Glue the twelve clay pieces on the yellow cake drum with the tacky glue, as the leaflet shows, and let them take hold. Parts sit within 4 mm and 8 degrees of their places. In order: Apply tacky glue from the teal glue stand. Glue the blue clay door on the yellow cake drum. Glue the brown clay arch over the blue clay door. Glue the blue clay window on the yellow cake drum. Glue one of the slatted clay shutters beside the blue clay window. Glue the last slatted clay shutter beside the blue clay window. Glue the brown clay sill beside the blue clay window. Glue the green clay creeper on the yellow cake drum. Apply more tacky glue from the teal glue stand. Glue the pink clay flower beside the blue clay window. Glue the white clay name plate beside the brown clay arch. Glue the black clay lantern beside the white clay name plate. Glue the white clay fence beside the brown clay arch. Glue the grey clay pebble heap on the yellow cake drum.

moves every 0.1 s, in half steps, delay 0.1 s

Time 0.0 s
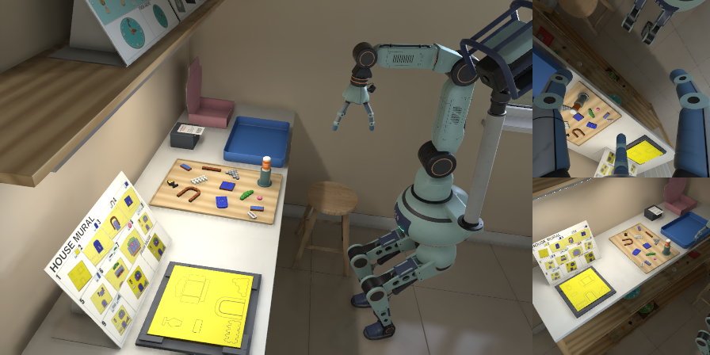C534 R592665595500600500515500401142t500418647i571541647m429541647e678607595

hold
R500496500
R500486500e500488500
R500474500e502472500
R500462500e502460502
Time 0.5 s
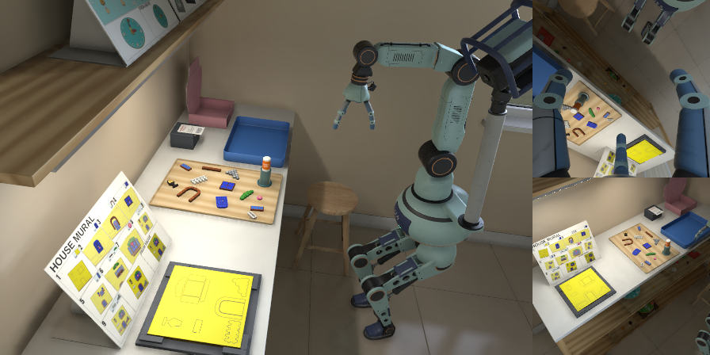C534 R592661595500600500515500401142t500418647i571541647m429541647e678604596

R500454500e500460500
R500448500e500462500
R498452500e500462500
R498458500e500462500
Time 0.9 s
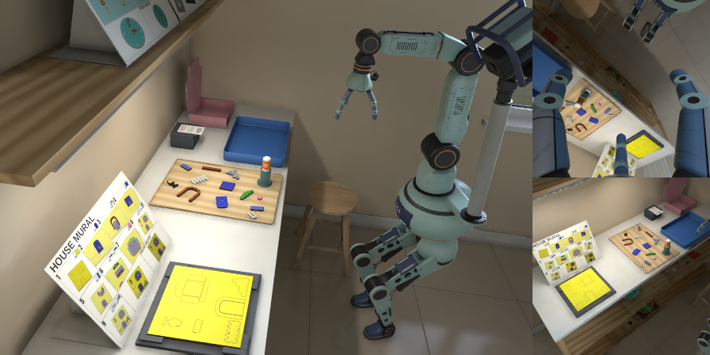C534 R592651595500600500515500401142t500418647i571541647m429541647e678595596

R500460500e500460500
R500458500e502460500
R500460500e500460500
R498460500e500458500
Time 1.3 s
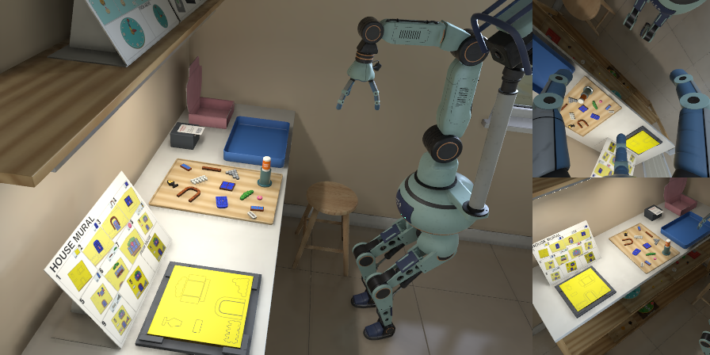C534 R592642595500600500515500401142t500418647i571541647m429541647e678587596

R498458500e502456500
R498456498500500502500e502454500
R500458498e502454500
R500460500e500454500
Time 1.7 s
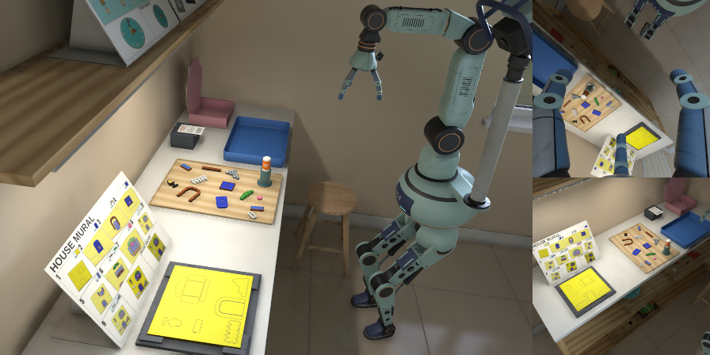C534 R592632595499600500515501401142t500418647i571541647m429541647e679577596

R500462500e500454500
R500468500e500454500
R500480500500500498500e500458500
hold
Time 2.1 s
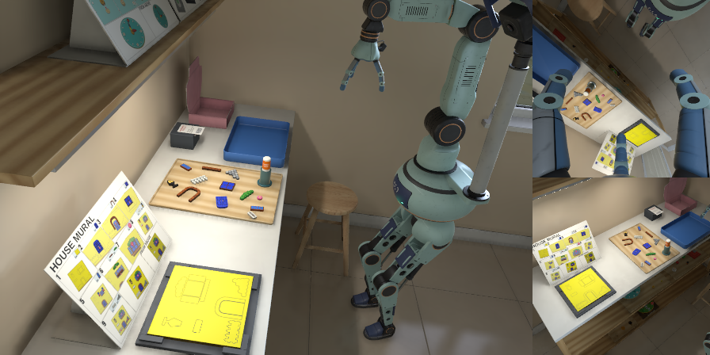C534 R592626595499600500515500401142t500418647i571541647m429541647e679567596

R502502500
R506502501
hold
hold
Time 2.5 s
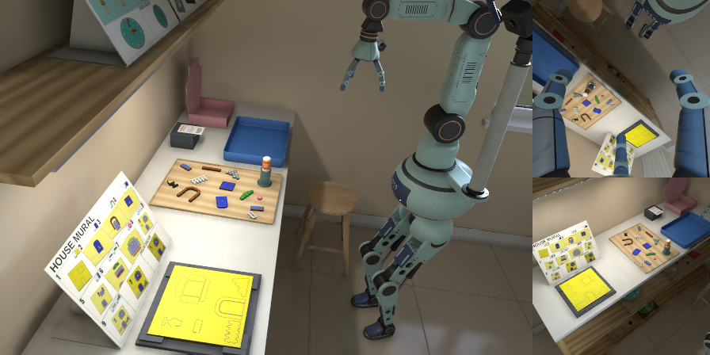C534 R593626595500600500515500401142t500418647i571541647m429541647e679567596

hold
B502502499
B504505498
B507508496
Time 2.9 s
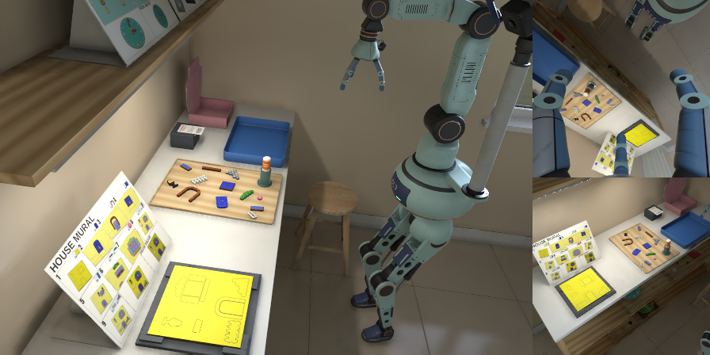C534 R592626594500600500514500401142t500418647i571541647m429541647e678567595

B510512495
B514516493
B517519491
B519522490
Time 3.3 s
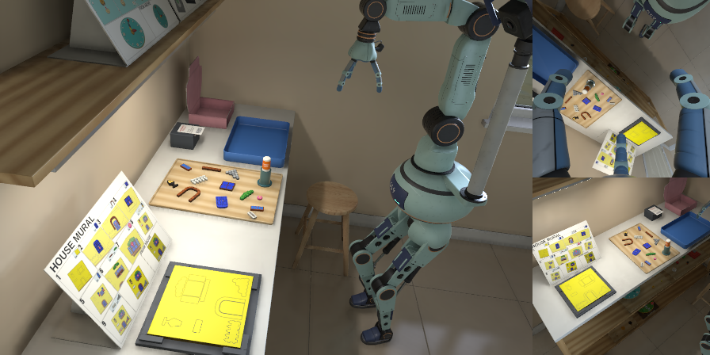C534 R587626589500600500512500401142t500418647i571541647m429541647e673567588

B522525489
B524528487
B526531486
B528533486
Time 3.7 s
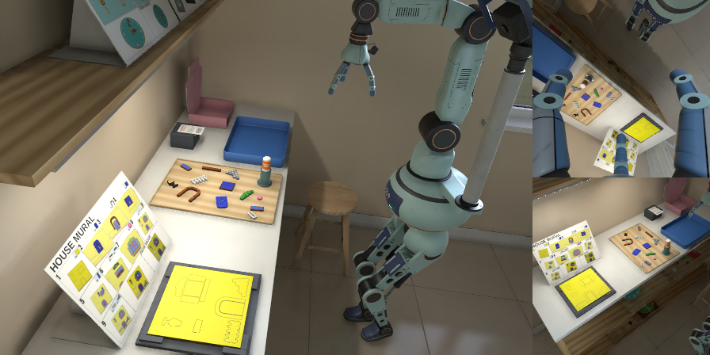C534 R578626579500600500508500400142t500418647i571541647m429541647e665567575

B530534485
B531535484
B532536483
B533538483
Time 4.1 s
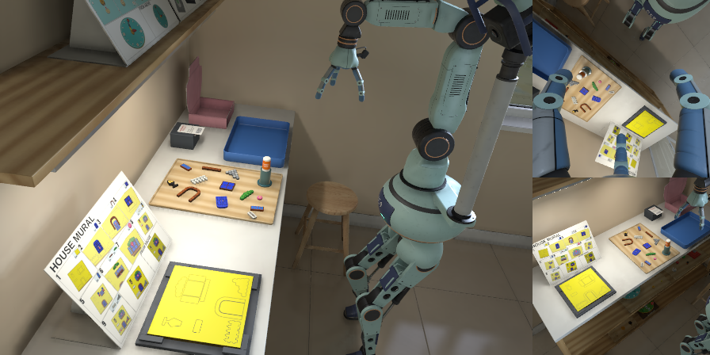C534 R566626567500600500504500400142t500418647i571541647m429541647e652567558

B533538483
B534539482
B533537483
B532537483
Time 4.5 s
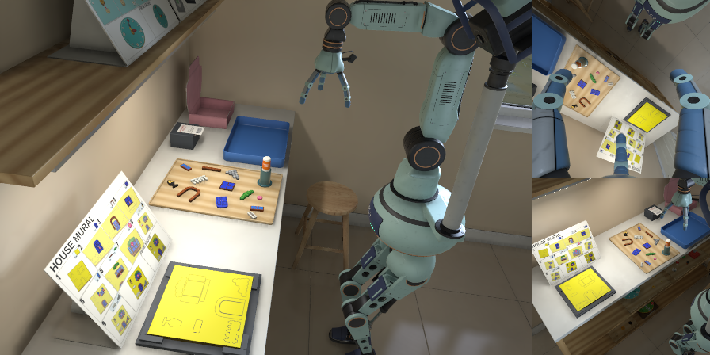C534 R552626554500600500498500400142t500418647i571541647m429541647e638567541

B531536484
B531536484
B529533485
B528531485
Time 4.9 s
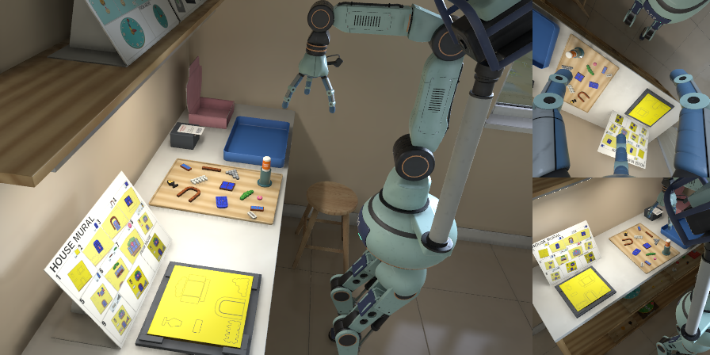C534 R539626542500600500494500400142t500418647i571541647m429541647e624567526

B526529486
B523527488
B520525489
B518521491
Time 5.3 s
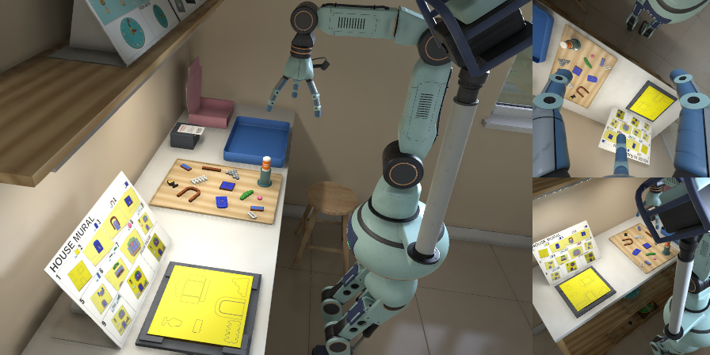C534 R528626535500600500490500401142t500418647i571541647m429541647e613567515

B515518492
B512514494
B509511495
B506507497
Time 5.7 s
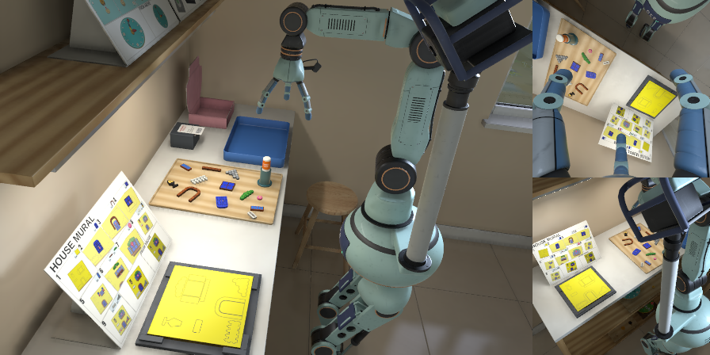C534 R523626531500600500488500401142t500418647i571541647m429541647e607567509

hold
hold
hold
hold
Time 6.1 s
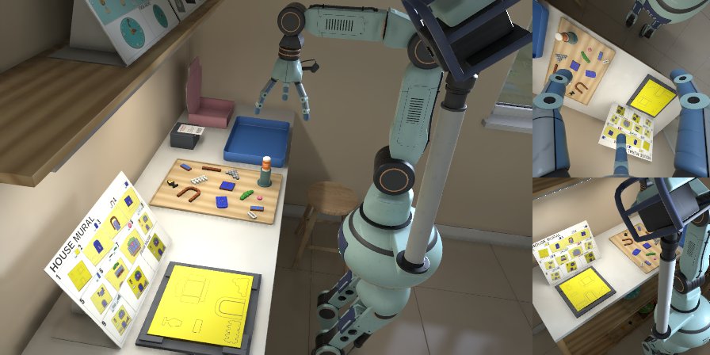C534 R522626530500600500488500401142t500418647i571541647m429541647e606567508

R498500498
hold
hold
hold
R488518514498510500500
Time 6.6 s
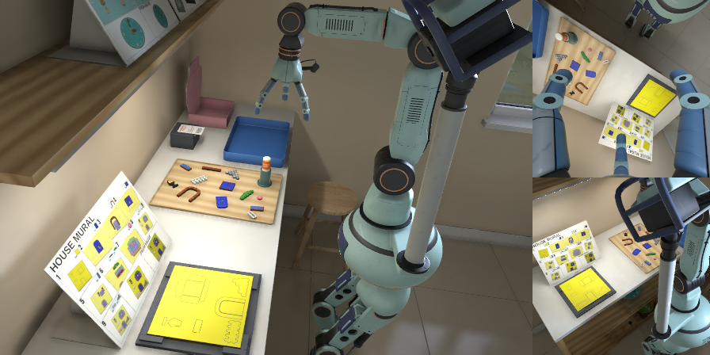C534 R522626530500600500488500401142t500418647i571541647m429541647e606567508

R471540530496522500500
R455560546496536500500
R448572555494550501500
R449574557492560499500
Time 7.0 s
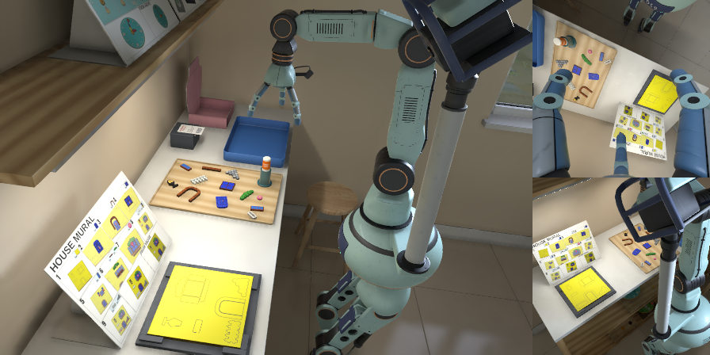C534 R515636537500600497468497405142t500418647i571541647m429541647e595568512

R449572557490564499500
R450570553492566497500
R452570552491568495500
R454566550489570495500
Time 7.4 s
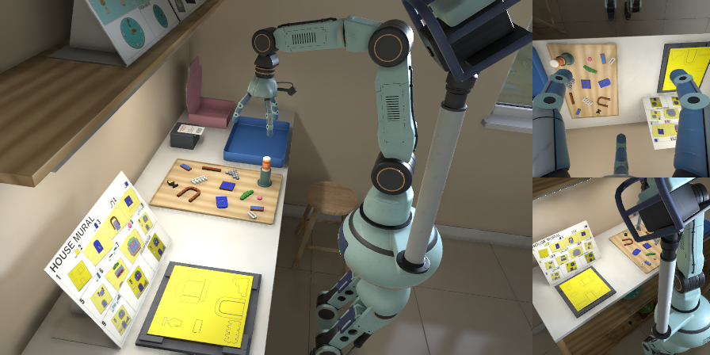C534 R503653550499599490423493437142t500418647i571541647m429541647e579572520

R454564550489570495500
R456564550491570493500
R456566548491568491500
R454566548489566491500
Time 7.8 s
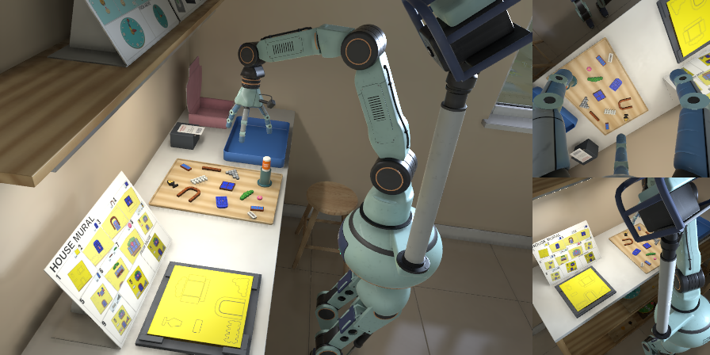C534 R494665560498599483402494479142t500418647i571541647m429541647e566580530

R454566550489566489500
R452570552488566487500
R450572555490562487500
R449574557491558489500
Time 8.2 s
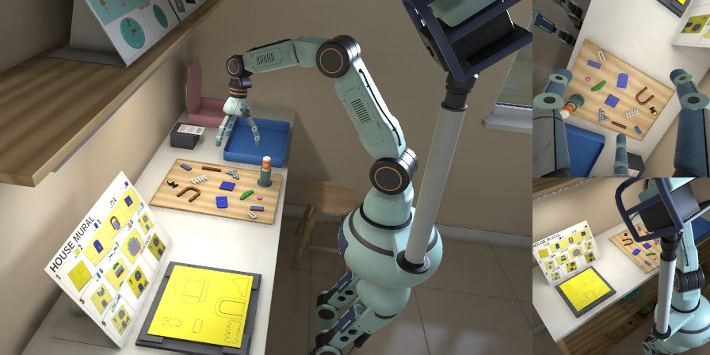C534 R484680571497597476404504528142t500418647i571541647m429541647e552594542

R448574555491552489500
R456564548493540491500
R468546532497526494500
R482522516500512500500
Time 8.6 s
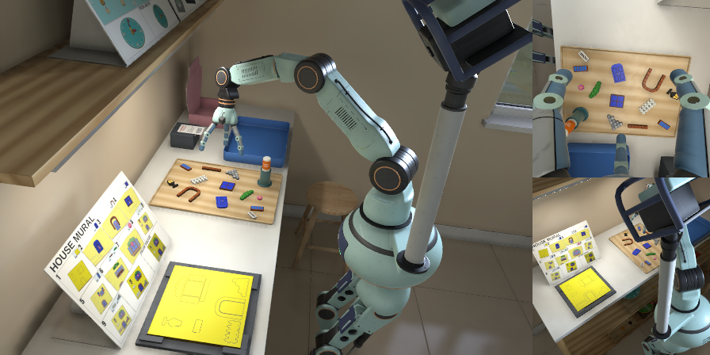C534 R473696582496596471421515560142t500418647i571541647m429541647e543610552

R495506505
hold
R502500500500500500500
hold
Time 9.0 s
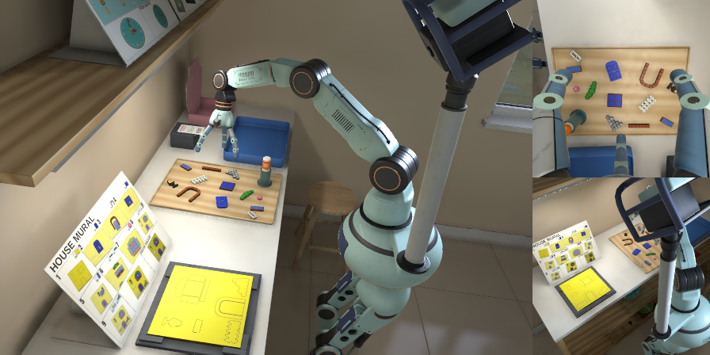C534 R472696583495596471422515561142t500418647i571541647m429541647e542611553

R502500502t500505500i495497500m505497500
R511502507502500500500t500512500i490494500m510494500
R524506511t500511500i490494500m510494500
R536510518504500500500t500509499i491495499m509495499
R549514524508498499500t500506500i491495500m509495500
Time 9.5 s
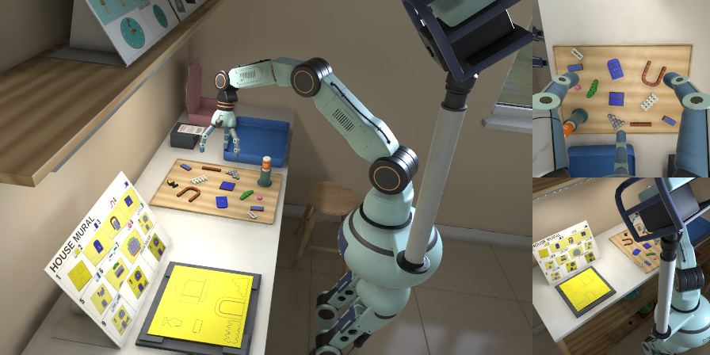C534 R476697584495596472422514561123t500430647i560535647m440535647e545608553

R560516529512498499500t500505500i490495500m510495500
R566516532514498498500t500506500i490494500m510494500
R566518532514498498500t500507500i492495500m508495500
R569520534516498496500t500508500i496498500m504498500
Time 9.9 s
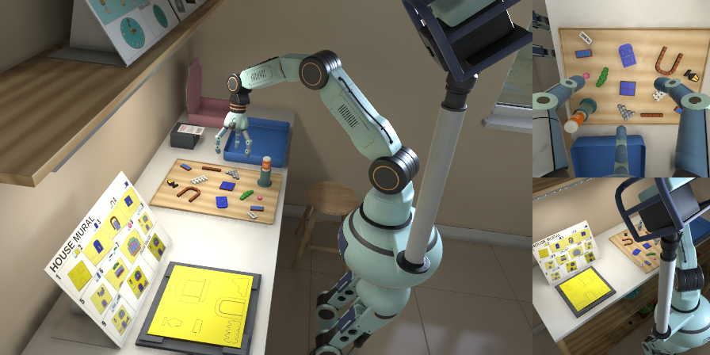C534 R489701591496598480421509561100t500438647i549528647m451528647e551601553

R571518534516498496500t500508500i498499500m502499500
R568518532516498496500t500498500i497498500m503498500
R568518532516498496500t500501500i491495499m509495499
R569518534514498496500t500503500i499500500m501500500
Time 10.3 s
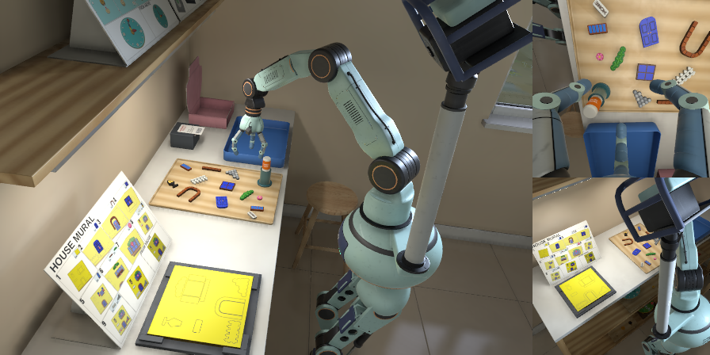C534 R506706600499600493421503561088t500442647i543525647m457525647e557596553

R558516529512500499500t500504500i499500500m501499500
R552514526508500499500t500503500i504502500m496502500
R538510517506500497500t500502500
R528508513
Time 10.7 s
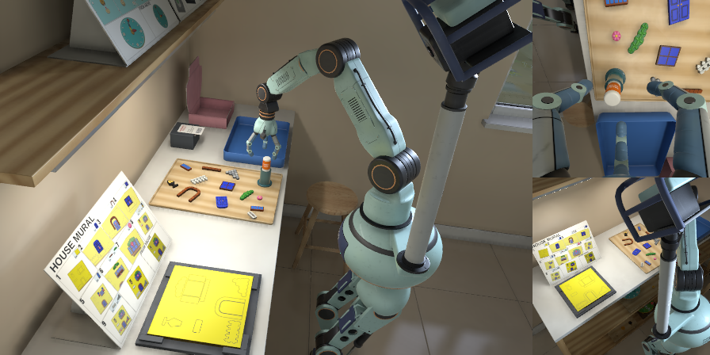C534 R517709605500600499420500561087t500447647i544525646m456525646e562593554

R513504506
hold
R500500500
hold
R500502500t500506500i495497500m505497500
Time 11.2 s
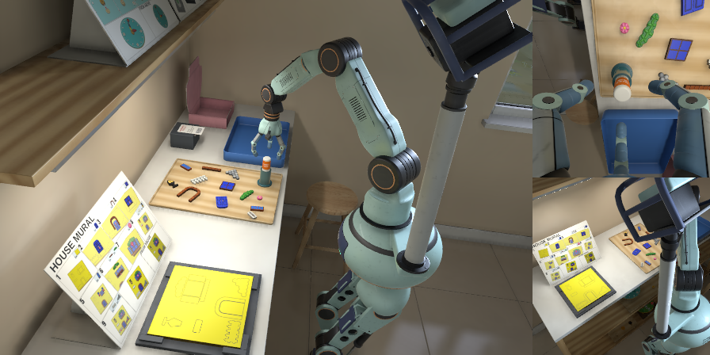C534 R519710606500600500421500561087t500448647i545526646m455526646e562593554

R500512502502498500500t500512500i489494500m511494500
R498524502t500512500
R498536500500500500500t500512500i490494500m510494500
R500542500t500512500i490494500m510494500
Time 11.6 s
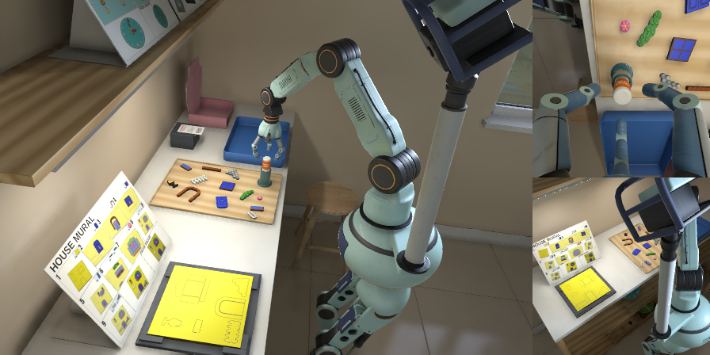C534 R519716607500600500420500560059t500463647i533519646m467519646e560595556

R502536500t500513500i490494500m510494500
R500528500t500513500i490494500m510494500
R500518500t500513500i490494500m510494500
R500510500t500506500i490494500m510494500
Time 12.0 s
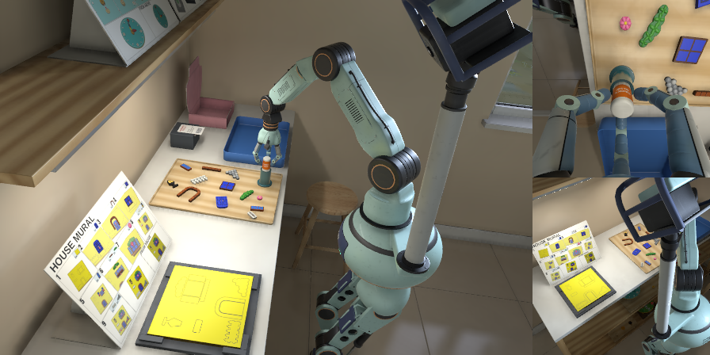C534 R519721607500600500420500560033t500478647i522513647m478513647e559598558

Rt500506500i496497500m504497500
Rt500503499i498499499m502499499
Rt500507497i494497497m506497497
Rt500510495i489494494m510495494
Ri488493494m511494494
hold
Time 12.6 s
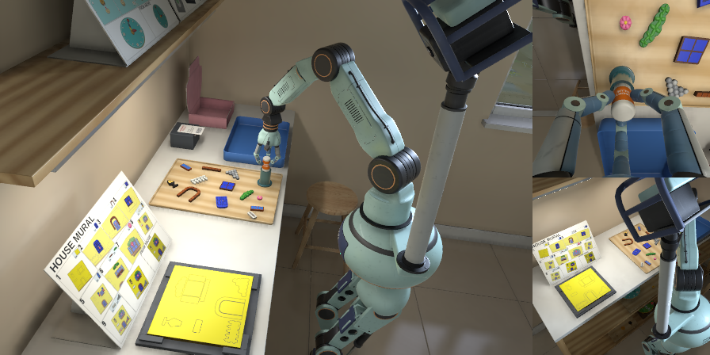C534 R519721607500600500420500560026t500481647i520512646m481511646e558599558

hold
Rm510494496
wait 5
R500488500
R500474500
R500458500
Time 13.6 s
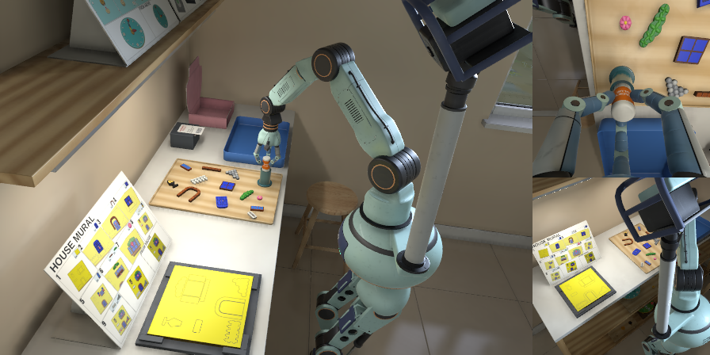C534 R519720607500600500420500560026t500481647i520512646m481511646e559597557

R500444500
R500434500
R499432494
R494442465
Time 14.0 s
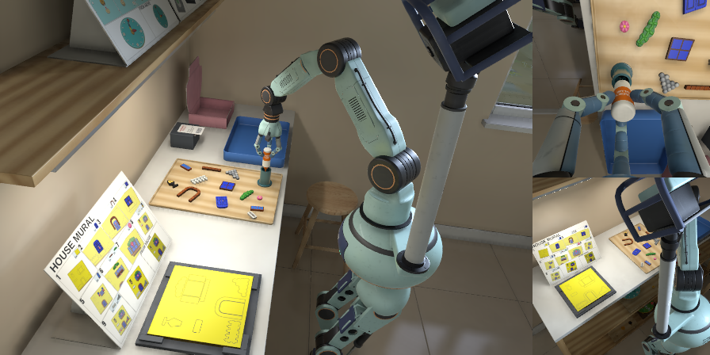C534 R519705606500600500420500560026t500481647i520512646m481511646e563591552

R487458431
R482478402
R479496384
R478502376
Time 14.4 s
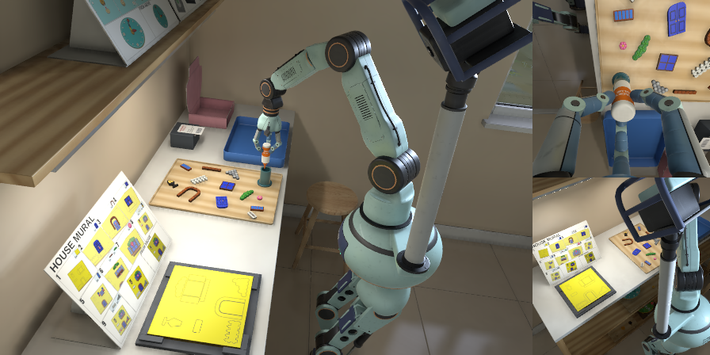C534 R516700587500600501420500560026t500481647i520512646m481511646e565584540

R478502376
R478504376
R478504374
R478504376
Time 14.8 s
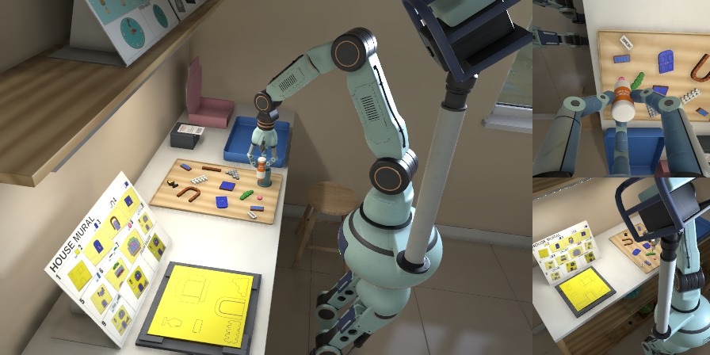C534 R511701563500600501420500560026t500481647i520512646m481511646e566579528

R479504378
R477504376
R477504376
R478504374
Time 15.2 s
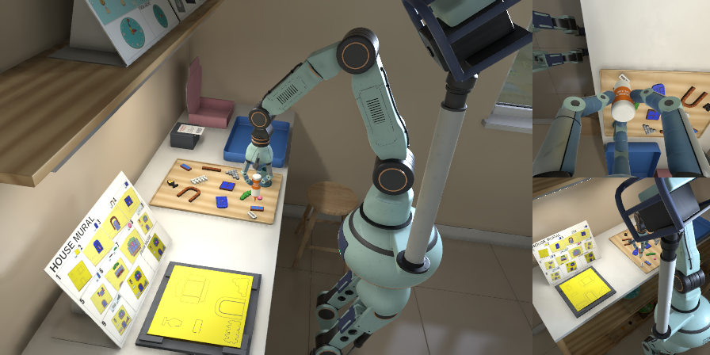C534 R507702536500600501420499560026t500481647i520512646m481511646e566578518

R478504374
R478504376
R476504374
R477504376
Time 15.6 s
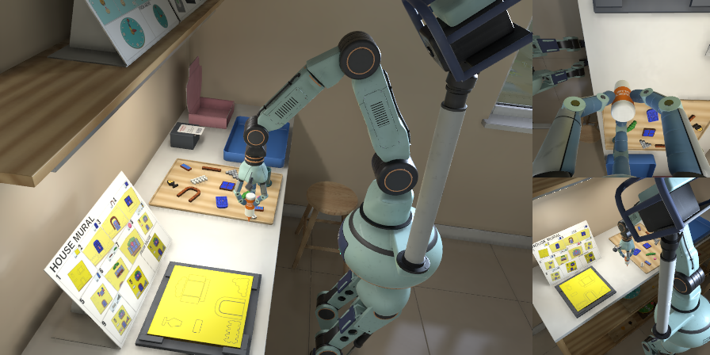C534 R502702509500600501420499560026t500481647i520512646m481511646e563579508

R477504376
R478506374
R476506374
R477506376
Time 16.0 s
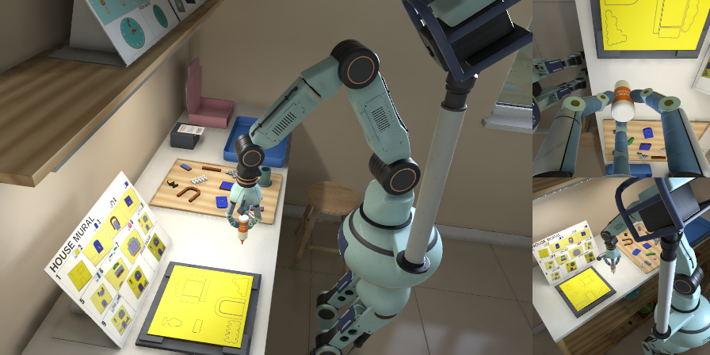C534 R498703482500600501420499560026t500481647i520512646m481511646e558583497

R477504376m511495495
R479504378
R480504386
R482504407
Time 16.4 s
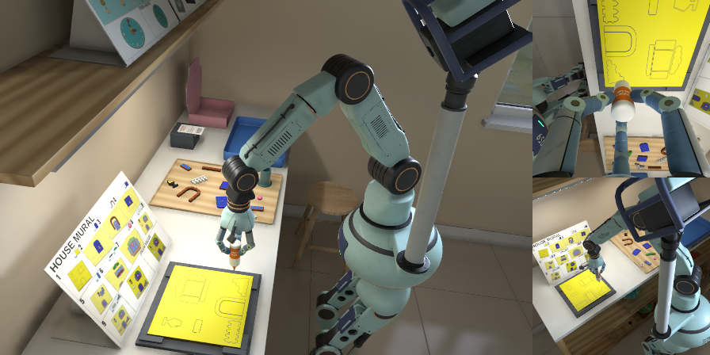C534 R493704455500600501420500560026t500481646i520512646m481512646e553589485

R488504435
R494502465
hold
hold
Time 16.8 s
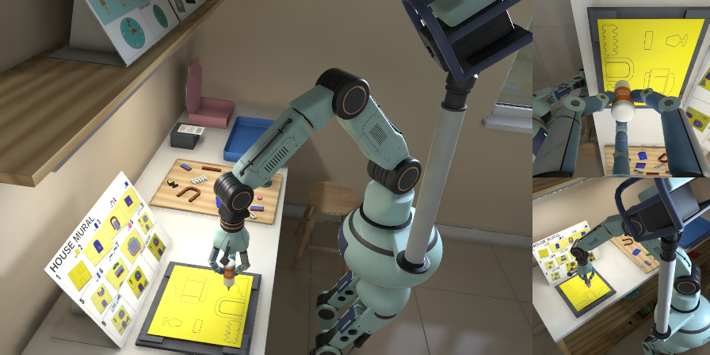C534 R491705443500600500420500560026t500481646i520512646m481512646e551592480

hold
R514524496
R529546492
R535556490
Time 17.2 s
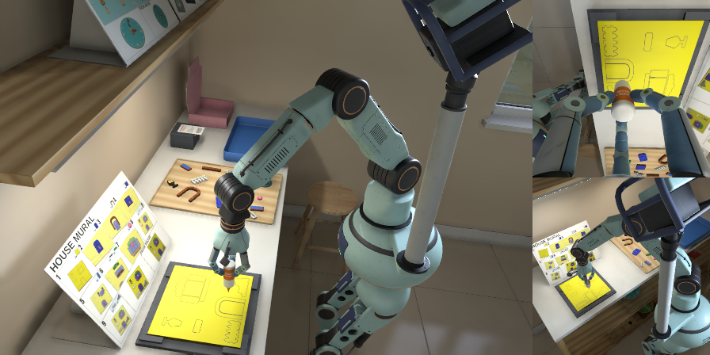C534 R494710442500600500420500560026t500481646i520512646m481512646e551593479

R535554490
R522542495
R508528499
R500514500
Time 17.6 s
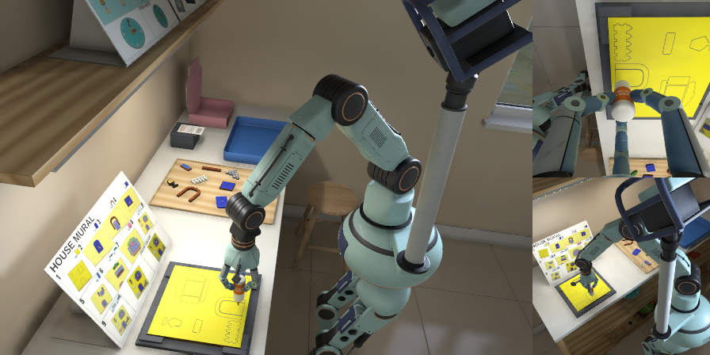C534 R499718441500600500420500560026t500481646i520512646m481512646e549596476

R500504500
R501490496
R501480488
R500486470
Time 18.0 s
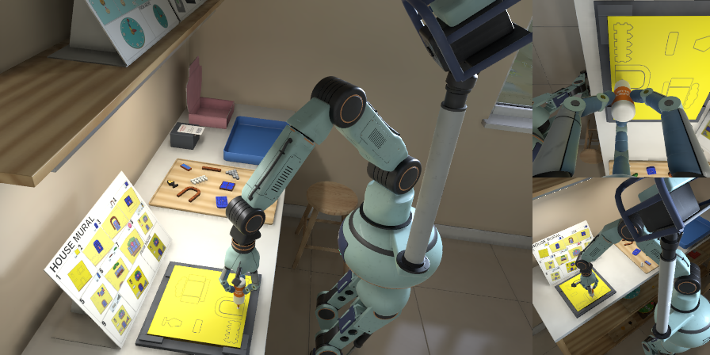C534 R499718440500600500420500560026t500481646i520512646m481512646e550595476

R501496456
R500510468
R501516488
R500512500
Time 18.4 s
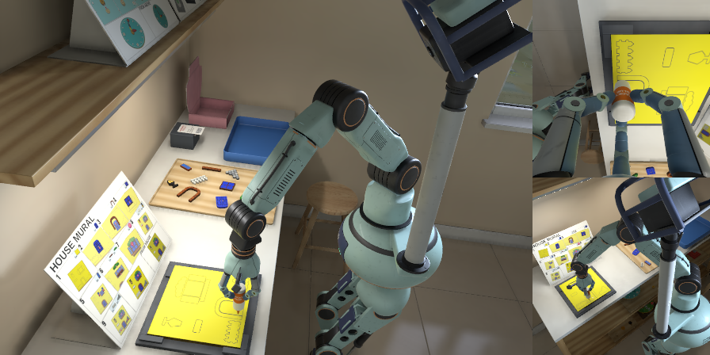C534 R499719433500600500420500560026t500481646i520512646m481512646e549598472

hold
R501492506
R502482514
R504486532
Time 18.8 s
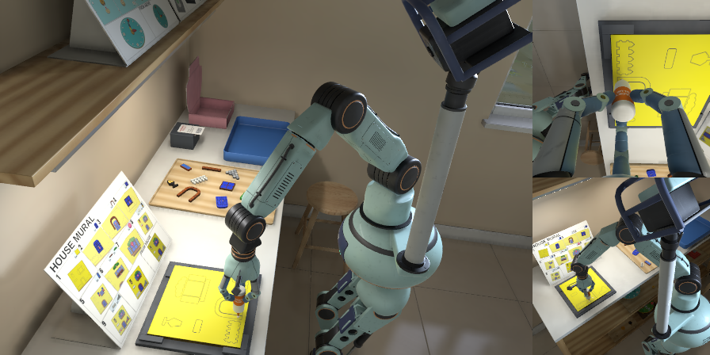C534 R499718434500600500420500560026t500481646i520512646m481512646e550597474

R506494550
R507498560
R507500556
R504510534m510493495
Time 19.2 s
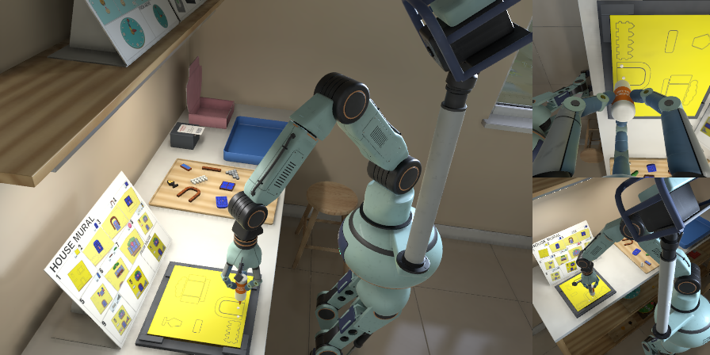C534 R500717445500600500420500560026t500481646i520512646m481512646e551592480

R501516512
R500514502
hold
R496492497
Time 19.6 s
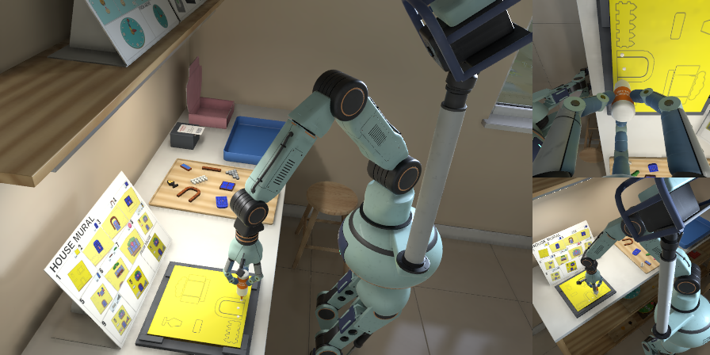C534 R500720448500600500420500560026t500481647i520512646m481511646e550593480

R487482492
R461484475
R439496463
R454510471
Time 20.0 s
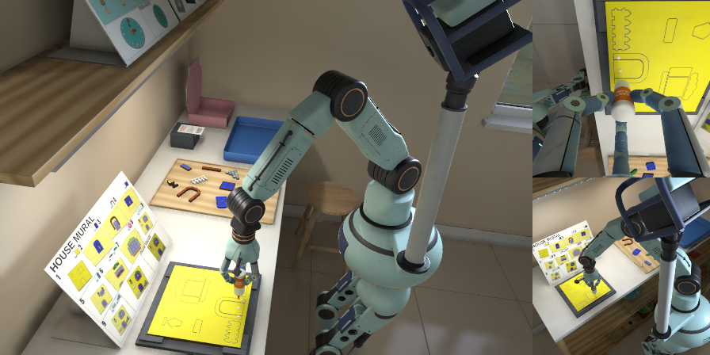C534 R495717444500600500420500560026t500481647i520512646m481511646e547597478

R482518488
R500512500
R500504502
R494492501t500508497m511495496
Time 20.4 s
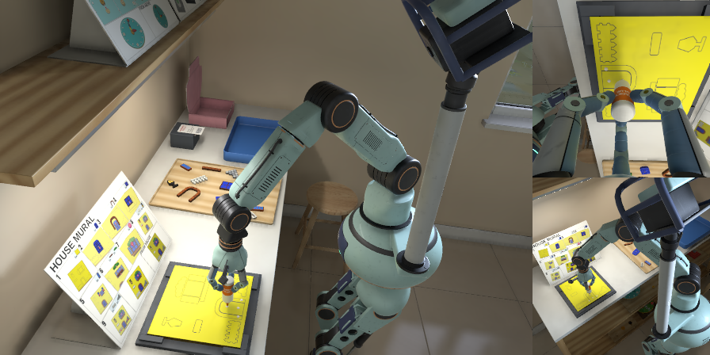C534 R491720442500600500420500560026t500481647i520512646m481511646e545599476

R488482501
R474486503
R463496507
R472510503
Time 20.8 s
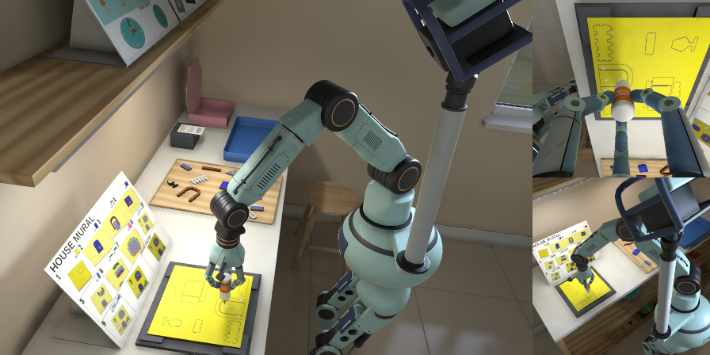C534 R487717442500600500420500560026t500481647i520511646m481511646e544601477

R490516499
R500514500
R500504500
R496490500
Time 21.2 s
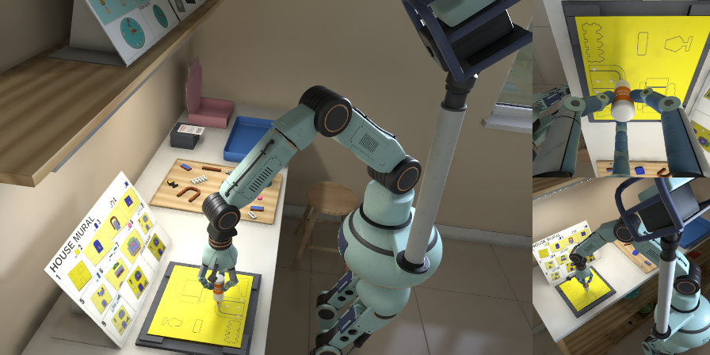C534 R484720443500600500420500560026t500481647i520511646m481511646e542603477

R486480504
R463486509
R439496514
R428500517
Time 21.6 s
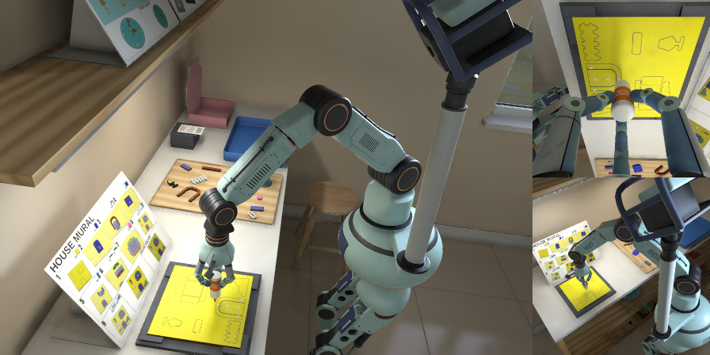C534 R479717444500600500420500560026t500481647i520511646m481511646e540605478

R431502515
R459510509
R486516504
R500512500
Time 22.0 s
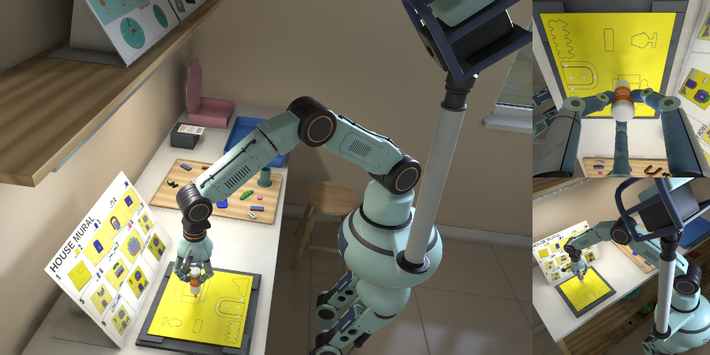C534 R467719447500600500420500560026t500481647i520511646m481511646e534612478

hold
R496492500
R488482501
R472486503
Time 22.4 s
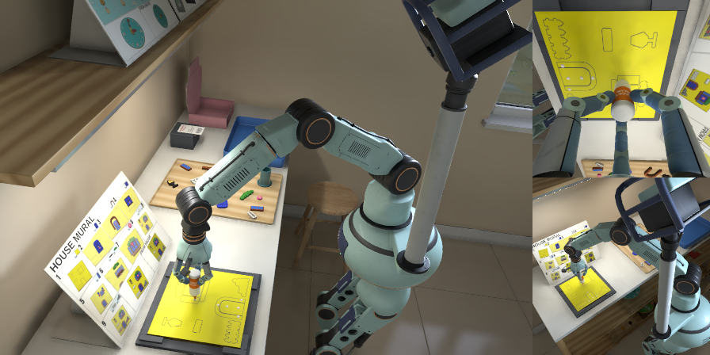C534 R466718447500600500420500560026t500481647i520511646m481511646e534612478

R460496505
R470512504
R488518501
R500514500
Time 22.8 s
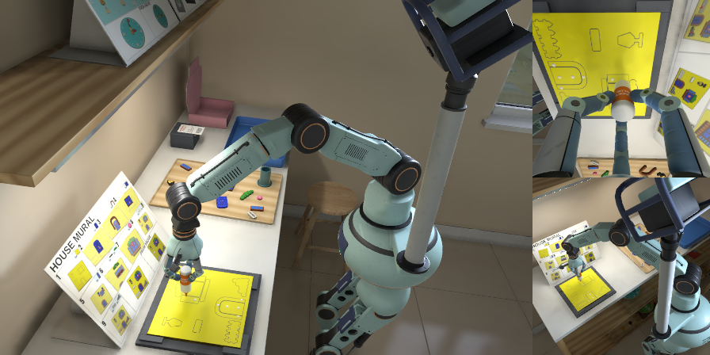C534 R460719447500600500420500560026t500481647i520511646m481511646e531618478

R500504500
hold
hold
R497490504
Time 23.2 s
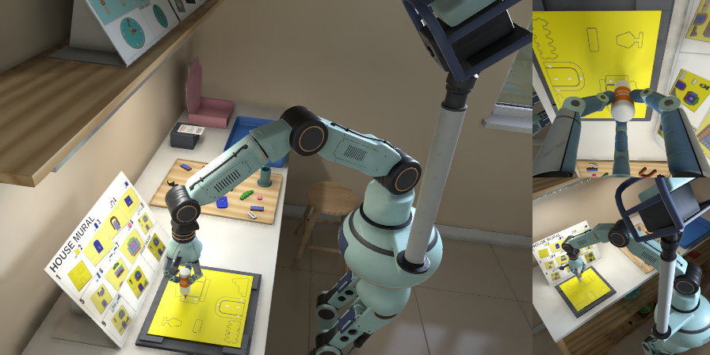C534 R460720447500600500420500560026t500481647i520511646m481511646e531618478

R491480511
R475484527i488493494m510494495
R465496541
R474510531
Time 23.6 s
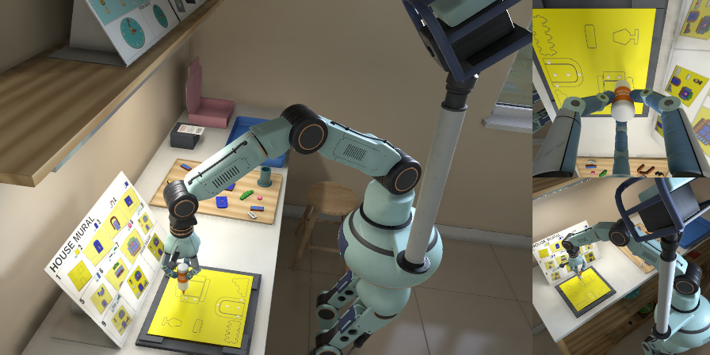C534 R457717452500600500420500560026t500481647i520511646m481511646e529619481

R491516511
R500514500
hold
R500492504
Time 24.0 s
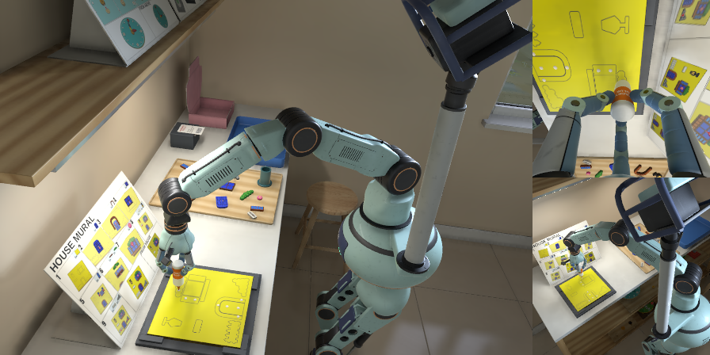C534 R454720454500600500420500560026t500481647i519511646m481511646e528621482

R501482512
R504484536
R508496551
R505508538
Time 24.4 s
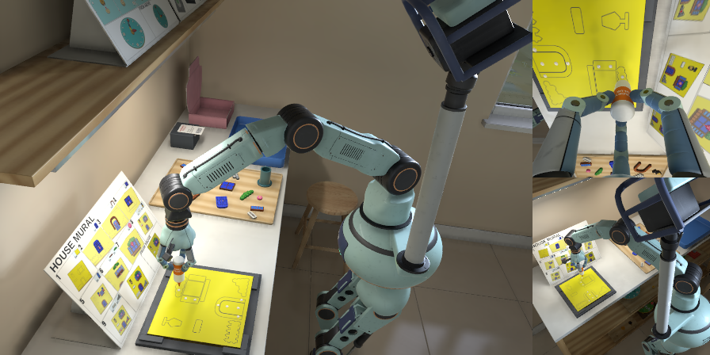C534 R455717459500600500420500560026t500481647i519511646m481511646e529616486

R502516514
R500514502
hold
R504490501
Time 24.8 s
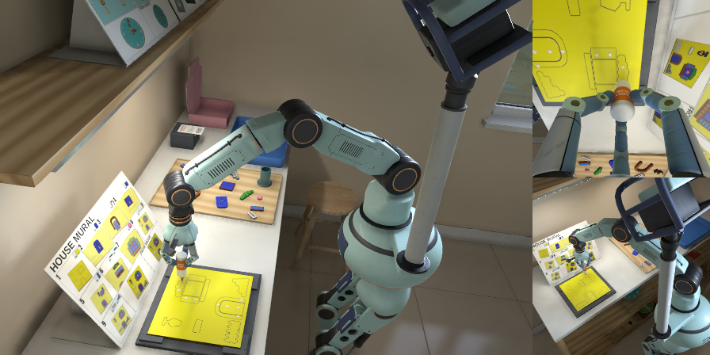C534 R455720463500600500420500560026t500481647i519511646m481511646e529617486

R511482507
R529486521
R544496533
R533506524
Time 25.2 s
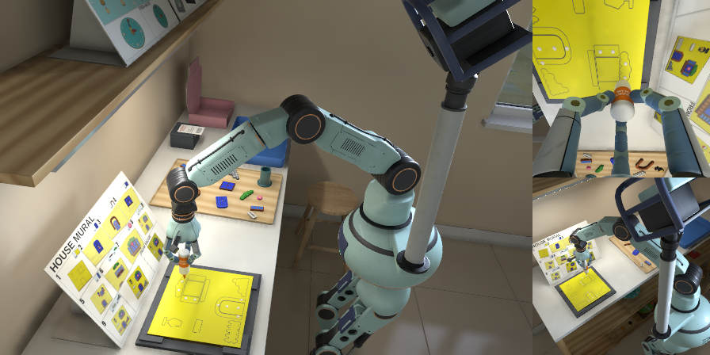C534 R461717467500600500420500560026t500481647i519511646m481511646e532610489

R511514509
R500516500
R500506498
R506490499
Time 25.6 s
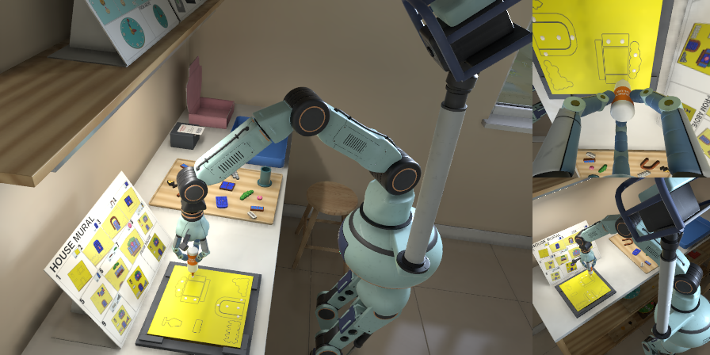C534 R463720468500600500420500560026t500481647i519511646m481511646e532610489

R514482498
R528484497
R540496495
R530508496
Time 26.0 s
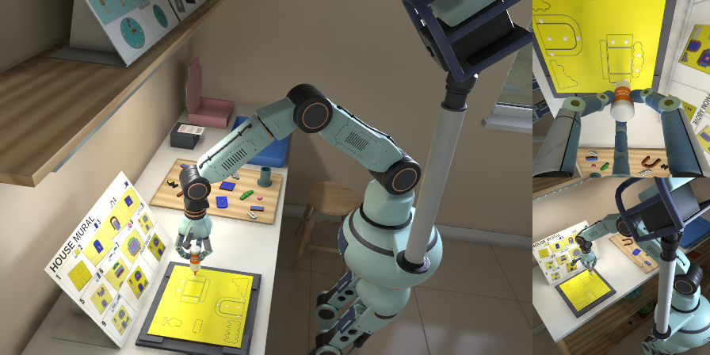C534 R468717467500600500420500560026t500481647i519511646m481511646e536605489

R512516499
R502514500
hold
R504490498
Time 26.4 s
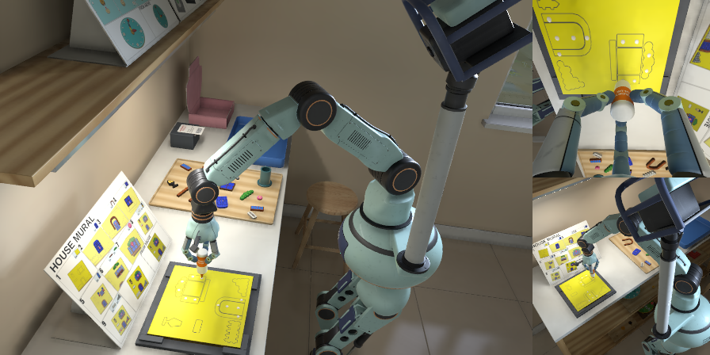C534 R470720467500600500420500560026t500481647i519511646m481511646e536605489

R509482491
R520484479
R527496470
R520508479
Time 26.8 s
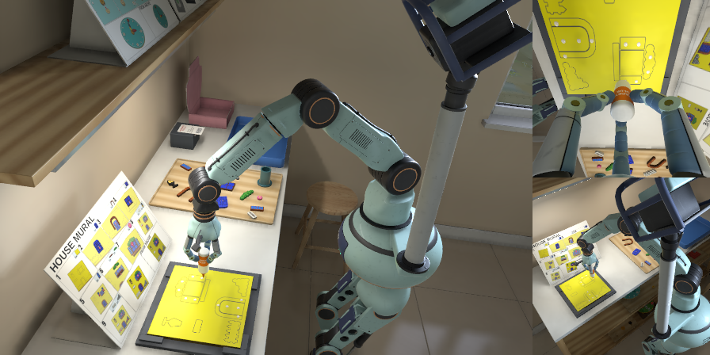C534 R473717464500600500420500560026t500481647i519511646m481511646e538602487

R507516493
R500514500
hold
R496492499
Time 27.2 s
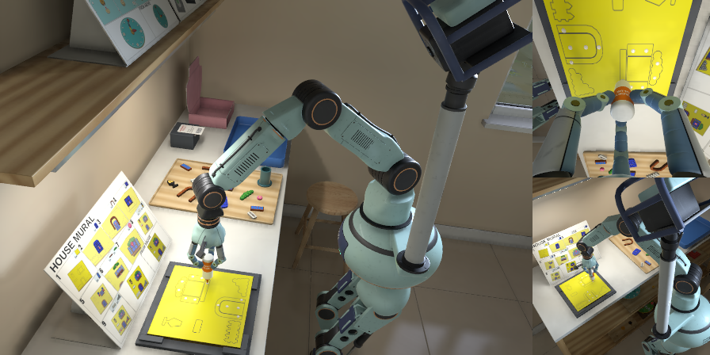C534 R474720462500600500420500560026t500481647i519511646m481511646e538603486

R488482498
R463484493
R444496491
R459510493
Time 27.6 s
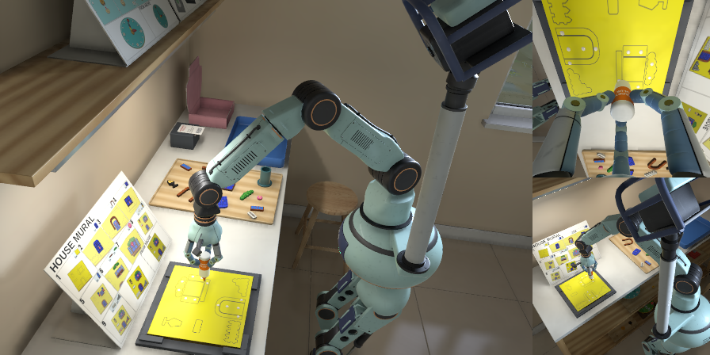C534 R469717461500600500420500560026t500481647i519511646m481511646e535607486

R486518498
R500512500
R502504500
R499490494
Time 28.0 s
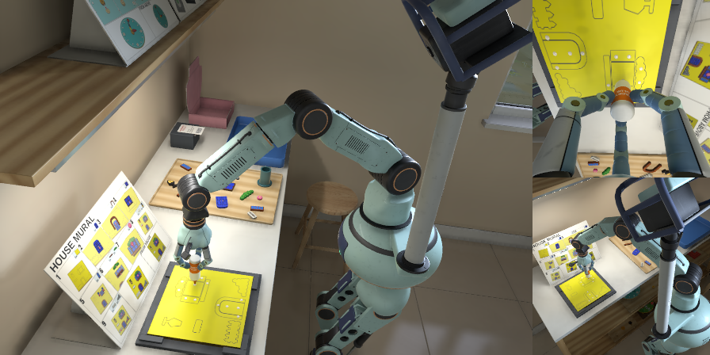C534 R465720460500600500420500560026t500481647i519511646m481511646e534610485

R497482488
R497486474
R497498462
R497510472
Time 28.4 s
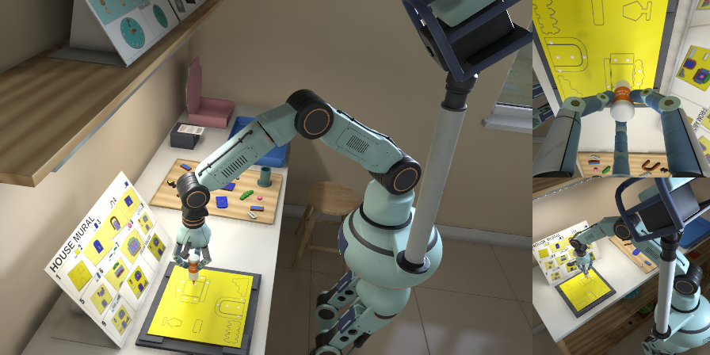C534 R465717456500600500420500560026t500481647i519511646m481511646e534610483

R499518490
R500514500
hold
Ri489493495m511495495
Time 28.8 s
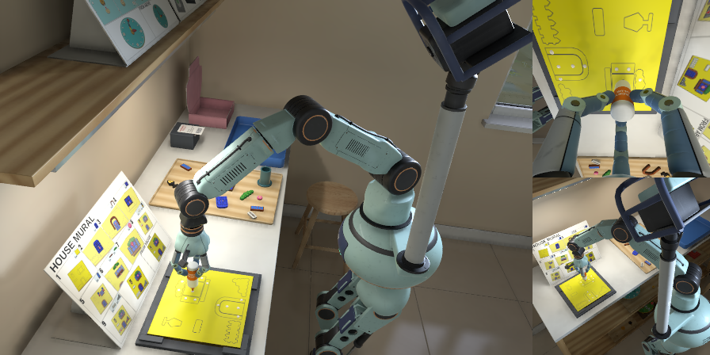C534 R465720454500600500420500560026t500481647i519511646m481511646e533612482

hold
R500498500
R504490498
R511482495
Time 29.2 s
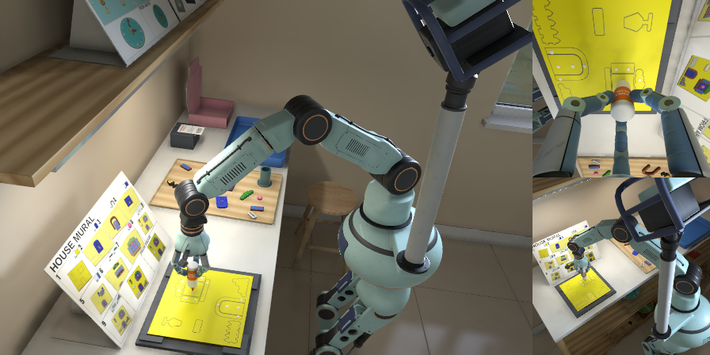C534 R465718454500600500420500560026t500481647i520511646m481511646e533611482

R534484486
R552494477
R538508483
R513516492
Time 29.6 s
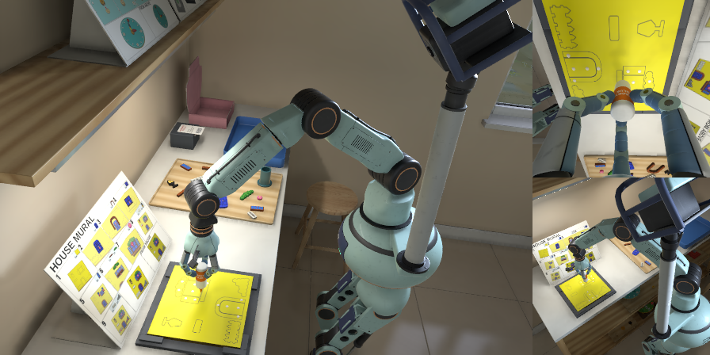C534 R473718450499600500420499560026t500481647i520511646m481511646e538606481

R500514498
R500502500
R500476502
R502448504
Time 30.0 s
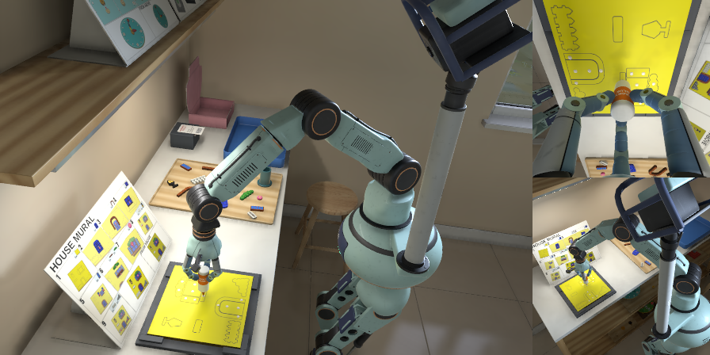C534 R473716450500600500420500560026t500481647i520511646m481511646e538606481

R505420511
R509404521
R509416525
R509442521
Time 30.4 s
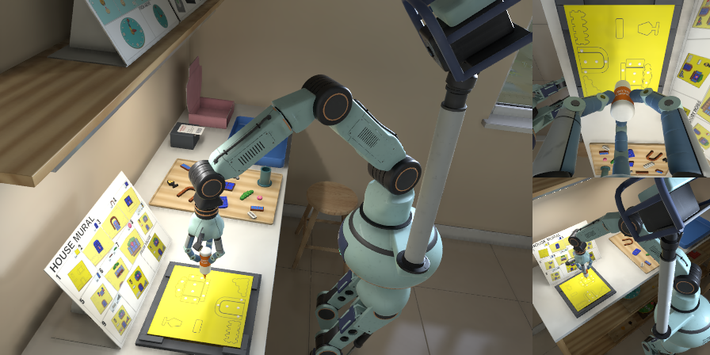C534 R475700454499600500420500560026t500481647i520511646m481511646e545596485

R503470510
hold
R498500500
hold
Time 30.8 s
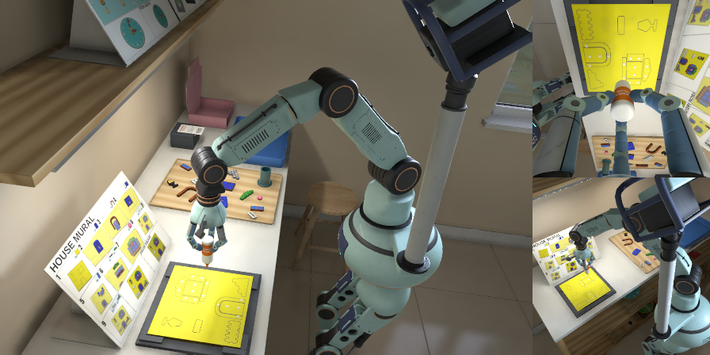C534 R475696455500600500420500560026t500481647i520511646m481511646e546594486

R501500506
R507500525
R514502549
R524504580
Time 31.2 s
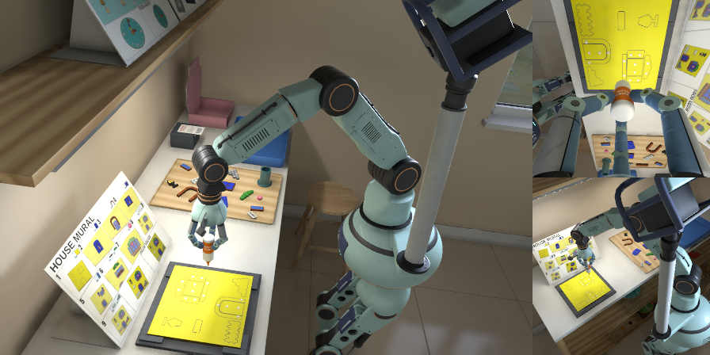C534 R476696461500600500420500560026t500481647i520511646m481511646e547592489

R531504603
R534504613
R535506617
R535506617
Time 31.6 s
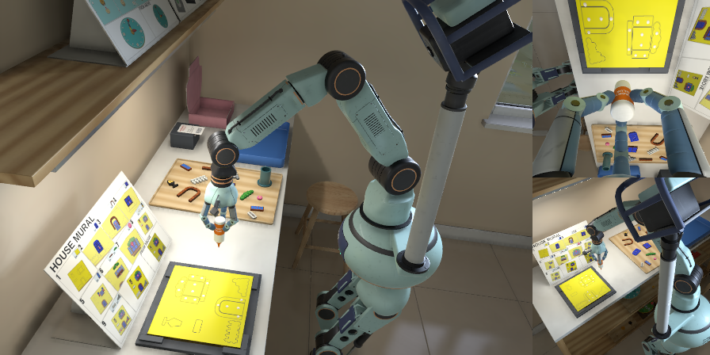C534 R484698487500600500420500560026t500481647i520511646m481511646e553586500

R535506617502500498500
R533504617
R533506617
R535506619
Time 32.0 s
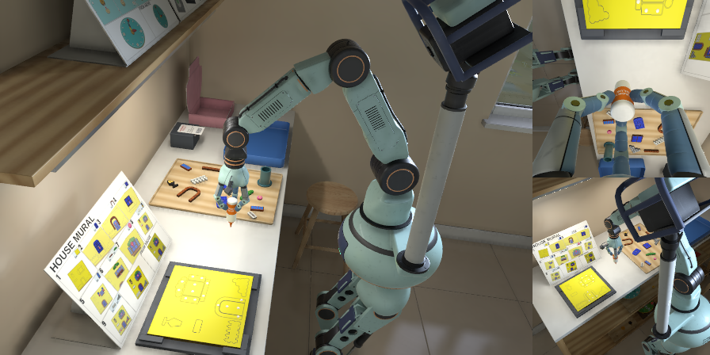C534 R491699510500600500420500560026t500481647i520511646m481511646e558582510

R535506619
R534506615
R533506617t501509496m510494496
R533506617
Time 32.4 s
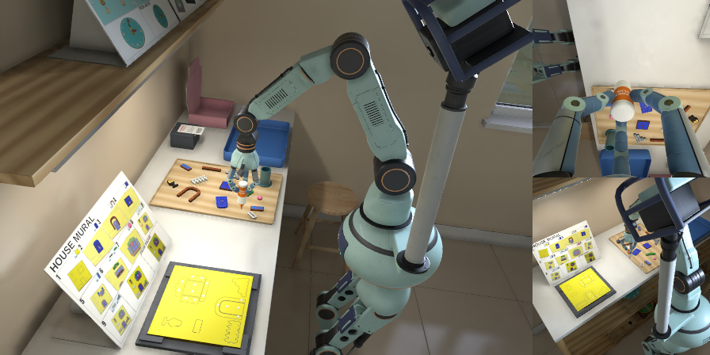C534 R498700535500600500420501560026t500481647i520511646m481511646e561580519

R535506617
R534506615
R533506619
R533506619
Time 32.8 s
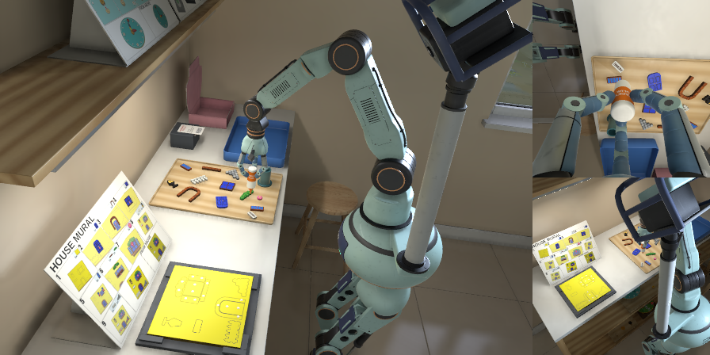C534 R506702561500600500420501560026t500481647i520511646m481511646e563582530

R533506617
R535508617502500498500
R533506617
R530506613
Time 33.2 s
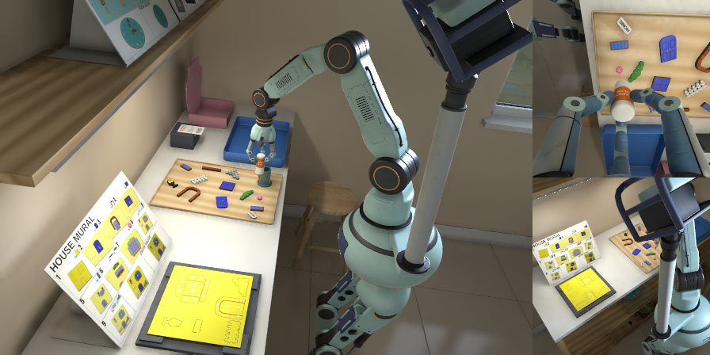C534 R514703589501600499420501560026t500481647i520511646m481511646e563586542

R529506607
R525506584
R517504558
R508500531
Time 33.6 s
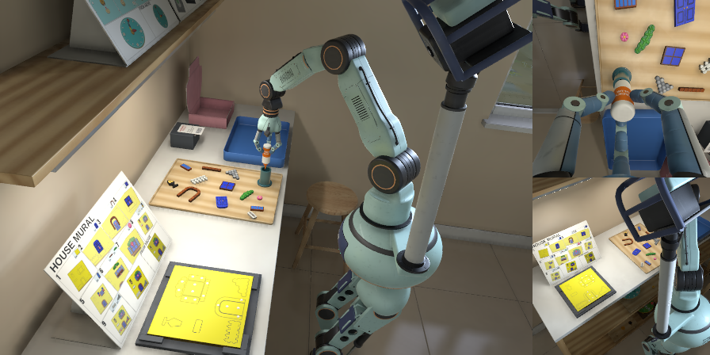C534 R519704605501600500420501560026t500481647i520511646m481511646e563591552

hold
R500500500
hold
R500502500
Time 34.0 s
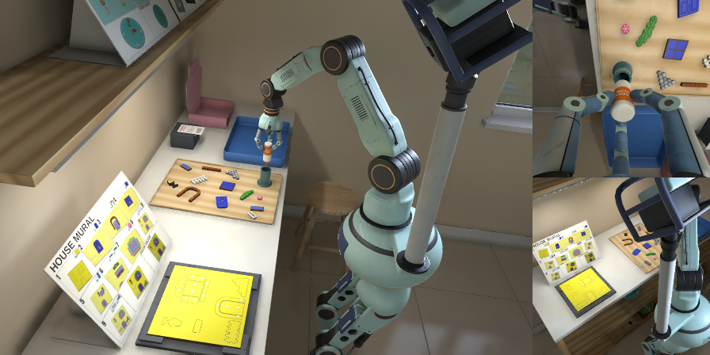C534 R519704606502600500420501560026t500481647i520511646m481511646e563591552

R500514500502500500500
R502528498502500502500
R502538498502500502500
R502540500
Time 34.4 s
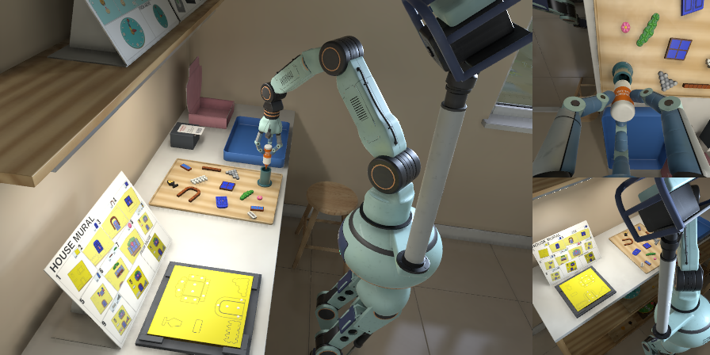C534 R519709606501600502420500560026t500481647i520511646m481511646e562592553

R500534500
R498524500
R500518500
R500514500
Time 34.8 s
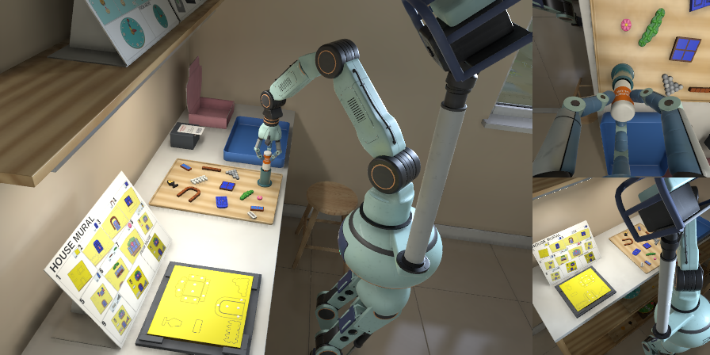C534 R519716606501600502420500560026t500481647i520511646m481511646e560595555

R500512500
R500512500
R500508500
hold
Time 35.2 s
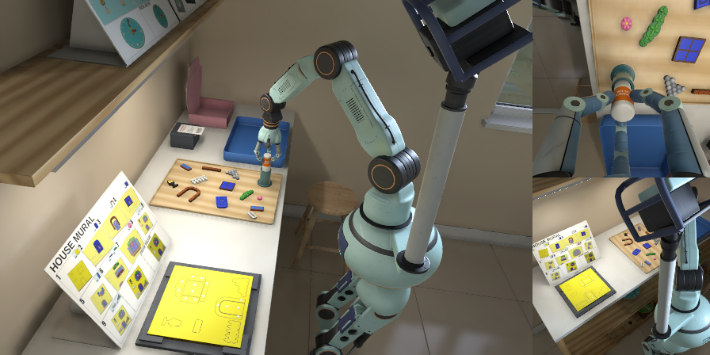C534 R519718606501600502420500560026t500481647i520511646m481511646e559596556

hold
R500504500
R500506500
R500510500
R500514500
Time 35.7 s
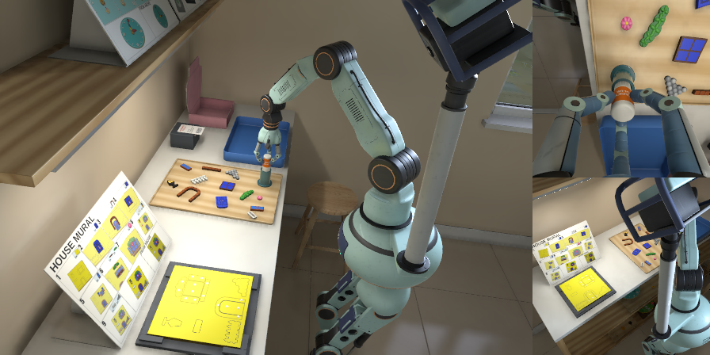C534 R519719606501600502420500560026t500481647i520511646m481511646e559597557

R500512500
R500508500t500507497i491495496m508496496
Rt500502499i497498499m503499499
R500502500t500499500i501500500m499501500
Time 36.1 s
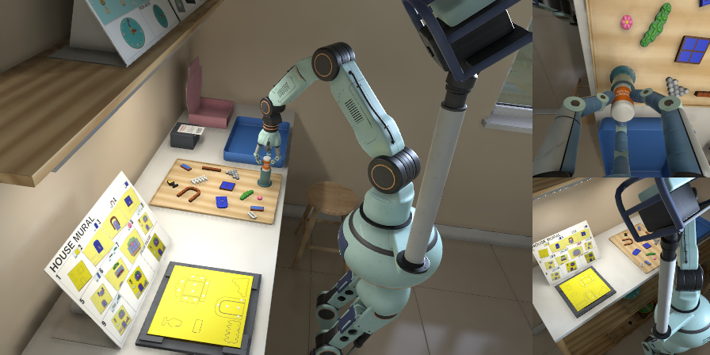C534 R519721606501600502420500560027t500481647i520512646m480511646e558598557

Rt500497500i503501500m497501500
Rt500495500i504502500m496502500
Rt500486500i511506500m490506500
Rt500489500i507504500m493504500
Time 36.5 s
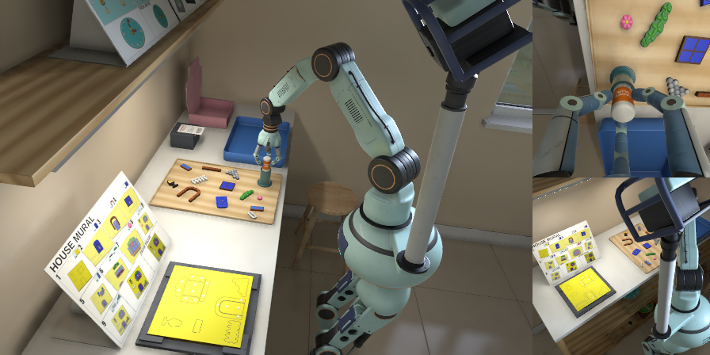C534 R519721606501600502420500560039t500474647i525514647m475514647e558598558

Ri504502500
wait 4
R500498500
R500496500
R500492500
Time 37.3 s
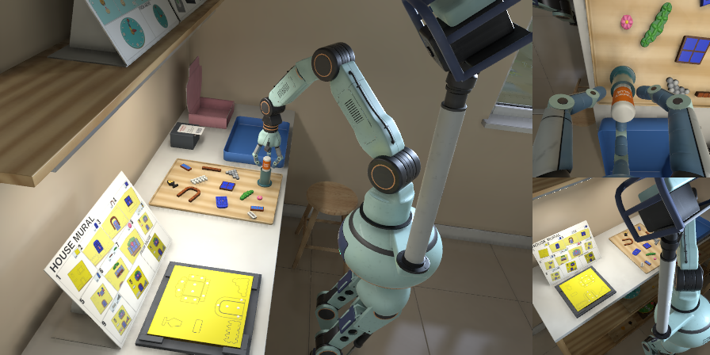C534 R519721606501600502420500560051t500467647i529516647m471517647e558598557

R500486500
R500478500
R500466500
R500460500
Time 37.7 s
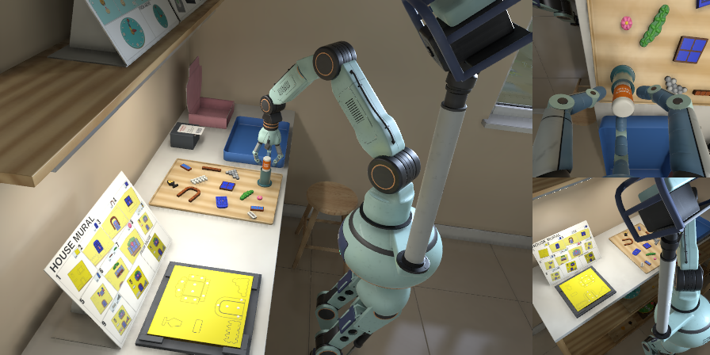C534 R519717606501600502420500560051t500467647i529516647m471517647e560596556

R500464500
R500474500
R500486500
hold
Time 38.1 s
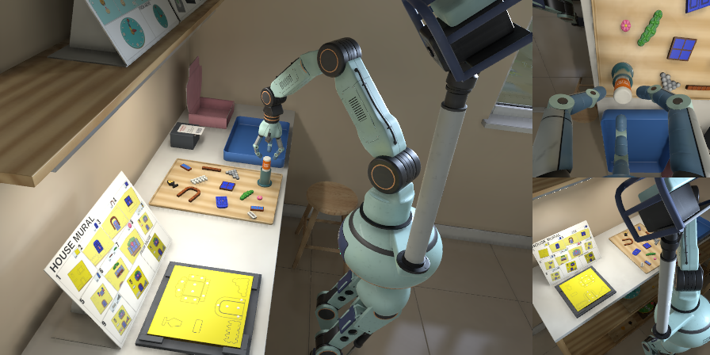C534 R519710606501600502420500560051t500467647i529516647m471517647e562593554

hold
R477500491500492500500t500494500i505503500m495503500
R449500480498480500500
R427506465498464498500t500495500
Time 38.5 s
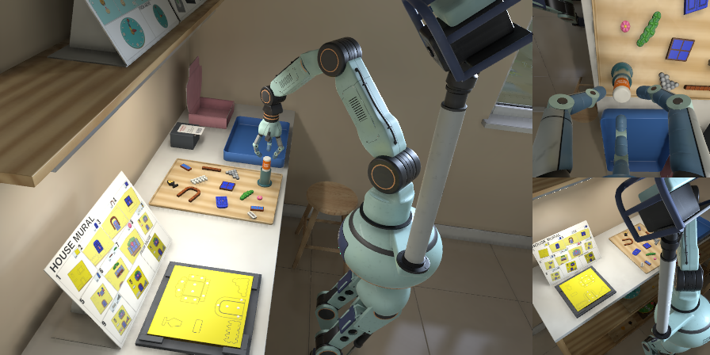C534 R516710605501600502417500556056t500464647i531518647m469518647e559594553

R419514452498450498500
R424524441496440500500i501501500
R433534434496436502500
R445540434496436502500
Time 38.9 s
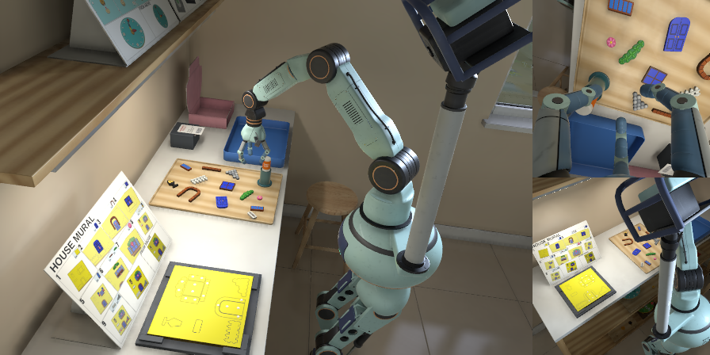C534 R500714594502600500402502521062t500461647i534519647m466519647e550599549

R451546432496432502500
R453548431496434502500
R453552429496436502500
R451554432496440502500
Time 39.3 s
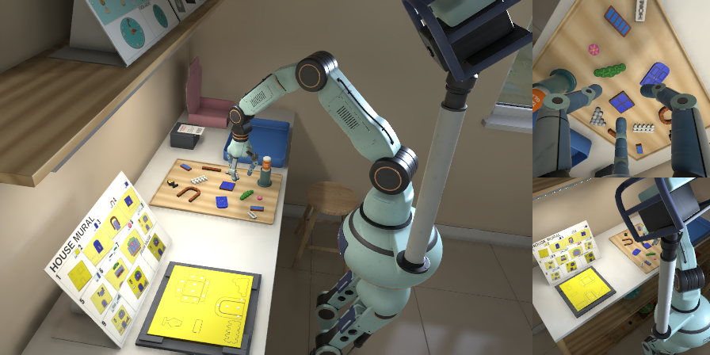C534 R489724579501600498404501472063t500461647i534520647m466519647e542605545

R451556432496444502500
R459546443498460502500
R469536458498474502500
R483518480
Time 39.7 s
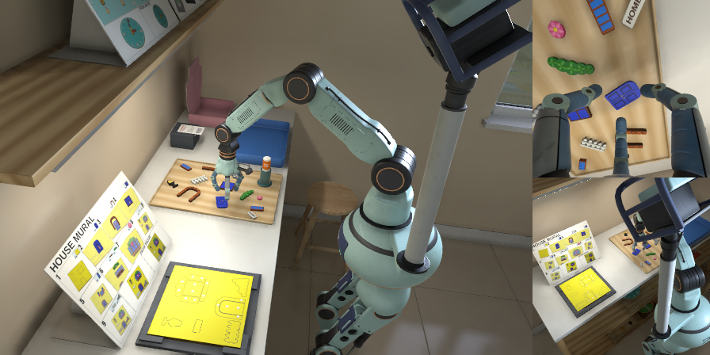C534 R479735566501600496420499440063t500461647i534520647m466519647e534613540

R495506495
R500500500500500502500
hold
R500500500500500500500
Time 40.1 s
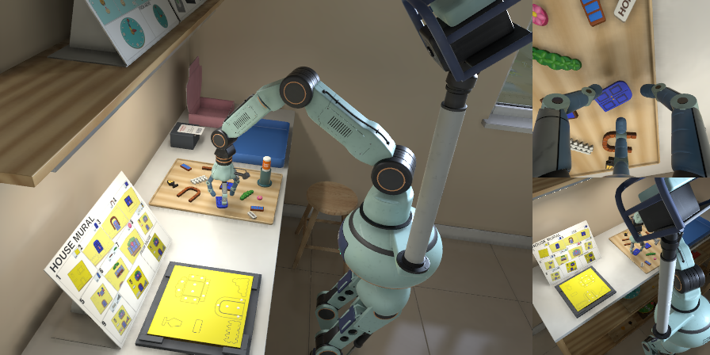C534 R478736564501600496422498437063t500461647i534520647m466519647e534614540

hold
R498510500
R496520500
R496526500
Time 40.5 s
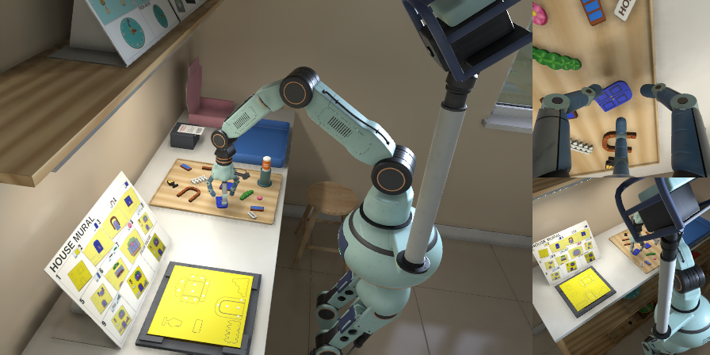C534 R477739564501600496422498437063t500461647i534520647m466519647e533615540

R498526500
R500524500
R500520500
R500516500
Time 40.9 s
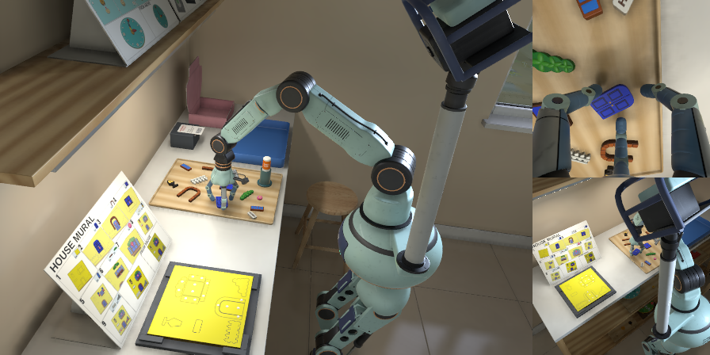C534 R477744564501600496422498437063t500461647i534520647m466519647e531619541

R500512500
hold
hold
Rt500511500i491495500m509495500
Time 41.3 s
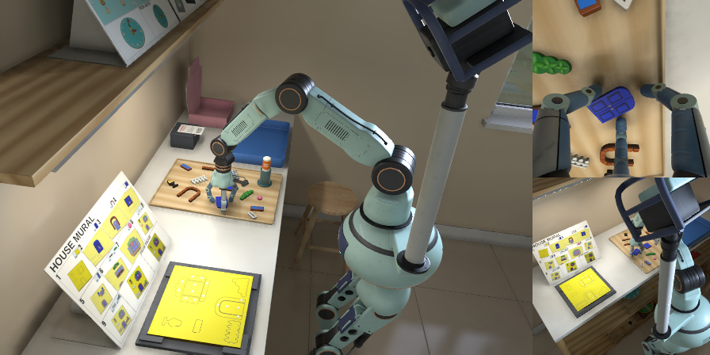C534 R477745564500600496422498437062t500461647i534520647m466519646e531619541

Rt500504499i495497499m504498499
Rt500504499i495497499m505497499
Rt500504499i496498499m504497499
hold
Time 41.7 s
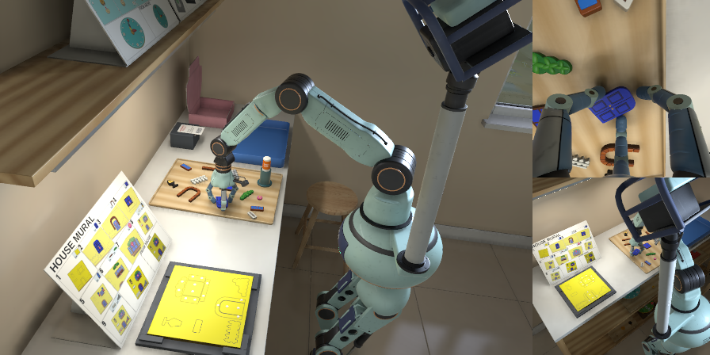C534 R477745564501600497422498437050t500466646i528516646m471517646e531620541

hold
hold
Rm503498500
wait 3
R500500500
R500494500
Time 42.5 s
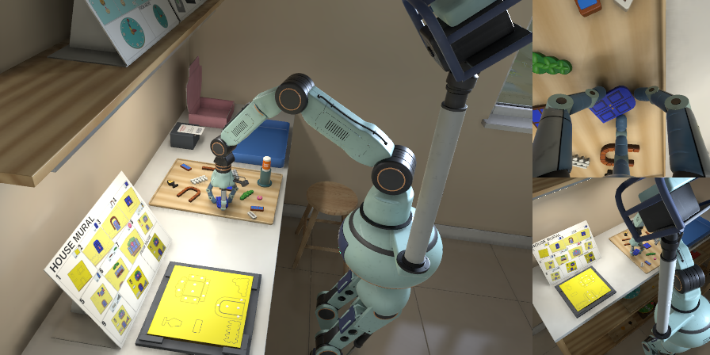C534 R477745564501600496422498437047t500467646i526515646m472516646e531619541

R500486500
R500478500t500504500i499499500m503496499
R500472500
R500472500
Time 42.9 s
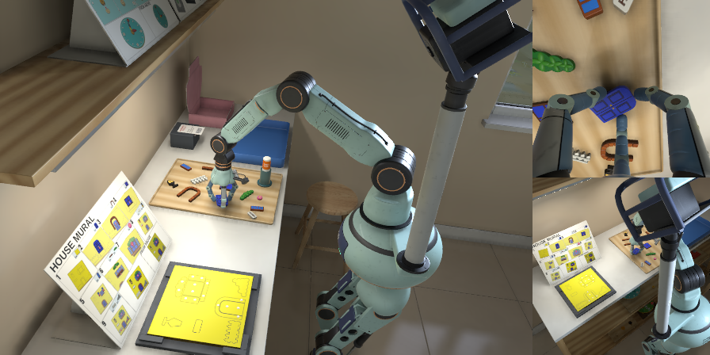C534 R477740564501600496422498437046t500468647i525514646m473517646e532617541

R500478500
R500486500
hold
hold
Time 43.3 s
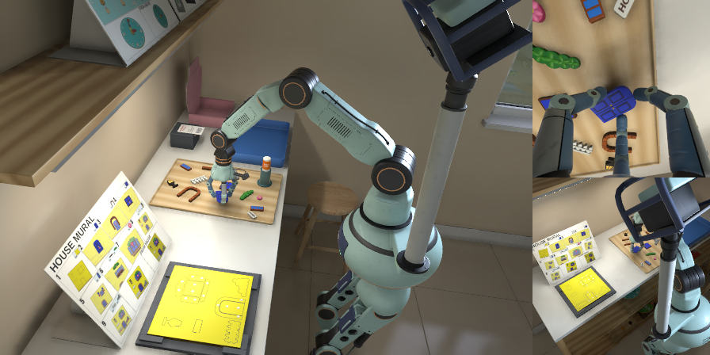C534 R477737564501600496422498437046t500468647i525514646m473517646e533614540

hold
R503498473500506500500
R505498445500514500500
R509496414502526500500
R513496394502536498500
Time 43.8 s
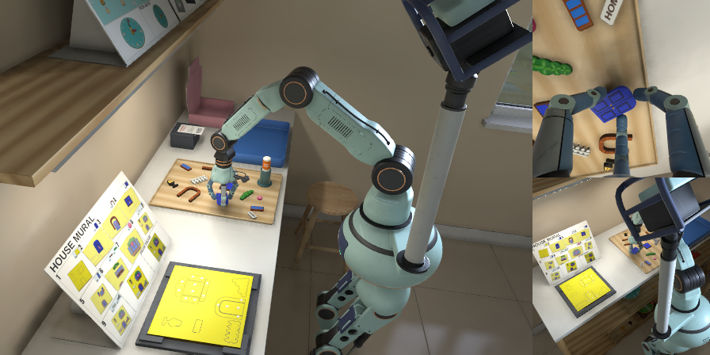C534 R478737556500600496418498443046t500468647i525514646m473517646e533611534

R514496383500544498500
R512496386500548500500
R512494390500552500500
R514496387500556500500
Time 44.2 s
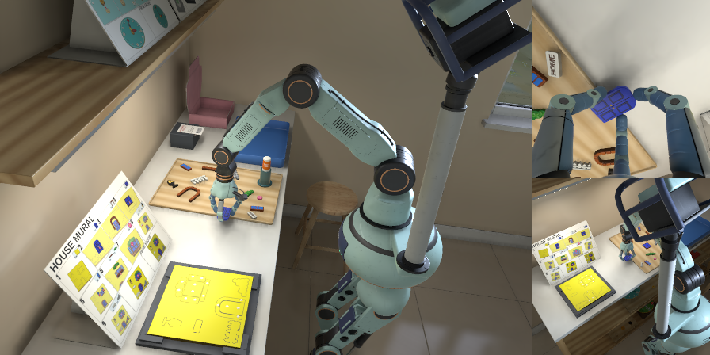C534 R481736532500600498404499474046t500468647i525514646m473517646e534605521

R513496392500556500500
R511496392500558498500
R511494392500560500500
R511496394500560500500
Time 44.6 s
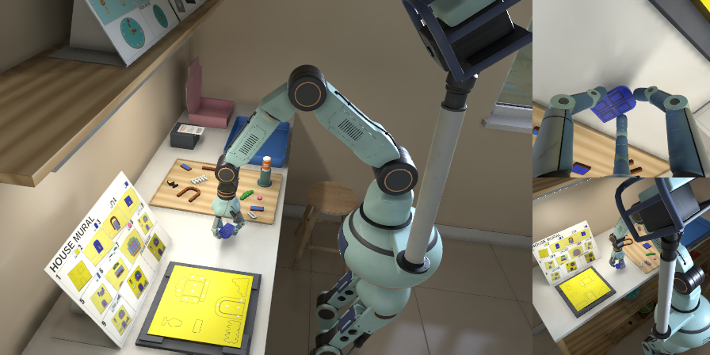C534 R483735508499600499401499516046t500468647i525514646m473517646e535602508

R513496394498560500500
R513496392498558500500
R513496392498556500500
R512496390498556500500
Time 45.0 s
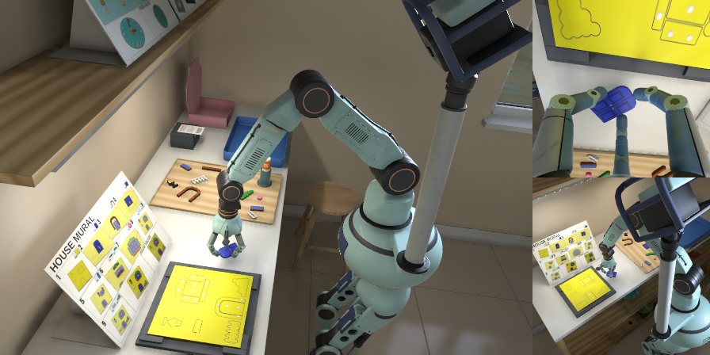C534 R486734484498600500418498557046t500468647i525514646m473517646e537602495

R512496388500554500500
R512496386500550502500
R512496386498546502500
R513496392498540500500
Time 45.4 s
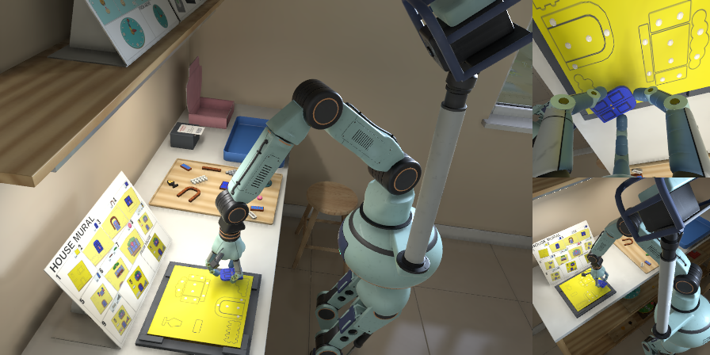C534 R489733459497600501446497584046t500468647i525514646m473517646e540603481

R511498410498530500500
R508498436498518500500
R504498467498508500500
hold
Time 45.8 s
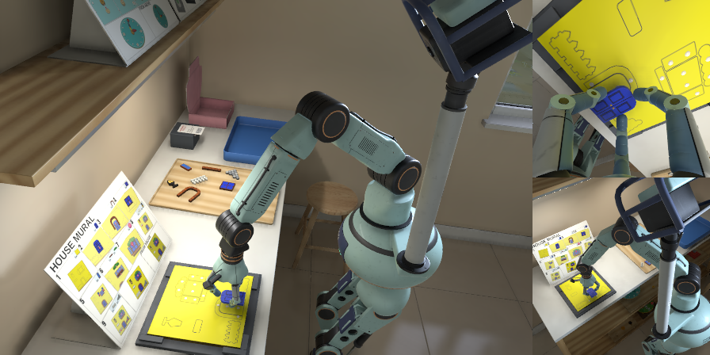C534 R491733442497600501463498593046t500468647i525514646m473517646e541606473

hold
hold
R496506500500502500500
R494514499500504500500
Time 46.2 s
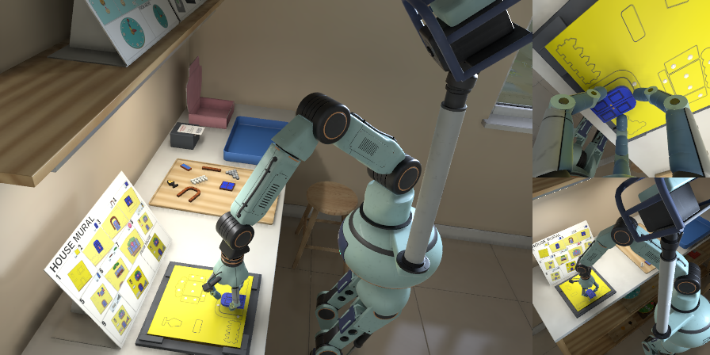C534 R491733442497600500463498593046t500468647i525514646m473517646e541606473

R496518500
R500520500
R500520500
R500520500
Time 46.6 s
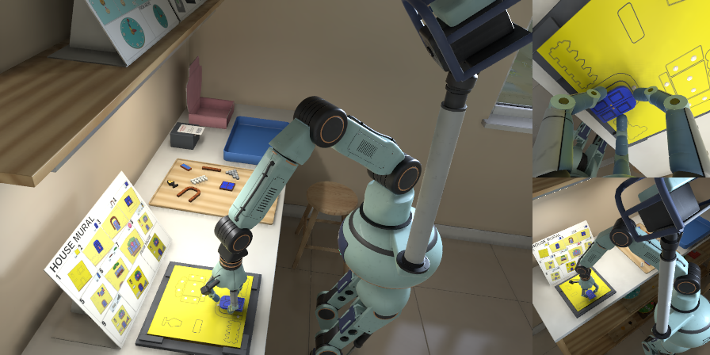C534 R490737442497600501465498594046t500468647i525514646m473517646e539609472

R500516500
R500510500
R500506500
hold
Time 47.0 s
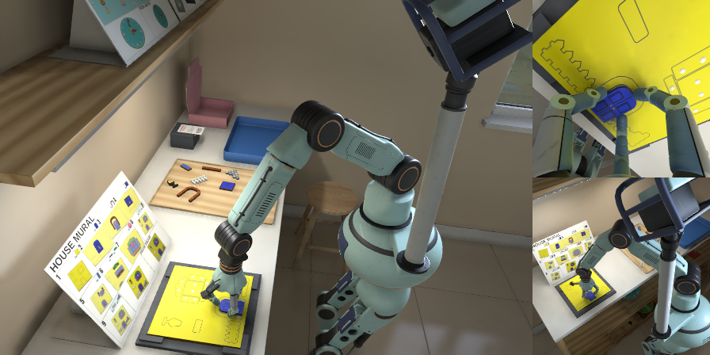C534 R490740442497600500465498594046t500468647i525514646m473517646e538611472

hold
R500502500t500502500m501497500
R500500500t500499500m501500500
R500498500t500498500i502501500m498501500
Rt500496500i504502500m496502500
Rt500495500i506504501m495502500
R500498500i506503501
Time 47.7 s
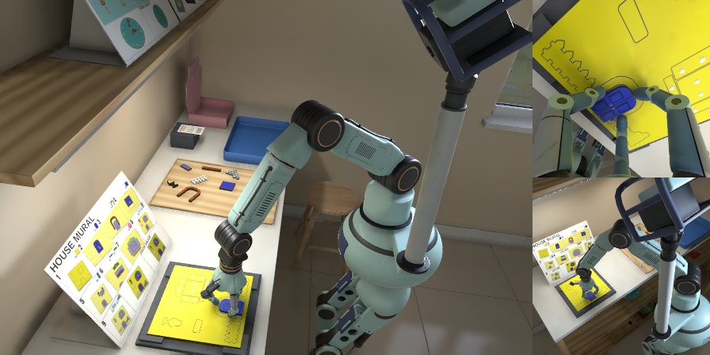C534 R490739442497600500465498594056t500463647i529517646m468519647e539610472

R500492500i504503501m498500500
R500486500t500500499
R500478500
R500470500
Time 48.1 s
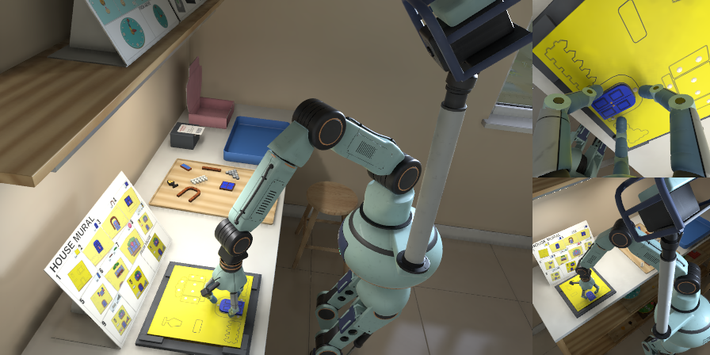C534 R490735442496600500465498594059t500462646i532519647m467519647e540608473

R500474500i501500500
R500480500
hold
hold
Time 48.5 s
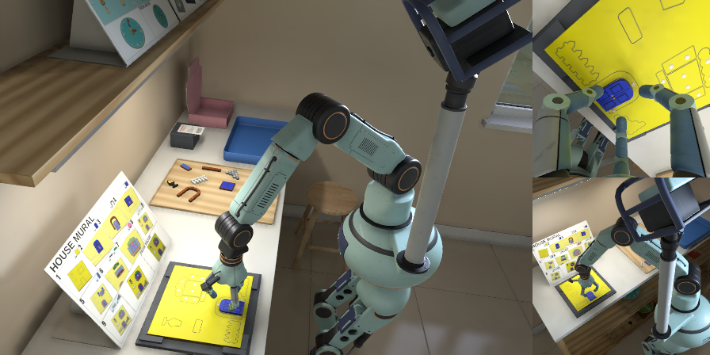C534 R490732442496600500465498594059t500462646i532519647m467519647e541606474

R500500500
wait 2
B500496500
B500489500
B499481500
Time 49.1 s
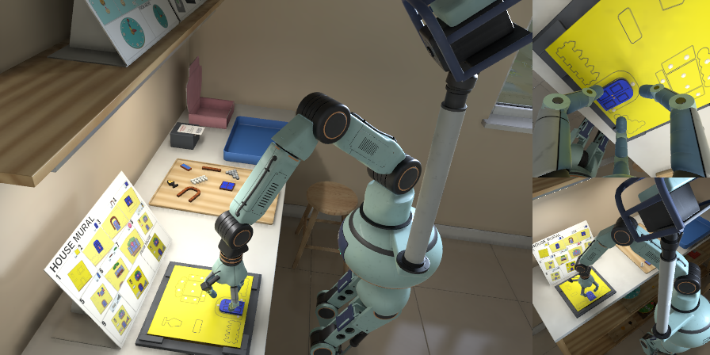C534 R490732443497600501465498594059t500462646i532519647m467519647e542606475

B499474500
B499470500
B499468500
B499469500
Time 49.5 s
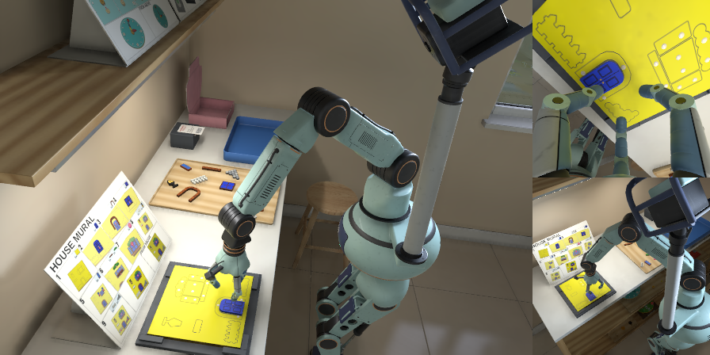C534 R492732456497600500465498594059t500462646i532519647m467519647e543606487

B499471499
B499476499
B499482500
B500489500
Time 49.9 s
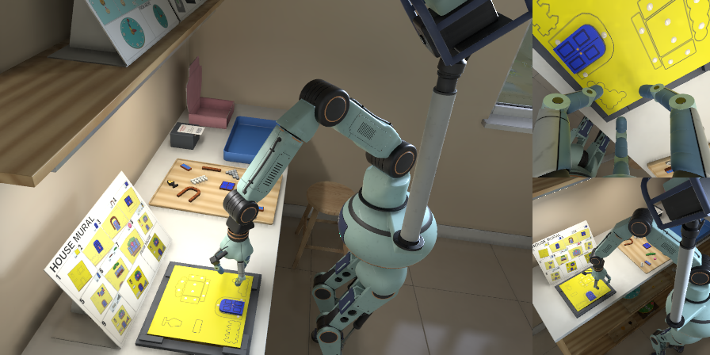C534 R494732466497600500465499594059t500462646i532519647m467519647e545606498

hold
hold
hold
hold
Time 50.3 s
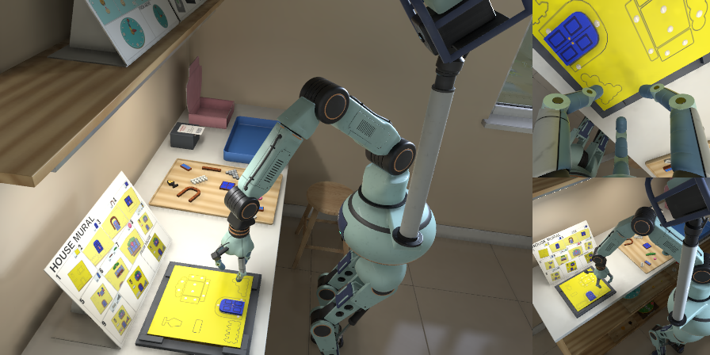C534 R494732467497600500465498594059t500462646i532519647m467519647e545606499

hold
hold
hold
R489502526t500496500i504502500m497502500
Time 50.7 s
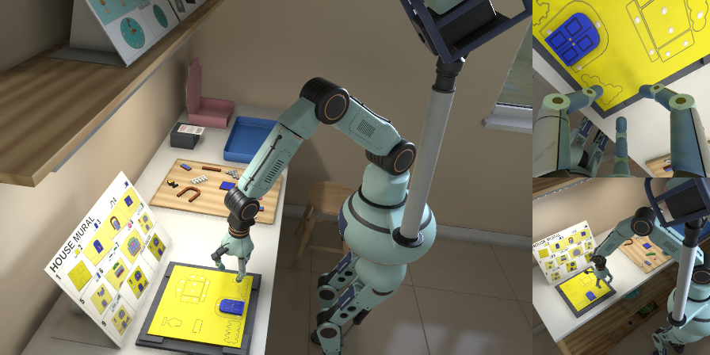C534 R494732468497600500465498594059t500462646i532519647m467519647e545606499

R479502555500498500500t500484500i514508500m487508500
R466502587t500484500i514508500m486508500
R459502606502496498500t500489500
R456504616504496498500
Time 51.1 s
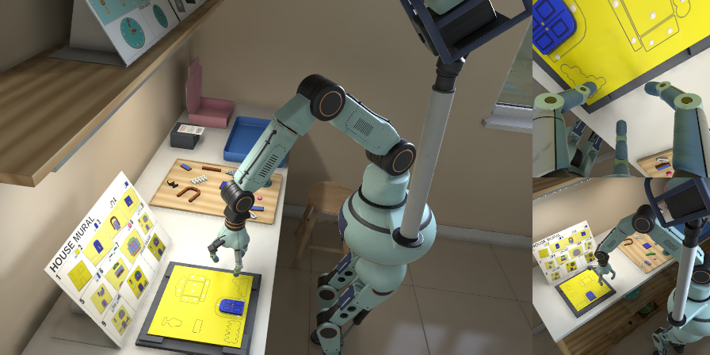C534 R488732482497600500464499593087t500448646i544525647m456526647e541605508

R454504619504496498500
R453504621502494498500i501501500
R453504621504494498500
R455504621504494498500
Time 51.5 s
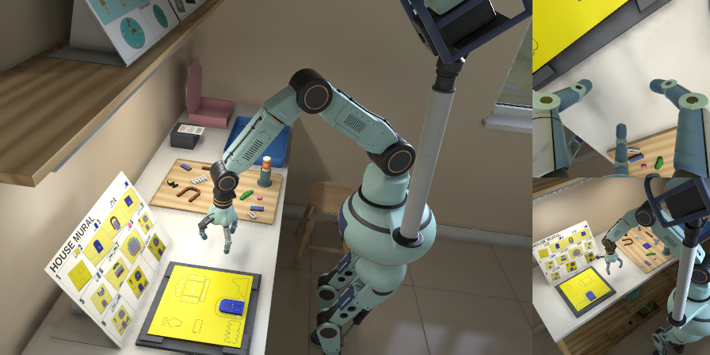C534 R477733511500600502460498591092t500446646i547527647m453527647e536608522

R453504621504494498500
R453504621504494498500
R452504619504494498500
R454506619504494500500
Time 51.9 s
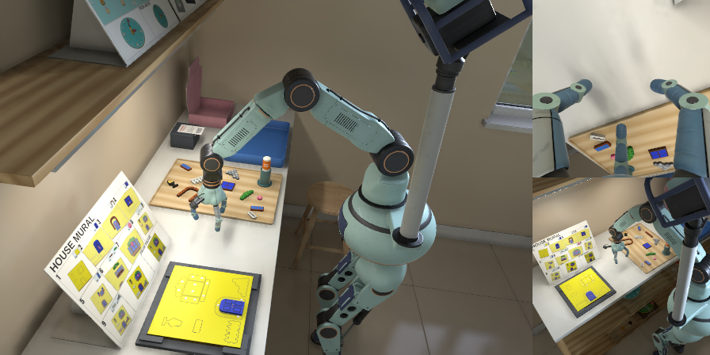C534 R468734534502600504456497590093t500446646i547527647m453527647e531615535

R455506621504494500500
R454504619504494498500
R452504619
R452504619502496500500
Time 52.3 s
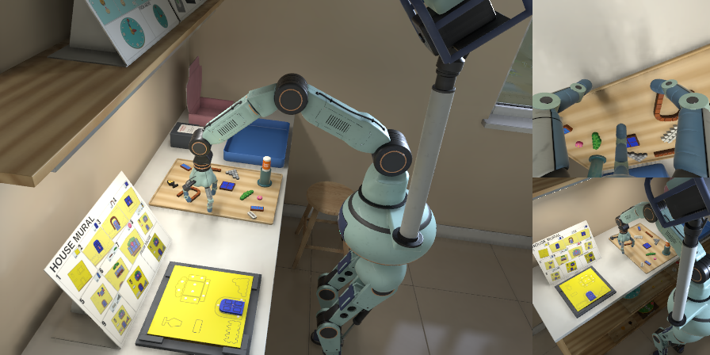C534 R458735561503600506452497588093t500446646i547527647m453527647e527626548

R457504610502496500500
R465504591502496500500
R475504562
R488502532
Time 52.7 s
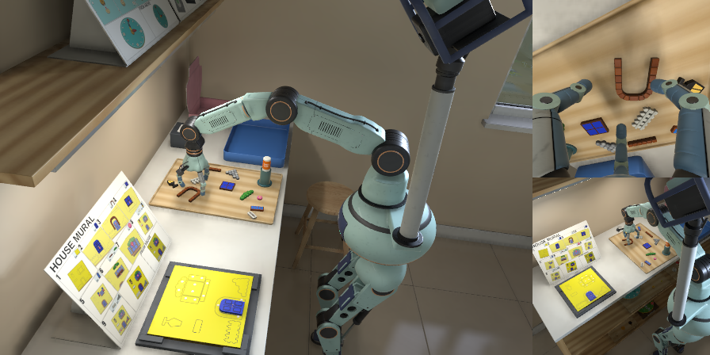C534 R450736583504600506450497586093t500446646i547527647m453527647e524641558

hold
hold
R500500500
R498502500
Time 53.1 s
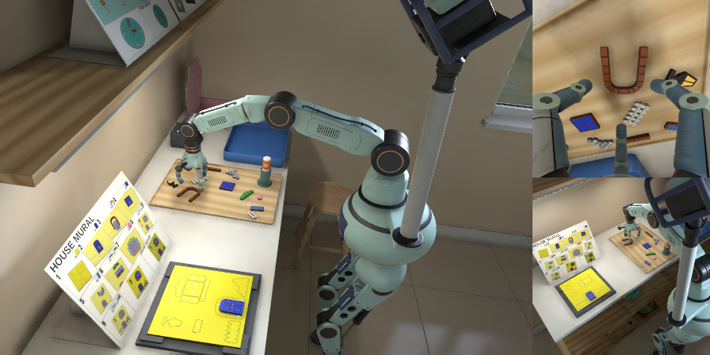C534 R449736585504600507450496586093t500446646i547527647m453527647e524642559

R494514501
R492526501
R494530503502500500500
R498528502
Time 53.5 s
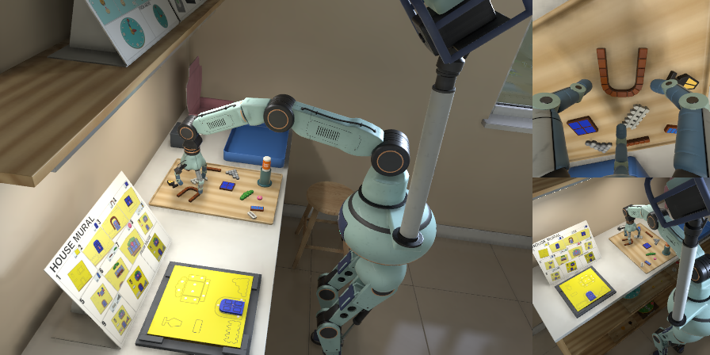C534 R447739585504600507450496586093t500446646i547527647m453527647e523647559

R500524500
R500520500
R500514500
R500510500
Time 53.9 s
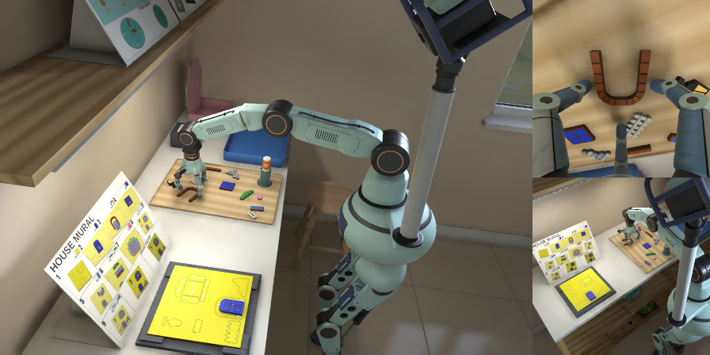C534 R447744585504600508450495586092t500446646i547527647m453527647e523650559

hold
hold
Rt500506500i496497500m505497500
Rt500511500i495497500m509495500
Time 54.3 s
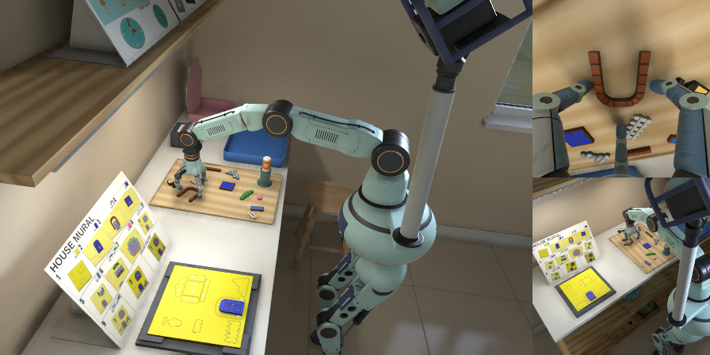C534 R447744585503600507450495586091t500446646i546527646m454527647e523650559

Rm504497500
R502506500t500505500m504497500
Rt500504500i495497500m503498500
hold
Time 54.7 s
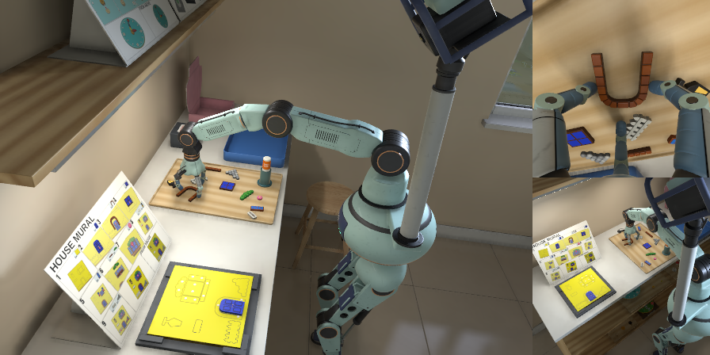C534 R447744585503600507450496586080t500453646i544526646m460523647e523650559

hold
Rm503498500
Ri496497500m504498499
Rt500504499i495496500m504498499
hold
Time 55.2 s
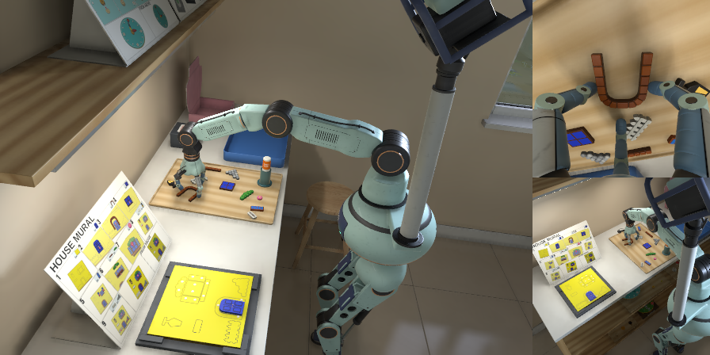C534 R447744585503600507450496586075t500454646i543525646m465520646e523650559

Rt500505500m502499500
hold
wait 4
R502504502
R502498502
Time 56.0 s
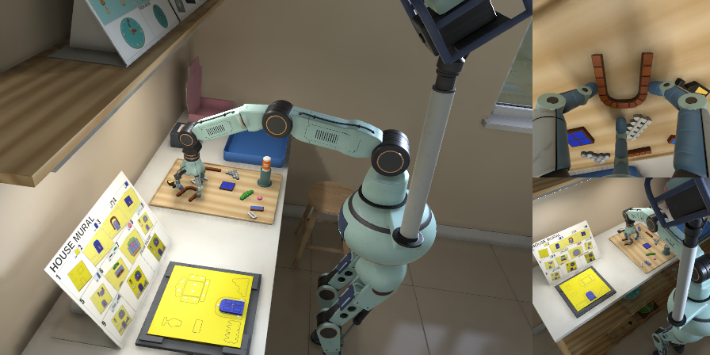C534 R447744585503600507450496586073t500455647i543526646m467519646e523650559

R502490502
R500482500
R500476500
R500474500
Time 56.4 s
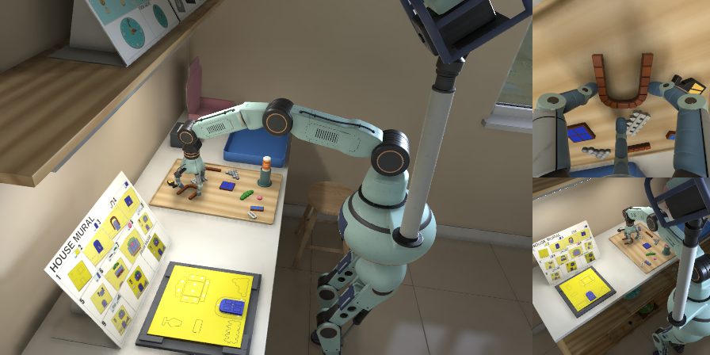C534 R447741585504600507450495586072t500455647i542526646m467519646e523647559

R500476500
R500480500
hold
hold
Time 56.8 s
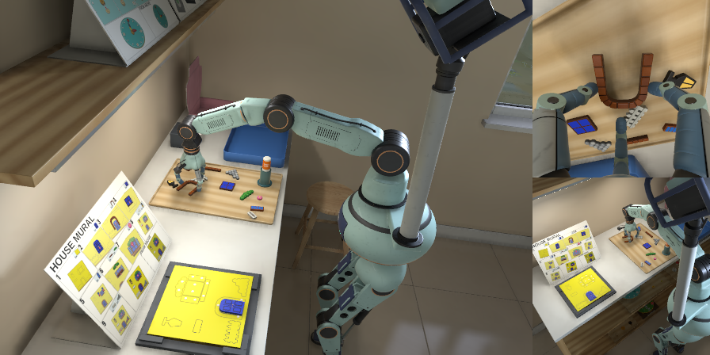C534 R447737585504600508450495586072t500455647i542526646m467519646e523644559

R500500500
hold
R501500496500498500500i496494500
R505500473498494500500
R509498444498488500500
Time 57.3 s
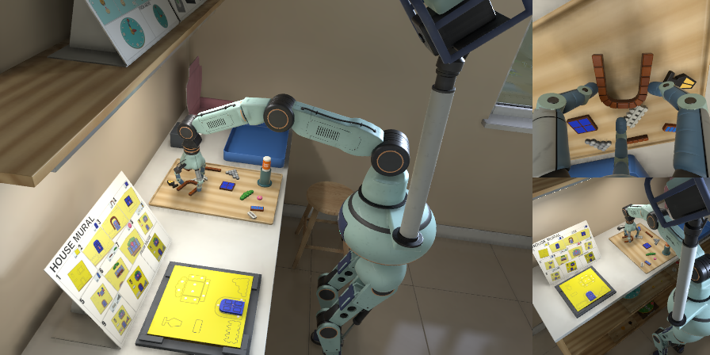C534 R448737583504600507448496585072t500455647i542525646m467519646e524643558

R513496414498478500500
R519498393498468500500
R522498382498460498500
R522496382498456498500
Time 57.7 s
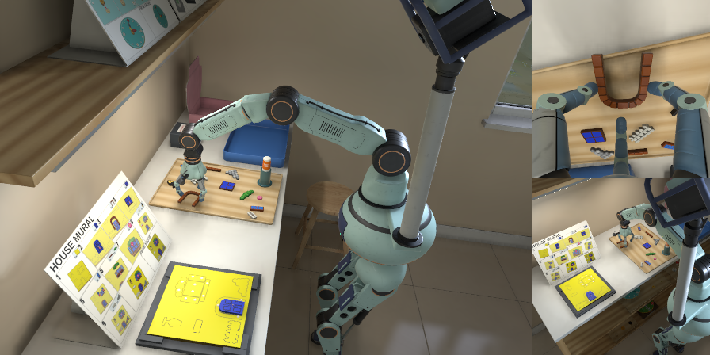C534 R452736558502600507427497568072t500455647i542525646m467519646e525631547

R521496380498452500500
R520496383496450500500
R520498383496448499500
R520498385498448498500
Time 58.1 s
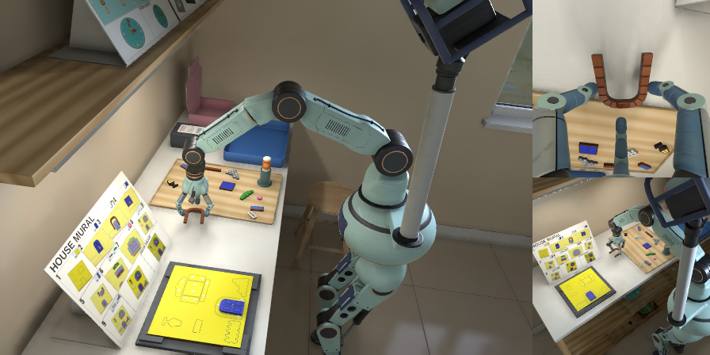C534 R456736536500600506409498541072t500455647i542525646m467519646e527623534

R520498385498446500500
R520498389498446500500
R520498389498446500500
R518498387498444502500
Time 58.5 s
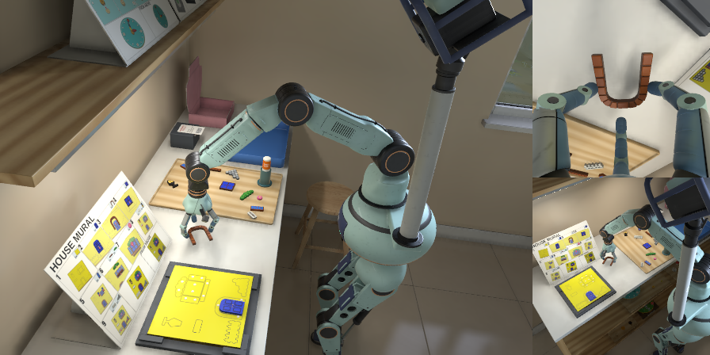C534 R460735511498600505400498501072t500455647i542525646m467519646e529620521

R520498387498444502500
R520498389500448500500
R520498385500448500500
R520498385500450502500
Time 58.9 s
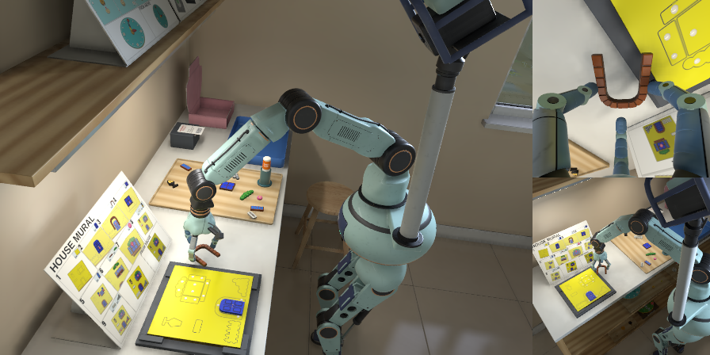C534 R464735486495600503408497461072t500455647i542525646m467519646e532620508

R521496380500452502500
R521498380500454502500
R521500380500460502500
R518498389500466502500
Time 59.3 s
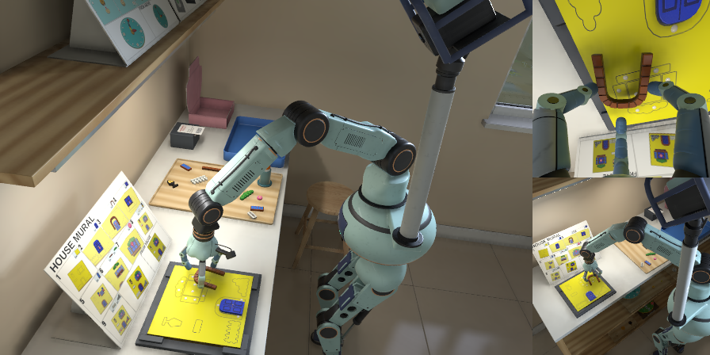C534 R469735460493600502426496432072t500455647i542525646m467519646e536624495

R515498409500474500500
R510498436500484500500
R506500467
R503500490498498500500
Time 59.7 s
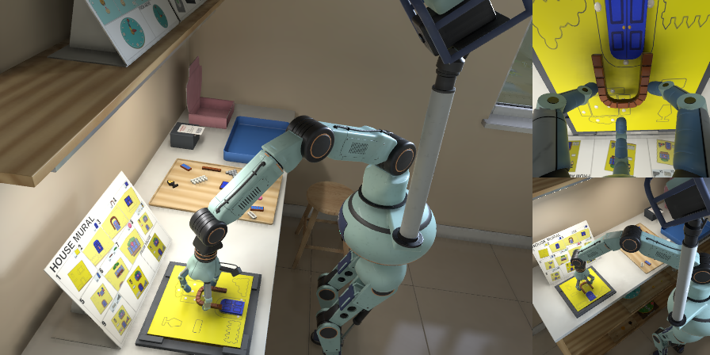C534 R471734445492600502436497423072t500455647i542525646m467519646e538629487

hold
hold
R498506500
R496514500
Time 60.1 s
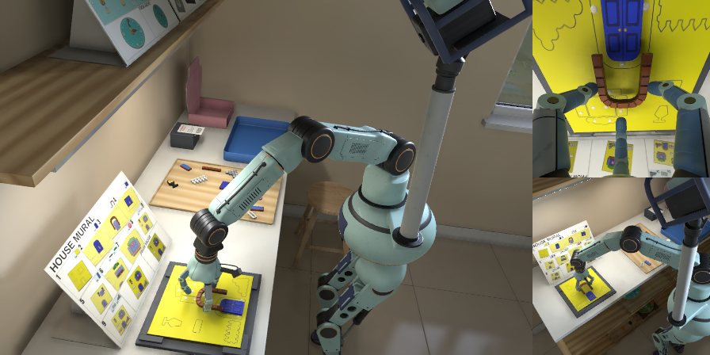C534 R471735445492600501437496423072t500455647i542525646m467519646e538629488

R498518500
R504516500
R514510498
R524504497
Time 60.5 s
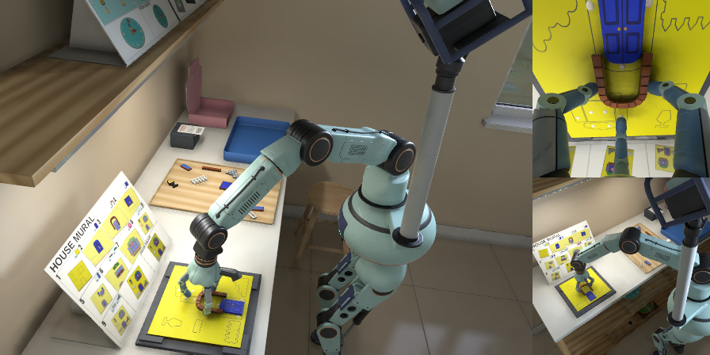C534 R472738445492600501437496423072t500455647i542525646m467519646e538630487

R532500496
R536500496
R537500493
R535498494
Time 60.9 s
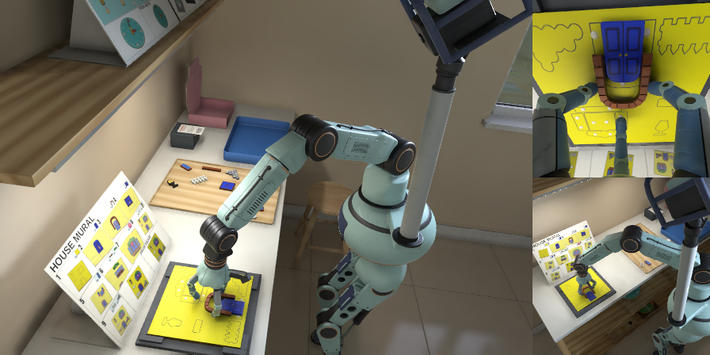C534 R481738444492600501436496423072t500455647i542525646m467519646e540625486

R530500496
R524500497
R516504498
R508506499
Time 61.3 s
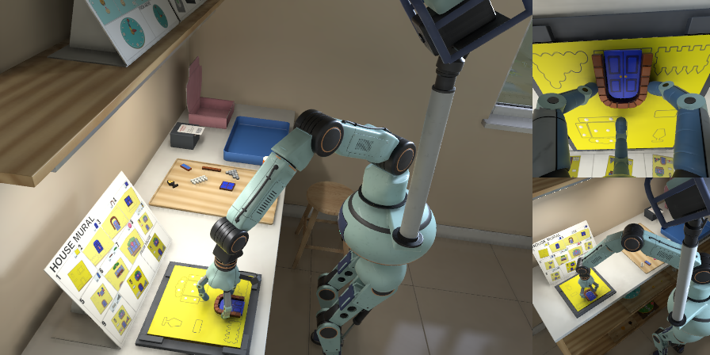C534 R485738443492600501437496423072t500455647i542525646m467519646e543622485

R502506500
hold
R500504500
hold
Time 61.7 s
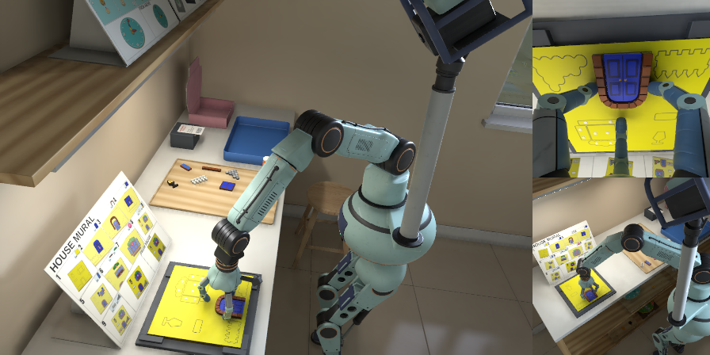C534 R485739443492600501437496423072t500455647i542525646m467519646e542623485

hold
R500500500t500503500i497496500
Rt500501500i499498500
Rt500499500i501501500m499501500
Rt500497500i503502500m497502500
R500498500t500495500i505502500m495503500
R500496500t500492500i507503500m489506501
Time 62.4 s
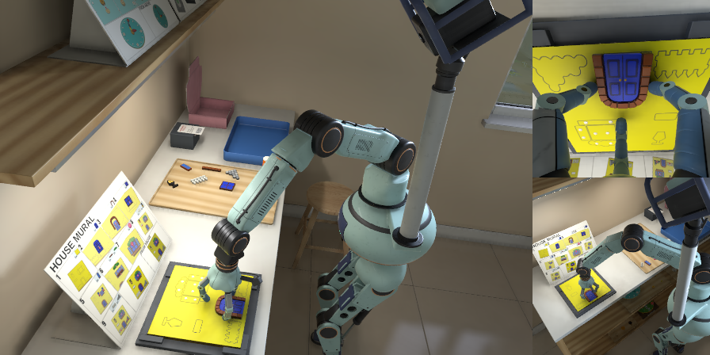C534 R485739443492600501437496423078t500452647i545527646m464521646e542622485

R500492500t500495500i505501500
R500486500i499499500
R500476500i497498500m497502500
R500472500i497498500
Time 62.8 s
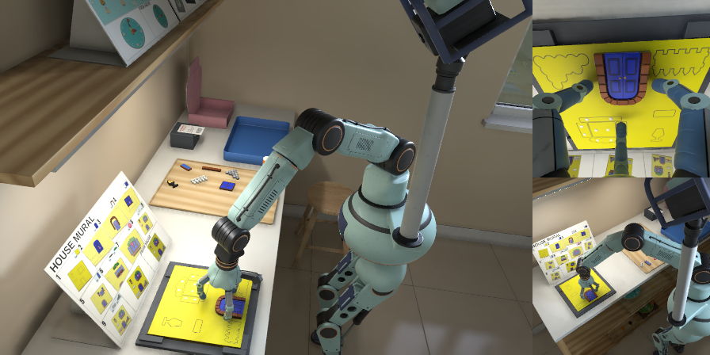C534 R485736443492600501437496423090t500447647i547528646m455526647e543620486

R500474500
R500480500
R500488500
hold
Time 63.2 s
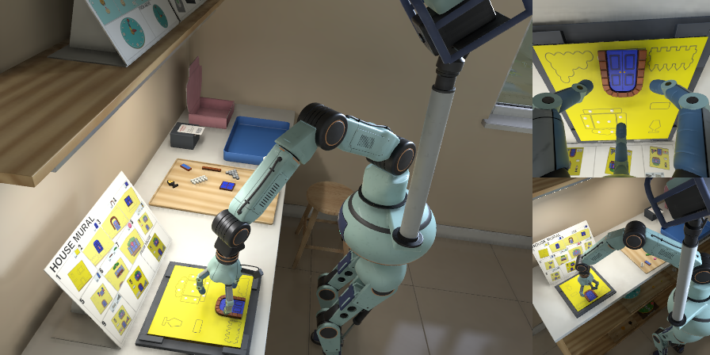C534 R485731443492600501437496423089t500447647i546527646m455526647e544618487

hold
R499502526500502500500t500505500i496497500m504498500
R497502557500504500500
R495502587500508500500i496497500m504497500
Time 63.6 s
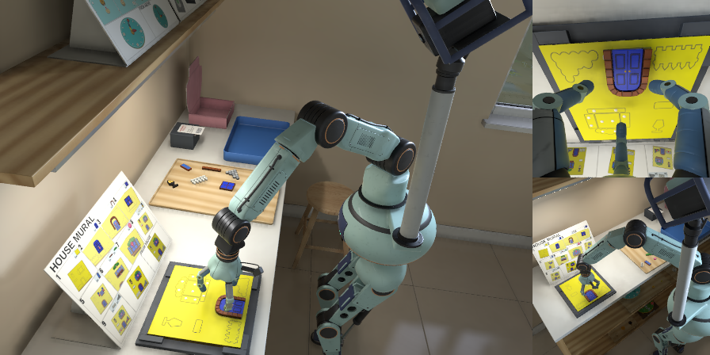C534 R485732449492600501435496424083t500451647i543525646m457525647e544615490

R495504609498510498500t500502500i496498500m503498500
R497504619498510498500t500506499i491495499m508495499
R495502624500512498500t500503500i497499500m503498500
R495502626500514498500t500499500i501501500m499501500
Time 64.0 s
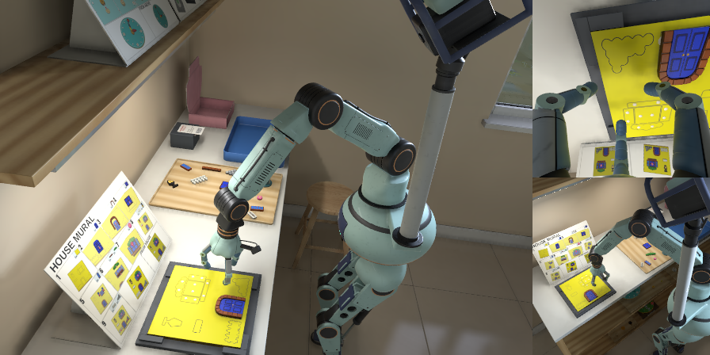C534 R484733474493600500430495429070t500456646i537521646m463521646e542608503

R495504626498516498500t500498500
R495504624498516498500
R495504626500516496500
R493504626500516496500
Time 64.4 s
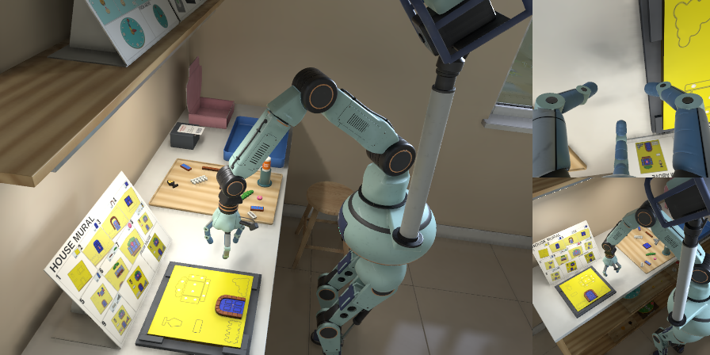C534 R483733501495600499422495438076t500454646i540523646m460523647e540604518

R495506624500518498500
R495504626500518498500
R495504626500518498500
R495504624500516498500
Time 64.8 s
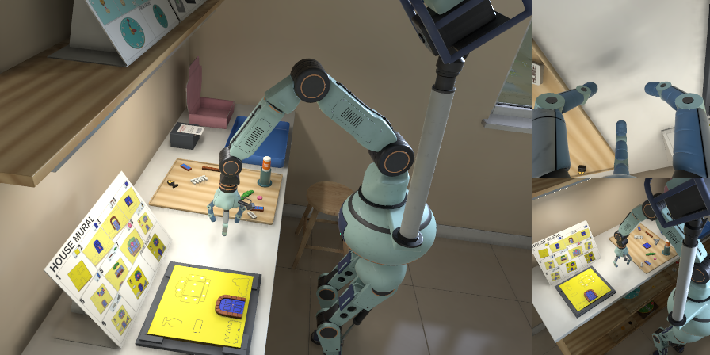C534 R482734528496600498414496449076t500454646i540523646m460523647e538604532

R495504626500516498500
R495504626500516498500
R495504622500516498500
R495504624500514498500
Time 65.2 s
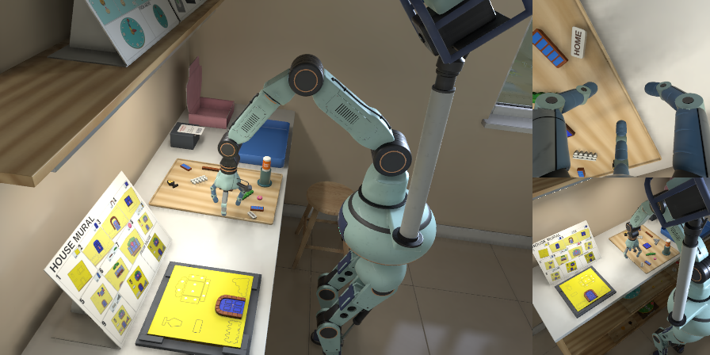C534 R481735556498600497409497460076t500454646i540523646m460523647e537606547

R495504626500512498500
R495506622500512498500
R494504616502510498500
R497504591502508498500
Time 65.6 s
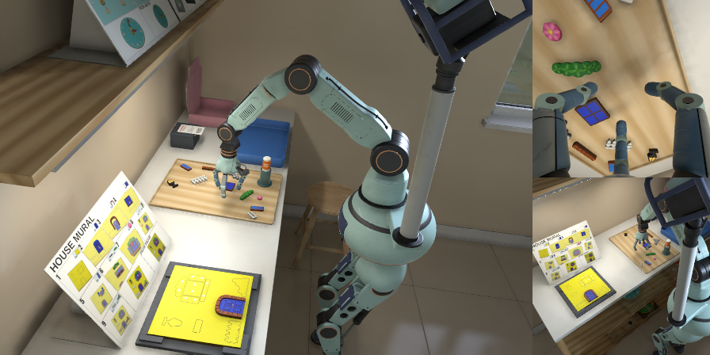C534 R480736585499600497405498468076t500454646i540523646m460523647e537612562

R498502563
R498500532
R499500510
hold
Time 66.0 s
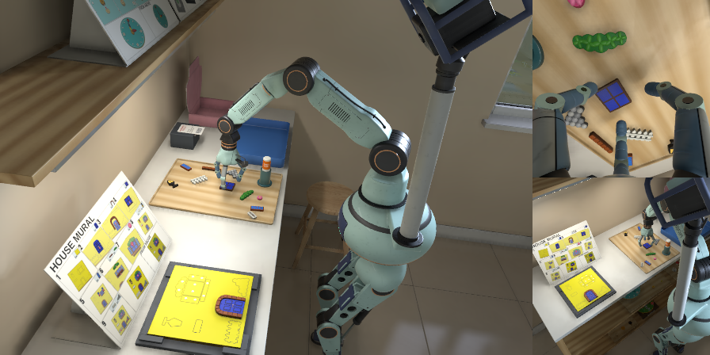C534 R480736591500600497405499470076t500454646i540523646m460523647e537614566

hold
hold
R496512499500502500500
R492522497
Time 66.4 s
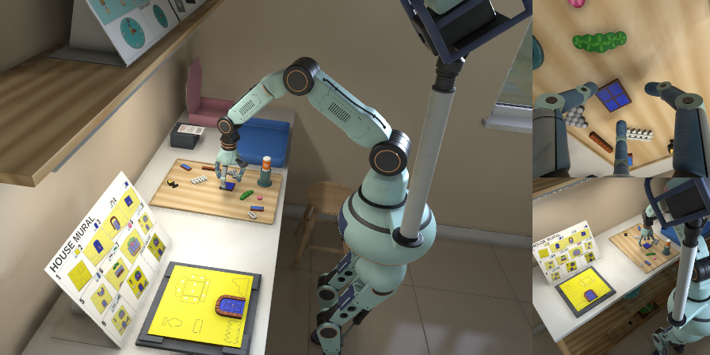C534 R480737591500600497405499470076t500454646i540523646m460523647e537615566

R492528499
R496528500
R500524500
R500518500
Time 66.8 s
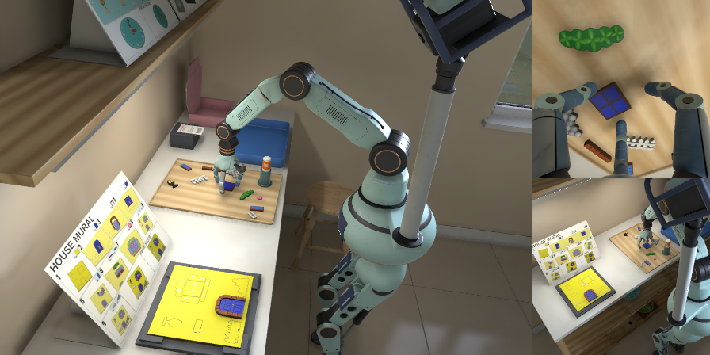C534 R479743591500600497405499470076t500454646i540523646m460523647e535620567

R502514500
R500510500
R500508500
hold
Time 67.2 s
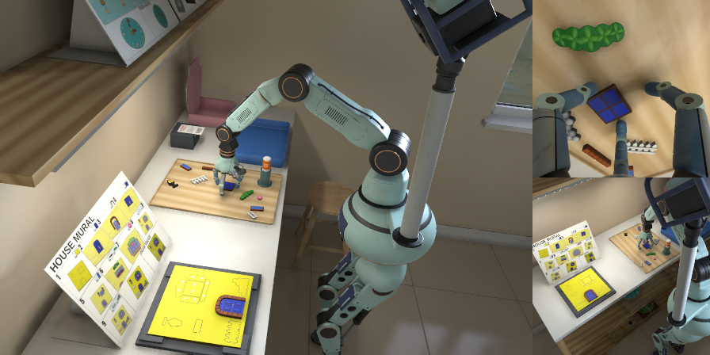C534 R478745591499600498405498470076t500454646i540523646m461523646e534621567

hold
Rt500511500i491495500m509495500
R502504500t500504500i495497500m504497500
Rt500504500i496497500m505497500
Rt500504499i496498499m505497499
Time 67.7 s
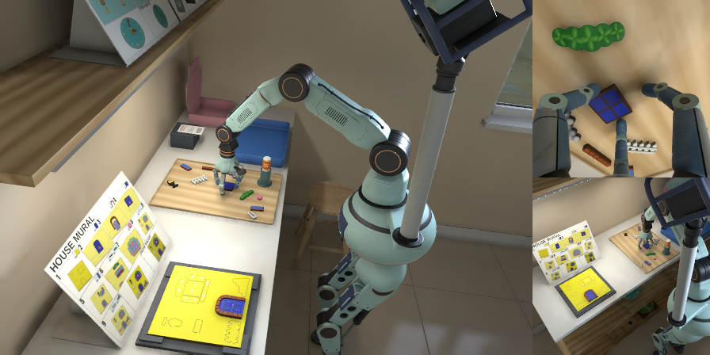C534 R479745591499600498405499470066t500458646i535520646m464521646e534620567

Rm505497500
hold
hold
Rt500503500i498499500m505497500
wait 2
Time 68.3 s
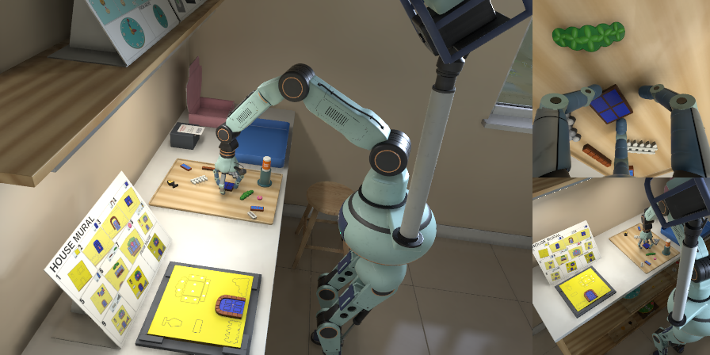C534 R479745591499600498404498470060t500461646i530517645m466520646e534620567

hold
R500500498
R500494498
R500486500
R500476500
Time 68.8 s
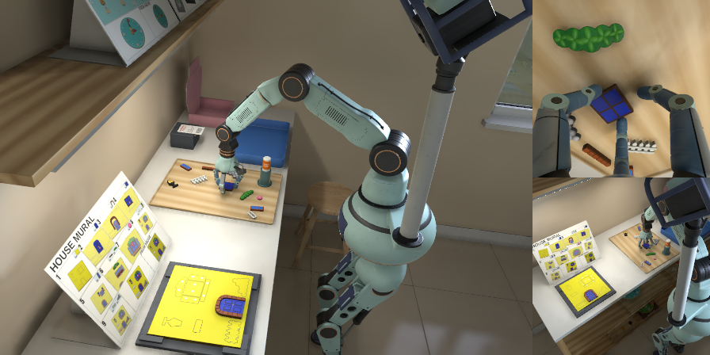C534 R478743590499600497405499470059t500460646i530517645m467521646e535620567

R502472500
R500474500
R500478500t500504499m503495499
R500486500
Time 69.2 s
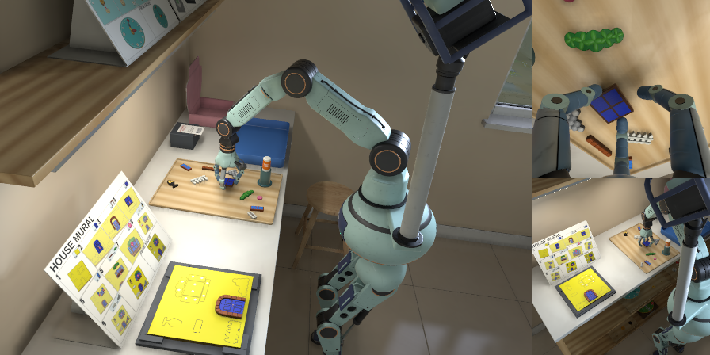C534 R479737590499600497404499470059t500461646i530517645m467520646e536616566

hold
hold
hold
R495498474500506500500
R491498443500512500500
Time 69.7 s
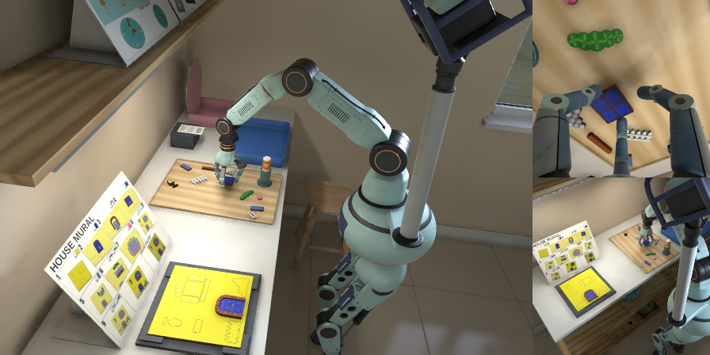C534 R479737590500600497404499471059t500461646i530517645m467520646e536615565

R487496411500518500500
R484496387500526500500
R483496377500534500500
R482496375500538500500
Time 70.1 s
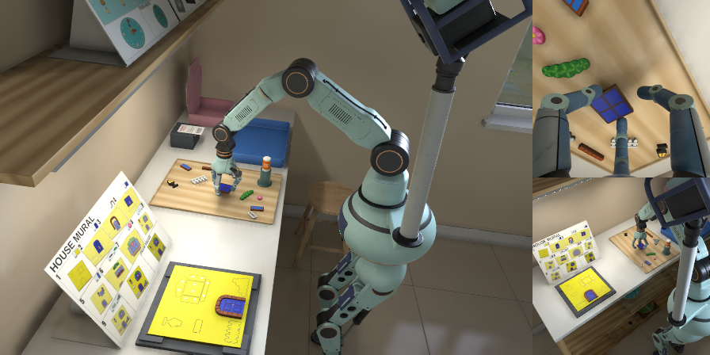C534 R475736566499600498400499491059t500461646i530517645m467520646e535612552

R483496377500540500500
R483496377500544500500
R483496381498546500500
R483496379498546500500
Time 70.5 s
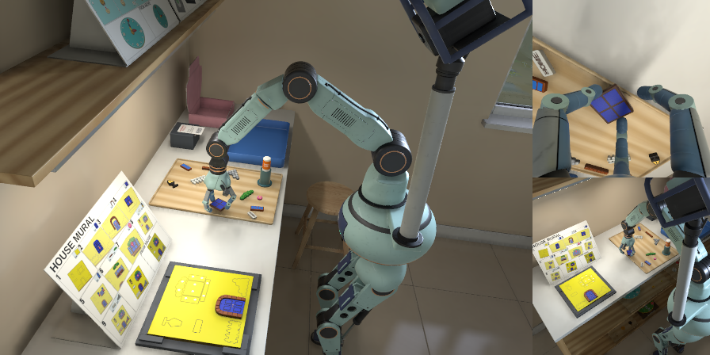C534 R471735539498600499403498523059t500461646i530517645m467520646e533611538

R481496381500546500500
R481496377500548500500
R483496381498548500500
R483496379498548500500
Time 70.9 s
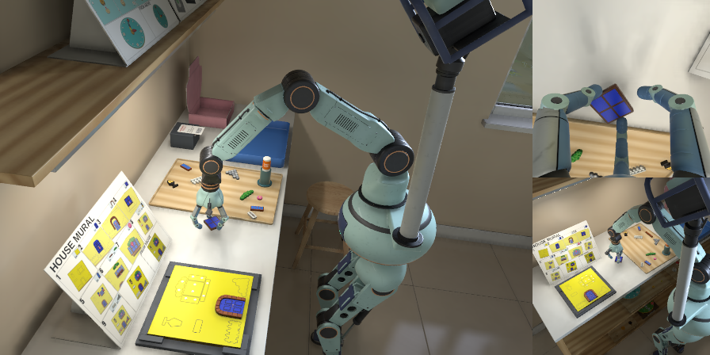C534 R468735516498600500414498552059t500461646i530517645m467520646e532614524

R483496377498546500500
R483496377498544500500
R483496377500542500500
R483496377500540500500
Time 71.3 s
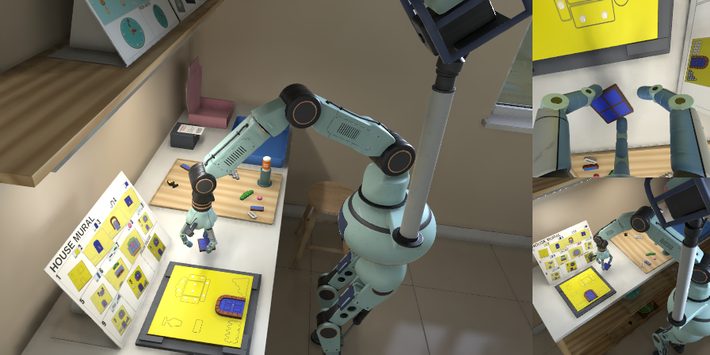C534 R464734490498600500437499577059t500461646i530517645m467520646e531621510

R483498377498536502500
R482498385498528502500
R486498405498520502500
R490498435498514500500
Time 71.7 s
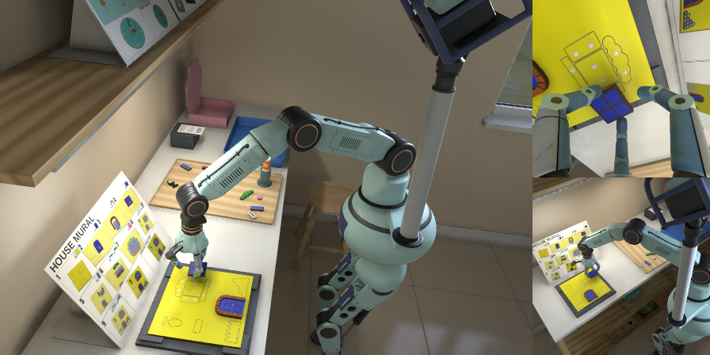C534 R460733464497600501457498590059t500461646i530517645m467520646e531633497

R494498465
hold
hold
R500500502500500502500
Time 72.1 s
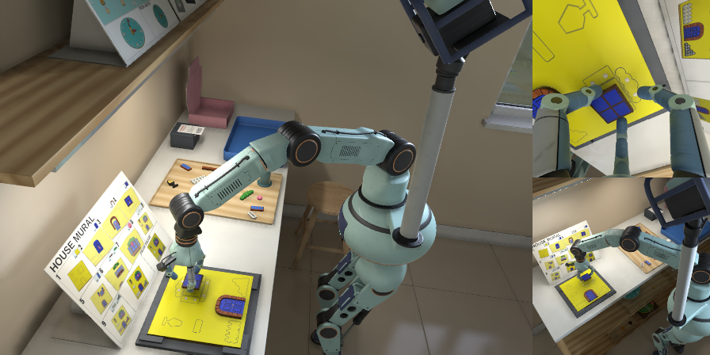C534 R459733458497600500462499592059t500461646i530517645m467520646e531636495

hold
hold
R502504498
R504510498
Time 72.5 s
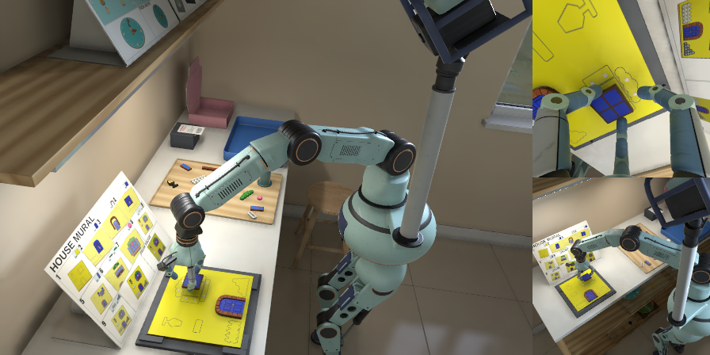C534 R459733458497600500462498592059t500461646i530517645m467520646e531636495

R504518498
R500520500
R500520500
R500520500
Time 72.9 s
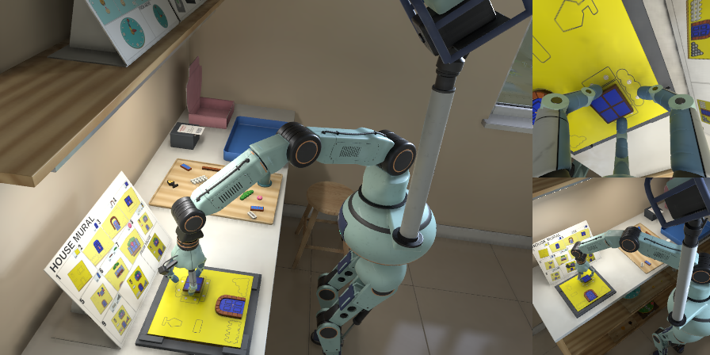C534 R460737457497600500462498592059t500461646i530517645m467520646e531638494

R500516500
R500510500
R500506500
hold
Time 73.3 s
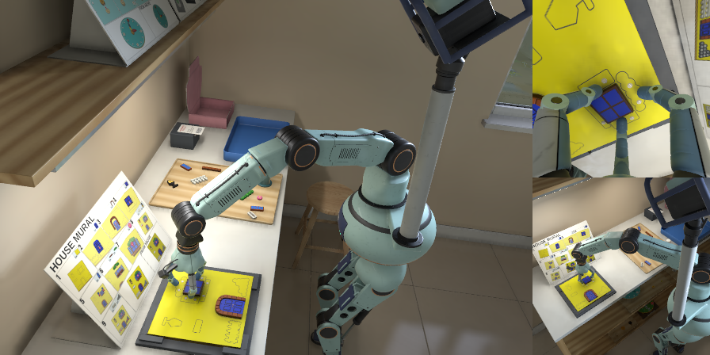C534 R460739457497600500462498592059t500461646i530517645m467520646e531639494

R500502500
hold
Rt500503500m502496500
R500500500t500501500m501499500
R500498500t500499500i501501500m499501500
Rt500497500i503502500m497502500
Rt500495500i505503500m496502500
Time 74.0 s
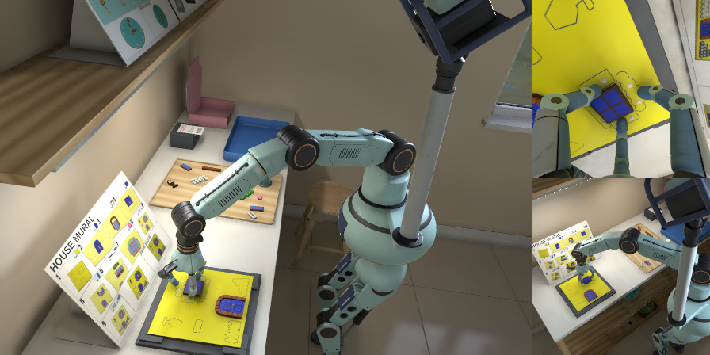C534 R460739457497600500462498592062t500459646i531518646m466522646e531639494

Ri504502500
R500496500t500498500i505503501
R500492500i504502501m498500500
R500486500i504502501
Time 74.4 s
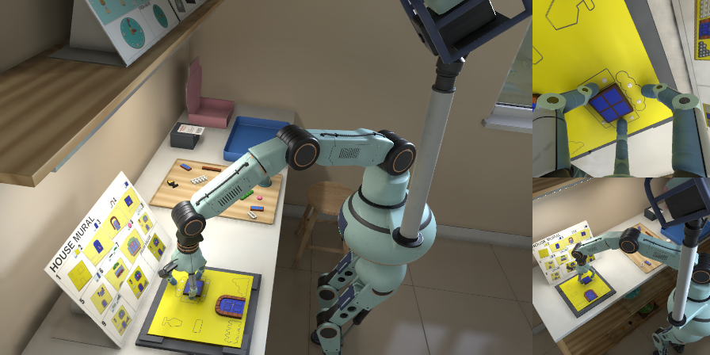C534 R460738457497600500462498592071t500456646i537521646m463523646e531639494

R500478500
R500472500
R500474500
R500480500
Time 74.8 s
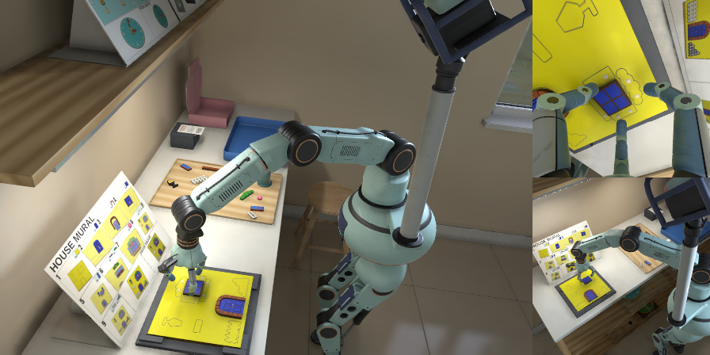C534 R460733457496600500462498592072t500456646i538522647m462523646e532635495

R500488500
hold
R500500500
hold
R502502504
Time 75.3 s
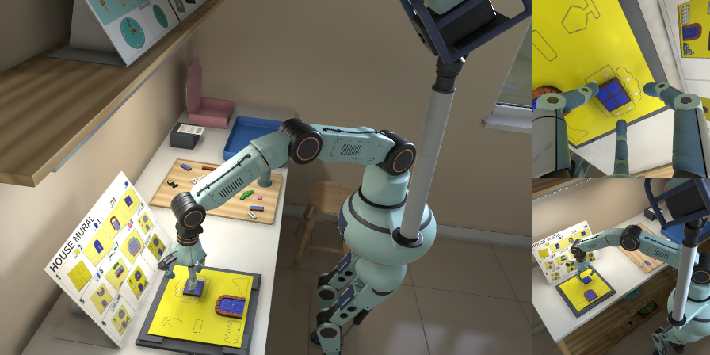C534 R460732457497600500462498592072t500456646i538522647m462523646e532634495

R513502523500494500500
R524500547498486500500
R538500576498474498500
R548502597498464498500
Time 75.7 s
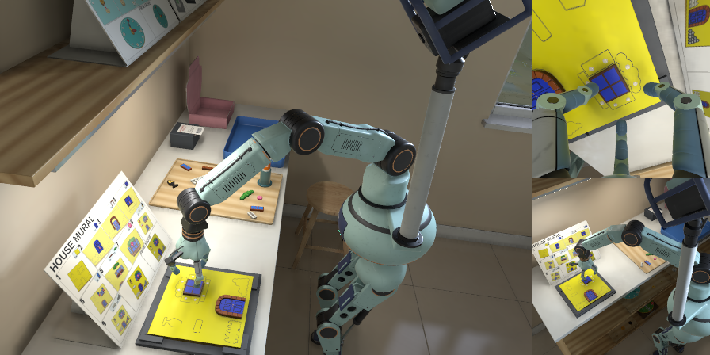C534 R465732467497600499452499588073t500456646i538522647m462523646e533624500

R553504602496456500500
R555504604494450501500
R555502602496446500500
R553502602496444500500
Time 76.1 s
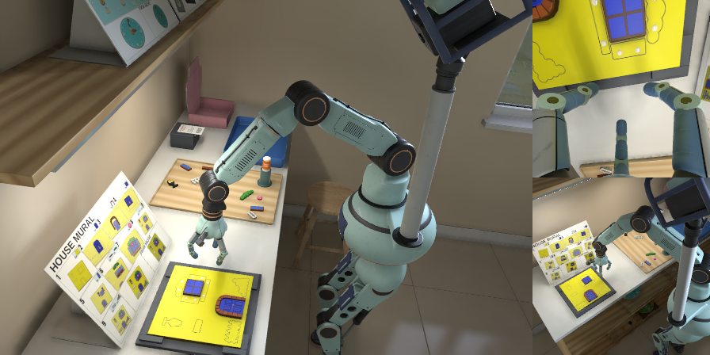C534 R478733492497600494420501560073t500456646i538522647m462523646e537610513

R551504599496444500500
R551504599494442503500
R551504599495440505500
R551504599495440505500
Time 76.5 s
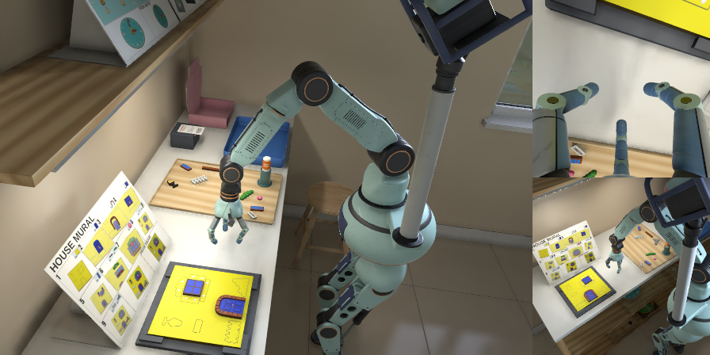C534 R488734511497599489404501526073t500456646i538522647m462523646e540602526

R551504599497442504500
R553504600497444504500
R553504602495446507500
R553504604495448507500
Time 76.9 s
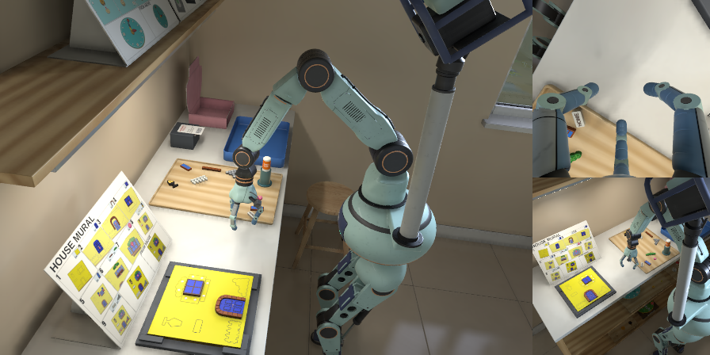C534 R499735533498599484401496485073t500456646i538522647m462523646e543598540

R555504602497452506500
R553504600497458506500
R542504581499470504500
R531504559498480502500
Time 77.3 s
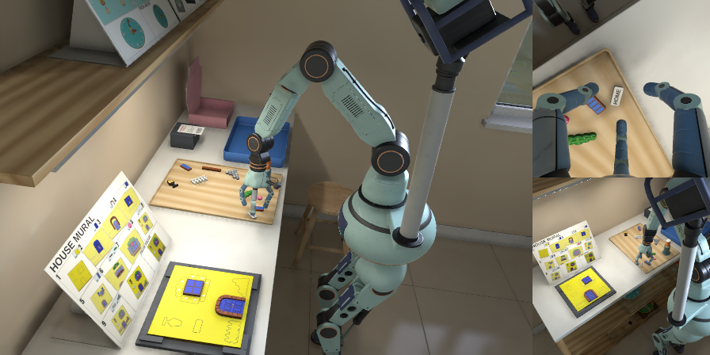C534 R510735553499598480410490457073t500456646i538522647m462523646e547596553

R516502528500490500500
R505500507
R500500500
hold
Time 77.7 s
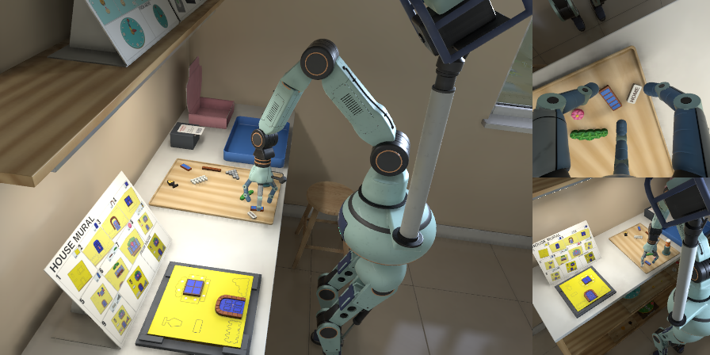C534 R512736557500598480412490453073t500456646i538522647m462523646e548596556

R498502500
R496510499
R492520499
R494528499
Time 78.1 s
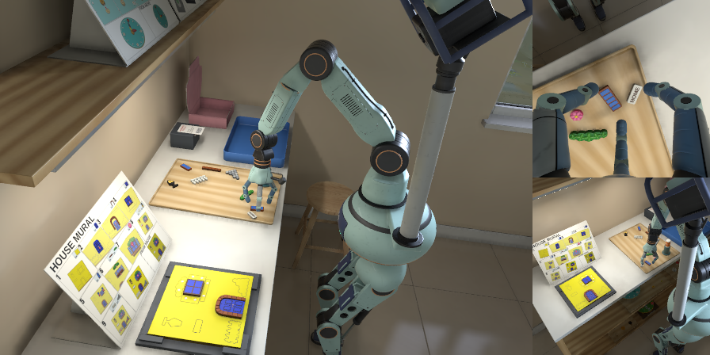C534 R511739557500598480412490453073t500456646i538522647m462523646e546598556

R498530500
R500524500
R500518500
R500512500
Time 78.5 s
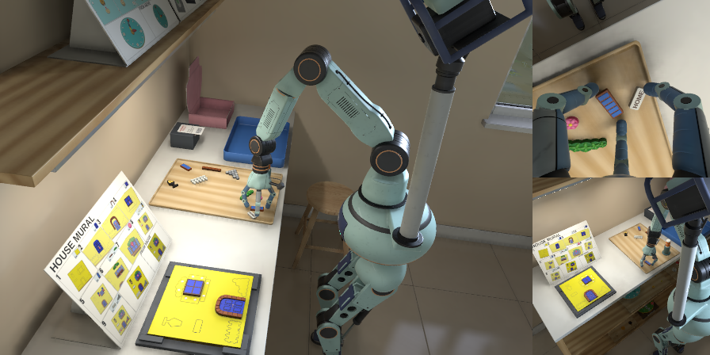C534 R511744557500598480412490453073t500456646i538522647m462523646e543602557

R500510500
hold
Rm499499501
hold
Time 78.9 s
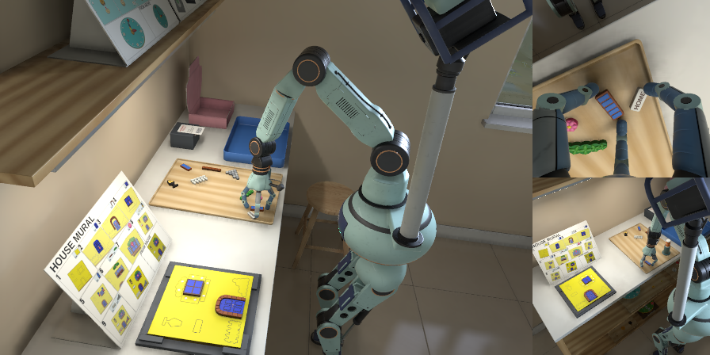C534 R511744557499598481412490453072t500456646i538522647m463523646e542603557

hold
Rt500511501i490494500m509494501
Rt500503500i496497499m503497500
Rt500504499i495497499m505496499
Rt500504499i496498499m505496499
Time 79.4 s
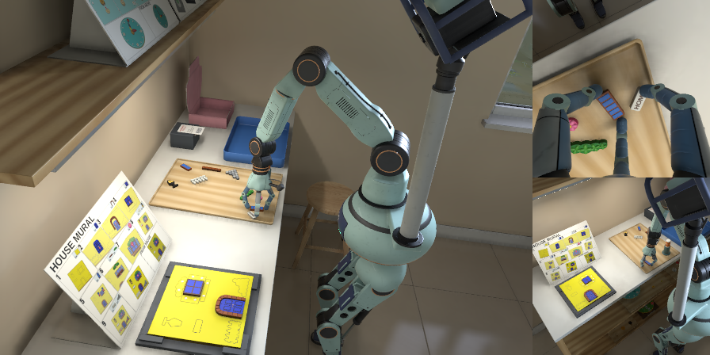C534 R511744557499598481412490453061t500461646i533519646m466520646e542603557

hold
hold
R500504498
hold
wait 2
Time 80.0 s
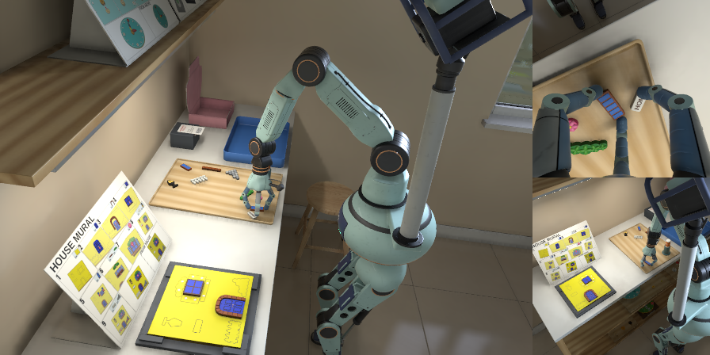C534 R511744557500598481412491453056t500462646i529517646m469519646e542603557

R500502498
R500500498
R500492498t500504500i499499500m503497500
R500484500
R500478500
R500474500i499499500m504496499
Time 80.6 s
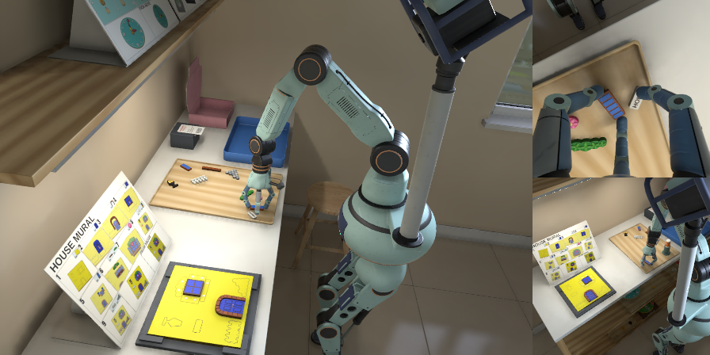C534 R511741557500598480412490453055t500463647i529516646m469519647e544601556

R500474500
R500480500
R500486500
hold
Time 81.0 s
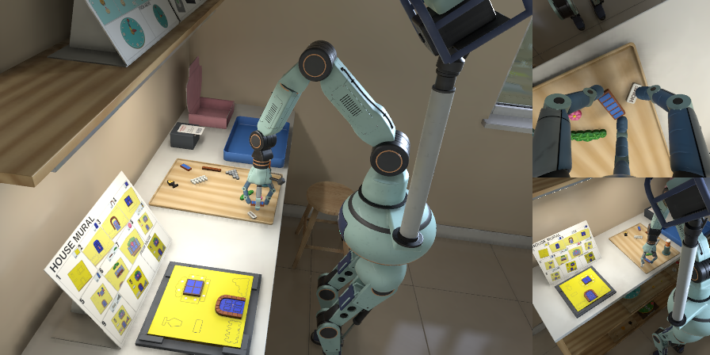C534 R511736557500598480412490453054t500463647i528516646m469519647e547597556

hold
hold
R489500475
R477498446
R463496416
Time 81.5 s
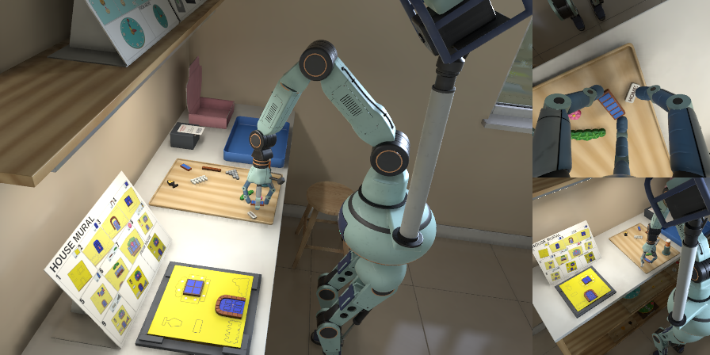C534 R509736553500598480412490453054t500463647i528516646m469519647e546597552

R455496399500502500500
R454496387
R451496383500502500500
R449496379498504500500
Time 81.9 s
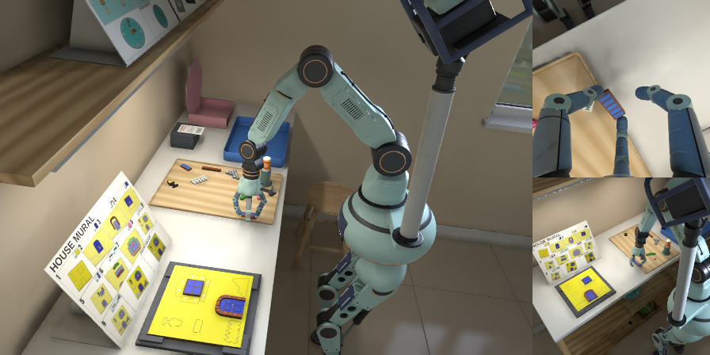C534 R500735531500598481412491454054t500463647i528516646m469519647e542599538

R451496383
R451496383498504502500
R449494383
R451494383498502500500
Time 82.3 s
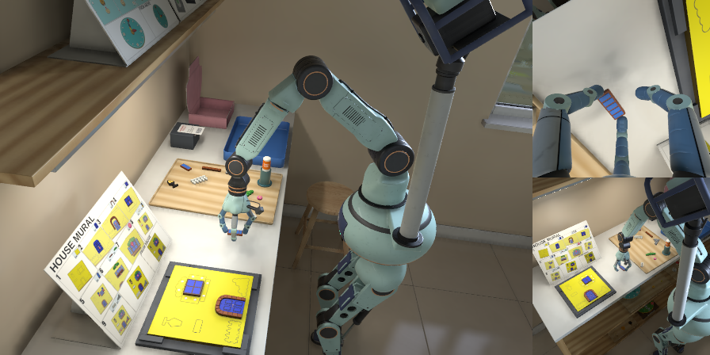C534 R487734502499598481411491456054t500463647i528516646m469519647e539603524

R449496381498504500500
R449498381
R451496383498502500500
R451496383498502500500m503495499
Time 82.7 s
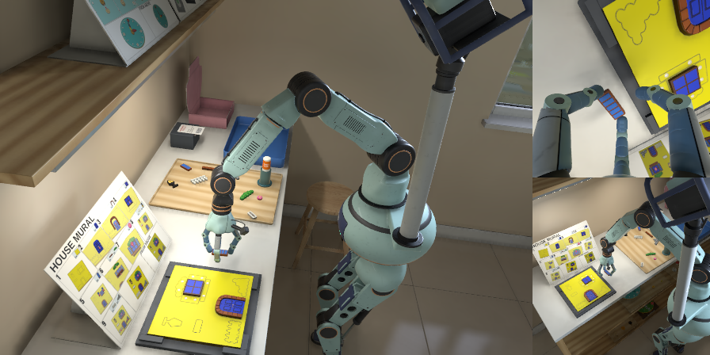C534 R478734479499598481410491458054t500463647i528516646m469519647e536612510

R451496385498504502500
R451496383
R454496391
R461498414
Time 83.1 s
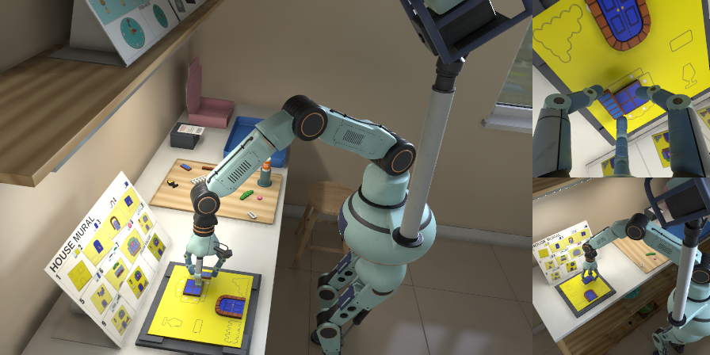C534 R466732451499598481409491460054t500463647i528516646m469519647e533627498

R472498437
R486500467498502500500
hold
hold
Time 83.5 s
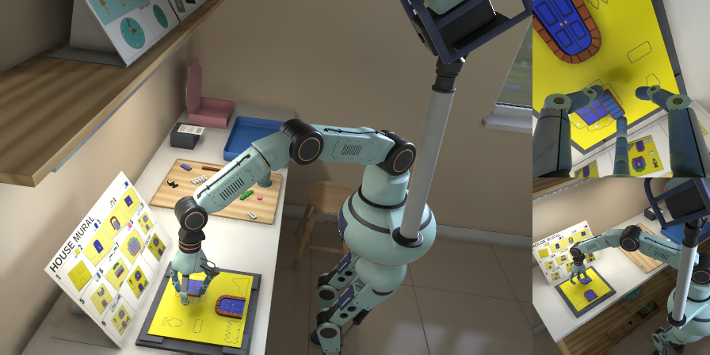C534 R463732443499598480408491461054t500463647i528516646m469519647e532635493

hold
R498504500
R498510500500498502500
R498518500
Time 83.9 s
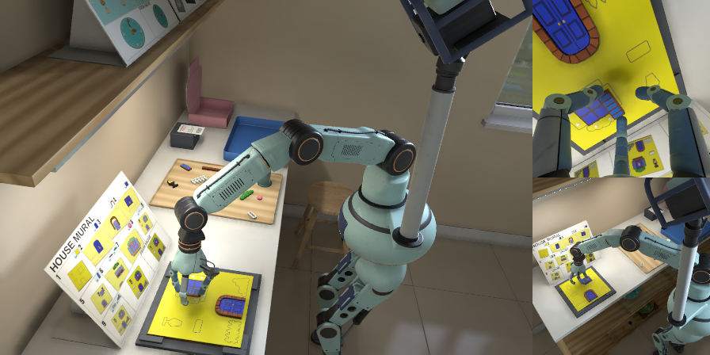C534 R462733443498598480409490461054t500463647i528516646m469519647e532635494

R500520500
R500522500
R500518500
R500516500
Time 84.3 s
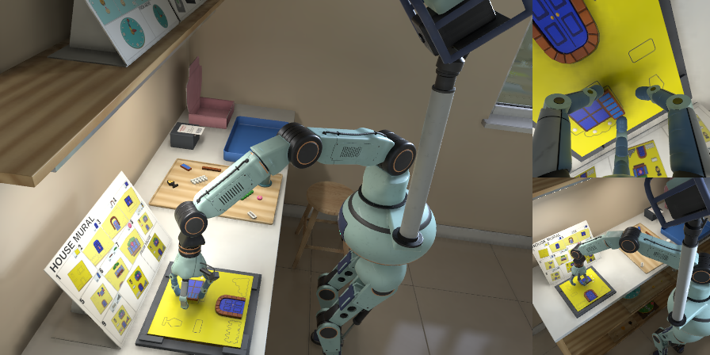C534 R462737443498598480409490460054t500463647i528516646m469519647e532638493

R500512500
hold
hold
R500502500t500502500m501498500
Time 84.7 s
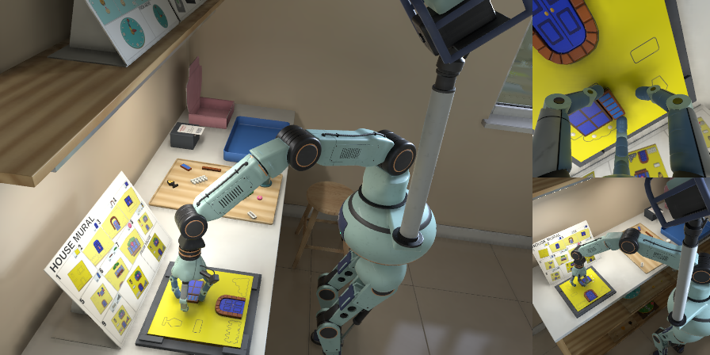C534 R462739443498598480409490460056t500462647i528516646m468520647e531639493

R500500500t500499500m500499500
Rt500498500i502501500m498501500
R500500500t500496500i504502500m496502500
R500498500t500495500i507504501m495502500
R500496500t500495500i507504501m495502500
R500492500t500498500m497501500
R500486500m499500500
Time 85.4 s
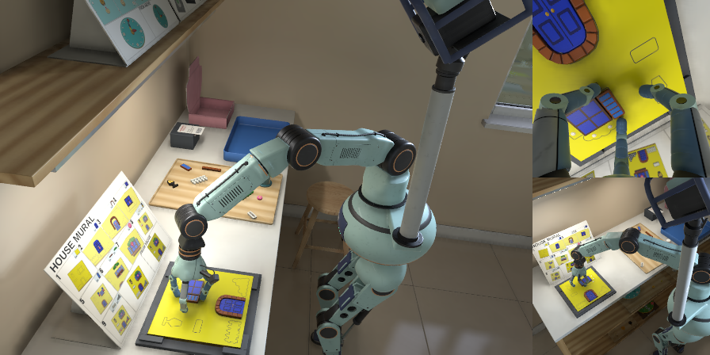C534 R462738443498598480409490460067t500457647i535519647m464521647e532638493

R500478500t500501500i501501500
R500472500
R500472500
R500480500
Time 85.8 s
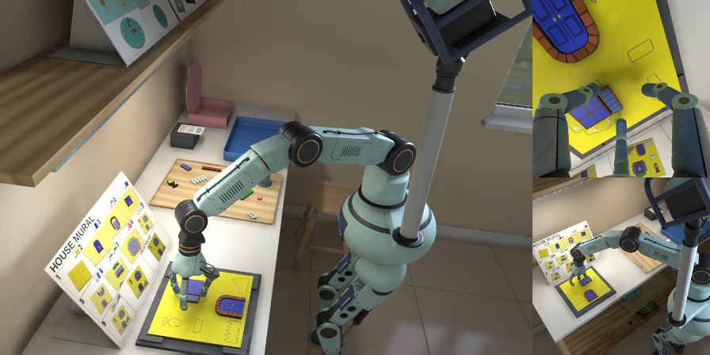C534 R462732443497598480409490460068t500457647i536521647m463521647e532634494

R500490500
hold
hold
hold
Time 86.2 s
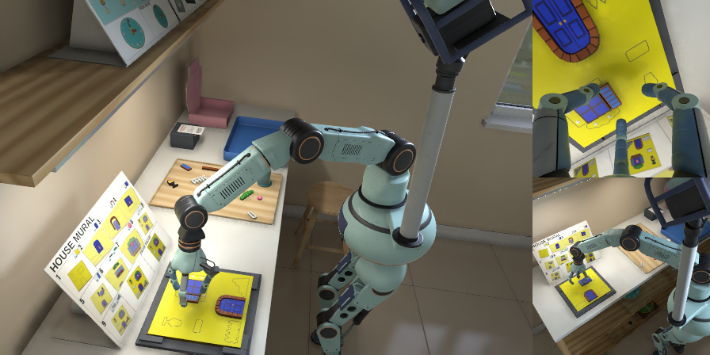C534 R462731443498598480409490460068t500457647i536521647m463521647e533634494

R495500525502500500500t500512500i490494500m510494500
R491500556
R487502586504502503500t500513500i489494500m511494500
R485502605507502505500t500503499i496498499m504498499
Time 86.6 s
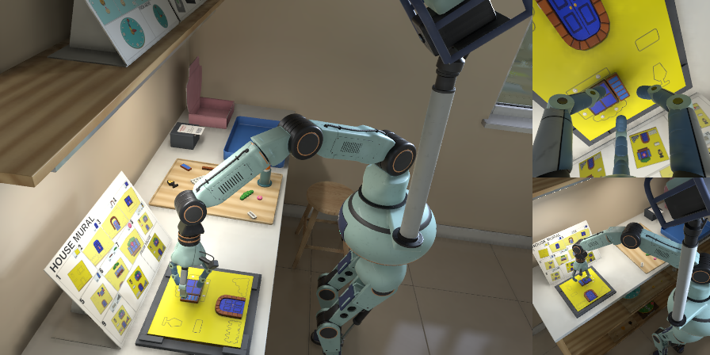C534 R460731457496598483409489460043t500471647i526515647m474515647e532630499

R482502617507502505500t500507498i492496497m508495497
R481502621509502505500t500502499i498499499m502499499
R481502621511500505500t500506499i494497499m506496499
R481504621511500507500t500499501i501501502m499500502
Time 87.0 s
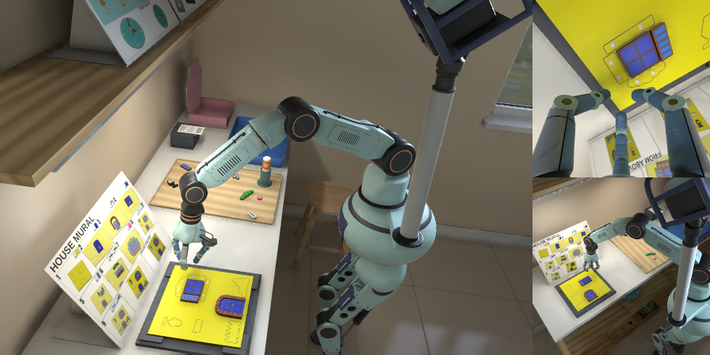C534 R456732480492599488409488460035t500475645i522513645m478513645e530623511

R481504619511502507500t500502500i498499500m502499500
R481502619511502507500t500498501i503501501m498501501
R481502621513502508500
R483502621513504508500i502501501
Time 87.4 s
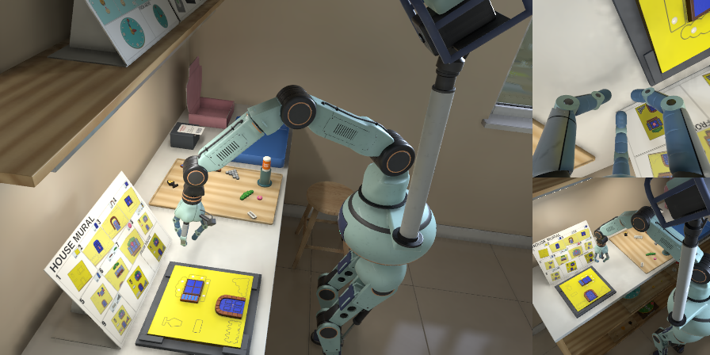C534 R452732506487599496409486461035t500474646i522513646m478513646e529620522

R483504619513502508500
R481504621513502508500t500499500
R481504621513502508500
R481502621513502510500
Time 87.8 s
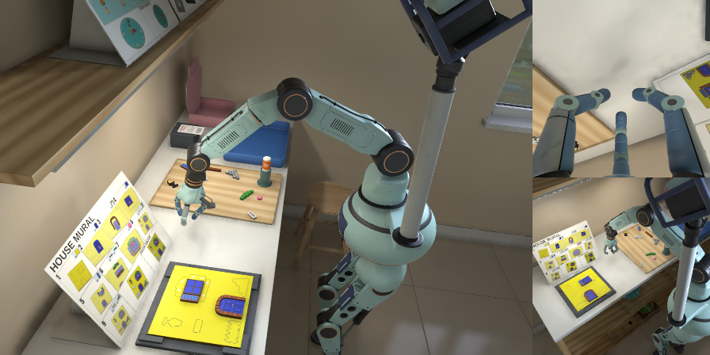C534 R447733536480598506410484461037t500473646i523513647m477513646e529619533

R481502621513504510500
R481504621513504508500
R481504619513502508500
R481504619511502509500
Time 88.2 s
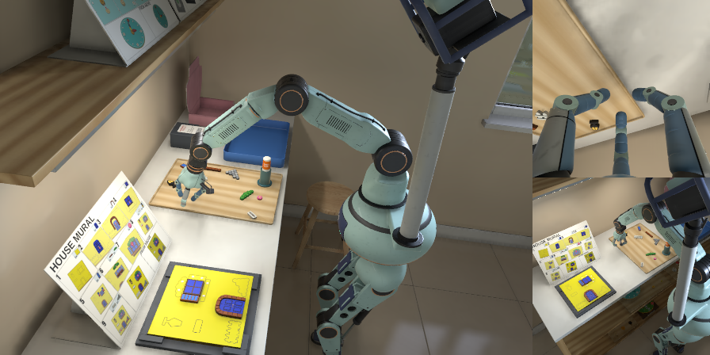C534 R443734559474596514410482461037t500473646i523513647m477513646e528621544

R481502621511502509500
R481504619511502509500
R481504621511502509500
R481504621511502509500
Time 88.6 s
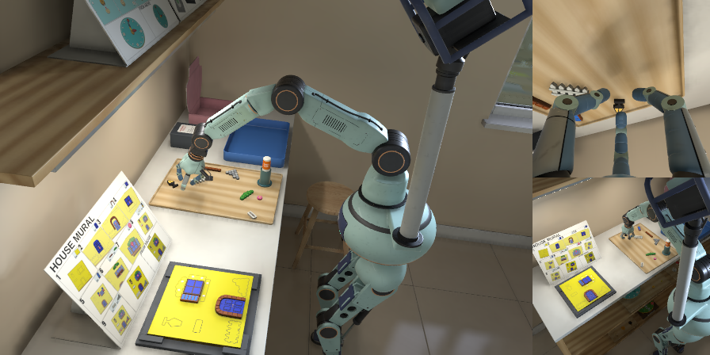C534 R439734586469593521411479460037t500473646i523513647m477513646e527627555

R481502619511502509500
R481502619509502507500
R481504619509502507500
R482504611507500507500
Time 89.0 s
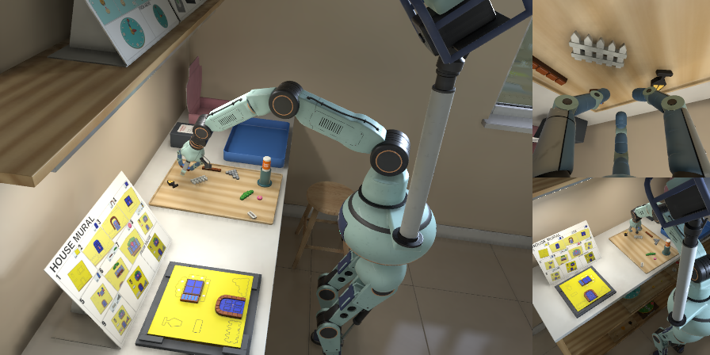C534 R434735612465590527411477460037t500473646i523513647m477513646e528638567

R487504590505500505500
R490502562504502503500
R494500533
hold
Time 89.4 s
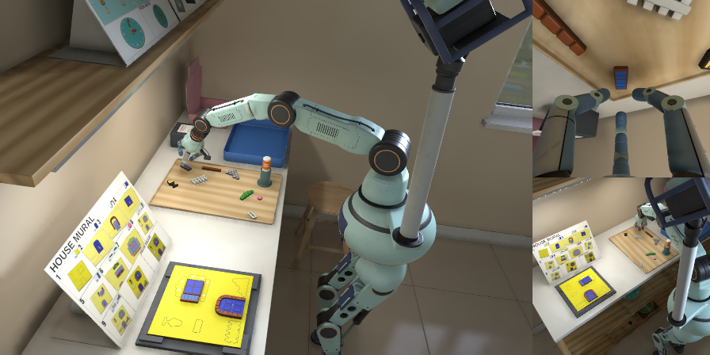C534 R432735627463588530411476460037t500473646i523513647m477513646e528648573

hold
hold
hold
R490512503
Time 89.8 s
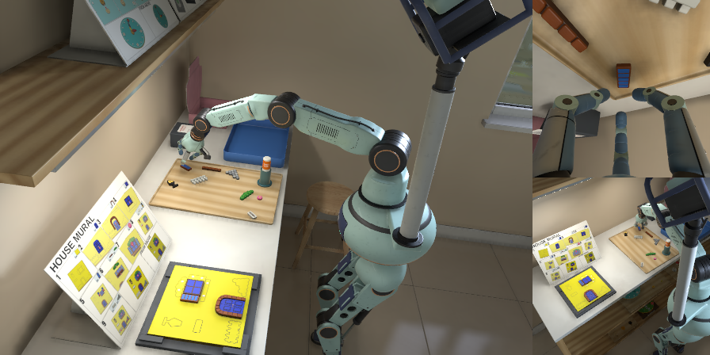C534 R432735627463588530411476460037t500473646i523513647m477513646e528648573

R484524504500498500500
R488532503
R496528500
R500522500
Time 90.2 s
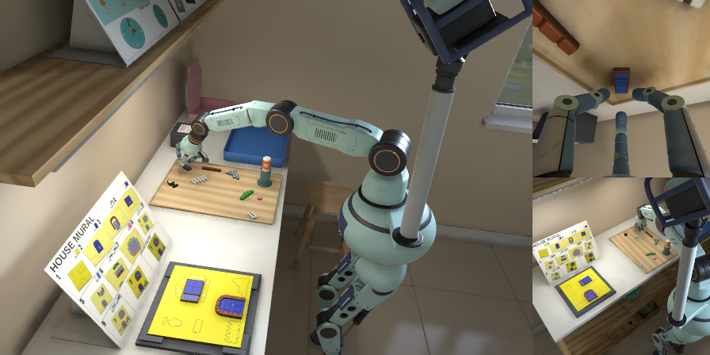C534 R430741628463588530412476459037t500473646i523513647m477513646e527657574

R500518500
R498512500
R500510500
hold
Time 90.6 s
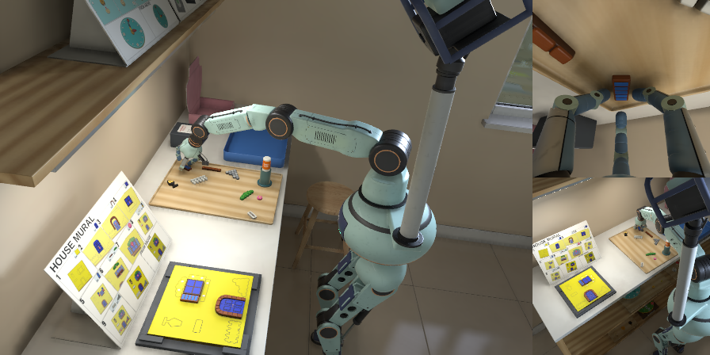C534 R430743628462588530412476459037t500474646i523514647m477513646e527660574

Rt500499501
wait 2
Rt500510501i491494500m509495500
Rt500502500i496497499m504498499
Rt500503499i495496498m505497498
Rt500502499i495496498m505497498
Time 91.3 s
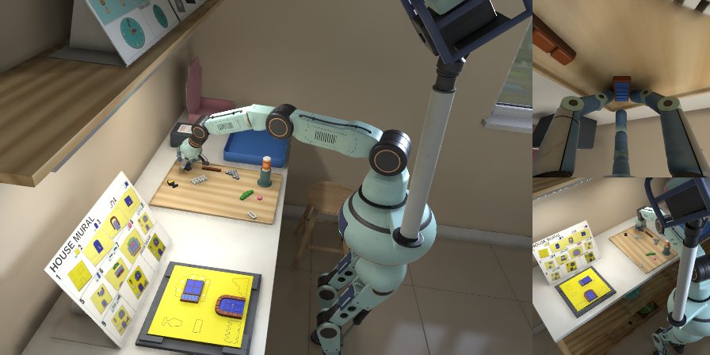C534 R430743628463588530412476459025t500480646i518511646m482510646e527660574

Ri496497499
hold
hold
hold
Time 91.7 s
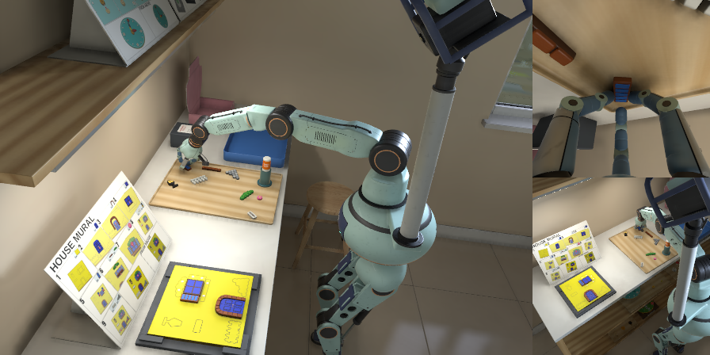C534 R430743628463588530412476459020t500480646i516511646m487508644e527660574

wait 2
R500502500
R500500500
R500492500
R500484500
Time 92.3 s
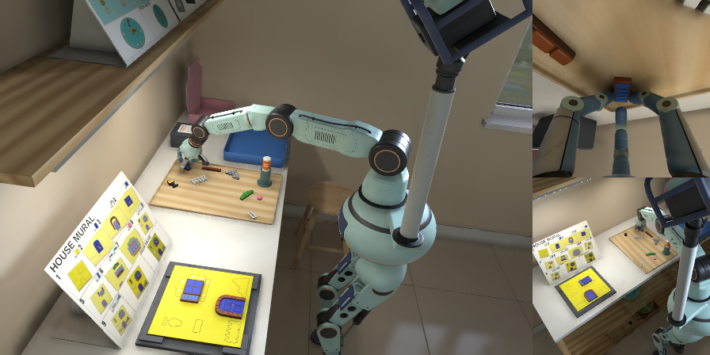C534 R430743628463588530412476459020t500480646i516511646m487508644e527659574

R500478500t500503499i498496499
R500472500
R500474500
R500478500
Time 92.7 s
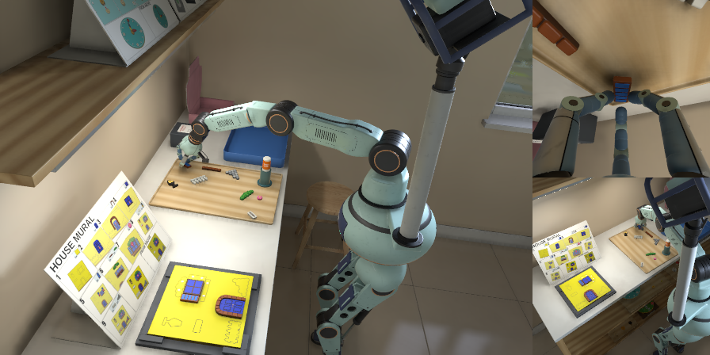C534 R430738628462588530412476459020t500480646i517510646m487508644e528654574

R500486500
hold
hold
hold
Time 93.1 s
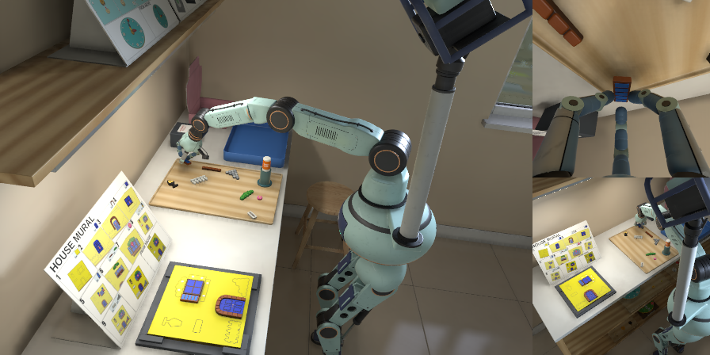C534 R430736628463588530412476459020t500480646i517510646m487508644e528653574

R505500479
R512502454
R521500429
R527502412500498500500
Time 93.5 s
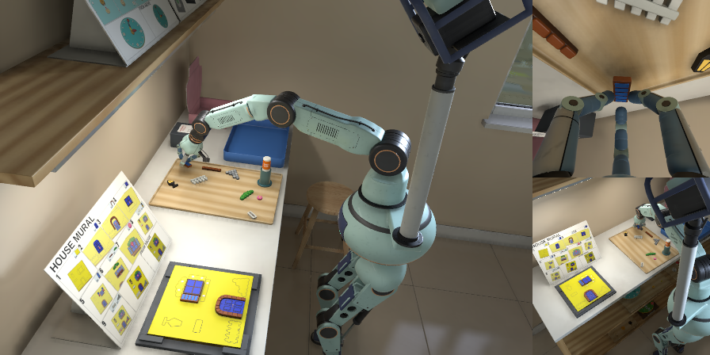C534 R433736619462588530412476459020t500480646i517510646m487508644e528642569

R532500399
R533502395500496498500
R530508400
R527518410
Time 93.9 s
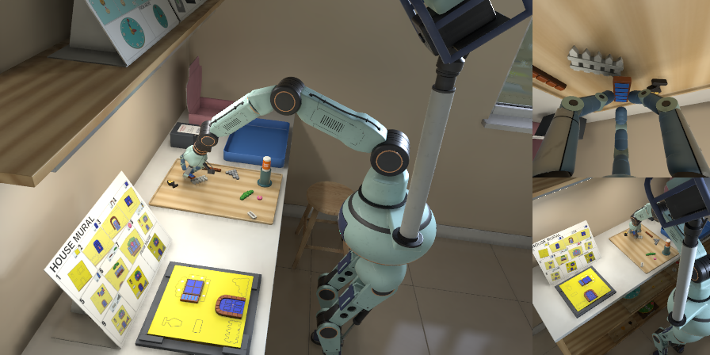C534 R439737597461587529413476457020t500480646i517510646m487508644e528628559

R521528439
R510532469
R504528487
R502516498
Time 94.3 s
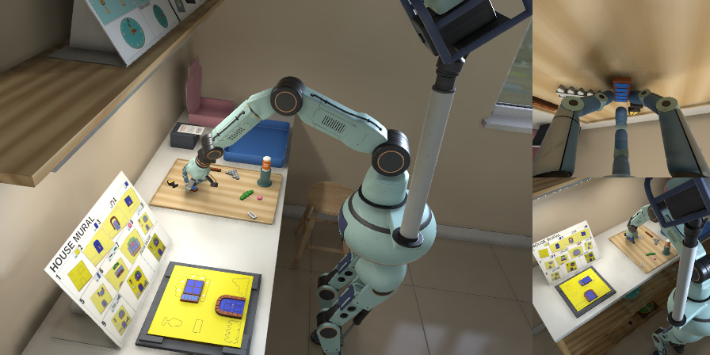C534 R442743588462588529413476457020t500480646i517510646m487508644e527628554

R502508500498498500500
hold
hold
hold
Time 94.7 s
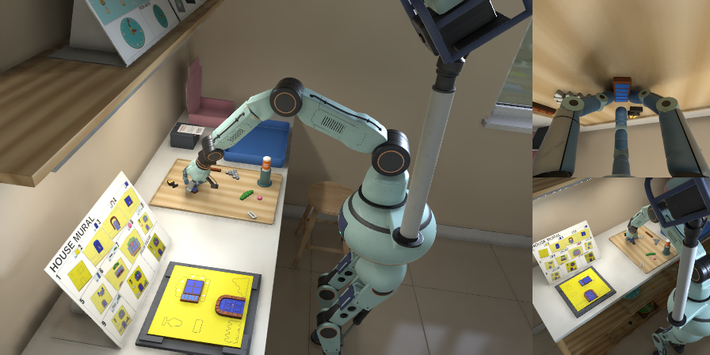C534 R442743588461588528413476456020t500481646i517510647m487508644e527628555

R500502500t500501500i499498499
R500500500t500500501i500499500
Rt500498500i502501500m498501500
Rt500496500i503502500m496502500
R500500500
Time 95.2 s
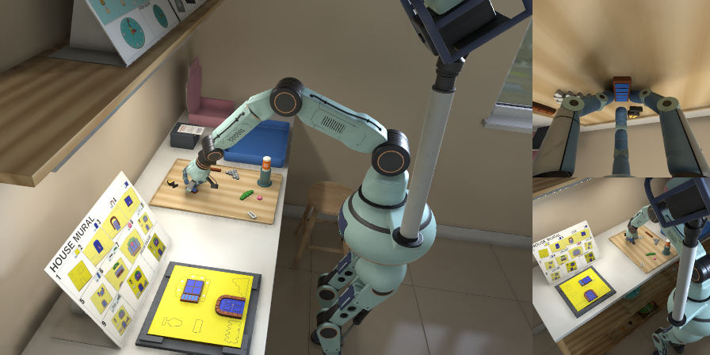C534 R442743588461588528413476457024t500479646i519512647m485508644e527628555

R498498500t500497500
R498492500
R500486500i501500500m499501501
R500476500502500500500i501500500m497502501
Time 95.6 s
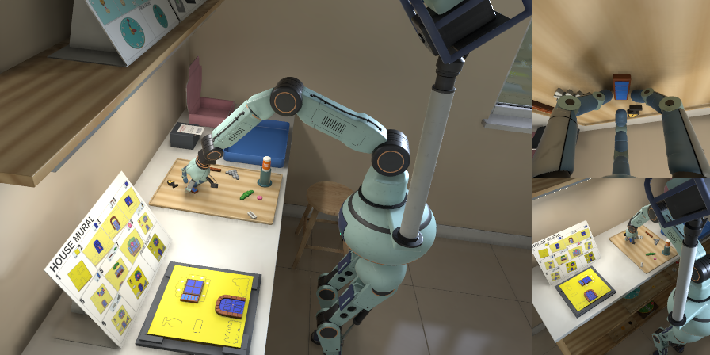C534 R442741588462588528413476457029t500477646i521513647m483510645e527627555

R500472502t500499501m497502502
R500474500m497502502
R500480500m498501501
R500488500
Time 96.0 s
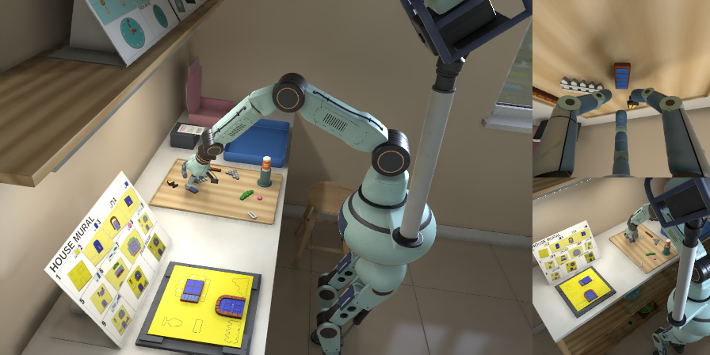C534 R442736588462588529413476457032t500476647i521513647m479512647e529624554

hold
hold
hold
R500500498488510498500t500489500i510505500m490506500
R499500494475518495500t500480500i517509500m483510500
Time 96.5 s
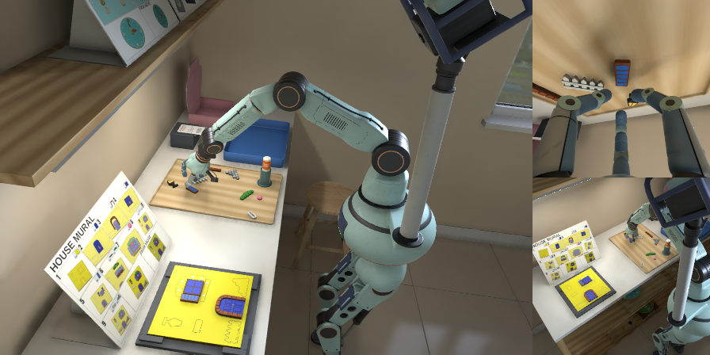C534 R442736588463589527412476460037t500473647i523514647m477513647e529624555

R497498492471520494500
R497498492471520492500
R497500494471520492500
R497500494470522490500
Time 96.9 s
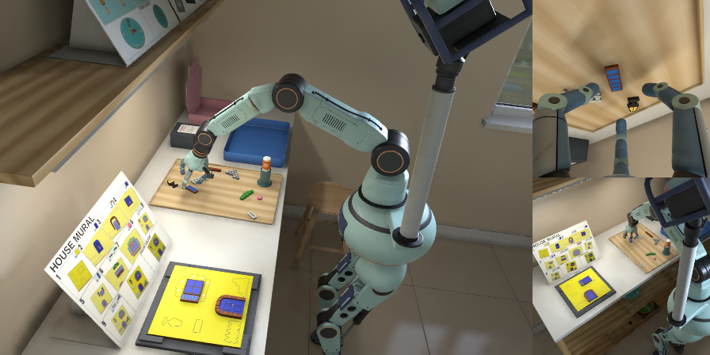C534 R442736586471595512406474480071t500456647i538521647m463522647e528627558

R497498494464530484500
R497500490455536479500
R497500490461532481500
R499500492472522485500
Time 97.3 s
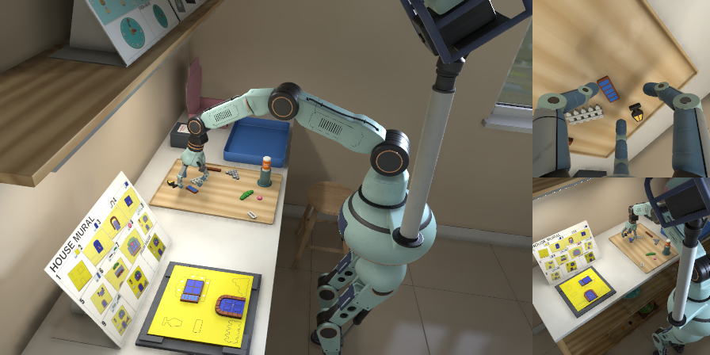C534 R442736583485598490401485509072t500456647i538522647m462522647e526638563

R500500496485512492500
hold
hold
hold
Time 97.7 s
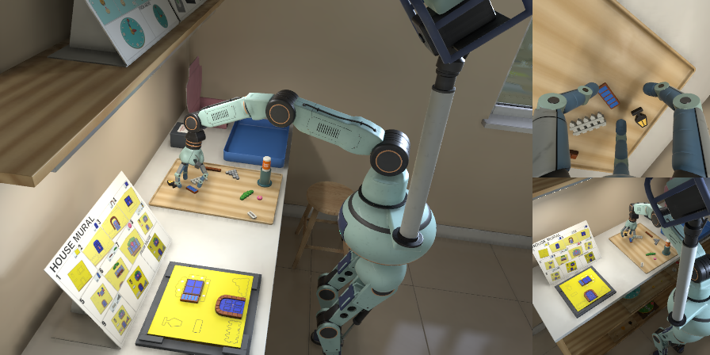C534 R442736583488598484402490515072t500456647i538522647m462522647e526643565

R502510498
R503522496
R502528498
R500528500
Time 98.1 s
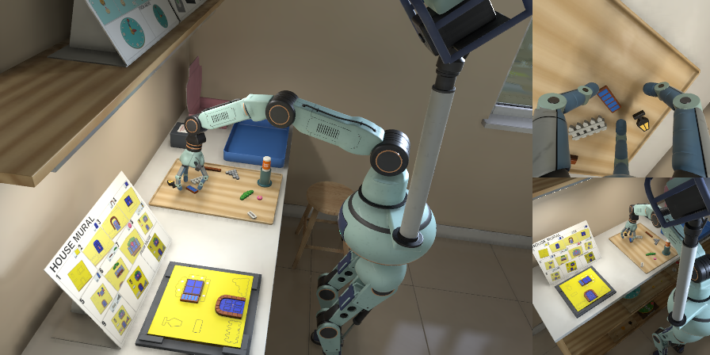C534 R442739582488598484402490515072t500456647i538522647m462522647e525645565

R500526500
R500520500
R500512500
R500510500
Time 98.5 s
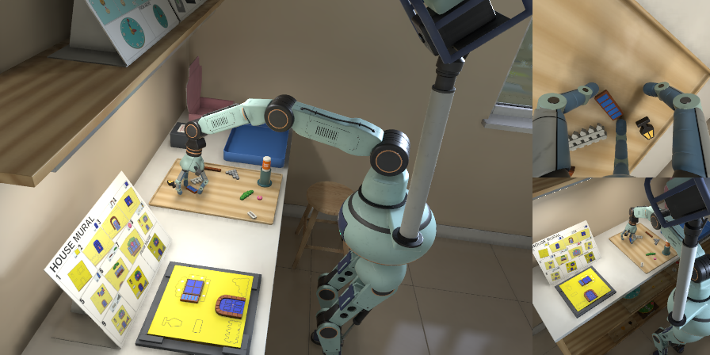C534 R442743582487598484402490515072t500456647i538522647m462522646e525647565

hold
Rm499500500
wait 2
Rt500511500i491495500m509495501
Rt500503500i495498499m504498500
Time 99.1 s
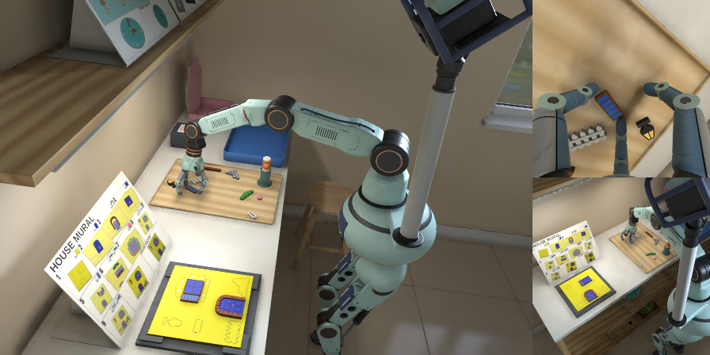C534 R442743582488598485402490515069t500457647i536521647m463522646e525648565

Rt500504499i495497499m505497499
Rt500504499i495497499m505496499
hold
hold
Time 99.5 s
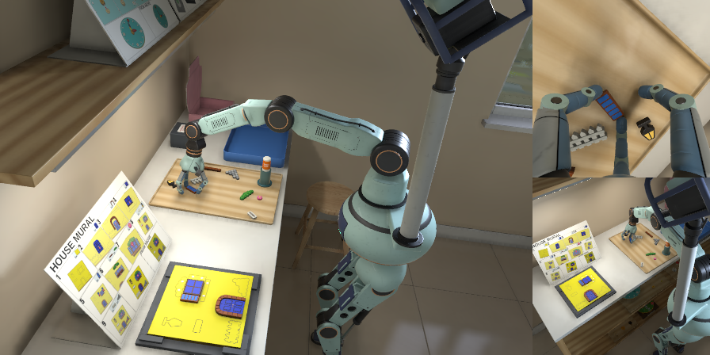C534 R442744582488598485402490515057t500462646i529517646m468519646e525648565

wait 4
R500504500
R500500500
R500494498
R500486498t500504500i499499500m504497500
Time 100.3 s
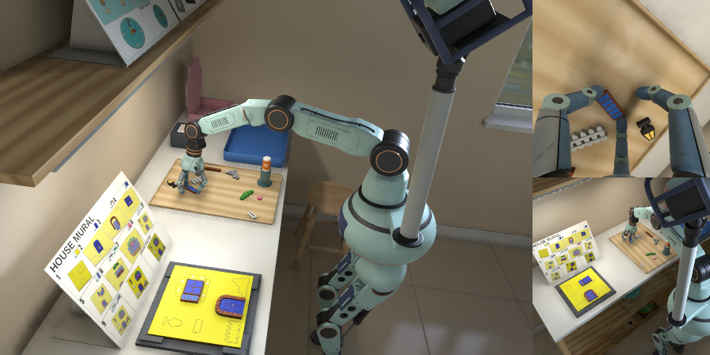C534 R442743582488598484402490515055t500463646i528516646m468519646e525647565

R500478500
R500472502
R500474502
R500480500m503495499
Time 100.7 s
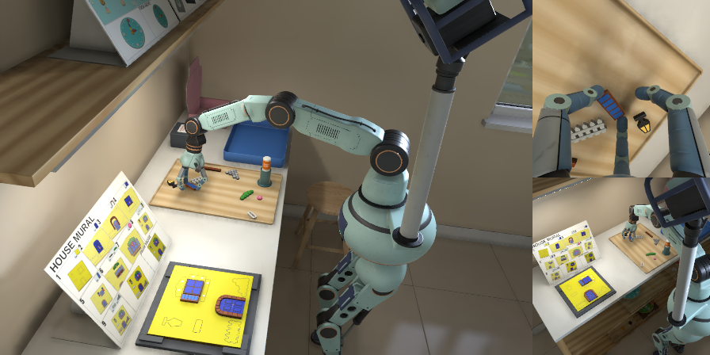C534 R442738582487598484402490515054t500463647i527515646m469520647e526643565

R500486500
hold
hold
hold
R505498473
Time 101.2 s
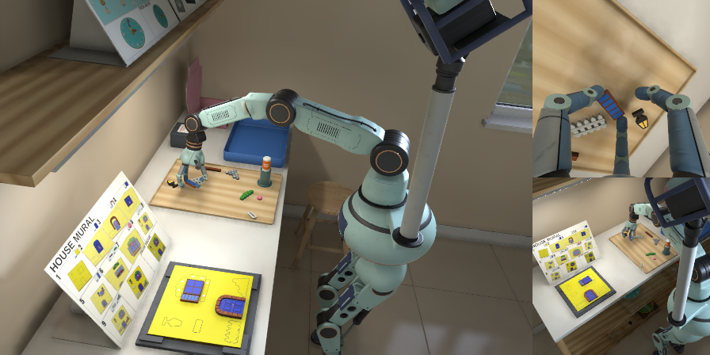C534 R442736582487598484402490515054t500463647i527515646m469519647e526642565

R509498444500496500500
R515496413500492498500
R521496391500488498500
R523494380500486500500
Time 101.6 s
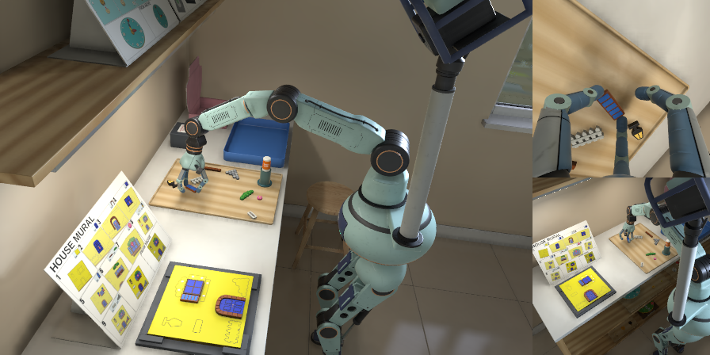C534 R445736565489598484401490509054t500463647i527515646m469519647e526632556

R523494378500484500500
R523494378500482498500
R523496378500482498500
R521496378500482500500
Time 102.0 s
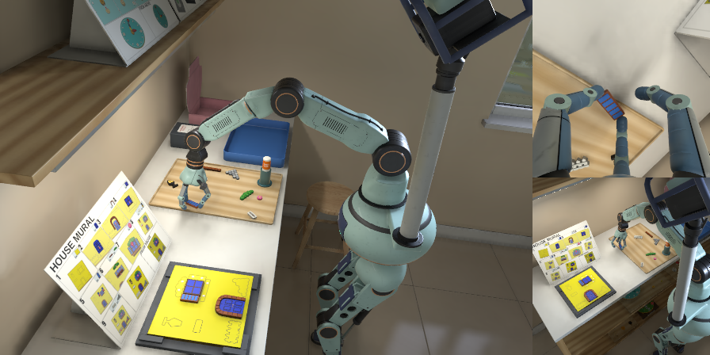C534 R450735542491598483400490498054t500463647i527515646m469519647e527623542

R521494376500480500500
R523496376500480498500
R523494376500480498500
R523494378498480500500
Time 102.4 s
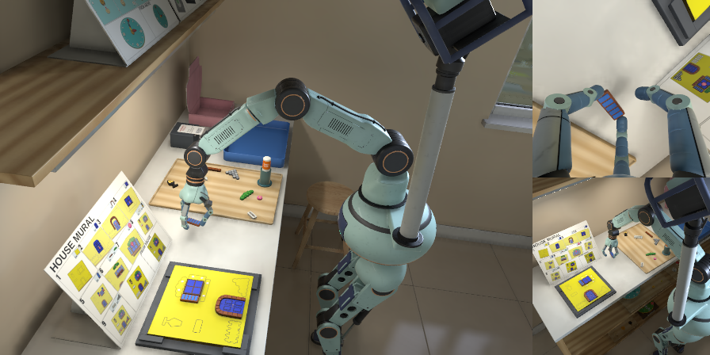C534 R455734515493598482402491484054t500463647i527515646m469519647e528620529

R523496376498480500500
R523496376498482500500
R523496376498484500500
R523496378498484500500
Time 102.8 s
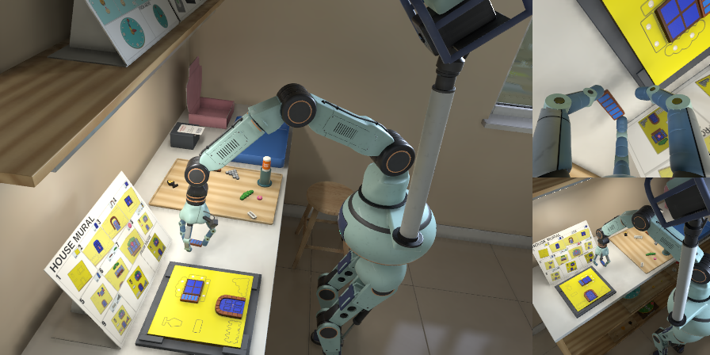C534 R461733484496598481406490469054t500463647i527515646m469519647e530620515

R520496389498488498500
R517496409498492500500
R512498434500494500500
R506498469
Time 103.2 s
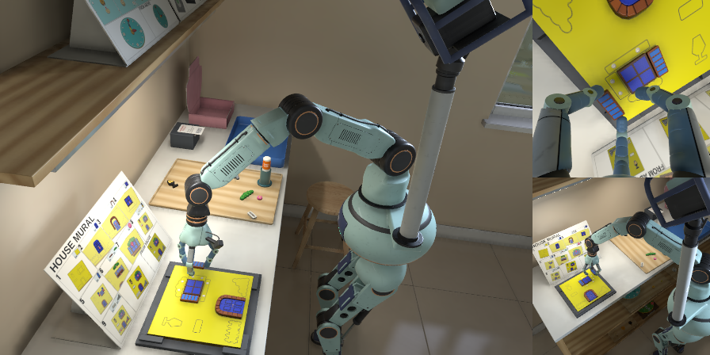C534 R464732466497598480408490463054t500463647i527515646m469519647e532622505

R503500492
R500498500498500500500
hold
R498500500
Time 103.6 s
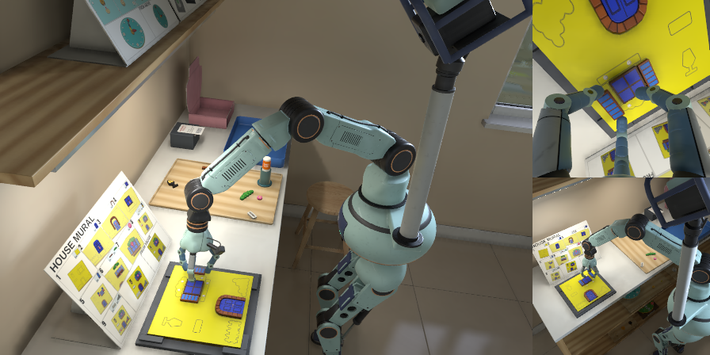C534 R465732463498598480408490462054t500463647i527515646m469519647e532623504

R500508500
R500514502500498500500
R502518502
R500522500
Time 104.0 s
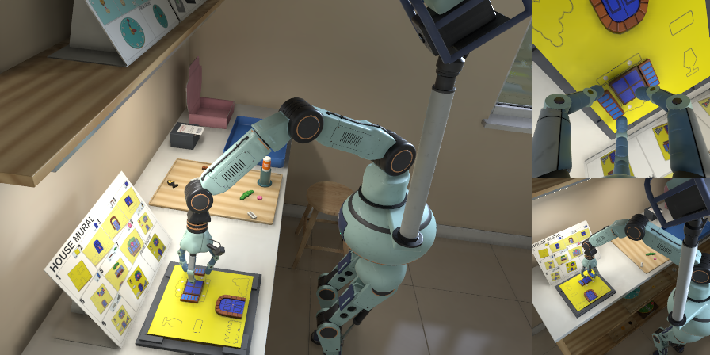C534 R465734463498598480408490461054t500463647i527515646m469519647e532624504

R500522500
R500520500
R500514500
R500510500
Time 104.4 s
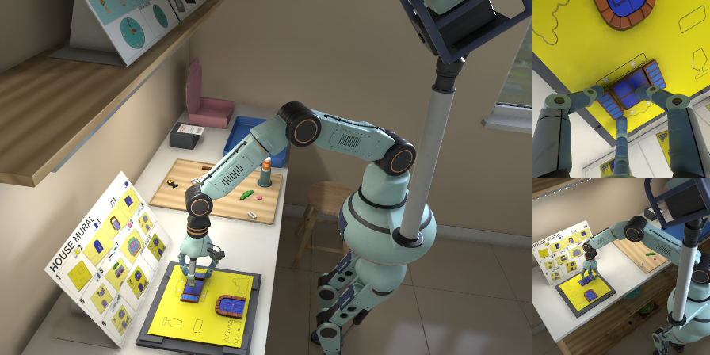C534 R465738463498598480408490461054t500463647i527515646m469519647e531627504

R500506500
hold
hold
R502502500t500502500m501497500
R502498500t500501500m500500501
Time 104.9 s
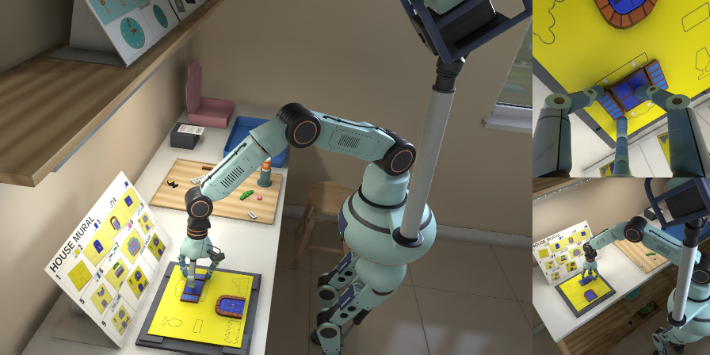C534 R465739463498598480408490461054t500463647i527515646m469519647e531627504

Rt500498500i502501500m498501500
Rt500495500i504502500m496502500
Rt500494499i508505500m495502499
R500496500t500497500
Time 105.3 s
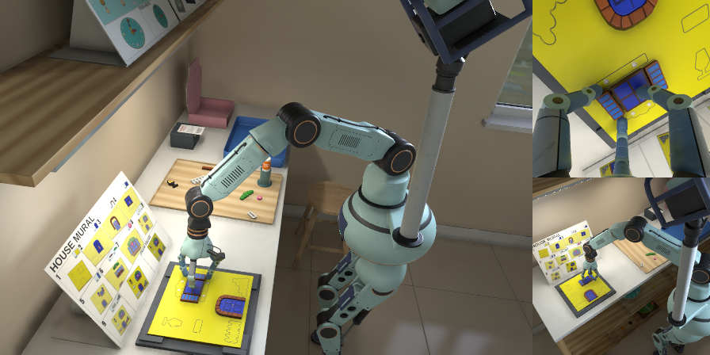C534 R465738463498598480408490461062t500459647i531518646m466521647e531627504

R498490500i505503501m497500500
R498484500m499499500
R500478500
R500472500
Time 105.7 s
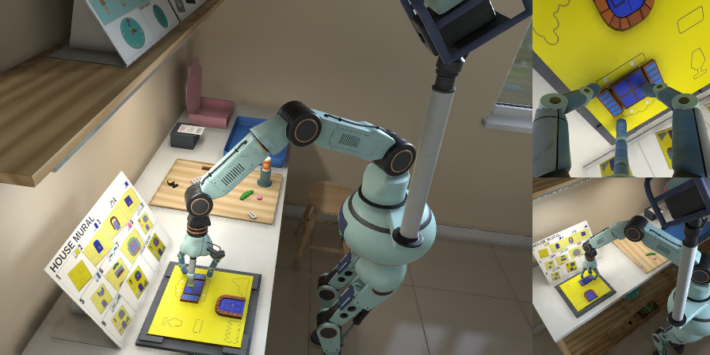C534 R465735463498598480408490461068t500458647i536521647m463521647e532625504

R500474500
R500480500
hold
hold
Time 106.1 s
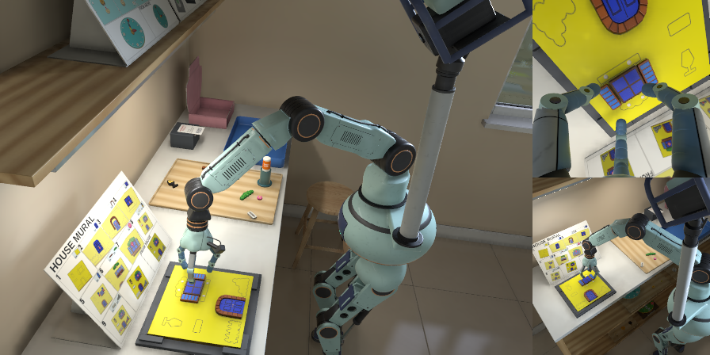C534 R465731463498598480408490461068t500458647i536521647m463521647e533622504

hold
R500500500 B500498500
B500491500
B499483500
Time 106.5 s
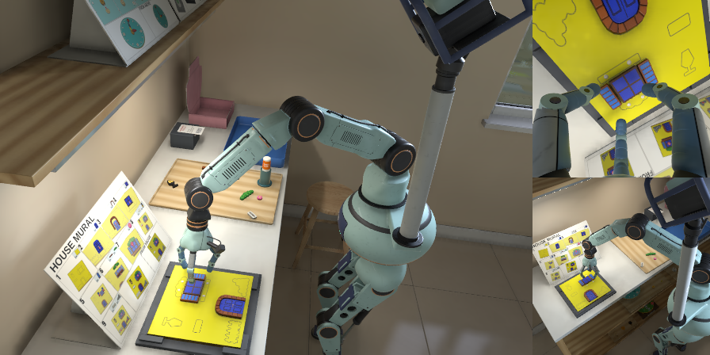C534 R465731464498598480408490461068t500458647i536521647m463521647e533622506

B499476500
B499474500
B499477500
B499485500
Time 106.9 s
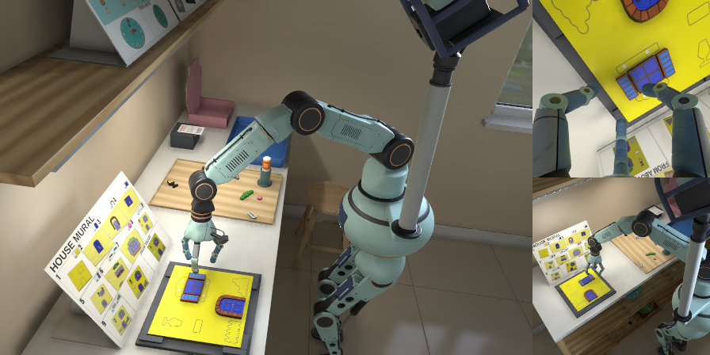C534 R467731475498598480408490461068t500458647i536521647m463521647e535622516

hold
hold
hold
hold
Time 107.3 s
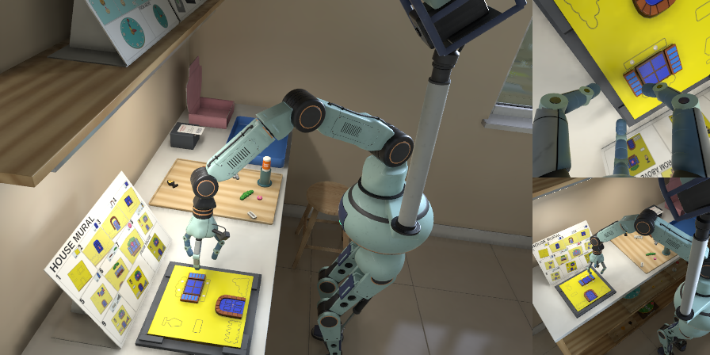C534 R467731476498598480408490461068t500458647i536521647m463521647e535622517

hold
hold
hold
R500500504t500499500i501501500
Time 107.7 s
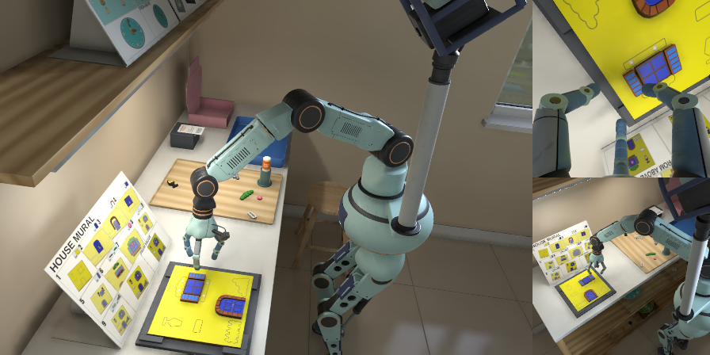C534 R467731476498598480408490461068t500458647i536521647m463521647e535622517

R499500524t500487500i511507500m489506500
R496502551t500480500i518511500m483510500
R496504583
R495502605
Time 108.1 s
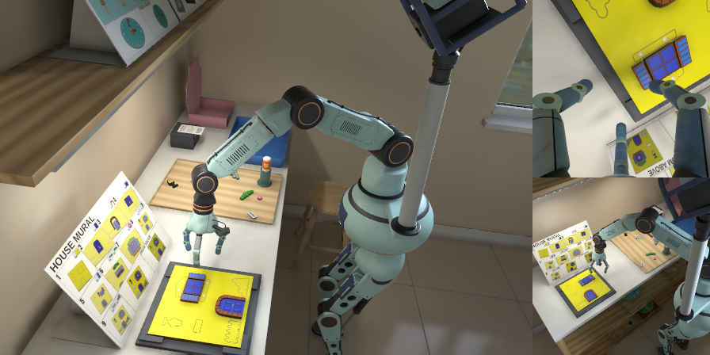C534 R467731487498598480408490461102t500440647i551530647m449529647e534620523

R494502616502502500500
R495504620
R493504622
R493504620504500500500
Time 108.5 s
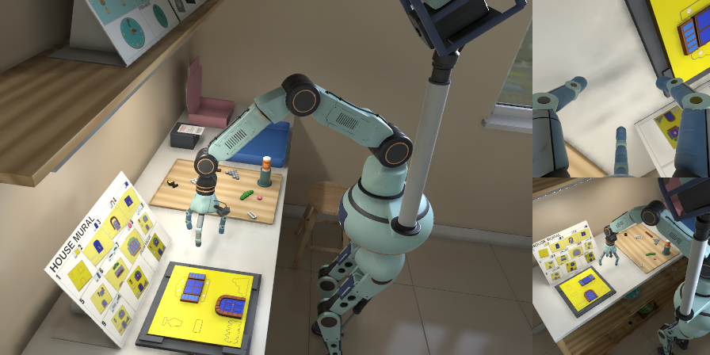C534 R465732512498598480408490462108t500438647i554531647m446531647e533616536

R495504622
R495504622
R493504620502502500500
R493504622504502500500
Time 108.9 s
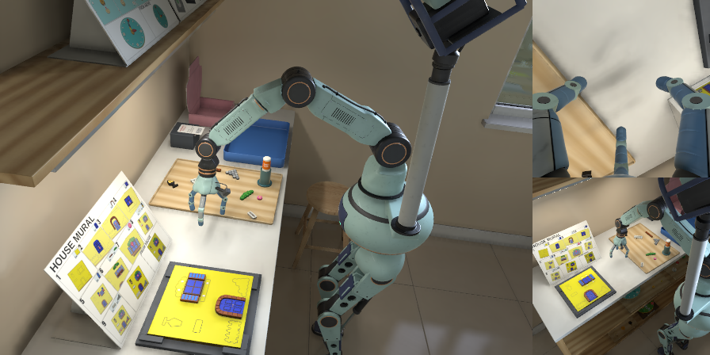C534 R464733539498598482408491462108t500438647i554531647m446531647e532616549

R493504620504502500500
R495504622
R495504620
R493504620504502500500
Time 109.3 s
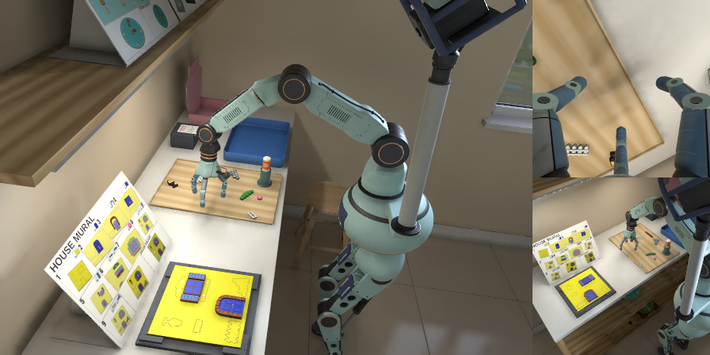C534 R462734569498599483407492463108t500438647i554531647m446531647e532620563

R493504620
R493504622
R495506622
R494506618502502502500
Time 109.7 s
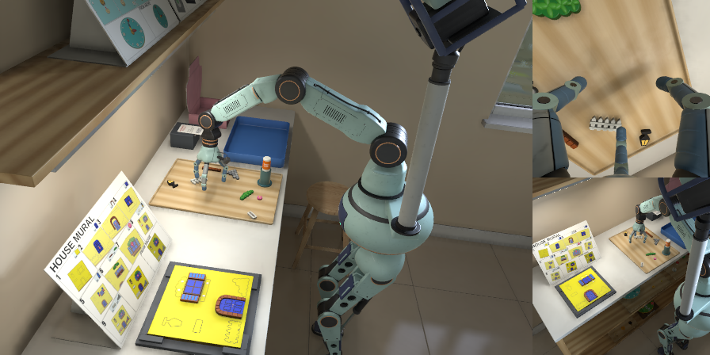C534 R461735592498599484407493463108t500438647i554531647m446531647e532628576

R494504618504502501500
R493504610
R495504587
R498502563
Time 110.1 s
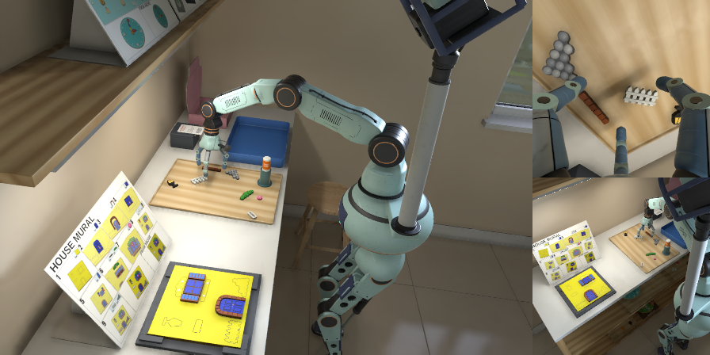C534 R460735616498599486407493464108t500438647i554531647m446531647e533640587

R498500532
hold
hold
R500500498
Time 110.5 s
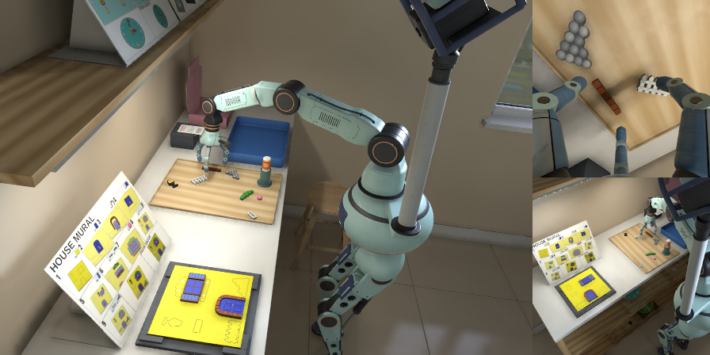C534 R460735619498599486407493464108t500438647i554531647m446531647e533643589

R500502500
R500512498
R498522496
R498528496
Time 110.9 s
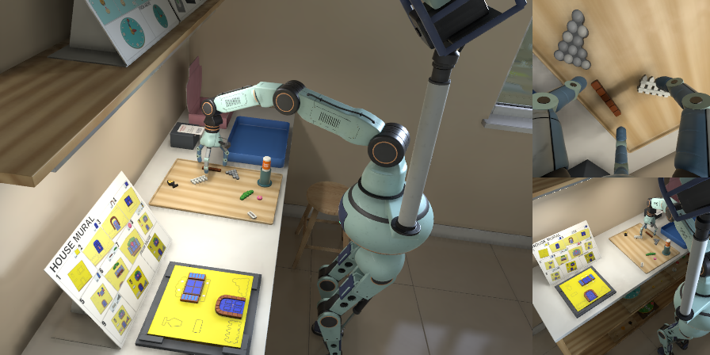C534 R460738618498599486407493464108t500438647i554531647m446531647e532644589

R500528498
R500524500
R500518500
R500514500
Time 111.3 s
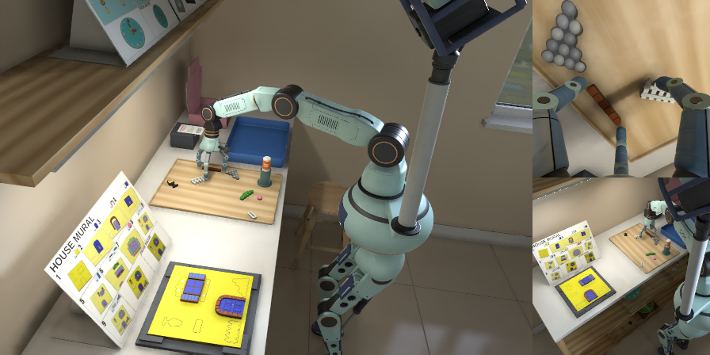C534 R460743618498599486407493464108t500438647i554531647m446531647e532648589

R500510500
R500508500
Rm499501500
Rt500499500
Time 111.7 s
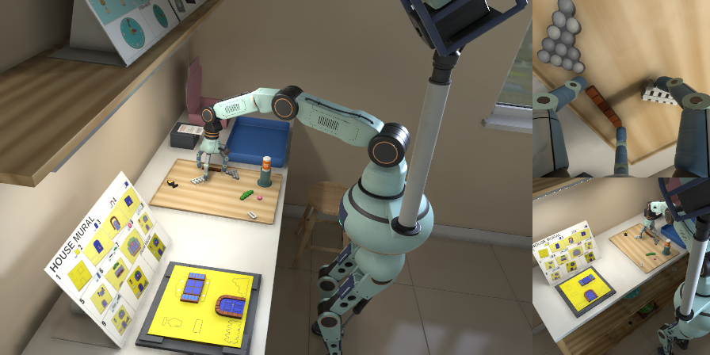C534 R460744618497599487407493464108t500438647i554531647m447531646e532648589

hold
Rt500506500i496497500m504497500
R500506500t500511500i491494500m505497500
R500504500
Rt500503500i496498500m505497501
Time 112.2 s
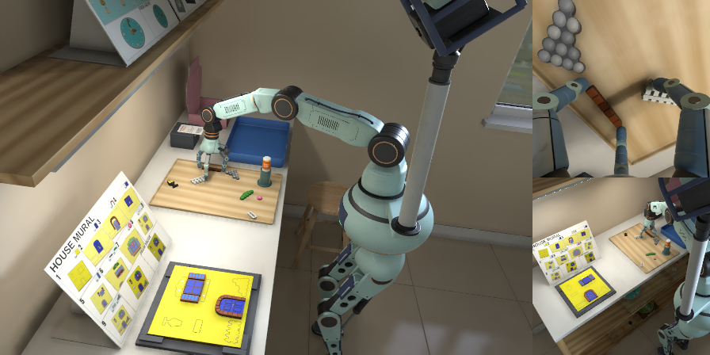C534 R460744618498599487407493464096t500445647i547527647m449530646e532649589

Ri498499500m505497501
Rt500497500i497498500
Rt500499500i496498499m505497500
R502506498t500502500i495497499m507496500
Rt500503500i495498500m507496500
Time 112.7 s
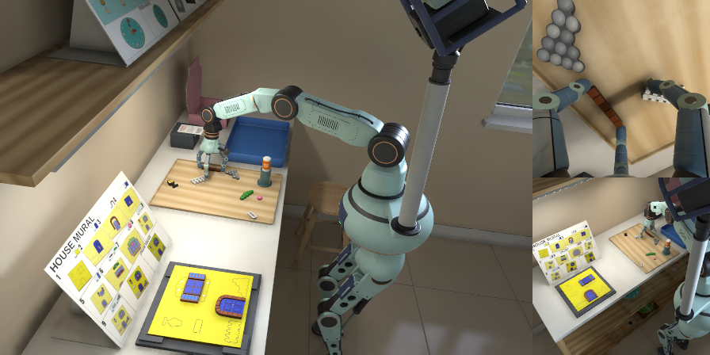C534 R459744619497599487407493464093t500443647i543525646m451528646e532648589

Rt500504500i496498500m507496500
Rt500504500m506495500
Rt500505500i498498500m506495500
hold
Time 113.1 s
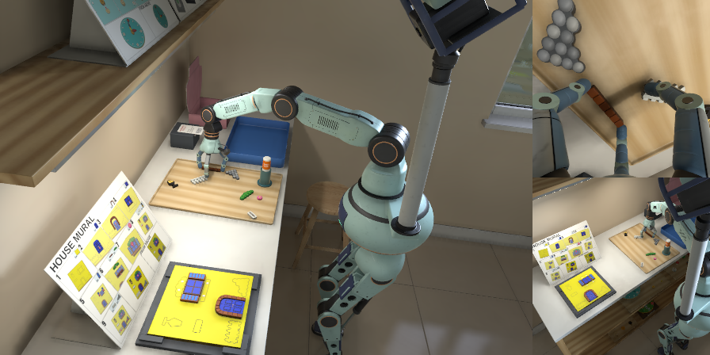C534 R459744618497599487407493464087t500444646i538521646m453528646e532648589

hold
Rt500504500
R502502498i501501500m504495500
R502498498t500503500
R500490500i502502500m503496500
R500480500t500502500
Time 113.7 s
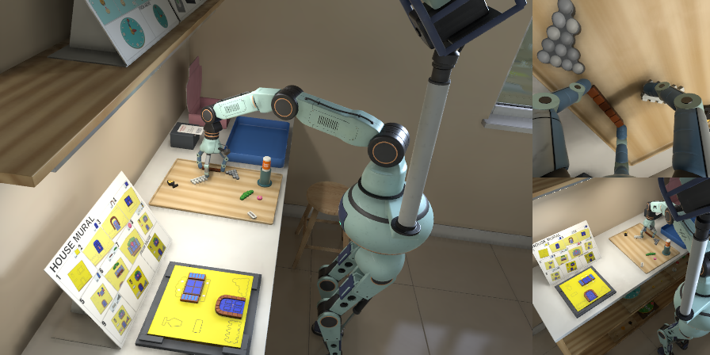C534 R459742618498599486407493464088t500444646i539523646m453528646e532648589

R500474500
R500472500t500504500i499500500m504495500
R500476500t500505500i498499500m505494500
R500484500
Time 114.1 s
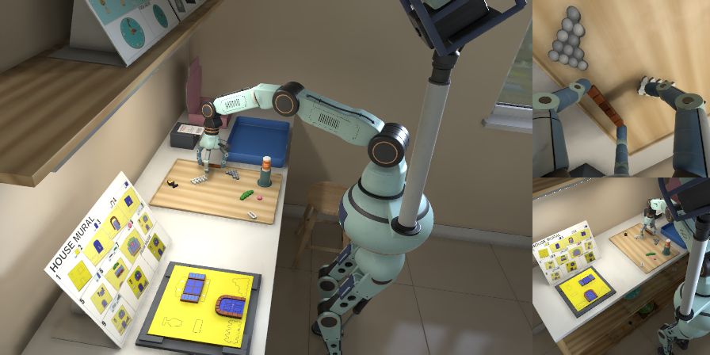C534 R460737618498599486407493464088t500444646i539523646m453528646e532644589

R500490500
Rt500504500m504494500
Ri501500500m503495500
Rt500503500
R500500496i502501500m503496500
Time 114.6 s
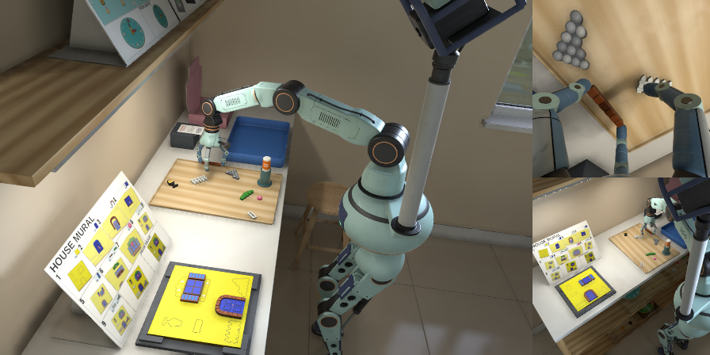C534 R460736618498599486407493464087t500444646i538522646m453528646e533643589

R501500474500504500500t500502500
R503498445502510498500t500503500
R505498413502516498500t500504500i499499500m504495500
R504498387502522498500t500505500i498499500m505494500
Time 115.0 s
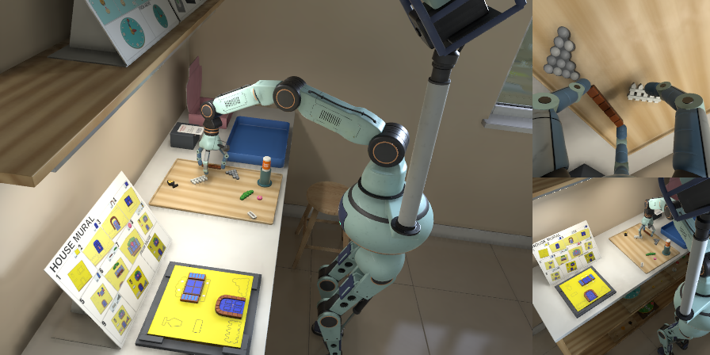C534 R460736607497599487405494471088t500444646i539523646m453528646e532635583

R505496376502528498500
R507496374502530498500
R507496376502534500500m504495500
R507496376502536500500t500504500i501500500m503496500
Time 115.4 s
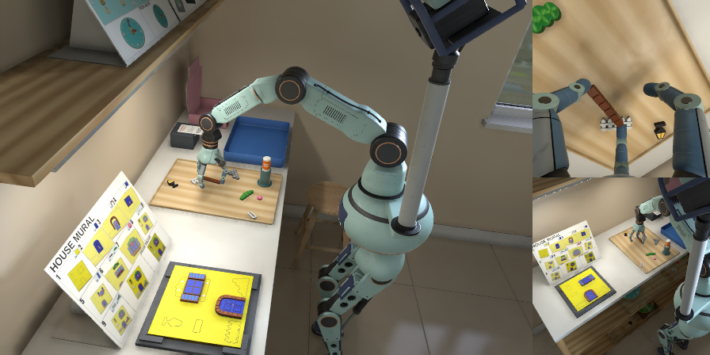C534 R461735577495599490400494497087t500444646i538522646m453528646e532622568

R507496376500536498500t500503500i502501500
R505496376500538498500m502497500
R505496376500542498500
R507496374502542500500t500504500i499500500m503495500
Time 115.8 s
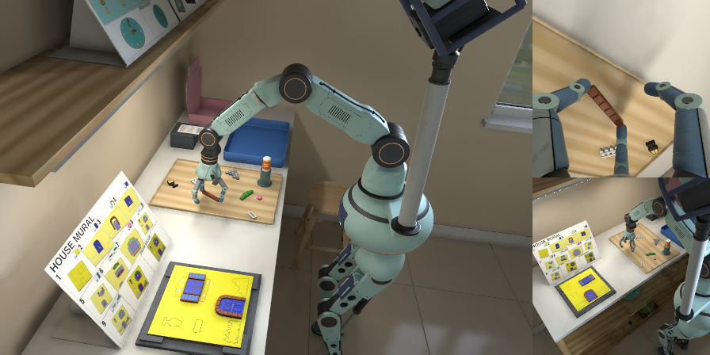C534 R462735553494600492403495523088t500444646i539523646m453528646e532616553

R505496378502542500500t500505500i498499500m505494500
R505496378500542500500
R505498378498542502500
R507498378498542502500m504495500
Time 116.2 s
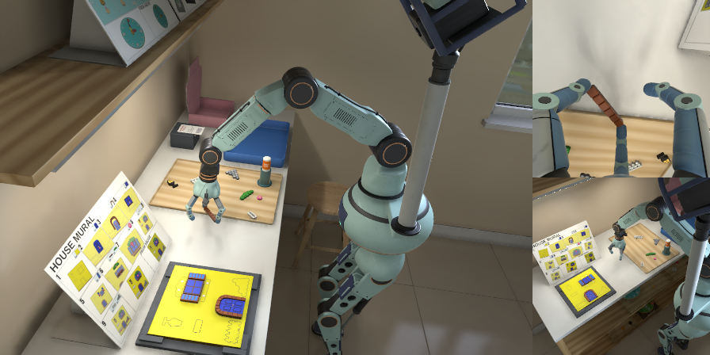C534 R464734523490599496417494555087t500444646i538522646m453528646e534615538

R507498376500540500500t500504500i501500500
R505498376500540502500t500503500i502501500m503496500
R505496376498538502500m503497500
R507496376498536502500
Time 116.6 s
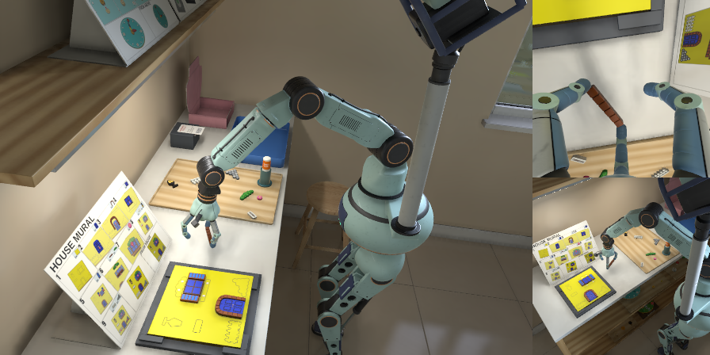C534 R465733499489599499434493575088t500444646i539523646m453528646e535617523

R507498376498534502500t500504500i499500500m503496500
R505498376498532502500t500505500i498499500m504494500
R505498378498528502500
R506498382498524502500
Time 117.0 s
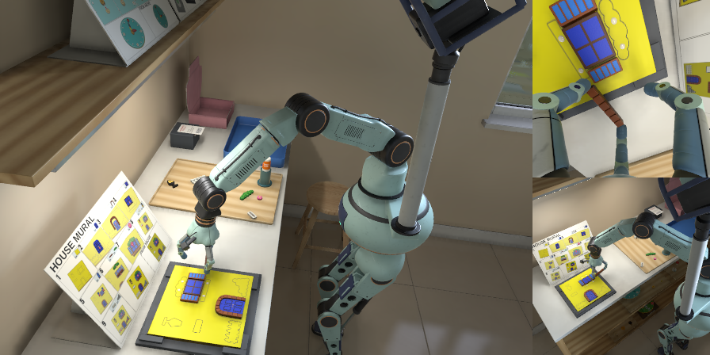C534 R466733472488599501454493588087t500444646i538522646m453528646e538625508

R505498407498518502500
R504498433498512502500t500504500i501501500m503496500
R502498466t500503500i502501500
Rm503497500
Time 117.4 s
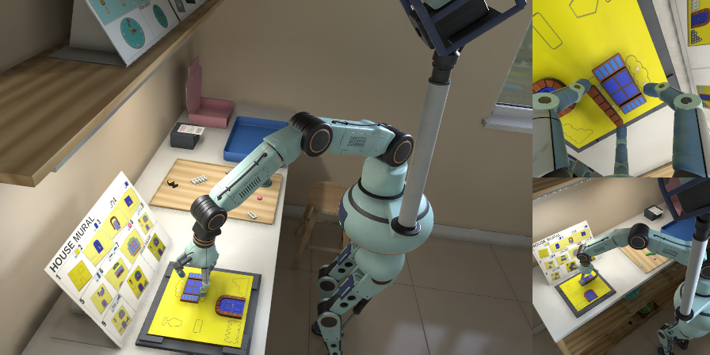C534 R467732457486599502463493593088t500444646i539523646m453528646e539632500

Ri502501500
Rt500504500i500499500m503496500
R500502500t500505500i498499500m504494500
R498506500
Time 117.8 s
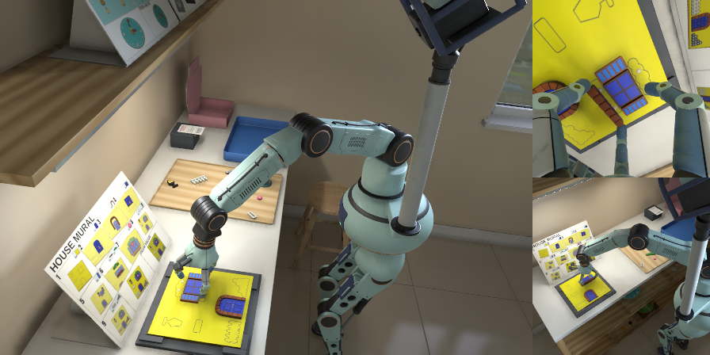C534 R467732457486599502463493592088t500444646i539522646m453528646e539632500

R498510500
R500516500500502500500
R500520500t500504500i501500500m503495500
R500522500t500503500i502501500m503496500
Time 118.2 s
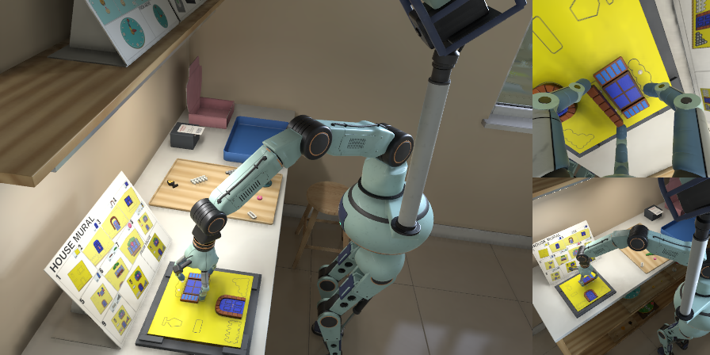C534 R467736457486599502463493593087t500444646i538522646m453528646e539634499

R500520500
R500516500i502501500m503497500
R500510500i501500500m503496500
R500506500t500505500i498499500m504495500
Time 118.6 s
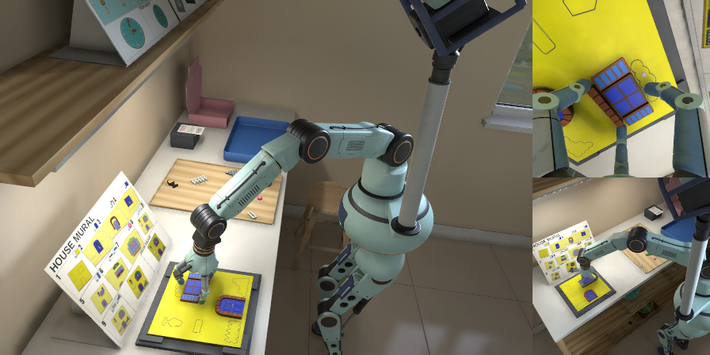C534 R467739457486599502463493593088t500444646i540523646m453528646e538636499

Rm505494500
hold
Rm504494501
Rt500503500i501500500m503496500
R500502500t500501500i501500500m501499500
R500500500t500499500i501501500m499501500
Rt500497500i503502500m497502500
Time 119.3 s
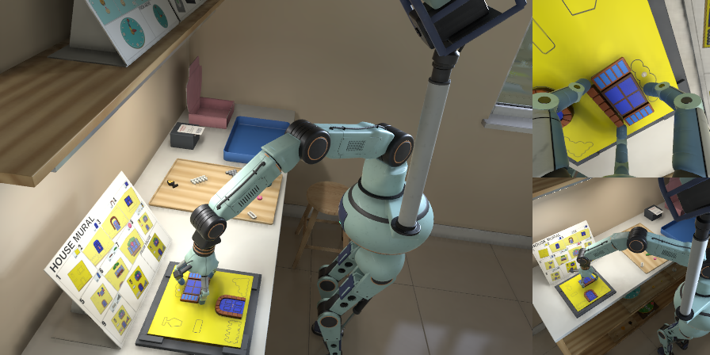C534 R467739457487599502463493593088t500443646i539522646m453528646e538637499

Rt500495500i505503500m495502500
Rt500492500i513508500m492504500
R500498500t500498500i512507500m491503500
R500492500t500501500
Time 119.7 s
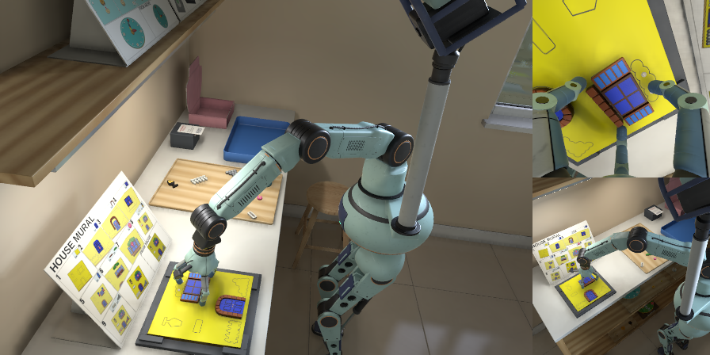C534 R467738457487599502463493593107t500437646i551529647m445532646e538636499

R500484500m496501500
R500476500m502499500
R500472500m504498500
R500474500
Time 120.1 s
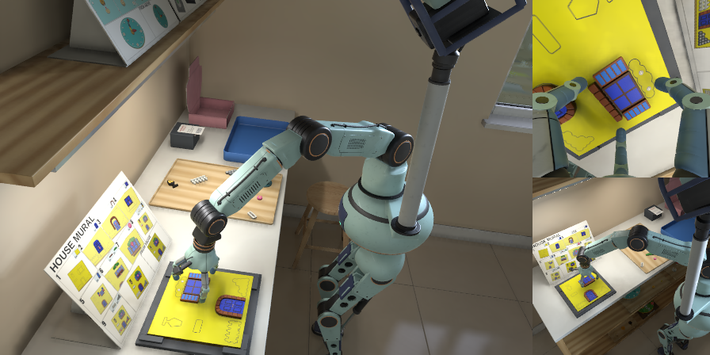C534 R467734457486599502463493593107t500439646i552530646m445531646e539633500

R500480500
R500490500
hold
hold
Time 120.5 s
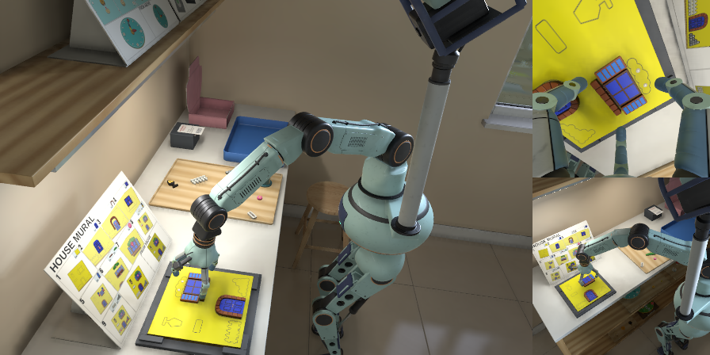C534 R467731457486599502463493593106t500439646i552530646m447530646e539631500

hold
B500504500
B500510500
B500517500
B500524500
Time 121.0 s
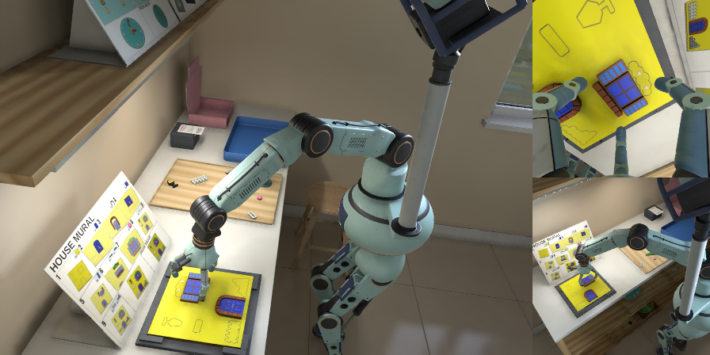C534 R466731453486599502463493593106t500439646i552530646m447530646e539631496

B500529500
B500532500
B500533500
B500533500
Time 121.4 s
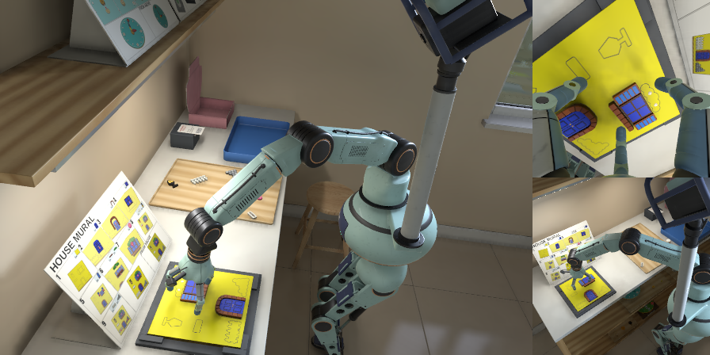C534 R464731440486599502463493593106t500439646i552530646m447530646e537631483

B500531501
B500528501
B500524500
B500517500
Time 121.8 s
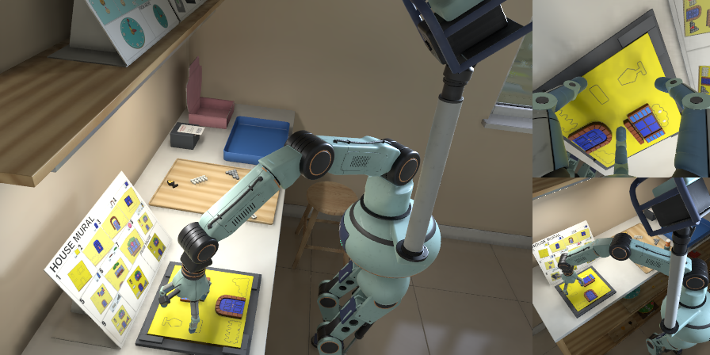C534 R463731427486599502463493593106t500439646i552530646m447530646e536632470

B500510500
hold
hold
hold
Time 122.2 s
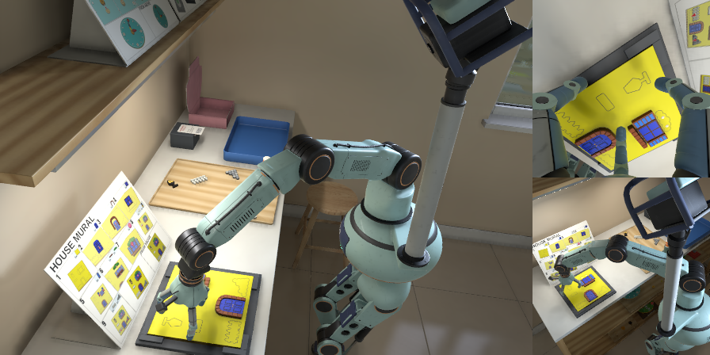C534 R463731425486599502463493593106t500439646i552530646m447530646e535632468

hold
hold
R505500526500502500500i498499501m503499501
R511502557t500504501i493496501m508496501
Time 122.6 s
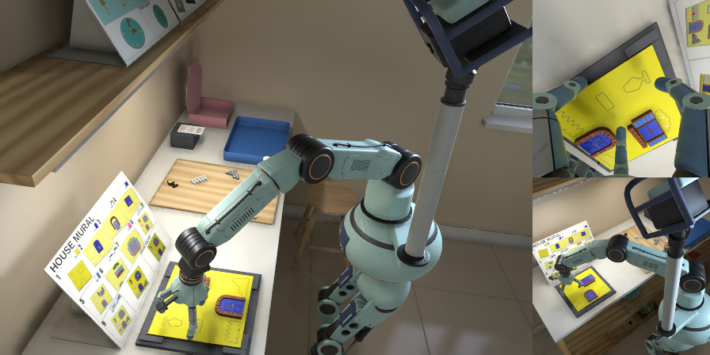C534 R463732428486599502464493593104t500439646i552530647m448530646e535630469

R517500591500506498500t500502500i499499500m501500500
R522502610500508498500t500504500i495497500m505497500
R523502620498508498500t500499500i503502500m497501500
R525504624500510498500t500499500
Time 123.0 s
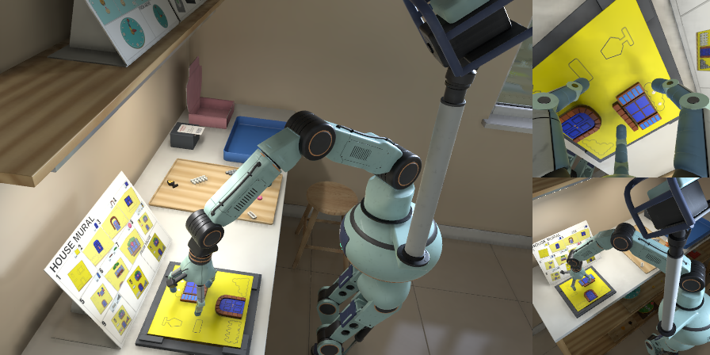C534 R467732449487599501468495595097t500442646i548528647m452528647e536617480

R526504628500512498500m497502500
R525502624500512496500
R523502624500512496500
R524504626500514496500
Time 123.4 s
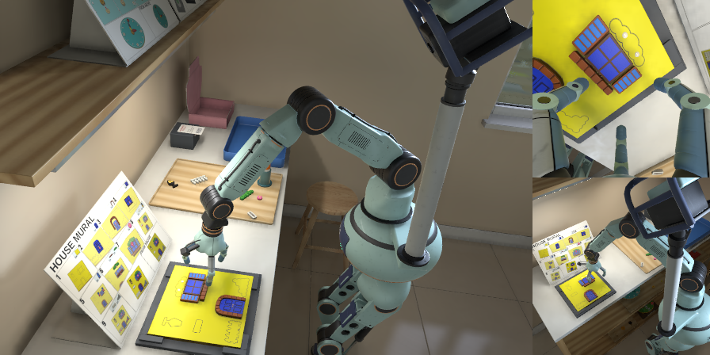C534 R473733476489599501477496597102t500441647i551530647m449529647e536608495

R526504626500514496500
R525504624501514496500
R523502624502514498500
R524504626500514498500
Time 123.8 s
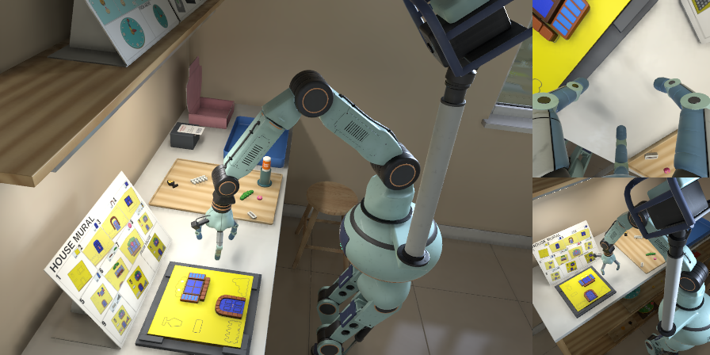C534 R478734503491600502487497599102t500441646i551530647m449530647e537603509

R526502626500514496500
R525504624500514496500
R523504622502514498500
R525504624502514498500
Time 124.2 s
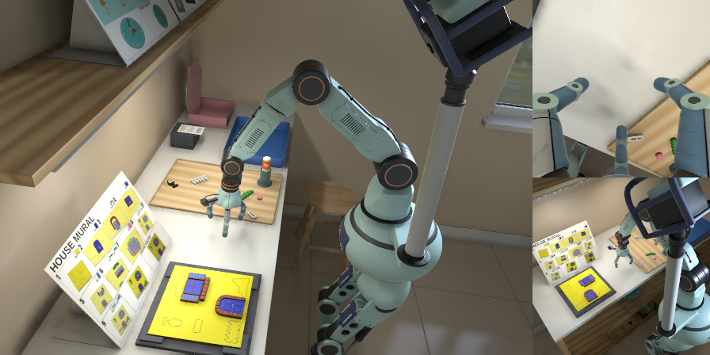C534 R484734531493600502498498600102t500441646i551530647m449530647e538602524

R526504626502512498500
R526504628500512496500
R524504626500512496500
R524504626502512498500
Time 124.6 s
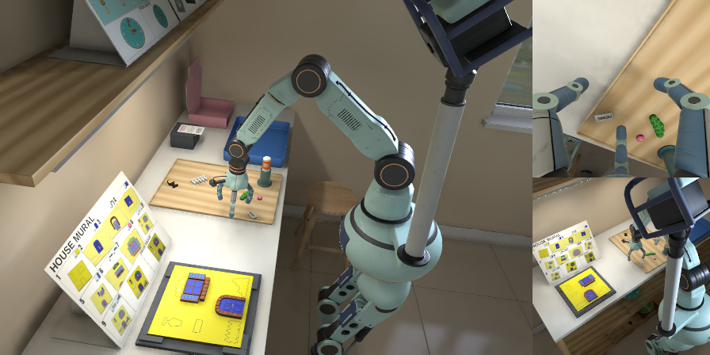C534 R490735558496600501507499600102t500441646i551530647m449530647e541603539

R523504620502510500500
R524504614502508498500
R520504592
R512502565502504500500
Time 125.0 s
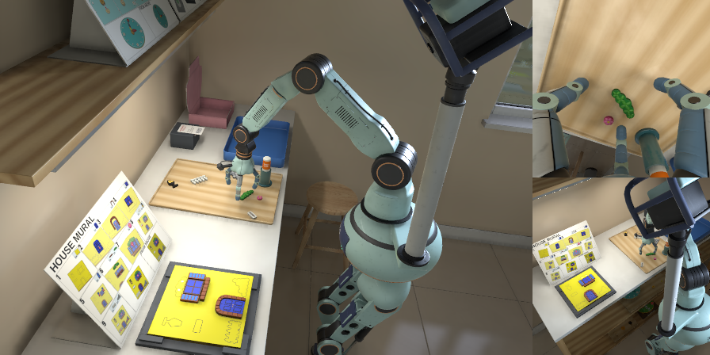C534 R495736584497600502513499599102t500441646i551530647m449530647e543607552

R506500533
hold
hold
hold
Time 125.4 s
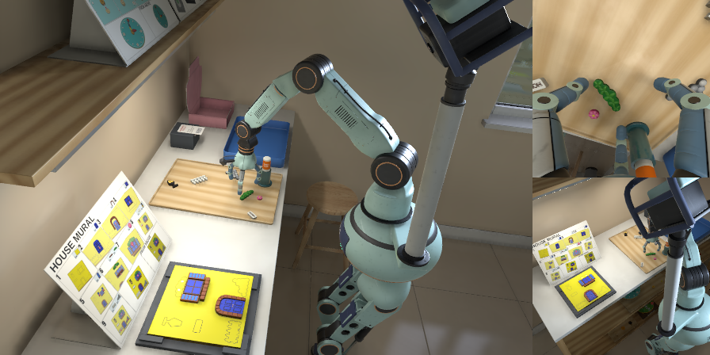C534 R495736587497600503514498599102t500441646i551530647m449530647e544607554

R498512498
R496522497
R498528498
R500528498
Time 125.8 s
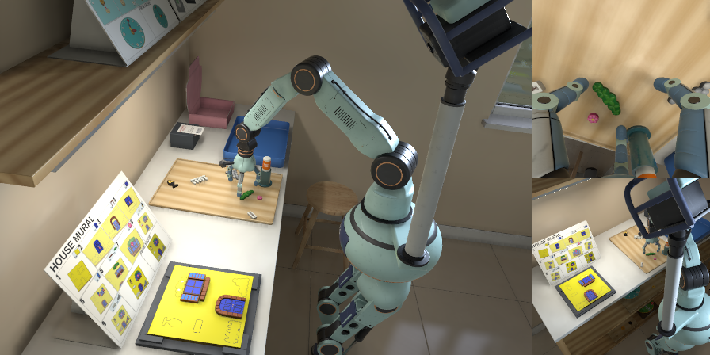C534 R495740586497600503514498599102t500441646i551530647m449530647e542610554

R500526500
R500520500
R500514500
R500510500
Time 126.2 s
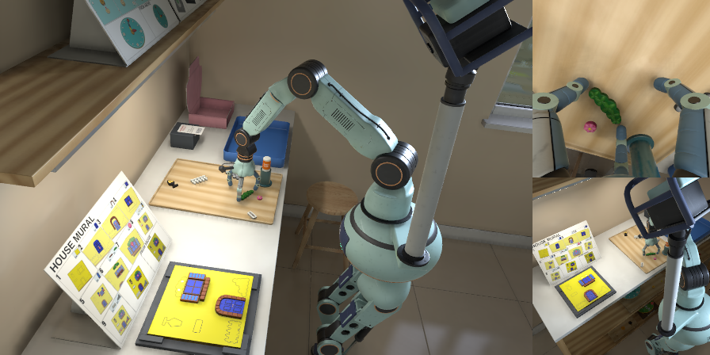C534 R495744586497600503514498599102t500441646i551530647m449530647e541613555

hold
hold
hold
Rt500507500i491495499m509495500
R500506500m505497500
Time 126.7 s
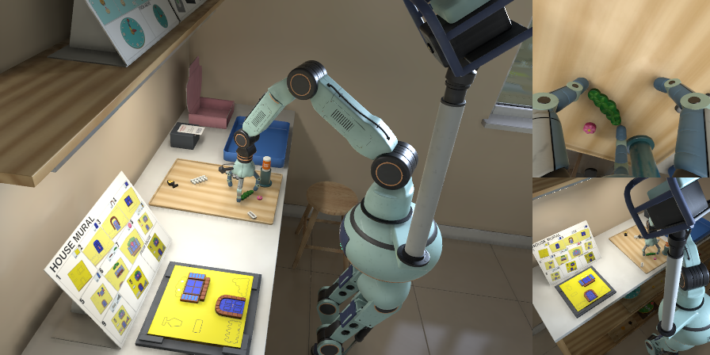C534 R495745586497600503514497599102t500441646i551530647m449529646e540613555

Rt500505500i497498499
Ri497498500m505497500
hold
Rt500498500
Rm506497501
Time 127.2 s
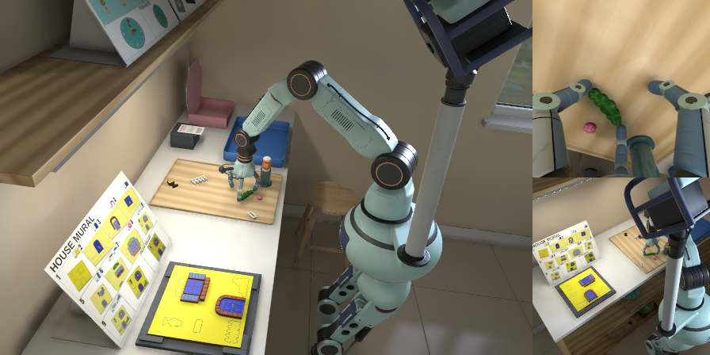C534 R495745587497600503514498599090t500445646i542525646m452528646e540614555

hold
hold
Rm505497501
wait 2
Rt500504500i496497500
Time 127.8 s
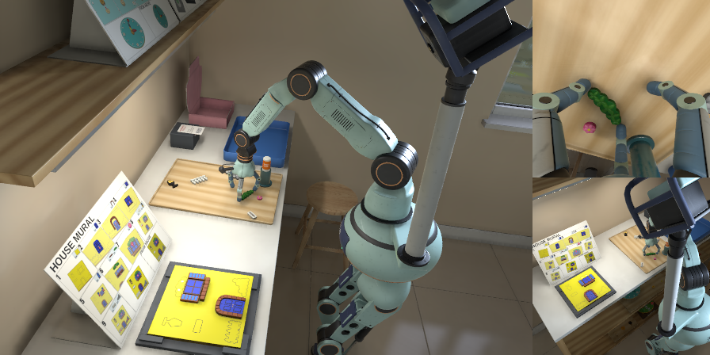C534 R495745587498600503514497599089t500444646i542524646m453527646e540614555

Rt500505500i495497500m506497500
hold
Rt500504500m507496500
Rt500504500i497498499m507496500
Rt500505500
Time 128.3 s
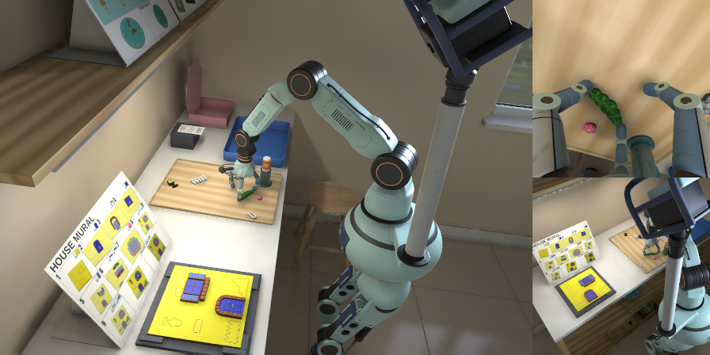C534 R495745586498600503514498599081t500448646i536520646m454527646e540614555

Ri497499500
Ri498499500m507495500
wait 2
R498504500
R500500500
R500492500
R498484500
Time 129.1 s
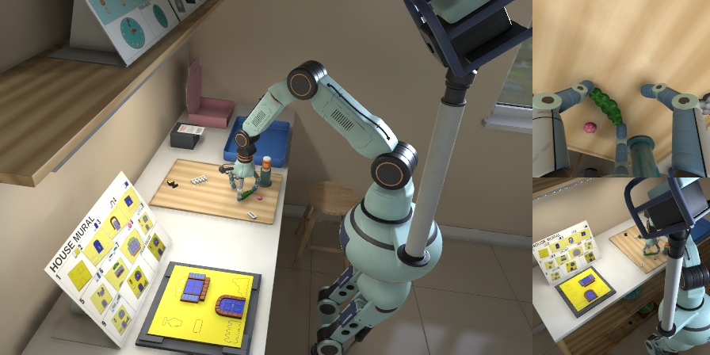C534 R495745586497600503514498599079t500448646i534520646m456527646e541613555

R500478498
R500474498
R500474500m503494500
R500478502
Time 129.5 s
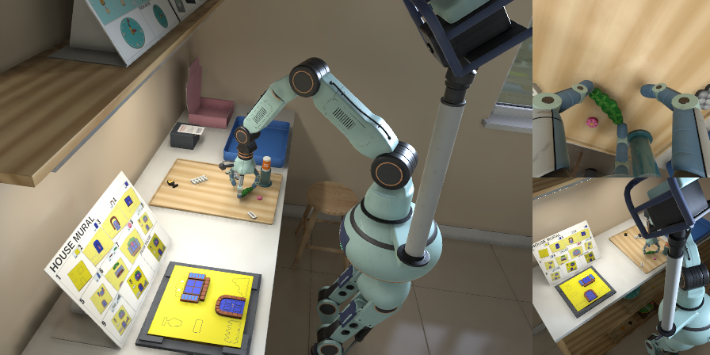C534 R495740586497600503514498599079t500448646i534520646m457527646e543609554

R500486500
hold
hold
Rt500505500m505494500
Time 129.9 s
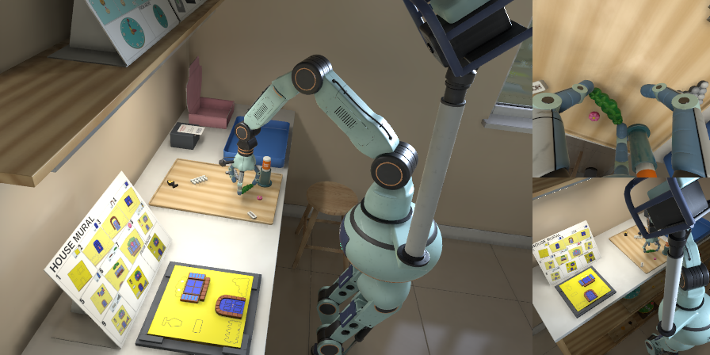C534 R495737586497600503514498599079t500448646i534520646m456527646e543608554

hold
R496500486500498500500
R487498463500496500500
R475496433500494500500
R466496405500492500500
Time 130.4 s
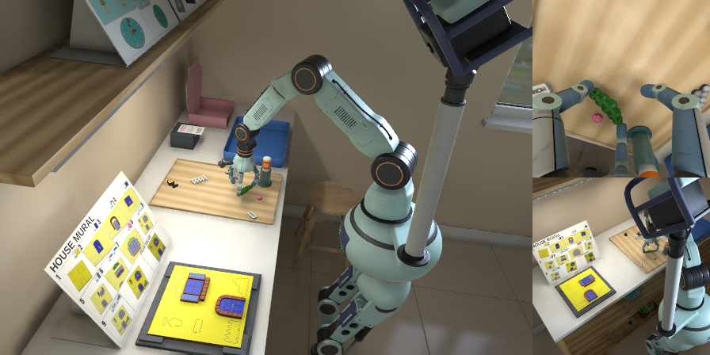C534 R493737581497600503512498599079t500448647i534520646m456527646e542607549

R460498390500490498500
R457498382498488498500
R457496380498486500500
R457494382500486500500
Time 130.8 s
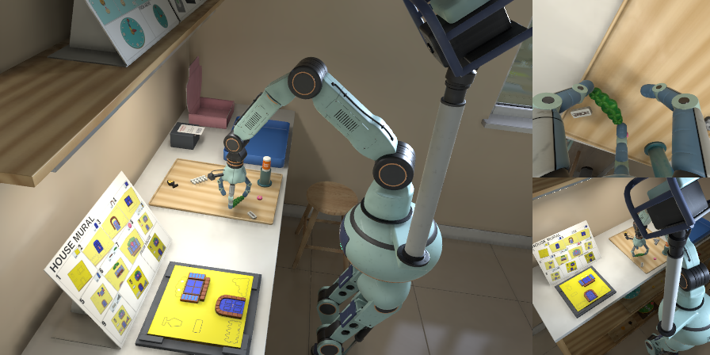C534 R484736557497600502504498600079t500448647i534520646m456527646e537606536

R457496380500484500500
R457496380498484500500
R457496382498484500500
R457496382498482500500
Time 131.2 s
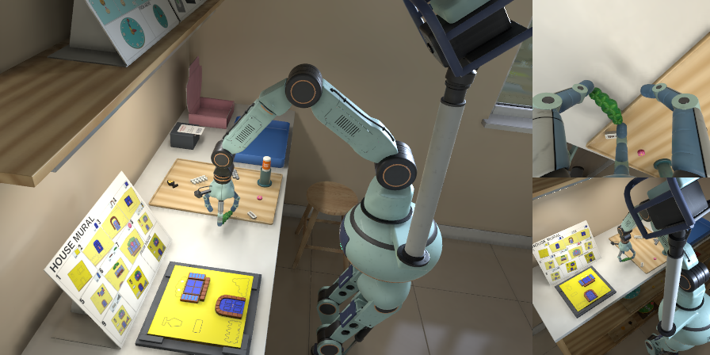C534 R473735528497600502491497600079t500448647i534520646m456527646e533608522

R457496384498482500500
R457496382498484502500
R457498382498484502500
R457496380498484500500
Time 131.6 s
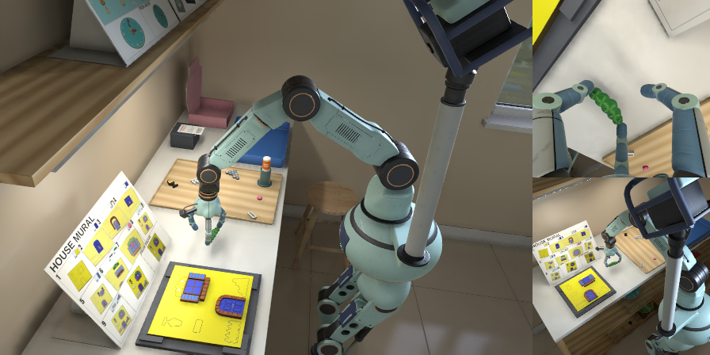C534 R465734505496600502480498598079t500448647i534520646m456527646e530613508

R457496380500484500500
R457496382500486500500
R457498384498488500500
R457498384498488502500
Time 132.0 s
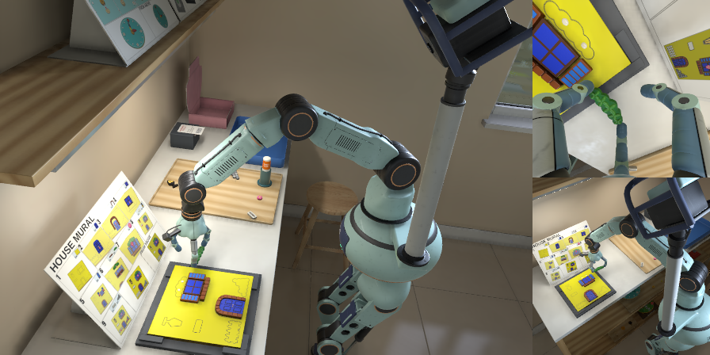C534 R456733479497600501469498595079t500448647i534520646m456527646e527624495

R464498402498492502500
R473498425498494500500
R484498454
R494500481
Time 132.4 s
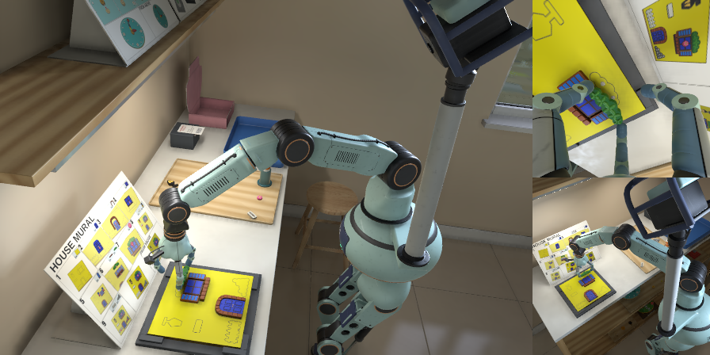C534 R449733460497600501463498593079t500448647i534520646m456527646e525635486

hold
hold
hold
R498504500
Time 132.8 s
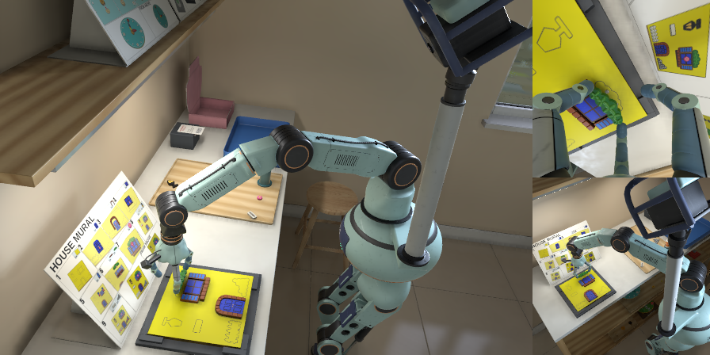C534 R449733459496600500463498593079t500448647i534520646m456527646e525635486

R498510500
R498518502
R500522502
R500520500
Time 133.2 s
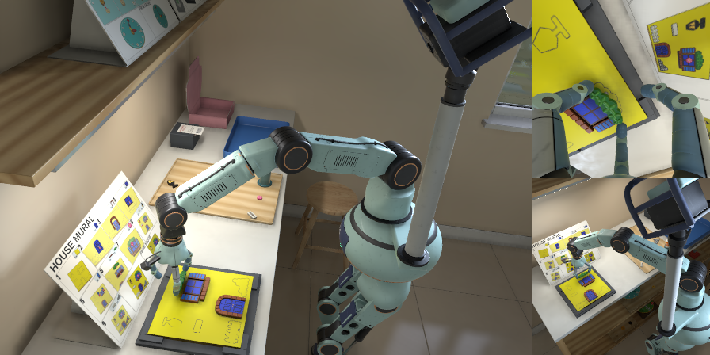C534 R448736459496600500463498593079t500448647i534520646m456527646e525638486

R500520500
R500516500
R500512500
hold
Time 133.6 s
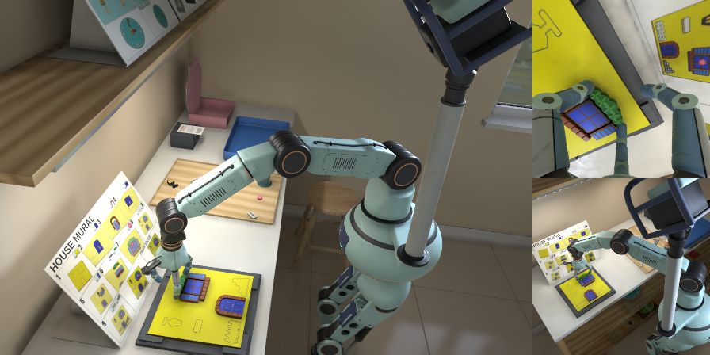C534 R448739459496600500463498593079t500448647i534520646m456527646e524640486

hold
R500500500t500502500m502497500
Rt500501500m499500500
R500498500t500498500i502501500m498501500
Rt500496500i504502500m496502500
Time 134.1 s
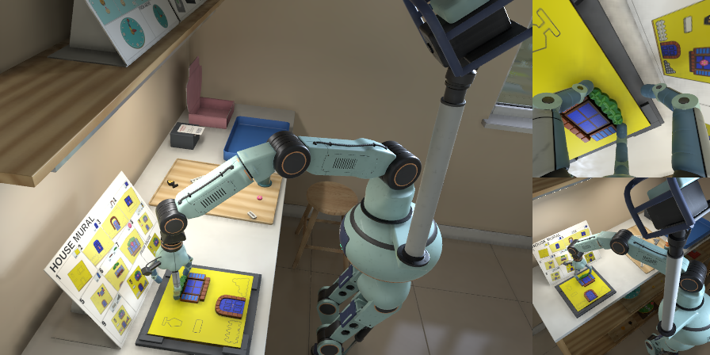C534 R448739459497600500463498593081t500447647i535520646m455528646e524640486

Rt500492500i512507500m493503500
R500498500t500494500i513508501m495502500
R500492500t500499500m498500500
R500484500t500502500i505503500
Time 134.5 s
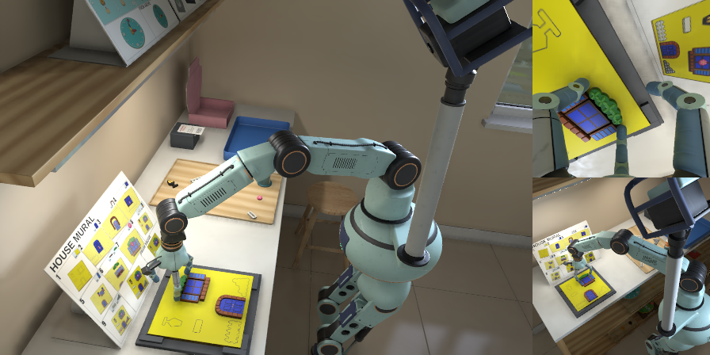C534 R448739459496600500463498593098t500441647i546527647m450530646e524639486

R500476500m500499500
R500472500
R500474500i501500500
R500480498
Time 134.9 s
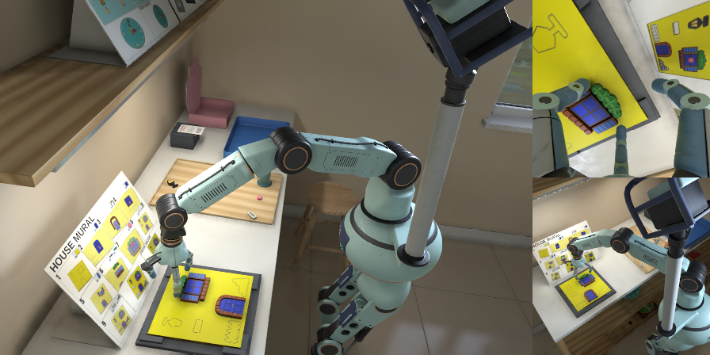C534 R448734459496600500463498593098t500443647i549528646m450529646e525636486

R500490498
hold
hold
hold
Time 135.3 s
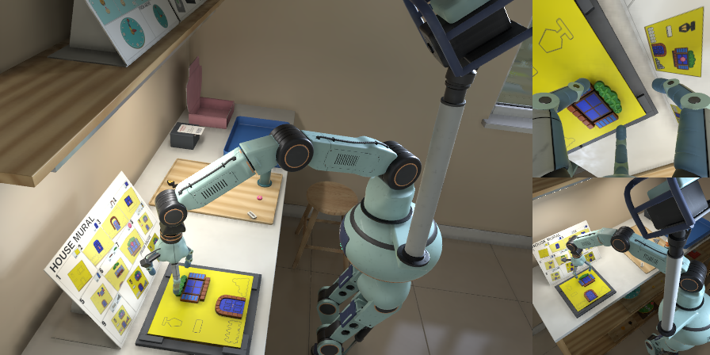C534 R448732459496600500463498593099t500443647i549528647m450529646e525635486

R509492525500498500500t500512500i489494500m511494500
R517480554500496502500
R526468583500494502500i490494500m511494500
R537466602502492500500t500510500i490494500m510494500
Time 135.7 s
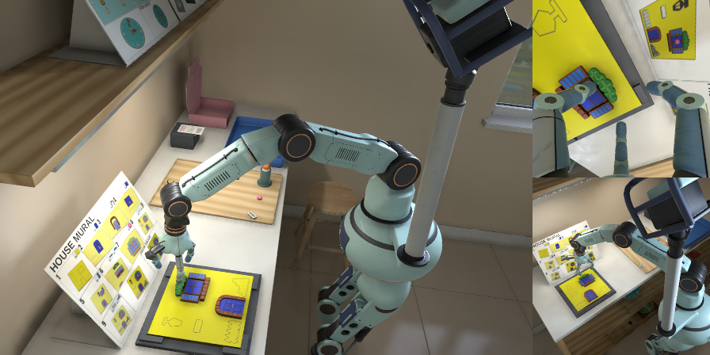C534 R452728469495600500460498592076t500454647i540523647m460523646e528624492

R546468611502490500500t500501500i498499500m502499500
R551472615502490500500t500505499i493496499m506496499
R555474616502490500500t500505500i496498500m504497500
R559476616502488500500t500505500m504498500
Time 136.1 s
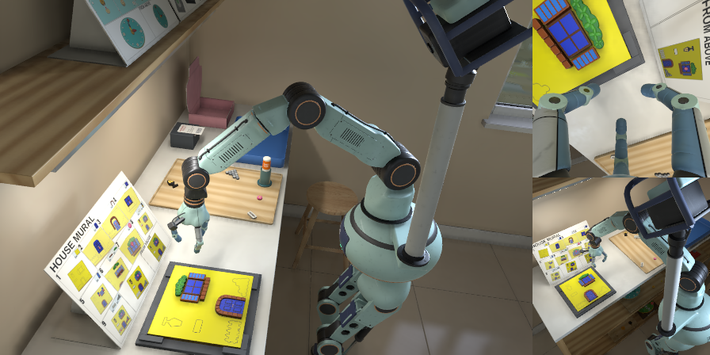C534 R462722494494600501454497589061t500460646i533519646m467519646e534607505

R558476612502486500500t500501500i500500501m500500501
R556478612502486500500t500504499i494496499m506497499
R556478614502486500500t500501500i499500500m501500500
R556478614502486500500t500505499i494497498m506497498
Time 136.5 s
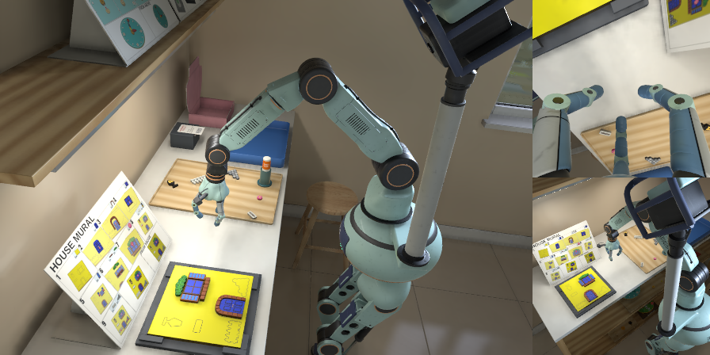C534 R475717518493600501445496583053t500464646i529517646m470517646e543596517

R559476616502486500500t500500501i502501500m498501500
R556478614502486502500m498501501
R556478612502486502500
R556478614502484500500
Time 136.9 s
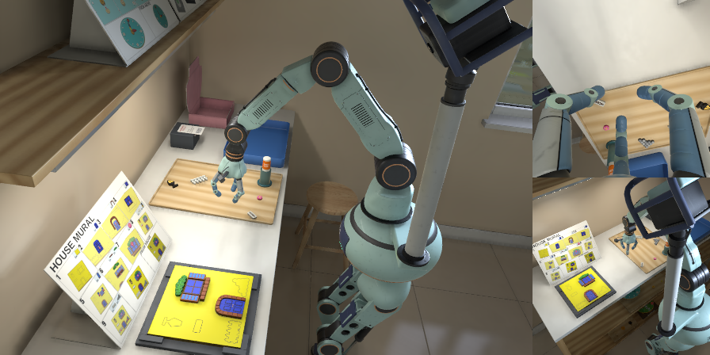C534 R489711546491600500435494576055t500464647i531517646m469518647e552588528

R556478614502484500500
R558480614504486500500
R556484612504488500500
R557490616502488500500
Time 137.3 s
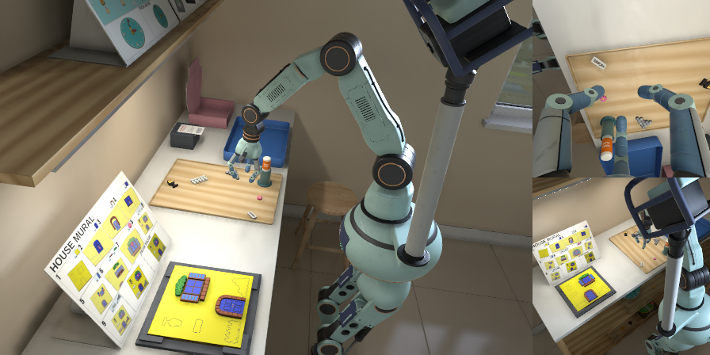C534 R500708568491600501428493569056t500464647i531518646m469518647e560585538

R557498618502488500500
R556506614502490500500
R554510612502490502500
R552510608504492501500
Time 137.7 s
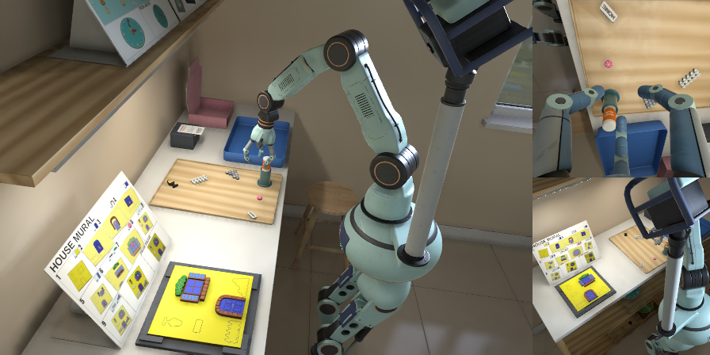C534 R512708593490599500422492563056t500464647i531518646m469518647e565587550

R543510587504494500500
R530508561
R514504533
hold
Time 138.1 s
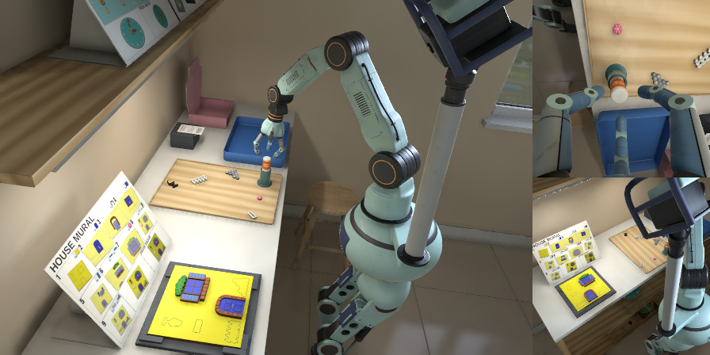C534 R519710607490599501421491560056t500464647i531518646m469518647e567589557

R500500500
hold
R500502500
R498512498
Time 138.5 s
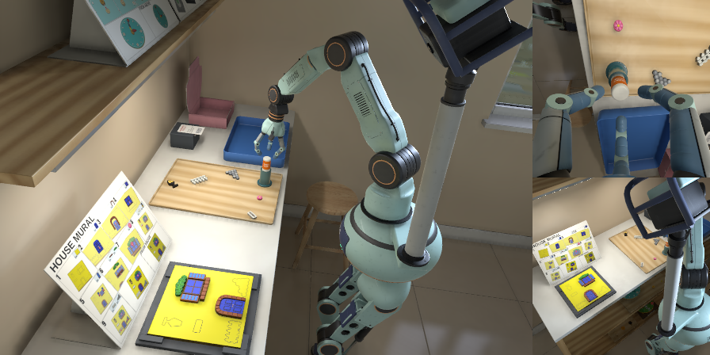C534 R519710607490599502421491560056t500464647i531518646m469518647e566589557

R498524496
R498536496
R500542498
R500536500
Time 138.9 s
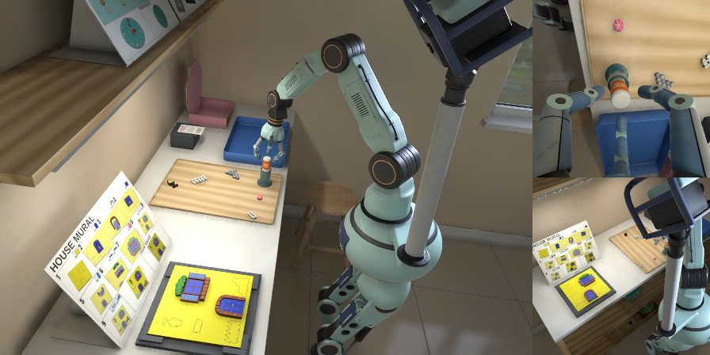C534 R519717607490599502421491560056t500464647i531518646m469518647e564592559

R500528500t500507500i495497501m506497500
R500518500t500513500i490494501m511494500
R500510500t500513500i490494500m511494500
Rt500513500i488493500m511493500
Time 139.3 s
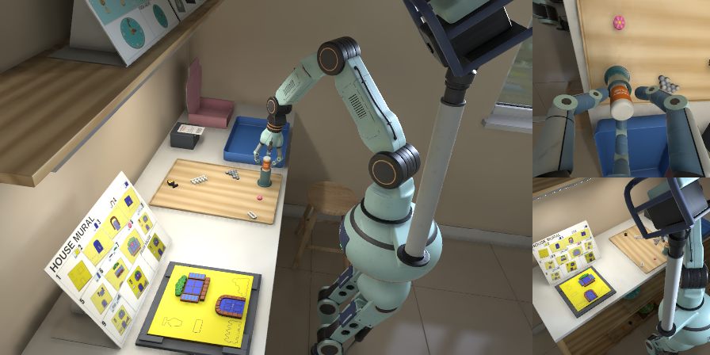C534 R519721607490599501421491560033t500477647i522512647m479513647e562595561

Rt500506499i494497499m505497499
Rt500501499m501499499
Rt500505498i495497497m506496497
Rt500509496i491495495m510494495
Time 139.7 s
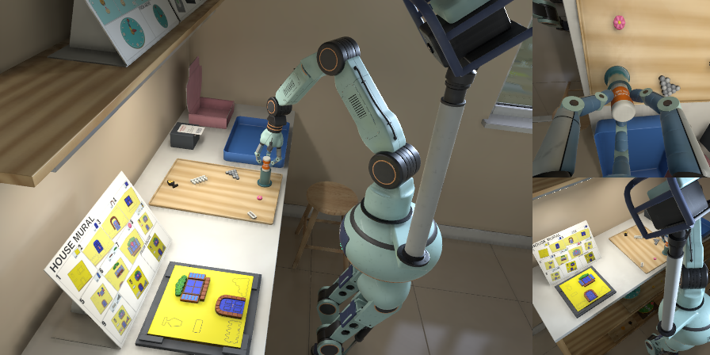C534 R519721607490599502421491560028t500479647i519511647m480512647e562595561

Rt500511495i488493494m513493494
Rt500510496
hold
hold
R500488500
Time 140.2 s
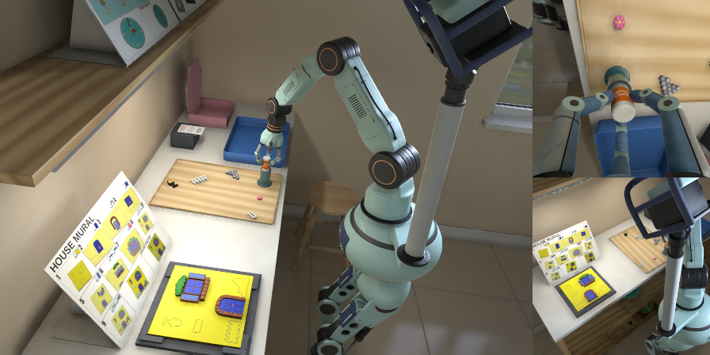C534 R519721607490599501421491560027t500480647i519511646m481512647e562595561

R500474500
R502458500
R500446500
R500436498
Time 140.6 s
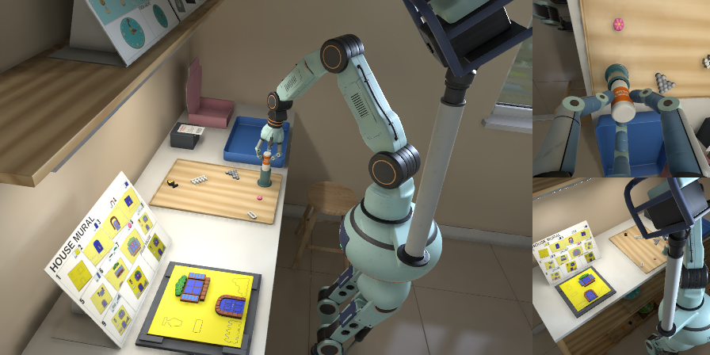C534 R519713607490599502421491560027t500480647i519511646m481512647e565590558

R497432494
R490442469
R478458436
R468480405
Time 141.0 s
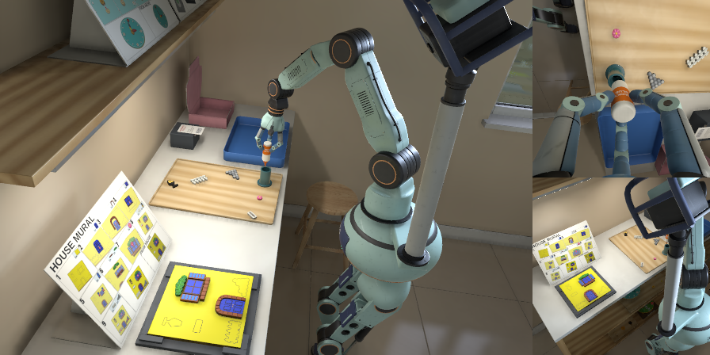C534 R516700597490599502421491560027t500480647i519511646m481512647e569584550

R464494388
R463502382
R461502384
R461502382498498500500
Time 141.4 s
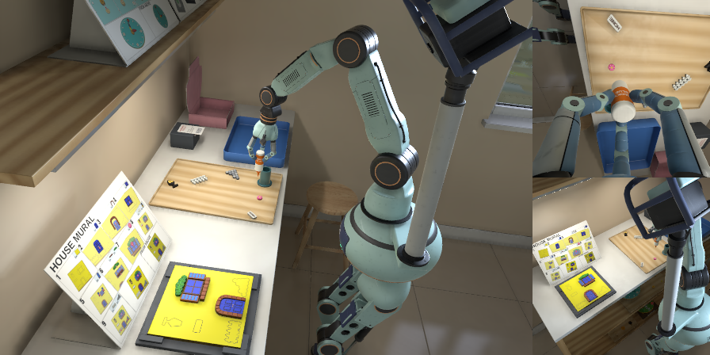C534 R508700572490599502421491560027t500480647i519511646m481512647e568580538

R463504384
R463504382
R461504382
R461504382
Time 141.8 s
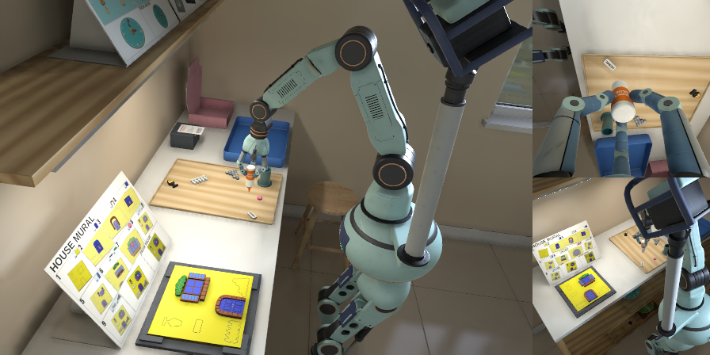C534 R500701549490599502420491560027t500480647i519511646m481512647e566579528

R461504382
R461504384
R463504384
R461504382
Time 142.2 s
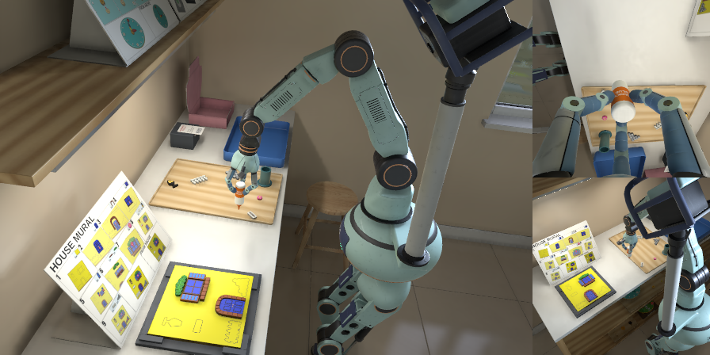C534 R492702523490599502420491560027t500480647i519511646m481512647e562581519

R461506382
R461504382
R461504382
R461504382498500500500
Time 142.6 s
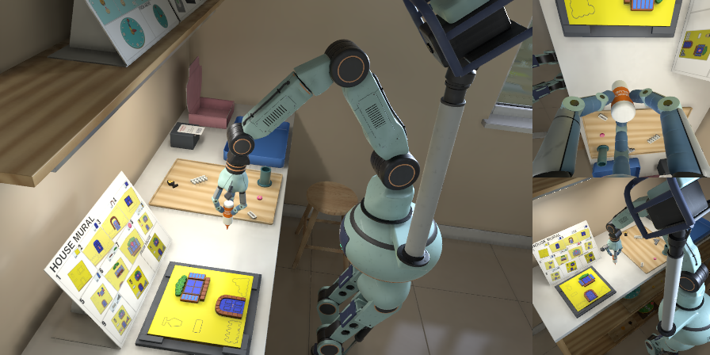C534 R484703498490599502420491560027t500480647i519511646m481512647e556585508

R461504382
R463504382
R463504382
R464504388
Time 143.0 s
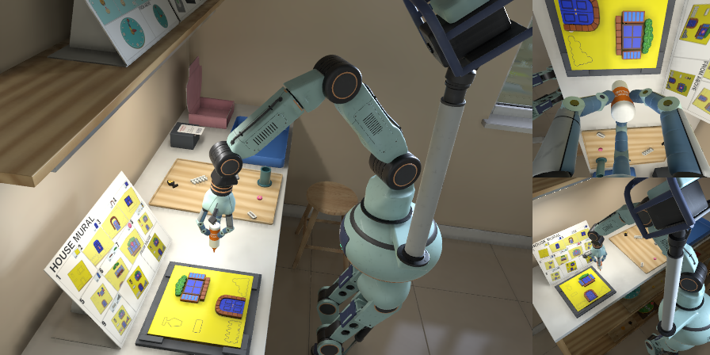C534 R476704472490600502421491560027t500480647i519511646m481512647e549593496

R465504394
R471504413
R480502440
R490500469
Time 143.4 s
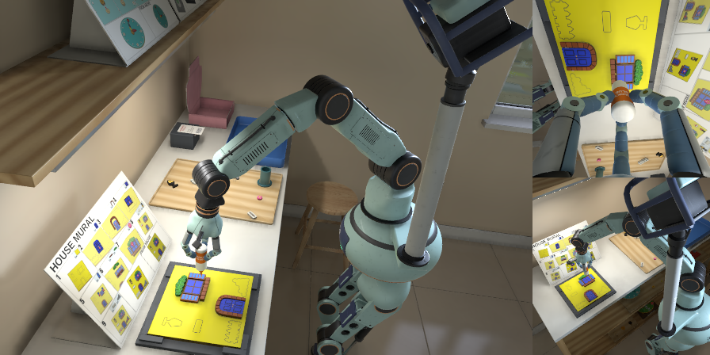C534 R470704453490600502421491560027t500480647i519511646m481512647e544601487

R497500490
hold
hold
hold
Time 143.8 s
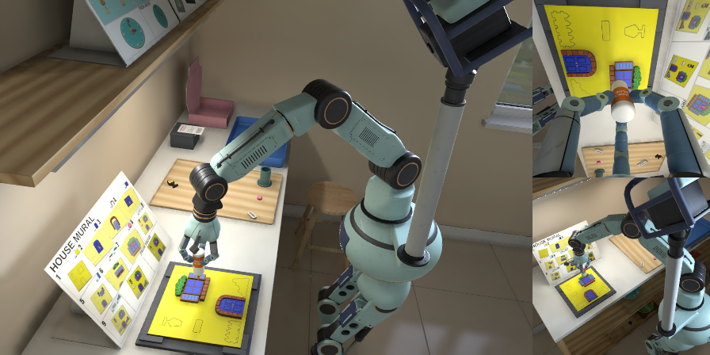C534 R469704452490599501421491560027t500480647i519511646m481512647e544602486

hold
R491518511
R484534520
R481542525
R483542522
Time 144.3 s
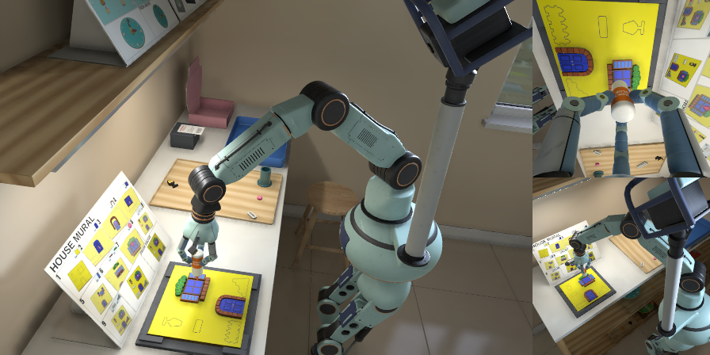C534 R467709455490599501420491560027t500480647i519511646m481512647e541605487

R490538513
R497534504
R500520502
R500506500
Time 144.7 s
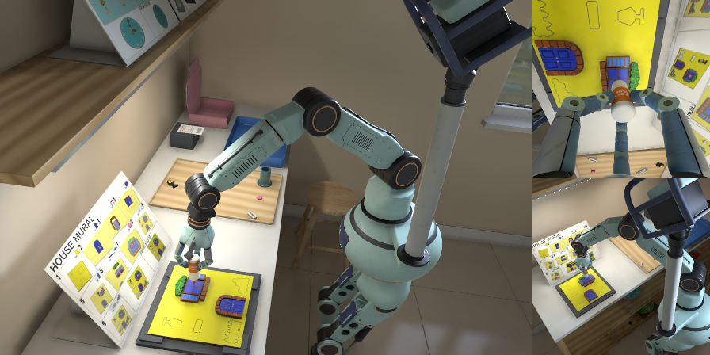C534 R465717457490599501420491560027t500480647i519511646m481512647e538609487

R500486496
R496474484
R488480455
R479494426
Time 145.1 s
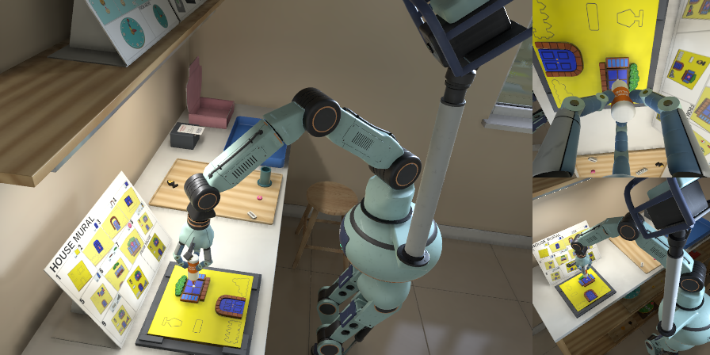C534 R464714455490599501421491560027t500480647i519511646m481512647e538610485

R473500413
R473500411
R475500412
R476504418
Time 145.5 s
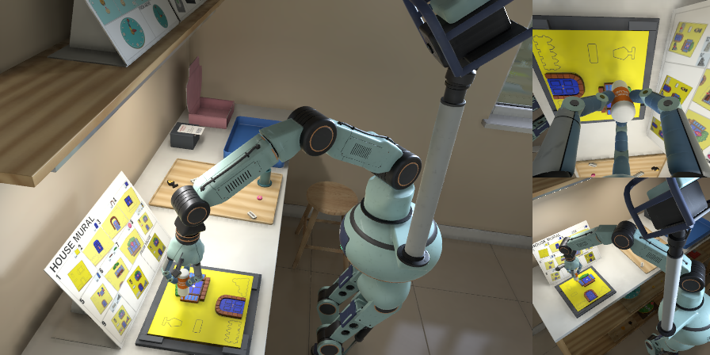C534 R459714436490600502421491560027t500480647i519511646m481512647e535624474

R484522450
R494540481
R498530500
R500510502
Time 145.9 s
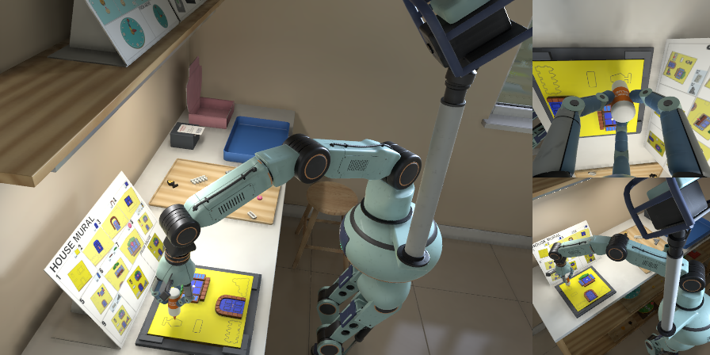C534 R456720427490600502421491560027t500480647i519511646m481512647e533634470

R506492499
R514482498
R536484496
R558494495
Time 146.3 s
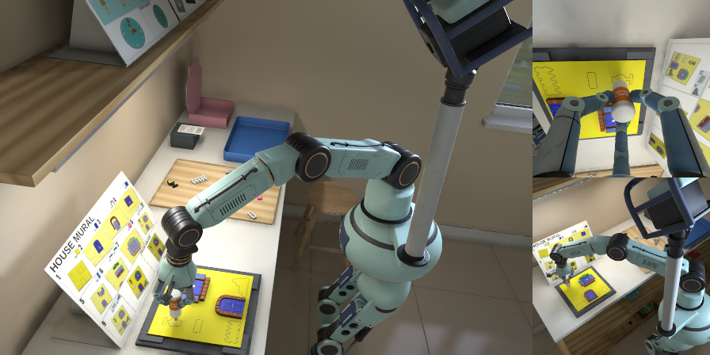C534 R458717427490599501421491560027t500480647i519511646m481512647e535628470

R567498492
R564500492
R540508495
R514514498
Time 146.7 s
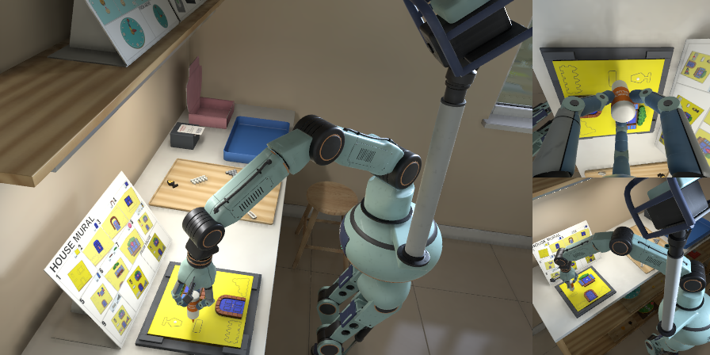C534 R472718425489599501421491560027t500480647i519511646m481512647e541617470

R500514500
hold
R504492500
R516482496
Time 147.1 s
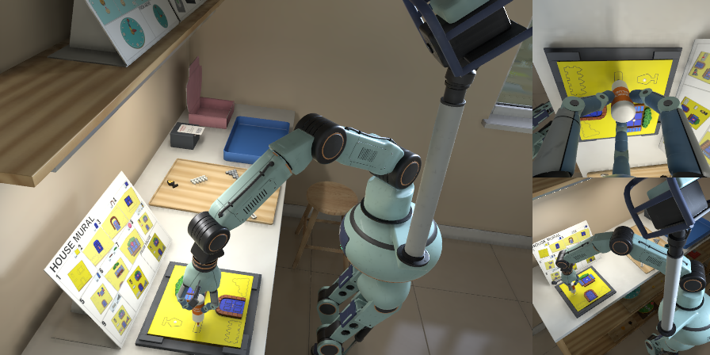C534 R472720425490599501421491560027t500480647i519511646m481512647e541617470

R551484486
R586492477
R605498473
R599500474
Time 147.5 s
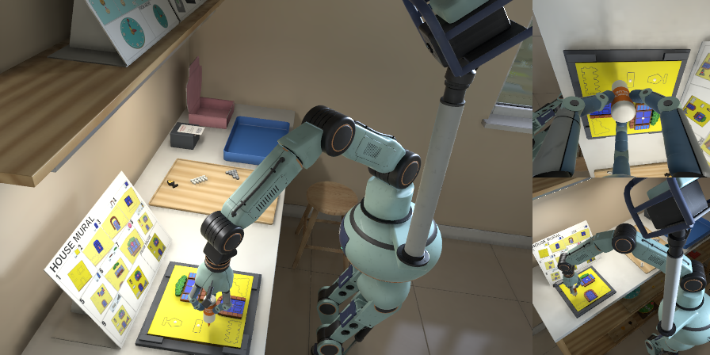C534 R485717421489599501421491560027t500480647i519511646m481512647e549608469

R562508482
R519516494
R500516500
R498506502
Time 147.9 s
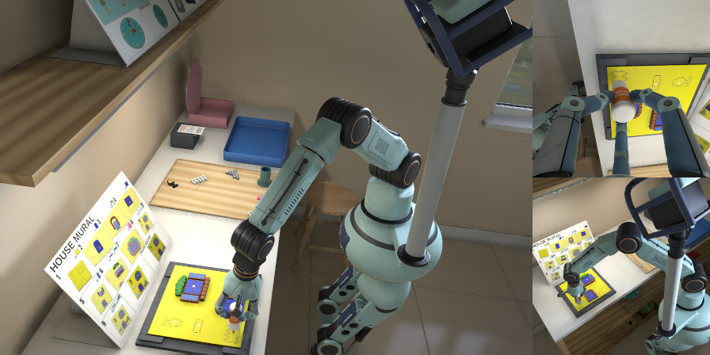C534 R496719418490599501421491560027t500480647i519511646m481512647e552606467

R501490506
R501480512
R503484528
R505496542
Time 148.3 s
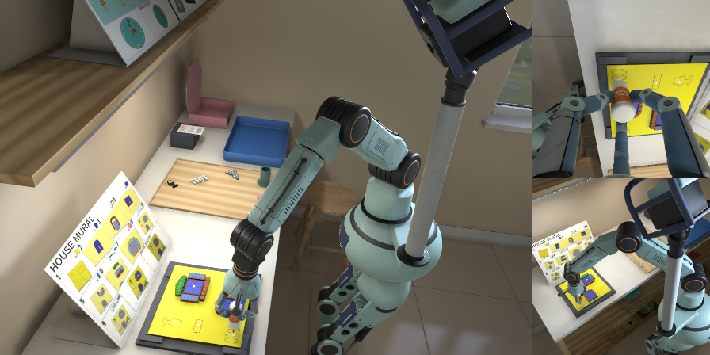C534 R497717420490599501421491560027t500480647i519511646m481512647e553603469

R504508532
R501516512
R500514500
R500504500
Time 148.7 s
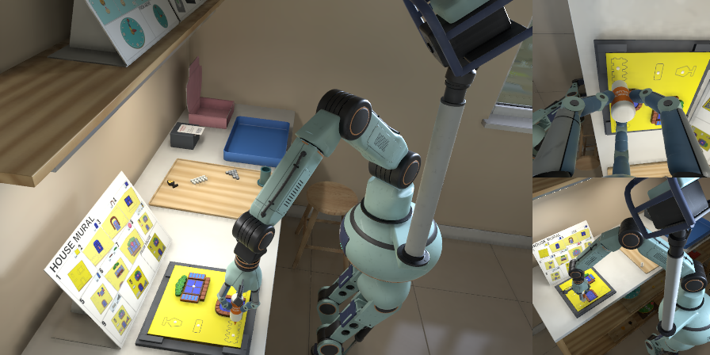C534 R497719426490599501420491560027t500480647i519511646m481512647e552602471

R500480504
R502460516
R508468547
R512488579
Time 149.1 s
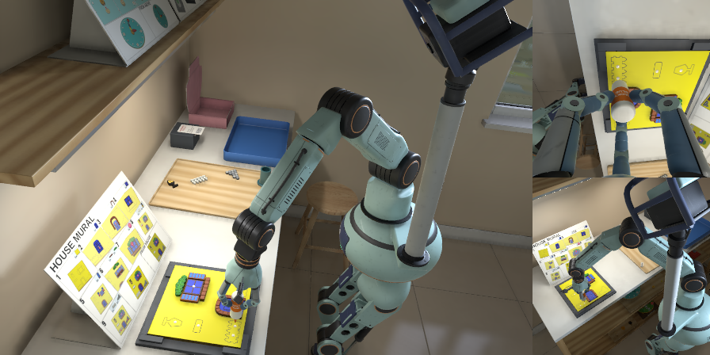C534 R498714428490599501421491560027t500480647i519511646m481512647e554597475

R514498593
R514498595
R516500595
R515504589
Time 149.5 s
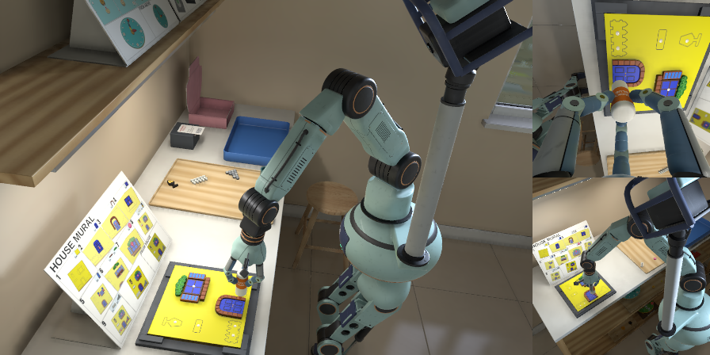C534 R501714448490599501420491560027t500480647i519511646m481512647e557590486

R509522553
R502540520t499510496i489492495m513493494
R500532500
R498510498
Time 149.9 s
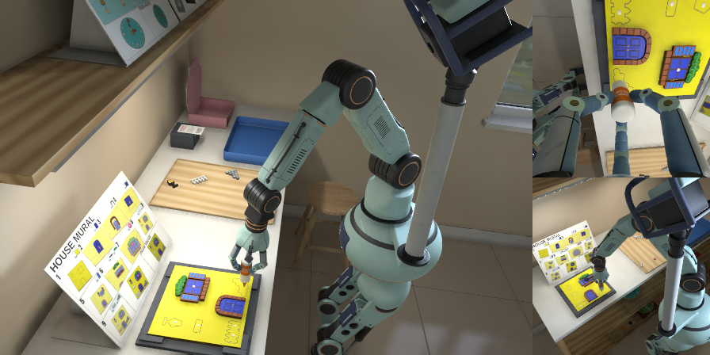C534 R502720458490599501420491560027t500480647i519511647m481512646e555591488

R500500500
hold
R500498500
R499488504
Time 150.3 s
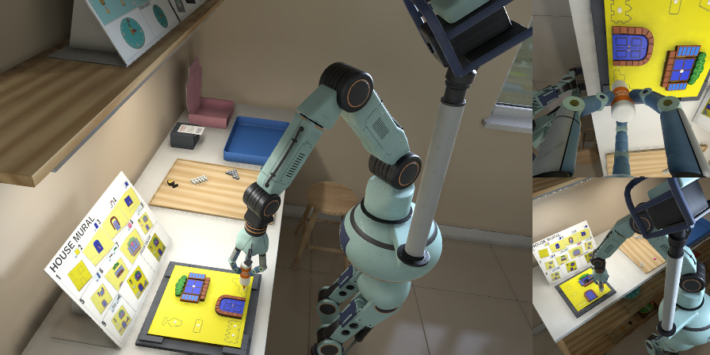C534 R502720458490599501420491560027t500480647i519510647m481512646e555591488

R496480513
R490486533
R486496548
R490508535
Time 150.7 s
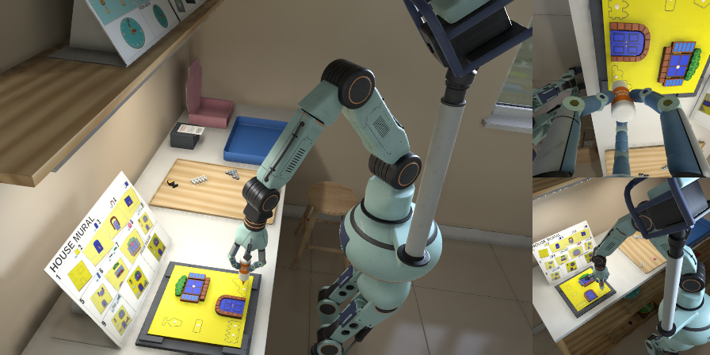C534 R501717463490599501420491560027t500480647i519510647m481512646e555589492

R498516512t499510496i488494495m512492495
R500514502
R500504500
R500480500
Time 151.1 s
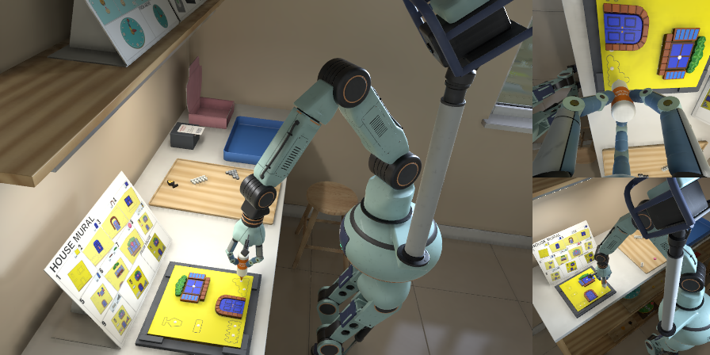C534 R500720466490599501420491560027t500480647i519511647m481512647e554590492

R497456494
R485438474
R472430451
R461430430
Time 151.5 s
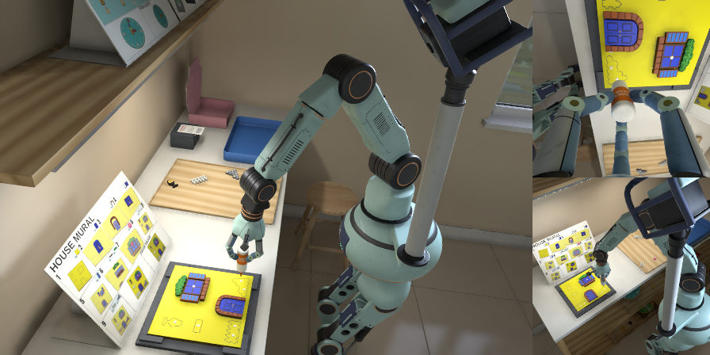C534 R498709462490599501421491560027t500480647i519511647m481512647e558587492

R454434423
R454438421
R459444427
R467456442
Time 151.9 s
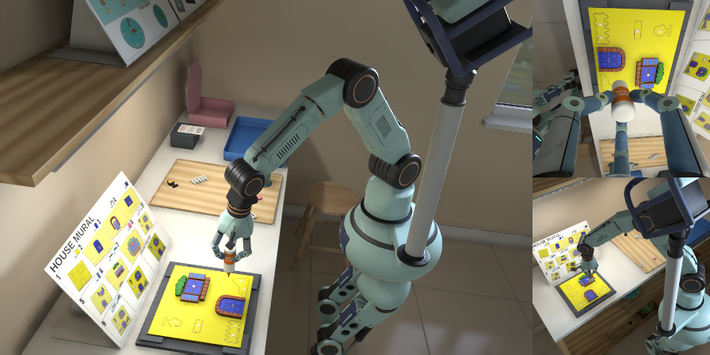C534 R487694444490599502421491560027t500480647i519511647m481512647e557590486

R477468461
R488484481
R495494495
hold
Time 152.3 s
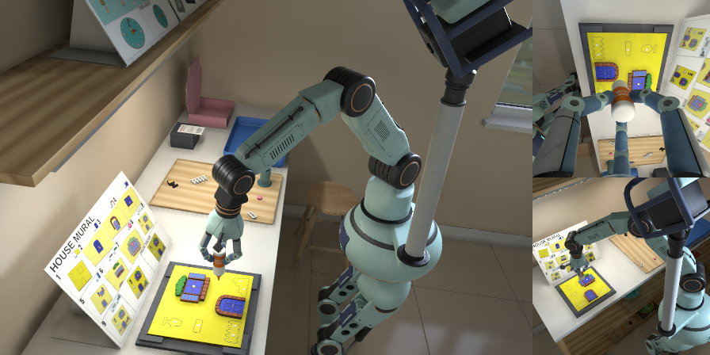C534 R484689439490599501421491560027t500480647i519511647m481512647e555592483

hold
R505504526
R511506553
R516504583
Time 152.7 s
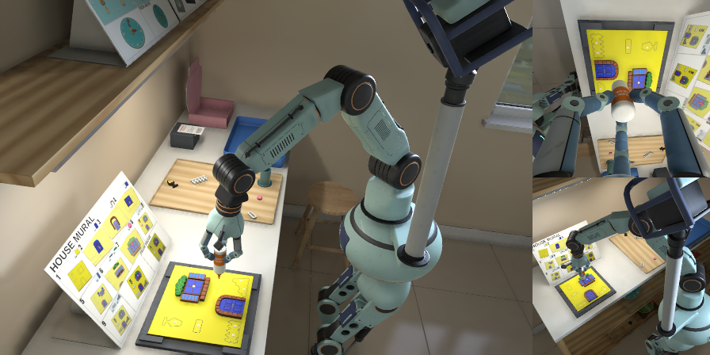C534 R485690444490599501421491560027t500480647i519511647m481512647e557590486

R523506604
R524510614
R525510620
R525510620
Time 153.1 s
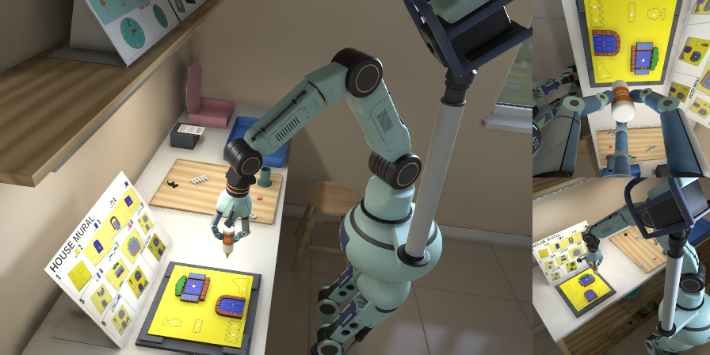C534 R491692472490599501420491560027t500480647i519511647m481512647e562582498

R527510620
R527510618
R525508620504500500500
R525510622
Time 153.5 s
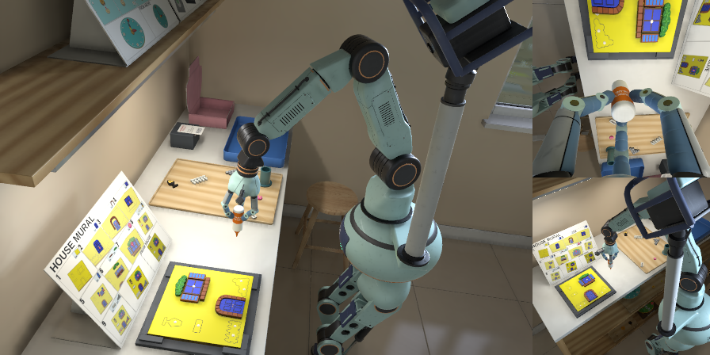C534 R496695498490599501420491560027t500480647i519511647m481512647e568578509

R525510618
R525510620
R525510620
R525510620504502498500
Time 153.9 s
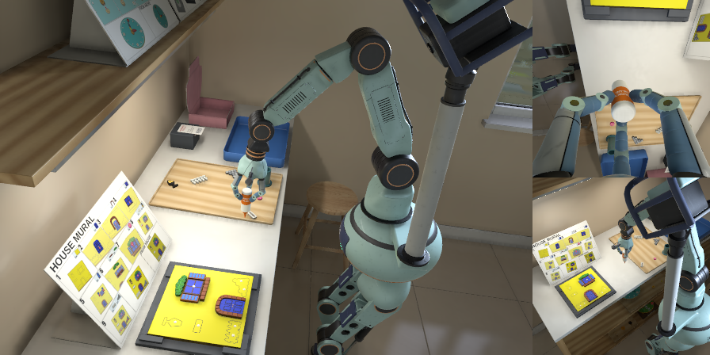C534 R502697524490599502420491560026t500480647i519511647m481512647e571576518

R523510618
R523510618
R525510622
R525510620
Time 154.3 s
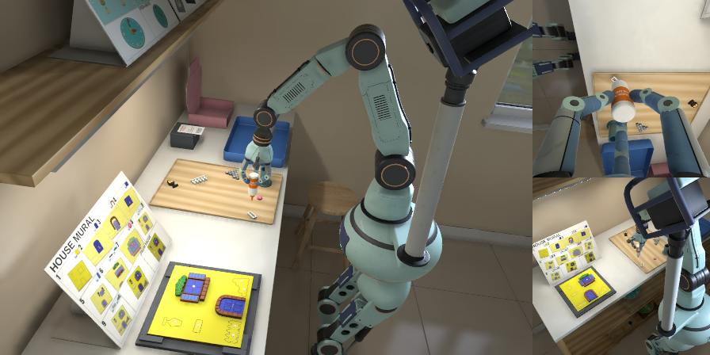C534 R507699550491600502421491560026t500480647i519511647m481512647e572576526

R525510618
R525512620
R523510620504500500500
R523510620
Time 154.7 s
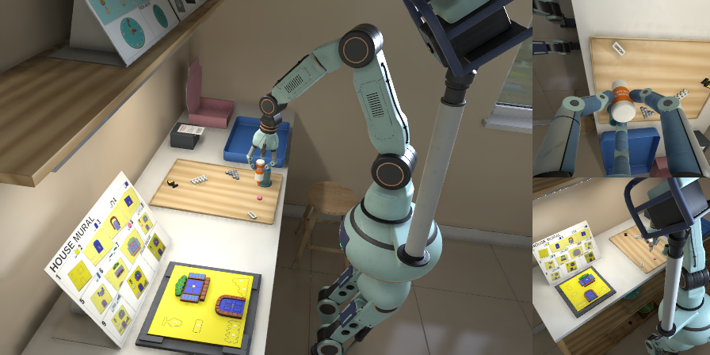C534 R512701573491600503421491560027t500480647i519511647m481512647e570579537

R523510618
R522512616
R522512610
R517508589
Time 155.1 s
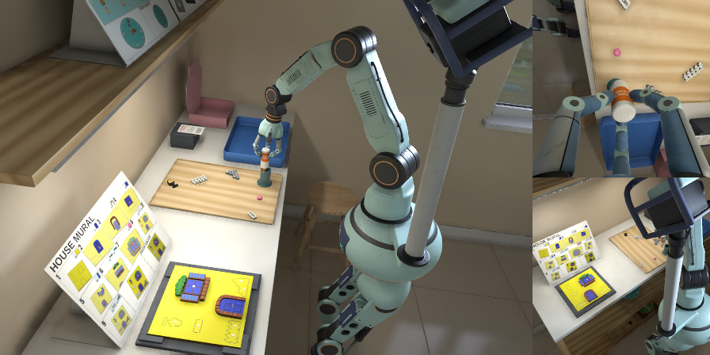C534 R518704597491600503421491560027t500480647i519511647m481512647e569584549

R512504563
R506502532
hold
R500500500
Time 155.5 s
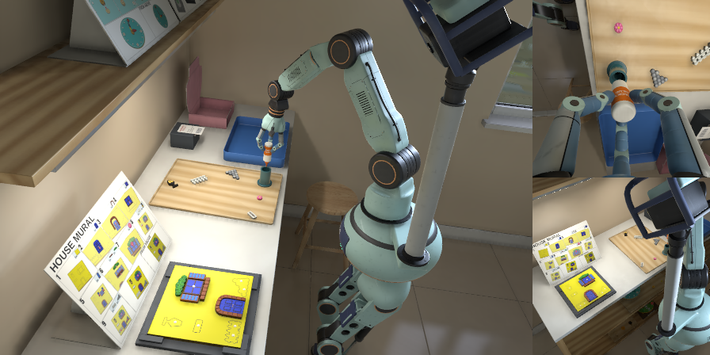C534 R519704606491600504421491560027t500480647i519511647m481512647e568586554

hold
R500502500
R498514500502500500500
R498526500
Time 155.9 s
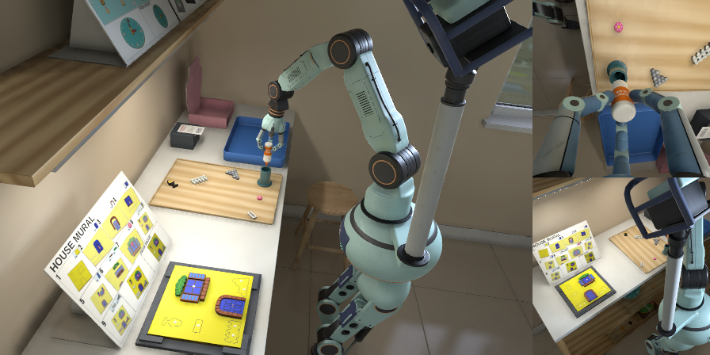C534 R519706606491600504421490560027t500480647i519511647m481512647e568587554

R500536500
R500540500
R500534500
R500524500
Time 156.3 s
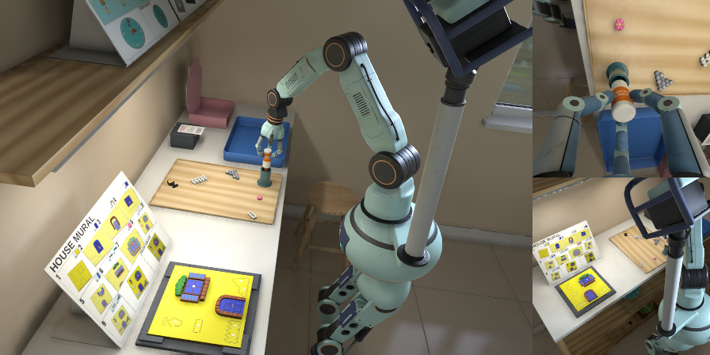C534 R519714606491600505421490560027t500480647i519511647m481512647e565590557

R500518500
R500514500
R500512500
R500512500
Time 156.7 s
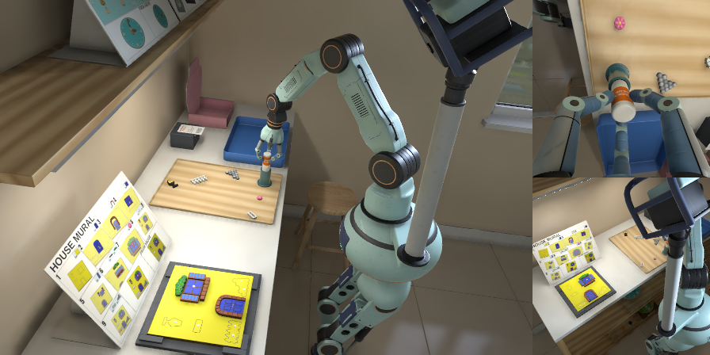C534 R519717606491600505421490560027t500480647i519511647m481512647e564592558

R500508500
hold
hold
R500504500
R500506500
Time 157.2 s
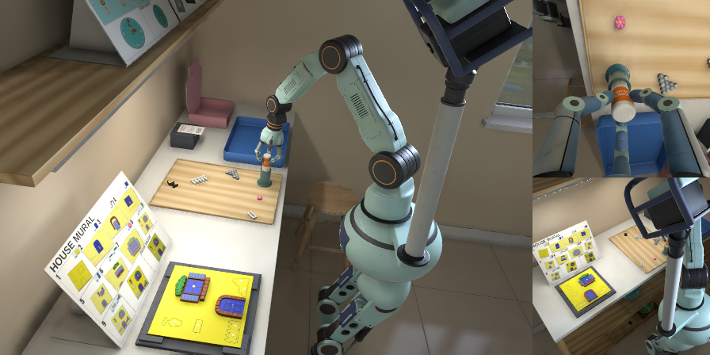C534 R519718606491600505421490560027t500480647i519511647m481512647e563593559

R500510500
R500514500
R500512500t499509496i489494495m512492494
R500508500t499507498i492496497m509494496
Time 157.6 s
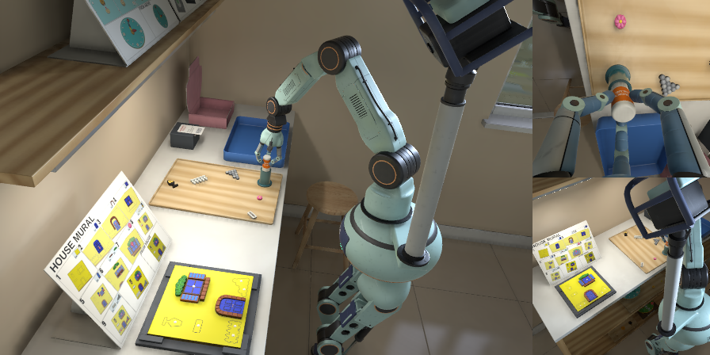C534 R519721606491600505421490560027t500480647i519511647m481512647e562594560

Rt500502499i497498499m503498499
R502502498t500499500i501500500m499501500
Rt500497500i503502500m497502500
R500502500t500495500i504503500m496502500
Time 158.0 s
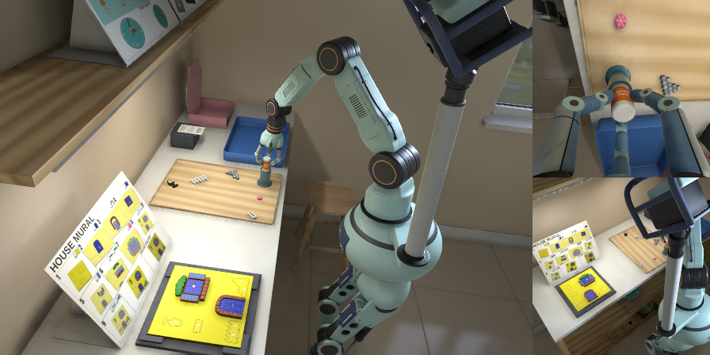C534 R519721606491600505421490560030t500479647i520512647m479512647e562594560

Rt500488499i510506499m490505499
Ri507504500m493504500
Rt500494500m496502500
hold
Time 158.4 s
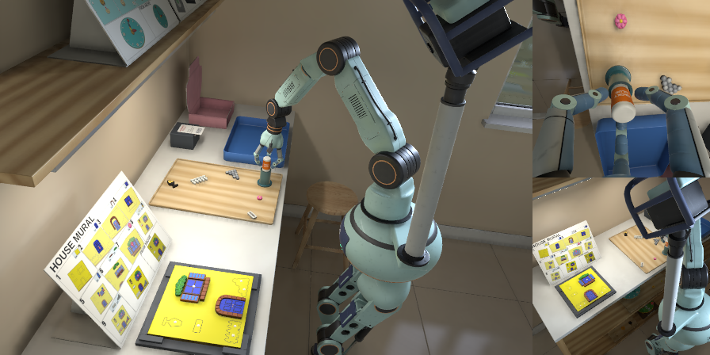C534 R519722606491600505421490560050t500467647i528517647m472517647e562594560

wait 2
R500498500
hold
R500496500
R500492500
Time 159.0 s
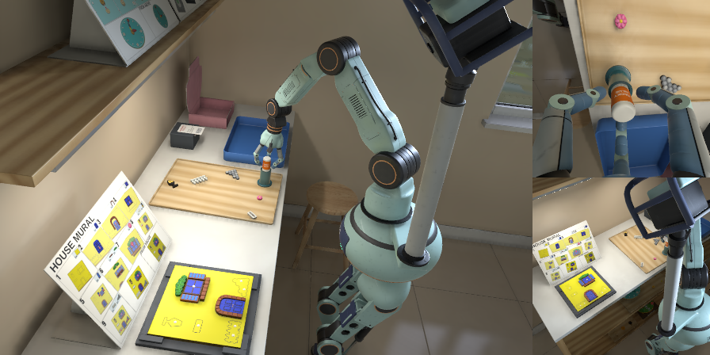C534 R519721606491600505421490560050t500467647i528517647m472517647e562594560

R500484500
R500476500
R500466500
R500462500
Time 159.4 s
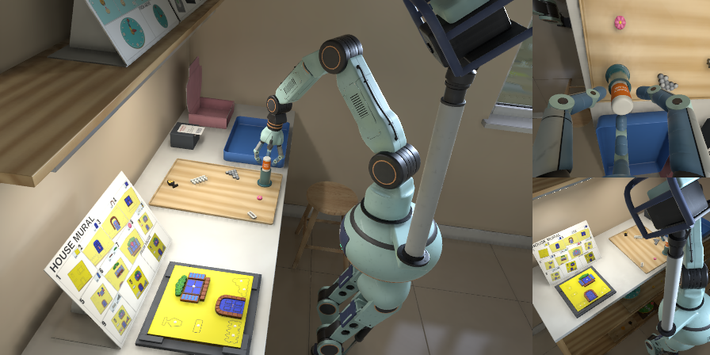C534 R519716606491599505421490560050t500467647i528517647m472517647e564591558

R500464500
R500474500
hold
hold
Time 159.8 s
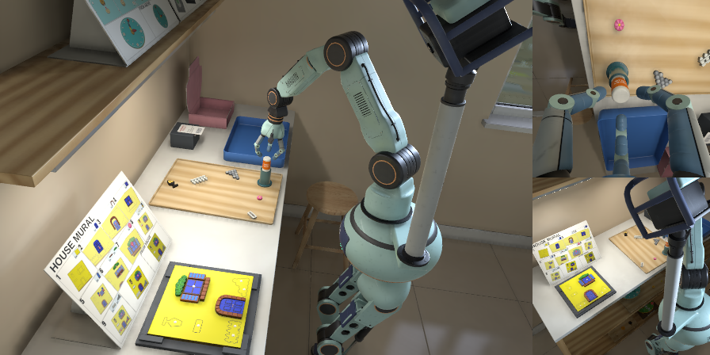C534 R519710606491599505421490560050t500467647i528517647m472517647e566589556

R500500500
hold
R498498498t500505500i495497500m505497500
R482488488
R466480472500500498500t500506500i495497500m505497500
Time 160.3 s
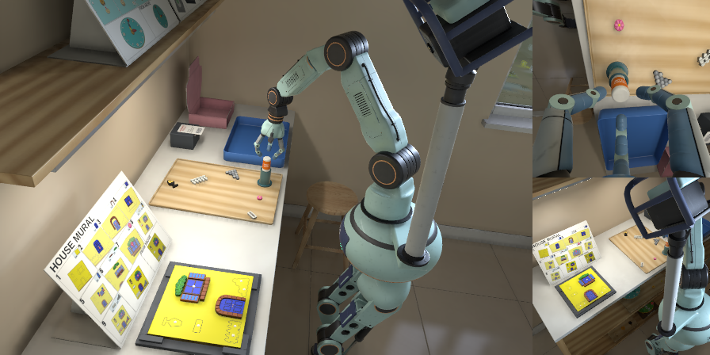C534 R519710606491600505421490560045t500470647i526515647m474515647e566588555

R453490445498500496500t500503500
R452514425497502494500t500504499i495497498m505497498
R472552423497504492500t500502500i498498500m502498500
R495584430495504493500t500504498i495497498m505497498
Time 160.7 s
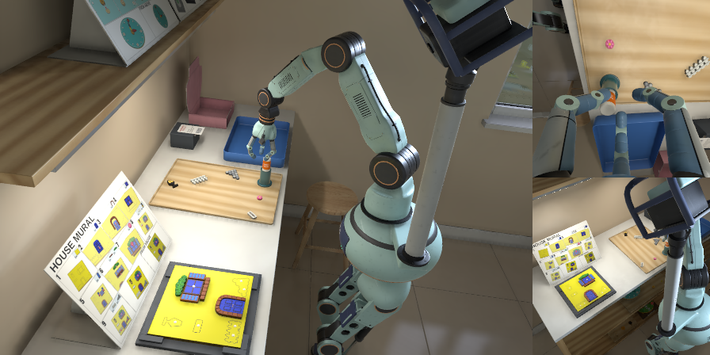C534 R509710593495600504421494561033t500475646i521512646m479512646e560590550

R511600444495502495500t500499500i501501500m499500500
R520596453496502497500t500500501i500500501m499501501
R520578463498502496500t500499501
R513554476
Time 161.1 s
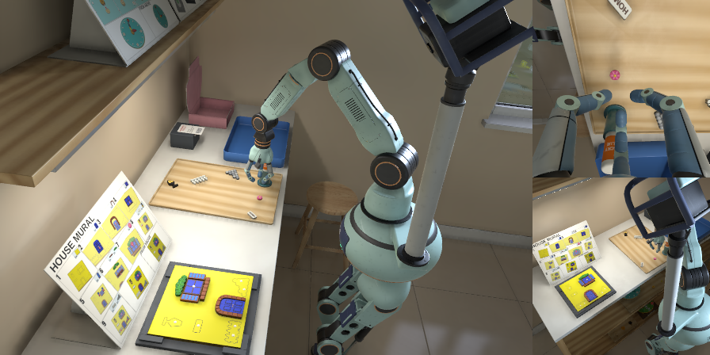C534 R512731581499600501422499563032t500476647i521512646m479512646e551598551

R509528489
hold
hold
R500500500
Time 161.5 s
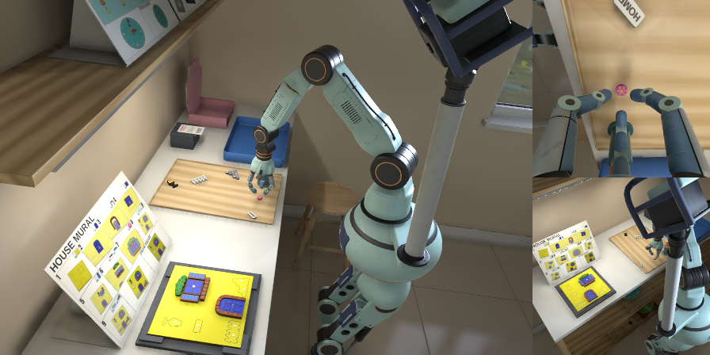C534 R514736579500600501422499563032t500476647i520512647m479512647e550599552

R500504498
R498512498
R498522500
R500528500
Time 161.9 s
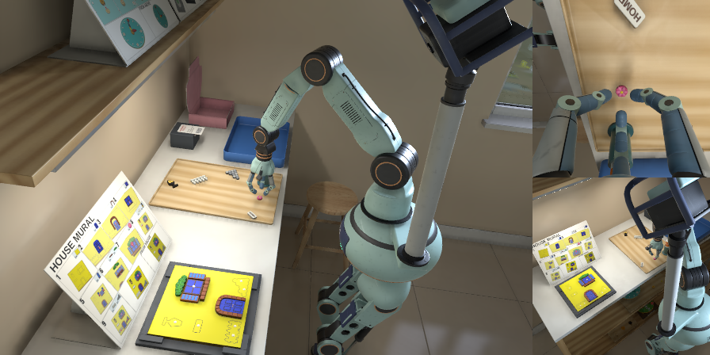C534 R513738579500600501422500563032t500476647i520512647m479512647e548601552

R500528500
R500524500
R498518500
R500514500
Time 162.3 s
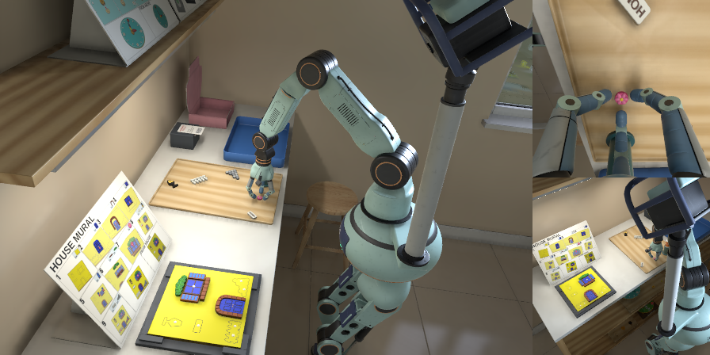C534 R513744579500600500422500563032t500476647i520512647m479512647e546605554

R500510500
hold
R502506500498500498500i500501500m501500500
hold
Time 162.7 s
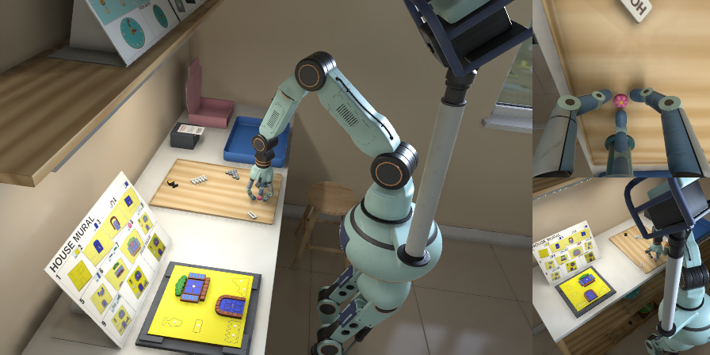C534 R513745579500600500422500563032t500476647i521511647m479512647e546606554

hold
Rt500506500i496498500m505497500
Rt500510500m509495500
Rt500505500i495498500m504497500
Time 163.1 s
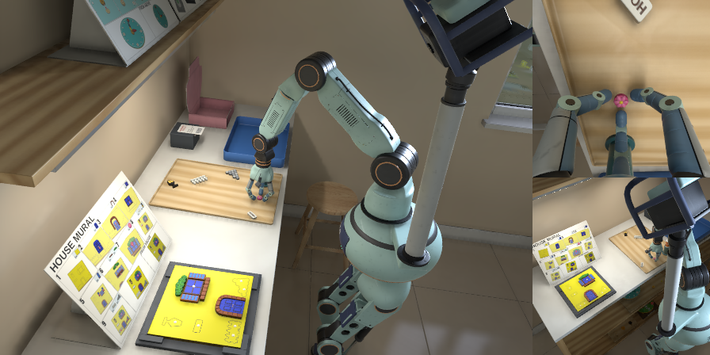C534 R513745579500600500422500563028t500479647i520511647m481511647e546606554

R500504498t500505500i496498500m504497500
Ri496498500m503498500
Rt500501500i499500500m501500500
Rt500503498i496498498m505498498
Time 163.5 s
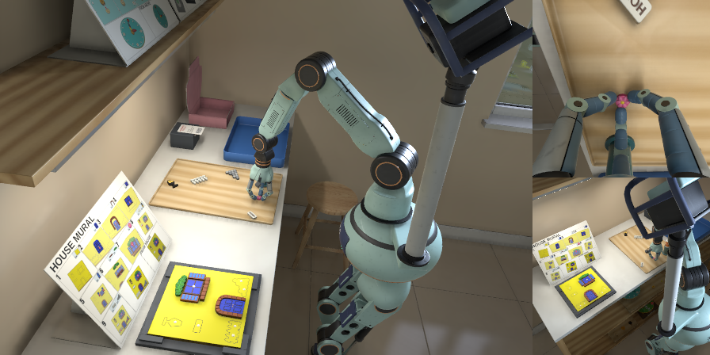C534 R513745579500600500422500563019t500484647i517509647m484508647e546606554

hold
Rt500504499i495497498m506497498
R502506500
hold
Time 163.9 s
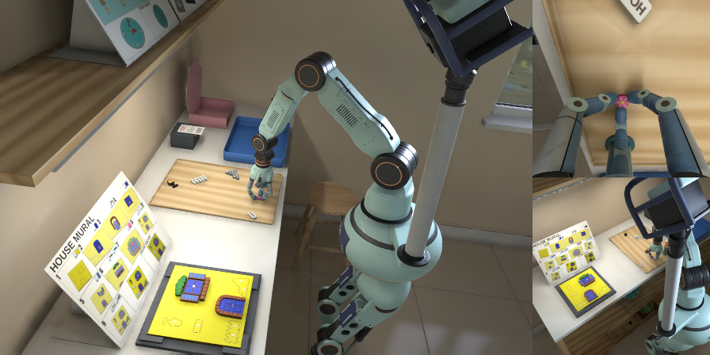C534 R513745579500600500422500563018t500485647i516509646m485508646e546606554

hold
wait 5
R502504500
R500498500
R500490500
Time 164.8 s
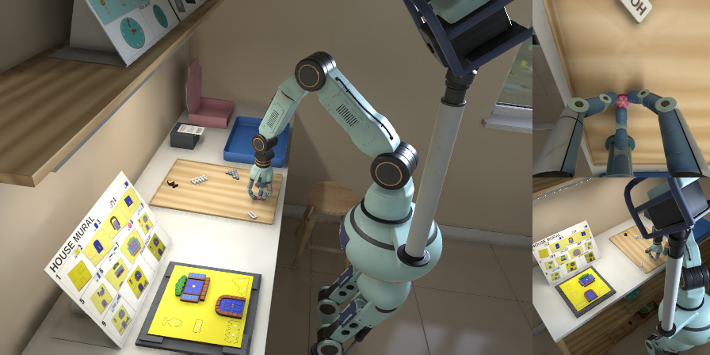C534 R513745579500600500422500563018t500485647i516509647m485508647e546606554

R500482500
R502476500
R500474500
R500476500
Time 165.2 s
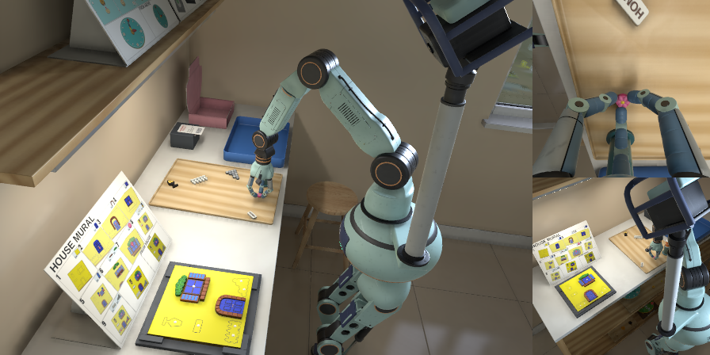C534 R513740579500600500422500563018t500485647i516509647m485508647e548602553

R500482500
R500490500
hold
hold
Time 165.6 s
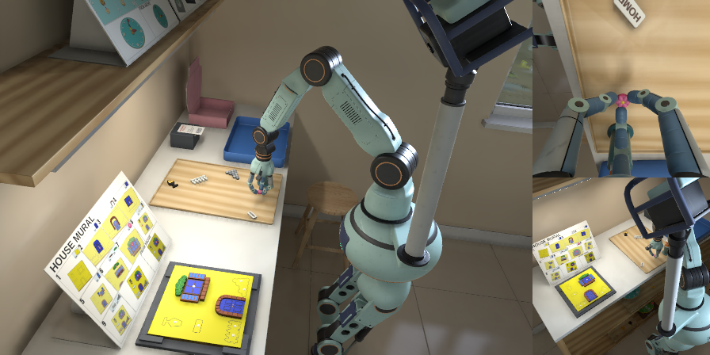C534 R513737579500600500422500563018t500485647i516509647m485508647e549600552

hold
R491500477
R479498448500502500500
R468496421500504500500
R461494400500508500500
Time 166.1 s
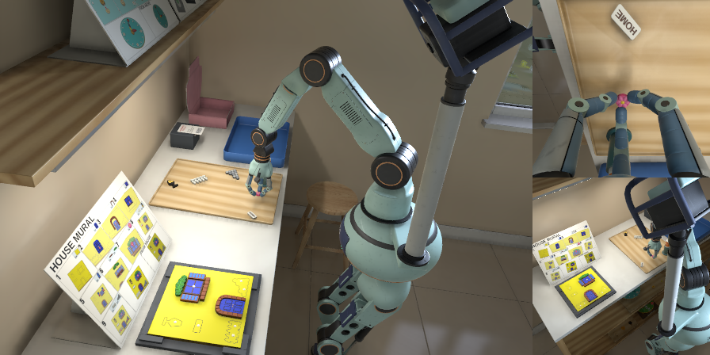C534 R510737571500600500423500564018t500485647i516509647m485508647e547600546

R458494390500510500500
R456494387500510500500
R456494387498512500500
R456494387498512500500
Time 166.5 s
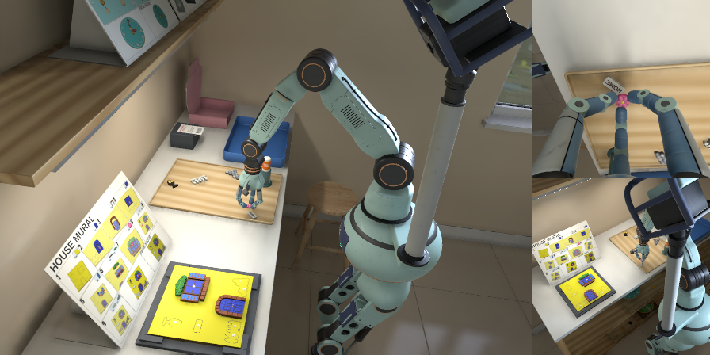C534 R501736548501600501428500569018t500485647i516509647m485508647e543599532

R453494385498512500500
R454494387498514502500
R456494389498514502500
R456494387500514500500
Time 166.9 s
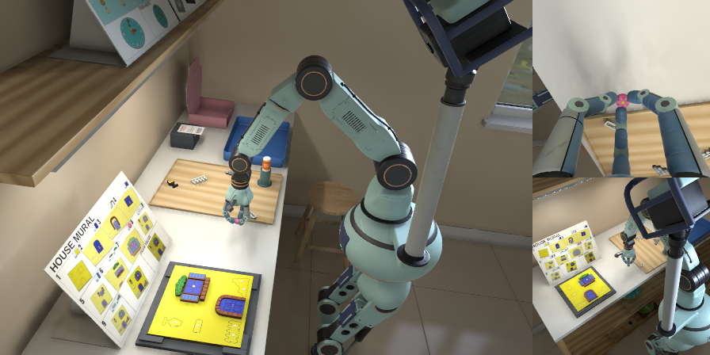C534 R491734523500600500435500576018t500485647i516509647m485508647e539600518

R455496385500514500500
R456496387498514500500
R456494387498514500500
R456494387498512500500
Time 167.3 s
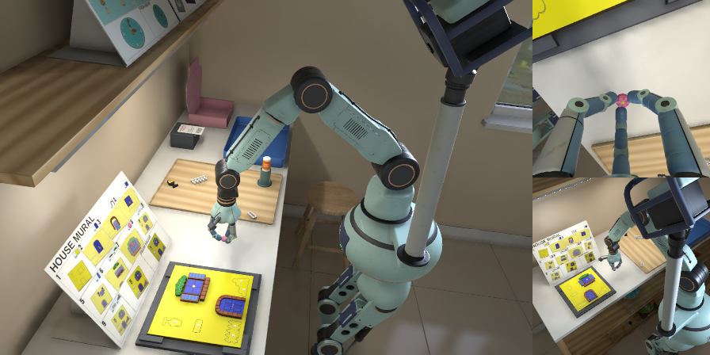C534 R481733498500600501444500583018t500485647i516509647m485508647e536605505

R456494387498510500500
R456494389498510500500
R456494391498510502500
R459496396498508502500
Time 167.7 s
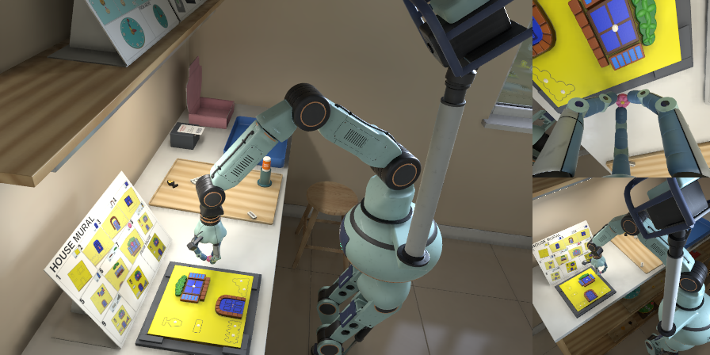C534 R471731470500600500452500588018t500485647i516509647m485508647e533613492

R468498419500506500500
R477498442
R488498469498502502500
hold
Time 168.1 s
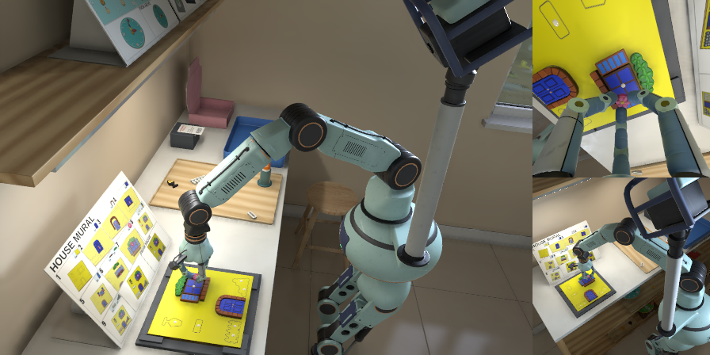C534 R466731457501600501454500589018t500485647i516509647m485508647e532621485

hold
hold
hold
hold
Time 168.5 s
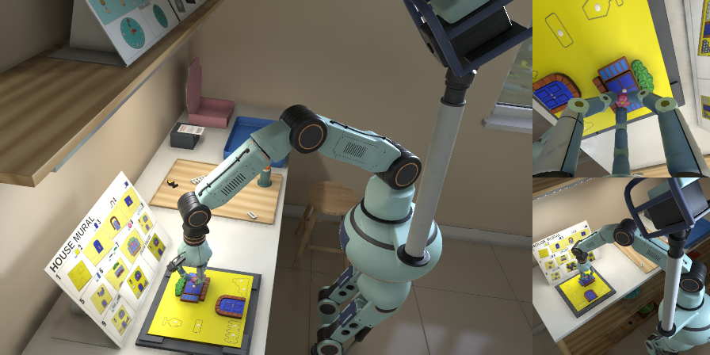C534 R465731457500600500455500589018t500485647i516509647m485508647e532620485

R496504500500504500500
R492510503500508500500
R494518503
R498522500
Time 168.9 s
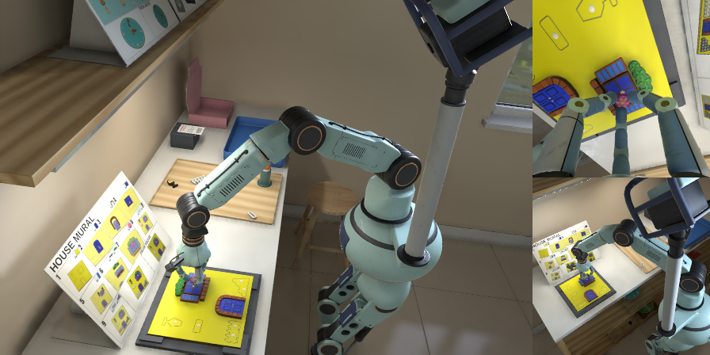C534 R464733457500600500458500591018t500485647i516509647m485508647e531622485

R502522500
R502520500
R500516500
R500512500
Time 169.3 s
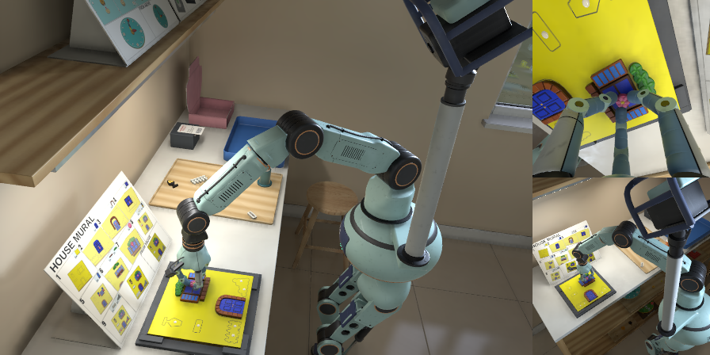C534 R464737457500600500458500591018t500485647i516509647m485508647e530625485

R500506500
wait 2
R502502498
R501500496500498500500
hold
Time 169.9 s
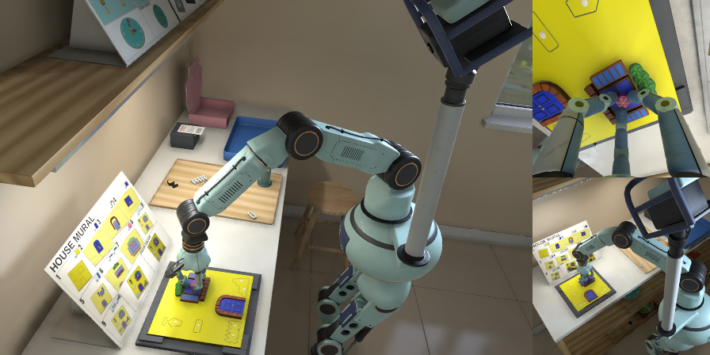C534 R465738457500600500457500590018t500485647i516509647m486509647e530625485

R500502498
R500504500
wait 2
R500500500t500502499i498499499m502499499
Rt500499500i499500500m501500500
R500498500t500498500i502501500m498501500
Rt500496500i504502500m496502500
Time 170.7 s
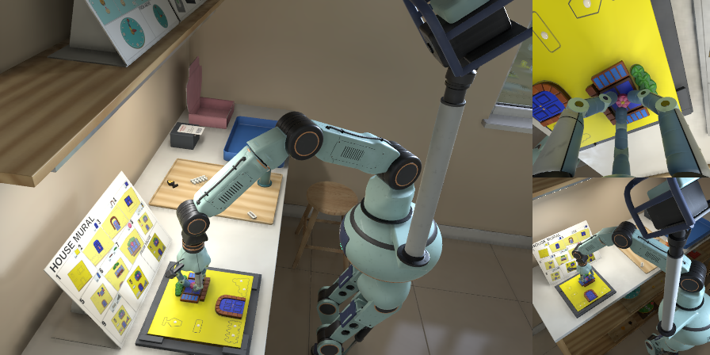C534 R465737456500600500457500590019t500484647i517510647m485509647e530625485

Rt500494500i505503500m495503500
R500498500i502501500m497502500
R500492500i499500500
R500486500
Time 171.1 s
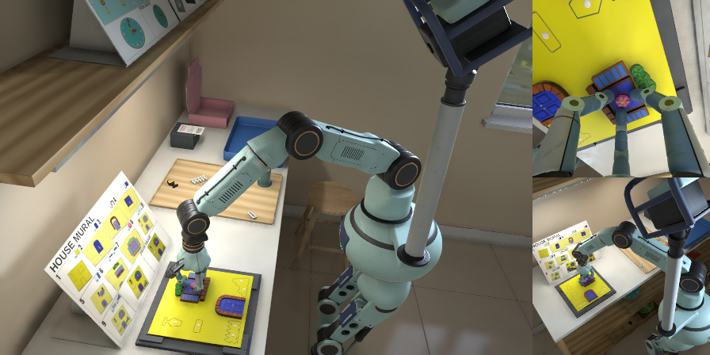C534 R465737456500600500457500590029t500478647i521512647m481511647e530624485

R500478500
R500472500
R500472500
R500480500
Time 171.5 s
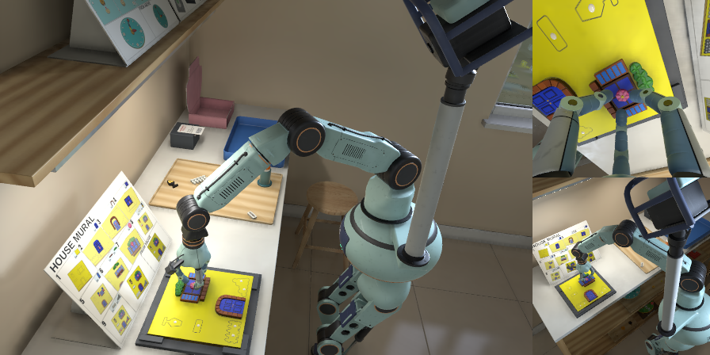C534 R465732456500600500457500590028t500478647i519511647m481511647e531621485

R500490500
hold
hold
hold
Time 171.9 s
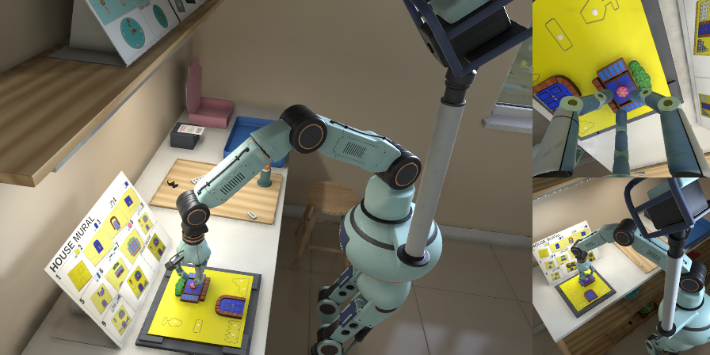C534 R465730456500600500457500590028t500478647i519511647m481511647e532620485

R511502523500492498500t500492500i507504500m493504500
R524504549498484498500
R536504576498472496500
R546504595495462495500
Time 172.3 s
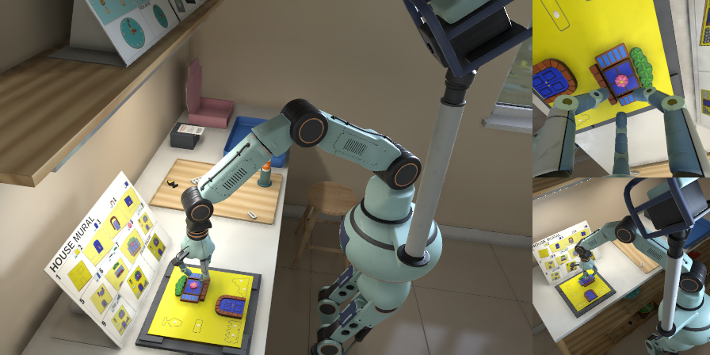C534 R469731466501600499446502584043t500470647i525515647m475515647e533615491

R549506601493454495500
R549506603493448495500
R549506601493444495500
R549508599491442493500
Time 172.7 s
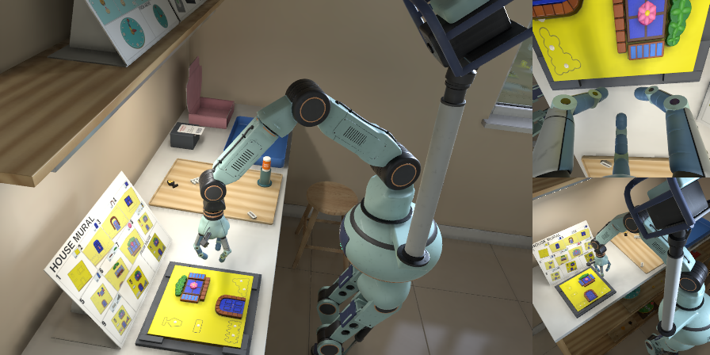C534 R480732488506600495419508558044t500470647i526515647m474515647e535607503

R546508597489440495500
R546506593489440495500
R548506597489440495500
R546508597488442498500
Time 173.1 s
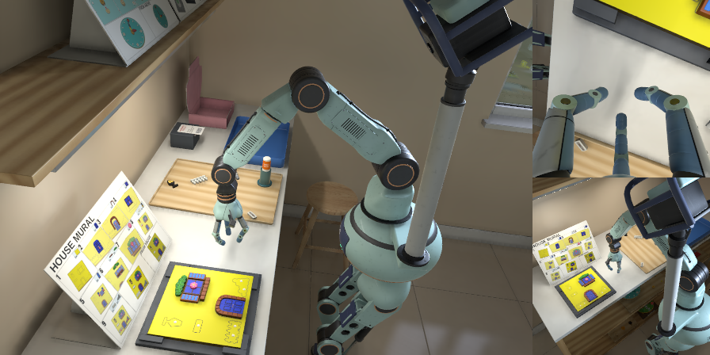C534 R491733509512599490402514517044t500470647i526515647m474515647e536604516

R547506599488444498500
R549506599488446499500
R551508602488450499500
R548508597490456499500
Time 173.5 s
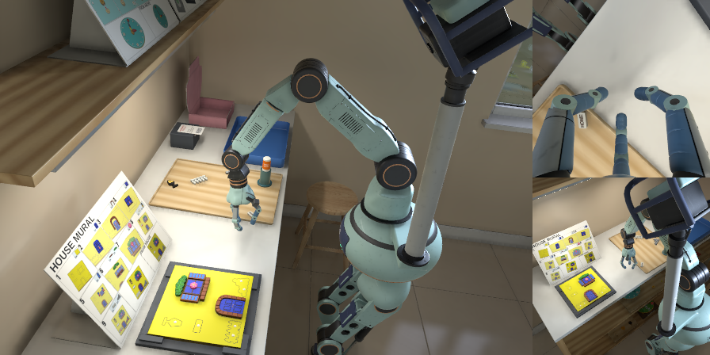C534 R501735531517598486404513476044t500470647i526515647m474515647e539602529

R538506580492468499500
R527504557496480499500
R516502530
hold
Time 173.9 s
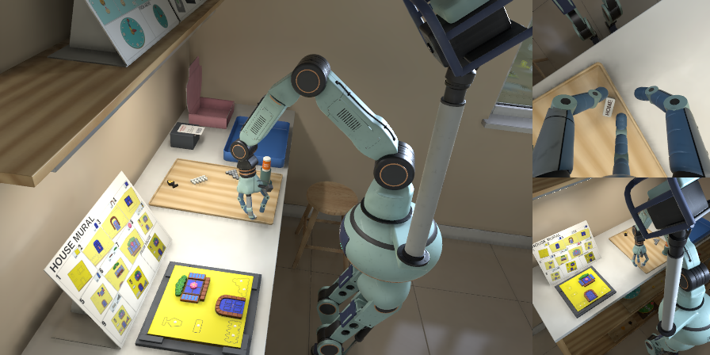C534 R508736544520597485409512460044t500470647i526515647m474515647e540603537

R500500500500498500500
hold
hold
R500512498
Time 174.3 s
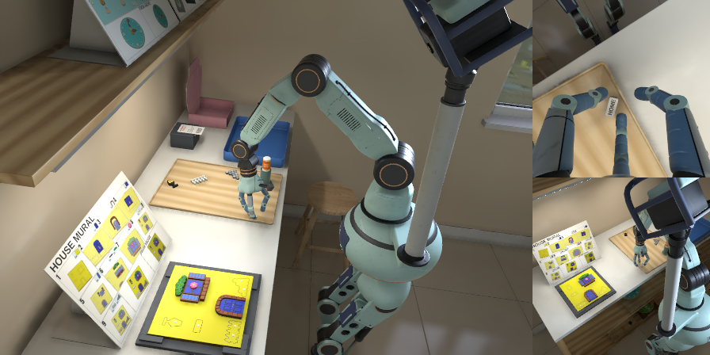C534 R508736544520597485409512459044t500470647i526515647m474515647e540603537

R500522498502502500500
R500526500
R500524500
R502518500
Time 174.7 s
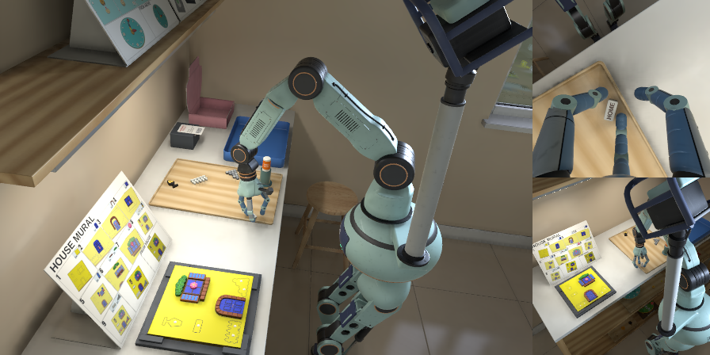C534 R508741543520597485409513460044t500470647i526515647m474515647e538606538

R500510500
R500506500
hold
hold
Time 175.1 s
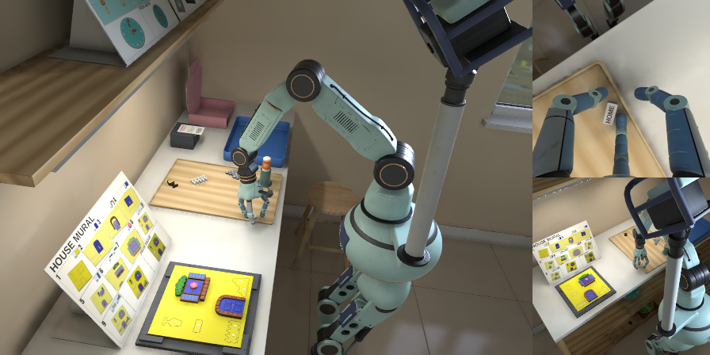C534 R508743543520597485409513460044t500470647i526515647m474515647e537607538

hold
R511500509
R524500517
R529500521
R525498519
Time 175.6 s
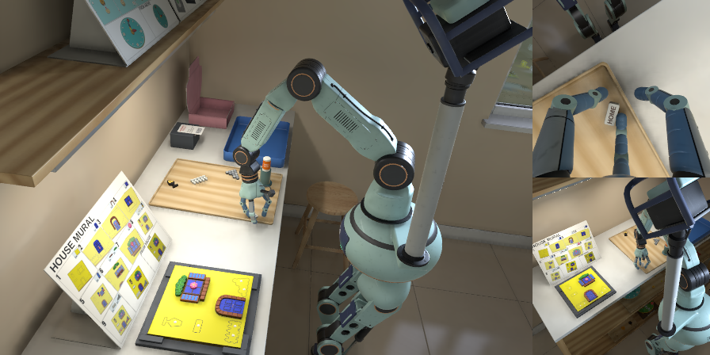C534 R511743546520597485409513460044t500470647i526515647m474515647e539606540

R515498510
R504496501
R498492498
R496484499
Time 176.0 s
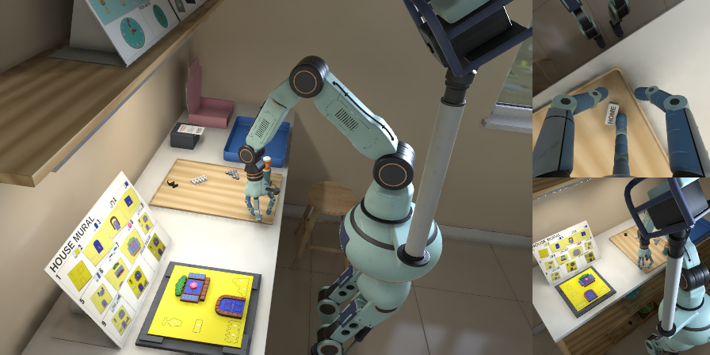C534 R514742547520597485409513460044t500470647i526515647m474515647e540605540

R498478498
R500474500
R500474500
R500476500
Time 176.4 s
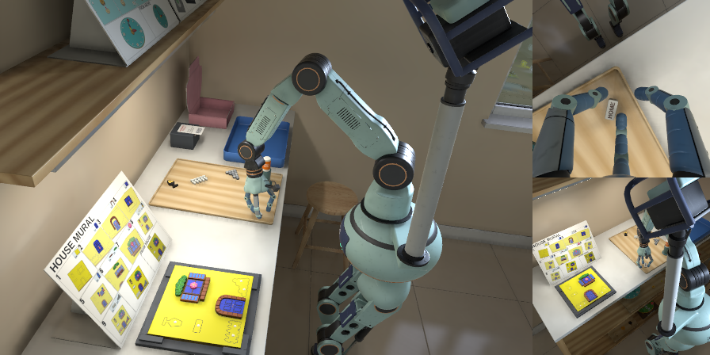C534 R513737547520597486409513460044t500470647i526515647m474515647e542601539

R500486500
hold
hold
R497502504503514506500t500495500i504502500m496502500
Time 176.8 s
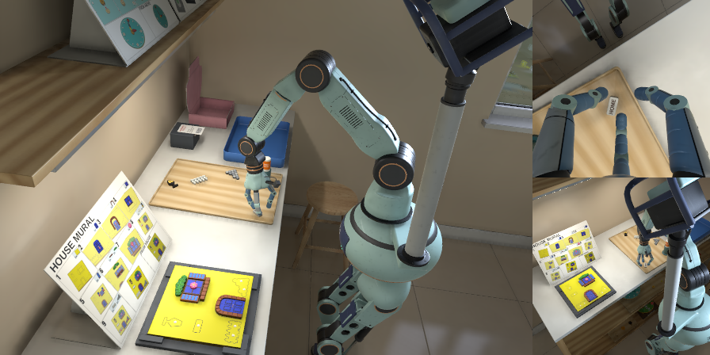C534 R513734547520597486409513460044t500470647i526515647m474515647e543600539

R493502509505532511500t500493500i506503500m494503500
R491502511506548515500
R492502513506562519500
R492502513505566522500
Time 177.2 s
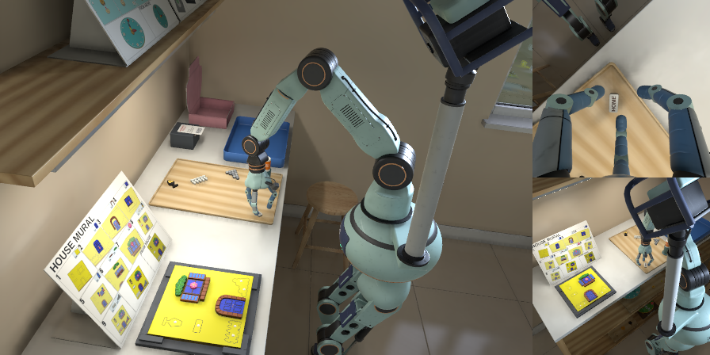C534 R511735549507599485401505487056t500463647i531518647m469518647e546597541

R491504511500566520500
R493504511498554516500
R495502511498538512500
R497500506499518508500
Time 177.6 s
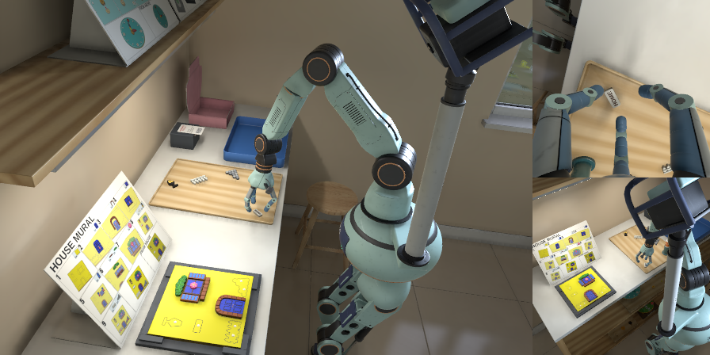C534 R509736552488598487405492531058t500463647i532518647m468518647e549595543

hold
R498500500500500500500
hold
hold
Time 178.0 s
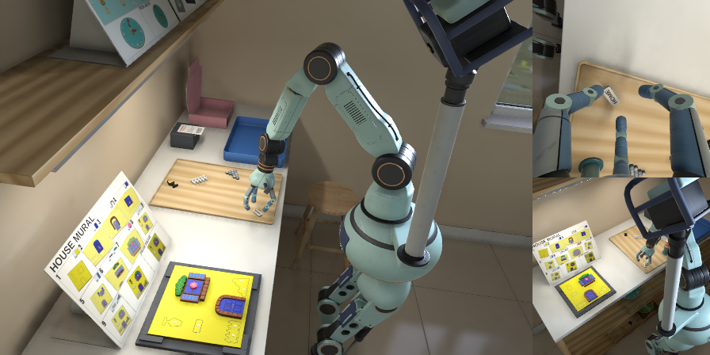C534 R509736552485598487407490535058t500463647i532518647m468518647e549595543

R500512498
R500522496500498500500
R500528498
R500528500
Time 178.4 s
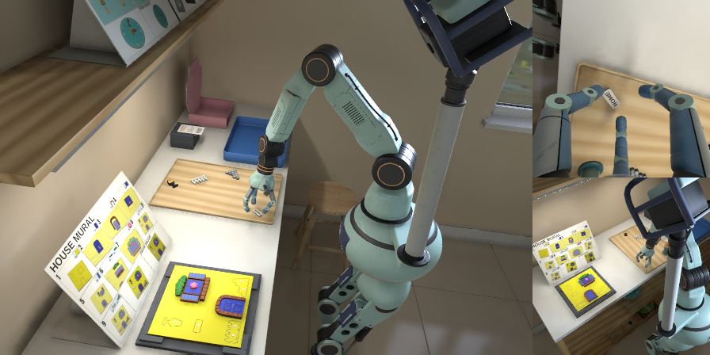C534 R509739552485598487407490535058t500463647i532518647m468518647e547598544

R500524500
R500518500
R502514500
R500508500
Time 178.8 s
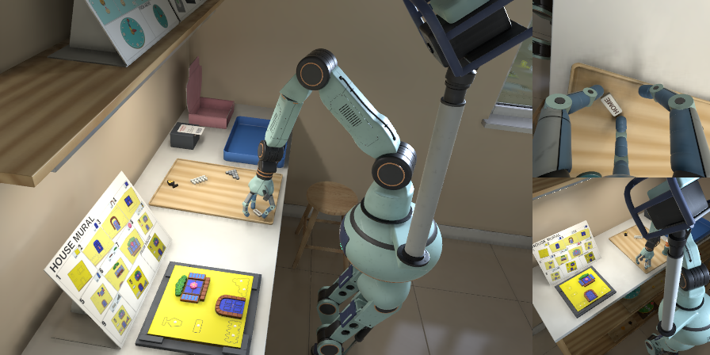C534 R509744552485598487407490535058t500463647i532518647m468518647e544601545

R500508500m499500500
Rt500499500
hold
hold
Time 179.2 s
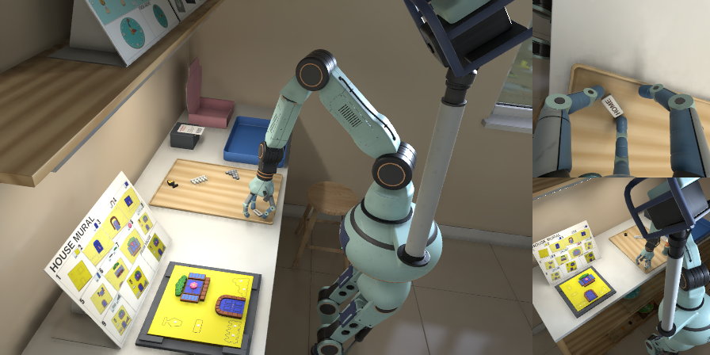C534 R509744552485598487407490535057t500464646i532518647m468519646e544601545

Rt500510500i495497499m509494500
R496508500
Rt500505500
Ri496498500m499499500
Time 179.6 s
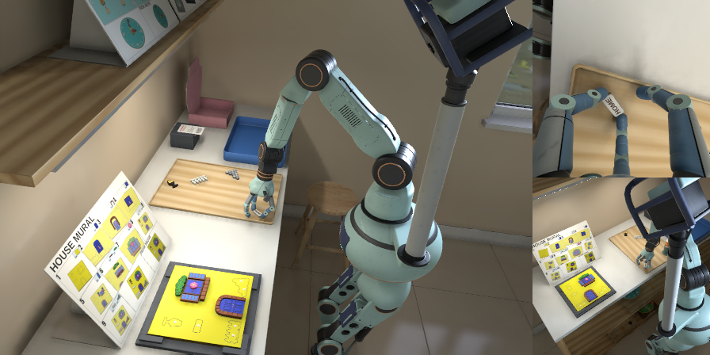C534 R509744552486598487407491535045t500470647i528516646m475516646e544602545

Rt500499500m498500500
Ri497498500
Rt500501500i499500500m501499500
Rt500503500i498499499m503497500
Ri498499499
hold
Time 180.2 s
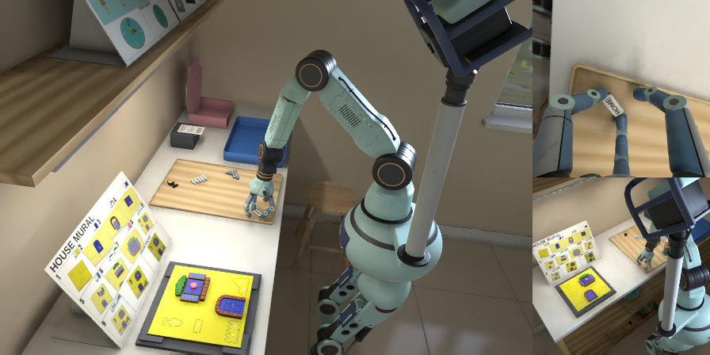C534 R509744552486598487407491535042t500469646i523513645m475516646e544602545

R496502502
R496498502
R496490500
R498482500t500504499i499499500m503497499
R500474500t500503499
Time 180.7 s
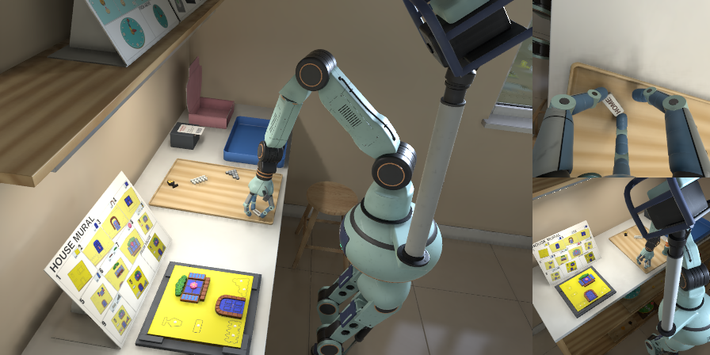C534 R508742552485598487407490535041t500470647i523513645m475516647e545600544

R500472500
R500476500
R500482500
hold
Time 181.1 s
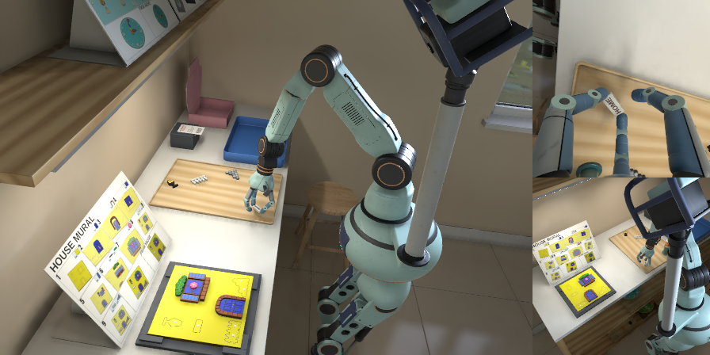C534 R509737552485598487407490535041t500470646i522512645m475516647e548596543

R498496500
hold
R500500500
R500500496500498500500
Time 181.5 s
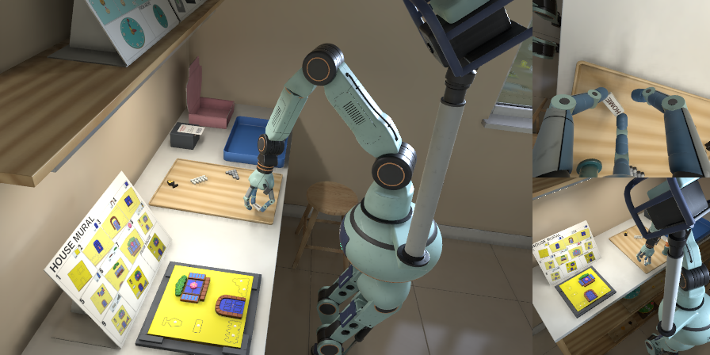C534 R508737552485598487407490535041t500470646i522512645m475516647e549596543

R493500475502492500500
R485498447504484500500
R477498416506472499500
R473496397506460499500
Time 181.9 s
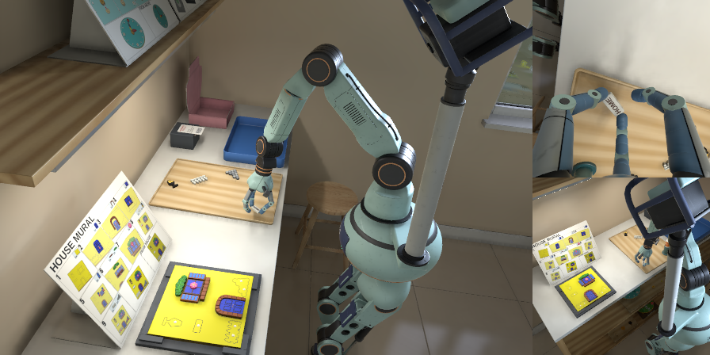C534 R506736544486598488404490526041t500470646i522512645m475516647e547595536

R470496387506452499500
R470496389506446497500
R470496391506442497500
R471496393506440497500
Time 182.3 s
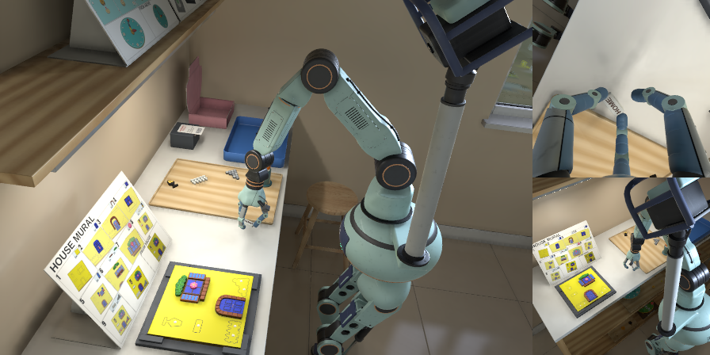C534 R500736520492599489401491488041t500470646i522512645m475516647e543596521

R471496397506440497500
R471496397504436498500
R474498401501436496500
R474498402501438496500
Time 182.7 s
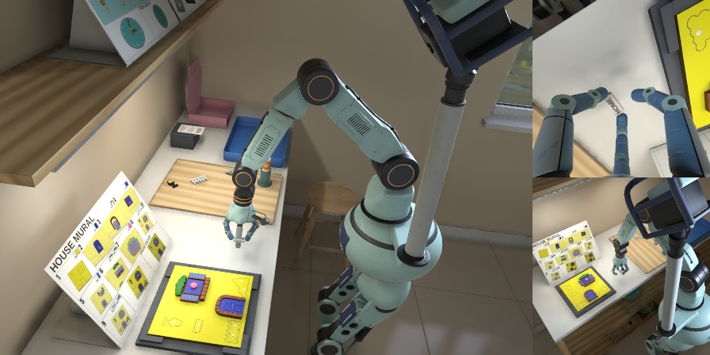C534 R494735498499600492417495444041t500470646i522512645m475516647e540600508

R474496402500438496500
R474496401500436496500
R472498401498436496500
R472498401497438494500m503495498
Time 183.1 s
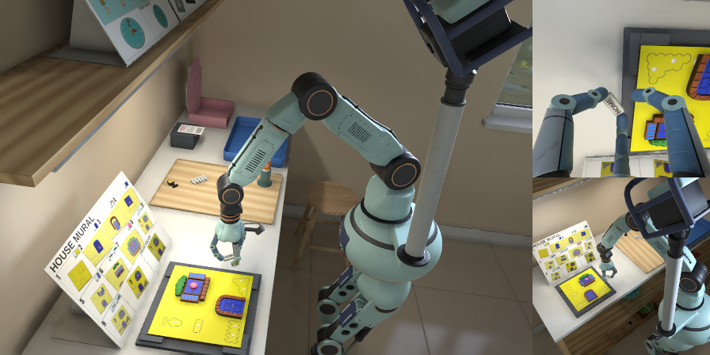C534 R488734476506600494453498412041t500470646i522512645m475516647e537606496

R473496399495440495500
R471496395495440495500
R471498393493444495500
R470498389493446495500
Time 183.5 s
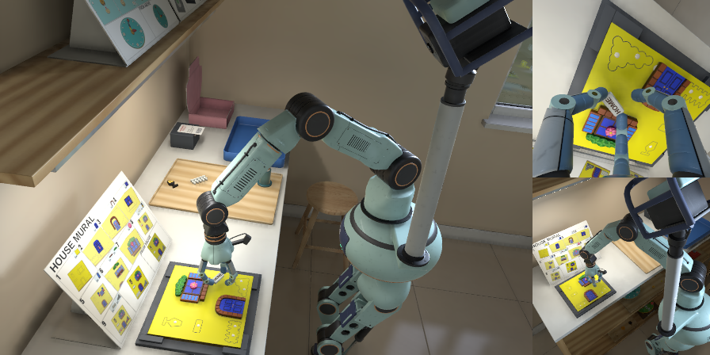C534 R482733454513599496496497400040t500469646i522512645m475515646e534618483

R470498387493450495500
R471498393493456495500
R477498412494468497500
R484498437494480499500
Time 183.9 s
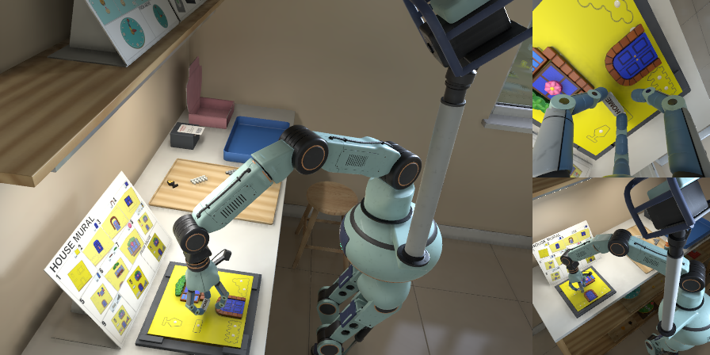C534 R476732430519598498532492405040t500469646i522512645m475515646e532636471

R490498467
R495500491498498500500
hold
hold
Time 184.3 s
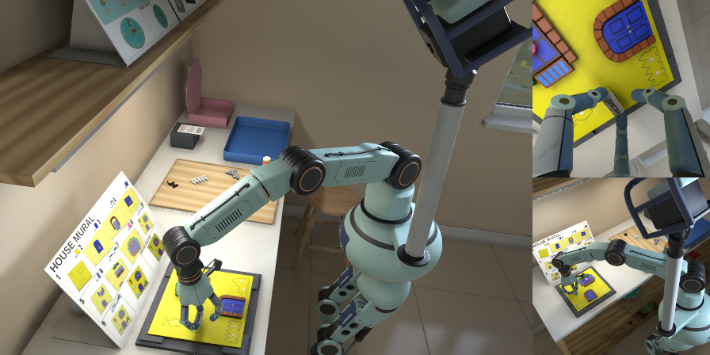C534 R475732424520598497537490408040t500469646i522512645m475515646e531642469

R500500500
hold
R498504500
R496508500
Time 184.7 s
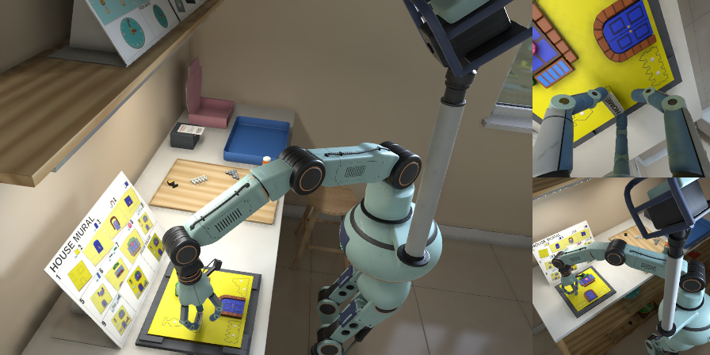C534 R475732424520598497537490408040t500469646i522512645m475515646e531642469

R496514500
R498520500
R500522500
R500520500
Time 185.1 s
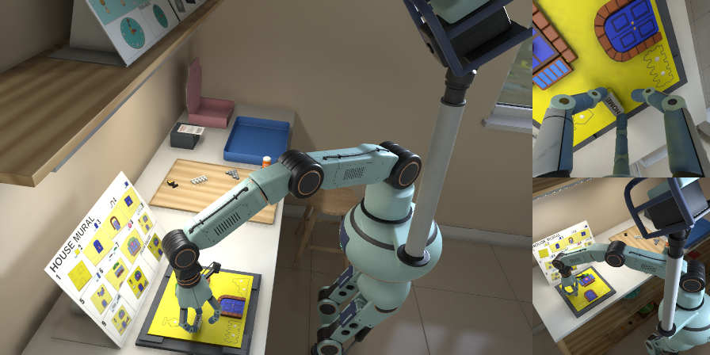C534 R474736424520598497537490408040t500469646i522512645m475515646e531645469

R498518500
R500514500
R500510500
hold
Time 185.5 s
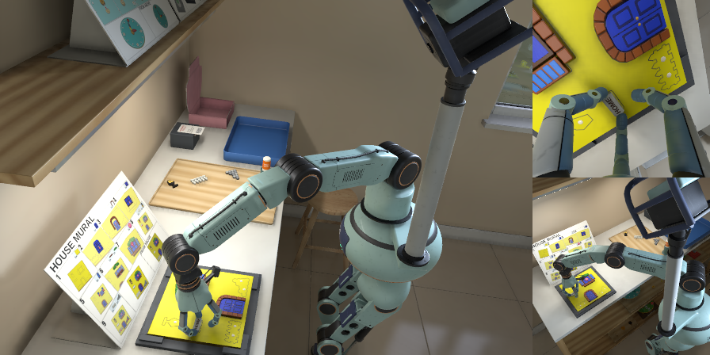C534 R474739424520598497537490408040t500470646i522512645m475515646e531647469

hold
hold
R502502500500498500500
R502500502
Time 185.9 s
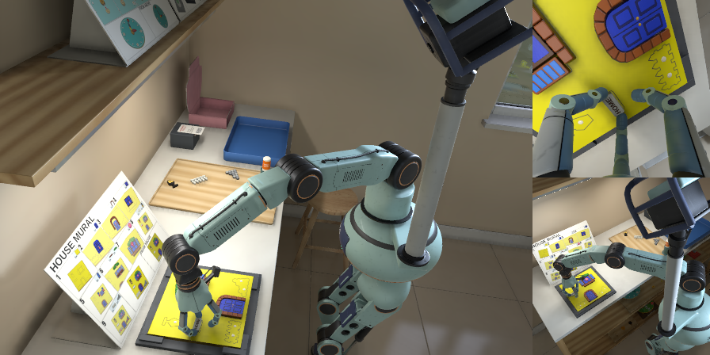C534 R474739424519598498538490408041t500470646i522512645m475515646e531647469

R502502502
hold
hold
Rt500501500m502498500
R500500500t500499500m501500500
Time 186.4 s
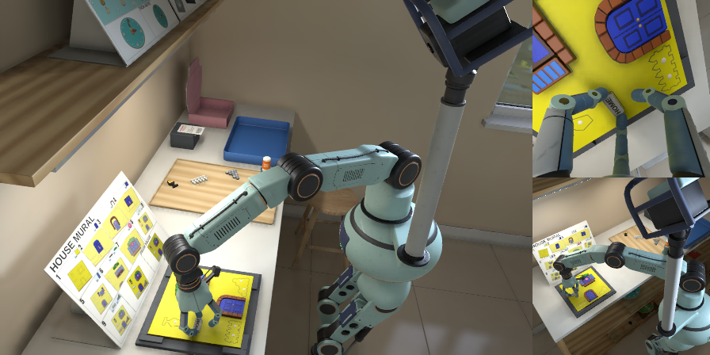C534 R474739425519598498538490408041t500470646i522512645m475516646e531646469

Rt500498500i502501500m498501500
R500500500t500496500i504502500m496502500
R500498500t500496500i504502500
R500496500
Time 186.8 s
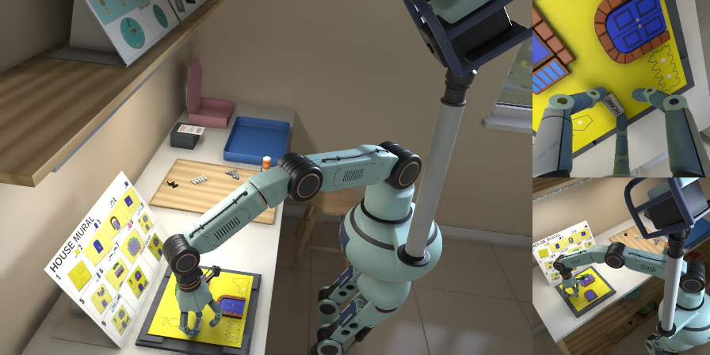C534 R474739425520598498538490408048t500466646i525514645m472517646e531646469

R500492500t500499500i504502500m499500500
R500486500i504503501m499500500
R500476500m499500500
R500472500i502502501
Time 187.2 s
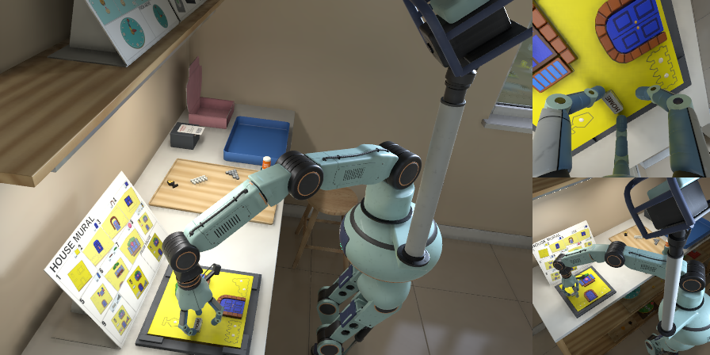C534 R474735425519598497538490408053t500465646i529517646m470518646e531644469

R500474500m499500500
R500482500i501501500
R500488500
Ri501500500
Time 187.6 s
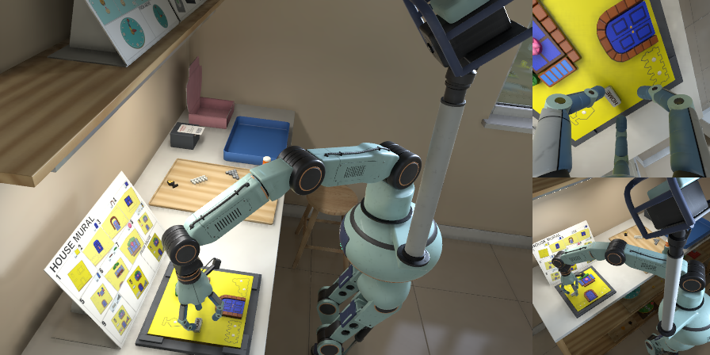C534 R474731425519598497538490408054t500465646i530518646m470518646e531641469

hold
hold
R493502523502510502500t500499500m499500500
R484502550504522503500
R477500577507536505500
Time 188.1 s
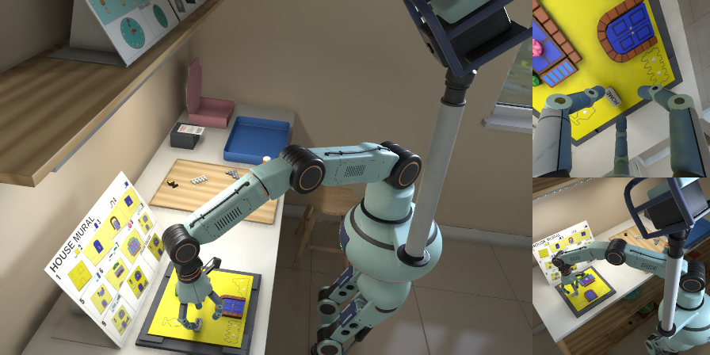C534 R473732428519598498533492406054t500465646i530517646m469518646e531638472

R473498594509548507500
R472498598511556507500
R472500596511560507500i501501500
R473502592509564509500
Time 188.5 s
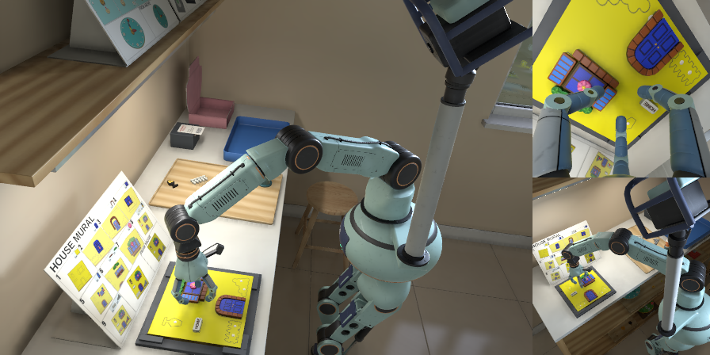C534 R466731451512599498490499400055t500464646i531517646m469518646e529629483

R475500588507564509500
R476500586507566509500
R476500582507566509500
R476500580505568511500
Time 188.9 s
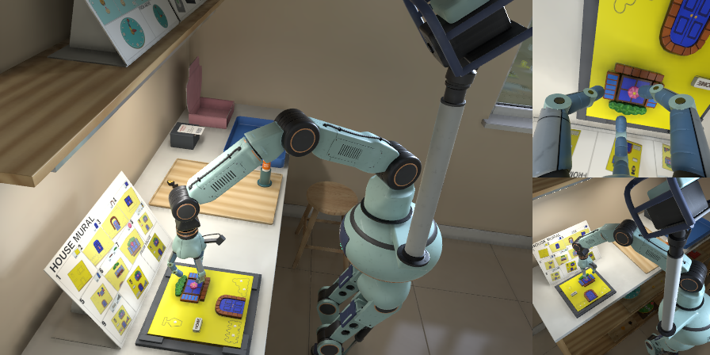C534 R461732467505600499449502414056t500464646i531518646m469518646e528623492

R478500579503568512500
R479500577501570510500
R479500575501568510500
R479500573499568512500
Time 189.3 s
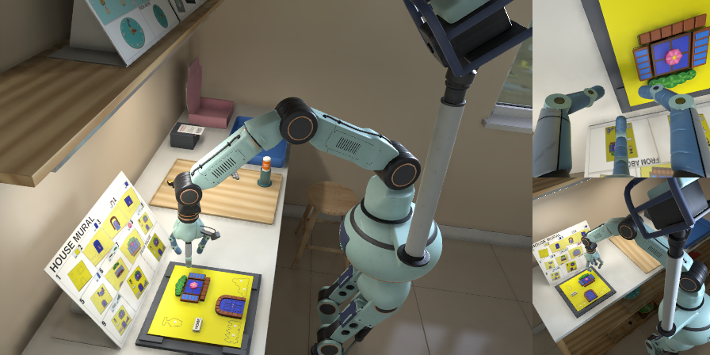C534 R456732486496600500410497456056t500464646i531518646m469518646e528620501

R479502573498568512500
R481500571495568511500
R481500571495568511500
R479500571494568513500
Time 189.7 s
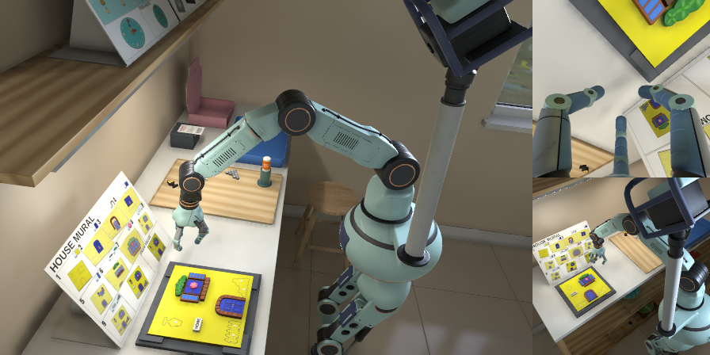C534 R451732500489599501401489500056t500464646i531518646m469518646e528618509

R479500571492568513500
R481500571490568513500
R481502571490568513500
R481502571487568512500
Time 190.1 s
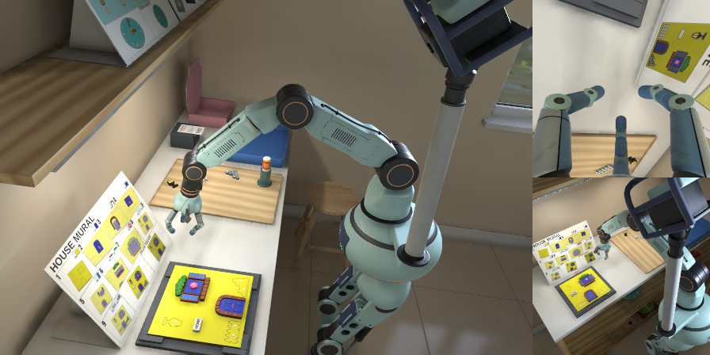C534 R447732516480598502416482550056t500464646i531518646m469518646e528617516

R481502571485566512500
R479500573486568514500
R479500573484568514500
R479500573482564514500
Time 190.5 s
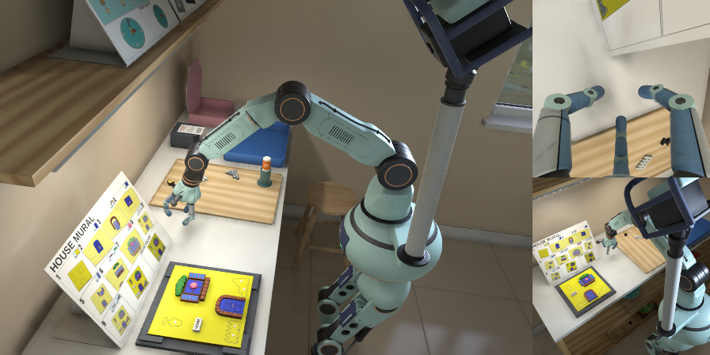C534 R441732533471596503459485590056t500464646i531518646m469518646e527619524

R477502575482564514500
R477502577479564513500
R479502577477564513500
R478500581478564515500
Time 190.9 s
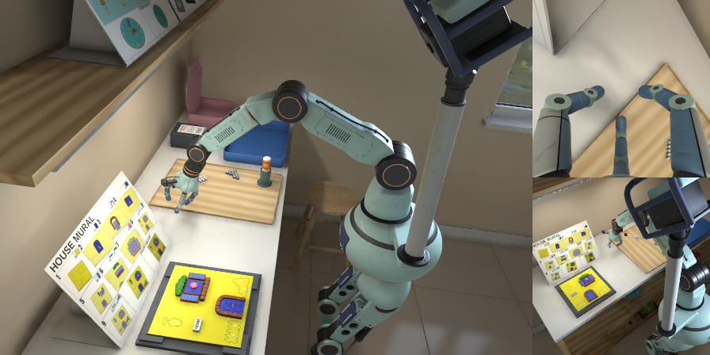C534 R437732548465594504501496600056t500464646i531518646m469518646e527622533

R476500582478562515500
R476502586476562515500
R475502588474560515500
R473502592474558515500
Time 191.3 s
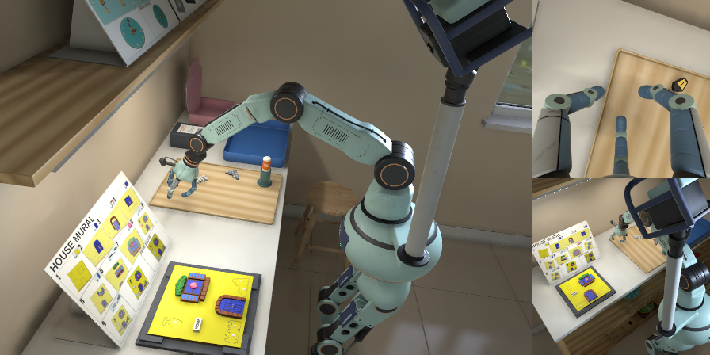C534 R431732569456590506550519584056t500464646i531518646m469518646e527629542

R474502596473554513500
R472502598473550513500
R472502596475546513500
R477500577483534510500
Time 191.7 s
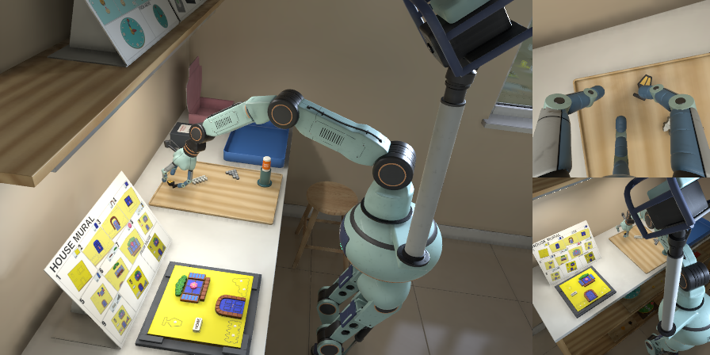C534 R425733587451587506573537557056t500464646i531518646m469518646e527642553

R483500557489524507500
R490500531495512505500
hold
hold
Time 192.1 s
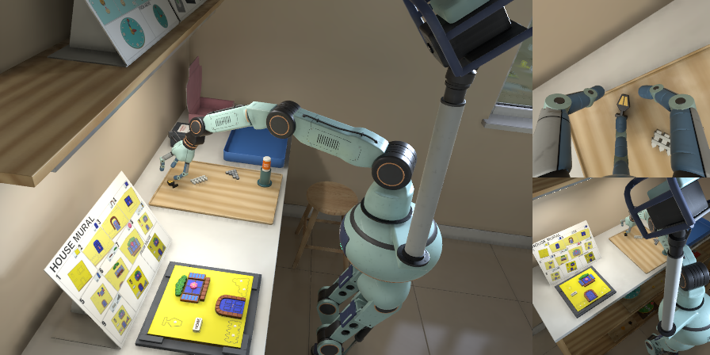C534 R422733598448585506579544543056t500464646i531518646m469518646e527649556

hold
R496510499
R494522497
R496528497
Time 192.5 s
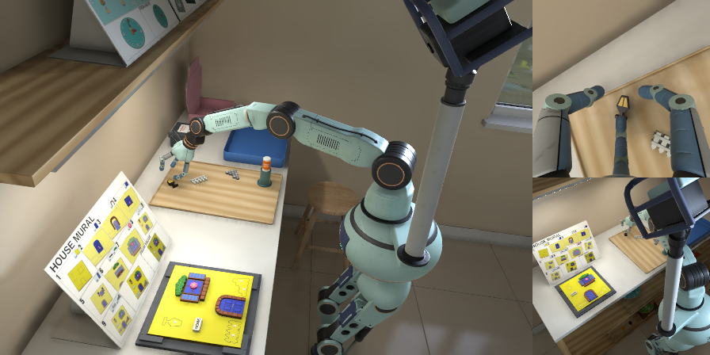C534 R422734597448585507579544543056t500464646i531518646m469518646e527652556

R500524498
R500520500
R500516500
hold
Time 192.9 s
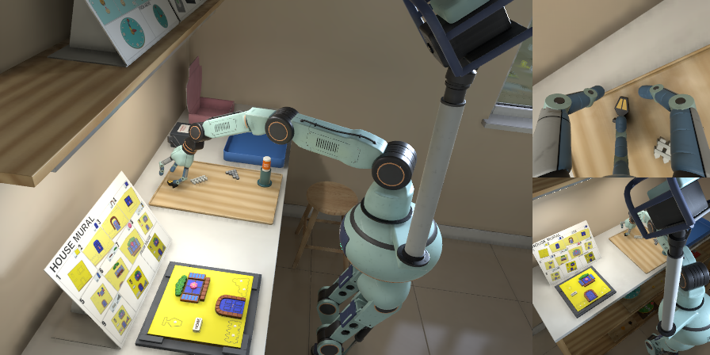C534 R421739597448585507579544543055t500464646i531518646m470516646e527655556

R500506500m498502501
Rm498503501
hold
R502506500m497504502
R513506494m496505502
R525504489
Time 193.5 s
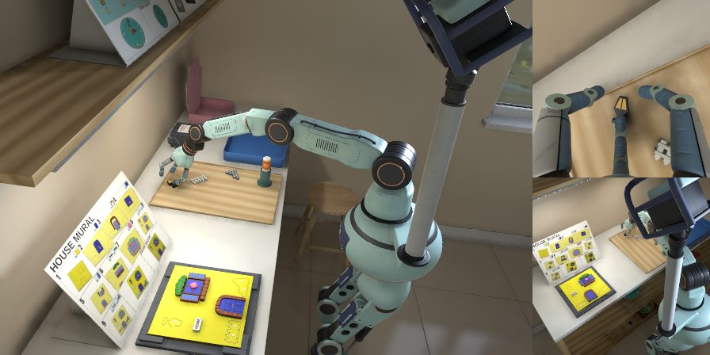C534 R423739597448585507579545543053t500464646i531518646m472515646e527653556

R533502486
R533504488m494506502
R521504491
R508504497m493507502
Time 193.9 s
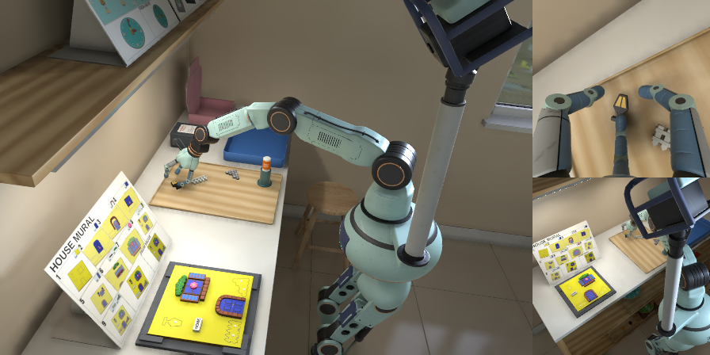C534 R428739594448585507578545543054t500464646i531518646m472516646e528643556

hold
Rm492507502
R504504498m491508502
R515506494
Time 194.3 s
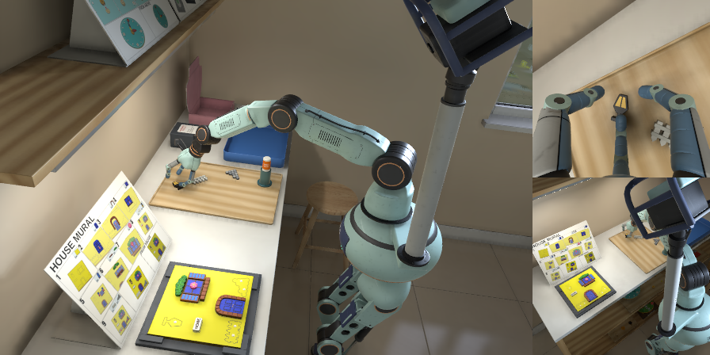C534 R429739594448585507578545543054t500464646i531518646m471516646e528643555

R529506488m490509502
R534506486
R533506486m490509502
R521506489m489509502
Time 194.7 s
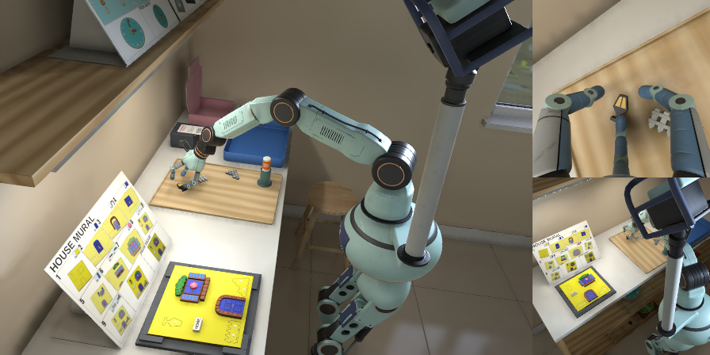C534 R435739591448585507578545543054t500464646i531518646m471516646e530635555

R509506495m489510502
hold
hold
R515506492m489510502
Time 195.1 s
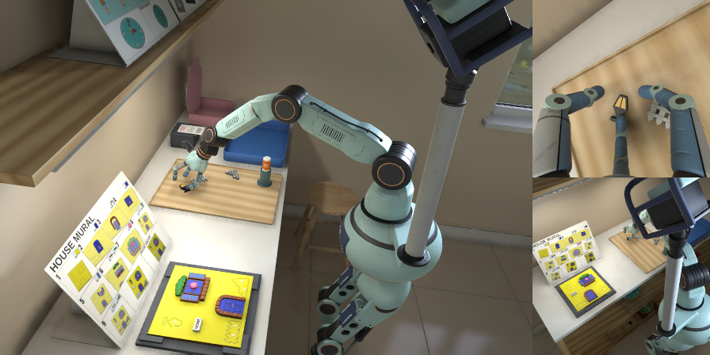C534 R436739591448585507578545543055t500464646i531518646m470517646e530634555

R531506486
R536506485m488511502
R533506486
R519506492
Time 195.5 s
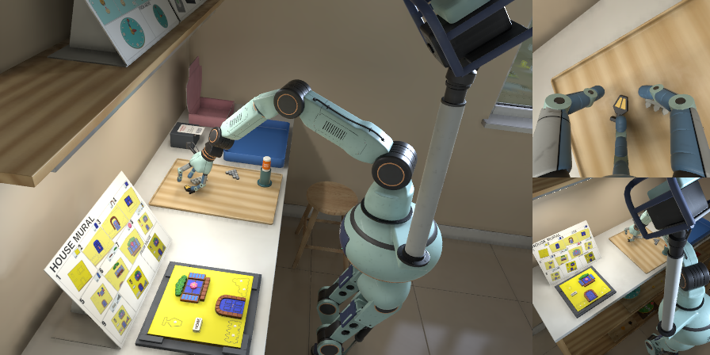C534 R442739588448585507578545543055t500464646i531518646m469517646e532628554

R506504497m489511502
R500498500
R498490498m489510502
R498482498500500500500m491507502
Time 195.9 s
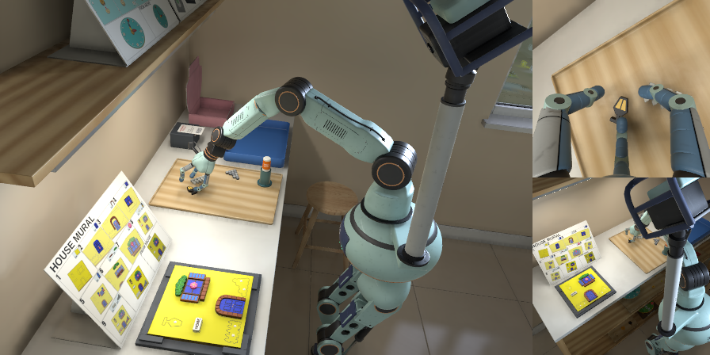C534 R443738588448585506579545543063t500464646i531518646m462526648e532627553

R498472500m502497500
R498472500m509492498
R500478500m509492498
R500488500
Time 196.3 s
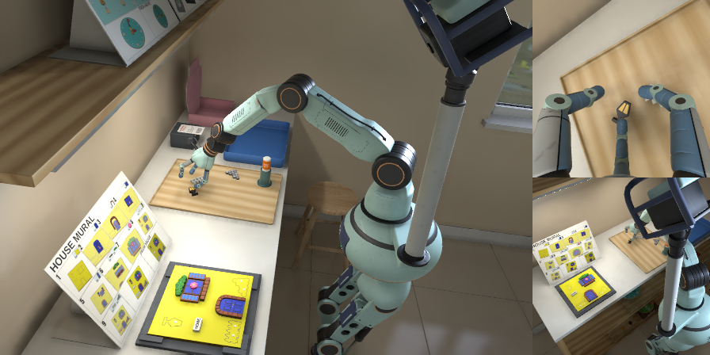C534 R442732588448585507578545543058t500464646i531518646m466521647e533623553

hold
hold
R502502498505488493500t500493500i506503500m495502500
R505504495512476484500m495503500
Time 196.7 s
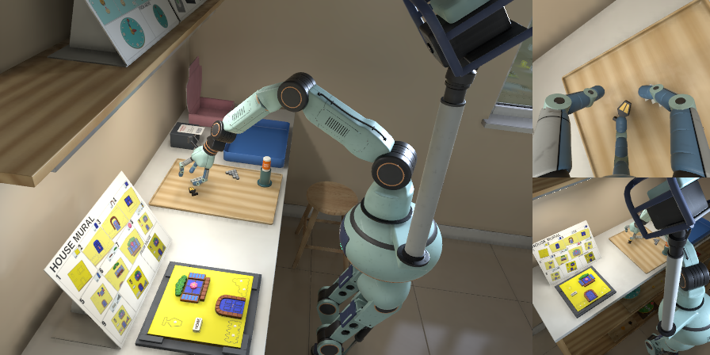C534 R443732588451587506577541549062t500461646i534520646m466520647e533623553

R509506495517462476500
R509506495520450469500
R509508495520444465500
R509508495518442466500
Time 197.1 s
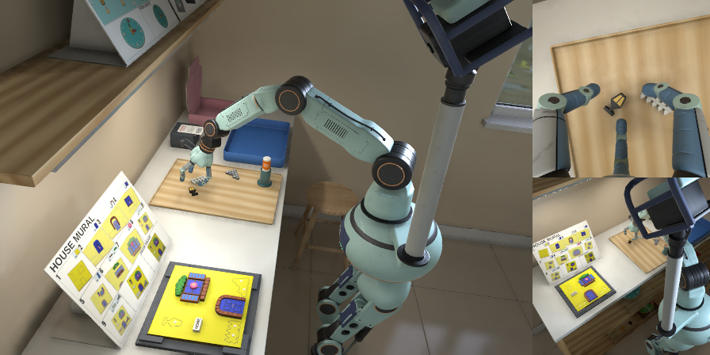C534 R445734587467594504563518576069t500457646i537521646m463522647e531627552

R507506495514440466500
R507506495510438467500
R509508495506440467500
R509508493504444469500
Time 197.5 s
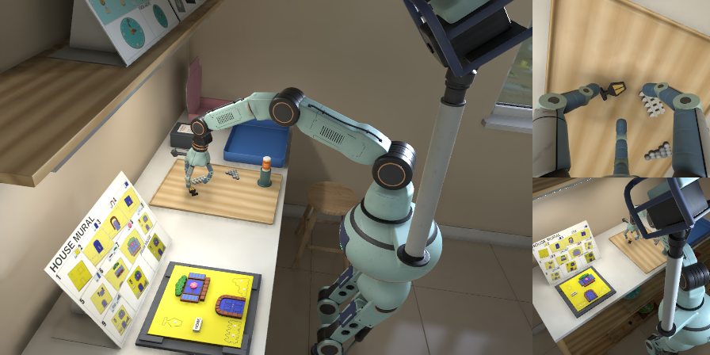C534 R448735586490599503524500597069t500457646i537521646m463522647e527639551

R509508493501454476500
R507508495498468482500
R506506497499484490500
hold
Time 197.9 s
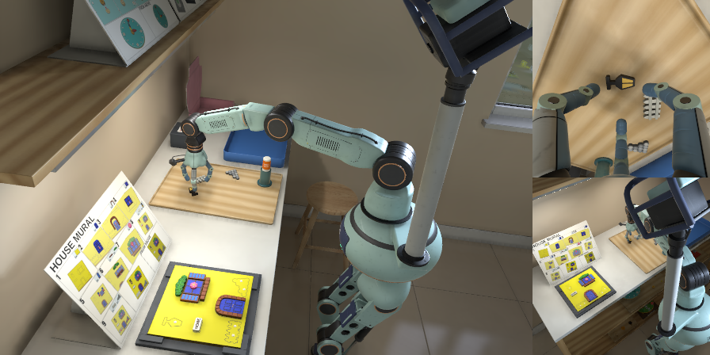C534 R450737585503600502499498600069t500457646i537521646m463522647e525650551

hold
R500500500500500500500
R500502502
R500510504
R502522504
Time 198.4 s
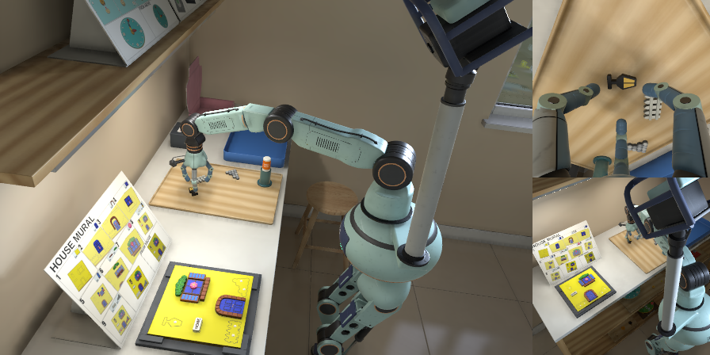C534 R450737585504600502499498600069t500457646i537521646m463522647e525651551

R502528502
R502528502
R500524500
R500520500
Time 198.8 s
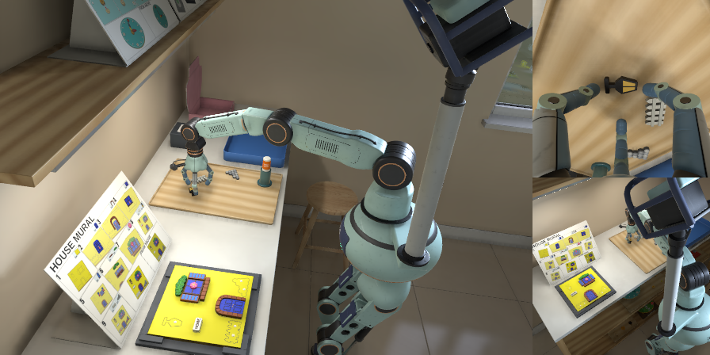C534 R450742585504600502499498600069t500457646i537521646m463522647e524655551

R500514500
R500510500
hold
Ri501501501
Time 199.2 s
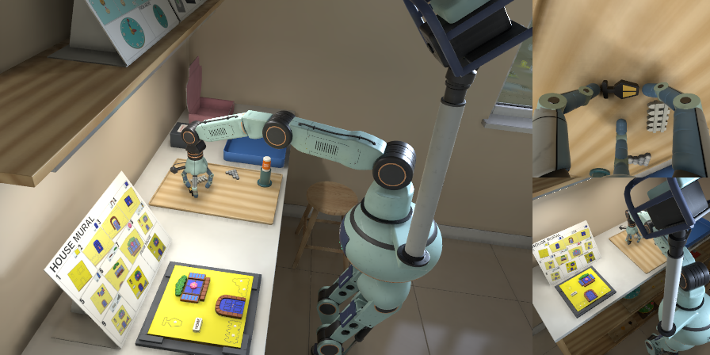C534 R450745585503600502499498600069t500457646i536521646m463522647e524656551

hold
Rt500499501
Rt500505501i496498501m505497500
Rt500501500i499499500m502499499
Rt500504499i495497499m505497499
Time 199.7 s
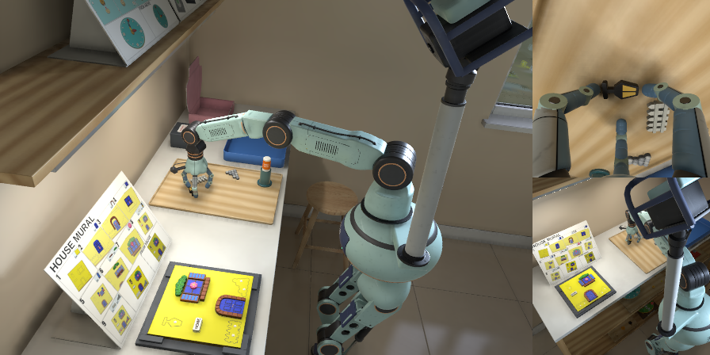C534 R450744585503600502499498600066t500459647i536521646m465521647e524656551

R502506500t500504499i494496499m504497499
hold
Rt500503500
Rt500503500i497498500m502499500
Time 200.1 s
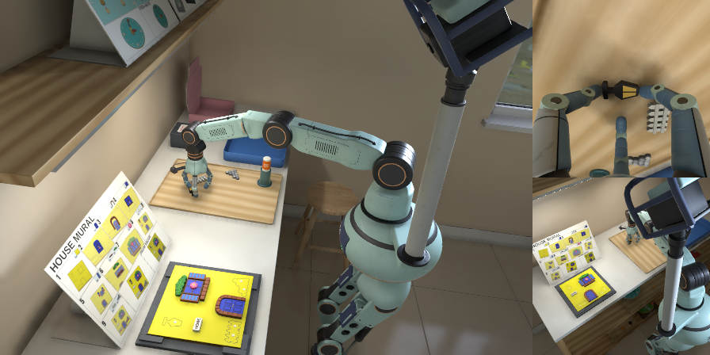C534 R450745585503600502499498600058t500461646i531518645m469518646e524656551

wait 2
Rt500504500i497498500m502499500
hold
R502500500
R502496500
R500488500t500504499i496497499m501499500
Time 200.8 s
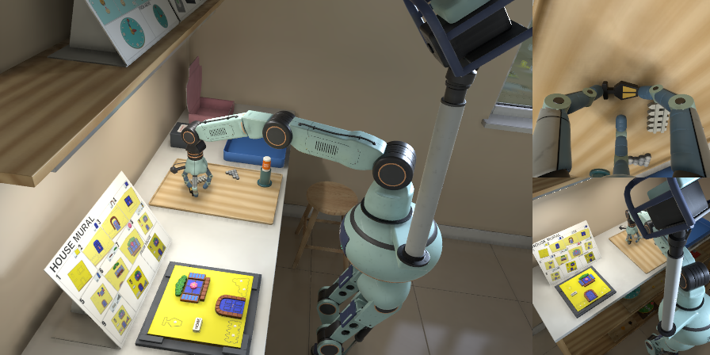C534 R450744585503600502499498600054t500463647i530518646m472516646e524655551

R500480500
R500474500
R500472500
R500476500
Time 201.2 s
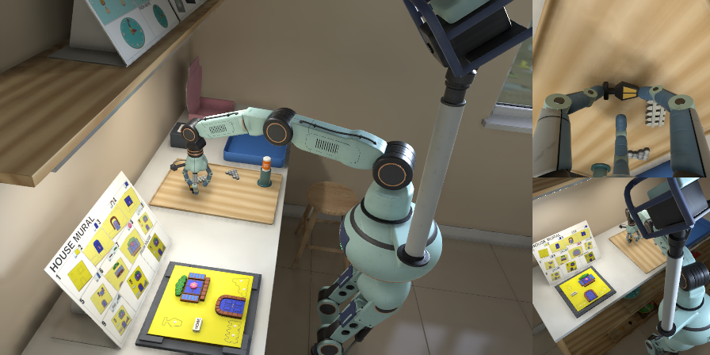C534 R450740585503600502499498600052t500464646i530519646m473515645e525651551

R500482500
R500492500
hold
hold
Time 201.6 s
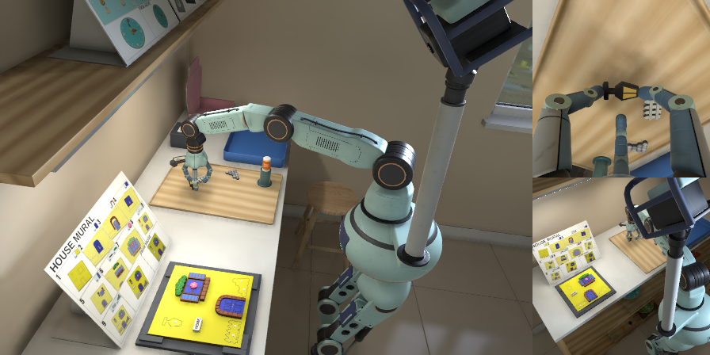C534 R450737585503600502499498600052t500464646i530519646m473515645e525650551

R501500476500488500500
R502498447498476500500i497495499m501500500
R502496421498460500500
R502496405498448500500
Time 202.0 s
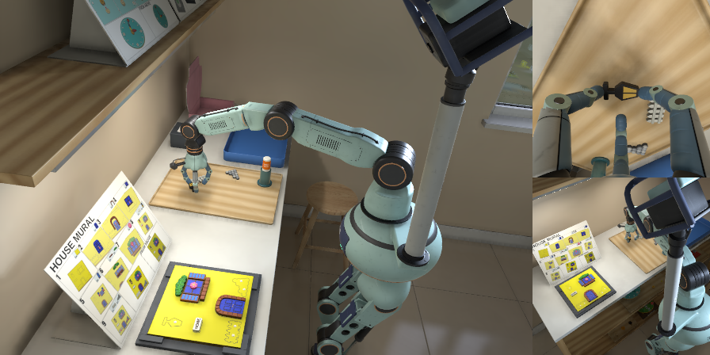C534 R450737578503600502486499599052t500464646i530519646m473515645e524642546

R504496399498440498500
R504496403496436499500
R503498407496432499500
R503496411496430500500
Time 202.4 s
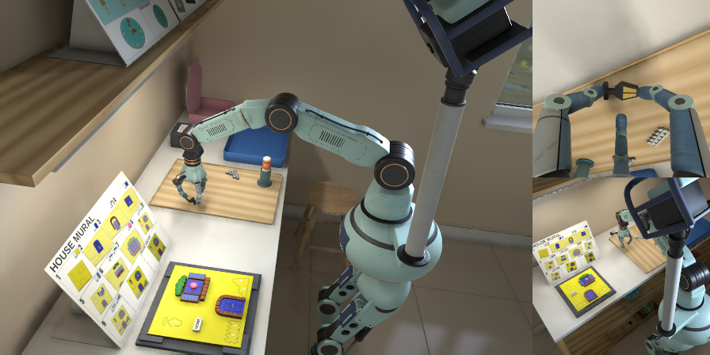C534 R451736556503600501443500582052t500464646i530518646m474515645e524632535

R504498417496432500500
R504498419496430500500
R502498421496430500500
R502496421496430500500
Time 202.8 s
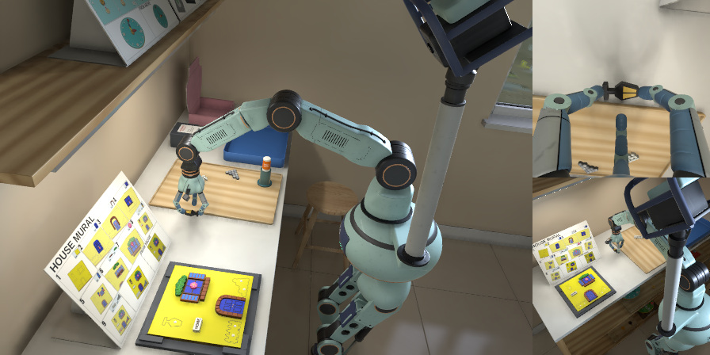C534 R452736538502600501409502542052t500464646i530518646m474515645e524627526

R501498425498430500500
R501498425498428500500
R503498425496430500500
R503498425496430500500
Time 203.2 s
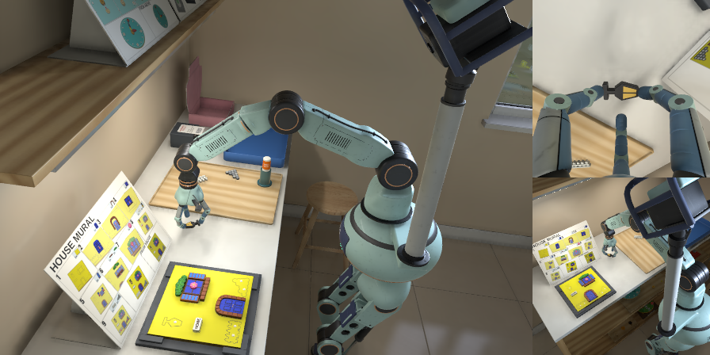C534 R452735521502600500401502490052t500464646i530518646m474515645e524625518

R503498425496428500500
R503498427498428500500
R503498427498430502500
R503498425496428502500
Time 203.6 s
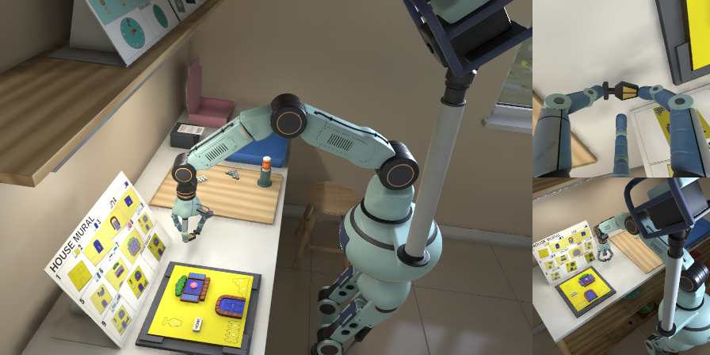C534 R453735505502600499420501440052t500464646i530518646m474515645e524625510

R501498425496428502500
R501498425498430502500
R503498423498430502500
R503498423498430502500
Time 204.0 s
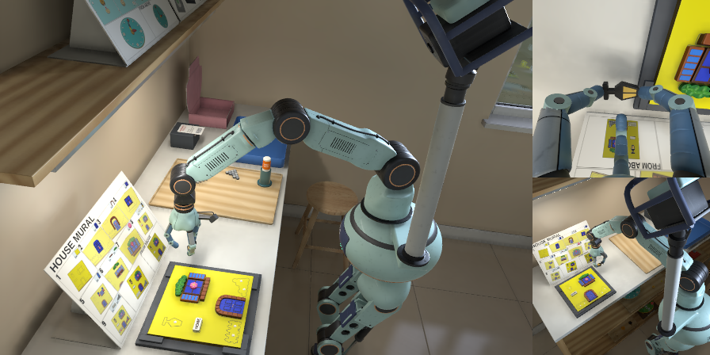C534 R453734489501600498462498408052t500464646i530518646m474515645e525625501

R503498423498430502500
R502496419498430502500
R504498415498430502500
R503498413499430504500
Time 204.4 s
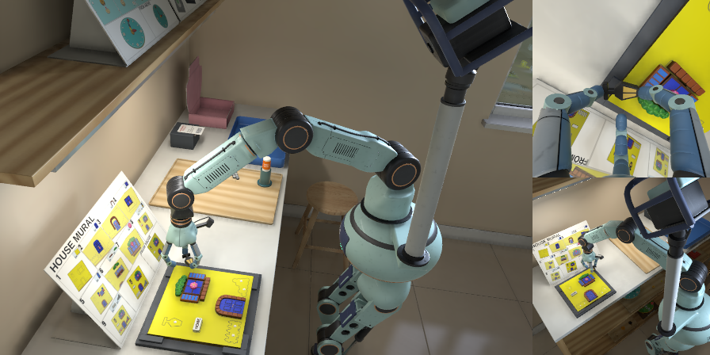C534 R454733469501600497520497402052t500464646i530518646m474515645e526628493

R503498409497432504500
R503496407498434502500
R504498401498438502500
R502498399499444504500
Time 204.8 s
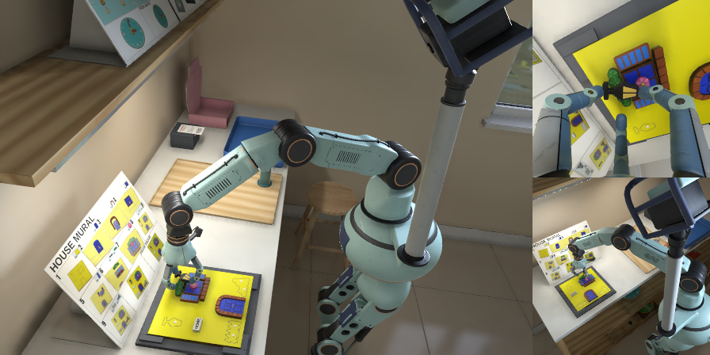C534 R455733448500600496565497424052t500464646i530518646m474515645e527635482

R502498417498456502500
R503498439498470502500
R502500468498486502500
hold
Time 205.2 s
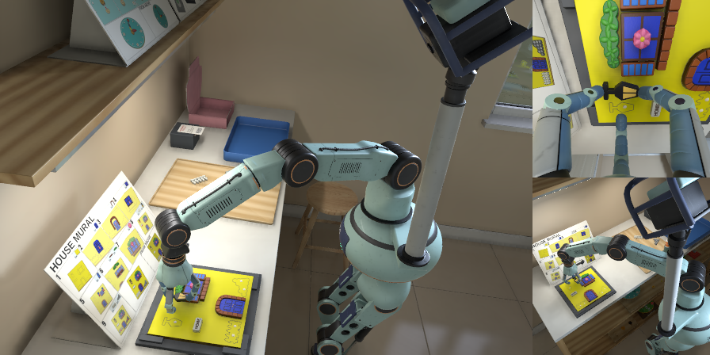C534 R455732435499600496581498442052t500464646i530518646m474515645e528642475

hold
hold
hold
hold
B500505500
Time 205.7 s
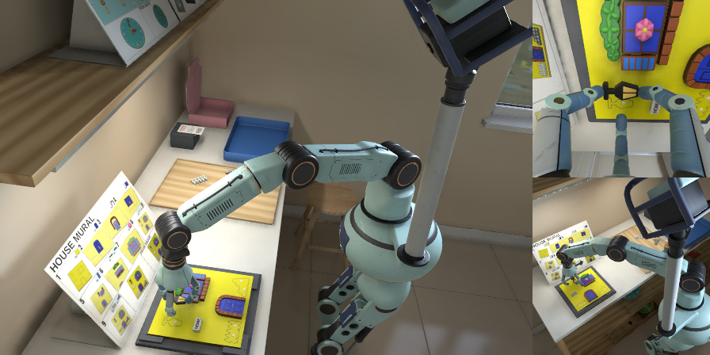C534 R455733435499600496581498442052t500464646i530518646m474515645e528641475

B500513500
B500521500
B499524500
B499523500
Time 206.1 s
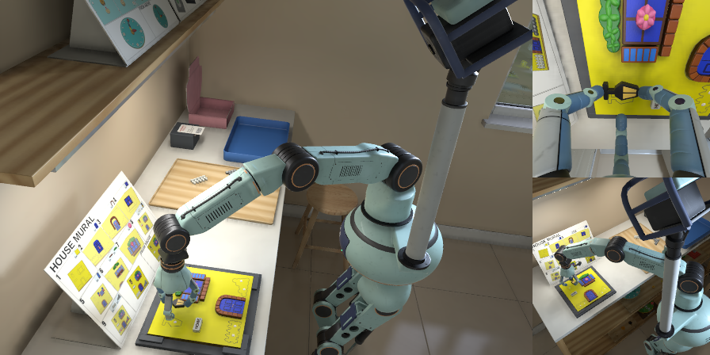C534 R454733429499600495581498442052t500464646i530518646m474515645e527641468

B500516500
hold
hold
hold
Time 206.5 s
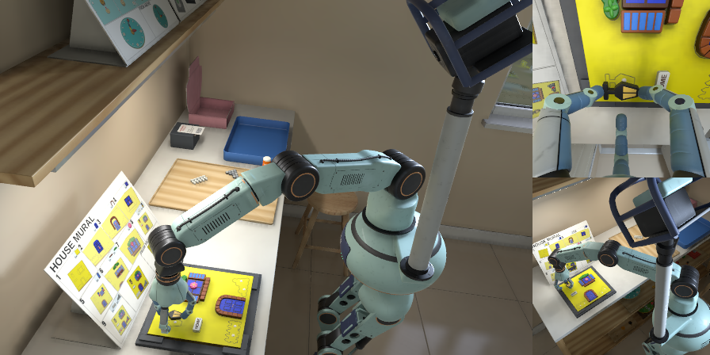C534 R454733423499600496581498442052t500464646i530518646m474515645e527641464

hold
hold
hold
hold
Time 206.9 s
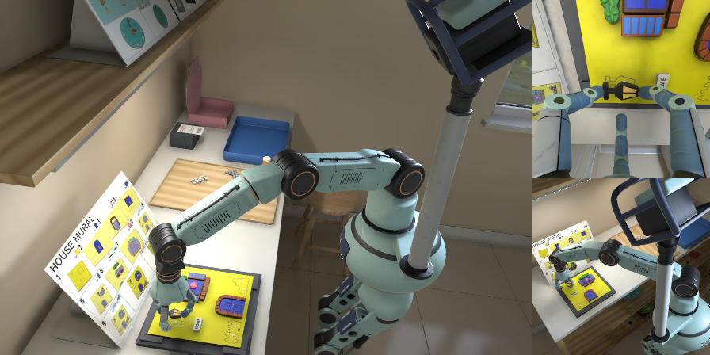C534 R454733423499600496581498442052t500464646i530518646m474515645e527641464

R500500500
R498506496500502500500
R497514494
R498520496
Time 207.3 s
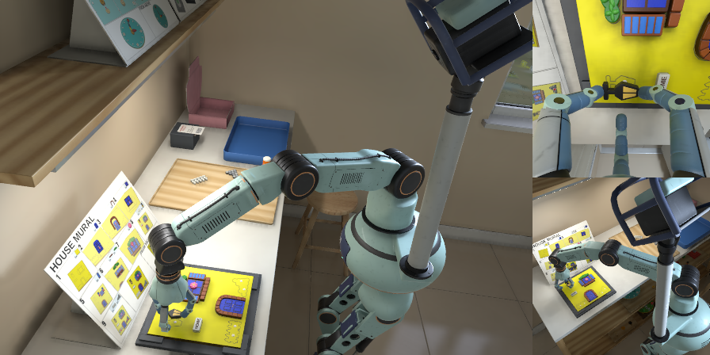C534 R453734423499600496581498441052t500464646i530518646m474515645e527643463

R498520500
R500522500
R500520500
R500516500
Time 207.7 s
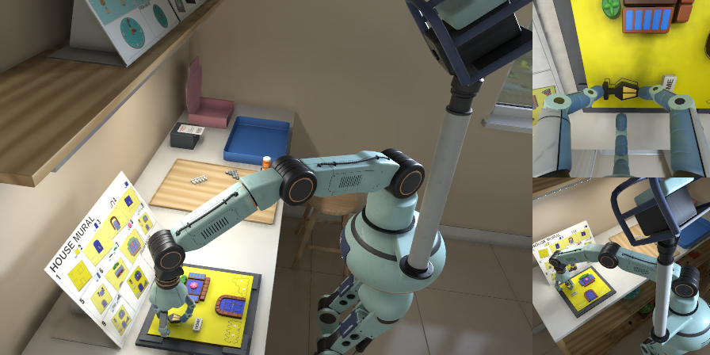C534 R453738423499600496581498441052t500464646i530518646m474515645e526647463

R500510500
R500506500
hold
hold
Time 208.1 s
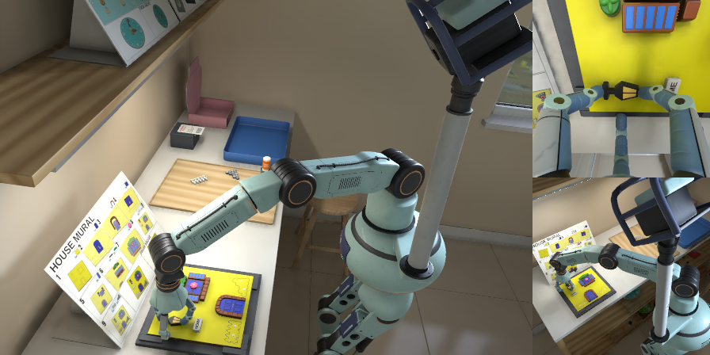C534 R453740423499600496581498441052t500464646i530518646m474515645e526647463

R500502500t500502500i498498500
R500498500t500501500i500500501
Rt500498500i502501500m498501500
Rt500496500i504502500m496502500
Rt500496500
R498496500t500498500m494503500
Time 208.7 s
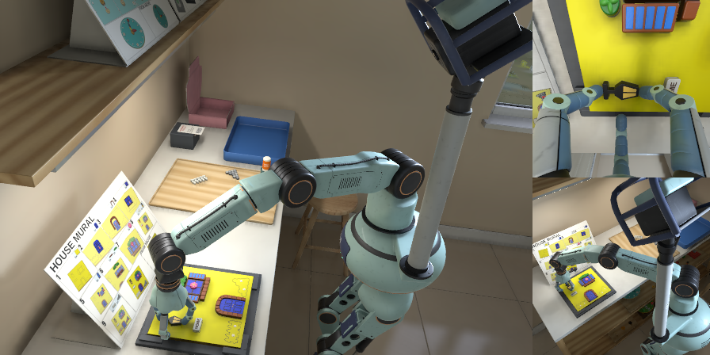C534 R453739423499600496581498441059t500460647i533520646m471517645e526647463

R498492500i502500500m495503501
R500486500i502500500m495503501
R502478500
R500470500
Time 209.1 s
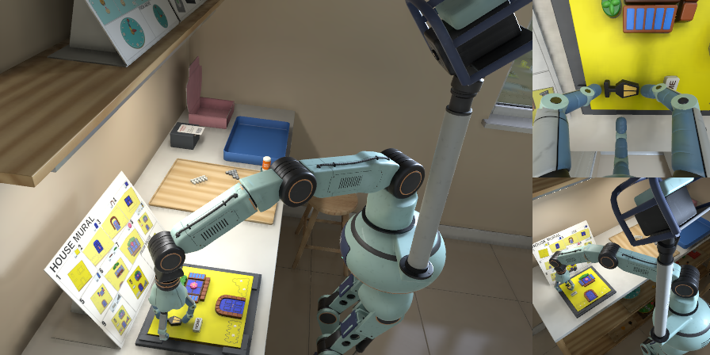C534 R453737423499600495581498441064t500459647i535520646m466520646e526645463

R500472500
R500482500
R500490500
hold
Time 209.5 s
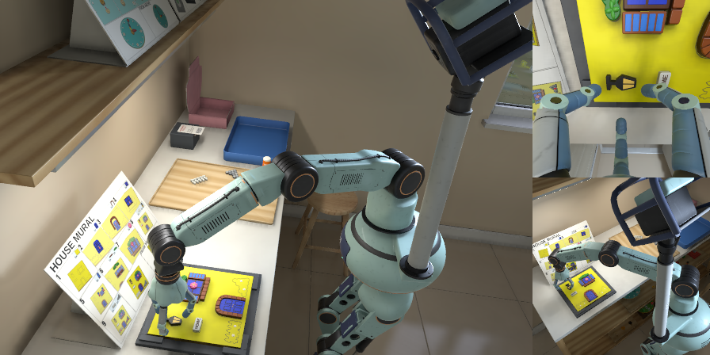C534 R453732423499600496581498441065t500459647i535521646m465520646e527642464

hold
hold
R501502524500512500500t500505500i496498500m504498500
R501502554500524498500
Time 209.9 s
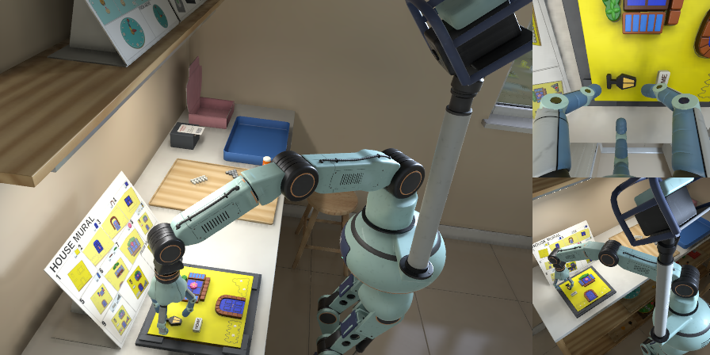C534 R453732426499600496577498436061t500462647i533520646m466519646e527641464

R498500583500538498500t500505500i496497500m504498500
R498502601502550498500t500504500i496497500m504498500
R499502605501558496500
R501502603501562496500t500506498i493496498m508495498
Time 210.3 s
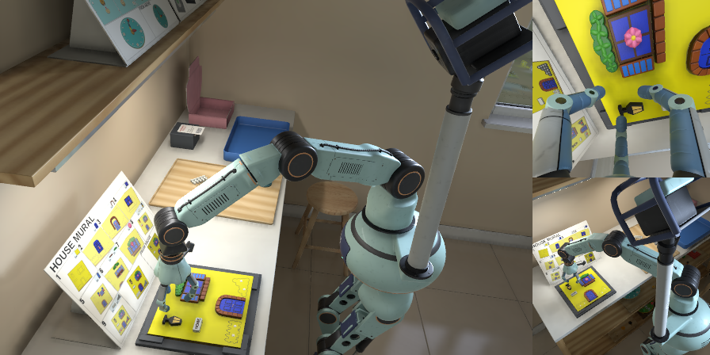C534 R453733444499600496553497415052t500466647i529517646m470517646e526631475

R500502599501564496500t500502500i498499500m502498500
R500504595501566496500t500499501i501500501m499500501
R499504591502568498500
R499502589502570498500t500499500
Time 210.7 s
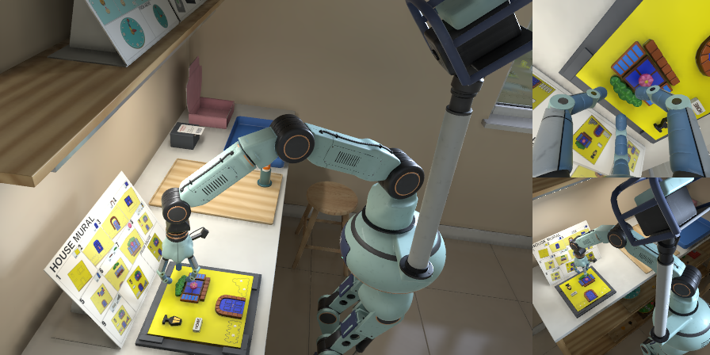C534 R453733465500600497506497400049t500467647i528516647m472516647e525625485

R498500585501570496500
R498502583503568496500
R498502583504568498500
R500502581502570498500
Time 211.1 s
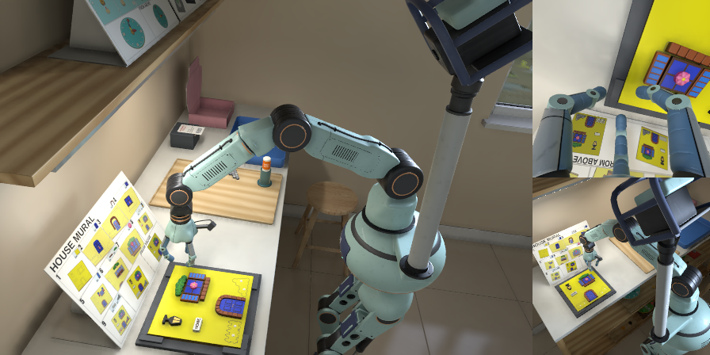C534 R453734486500600498449498414049t500467646i529516647m471516647e524623495

R500502579502570498500
R500504579504570498500
R499504577504568498500
R500504579502570498500
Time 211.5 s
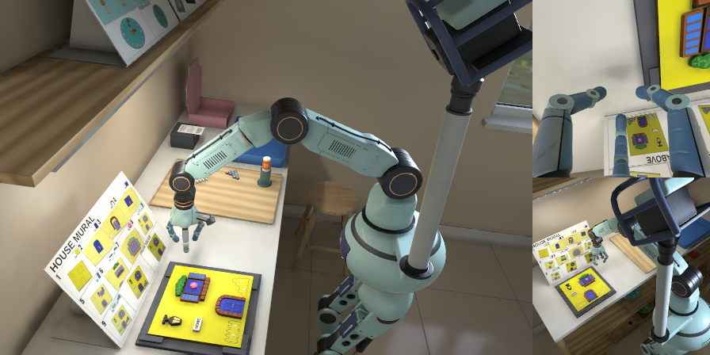C534 R453734501501600499416500446049t500467646i529516647m471516647e524623503

R500502579502570498500
R500502579502568500500
R500502579504570500500
R500502581504572500500
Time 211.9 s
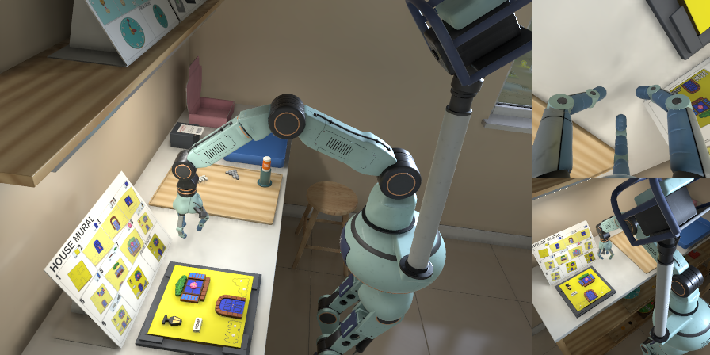C534 R453735518502600500400502496049t500467646i529516647m471516647e523624512

R498502581504570500500
R498502583502568500500
R500504585502568500500
R501504587504568500500
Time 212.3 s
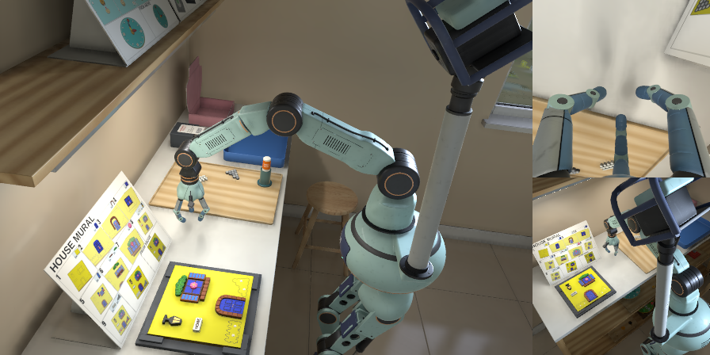C534 R452735536502600500412502547049t500467646i529516647m471516647e524627521

R499502589504568500500
R499502593504566500500
R500504597504566500500
R498506601504564500500
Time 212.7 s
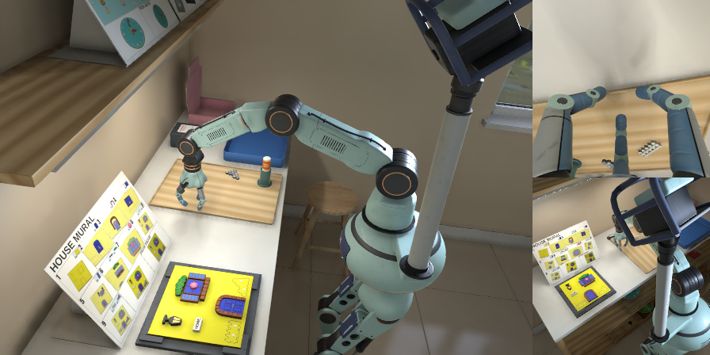C534 R452736556503600501446501584049t500467646i529516647m471516647e524634531

R499504605504560501500
R498502601502552502500
R501502587502540502500
R500504563502526500500
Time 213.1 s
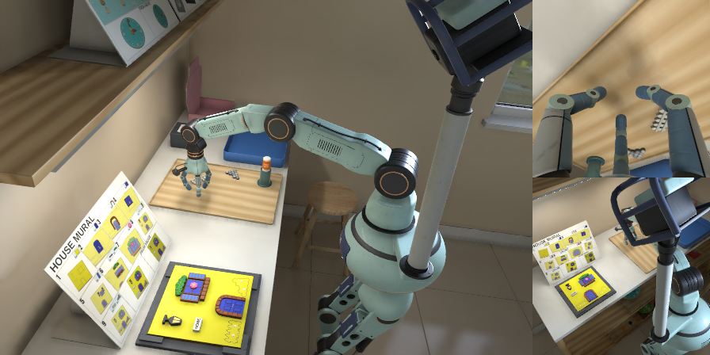C534 R452736578503600502482499598049t500467646i529516647m471516647e525646542

R498502532502514500500
R499502510
hold
hold
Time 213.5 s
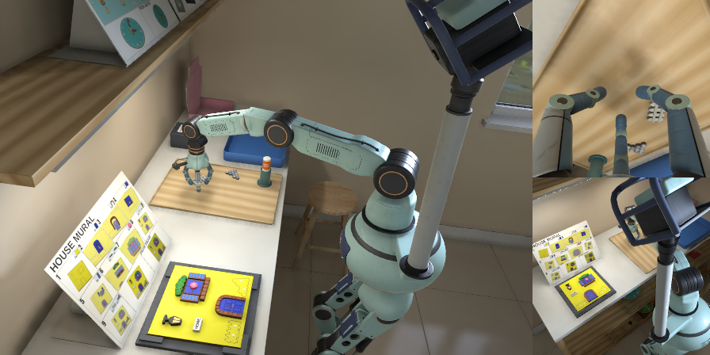C534 R452737582504600502488498599049t500467646i529516647m471516647e525651544

hold
B500496500
B500488500
B500480500
B500474500
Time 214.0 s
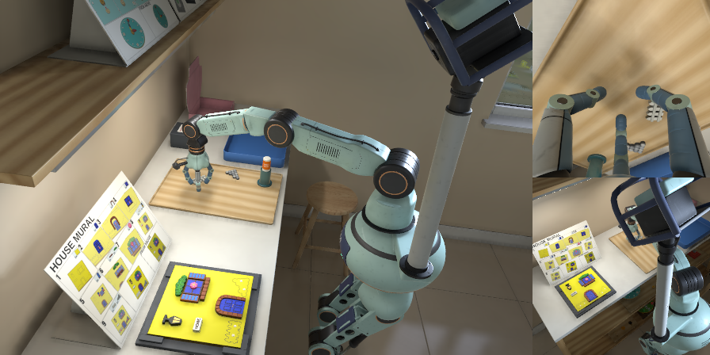C534 R452736584503600503488498599049t500467646i529516647m471516647e526651548

B500470500
B500469500
B500470500
B500473501
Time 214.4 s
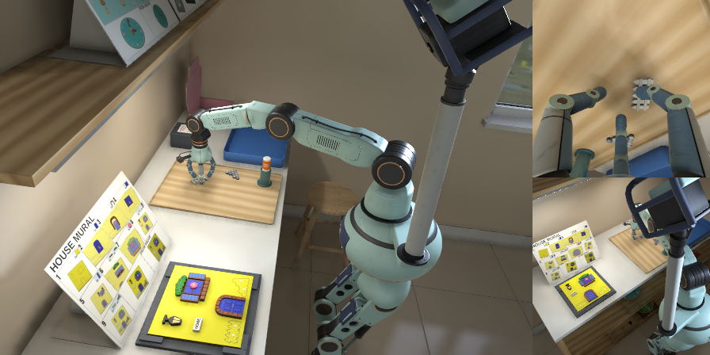C534 R454737598503600502488498599049t500467646i529516647m471516647e527651561

B500477501
B500484500
B500493500
hold
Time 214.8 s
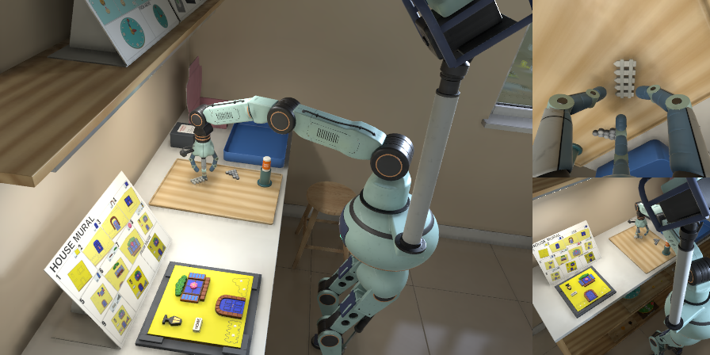C534 R455737607503600502488498599049t500467646i529516647m471516647e528651568

hold
hold
hold
hold
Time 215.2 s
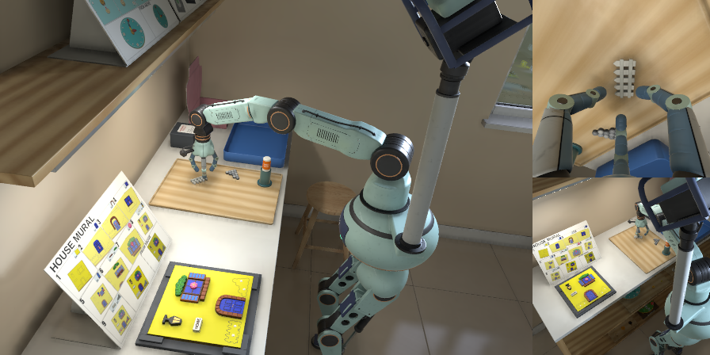C534 R455737606503600502488498599049t500467646i529516647m471516647e528651568

hold
R496510502
R495520505
R497528504
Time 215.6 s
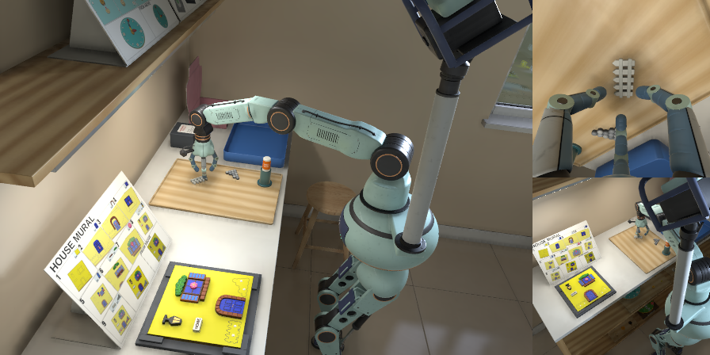C534 R455738606504600502488498599049t500467646i529516647m471516647e528654568

R498528502
R500524500
R500518500
R500514500
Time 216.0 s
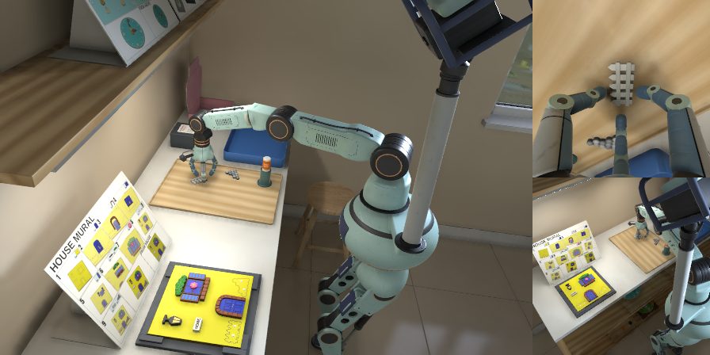C534 R454743607504600502488498599049t500467646i529516647m471516647e528659569

R500512500
Ri500501500
hold
hold
Rt500510501i491495501m510495500
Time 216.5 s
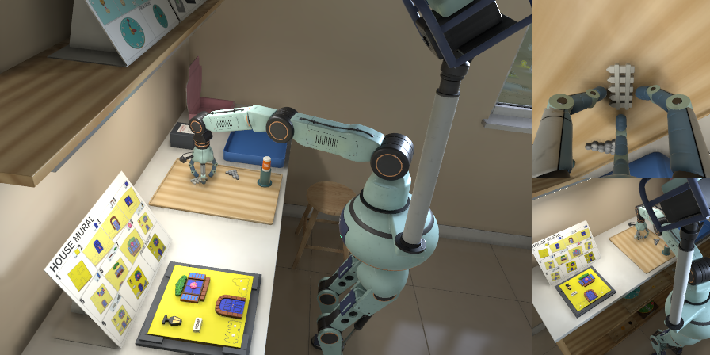C534 R454745607503600502488498599048t500468646i528516646m472516647e528660569

R502504500t500502500i497499500m505497499
Rt500504499i495497499m506497498
Rt500504498i494497498m506497498
hold
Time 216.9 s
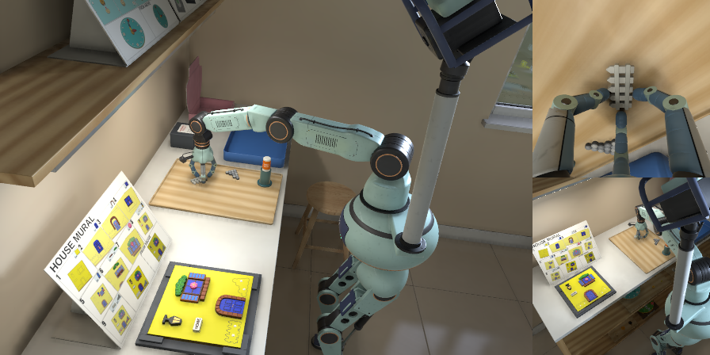C534 R454745607503600502488498599034t500474646i522513646m480512645e528660569

hold
Rt500503500m501499500
Ri498497500
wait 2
R502500500
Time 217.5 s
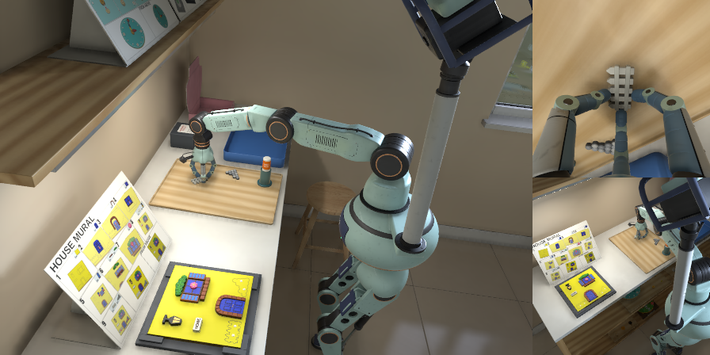C534 R454745607503600502488498599032t500474646i521513646m482510645e528660569

R502496500
R500488500
R500480500
R500474500
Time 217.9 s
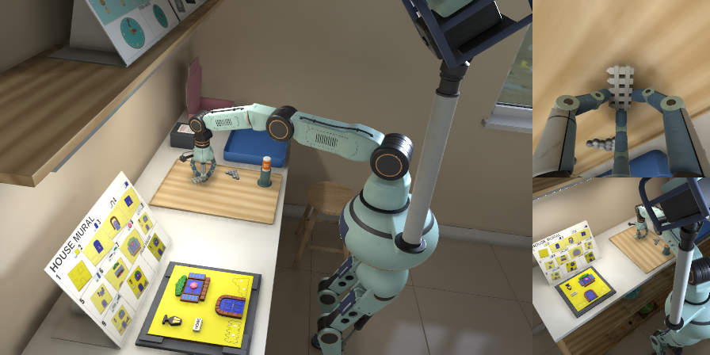C534 R454742607503600502488498599032t500474646i522513646m482510645e528658569

R500472500
R500476500
R500482500
R500490500
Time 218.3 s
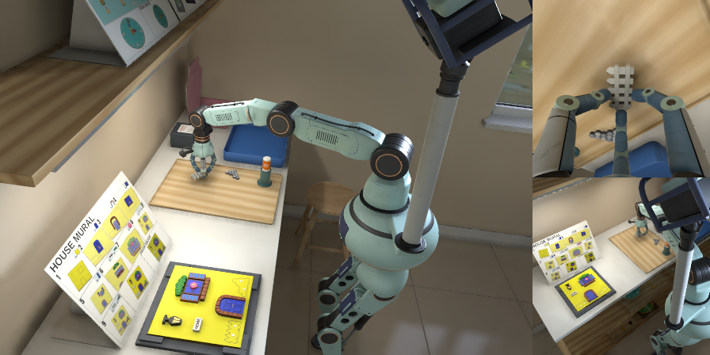C534 R454737607503600502488498599032t500474646i522513646m482510645e528654568

hold
hold
hold
R505500473500492500500
R511500444500482500500
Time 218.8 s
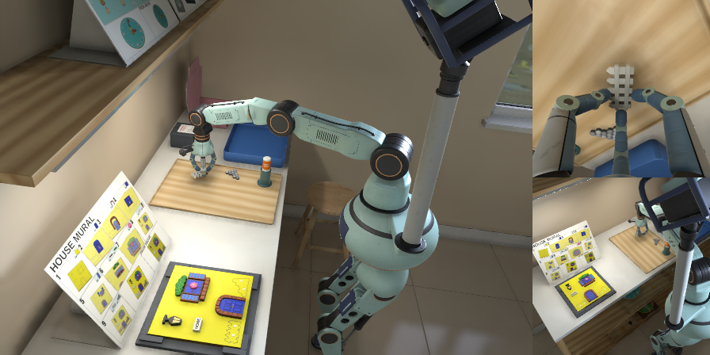C534 R455737605504600502485498599032t500474646i522513646m482510645e528650567

R518496415498468500500
R523496396498456500500
R526496386498448500500
R526496386498446498500
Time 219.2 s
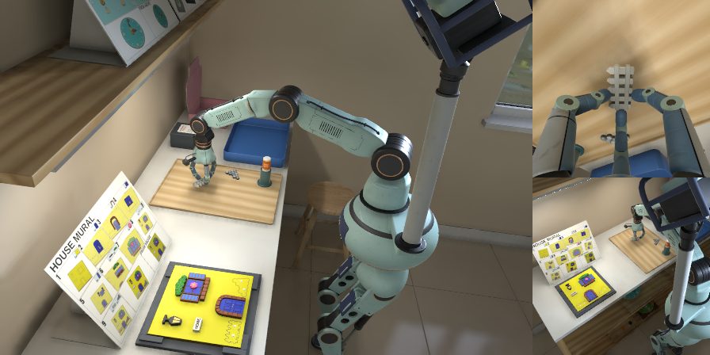C534 R458736587502600502461499592032t500474646i522513646m482510645e528631557

R524498388496442499500
R523498392496438499500
R522498399496438499500
R522498401496436499500
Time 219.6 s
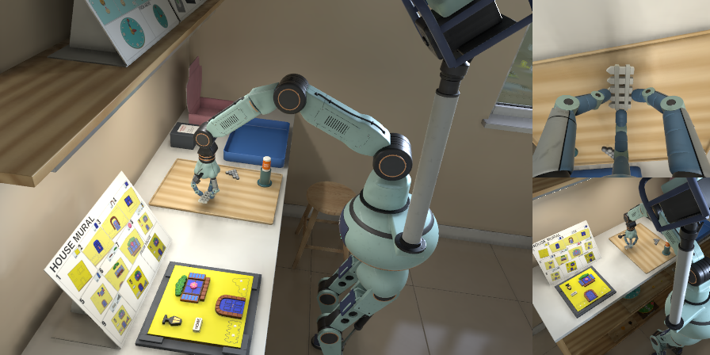C534 R464736563502600502425500566032t500474646i522513646m482510645e530620545

R522498403498436498500
R520498403498434498500
R520498405496432500500
R521496407496434500500
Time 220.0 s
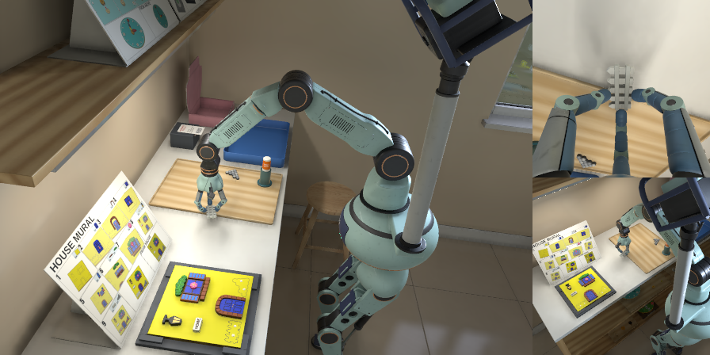C534 R468736541502600501402502522032t500474646i522513646m482510645e531614534

R521498407496434500500
R519498407496432500500
R519498411498432500500
R519498411498432500500
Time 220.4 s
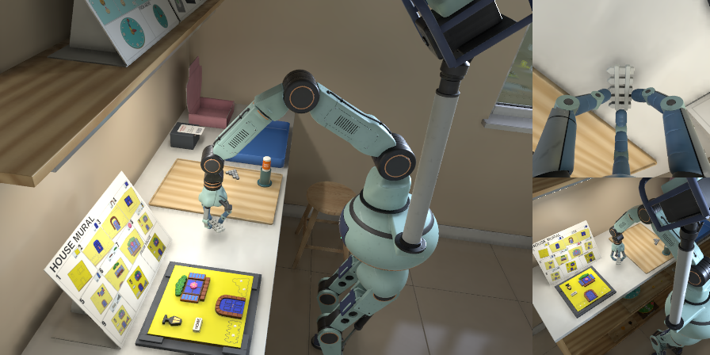C534 R473735521501600500404501471032t500474646i522513646m482510645e533611524

R519498409498432500500
R519498409498432500500
R521498407496432500500
R519498409496432500500
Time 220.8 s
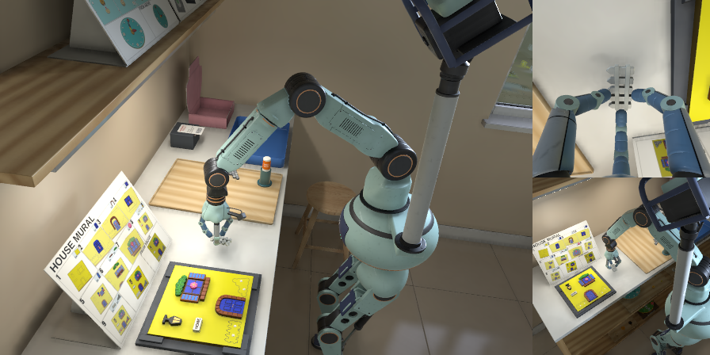C534 R477735498501600499436500423032t500474646i522513646m482510645e535610513

R519498409498432500500i498496498
R520498405498432502500
R520498405496434502500
R521498407498436502500
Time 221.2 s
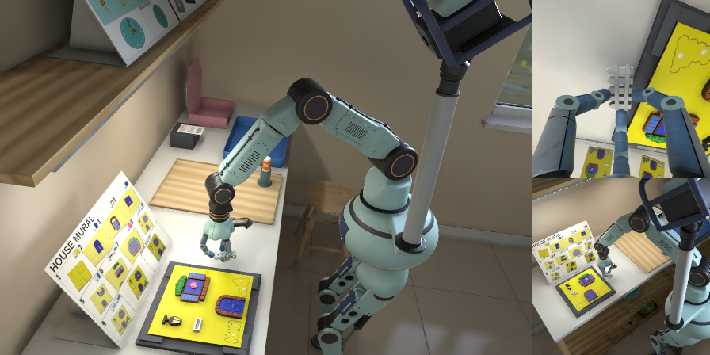C534 R481734481500600498476499403032t500474646i522513646m482510645e538610503

R520498403498436502500
R522498399498434502500
R523500396498436502500
R523498394498438502500
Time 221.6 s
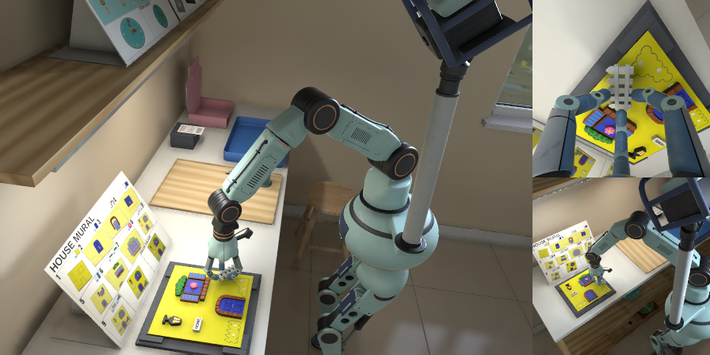C534 R486734459500600498525498403032t500474646i522512646m482510645e541613491

R523498392498440502500
R523498390498444502500
R522498388498448502500
R525498390498454500500
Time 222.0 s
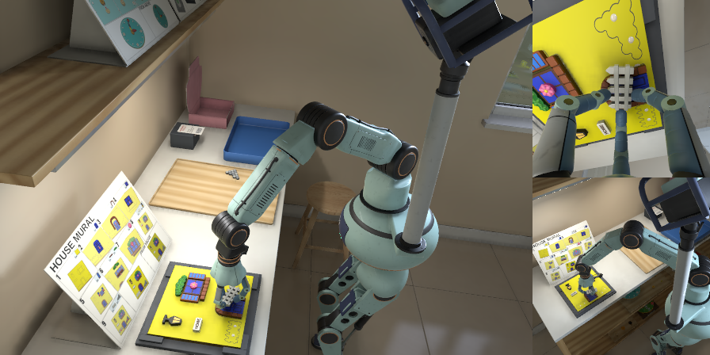C534 R491734435499600497564498423032t500474646i522512646m482510645e545619479

R521500409498466500500
R514500436498478502500
R506500467498488500500
R501500490498496500500
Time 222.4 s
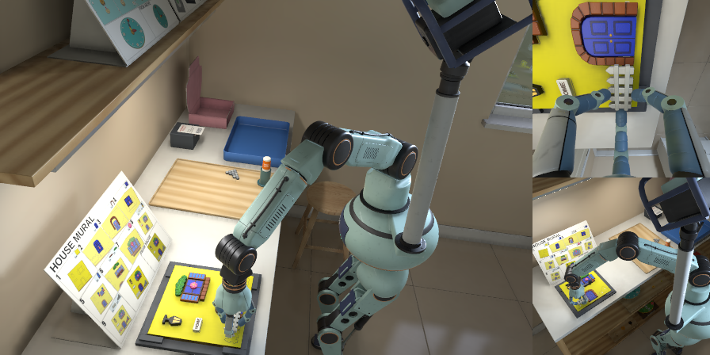C534 R495733418499600497580499441032t500474646i522512646m482510645e547625471

R500500500
hold
hold
R502502500
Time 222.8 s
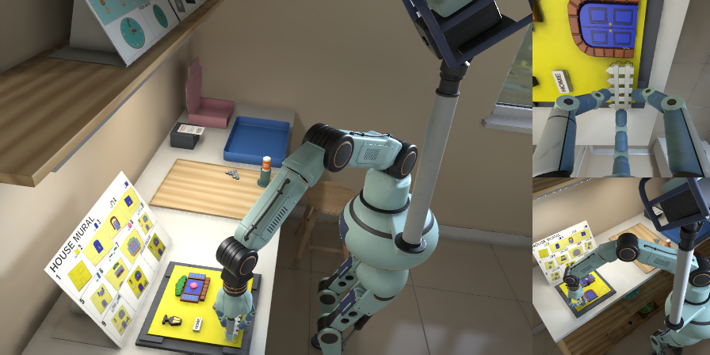C534 R495733417499600496581498441032t500474646i522512646m482510645e547625472

R502504500500502500500
R502512500
R500518500
R500522500
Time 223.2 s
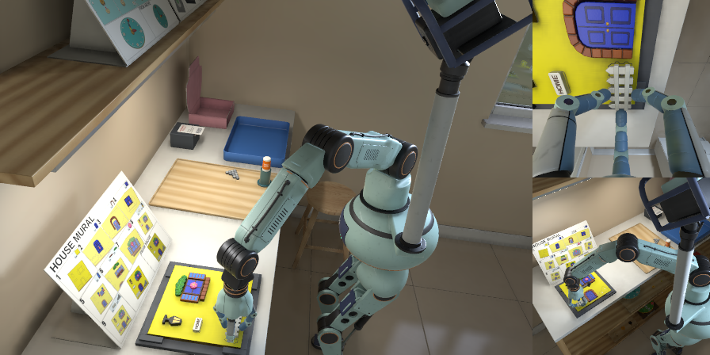C534 R495736417499600496580498440032t500474646i522512646m482510645e547626471

R500520500
R500516500
R500510500
R500506500
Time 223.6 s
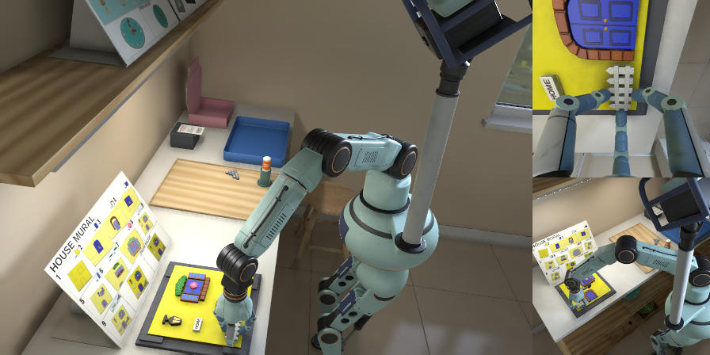C534 R495739417499600496580498440032t500474646i522512646m482510645e546628470

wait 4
R500502500
R500504500
R500504500
hold
hold
R500502500t500501500i499499500
R500500500t500499500i499500500
Rt500498500i502501500m498501500
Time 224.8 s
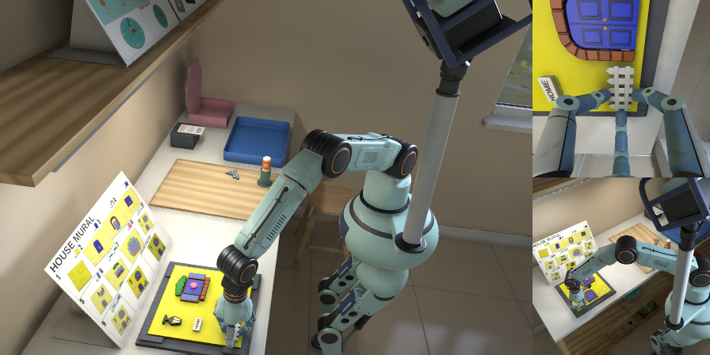C534 R495740417499600496580498440033t500473646i522513646m482510645e546628470

R500500500t500496500i504502500m496502500
R500498500t500496500
R500496500i502501500
R500492500m496502501
R500486500i501500500m496503501
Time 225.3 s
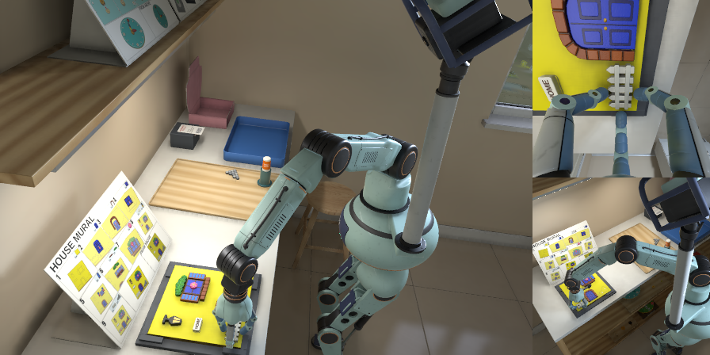C534 R495739417499600496580498440040t500470646i525515646m478512645e546628471

R500478500m496503501
R500472500i501501501
R500472500
R500480500
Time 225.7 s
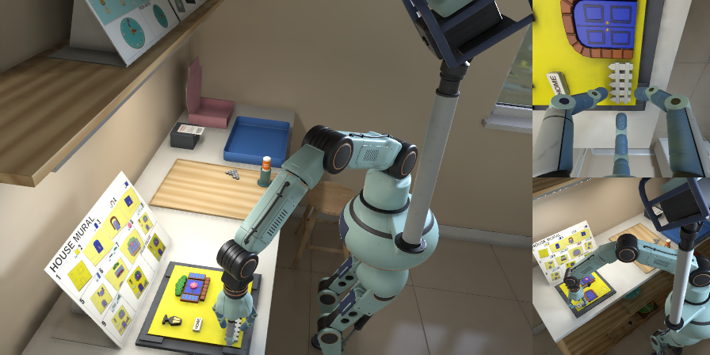C534 R495734417499600496580498440044t500469646i526515646m474515646e547624471

R500490500m499500500
hold
hold
R497500527500506500500t500495500i505502500m495503500
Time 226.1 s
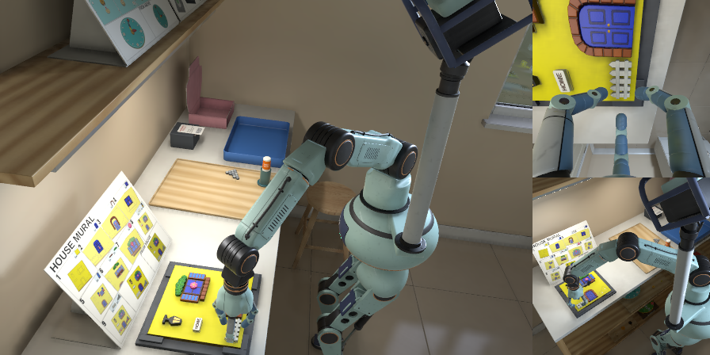C534 R495732417499600496580498440045t500469646i527516647m473515646e548624472

R495500559500512500500
R495500593500520500500t500496500i504502500
R494502614500526498500
R493502626502532498500
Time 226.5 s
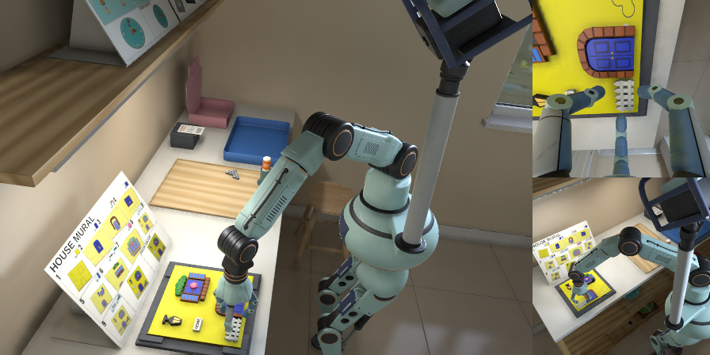C534 R494732432499600496573498432055t500465646i531518647m469518646e546615481

R494502628502538498500
R493502626502540498500
R492504628502542498500
R491502624502544498500
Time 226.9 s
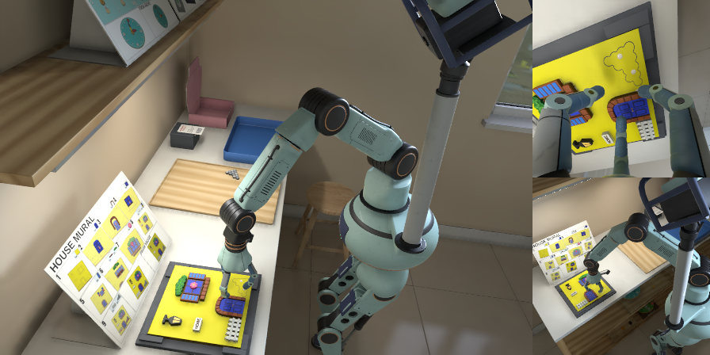C534 R493733459499600496551497414056t500464646i531518647m469518646e543607495

R493502626502546498500
R493504626502548498500
R493502624502550498500
R493502622502552498500
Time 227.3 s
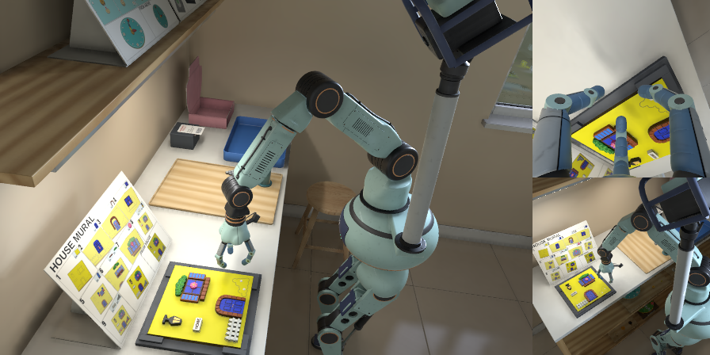C534 R491734487500600496518497402056t500464646i531518647m469518646e541603510

R493502620502552498500
R493504622504552498500
R493504622504552500500
R493502622502552500500
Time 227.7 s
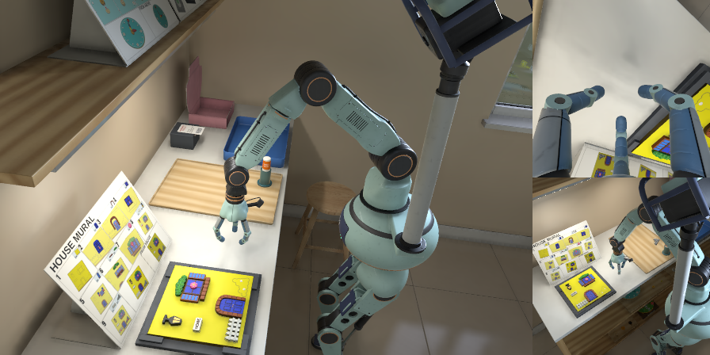C534 R490734513500600497479498402056t500464646i531518647m469518646e540601523

R493502622502552500500
R493502622502552498500
R492502618502550498500
R493504622502550500500
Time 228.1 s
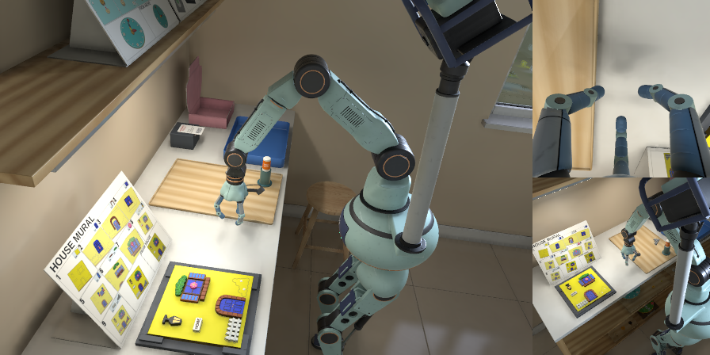C534 R488735543500600498439498421056t500464646i531518647m469518646e539603538

R495504622502550500500
R495504624502548500500
R493502622502546500500
R491502624502544500500
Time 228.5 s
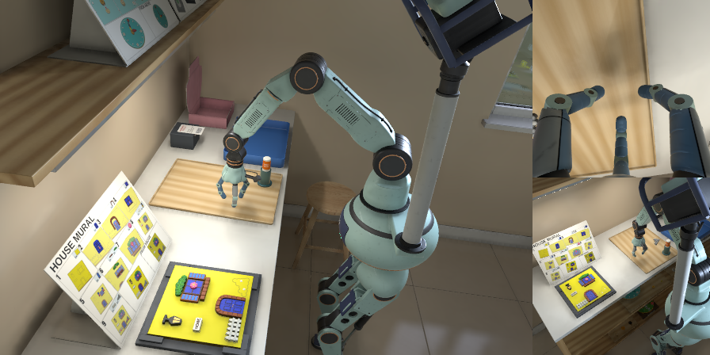C534 R487735566500600498417499444056t500464646i531518647m469518646e540607552

R491504626502544500500
R493504624502540500500
R493504626502538500500
R493504624502534500500
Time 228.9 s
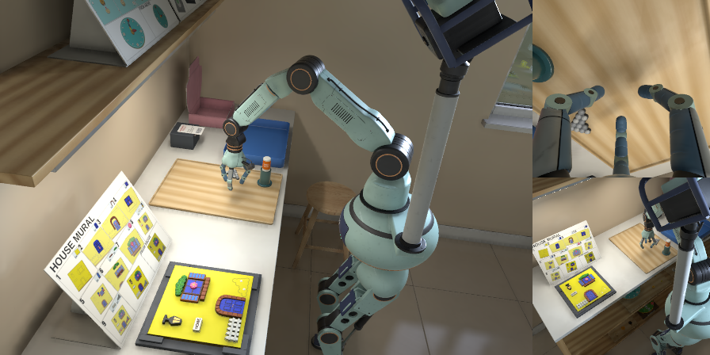C534 R485736594500600499404499473056t500464646i531518647m469518646e540614566

R495504620502530500500
R496502595502520500500
R497502571502514500500
R497502537
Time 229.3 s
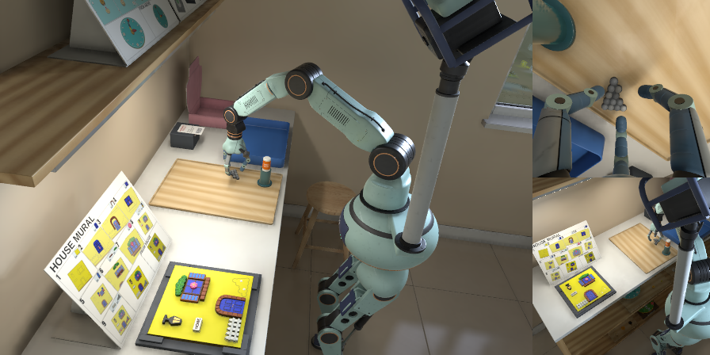C534 R484736617500600499400500493056t500464646i531518647m469518646e541624577

R499500510
hold
hold
R498512500
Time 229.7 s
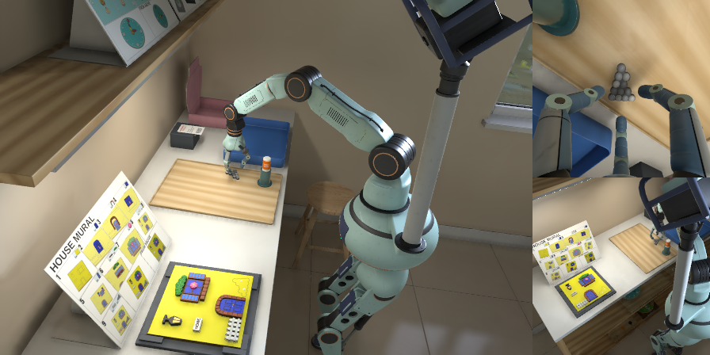C534 R484736620500600500400500494056t500464646i531518647m469518646e541625577

R496522500
R498528500
R500528500
R500524500
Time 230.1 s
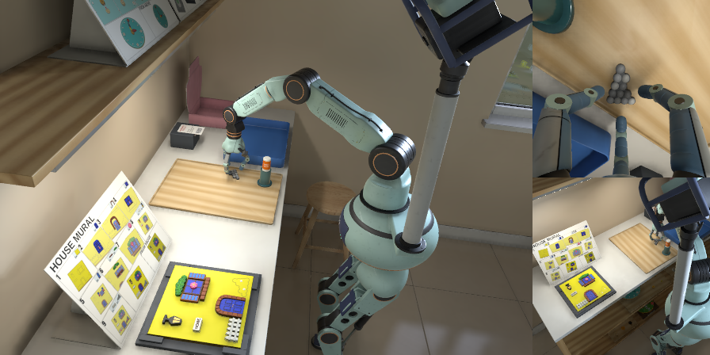C534 R484742620500600500400500494056t500464646i531518647m469518646e540629578

R500518500
R500514500
R500512500
hold
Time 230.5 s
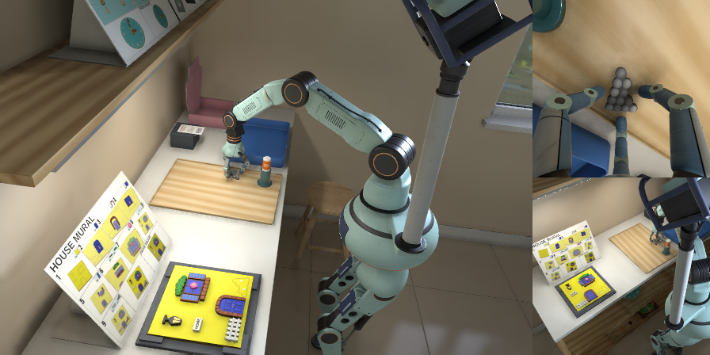C534 R484745620500600500400500494056t500464646i532517646m469518646e539631578

hold
Rt500506500i495498500m505498500
Rt500501500i498500500m501500500
Rt500503499i495498499m504498499
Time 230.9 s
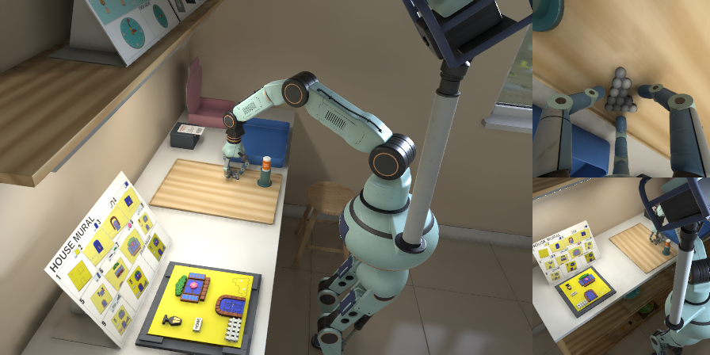C534 R484745620500600500400500494052t500467646i530517646m470517646e539631578

Rt500503499i495497499m504498499
hold
hold
Ri497499500m502499500
hold
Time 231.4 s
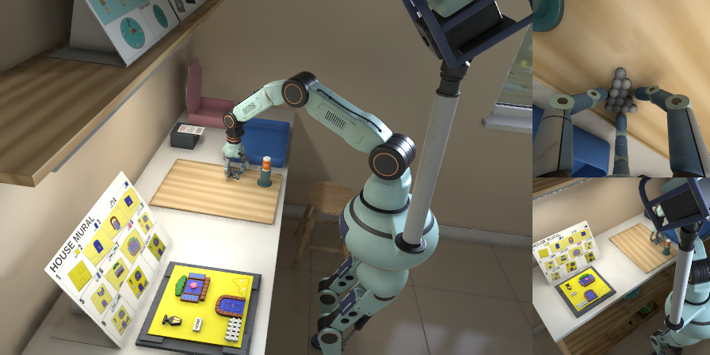C534 R484745620500600500400500494043t500470646i526515646m475515645e539631578

Rt500502500
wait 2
R500500502t500502500i498499500m501499500
R500496502
R500488500i497498500m502499500
R500480500t500502500
R500476500i497498499
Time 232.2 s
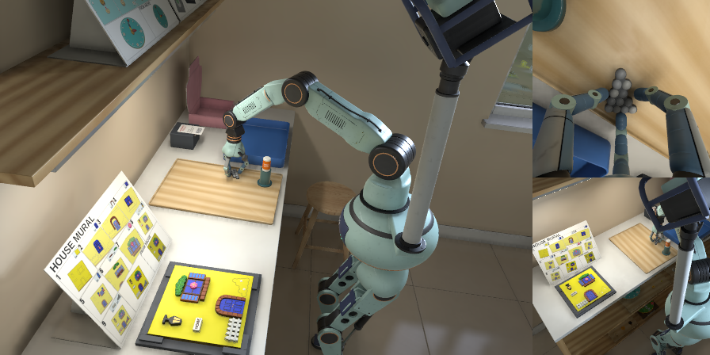C534 R484743620500600500400500494041t500471646i525515646m476514645e540629578

R500472500t500503500m502499500
R500474500i497497499
R500482500t500503499
R500492500
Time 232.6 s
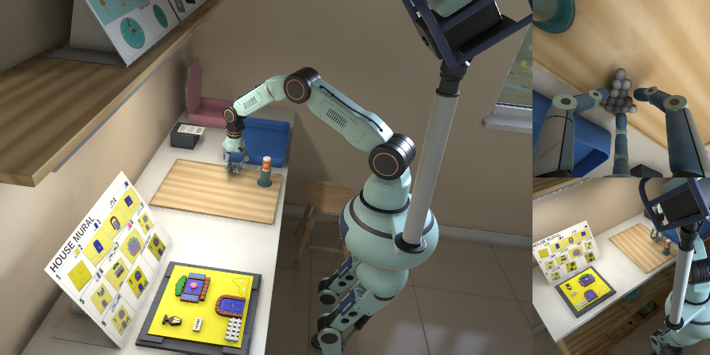C534 R484738620500600500400500494041t500471646i525515646m476514646e541626577

hold
hold
R503498473500502500500
R505498445
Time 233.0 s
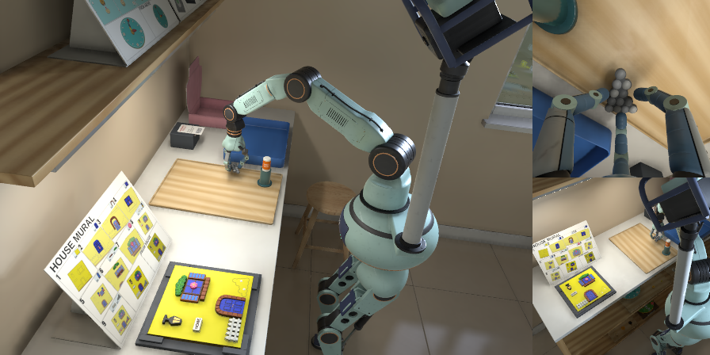C534 R484737620500600500400500495040t500472646i525515646m476514646e541624576

R508496416502504500500
R509496394500506500500
R511496382500506500500
R513496379500508500500
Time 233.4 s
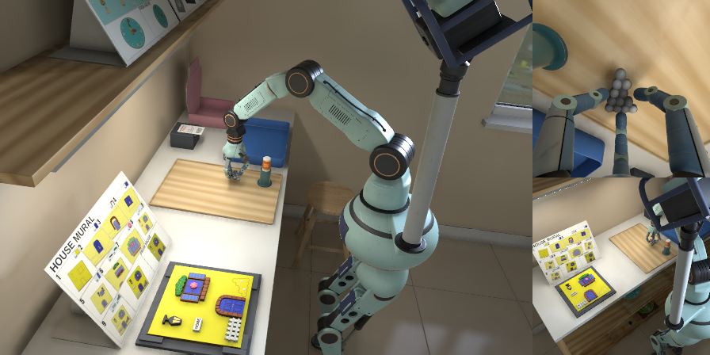C534 R486737597500600501400500499040t500472646i525515646m476514646e540614565

R513496377498508498500
R513496377498508498500
R511496382500510500500
R511496380498510500500
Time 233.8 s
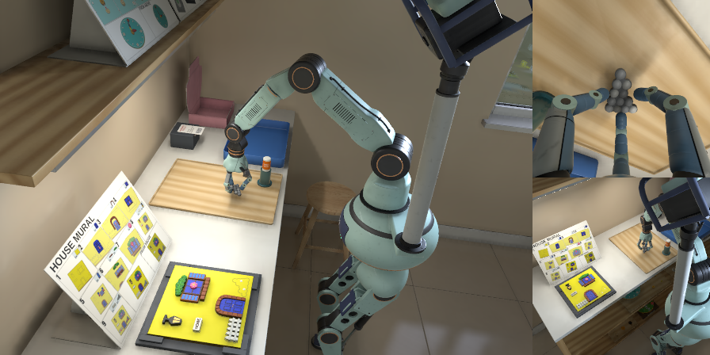C534 R488736574500600501400500504040t500472646i525515646m476514646e540606551

R511496380498510498500
R511498380498510498500
R511496378498510500500
R513496377498510500500
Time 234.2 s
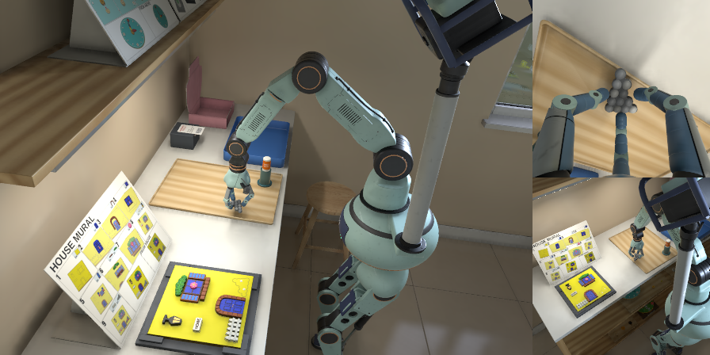C534 R491735547500600501401500512040t500472646i525515646m476514646e540601537

R513496377500510500500
R511496380500512500500
R511498380498512498500
R511498380498510498500
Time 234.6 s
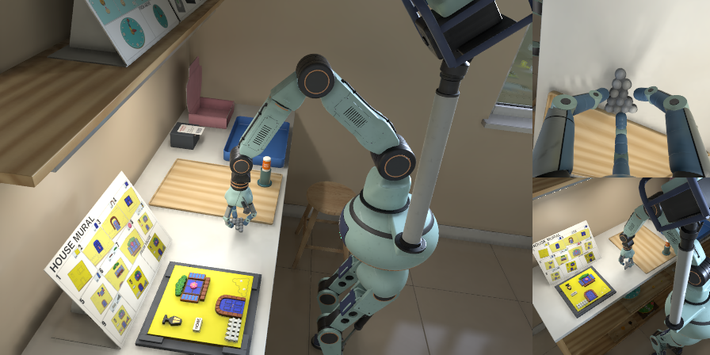C534 R494734517500600501402500522040t500472646i525515646m476514646e542600523

R511496380498508500500
R511496380498508500500
R511498380498508500500
R511498380498508500500
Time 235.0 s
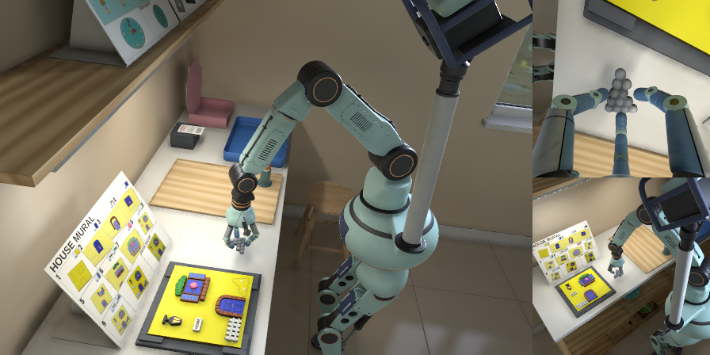C534 R496734494500600501404500527040t500472646i525515646m476514646e543601508

R512496384498508500500
R512496388
R509498412498504498500
R506498437
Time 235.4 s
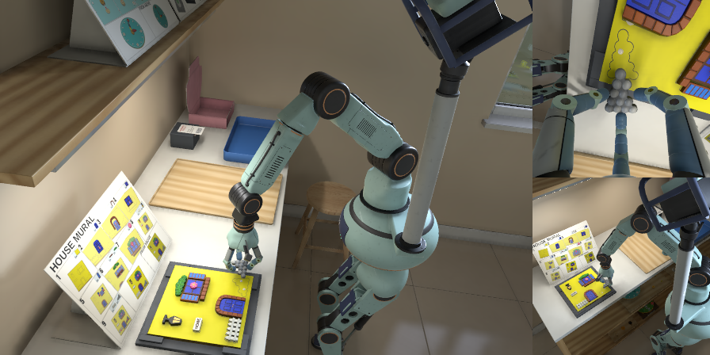C534 R499733469500600501405500532040t500472646i525515646m476514646e546603496

R502500469m502500500
R501500490500500500500
hold
hold
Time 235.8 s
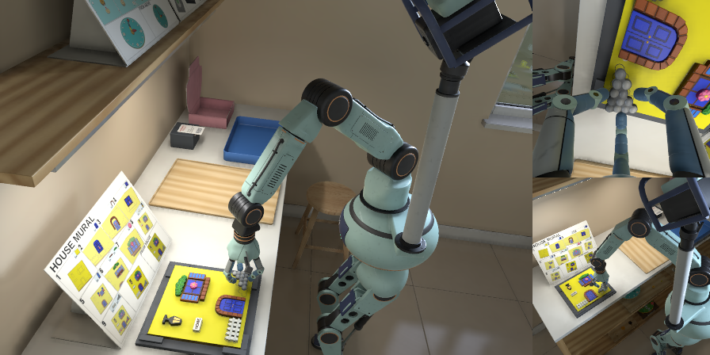C534 R499733463500600500406500533040t500472646i525515646m476514646e546604494

R500506504498502500500
R502514504
R502520502500502500500
R500520500
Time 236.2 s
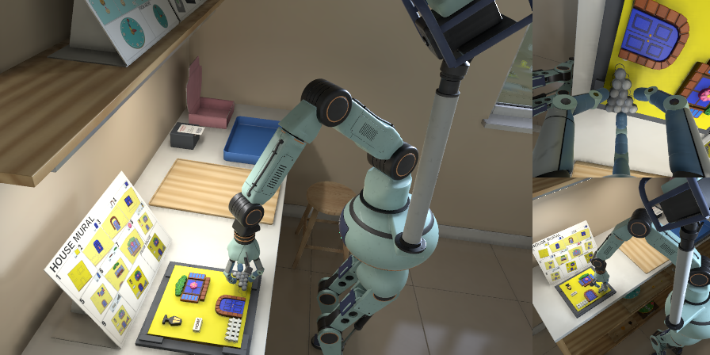C534 R499735464500600500406500534040t500472646i525515646m476514646e545606494

R500522500
R500520502
R500514500
R500510500
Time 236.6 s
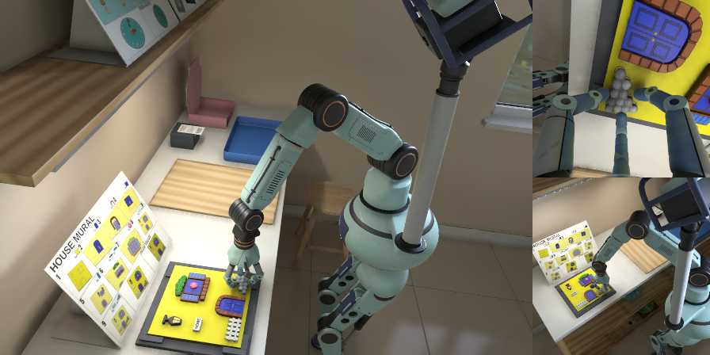C534 R499739464500600500406500534040t500472646i525515646m476514646e543608493

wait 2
Rt500501499i497498499
R500500500t500501500i499499500m501500500
Rt500499500i501501500m499501500
R500498500t500497500i503502500m497502500
Rt500496500i503502500m496502500
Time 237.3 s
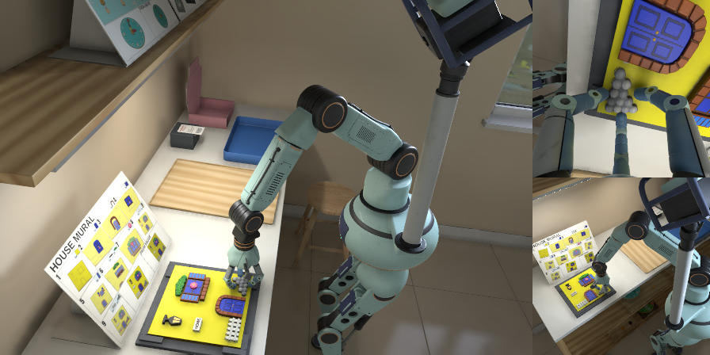C534 R499740464500600500406500534043t500470646i526515646m475515646e543608493

R500498500
R500492500i502501500m497501500
R500484500m498501500
R500478500t500499500
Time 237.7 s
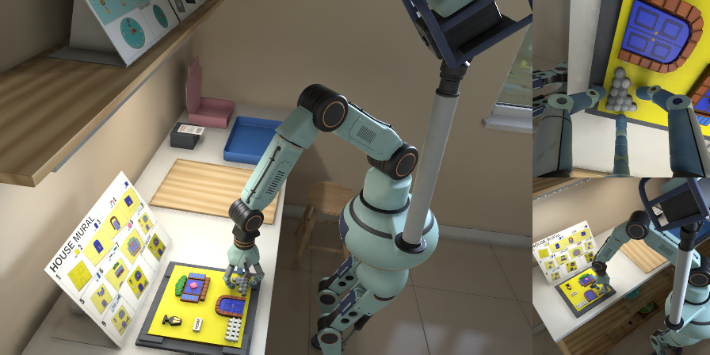C534 R499738464500600500406500534050t500467646i529517646m472516646e544607493

R500472500
R502474500
R502480500
R500490500
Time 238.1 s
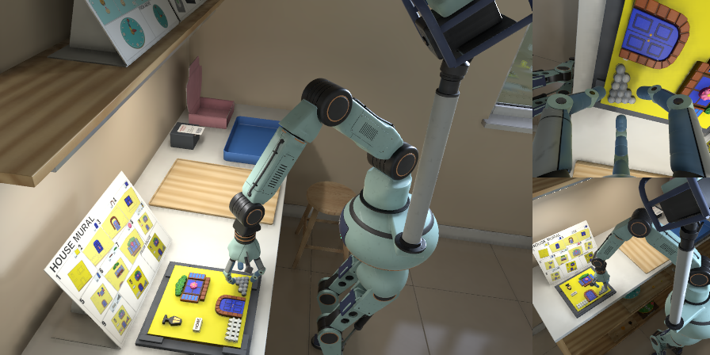C534 R500732464500600500406500534051t500466646i529517646m471517646e546604494

hold
hold
R495476495t500487500i511506500m489506500
R488450485t500476500i521512500m478512500
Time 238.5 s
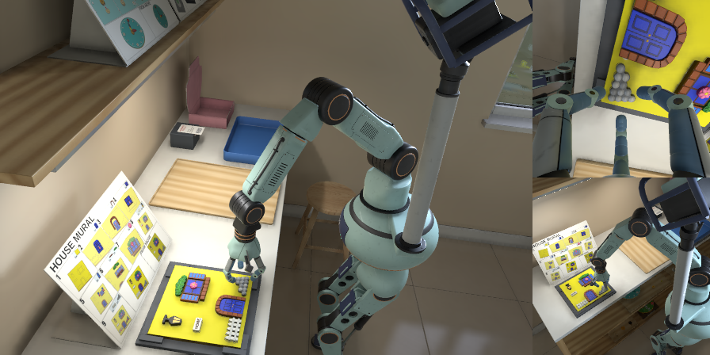C534 R499731463500600500406500534056t500463646i531518646m469518646e547603495

R471434461t500467500i530517500m470517500
R454432437t500464500i533519500m467519500
R442434423
R438438419t500489500
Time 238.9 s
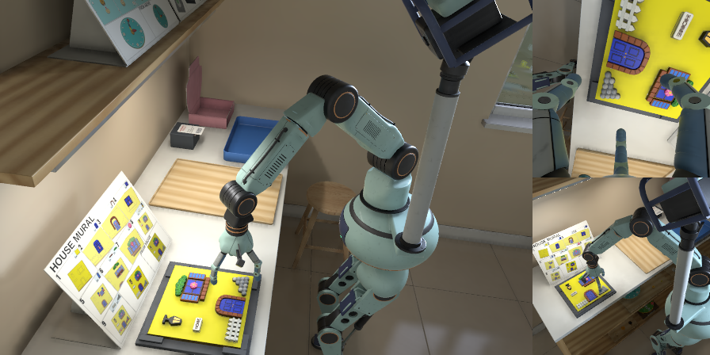C534 R490716452500600500406500534142t500421647i568540647m432539647e548603492

R437438417t500497499
R440444421t500499500
R454456437
R466470456
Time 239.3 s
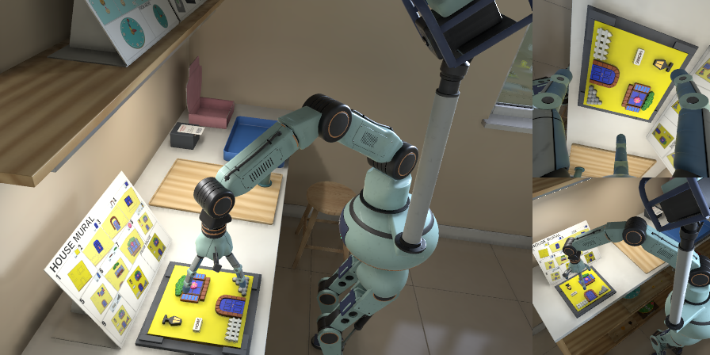C534 R478704435500600500406500534142t500417647i571541647m429541647e544614484

R481486478
R495496493
hold
hold
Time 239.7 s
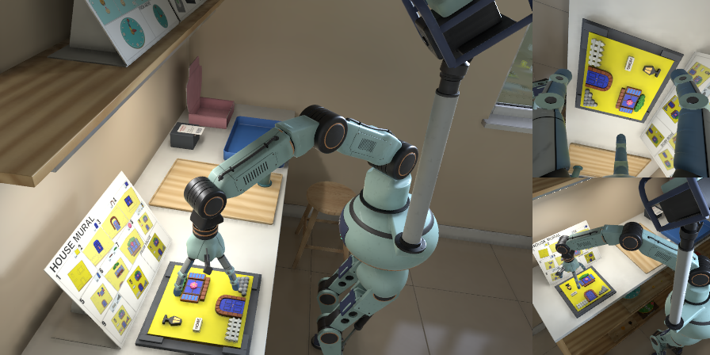C534 R476701432500600500406500534142t500417647i571541647m429541647e543617482

hold
hold
hold
hold
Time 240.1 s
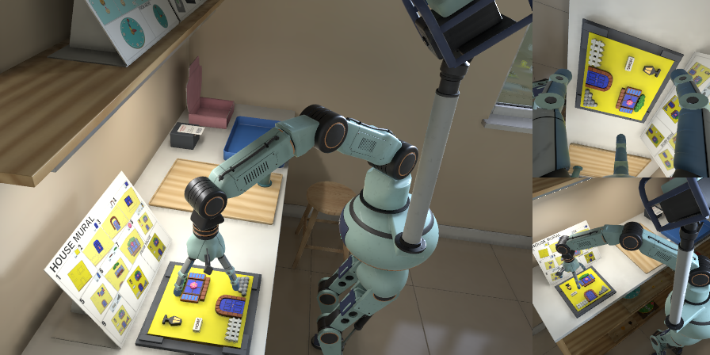C534 R476702432500600500406500534142t500417647i571541647m429541647e543617482

hold
hold
hold
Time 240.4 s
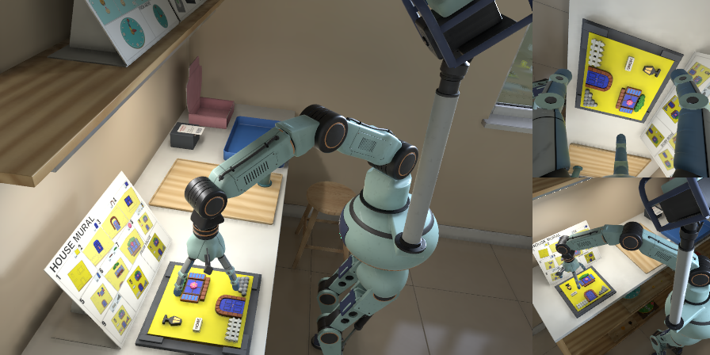C534 R476702432500600500406500534142t500417647i571541647m429541647e543617482

hold
hold
hold
hold
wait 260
done
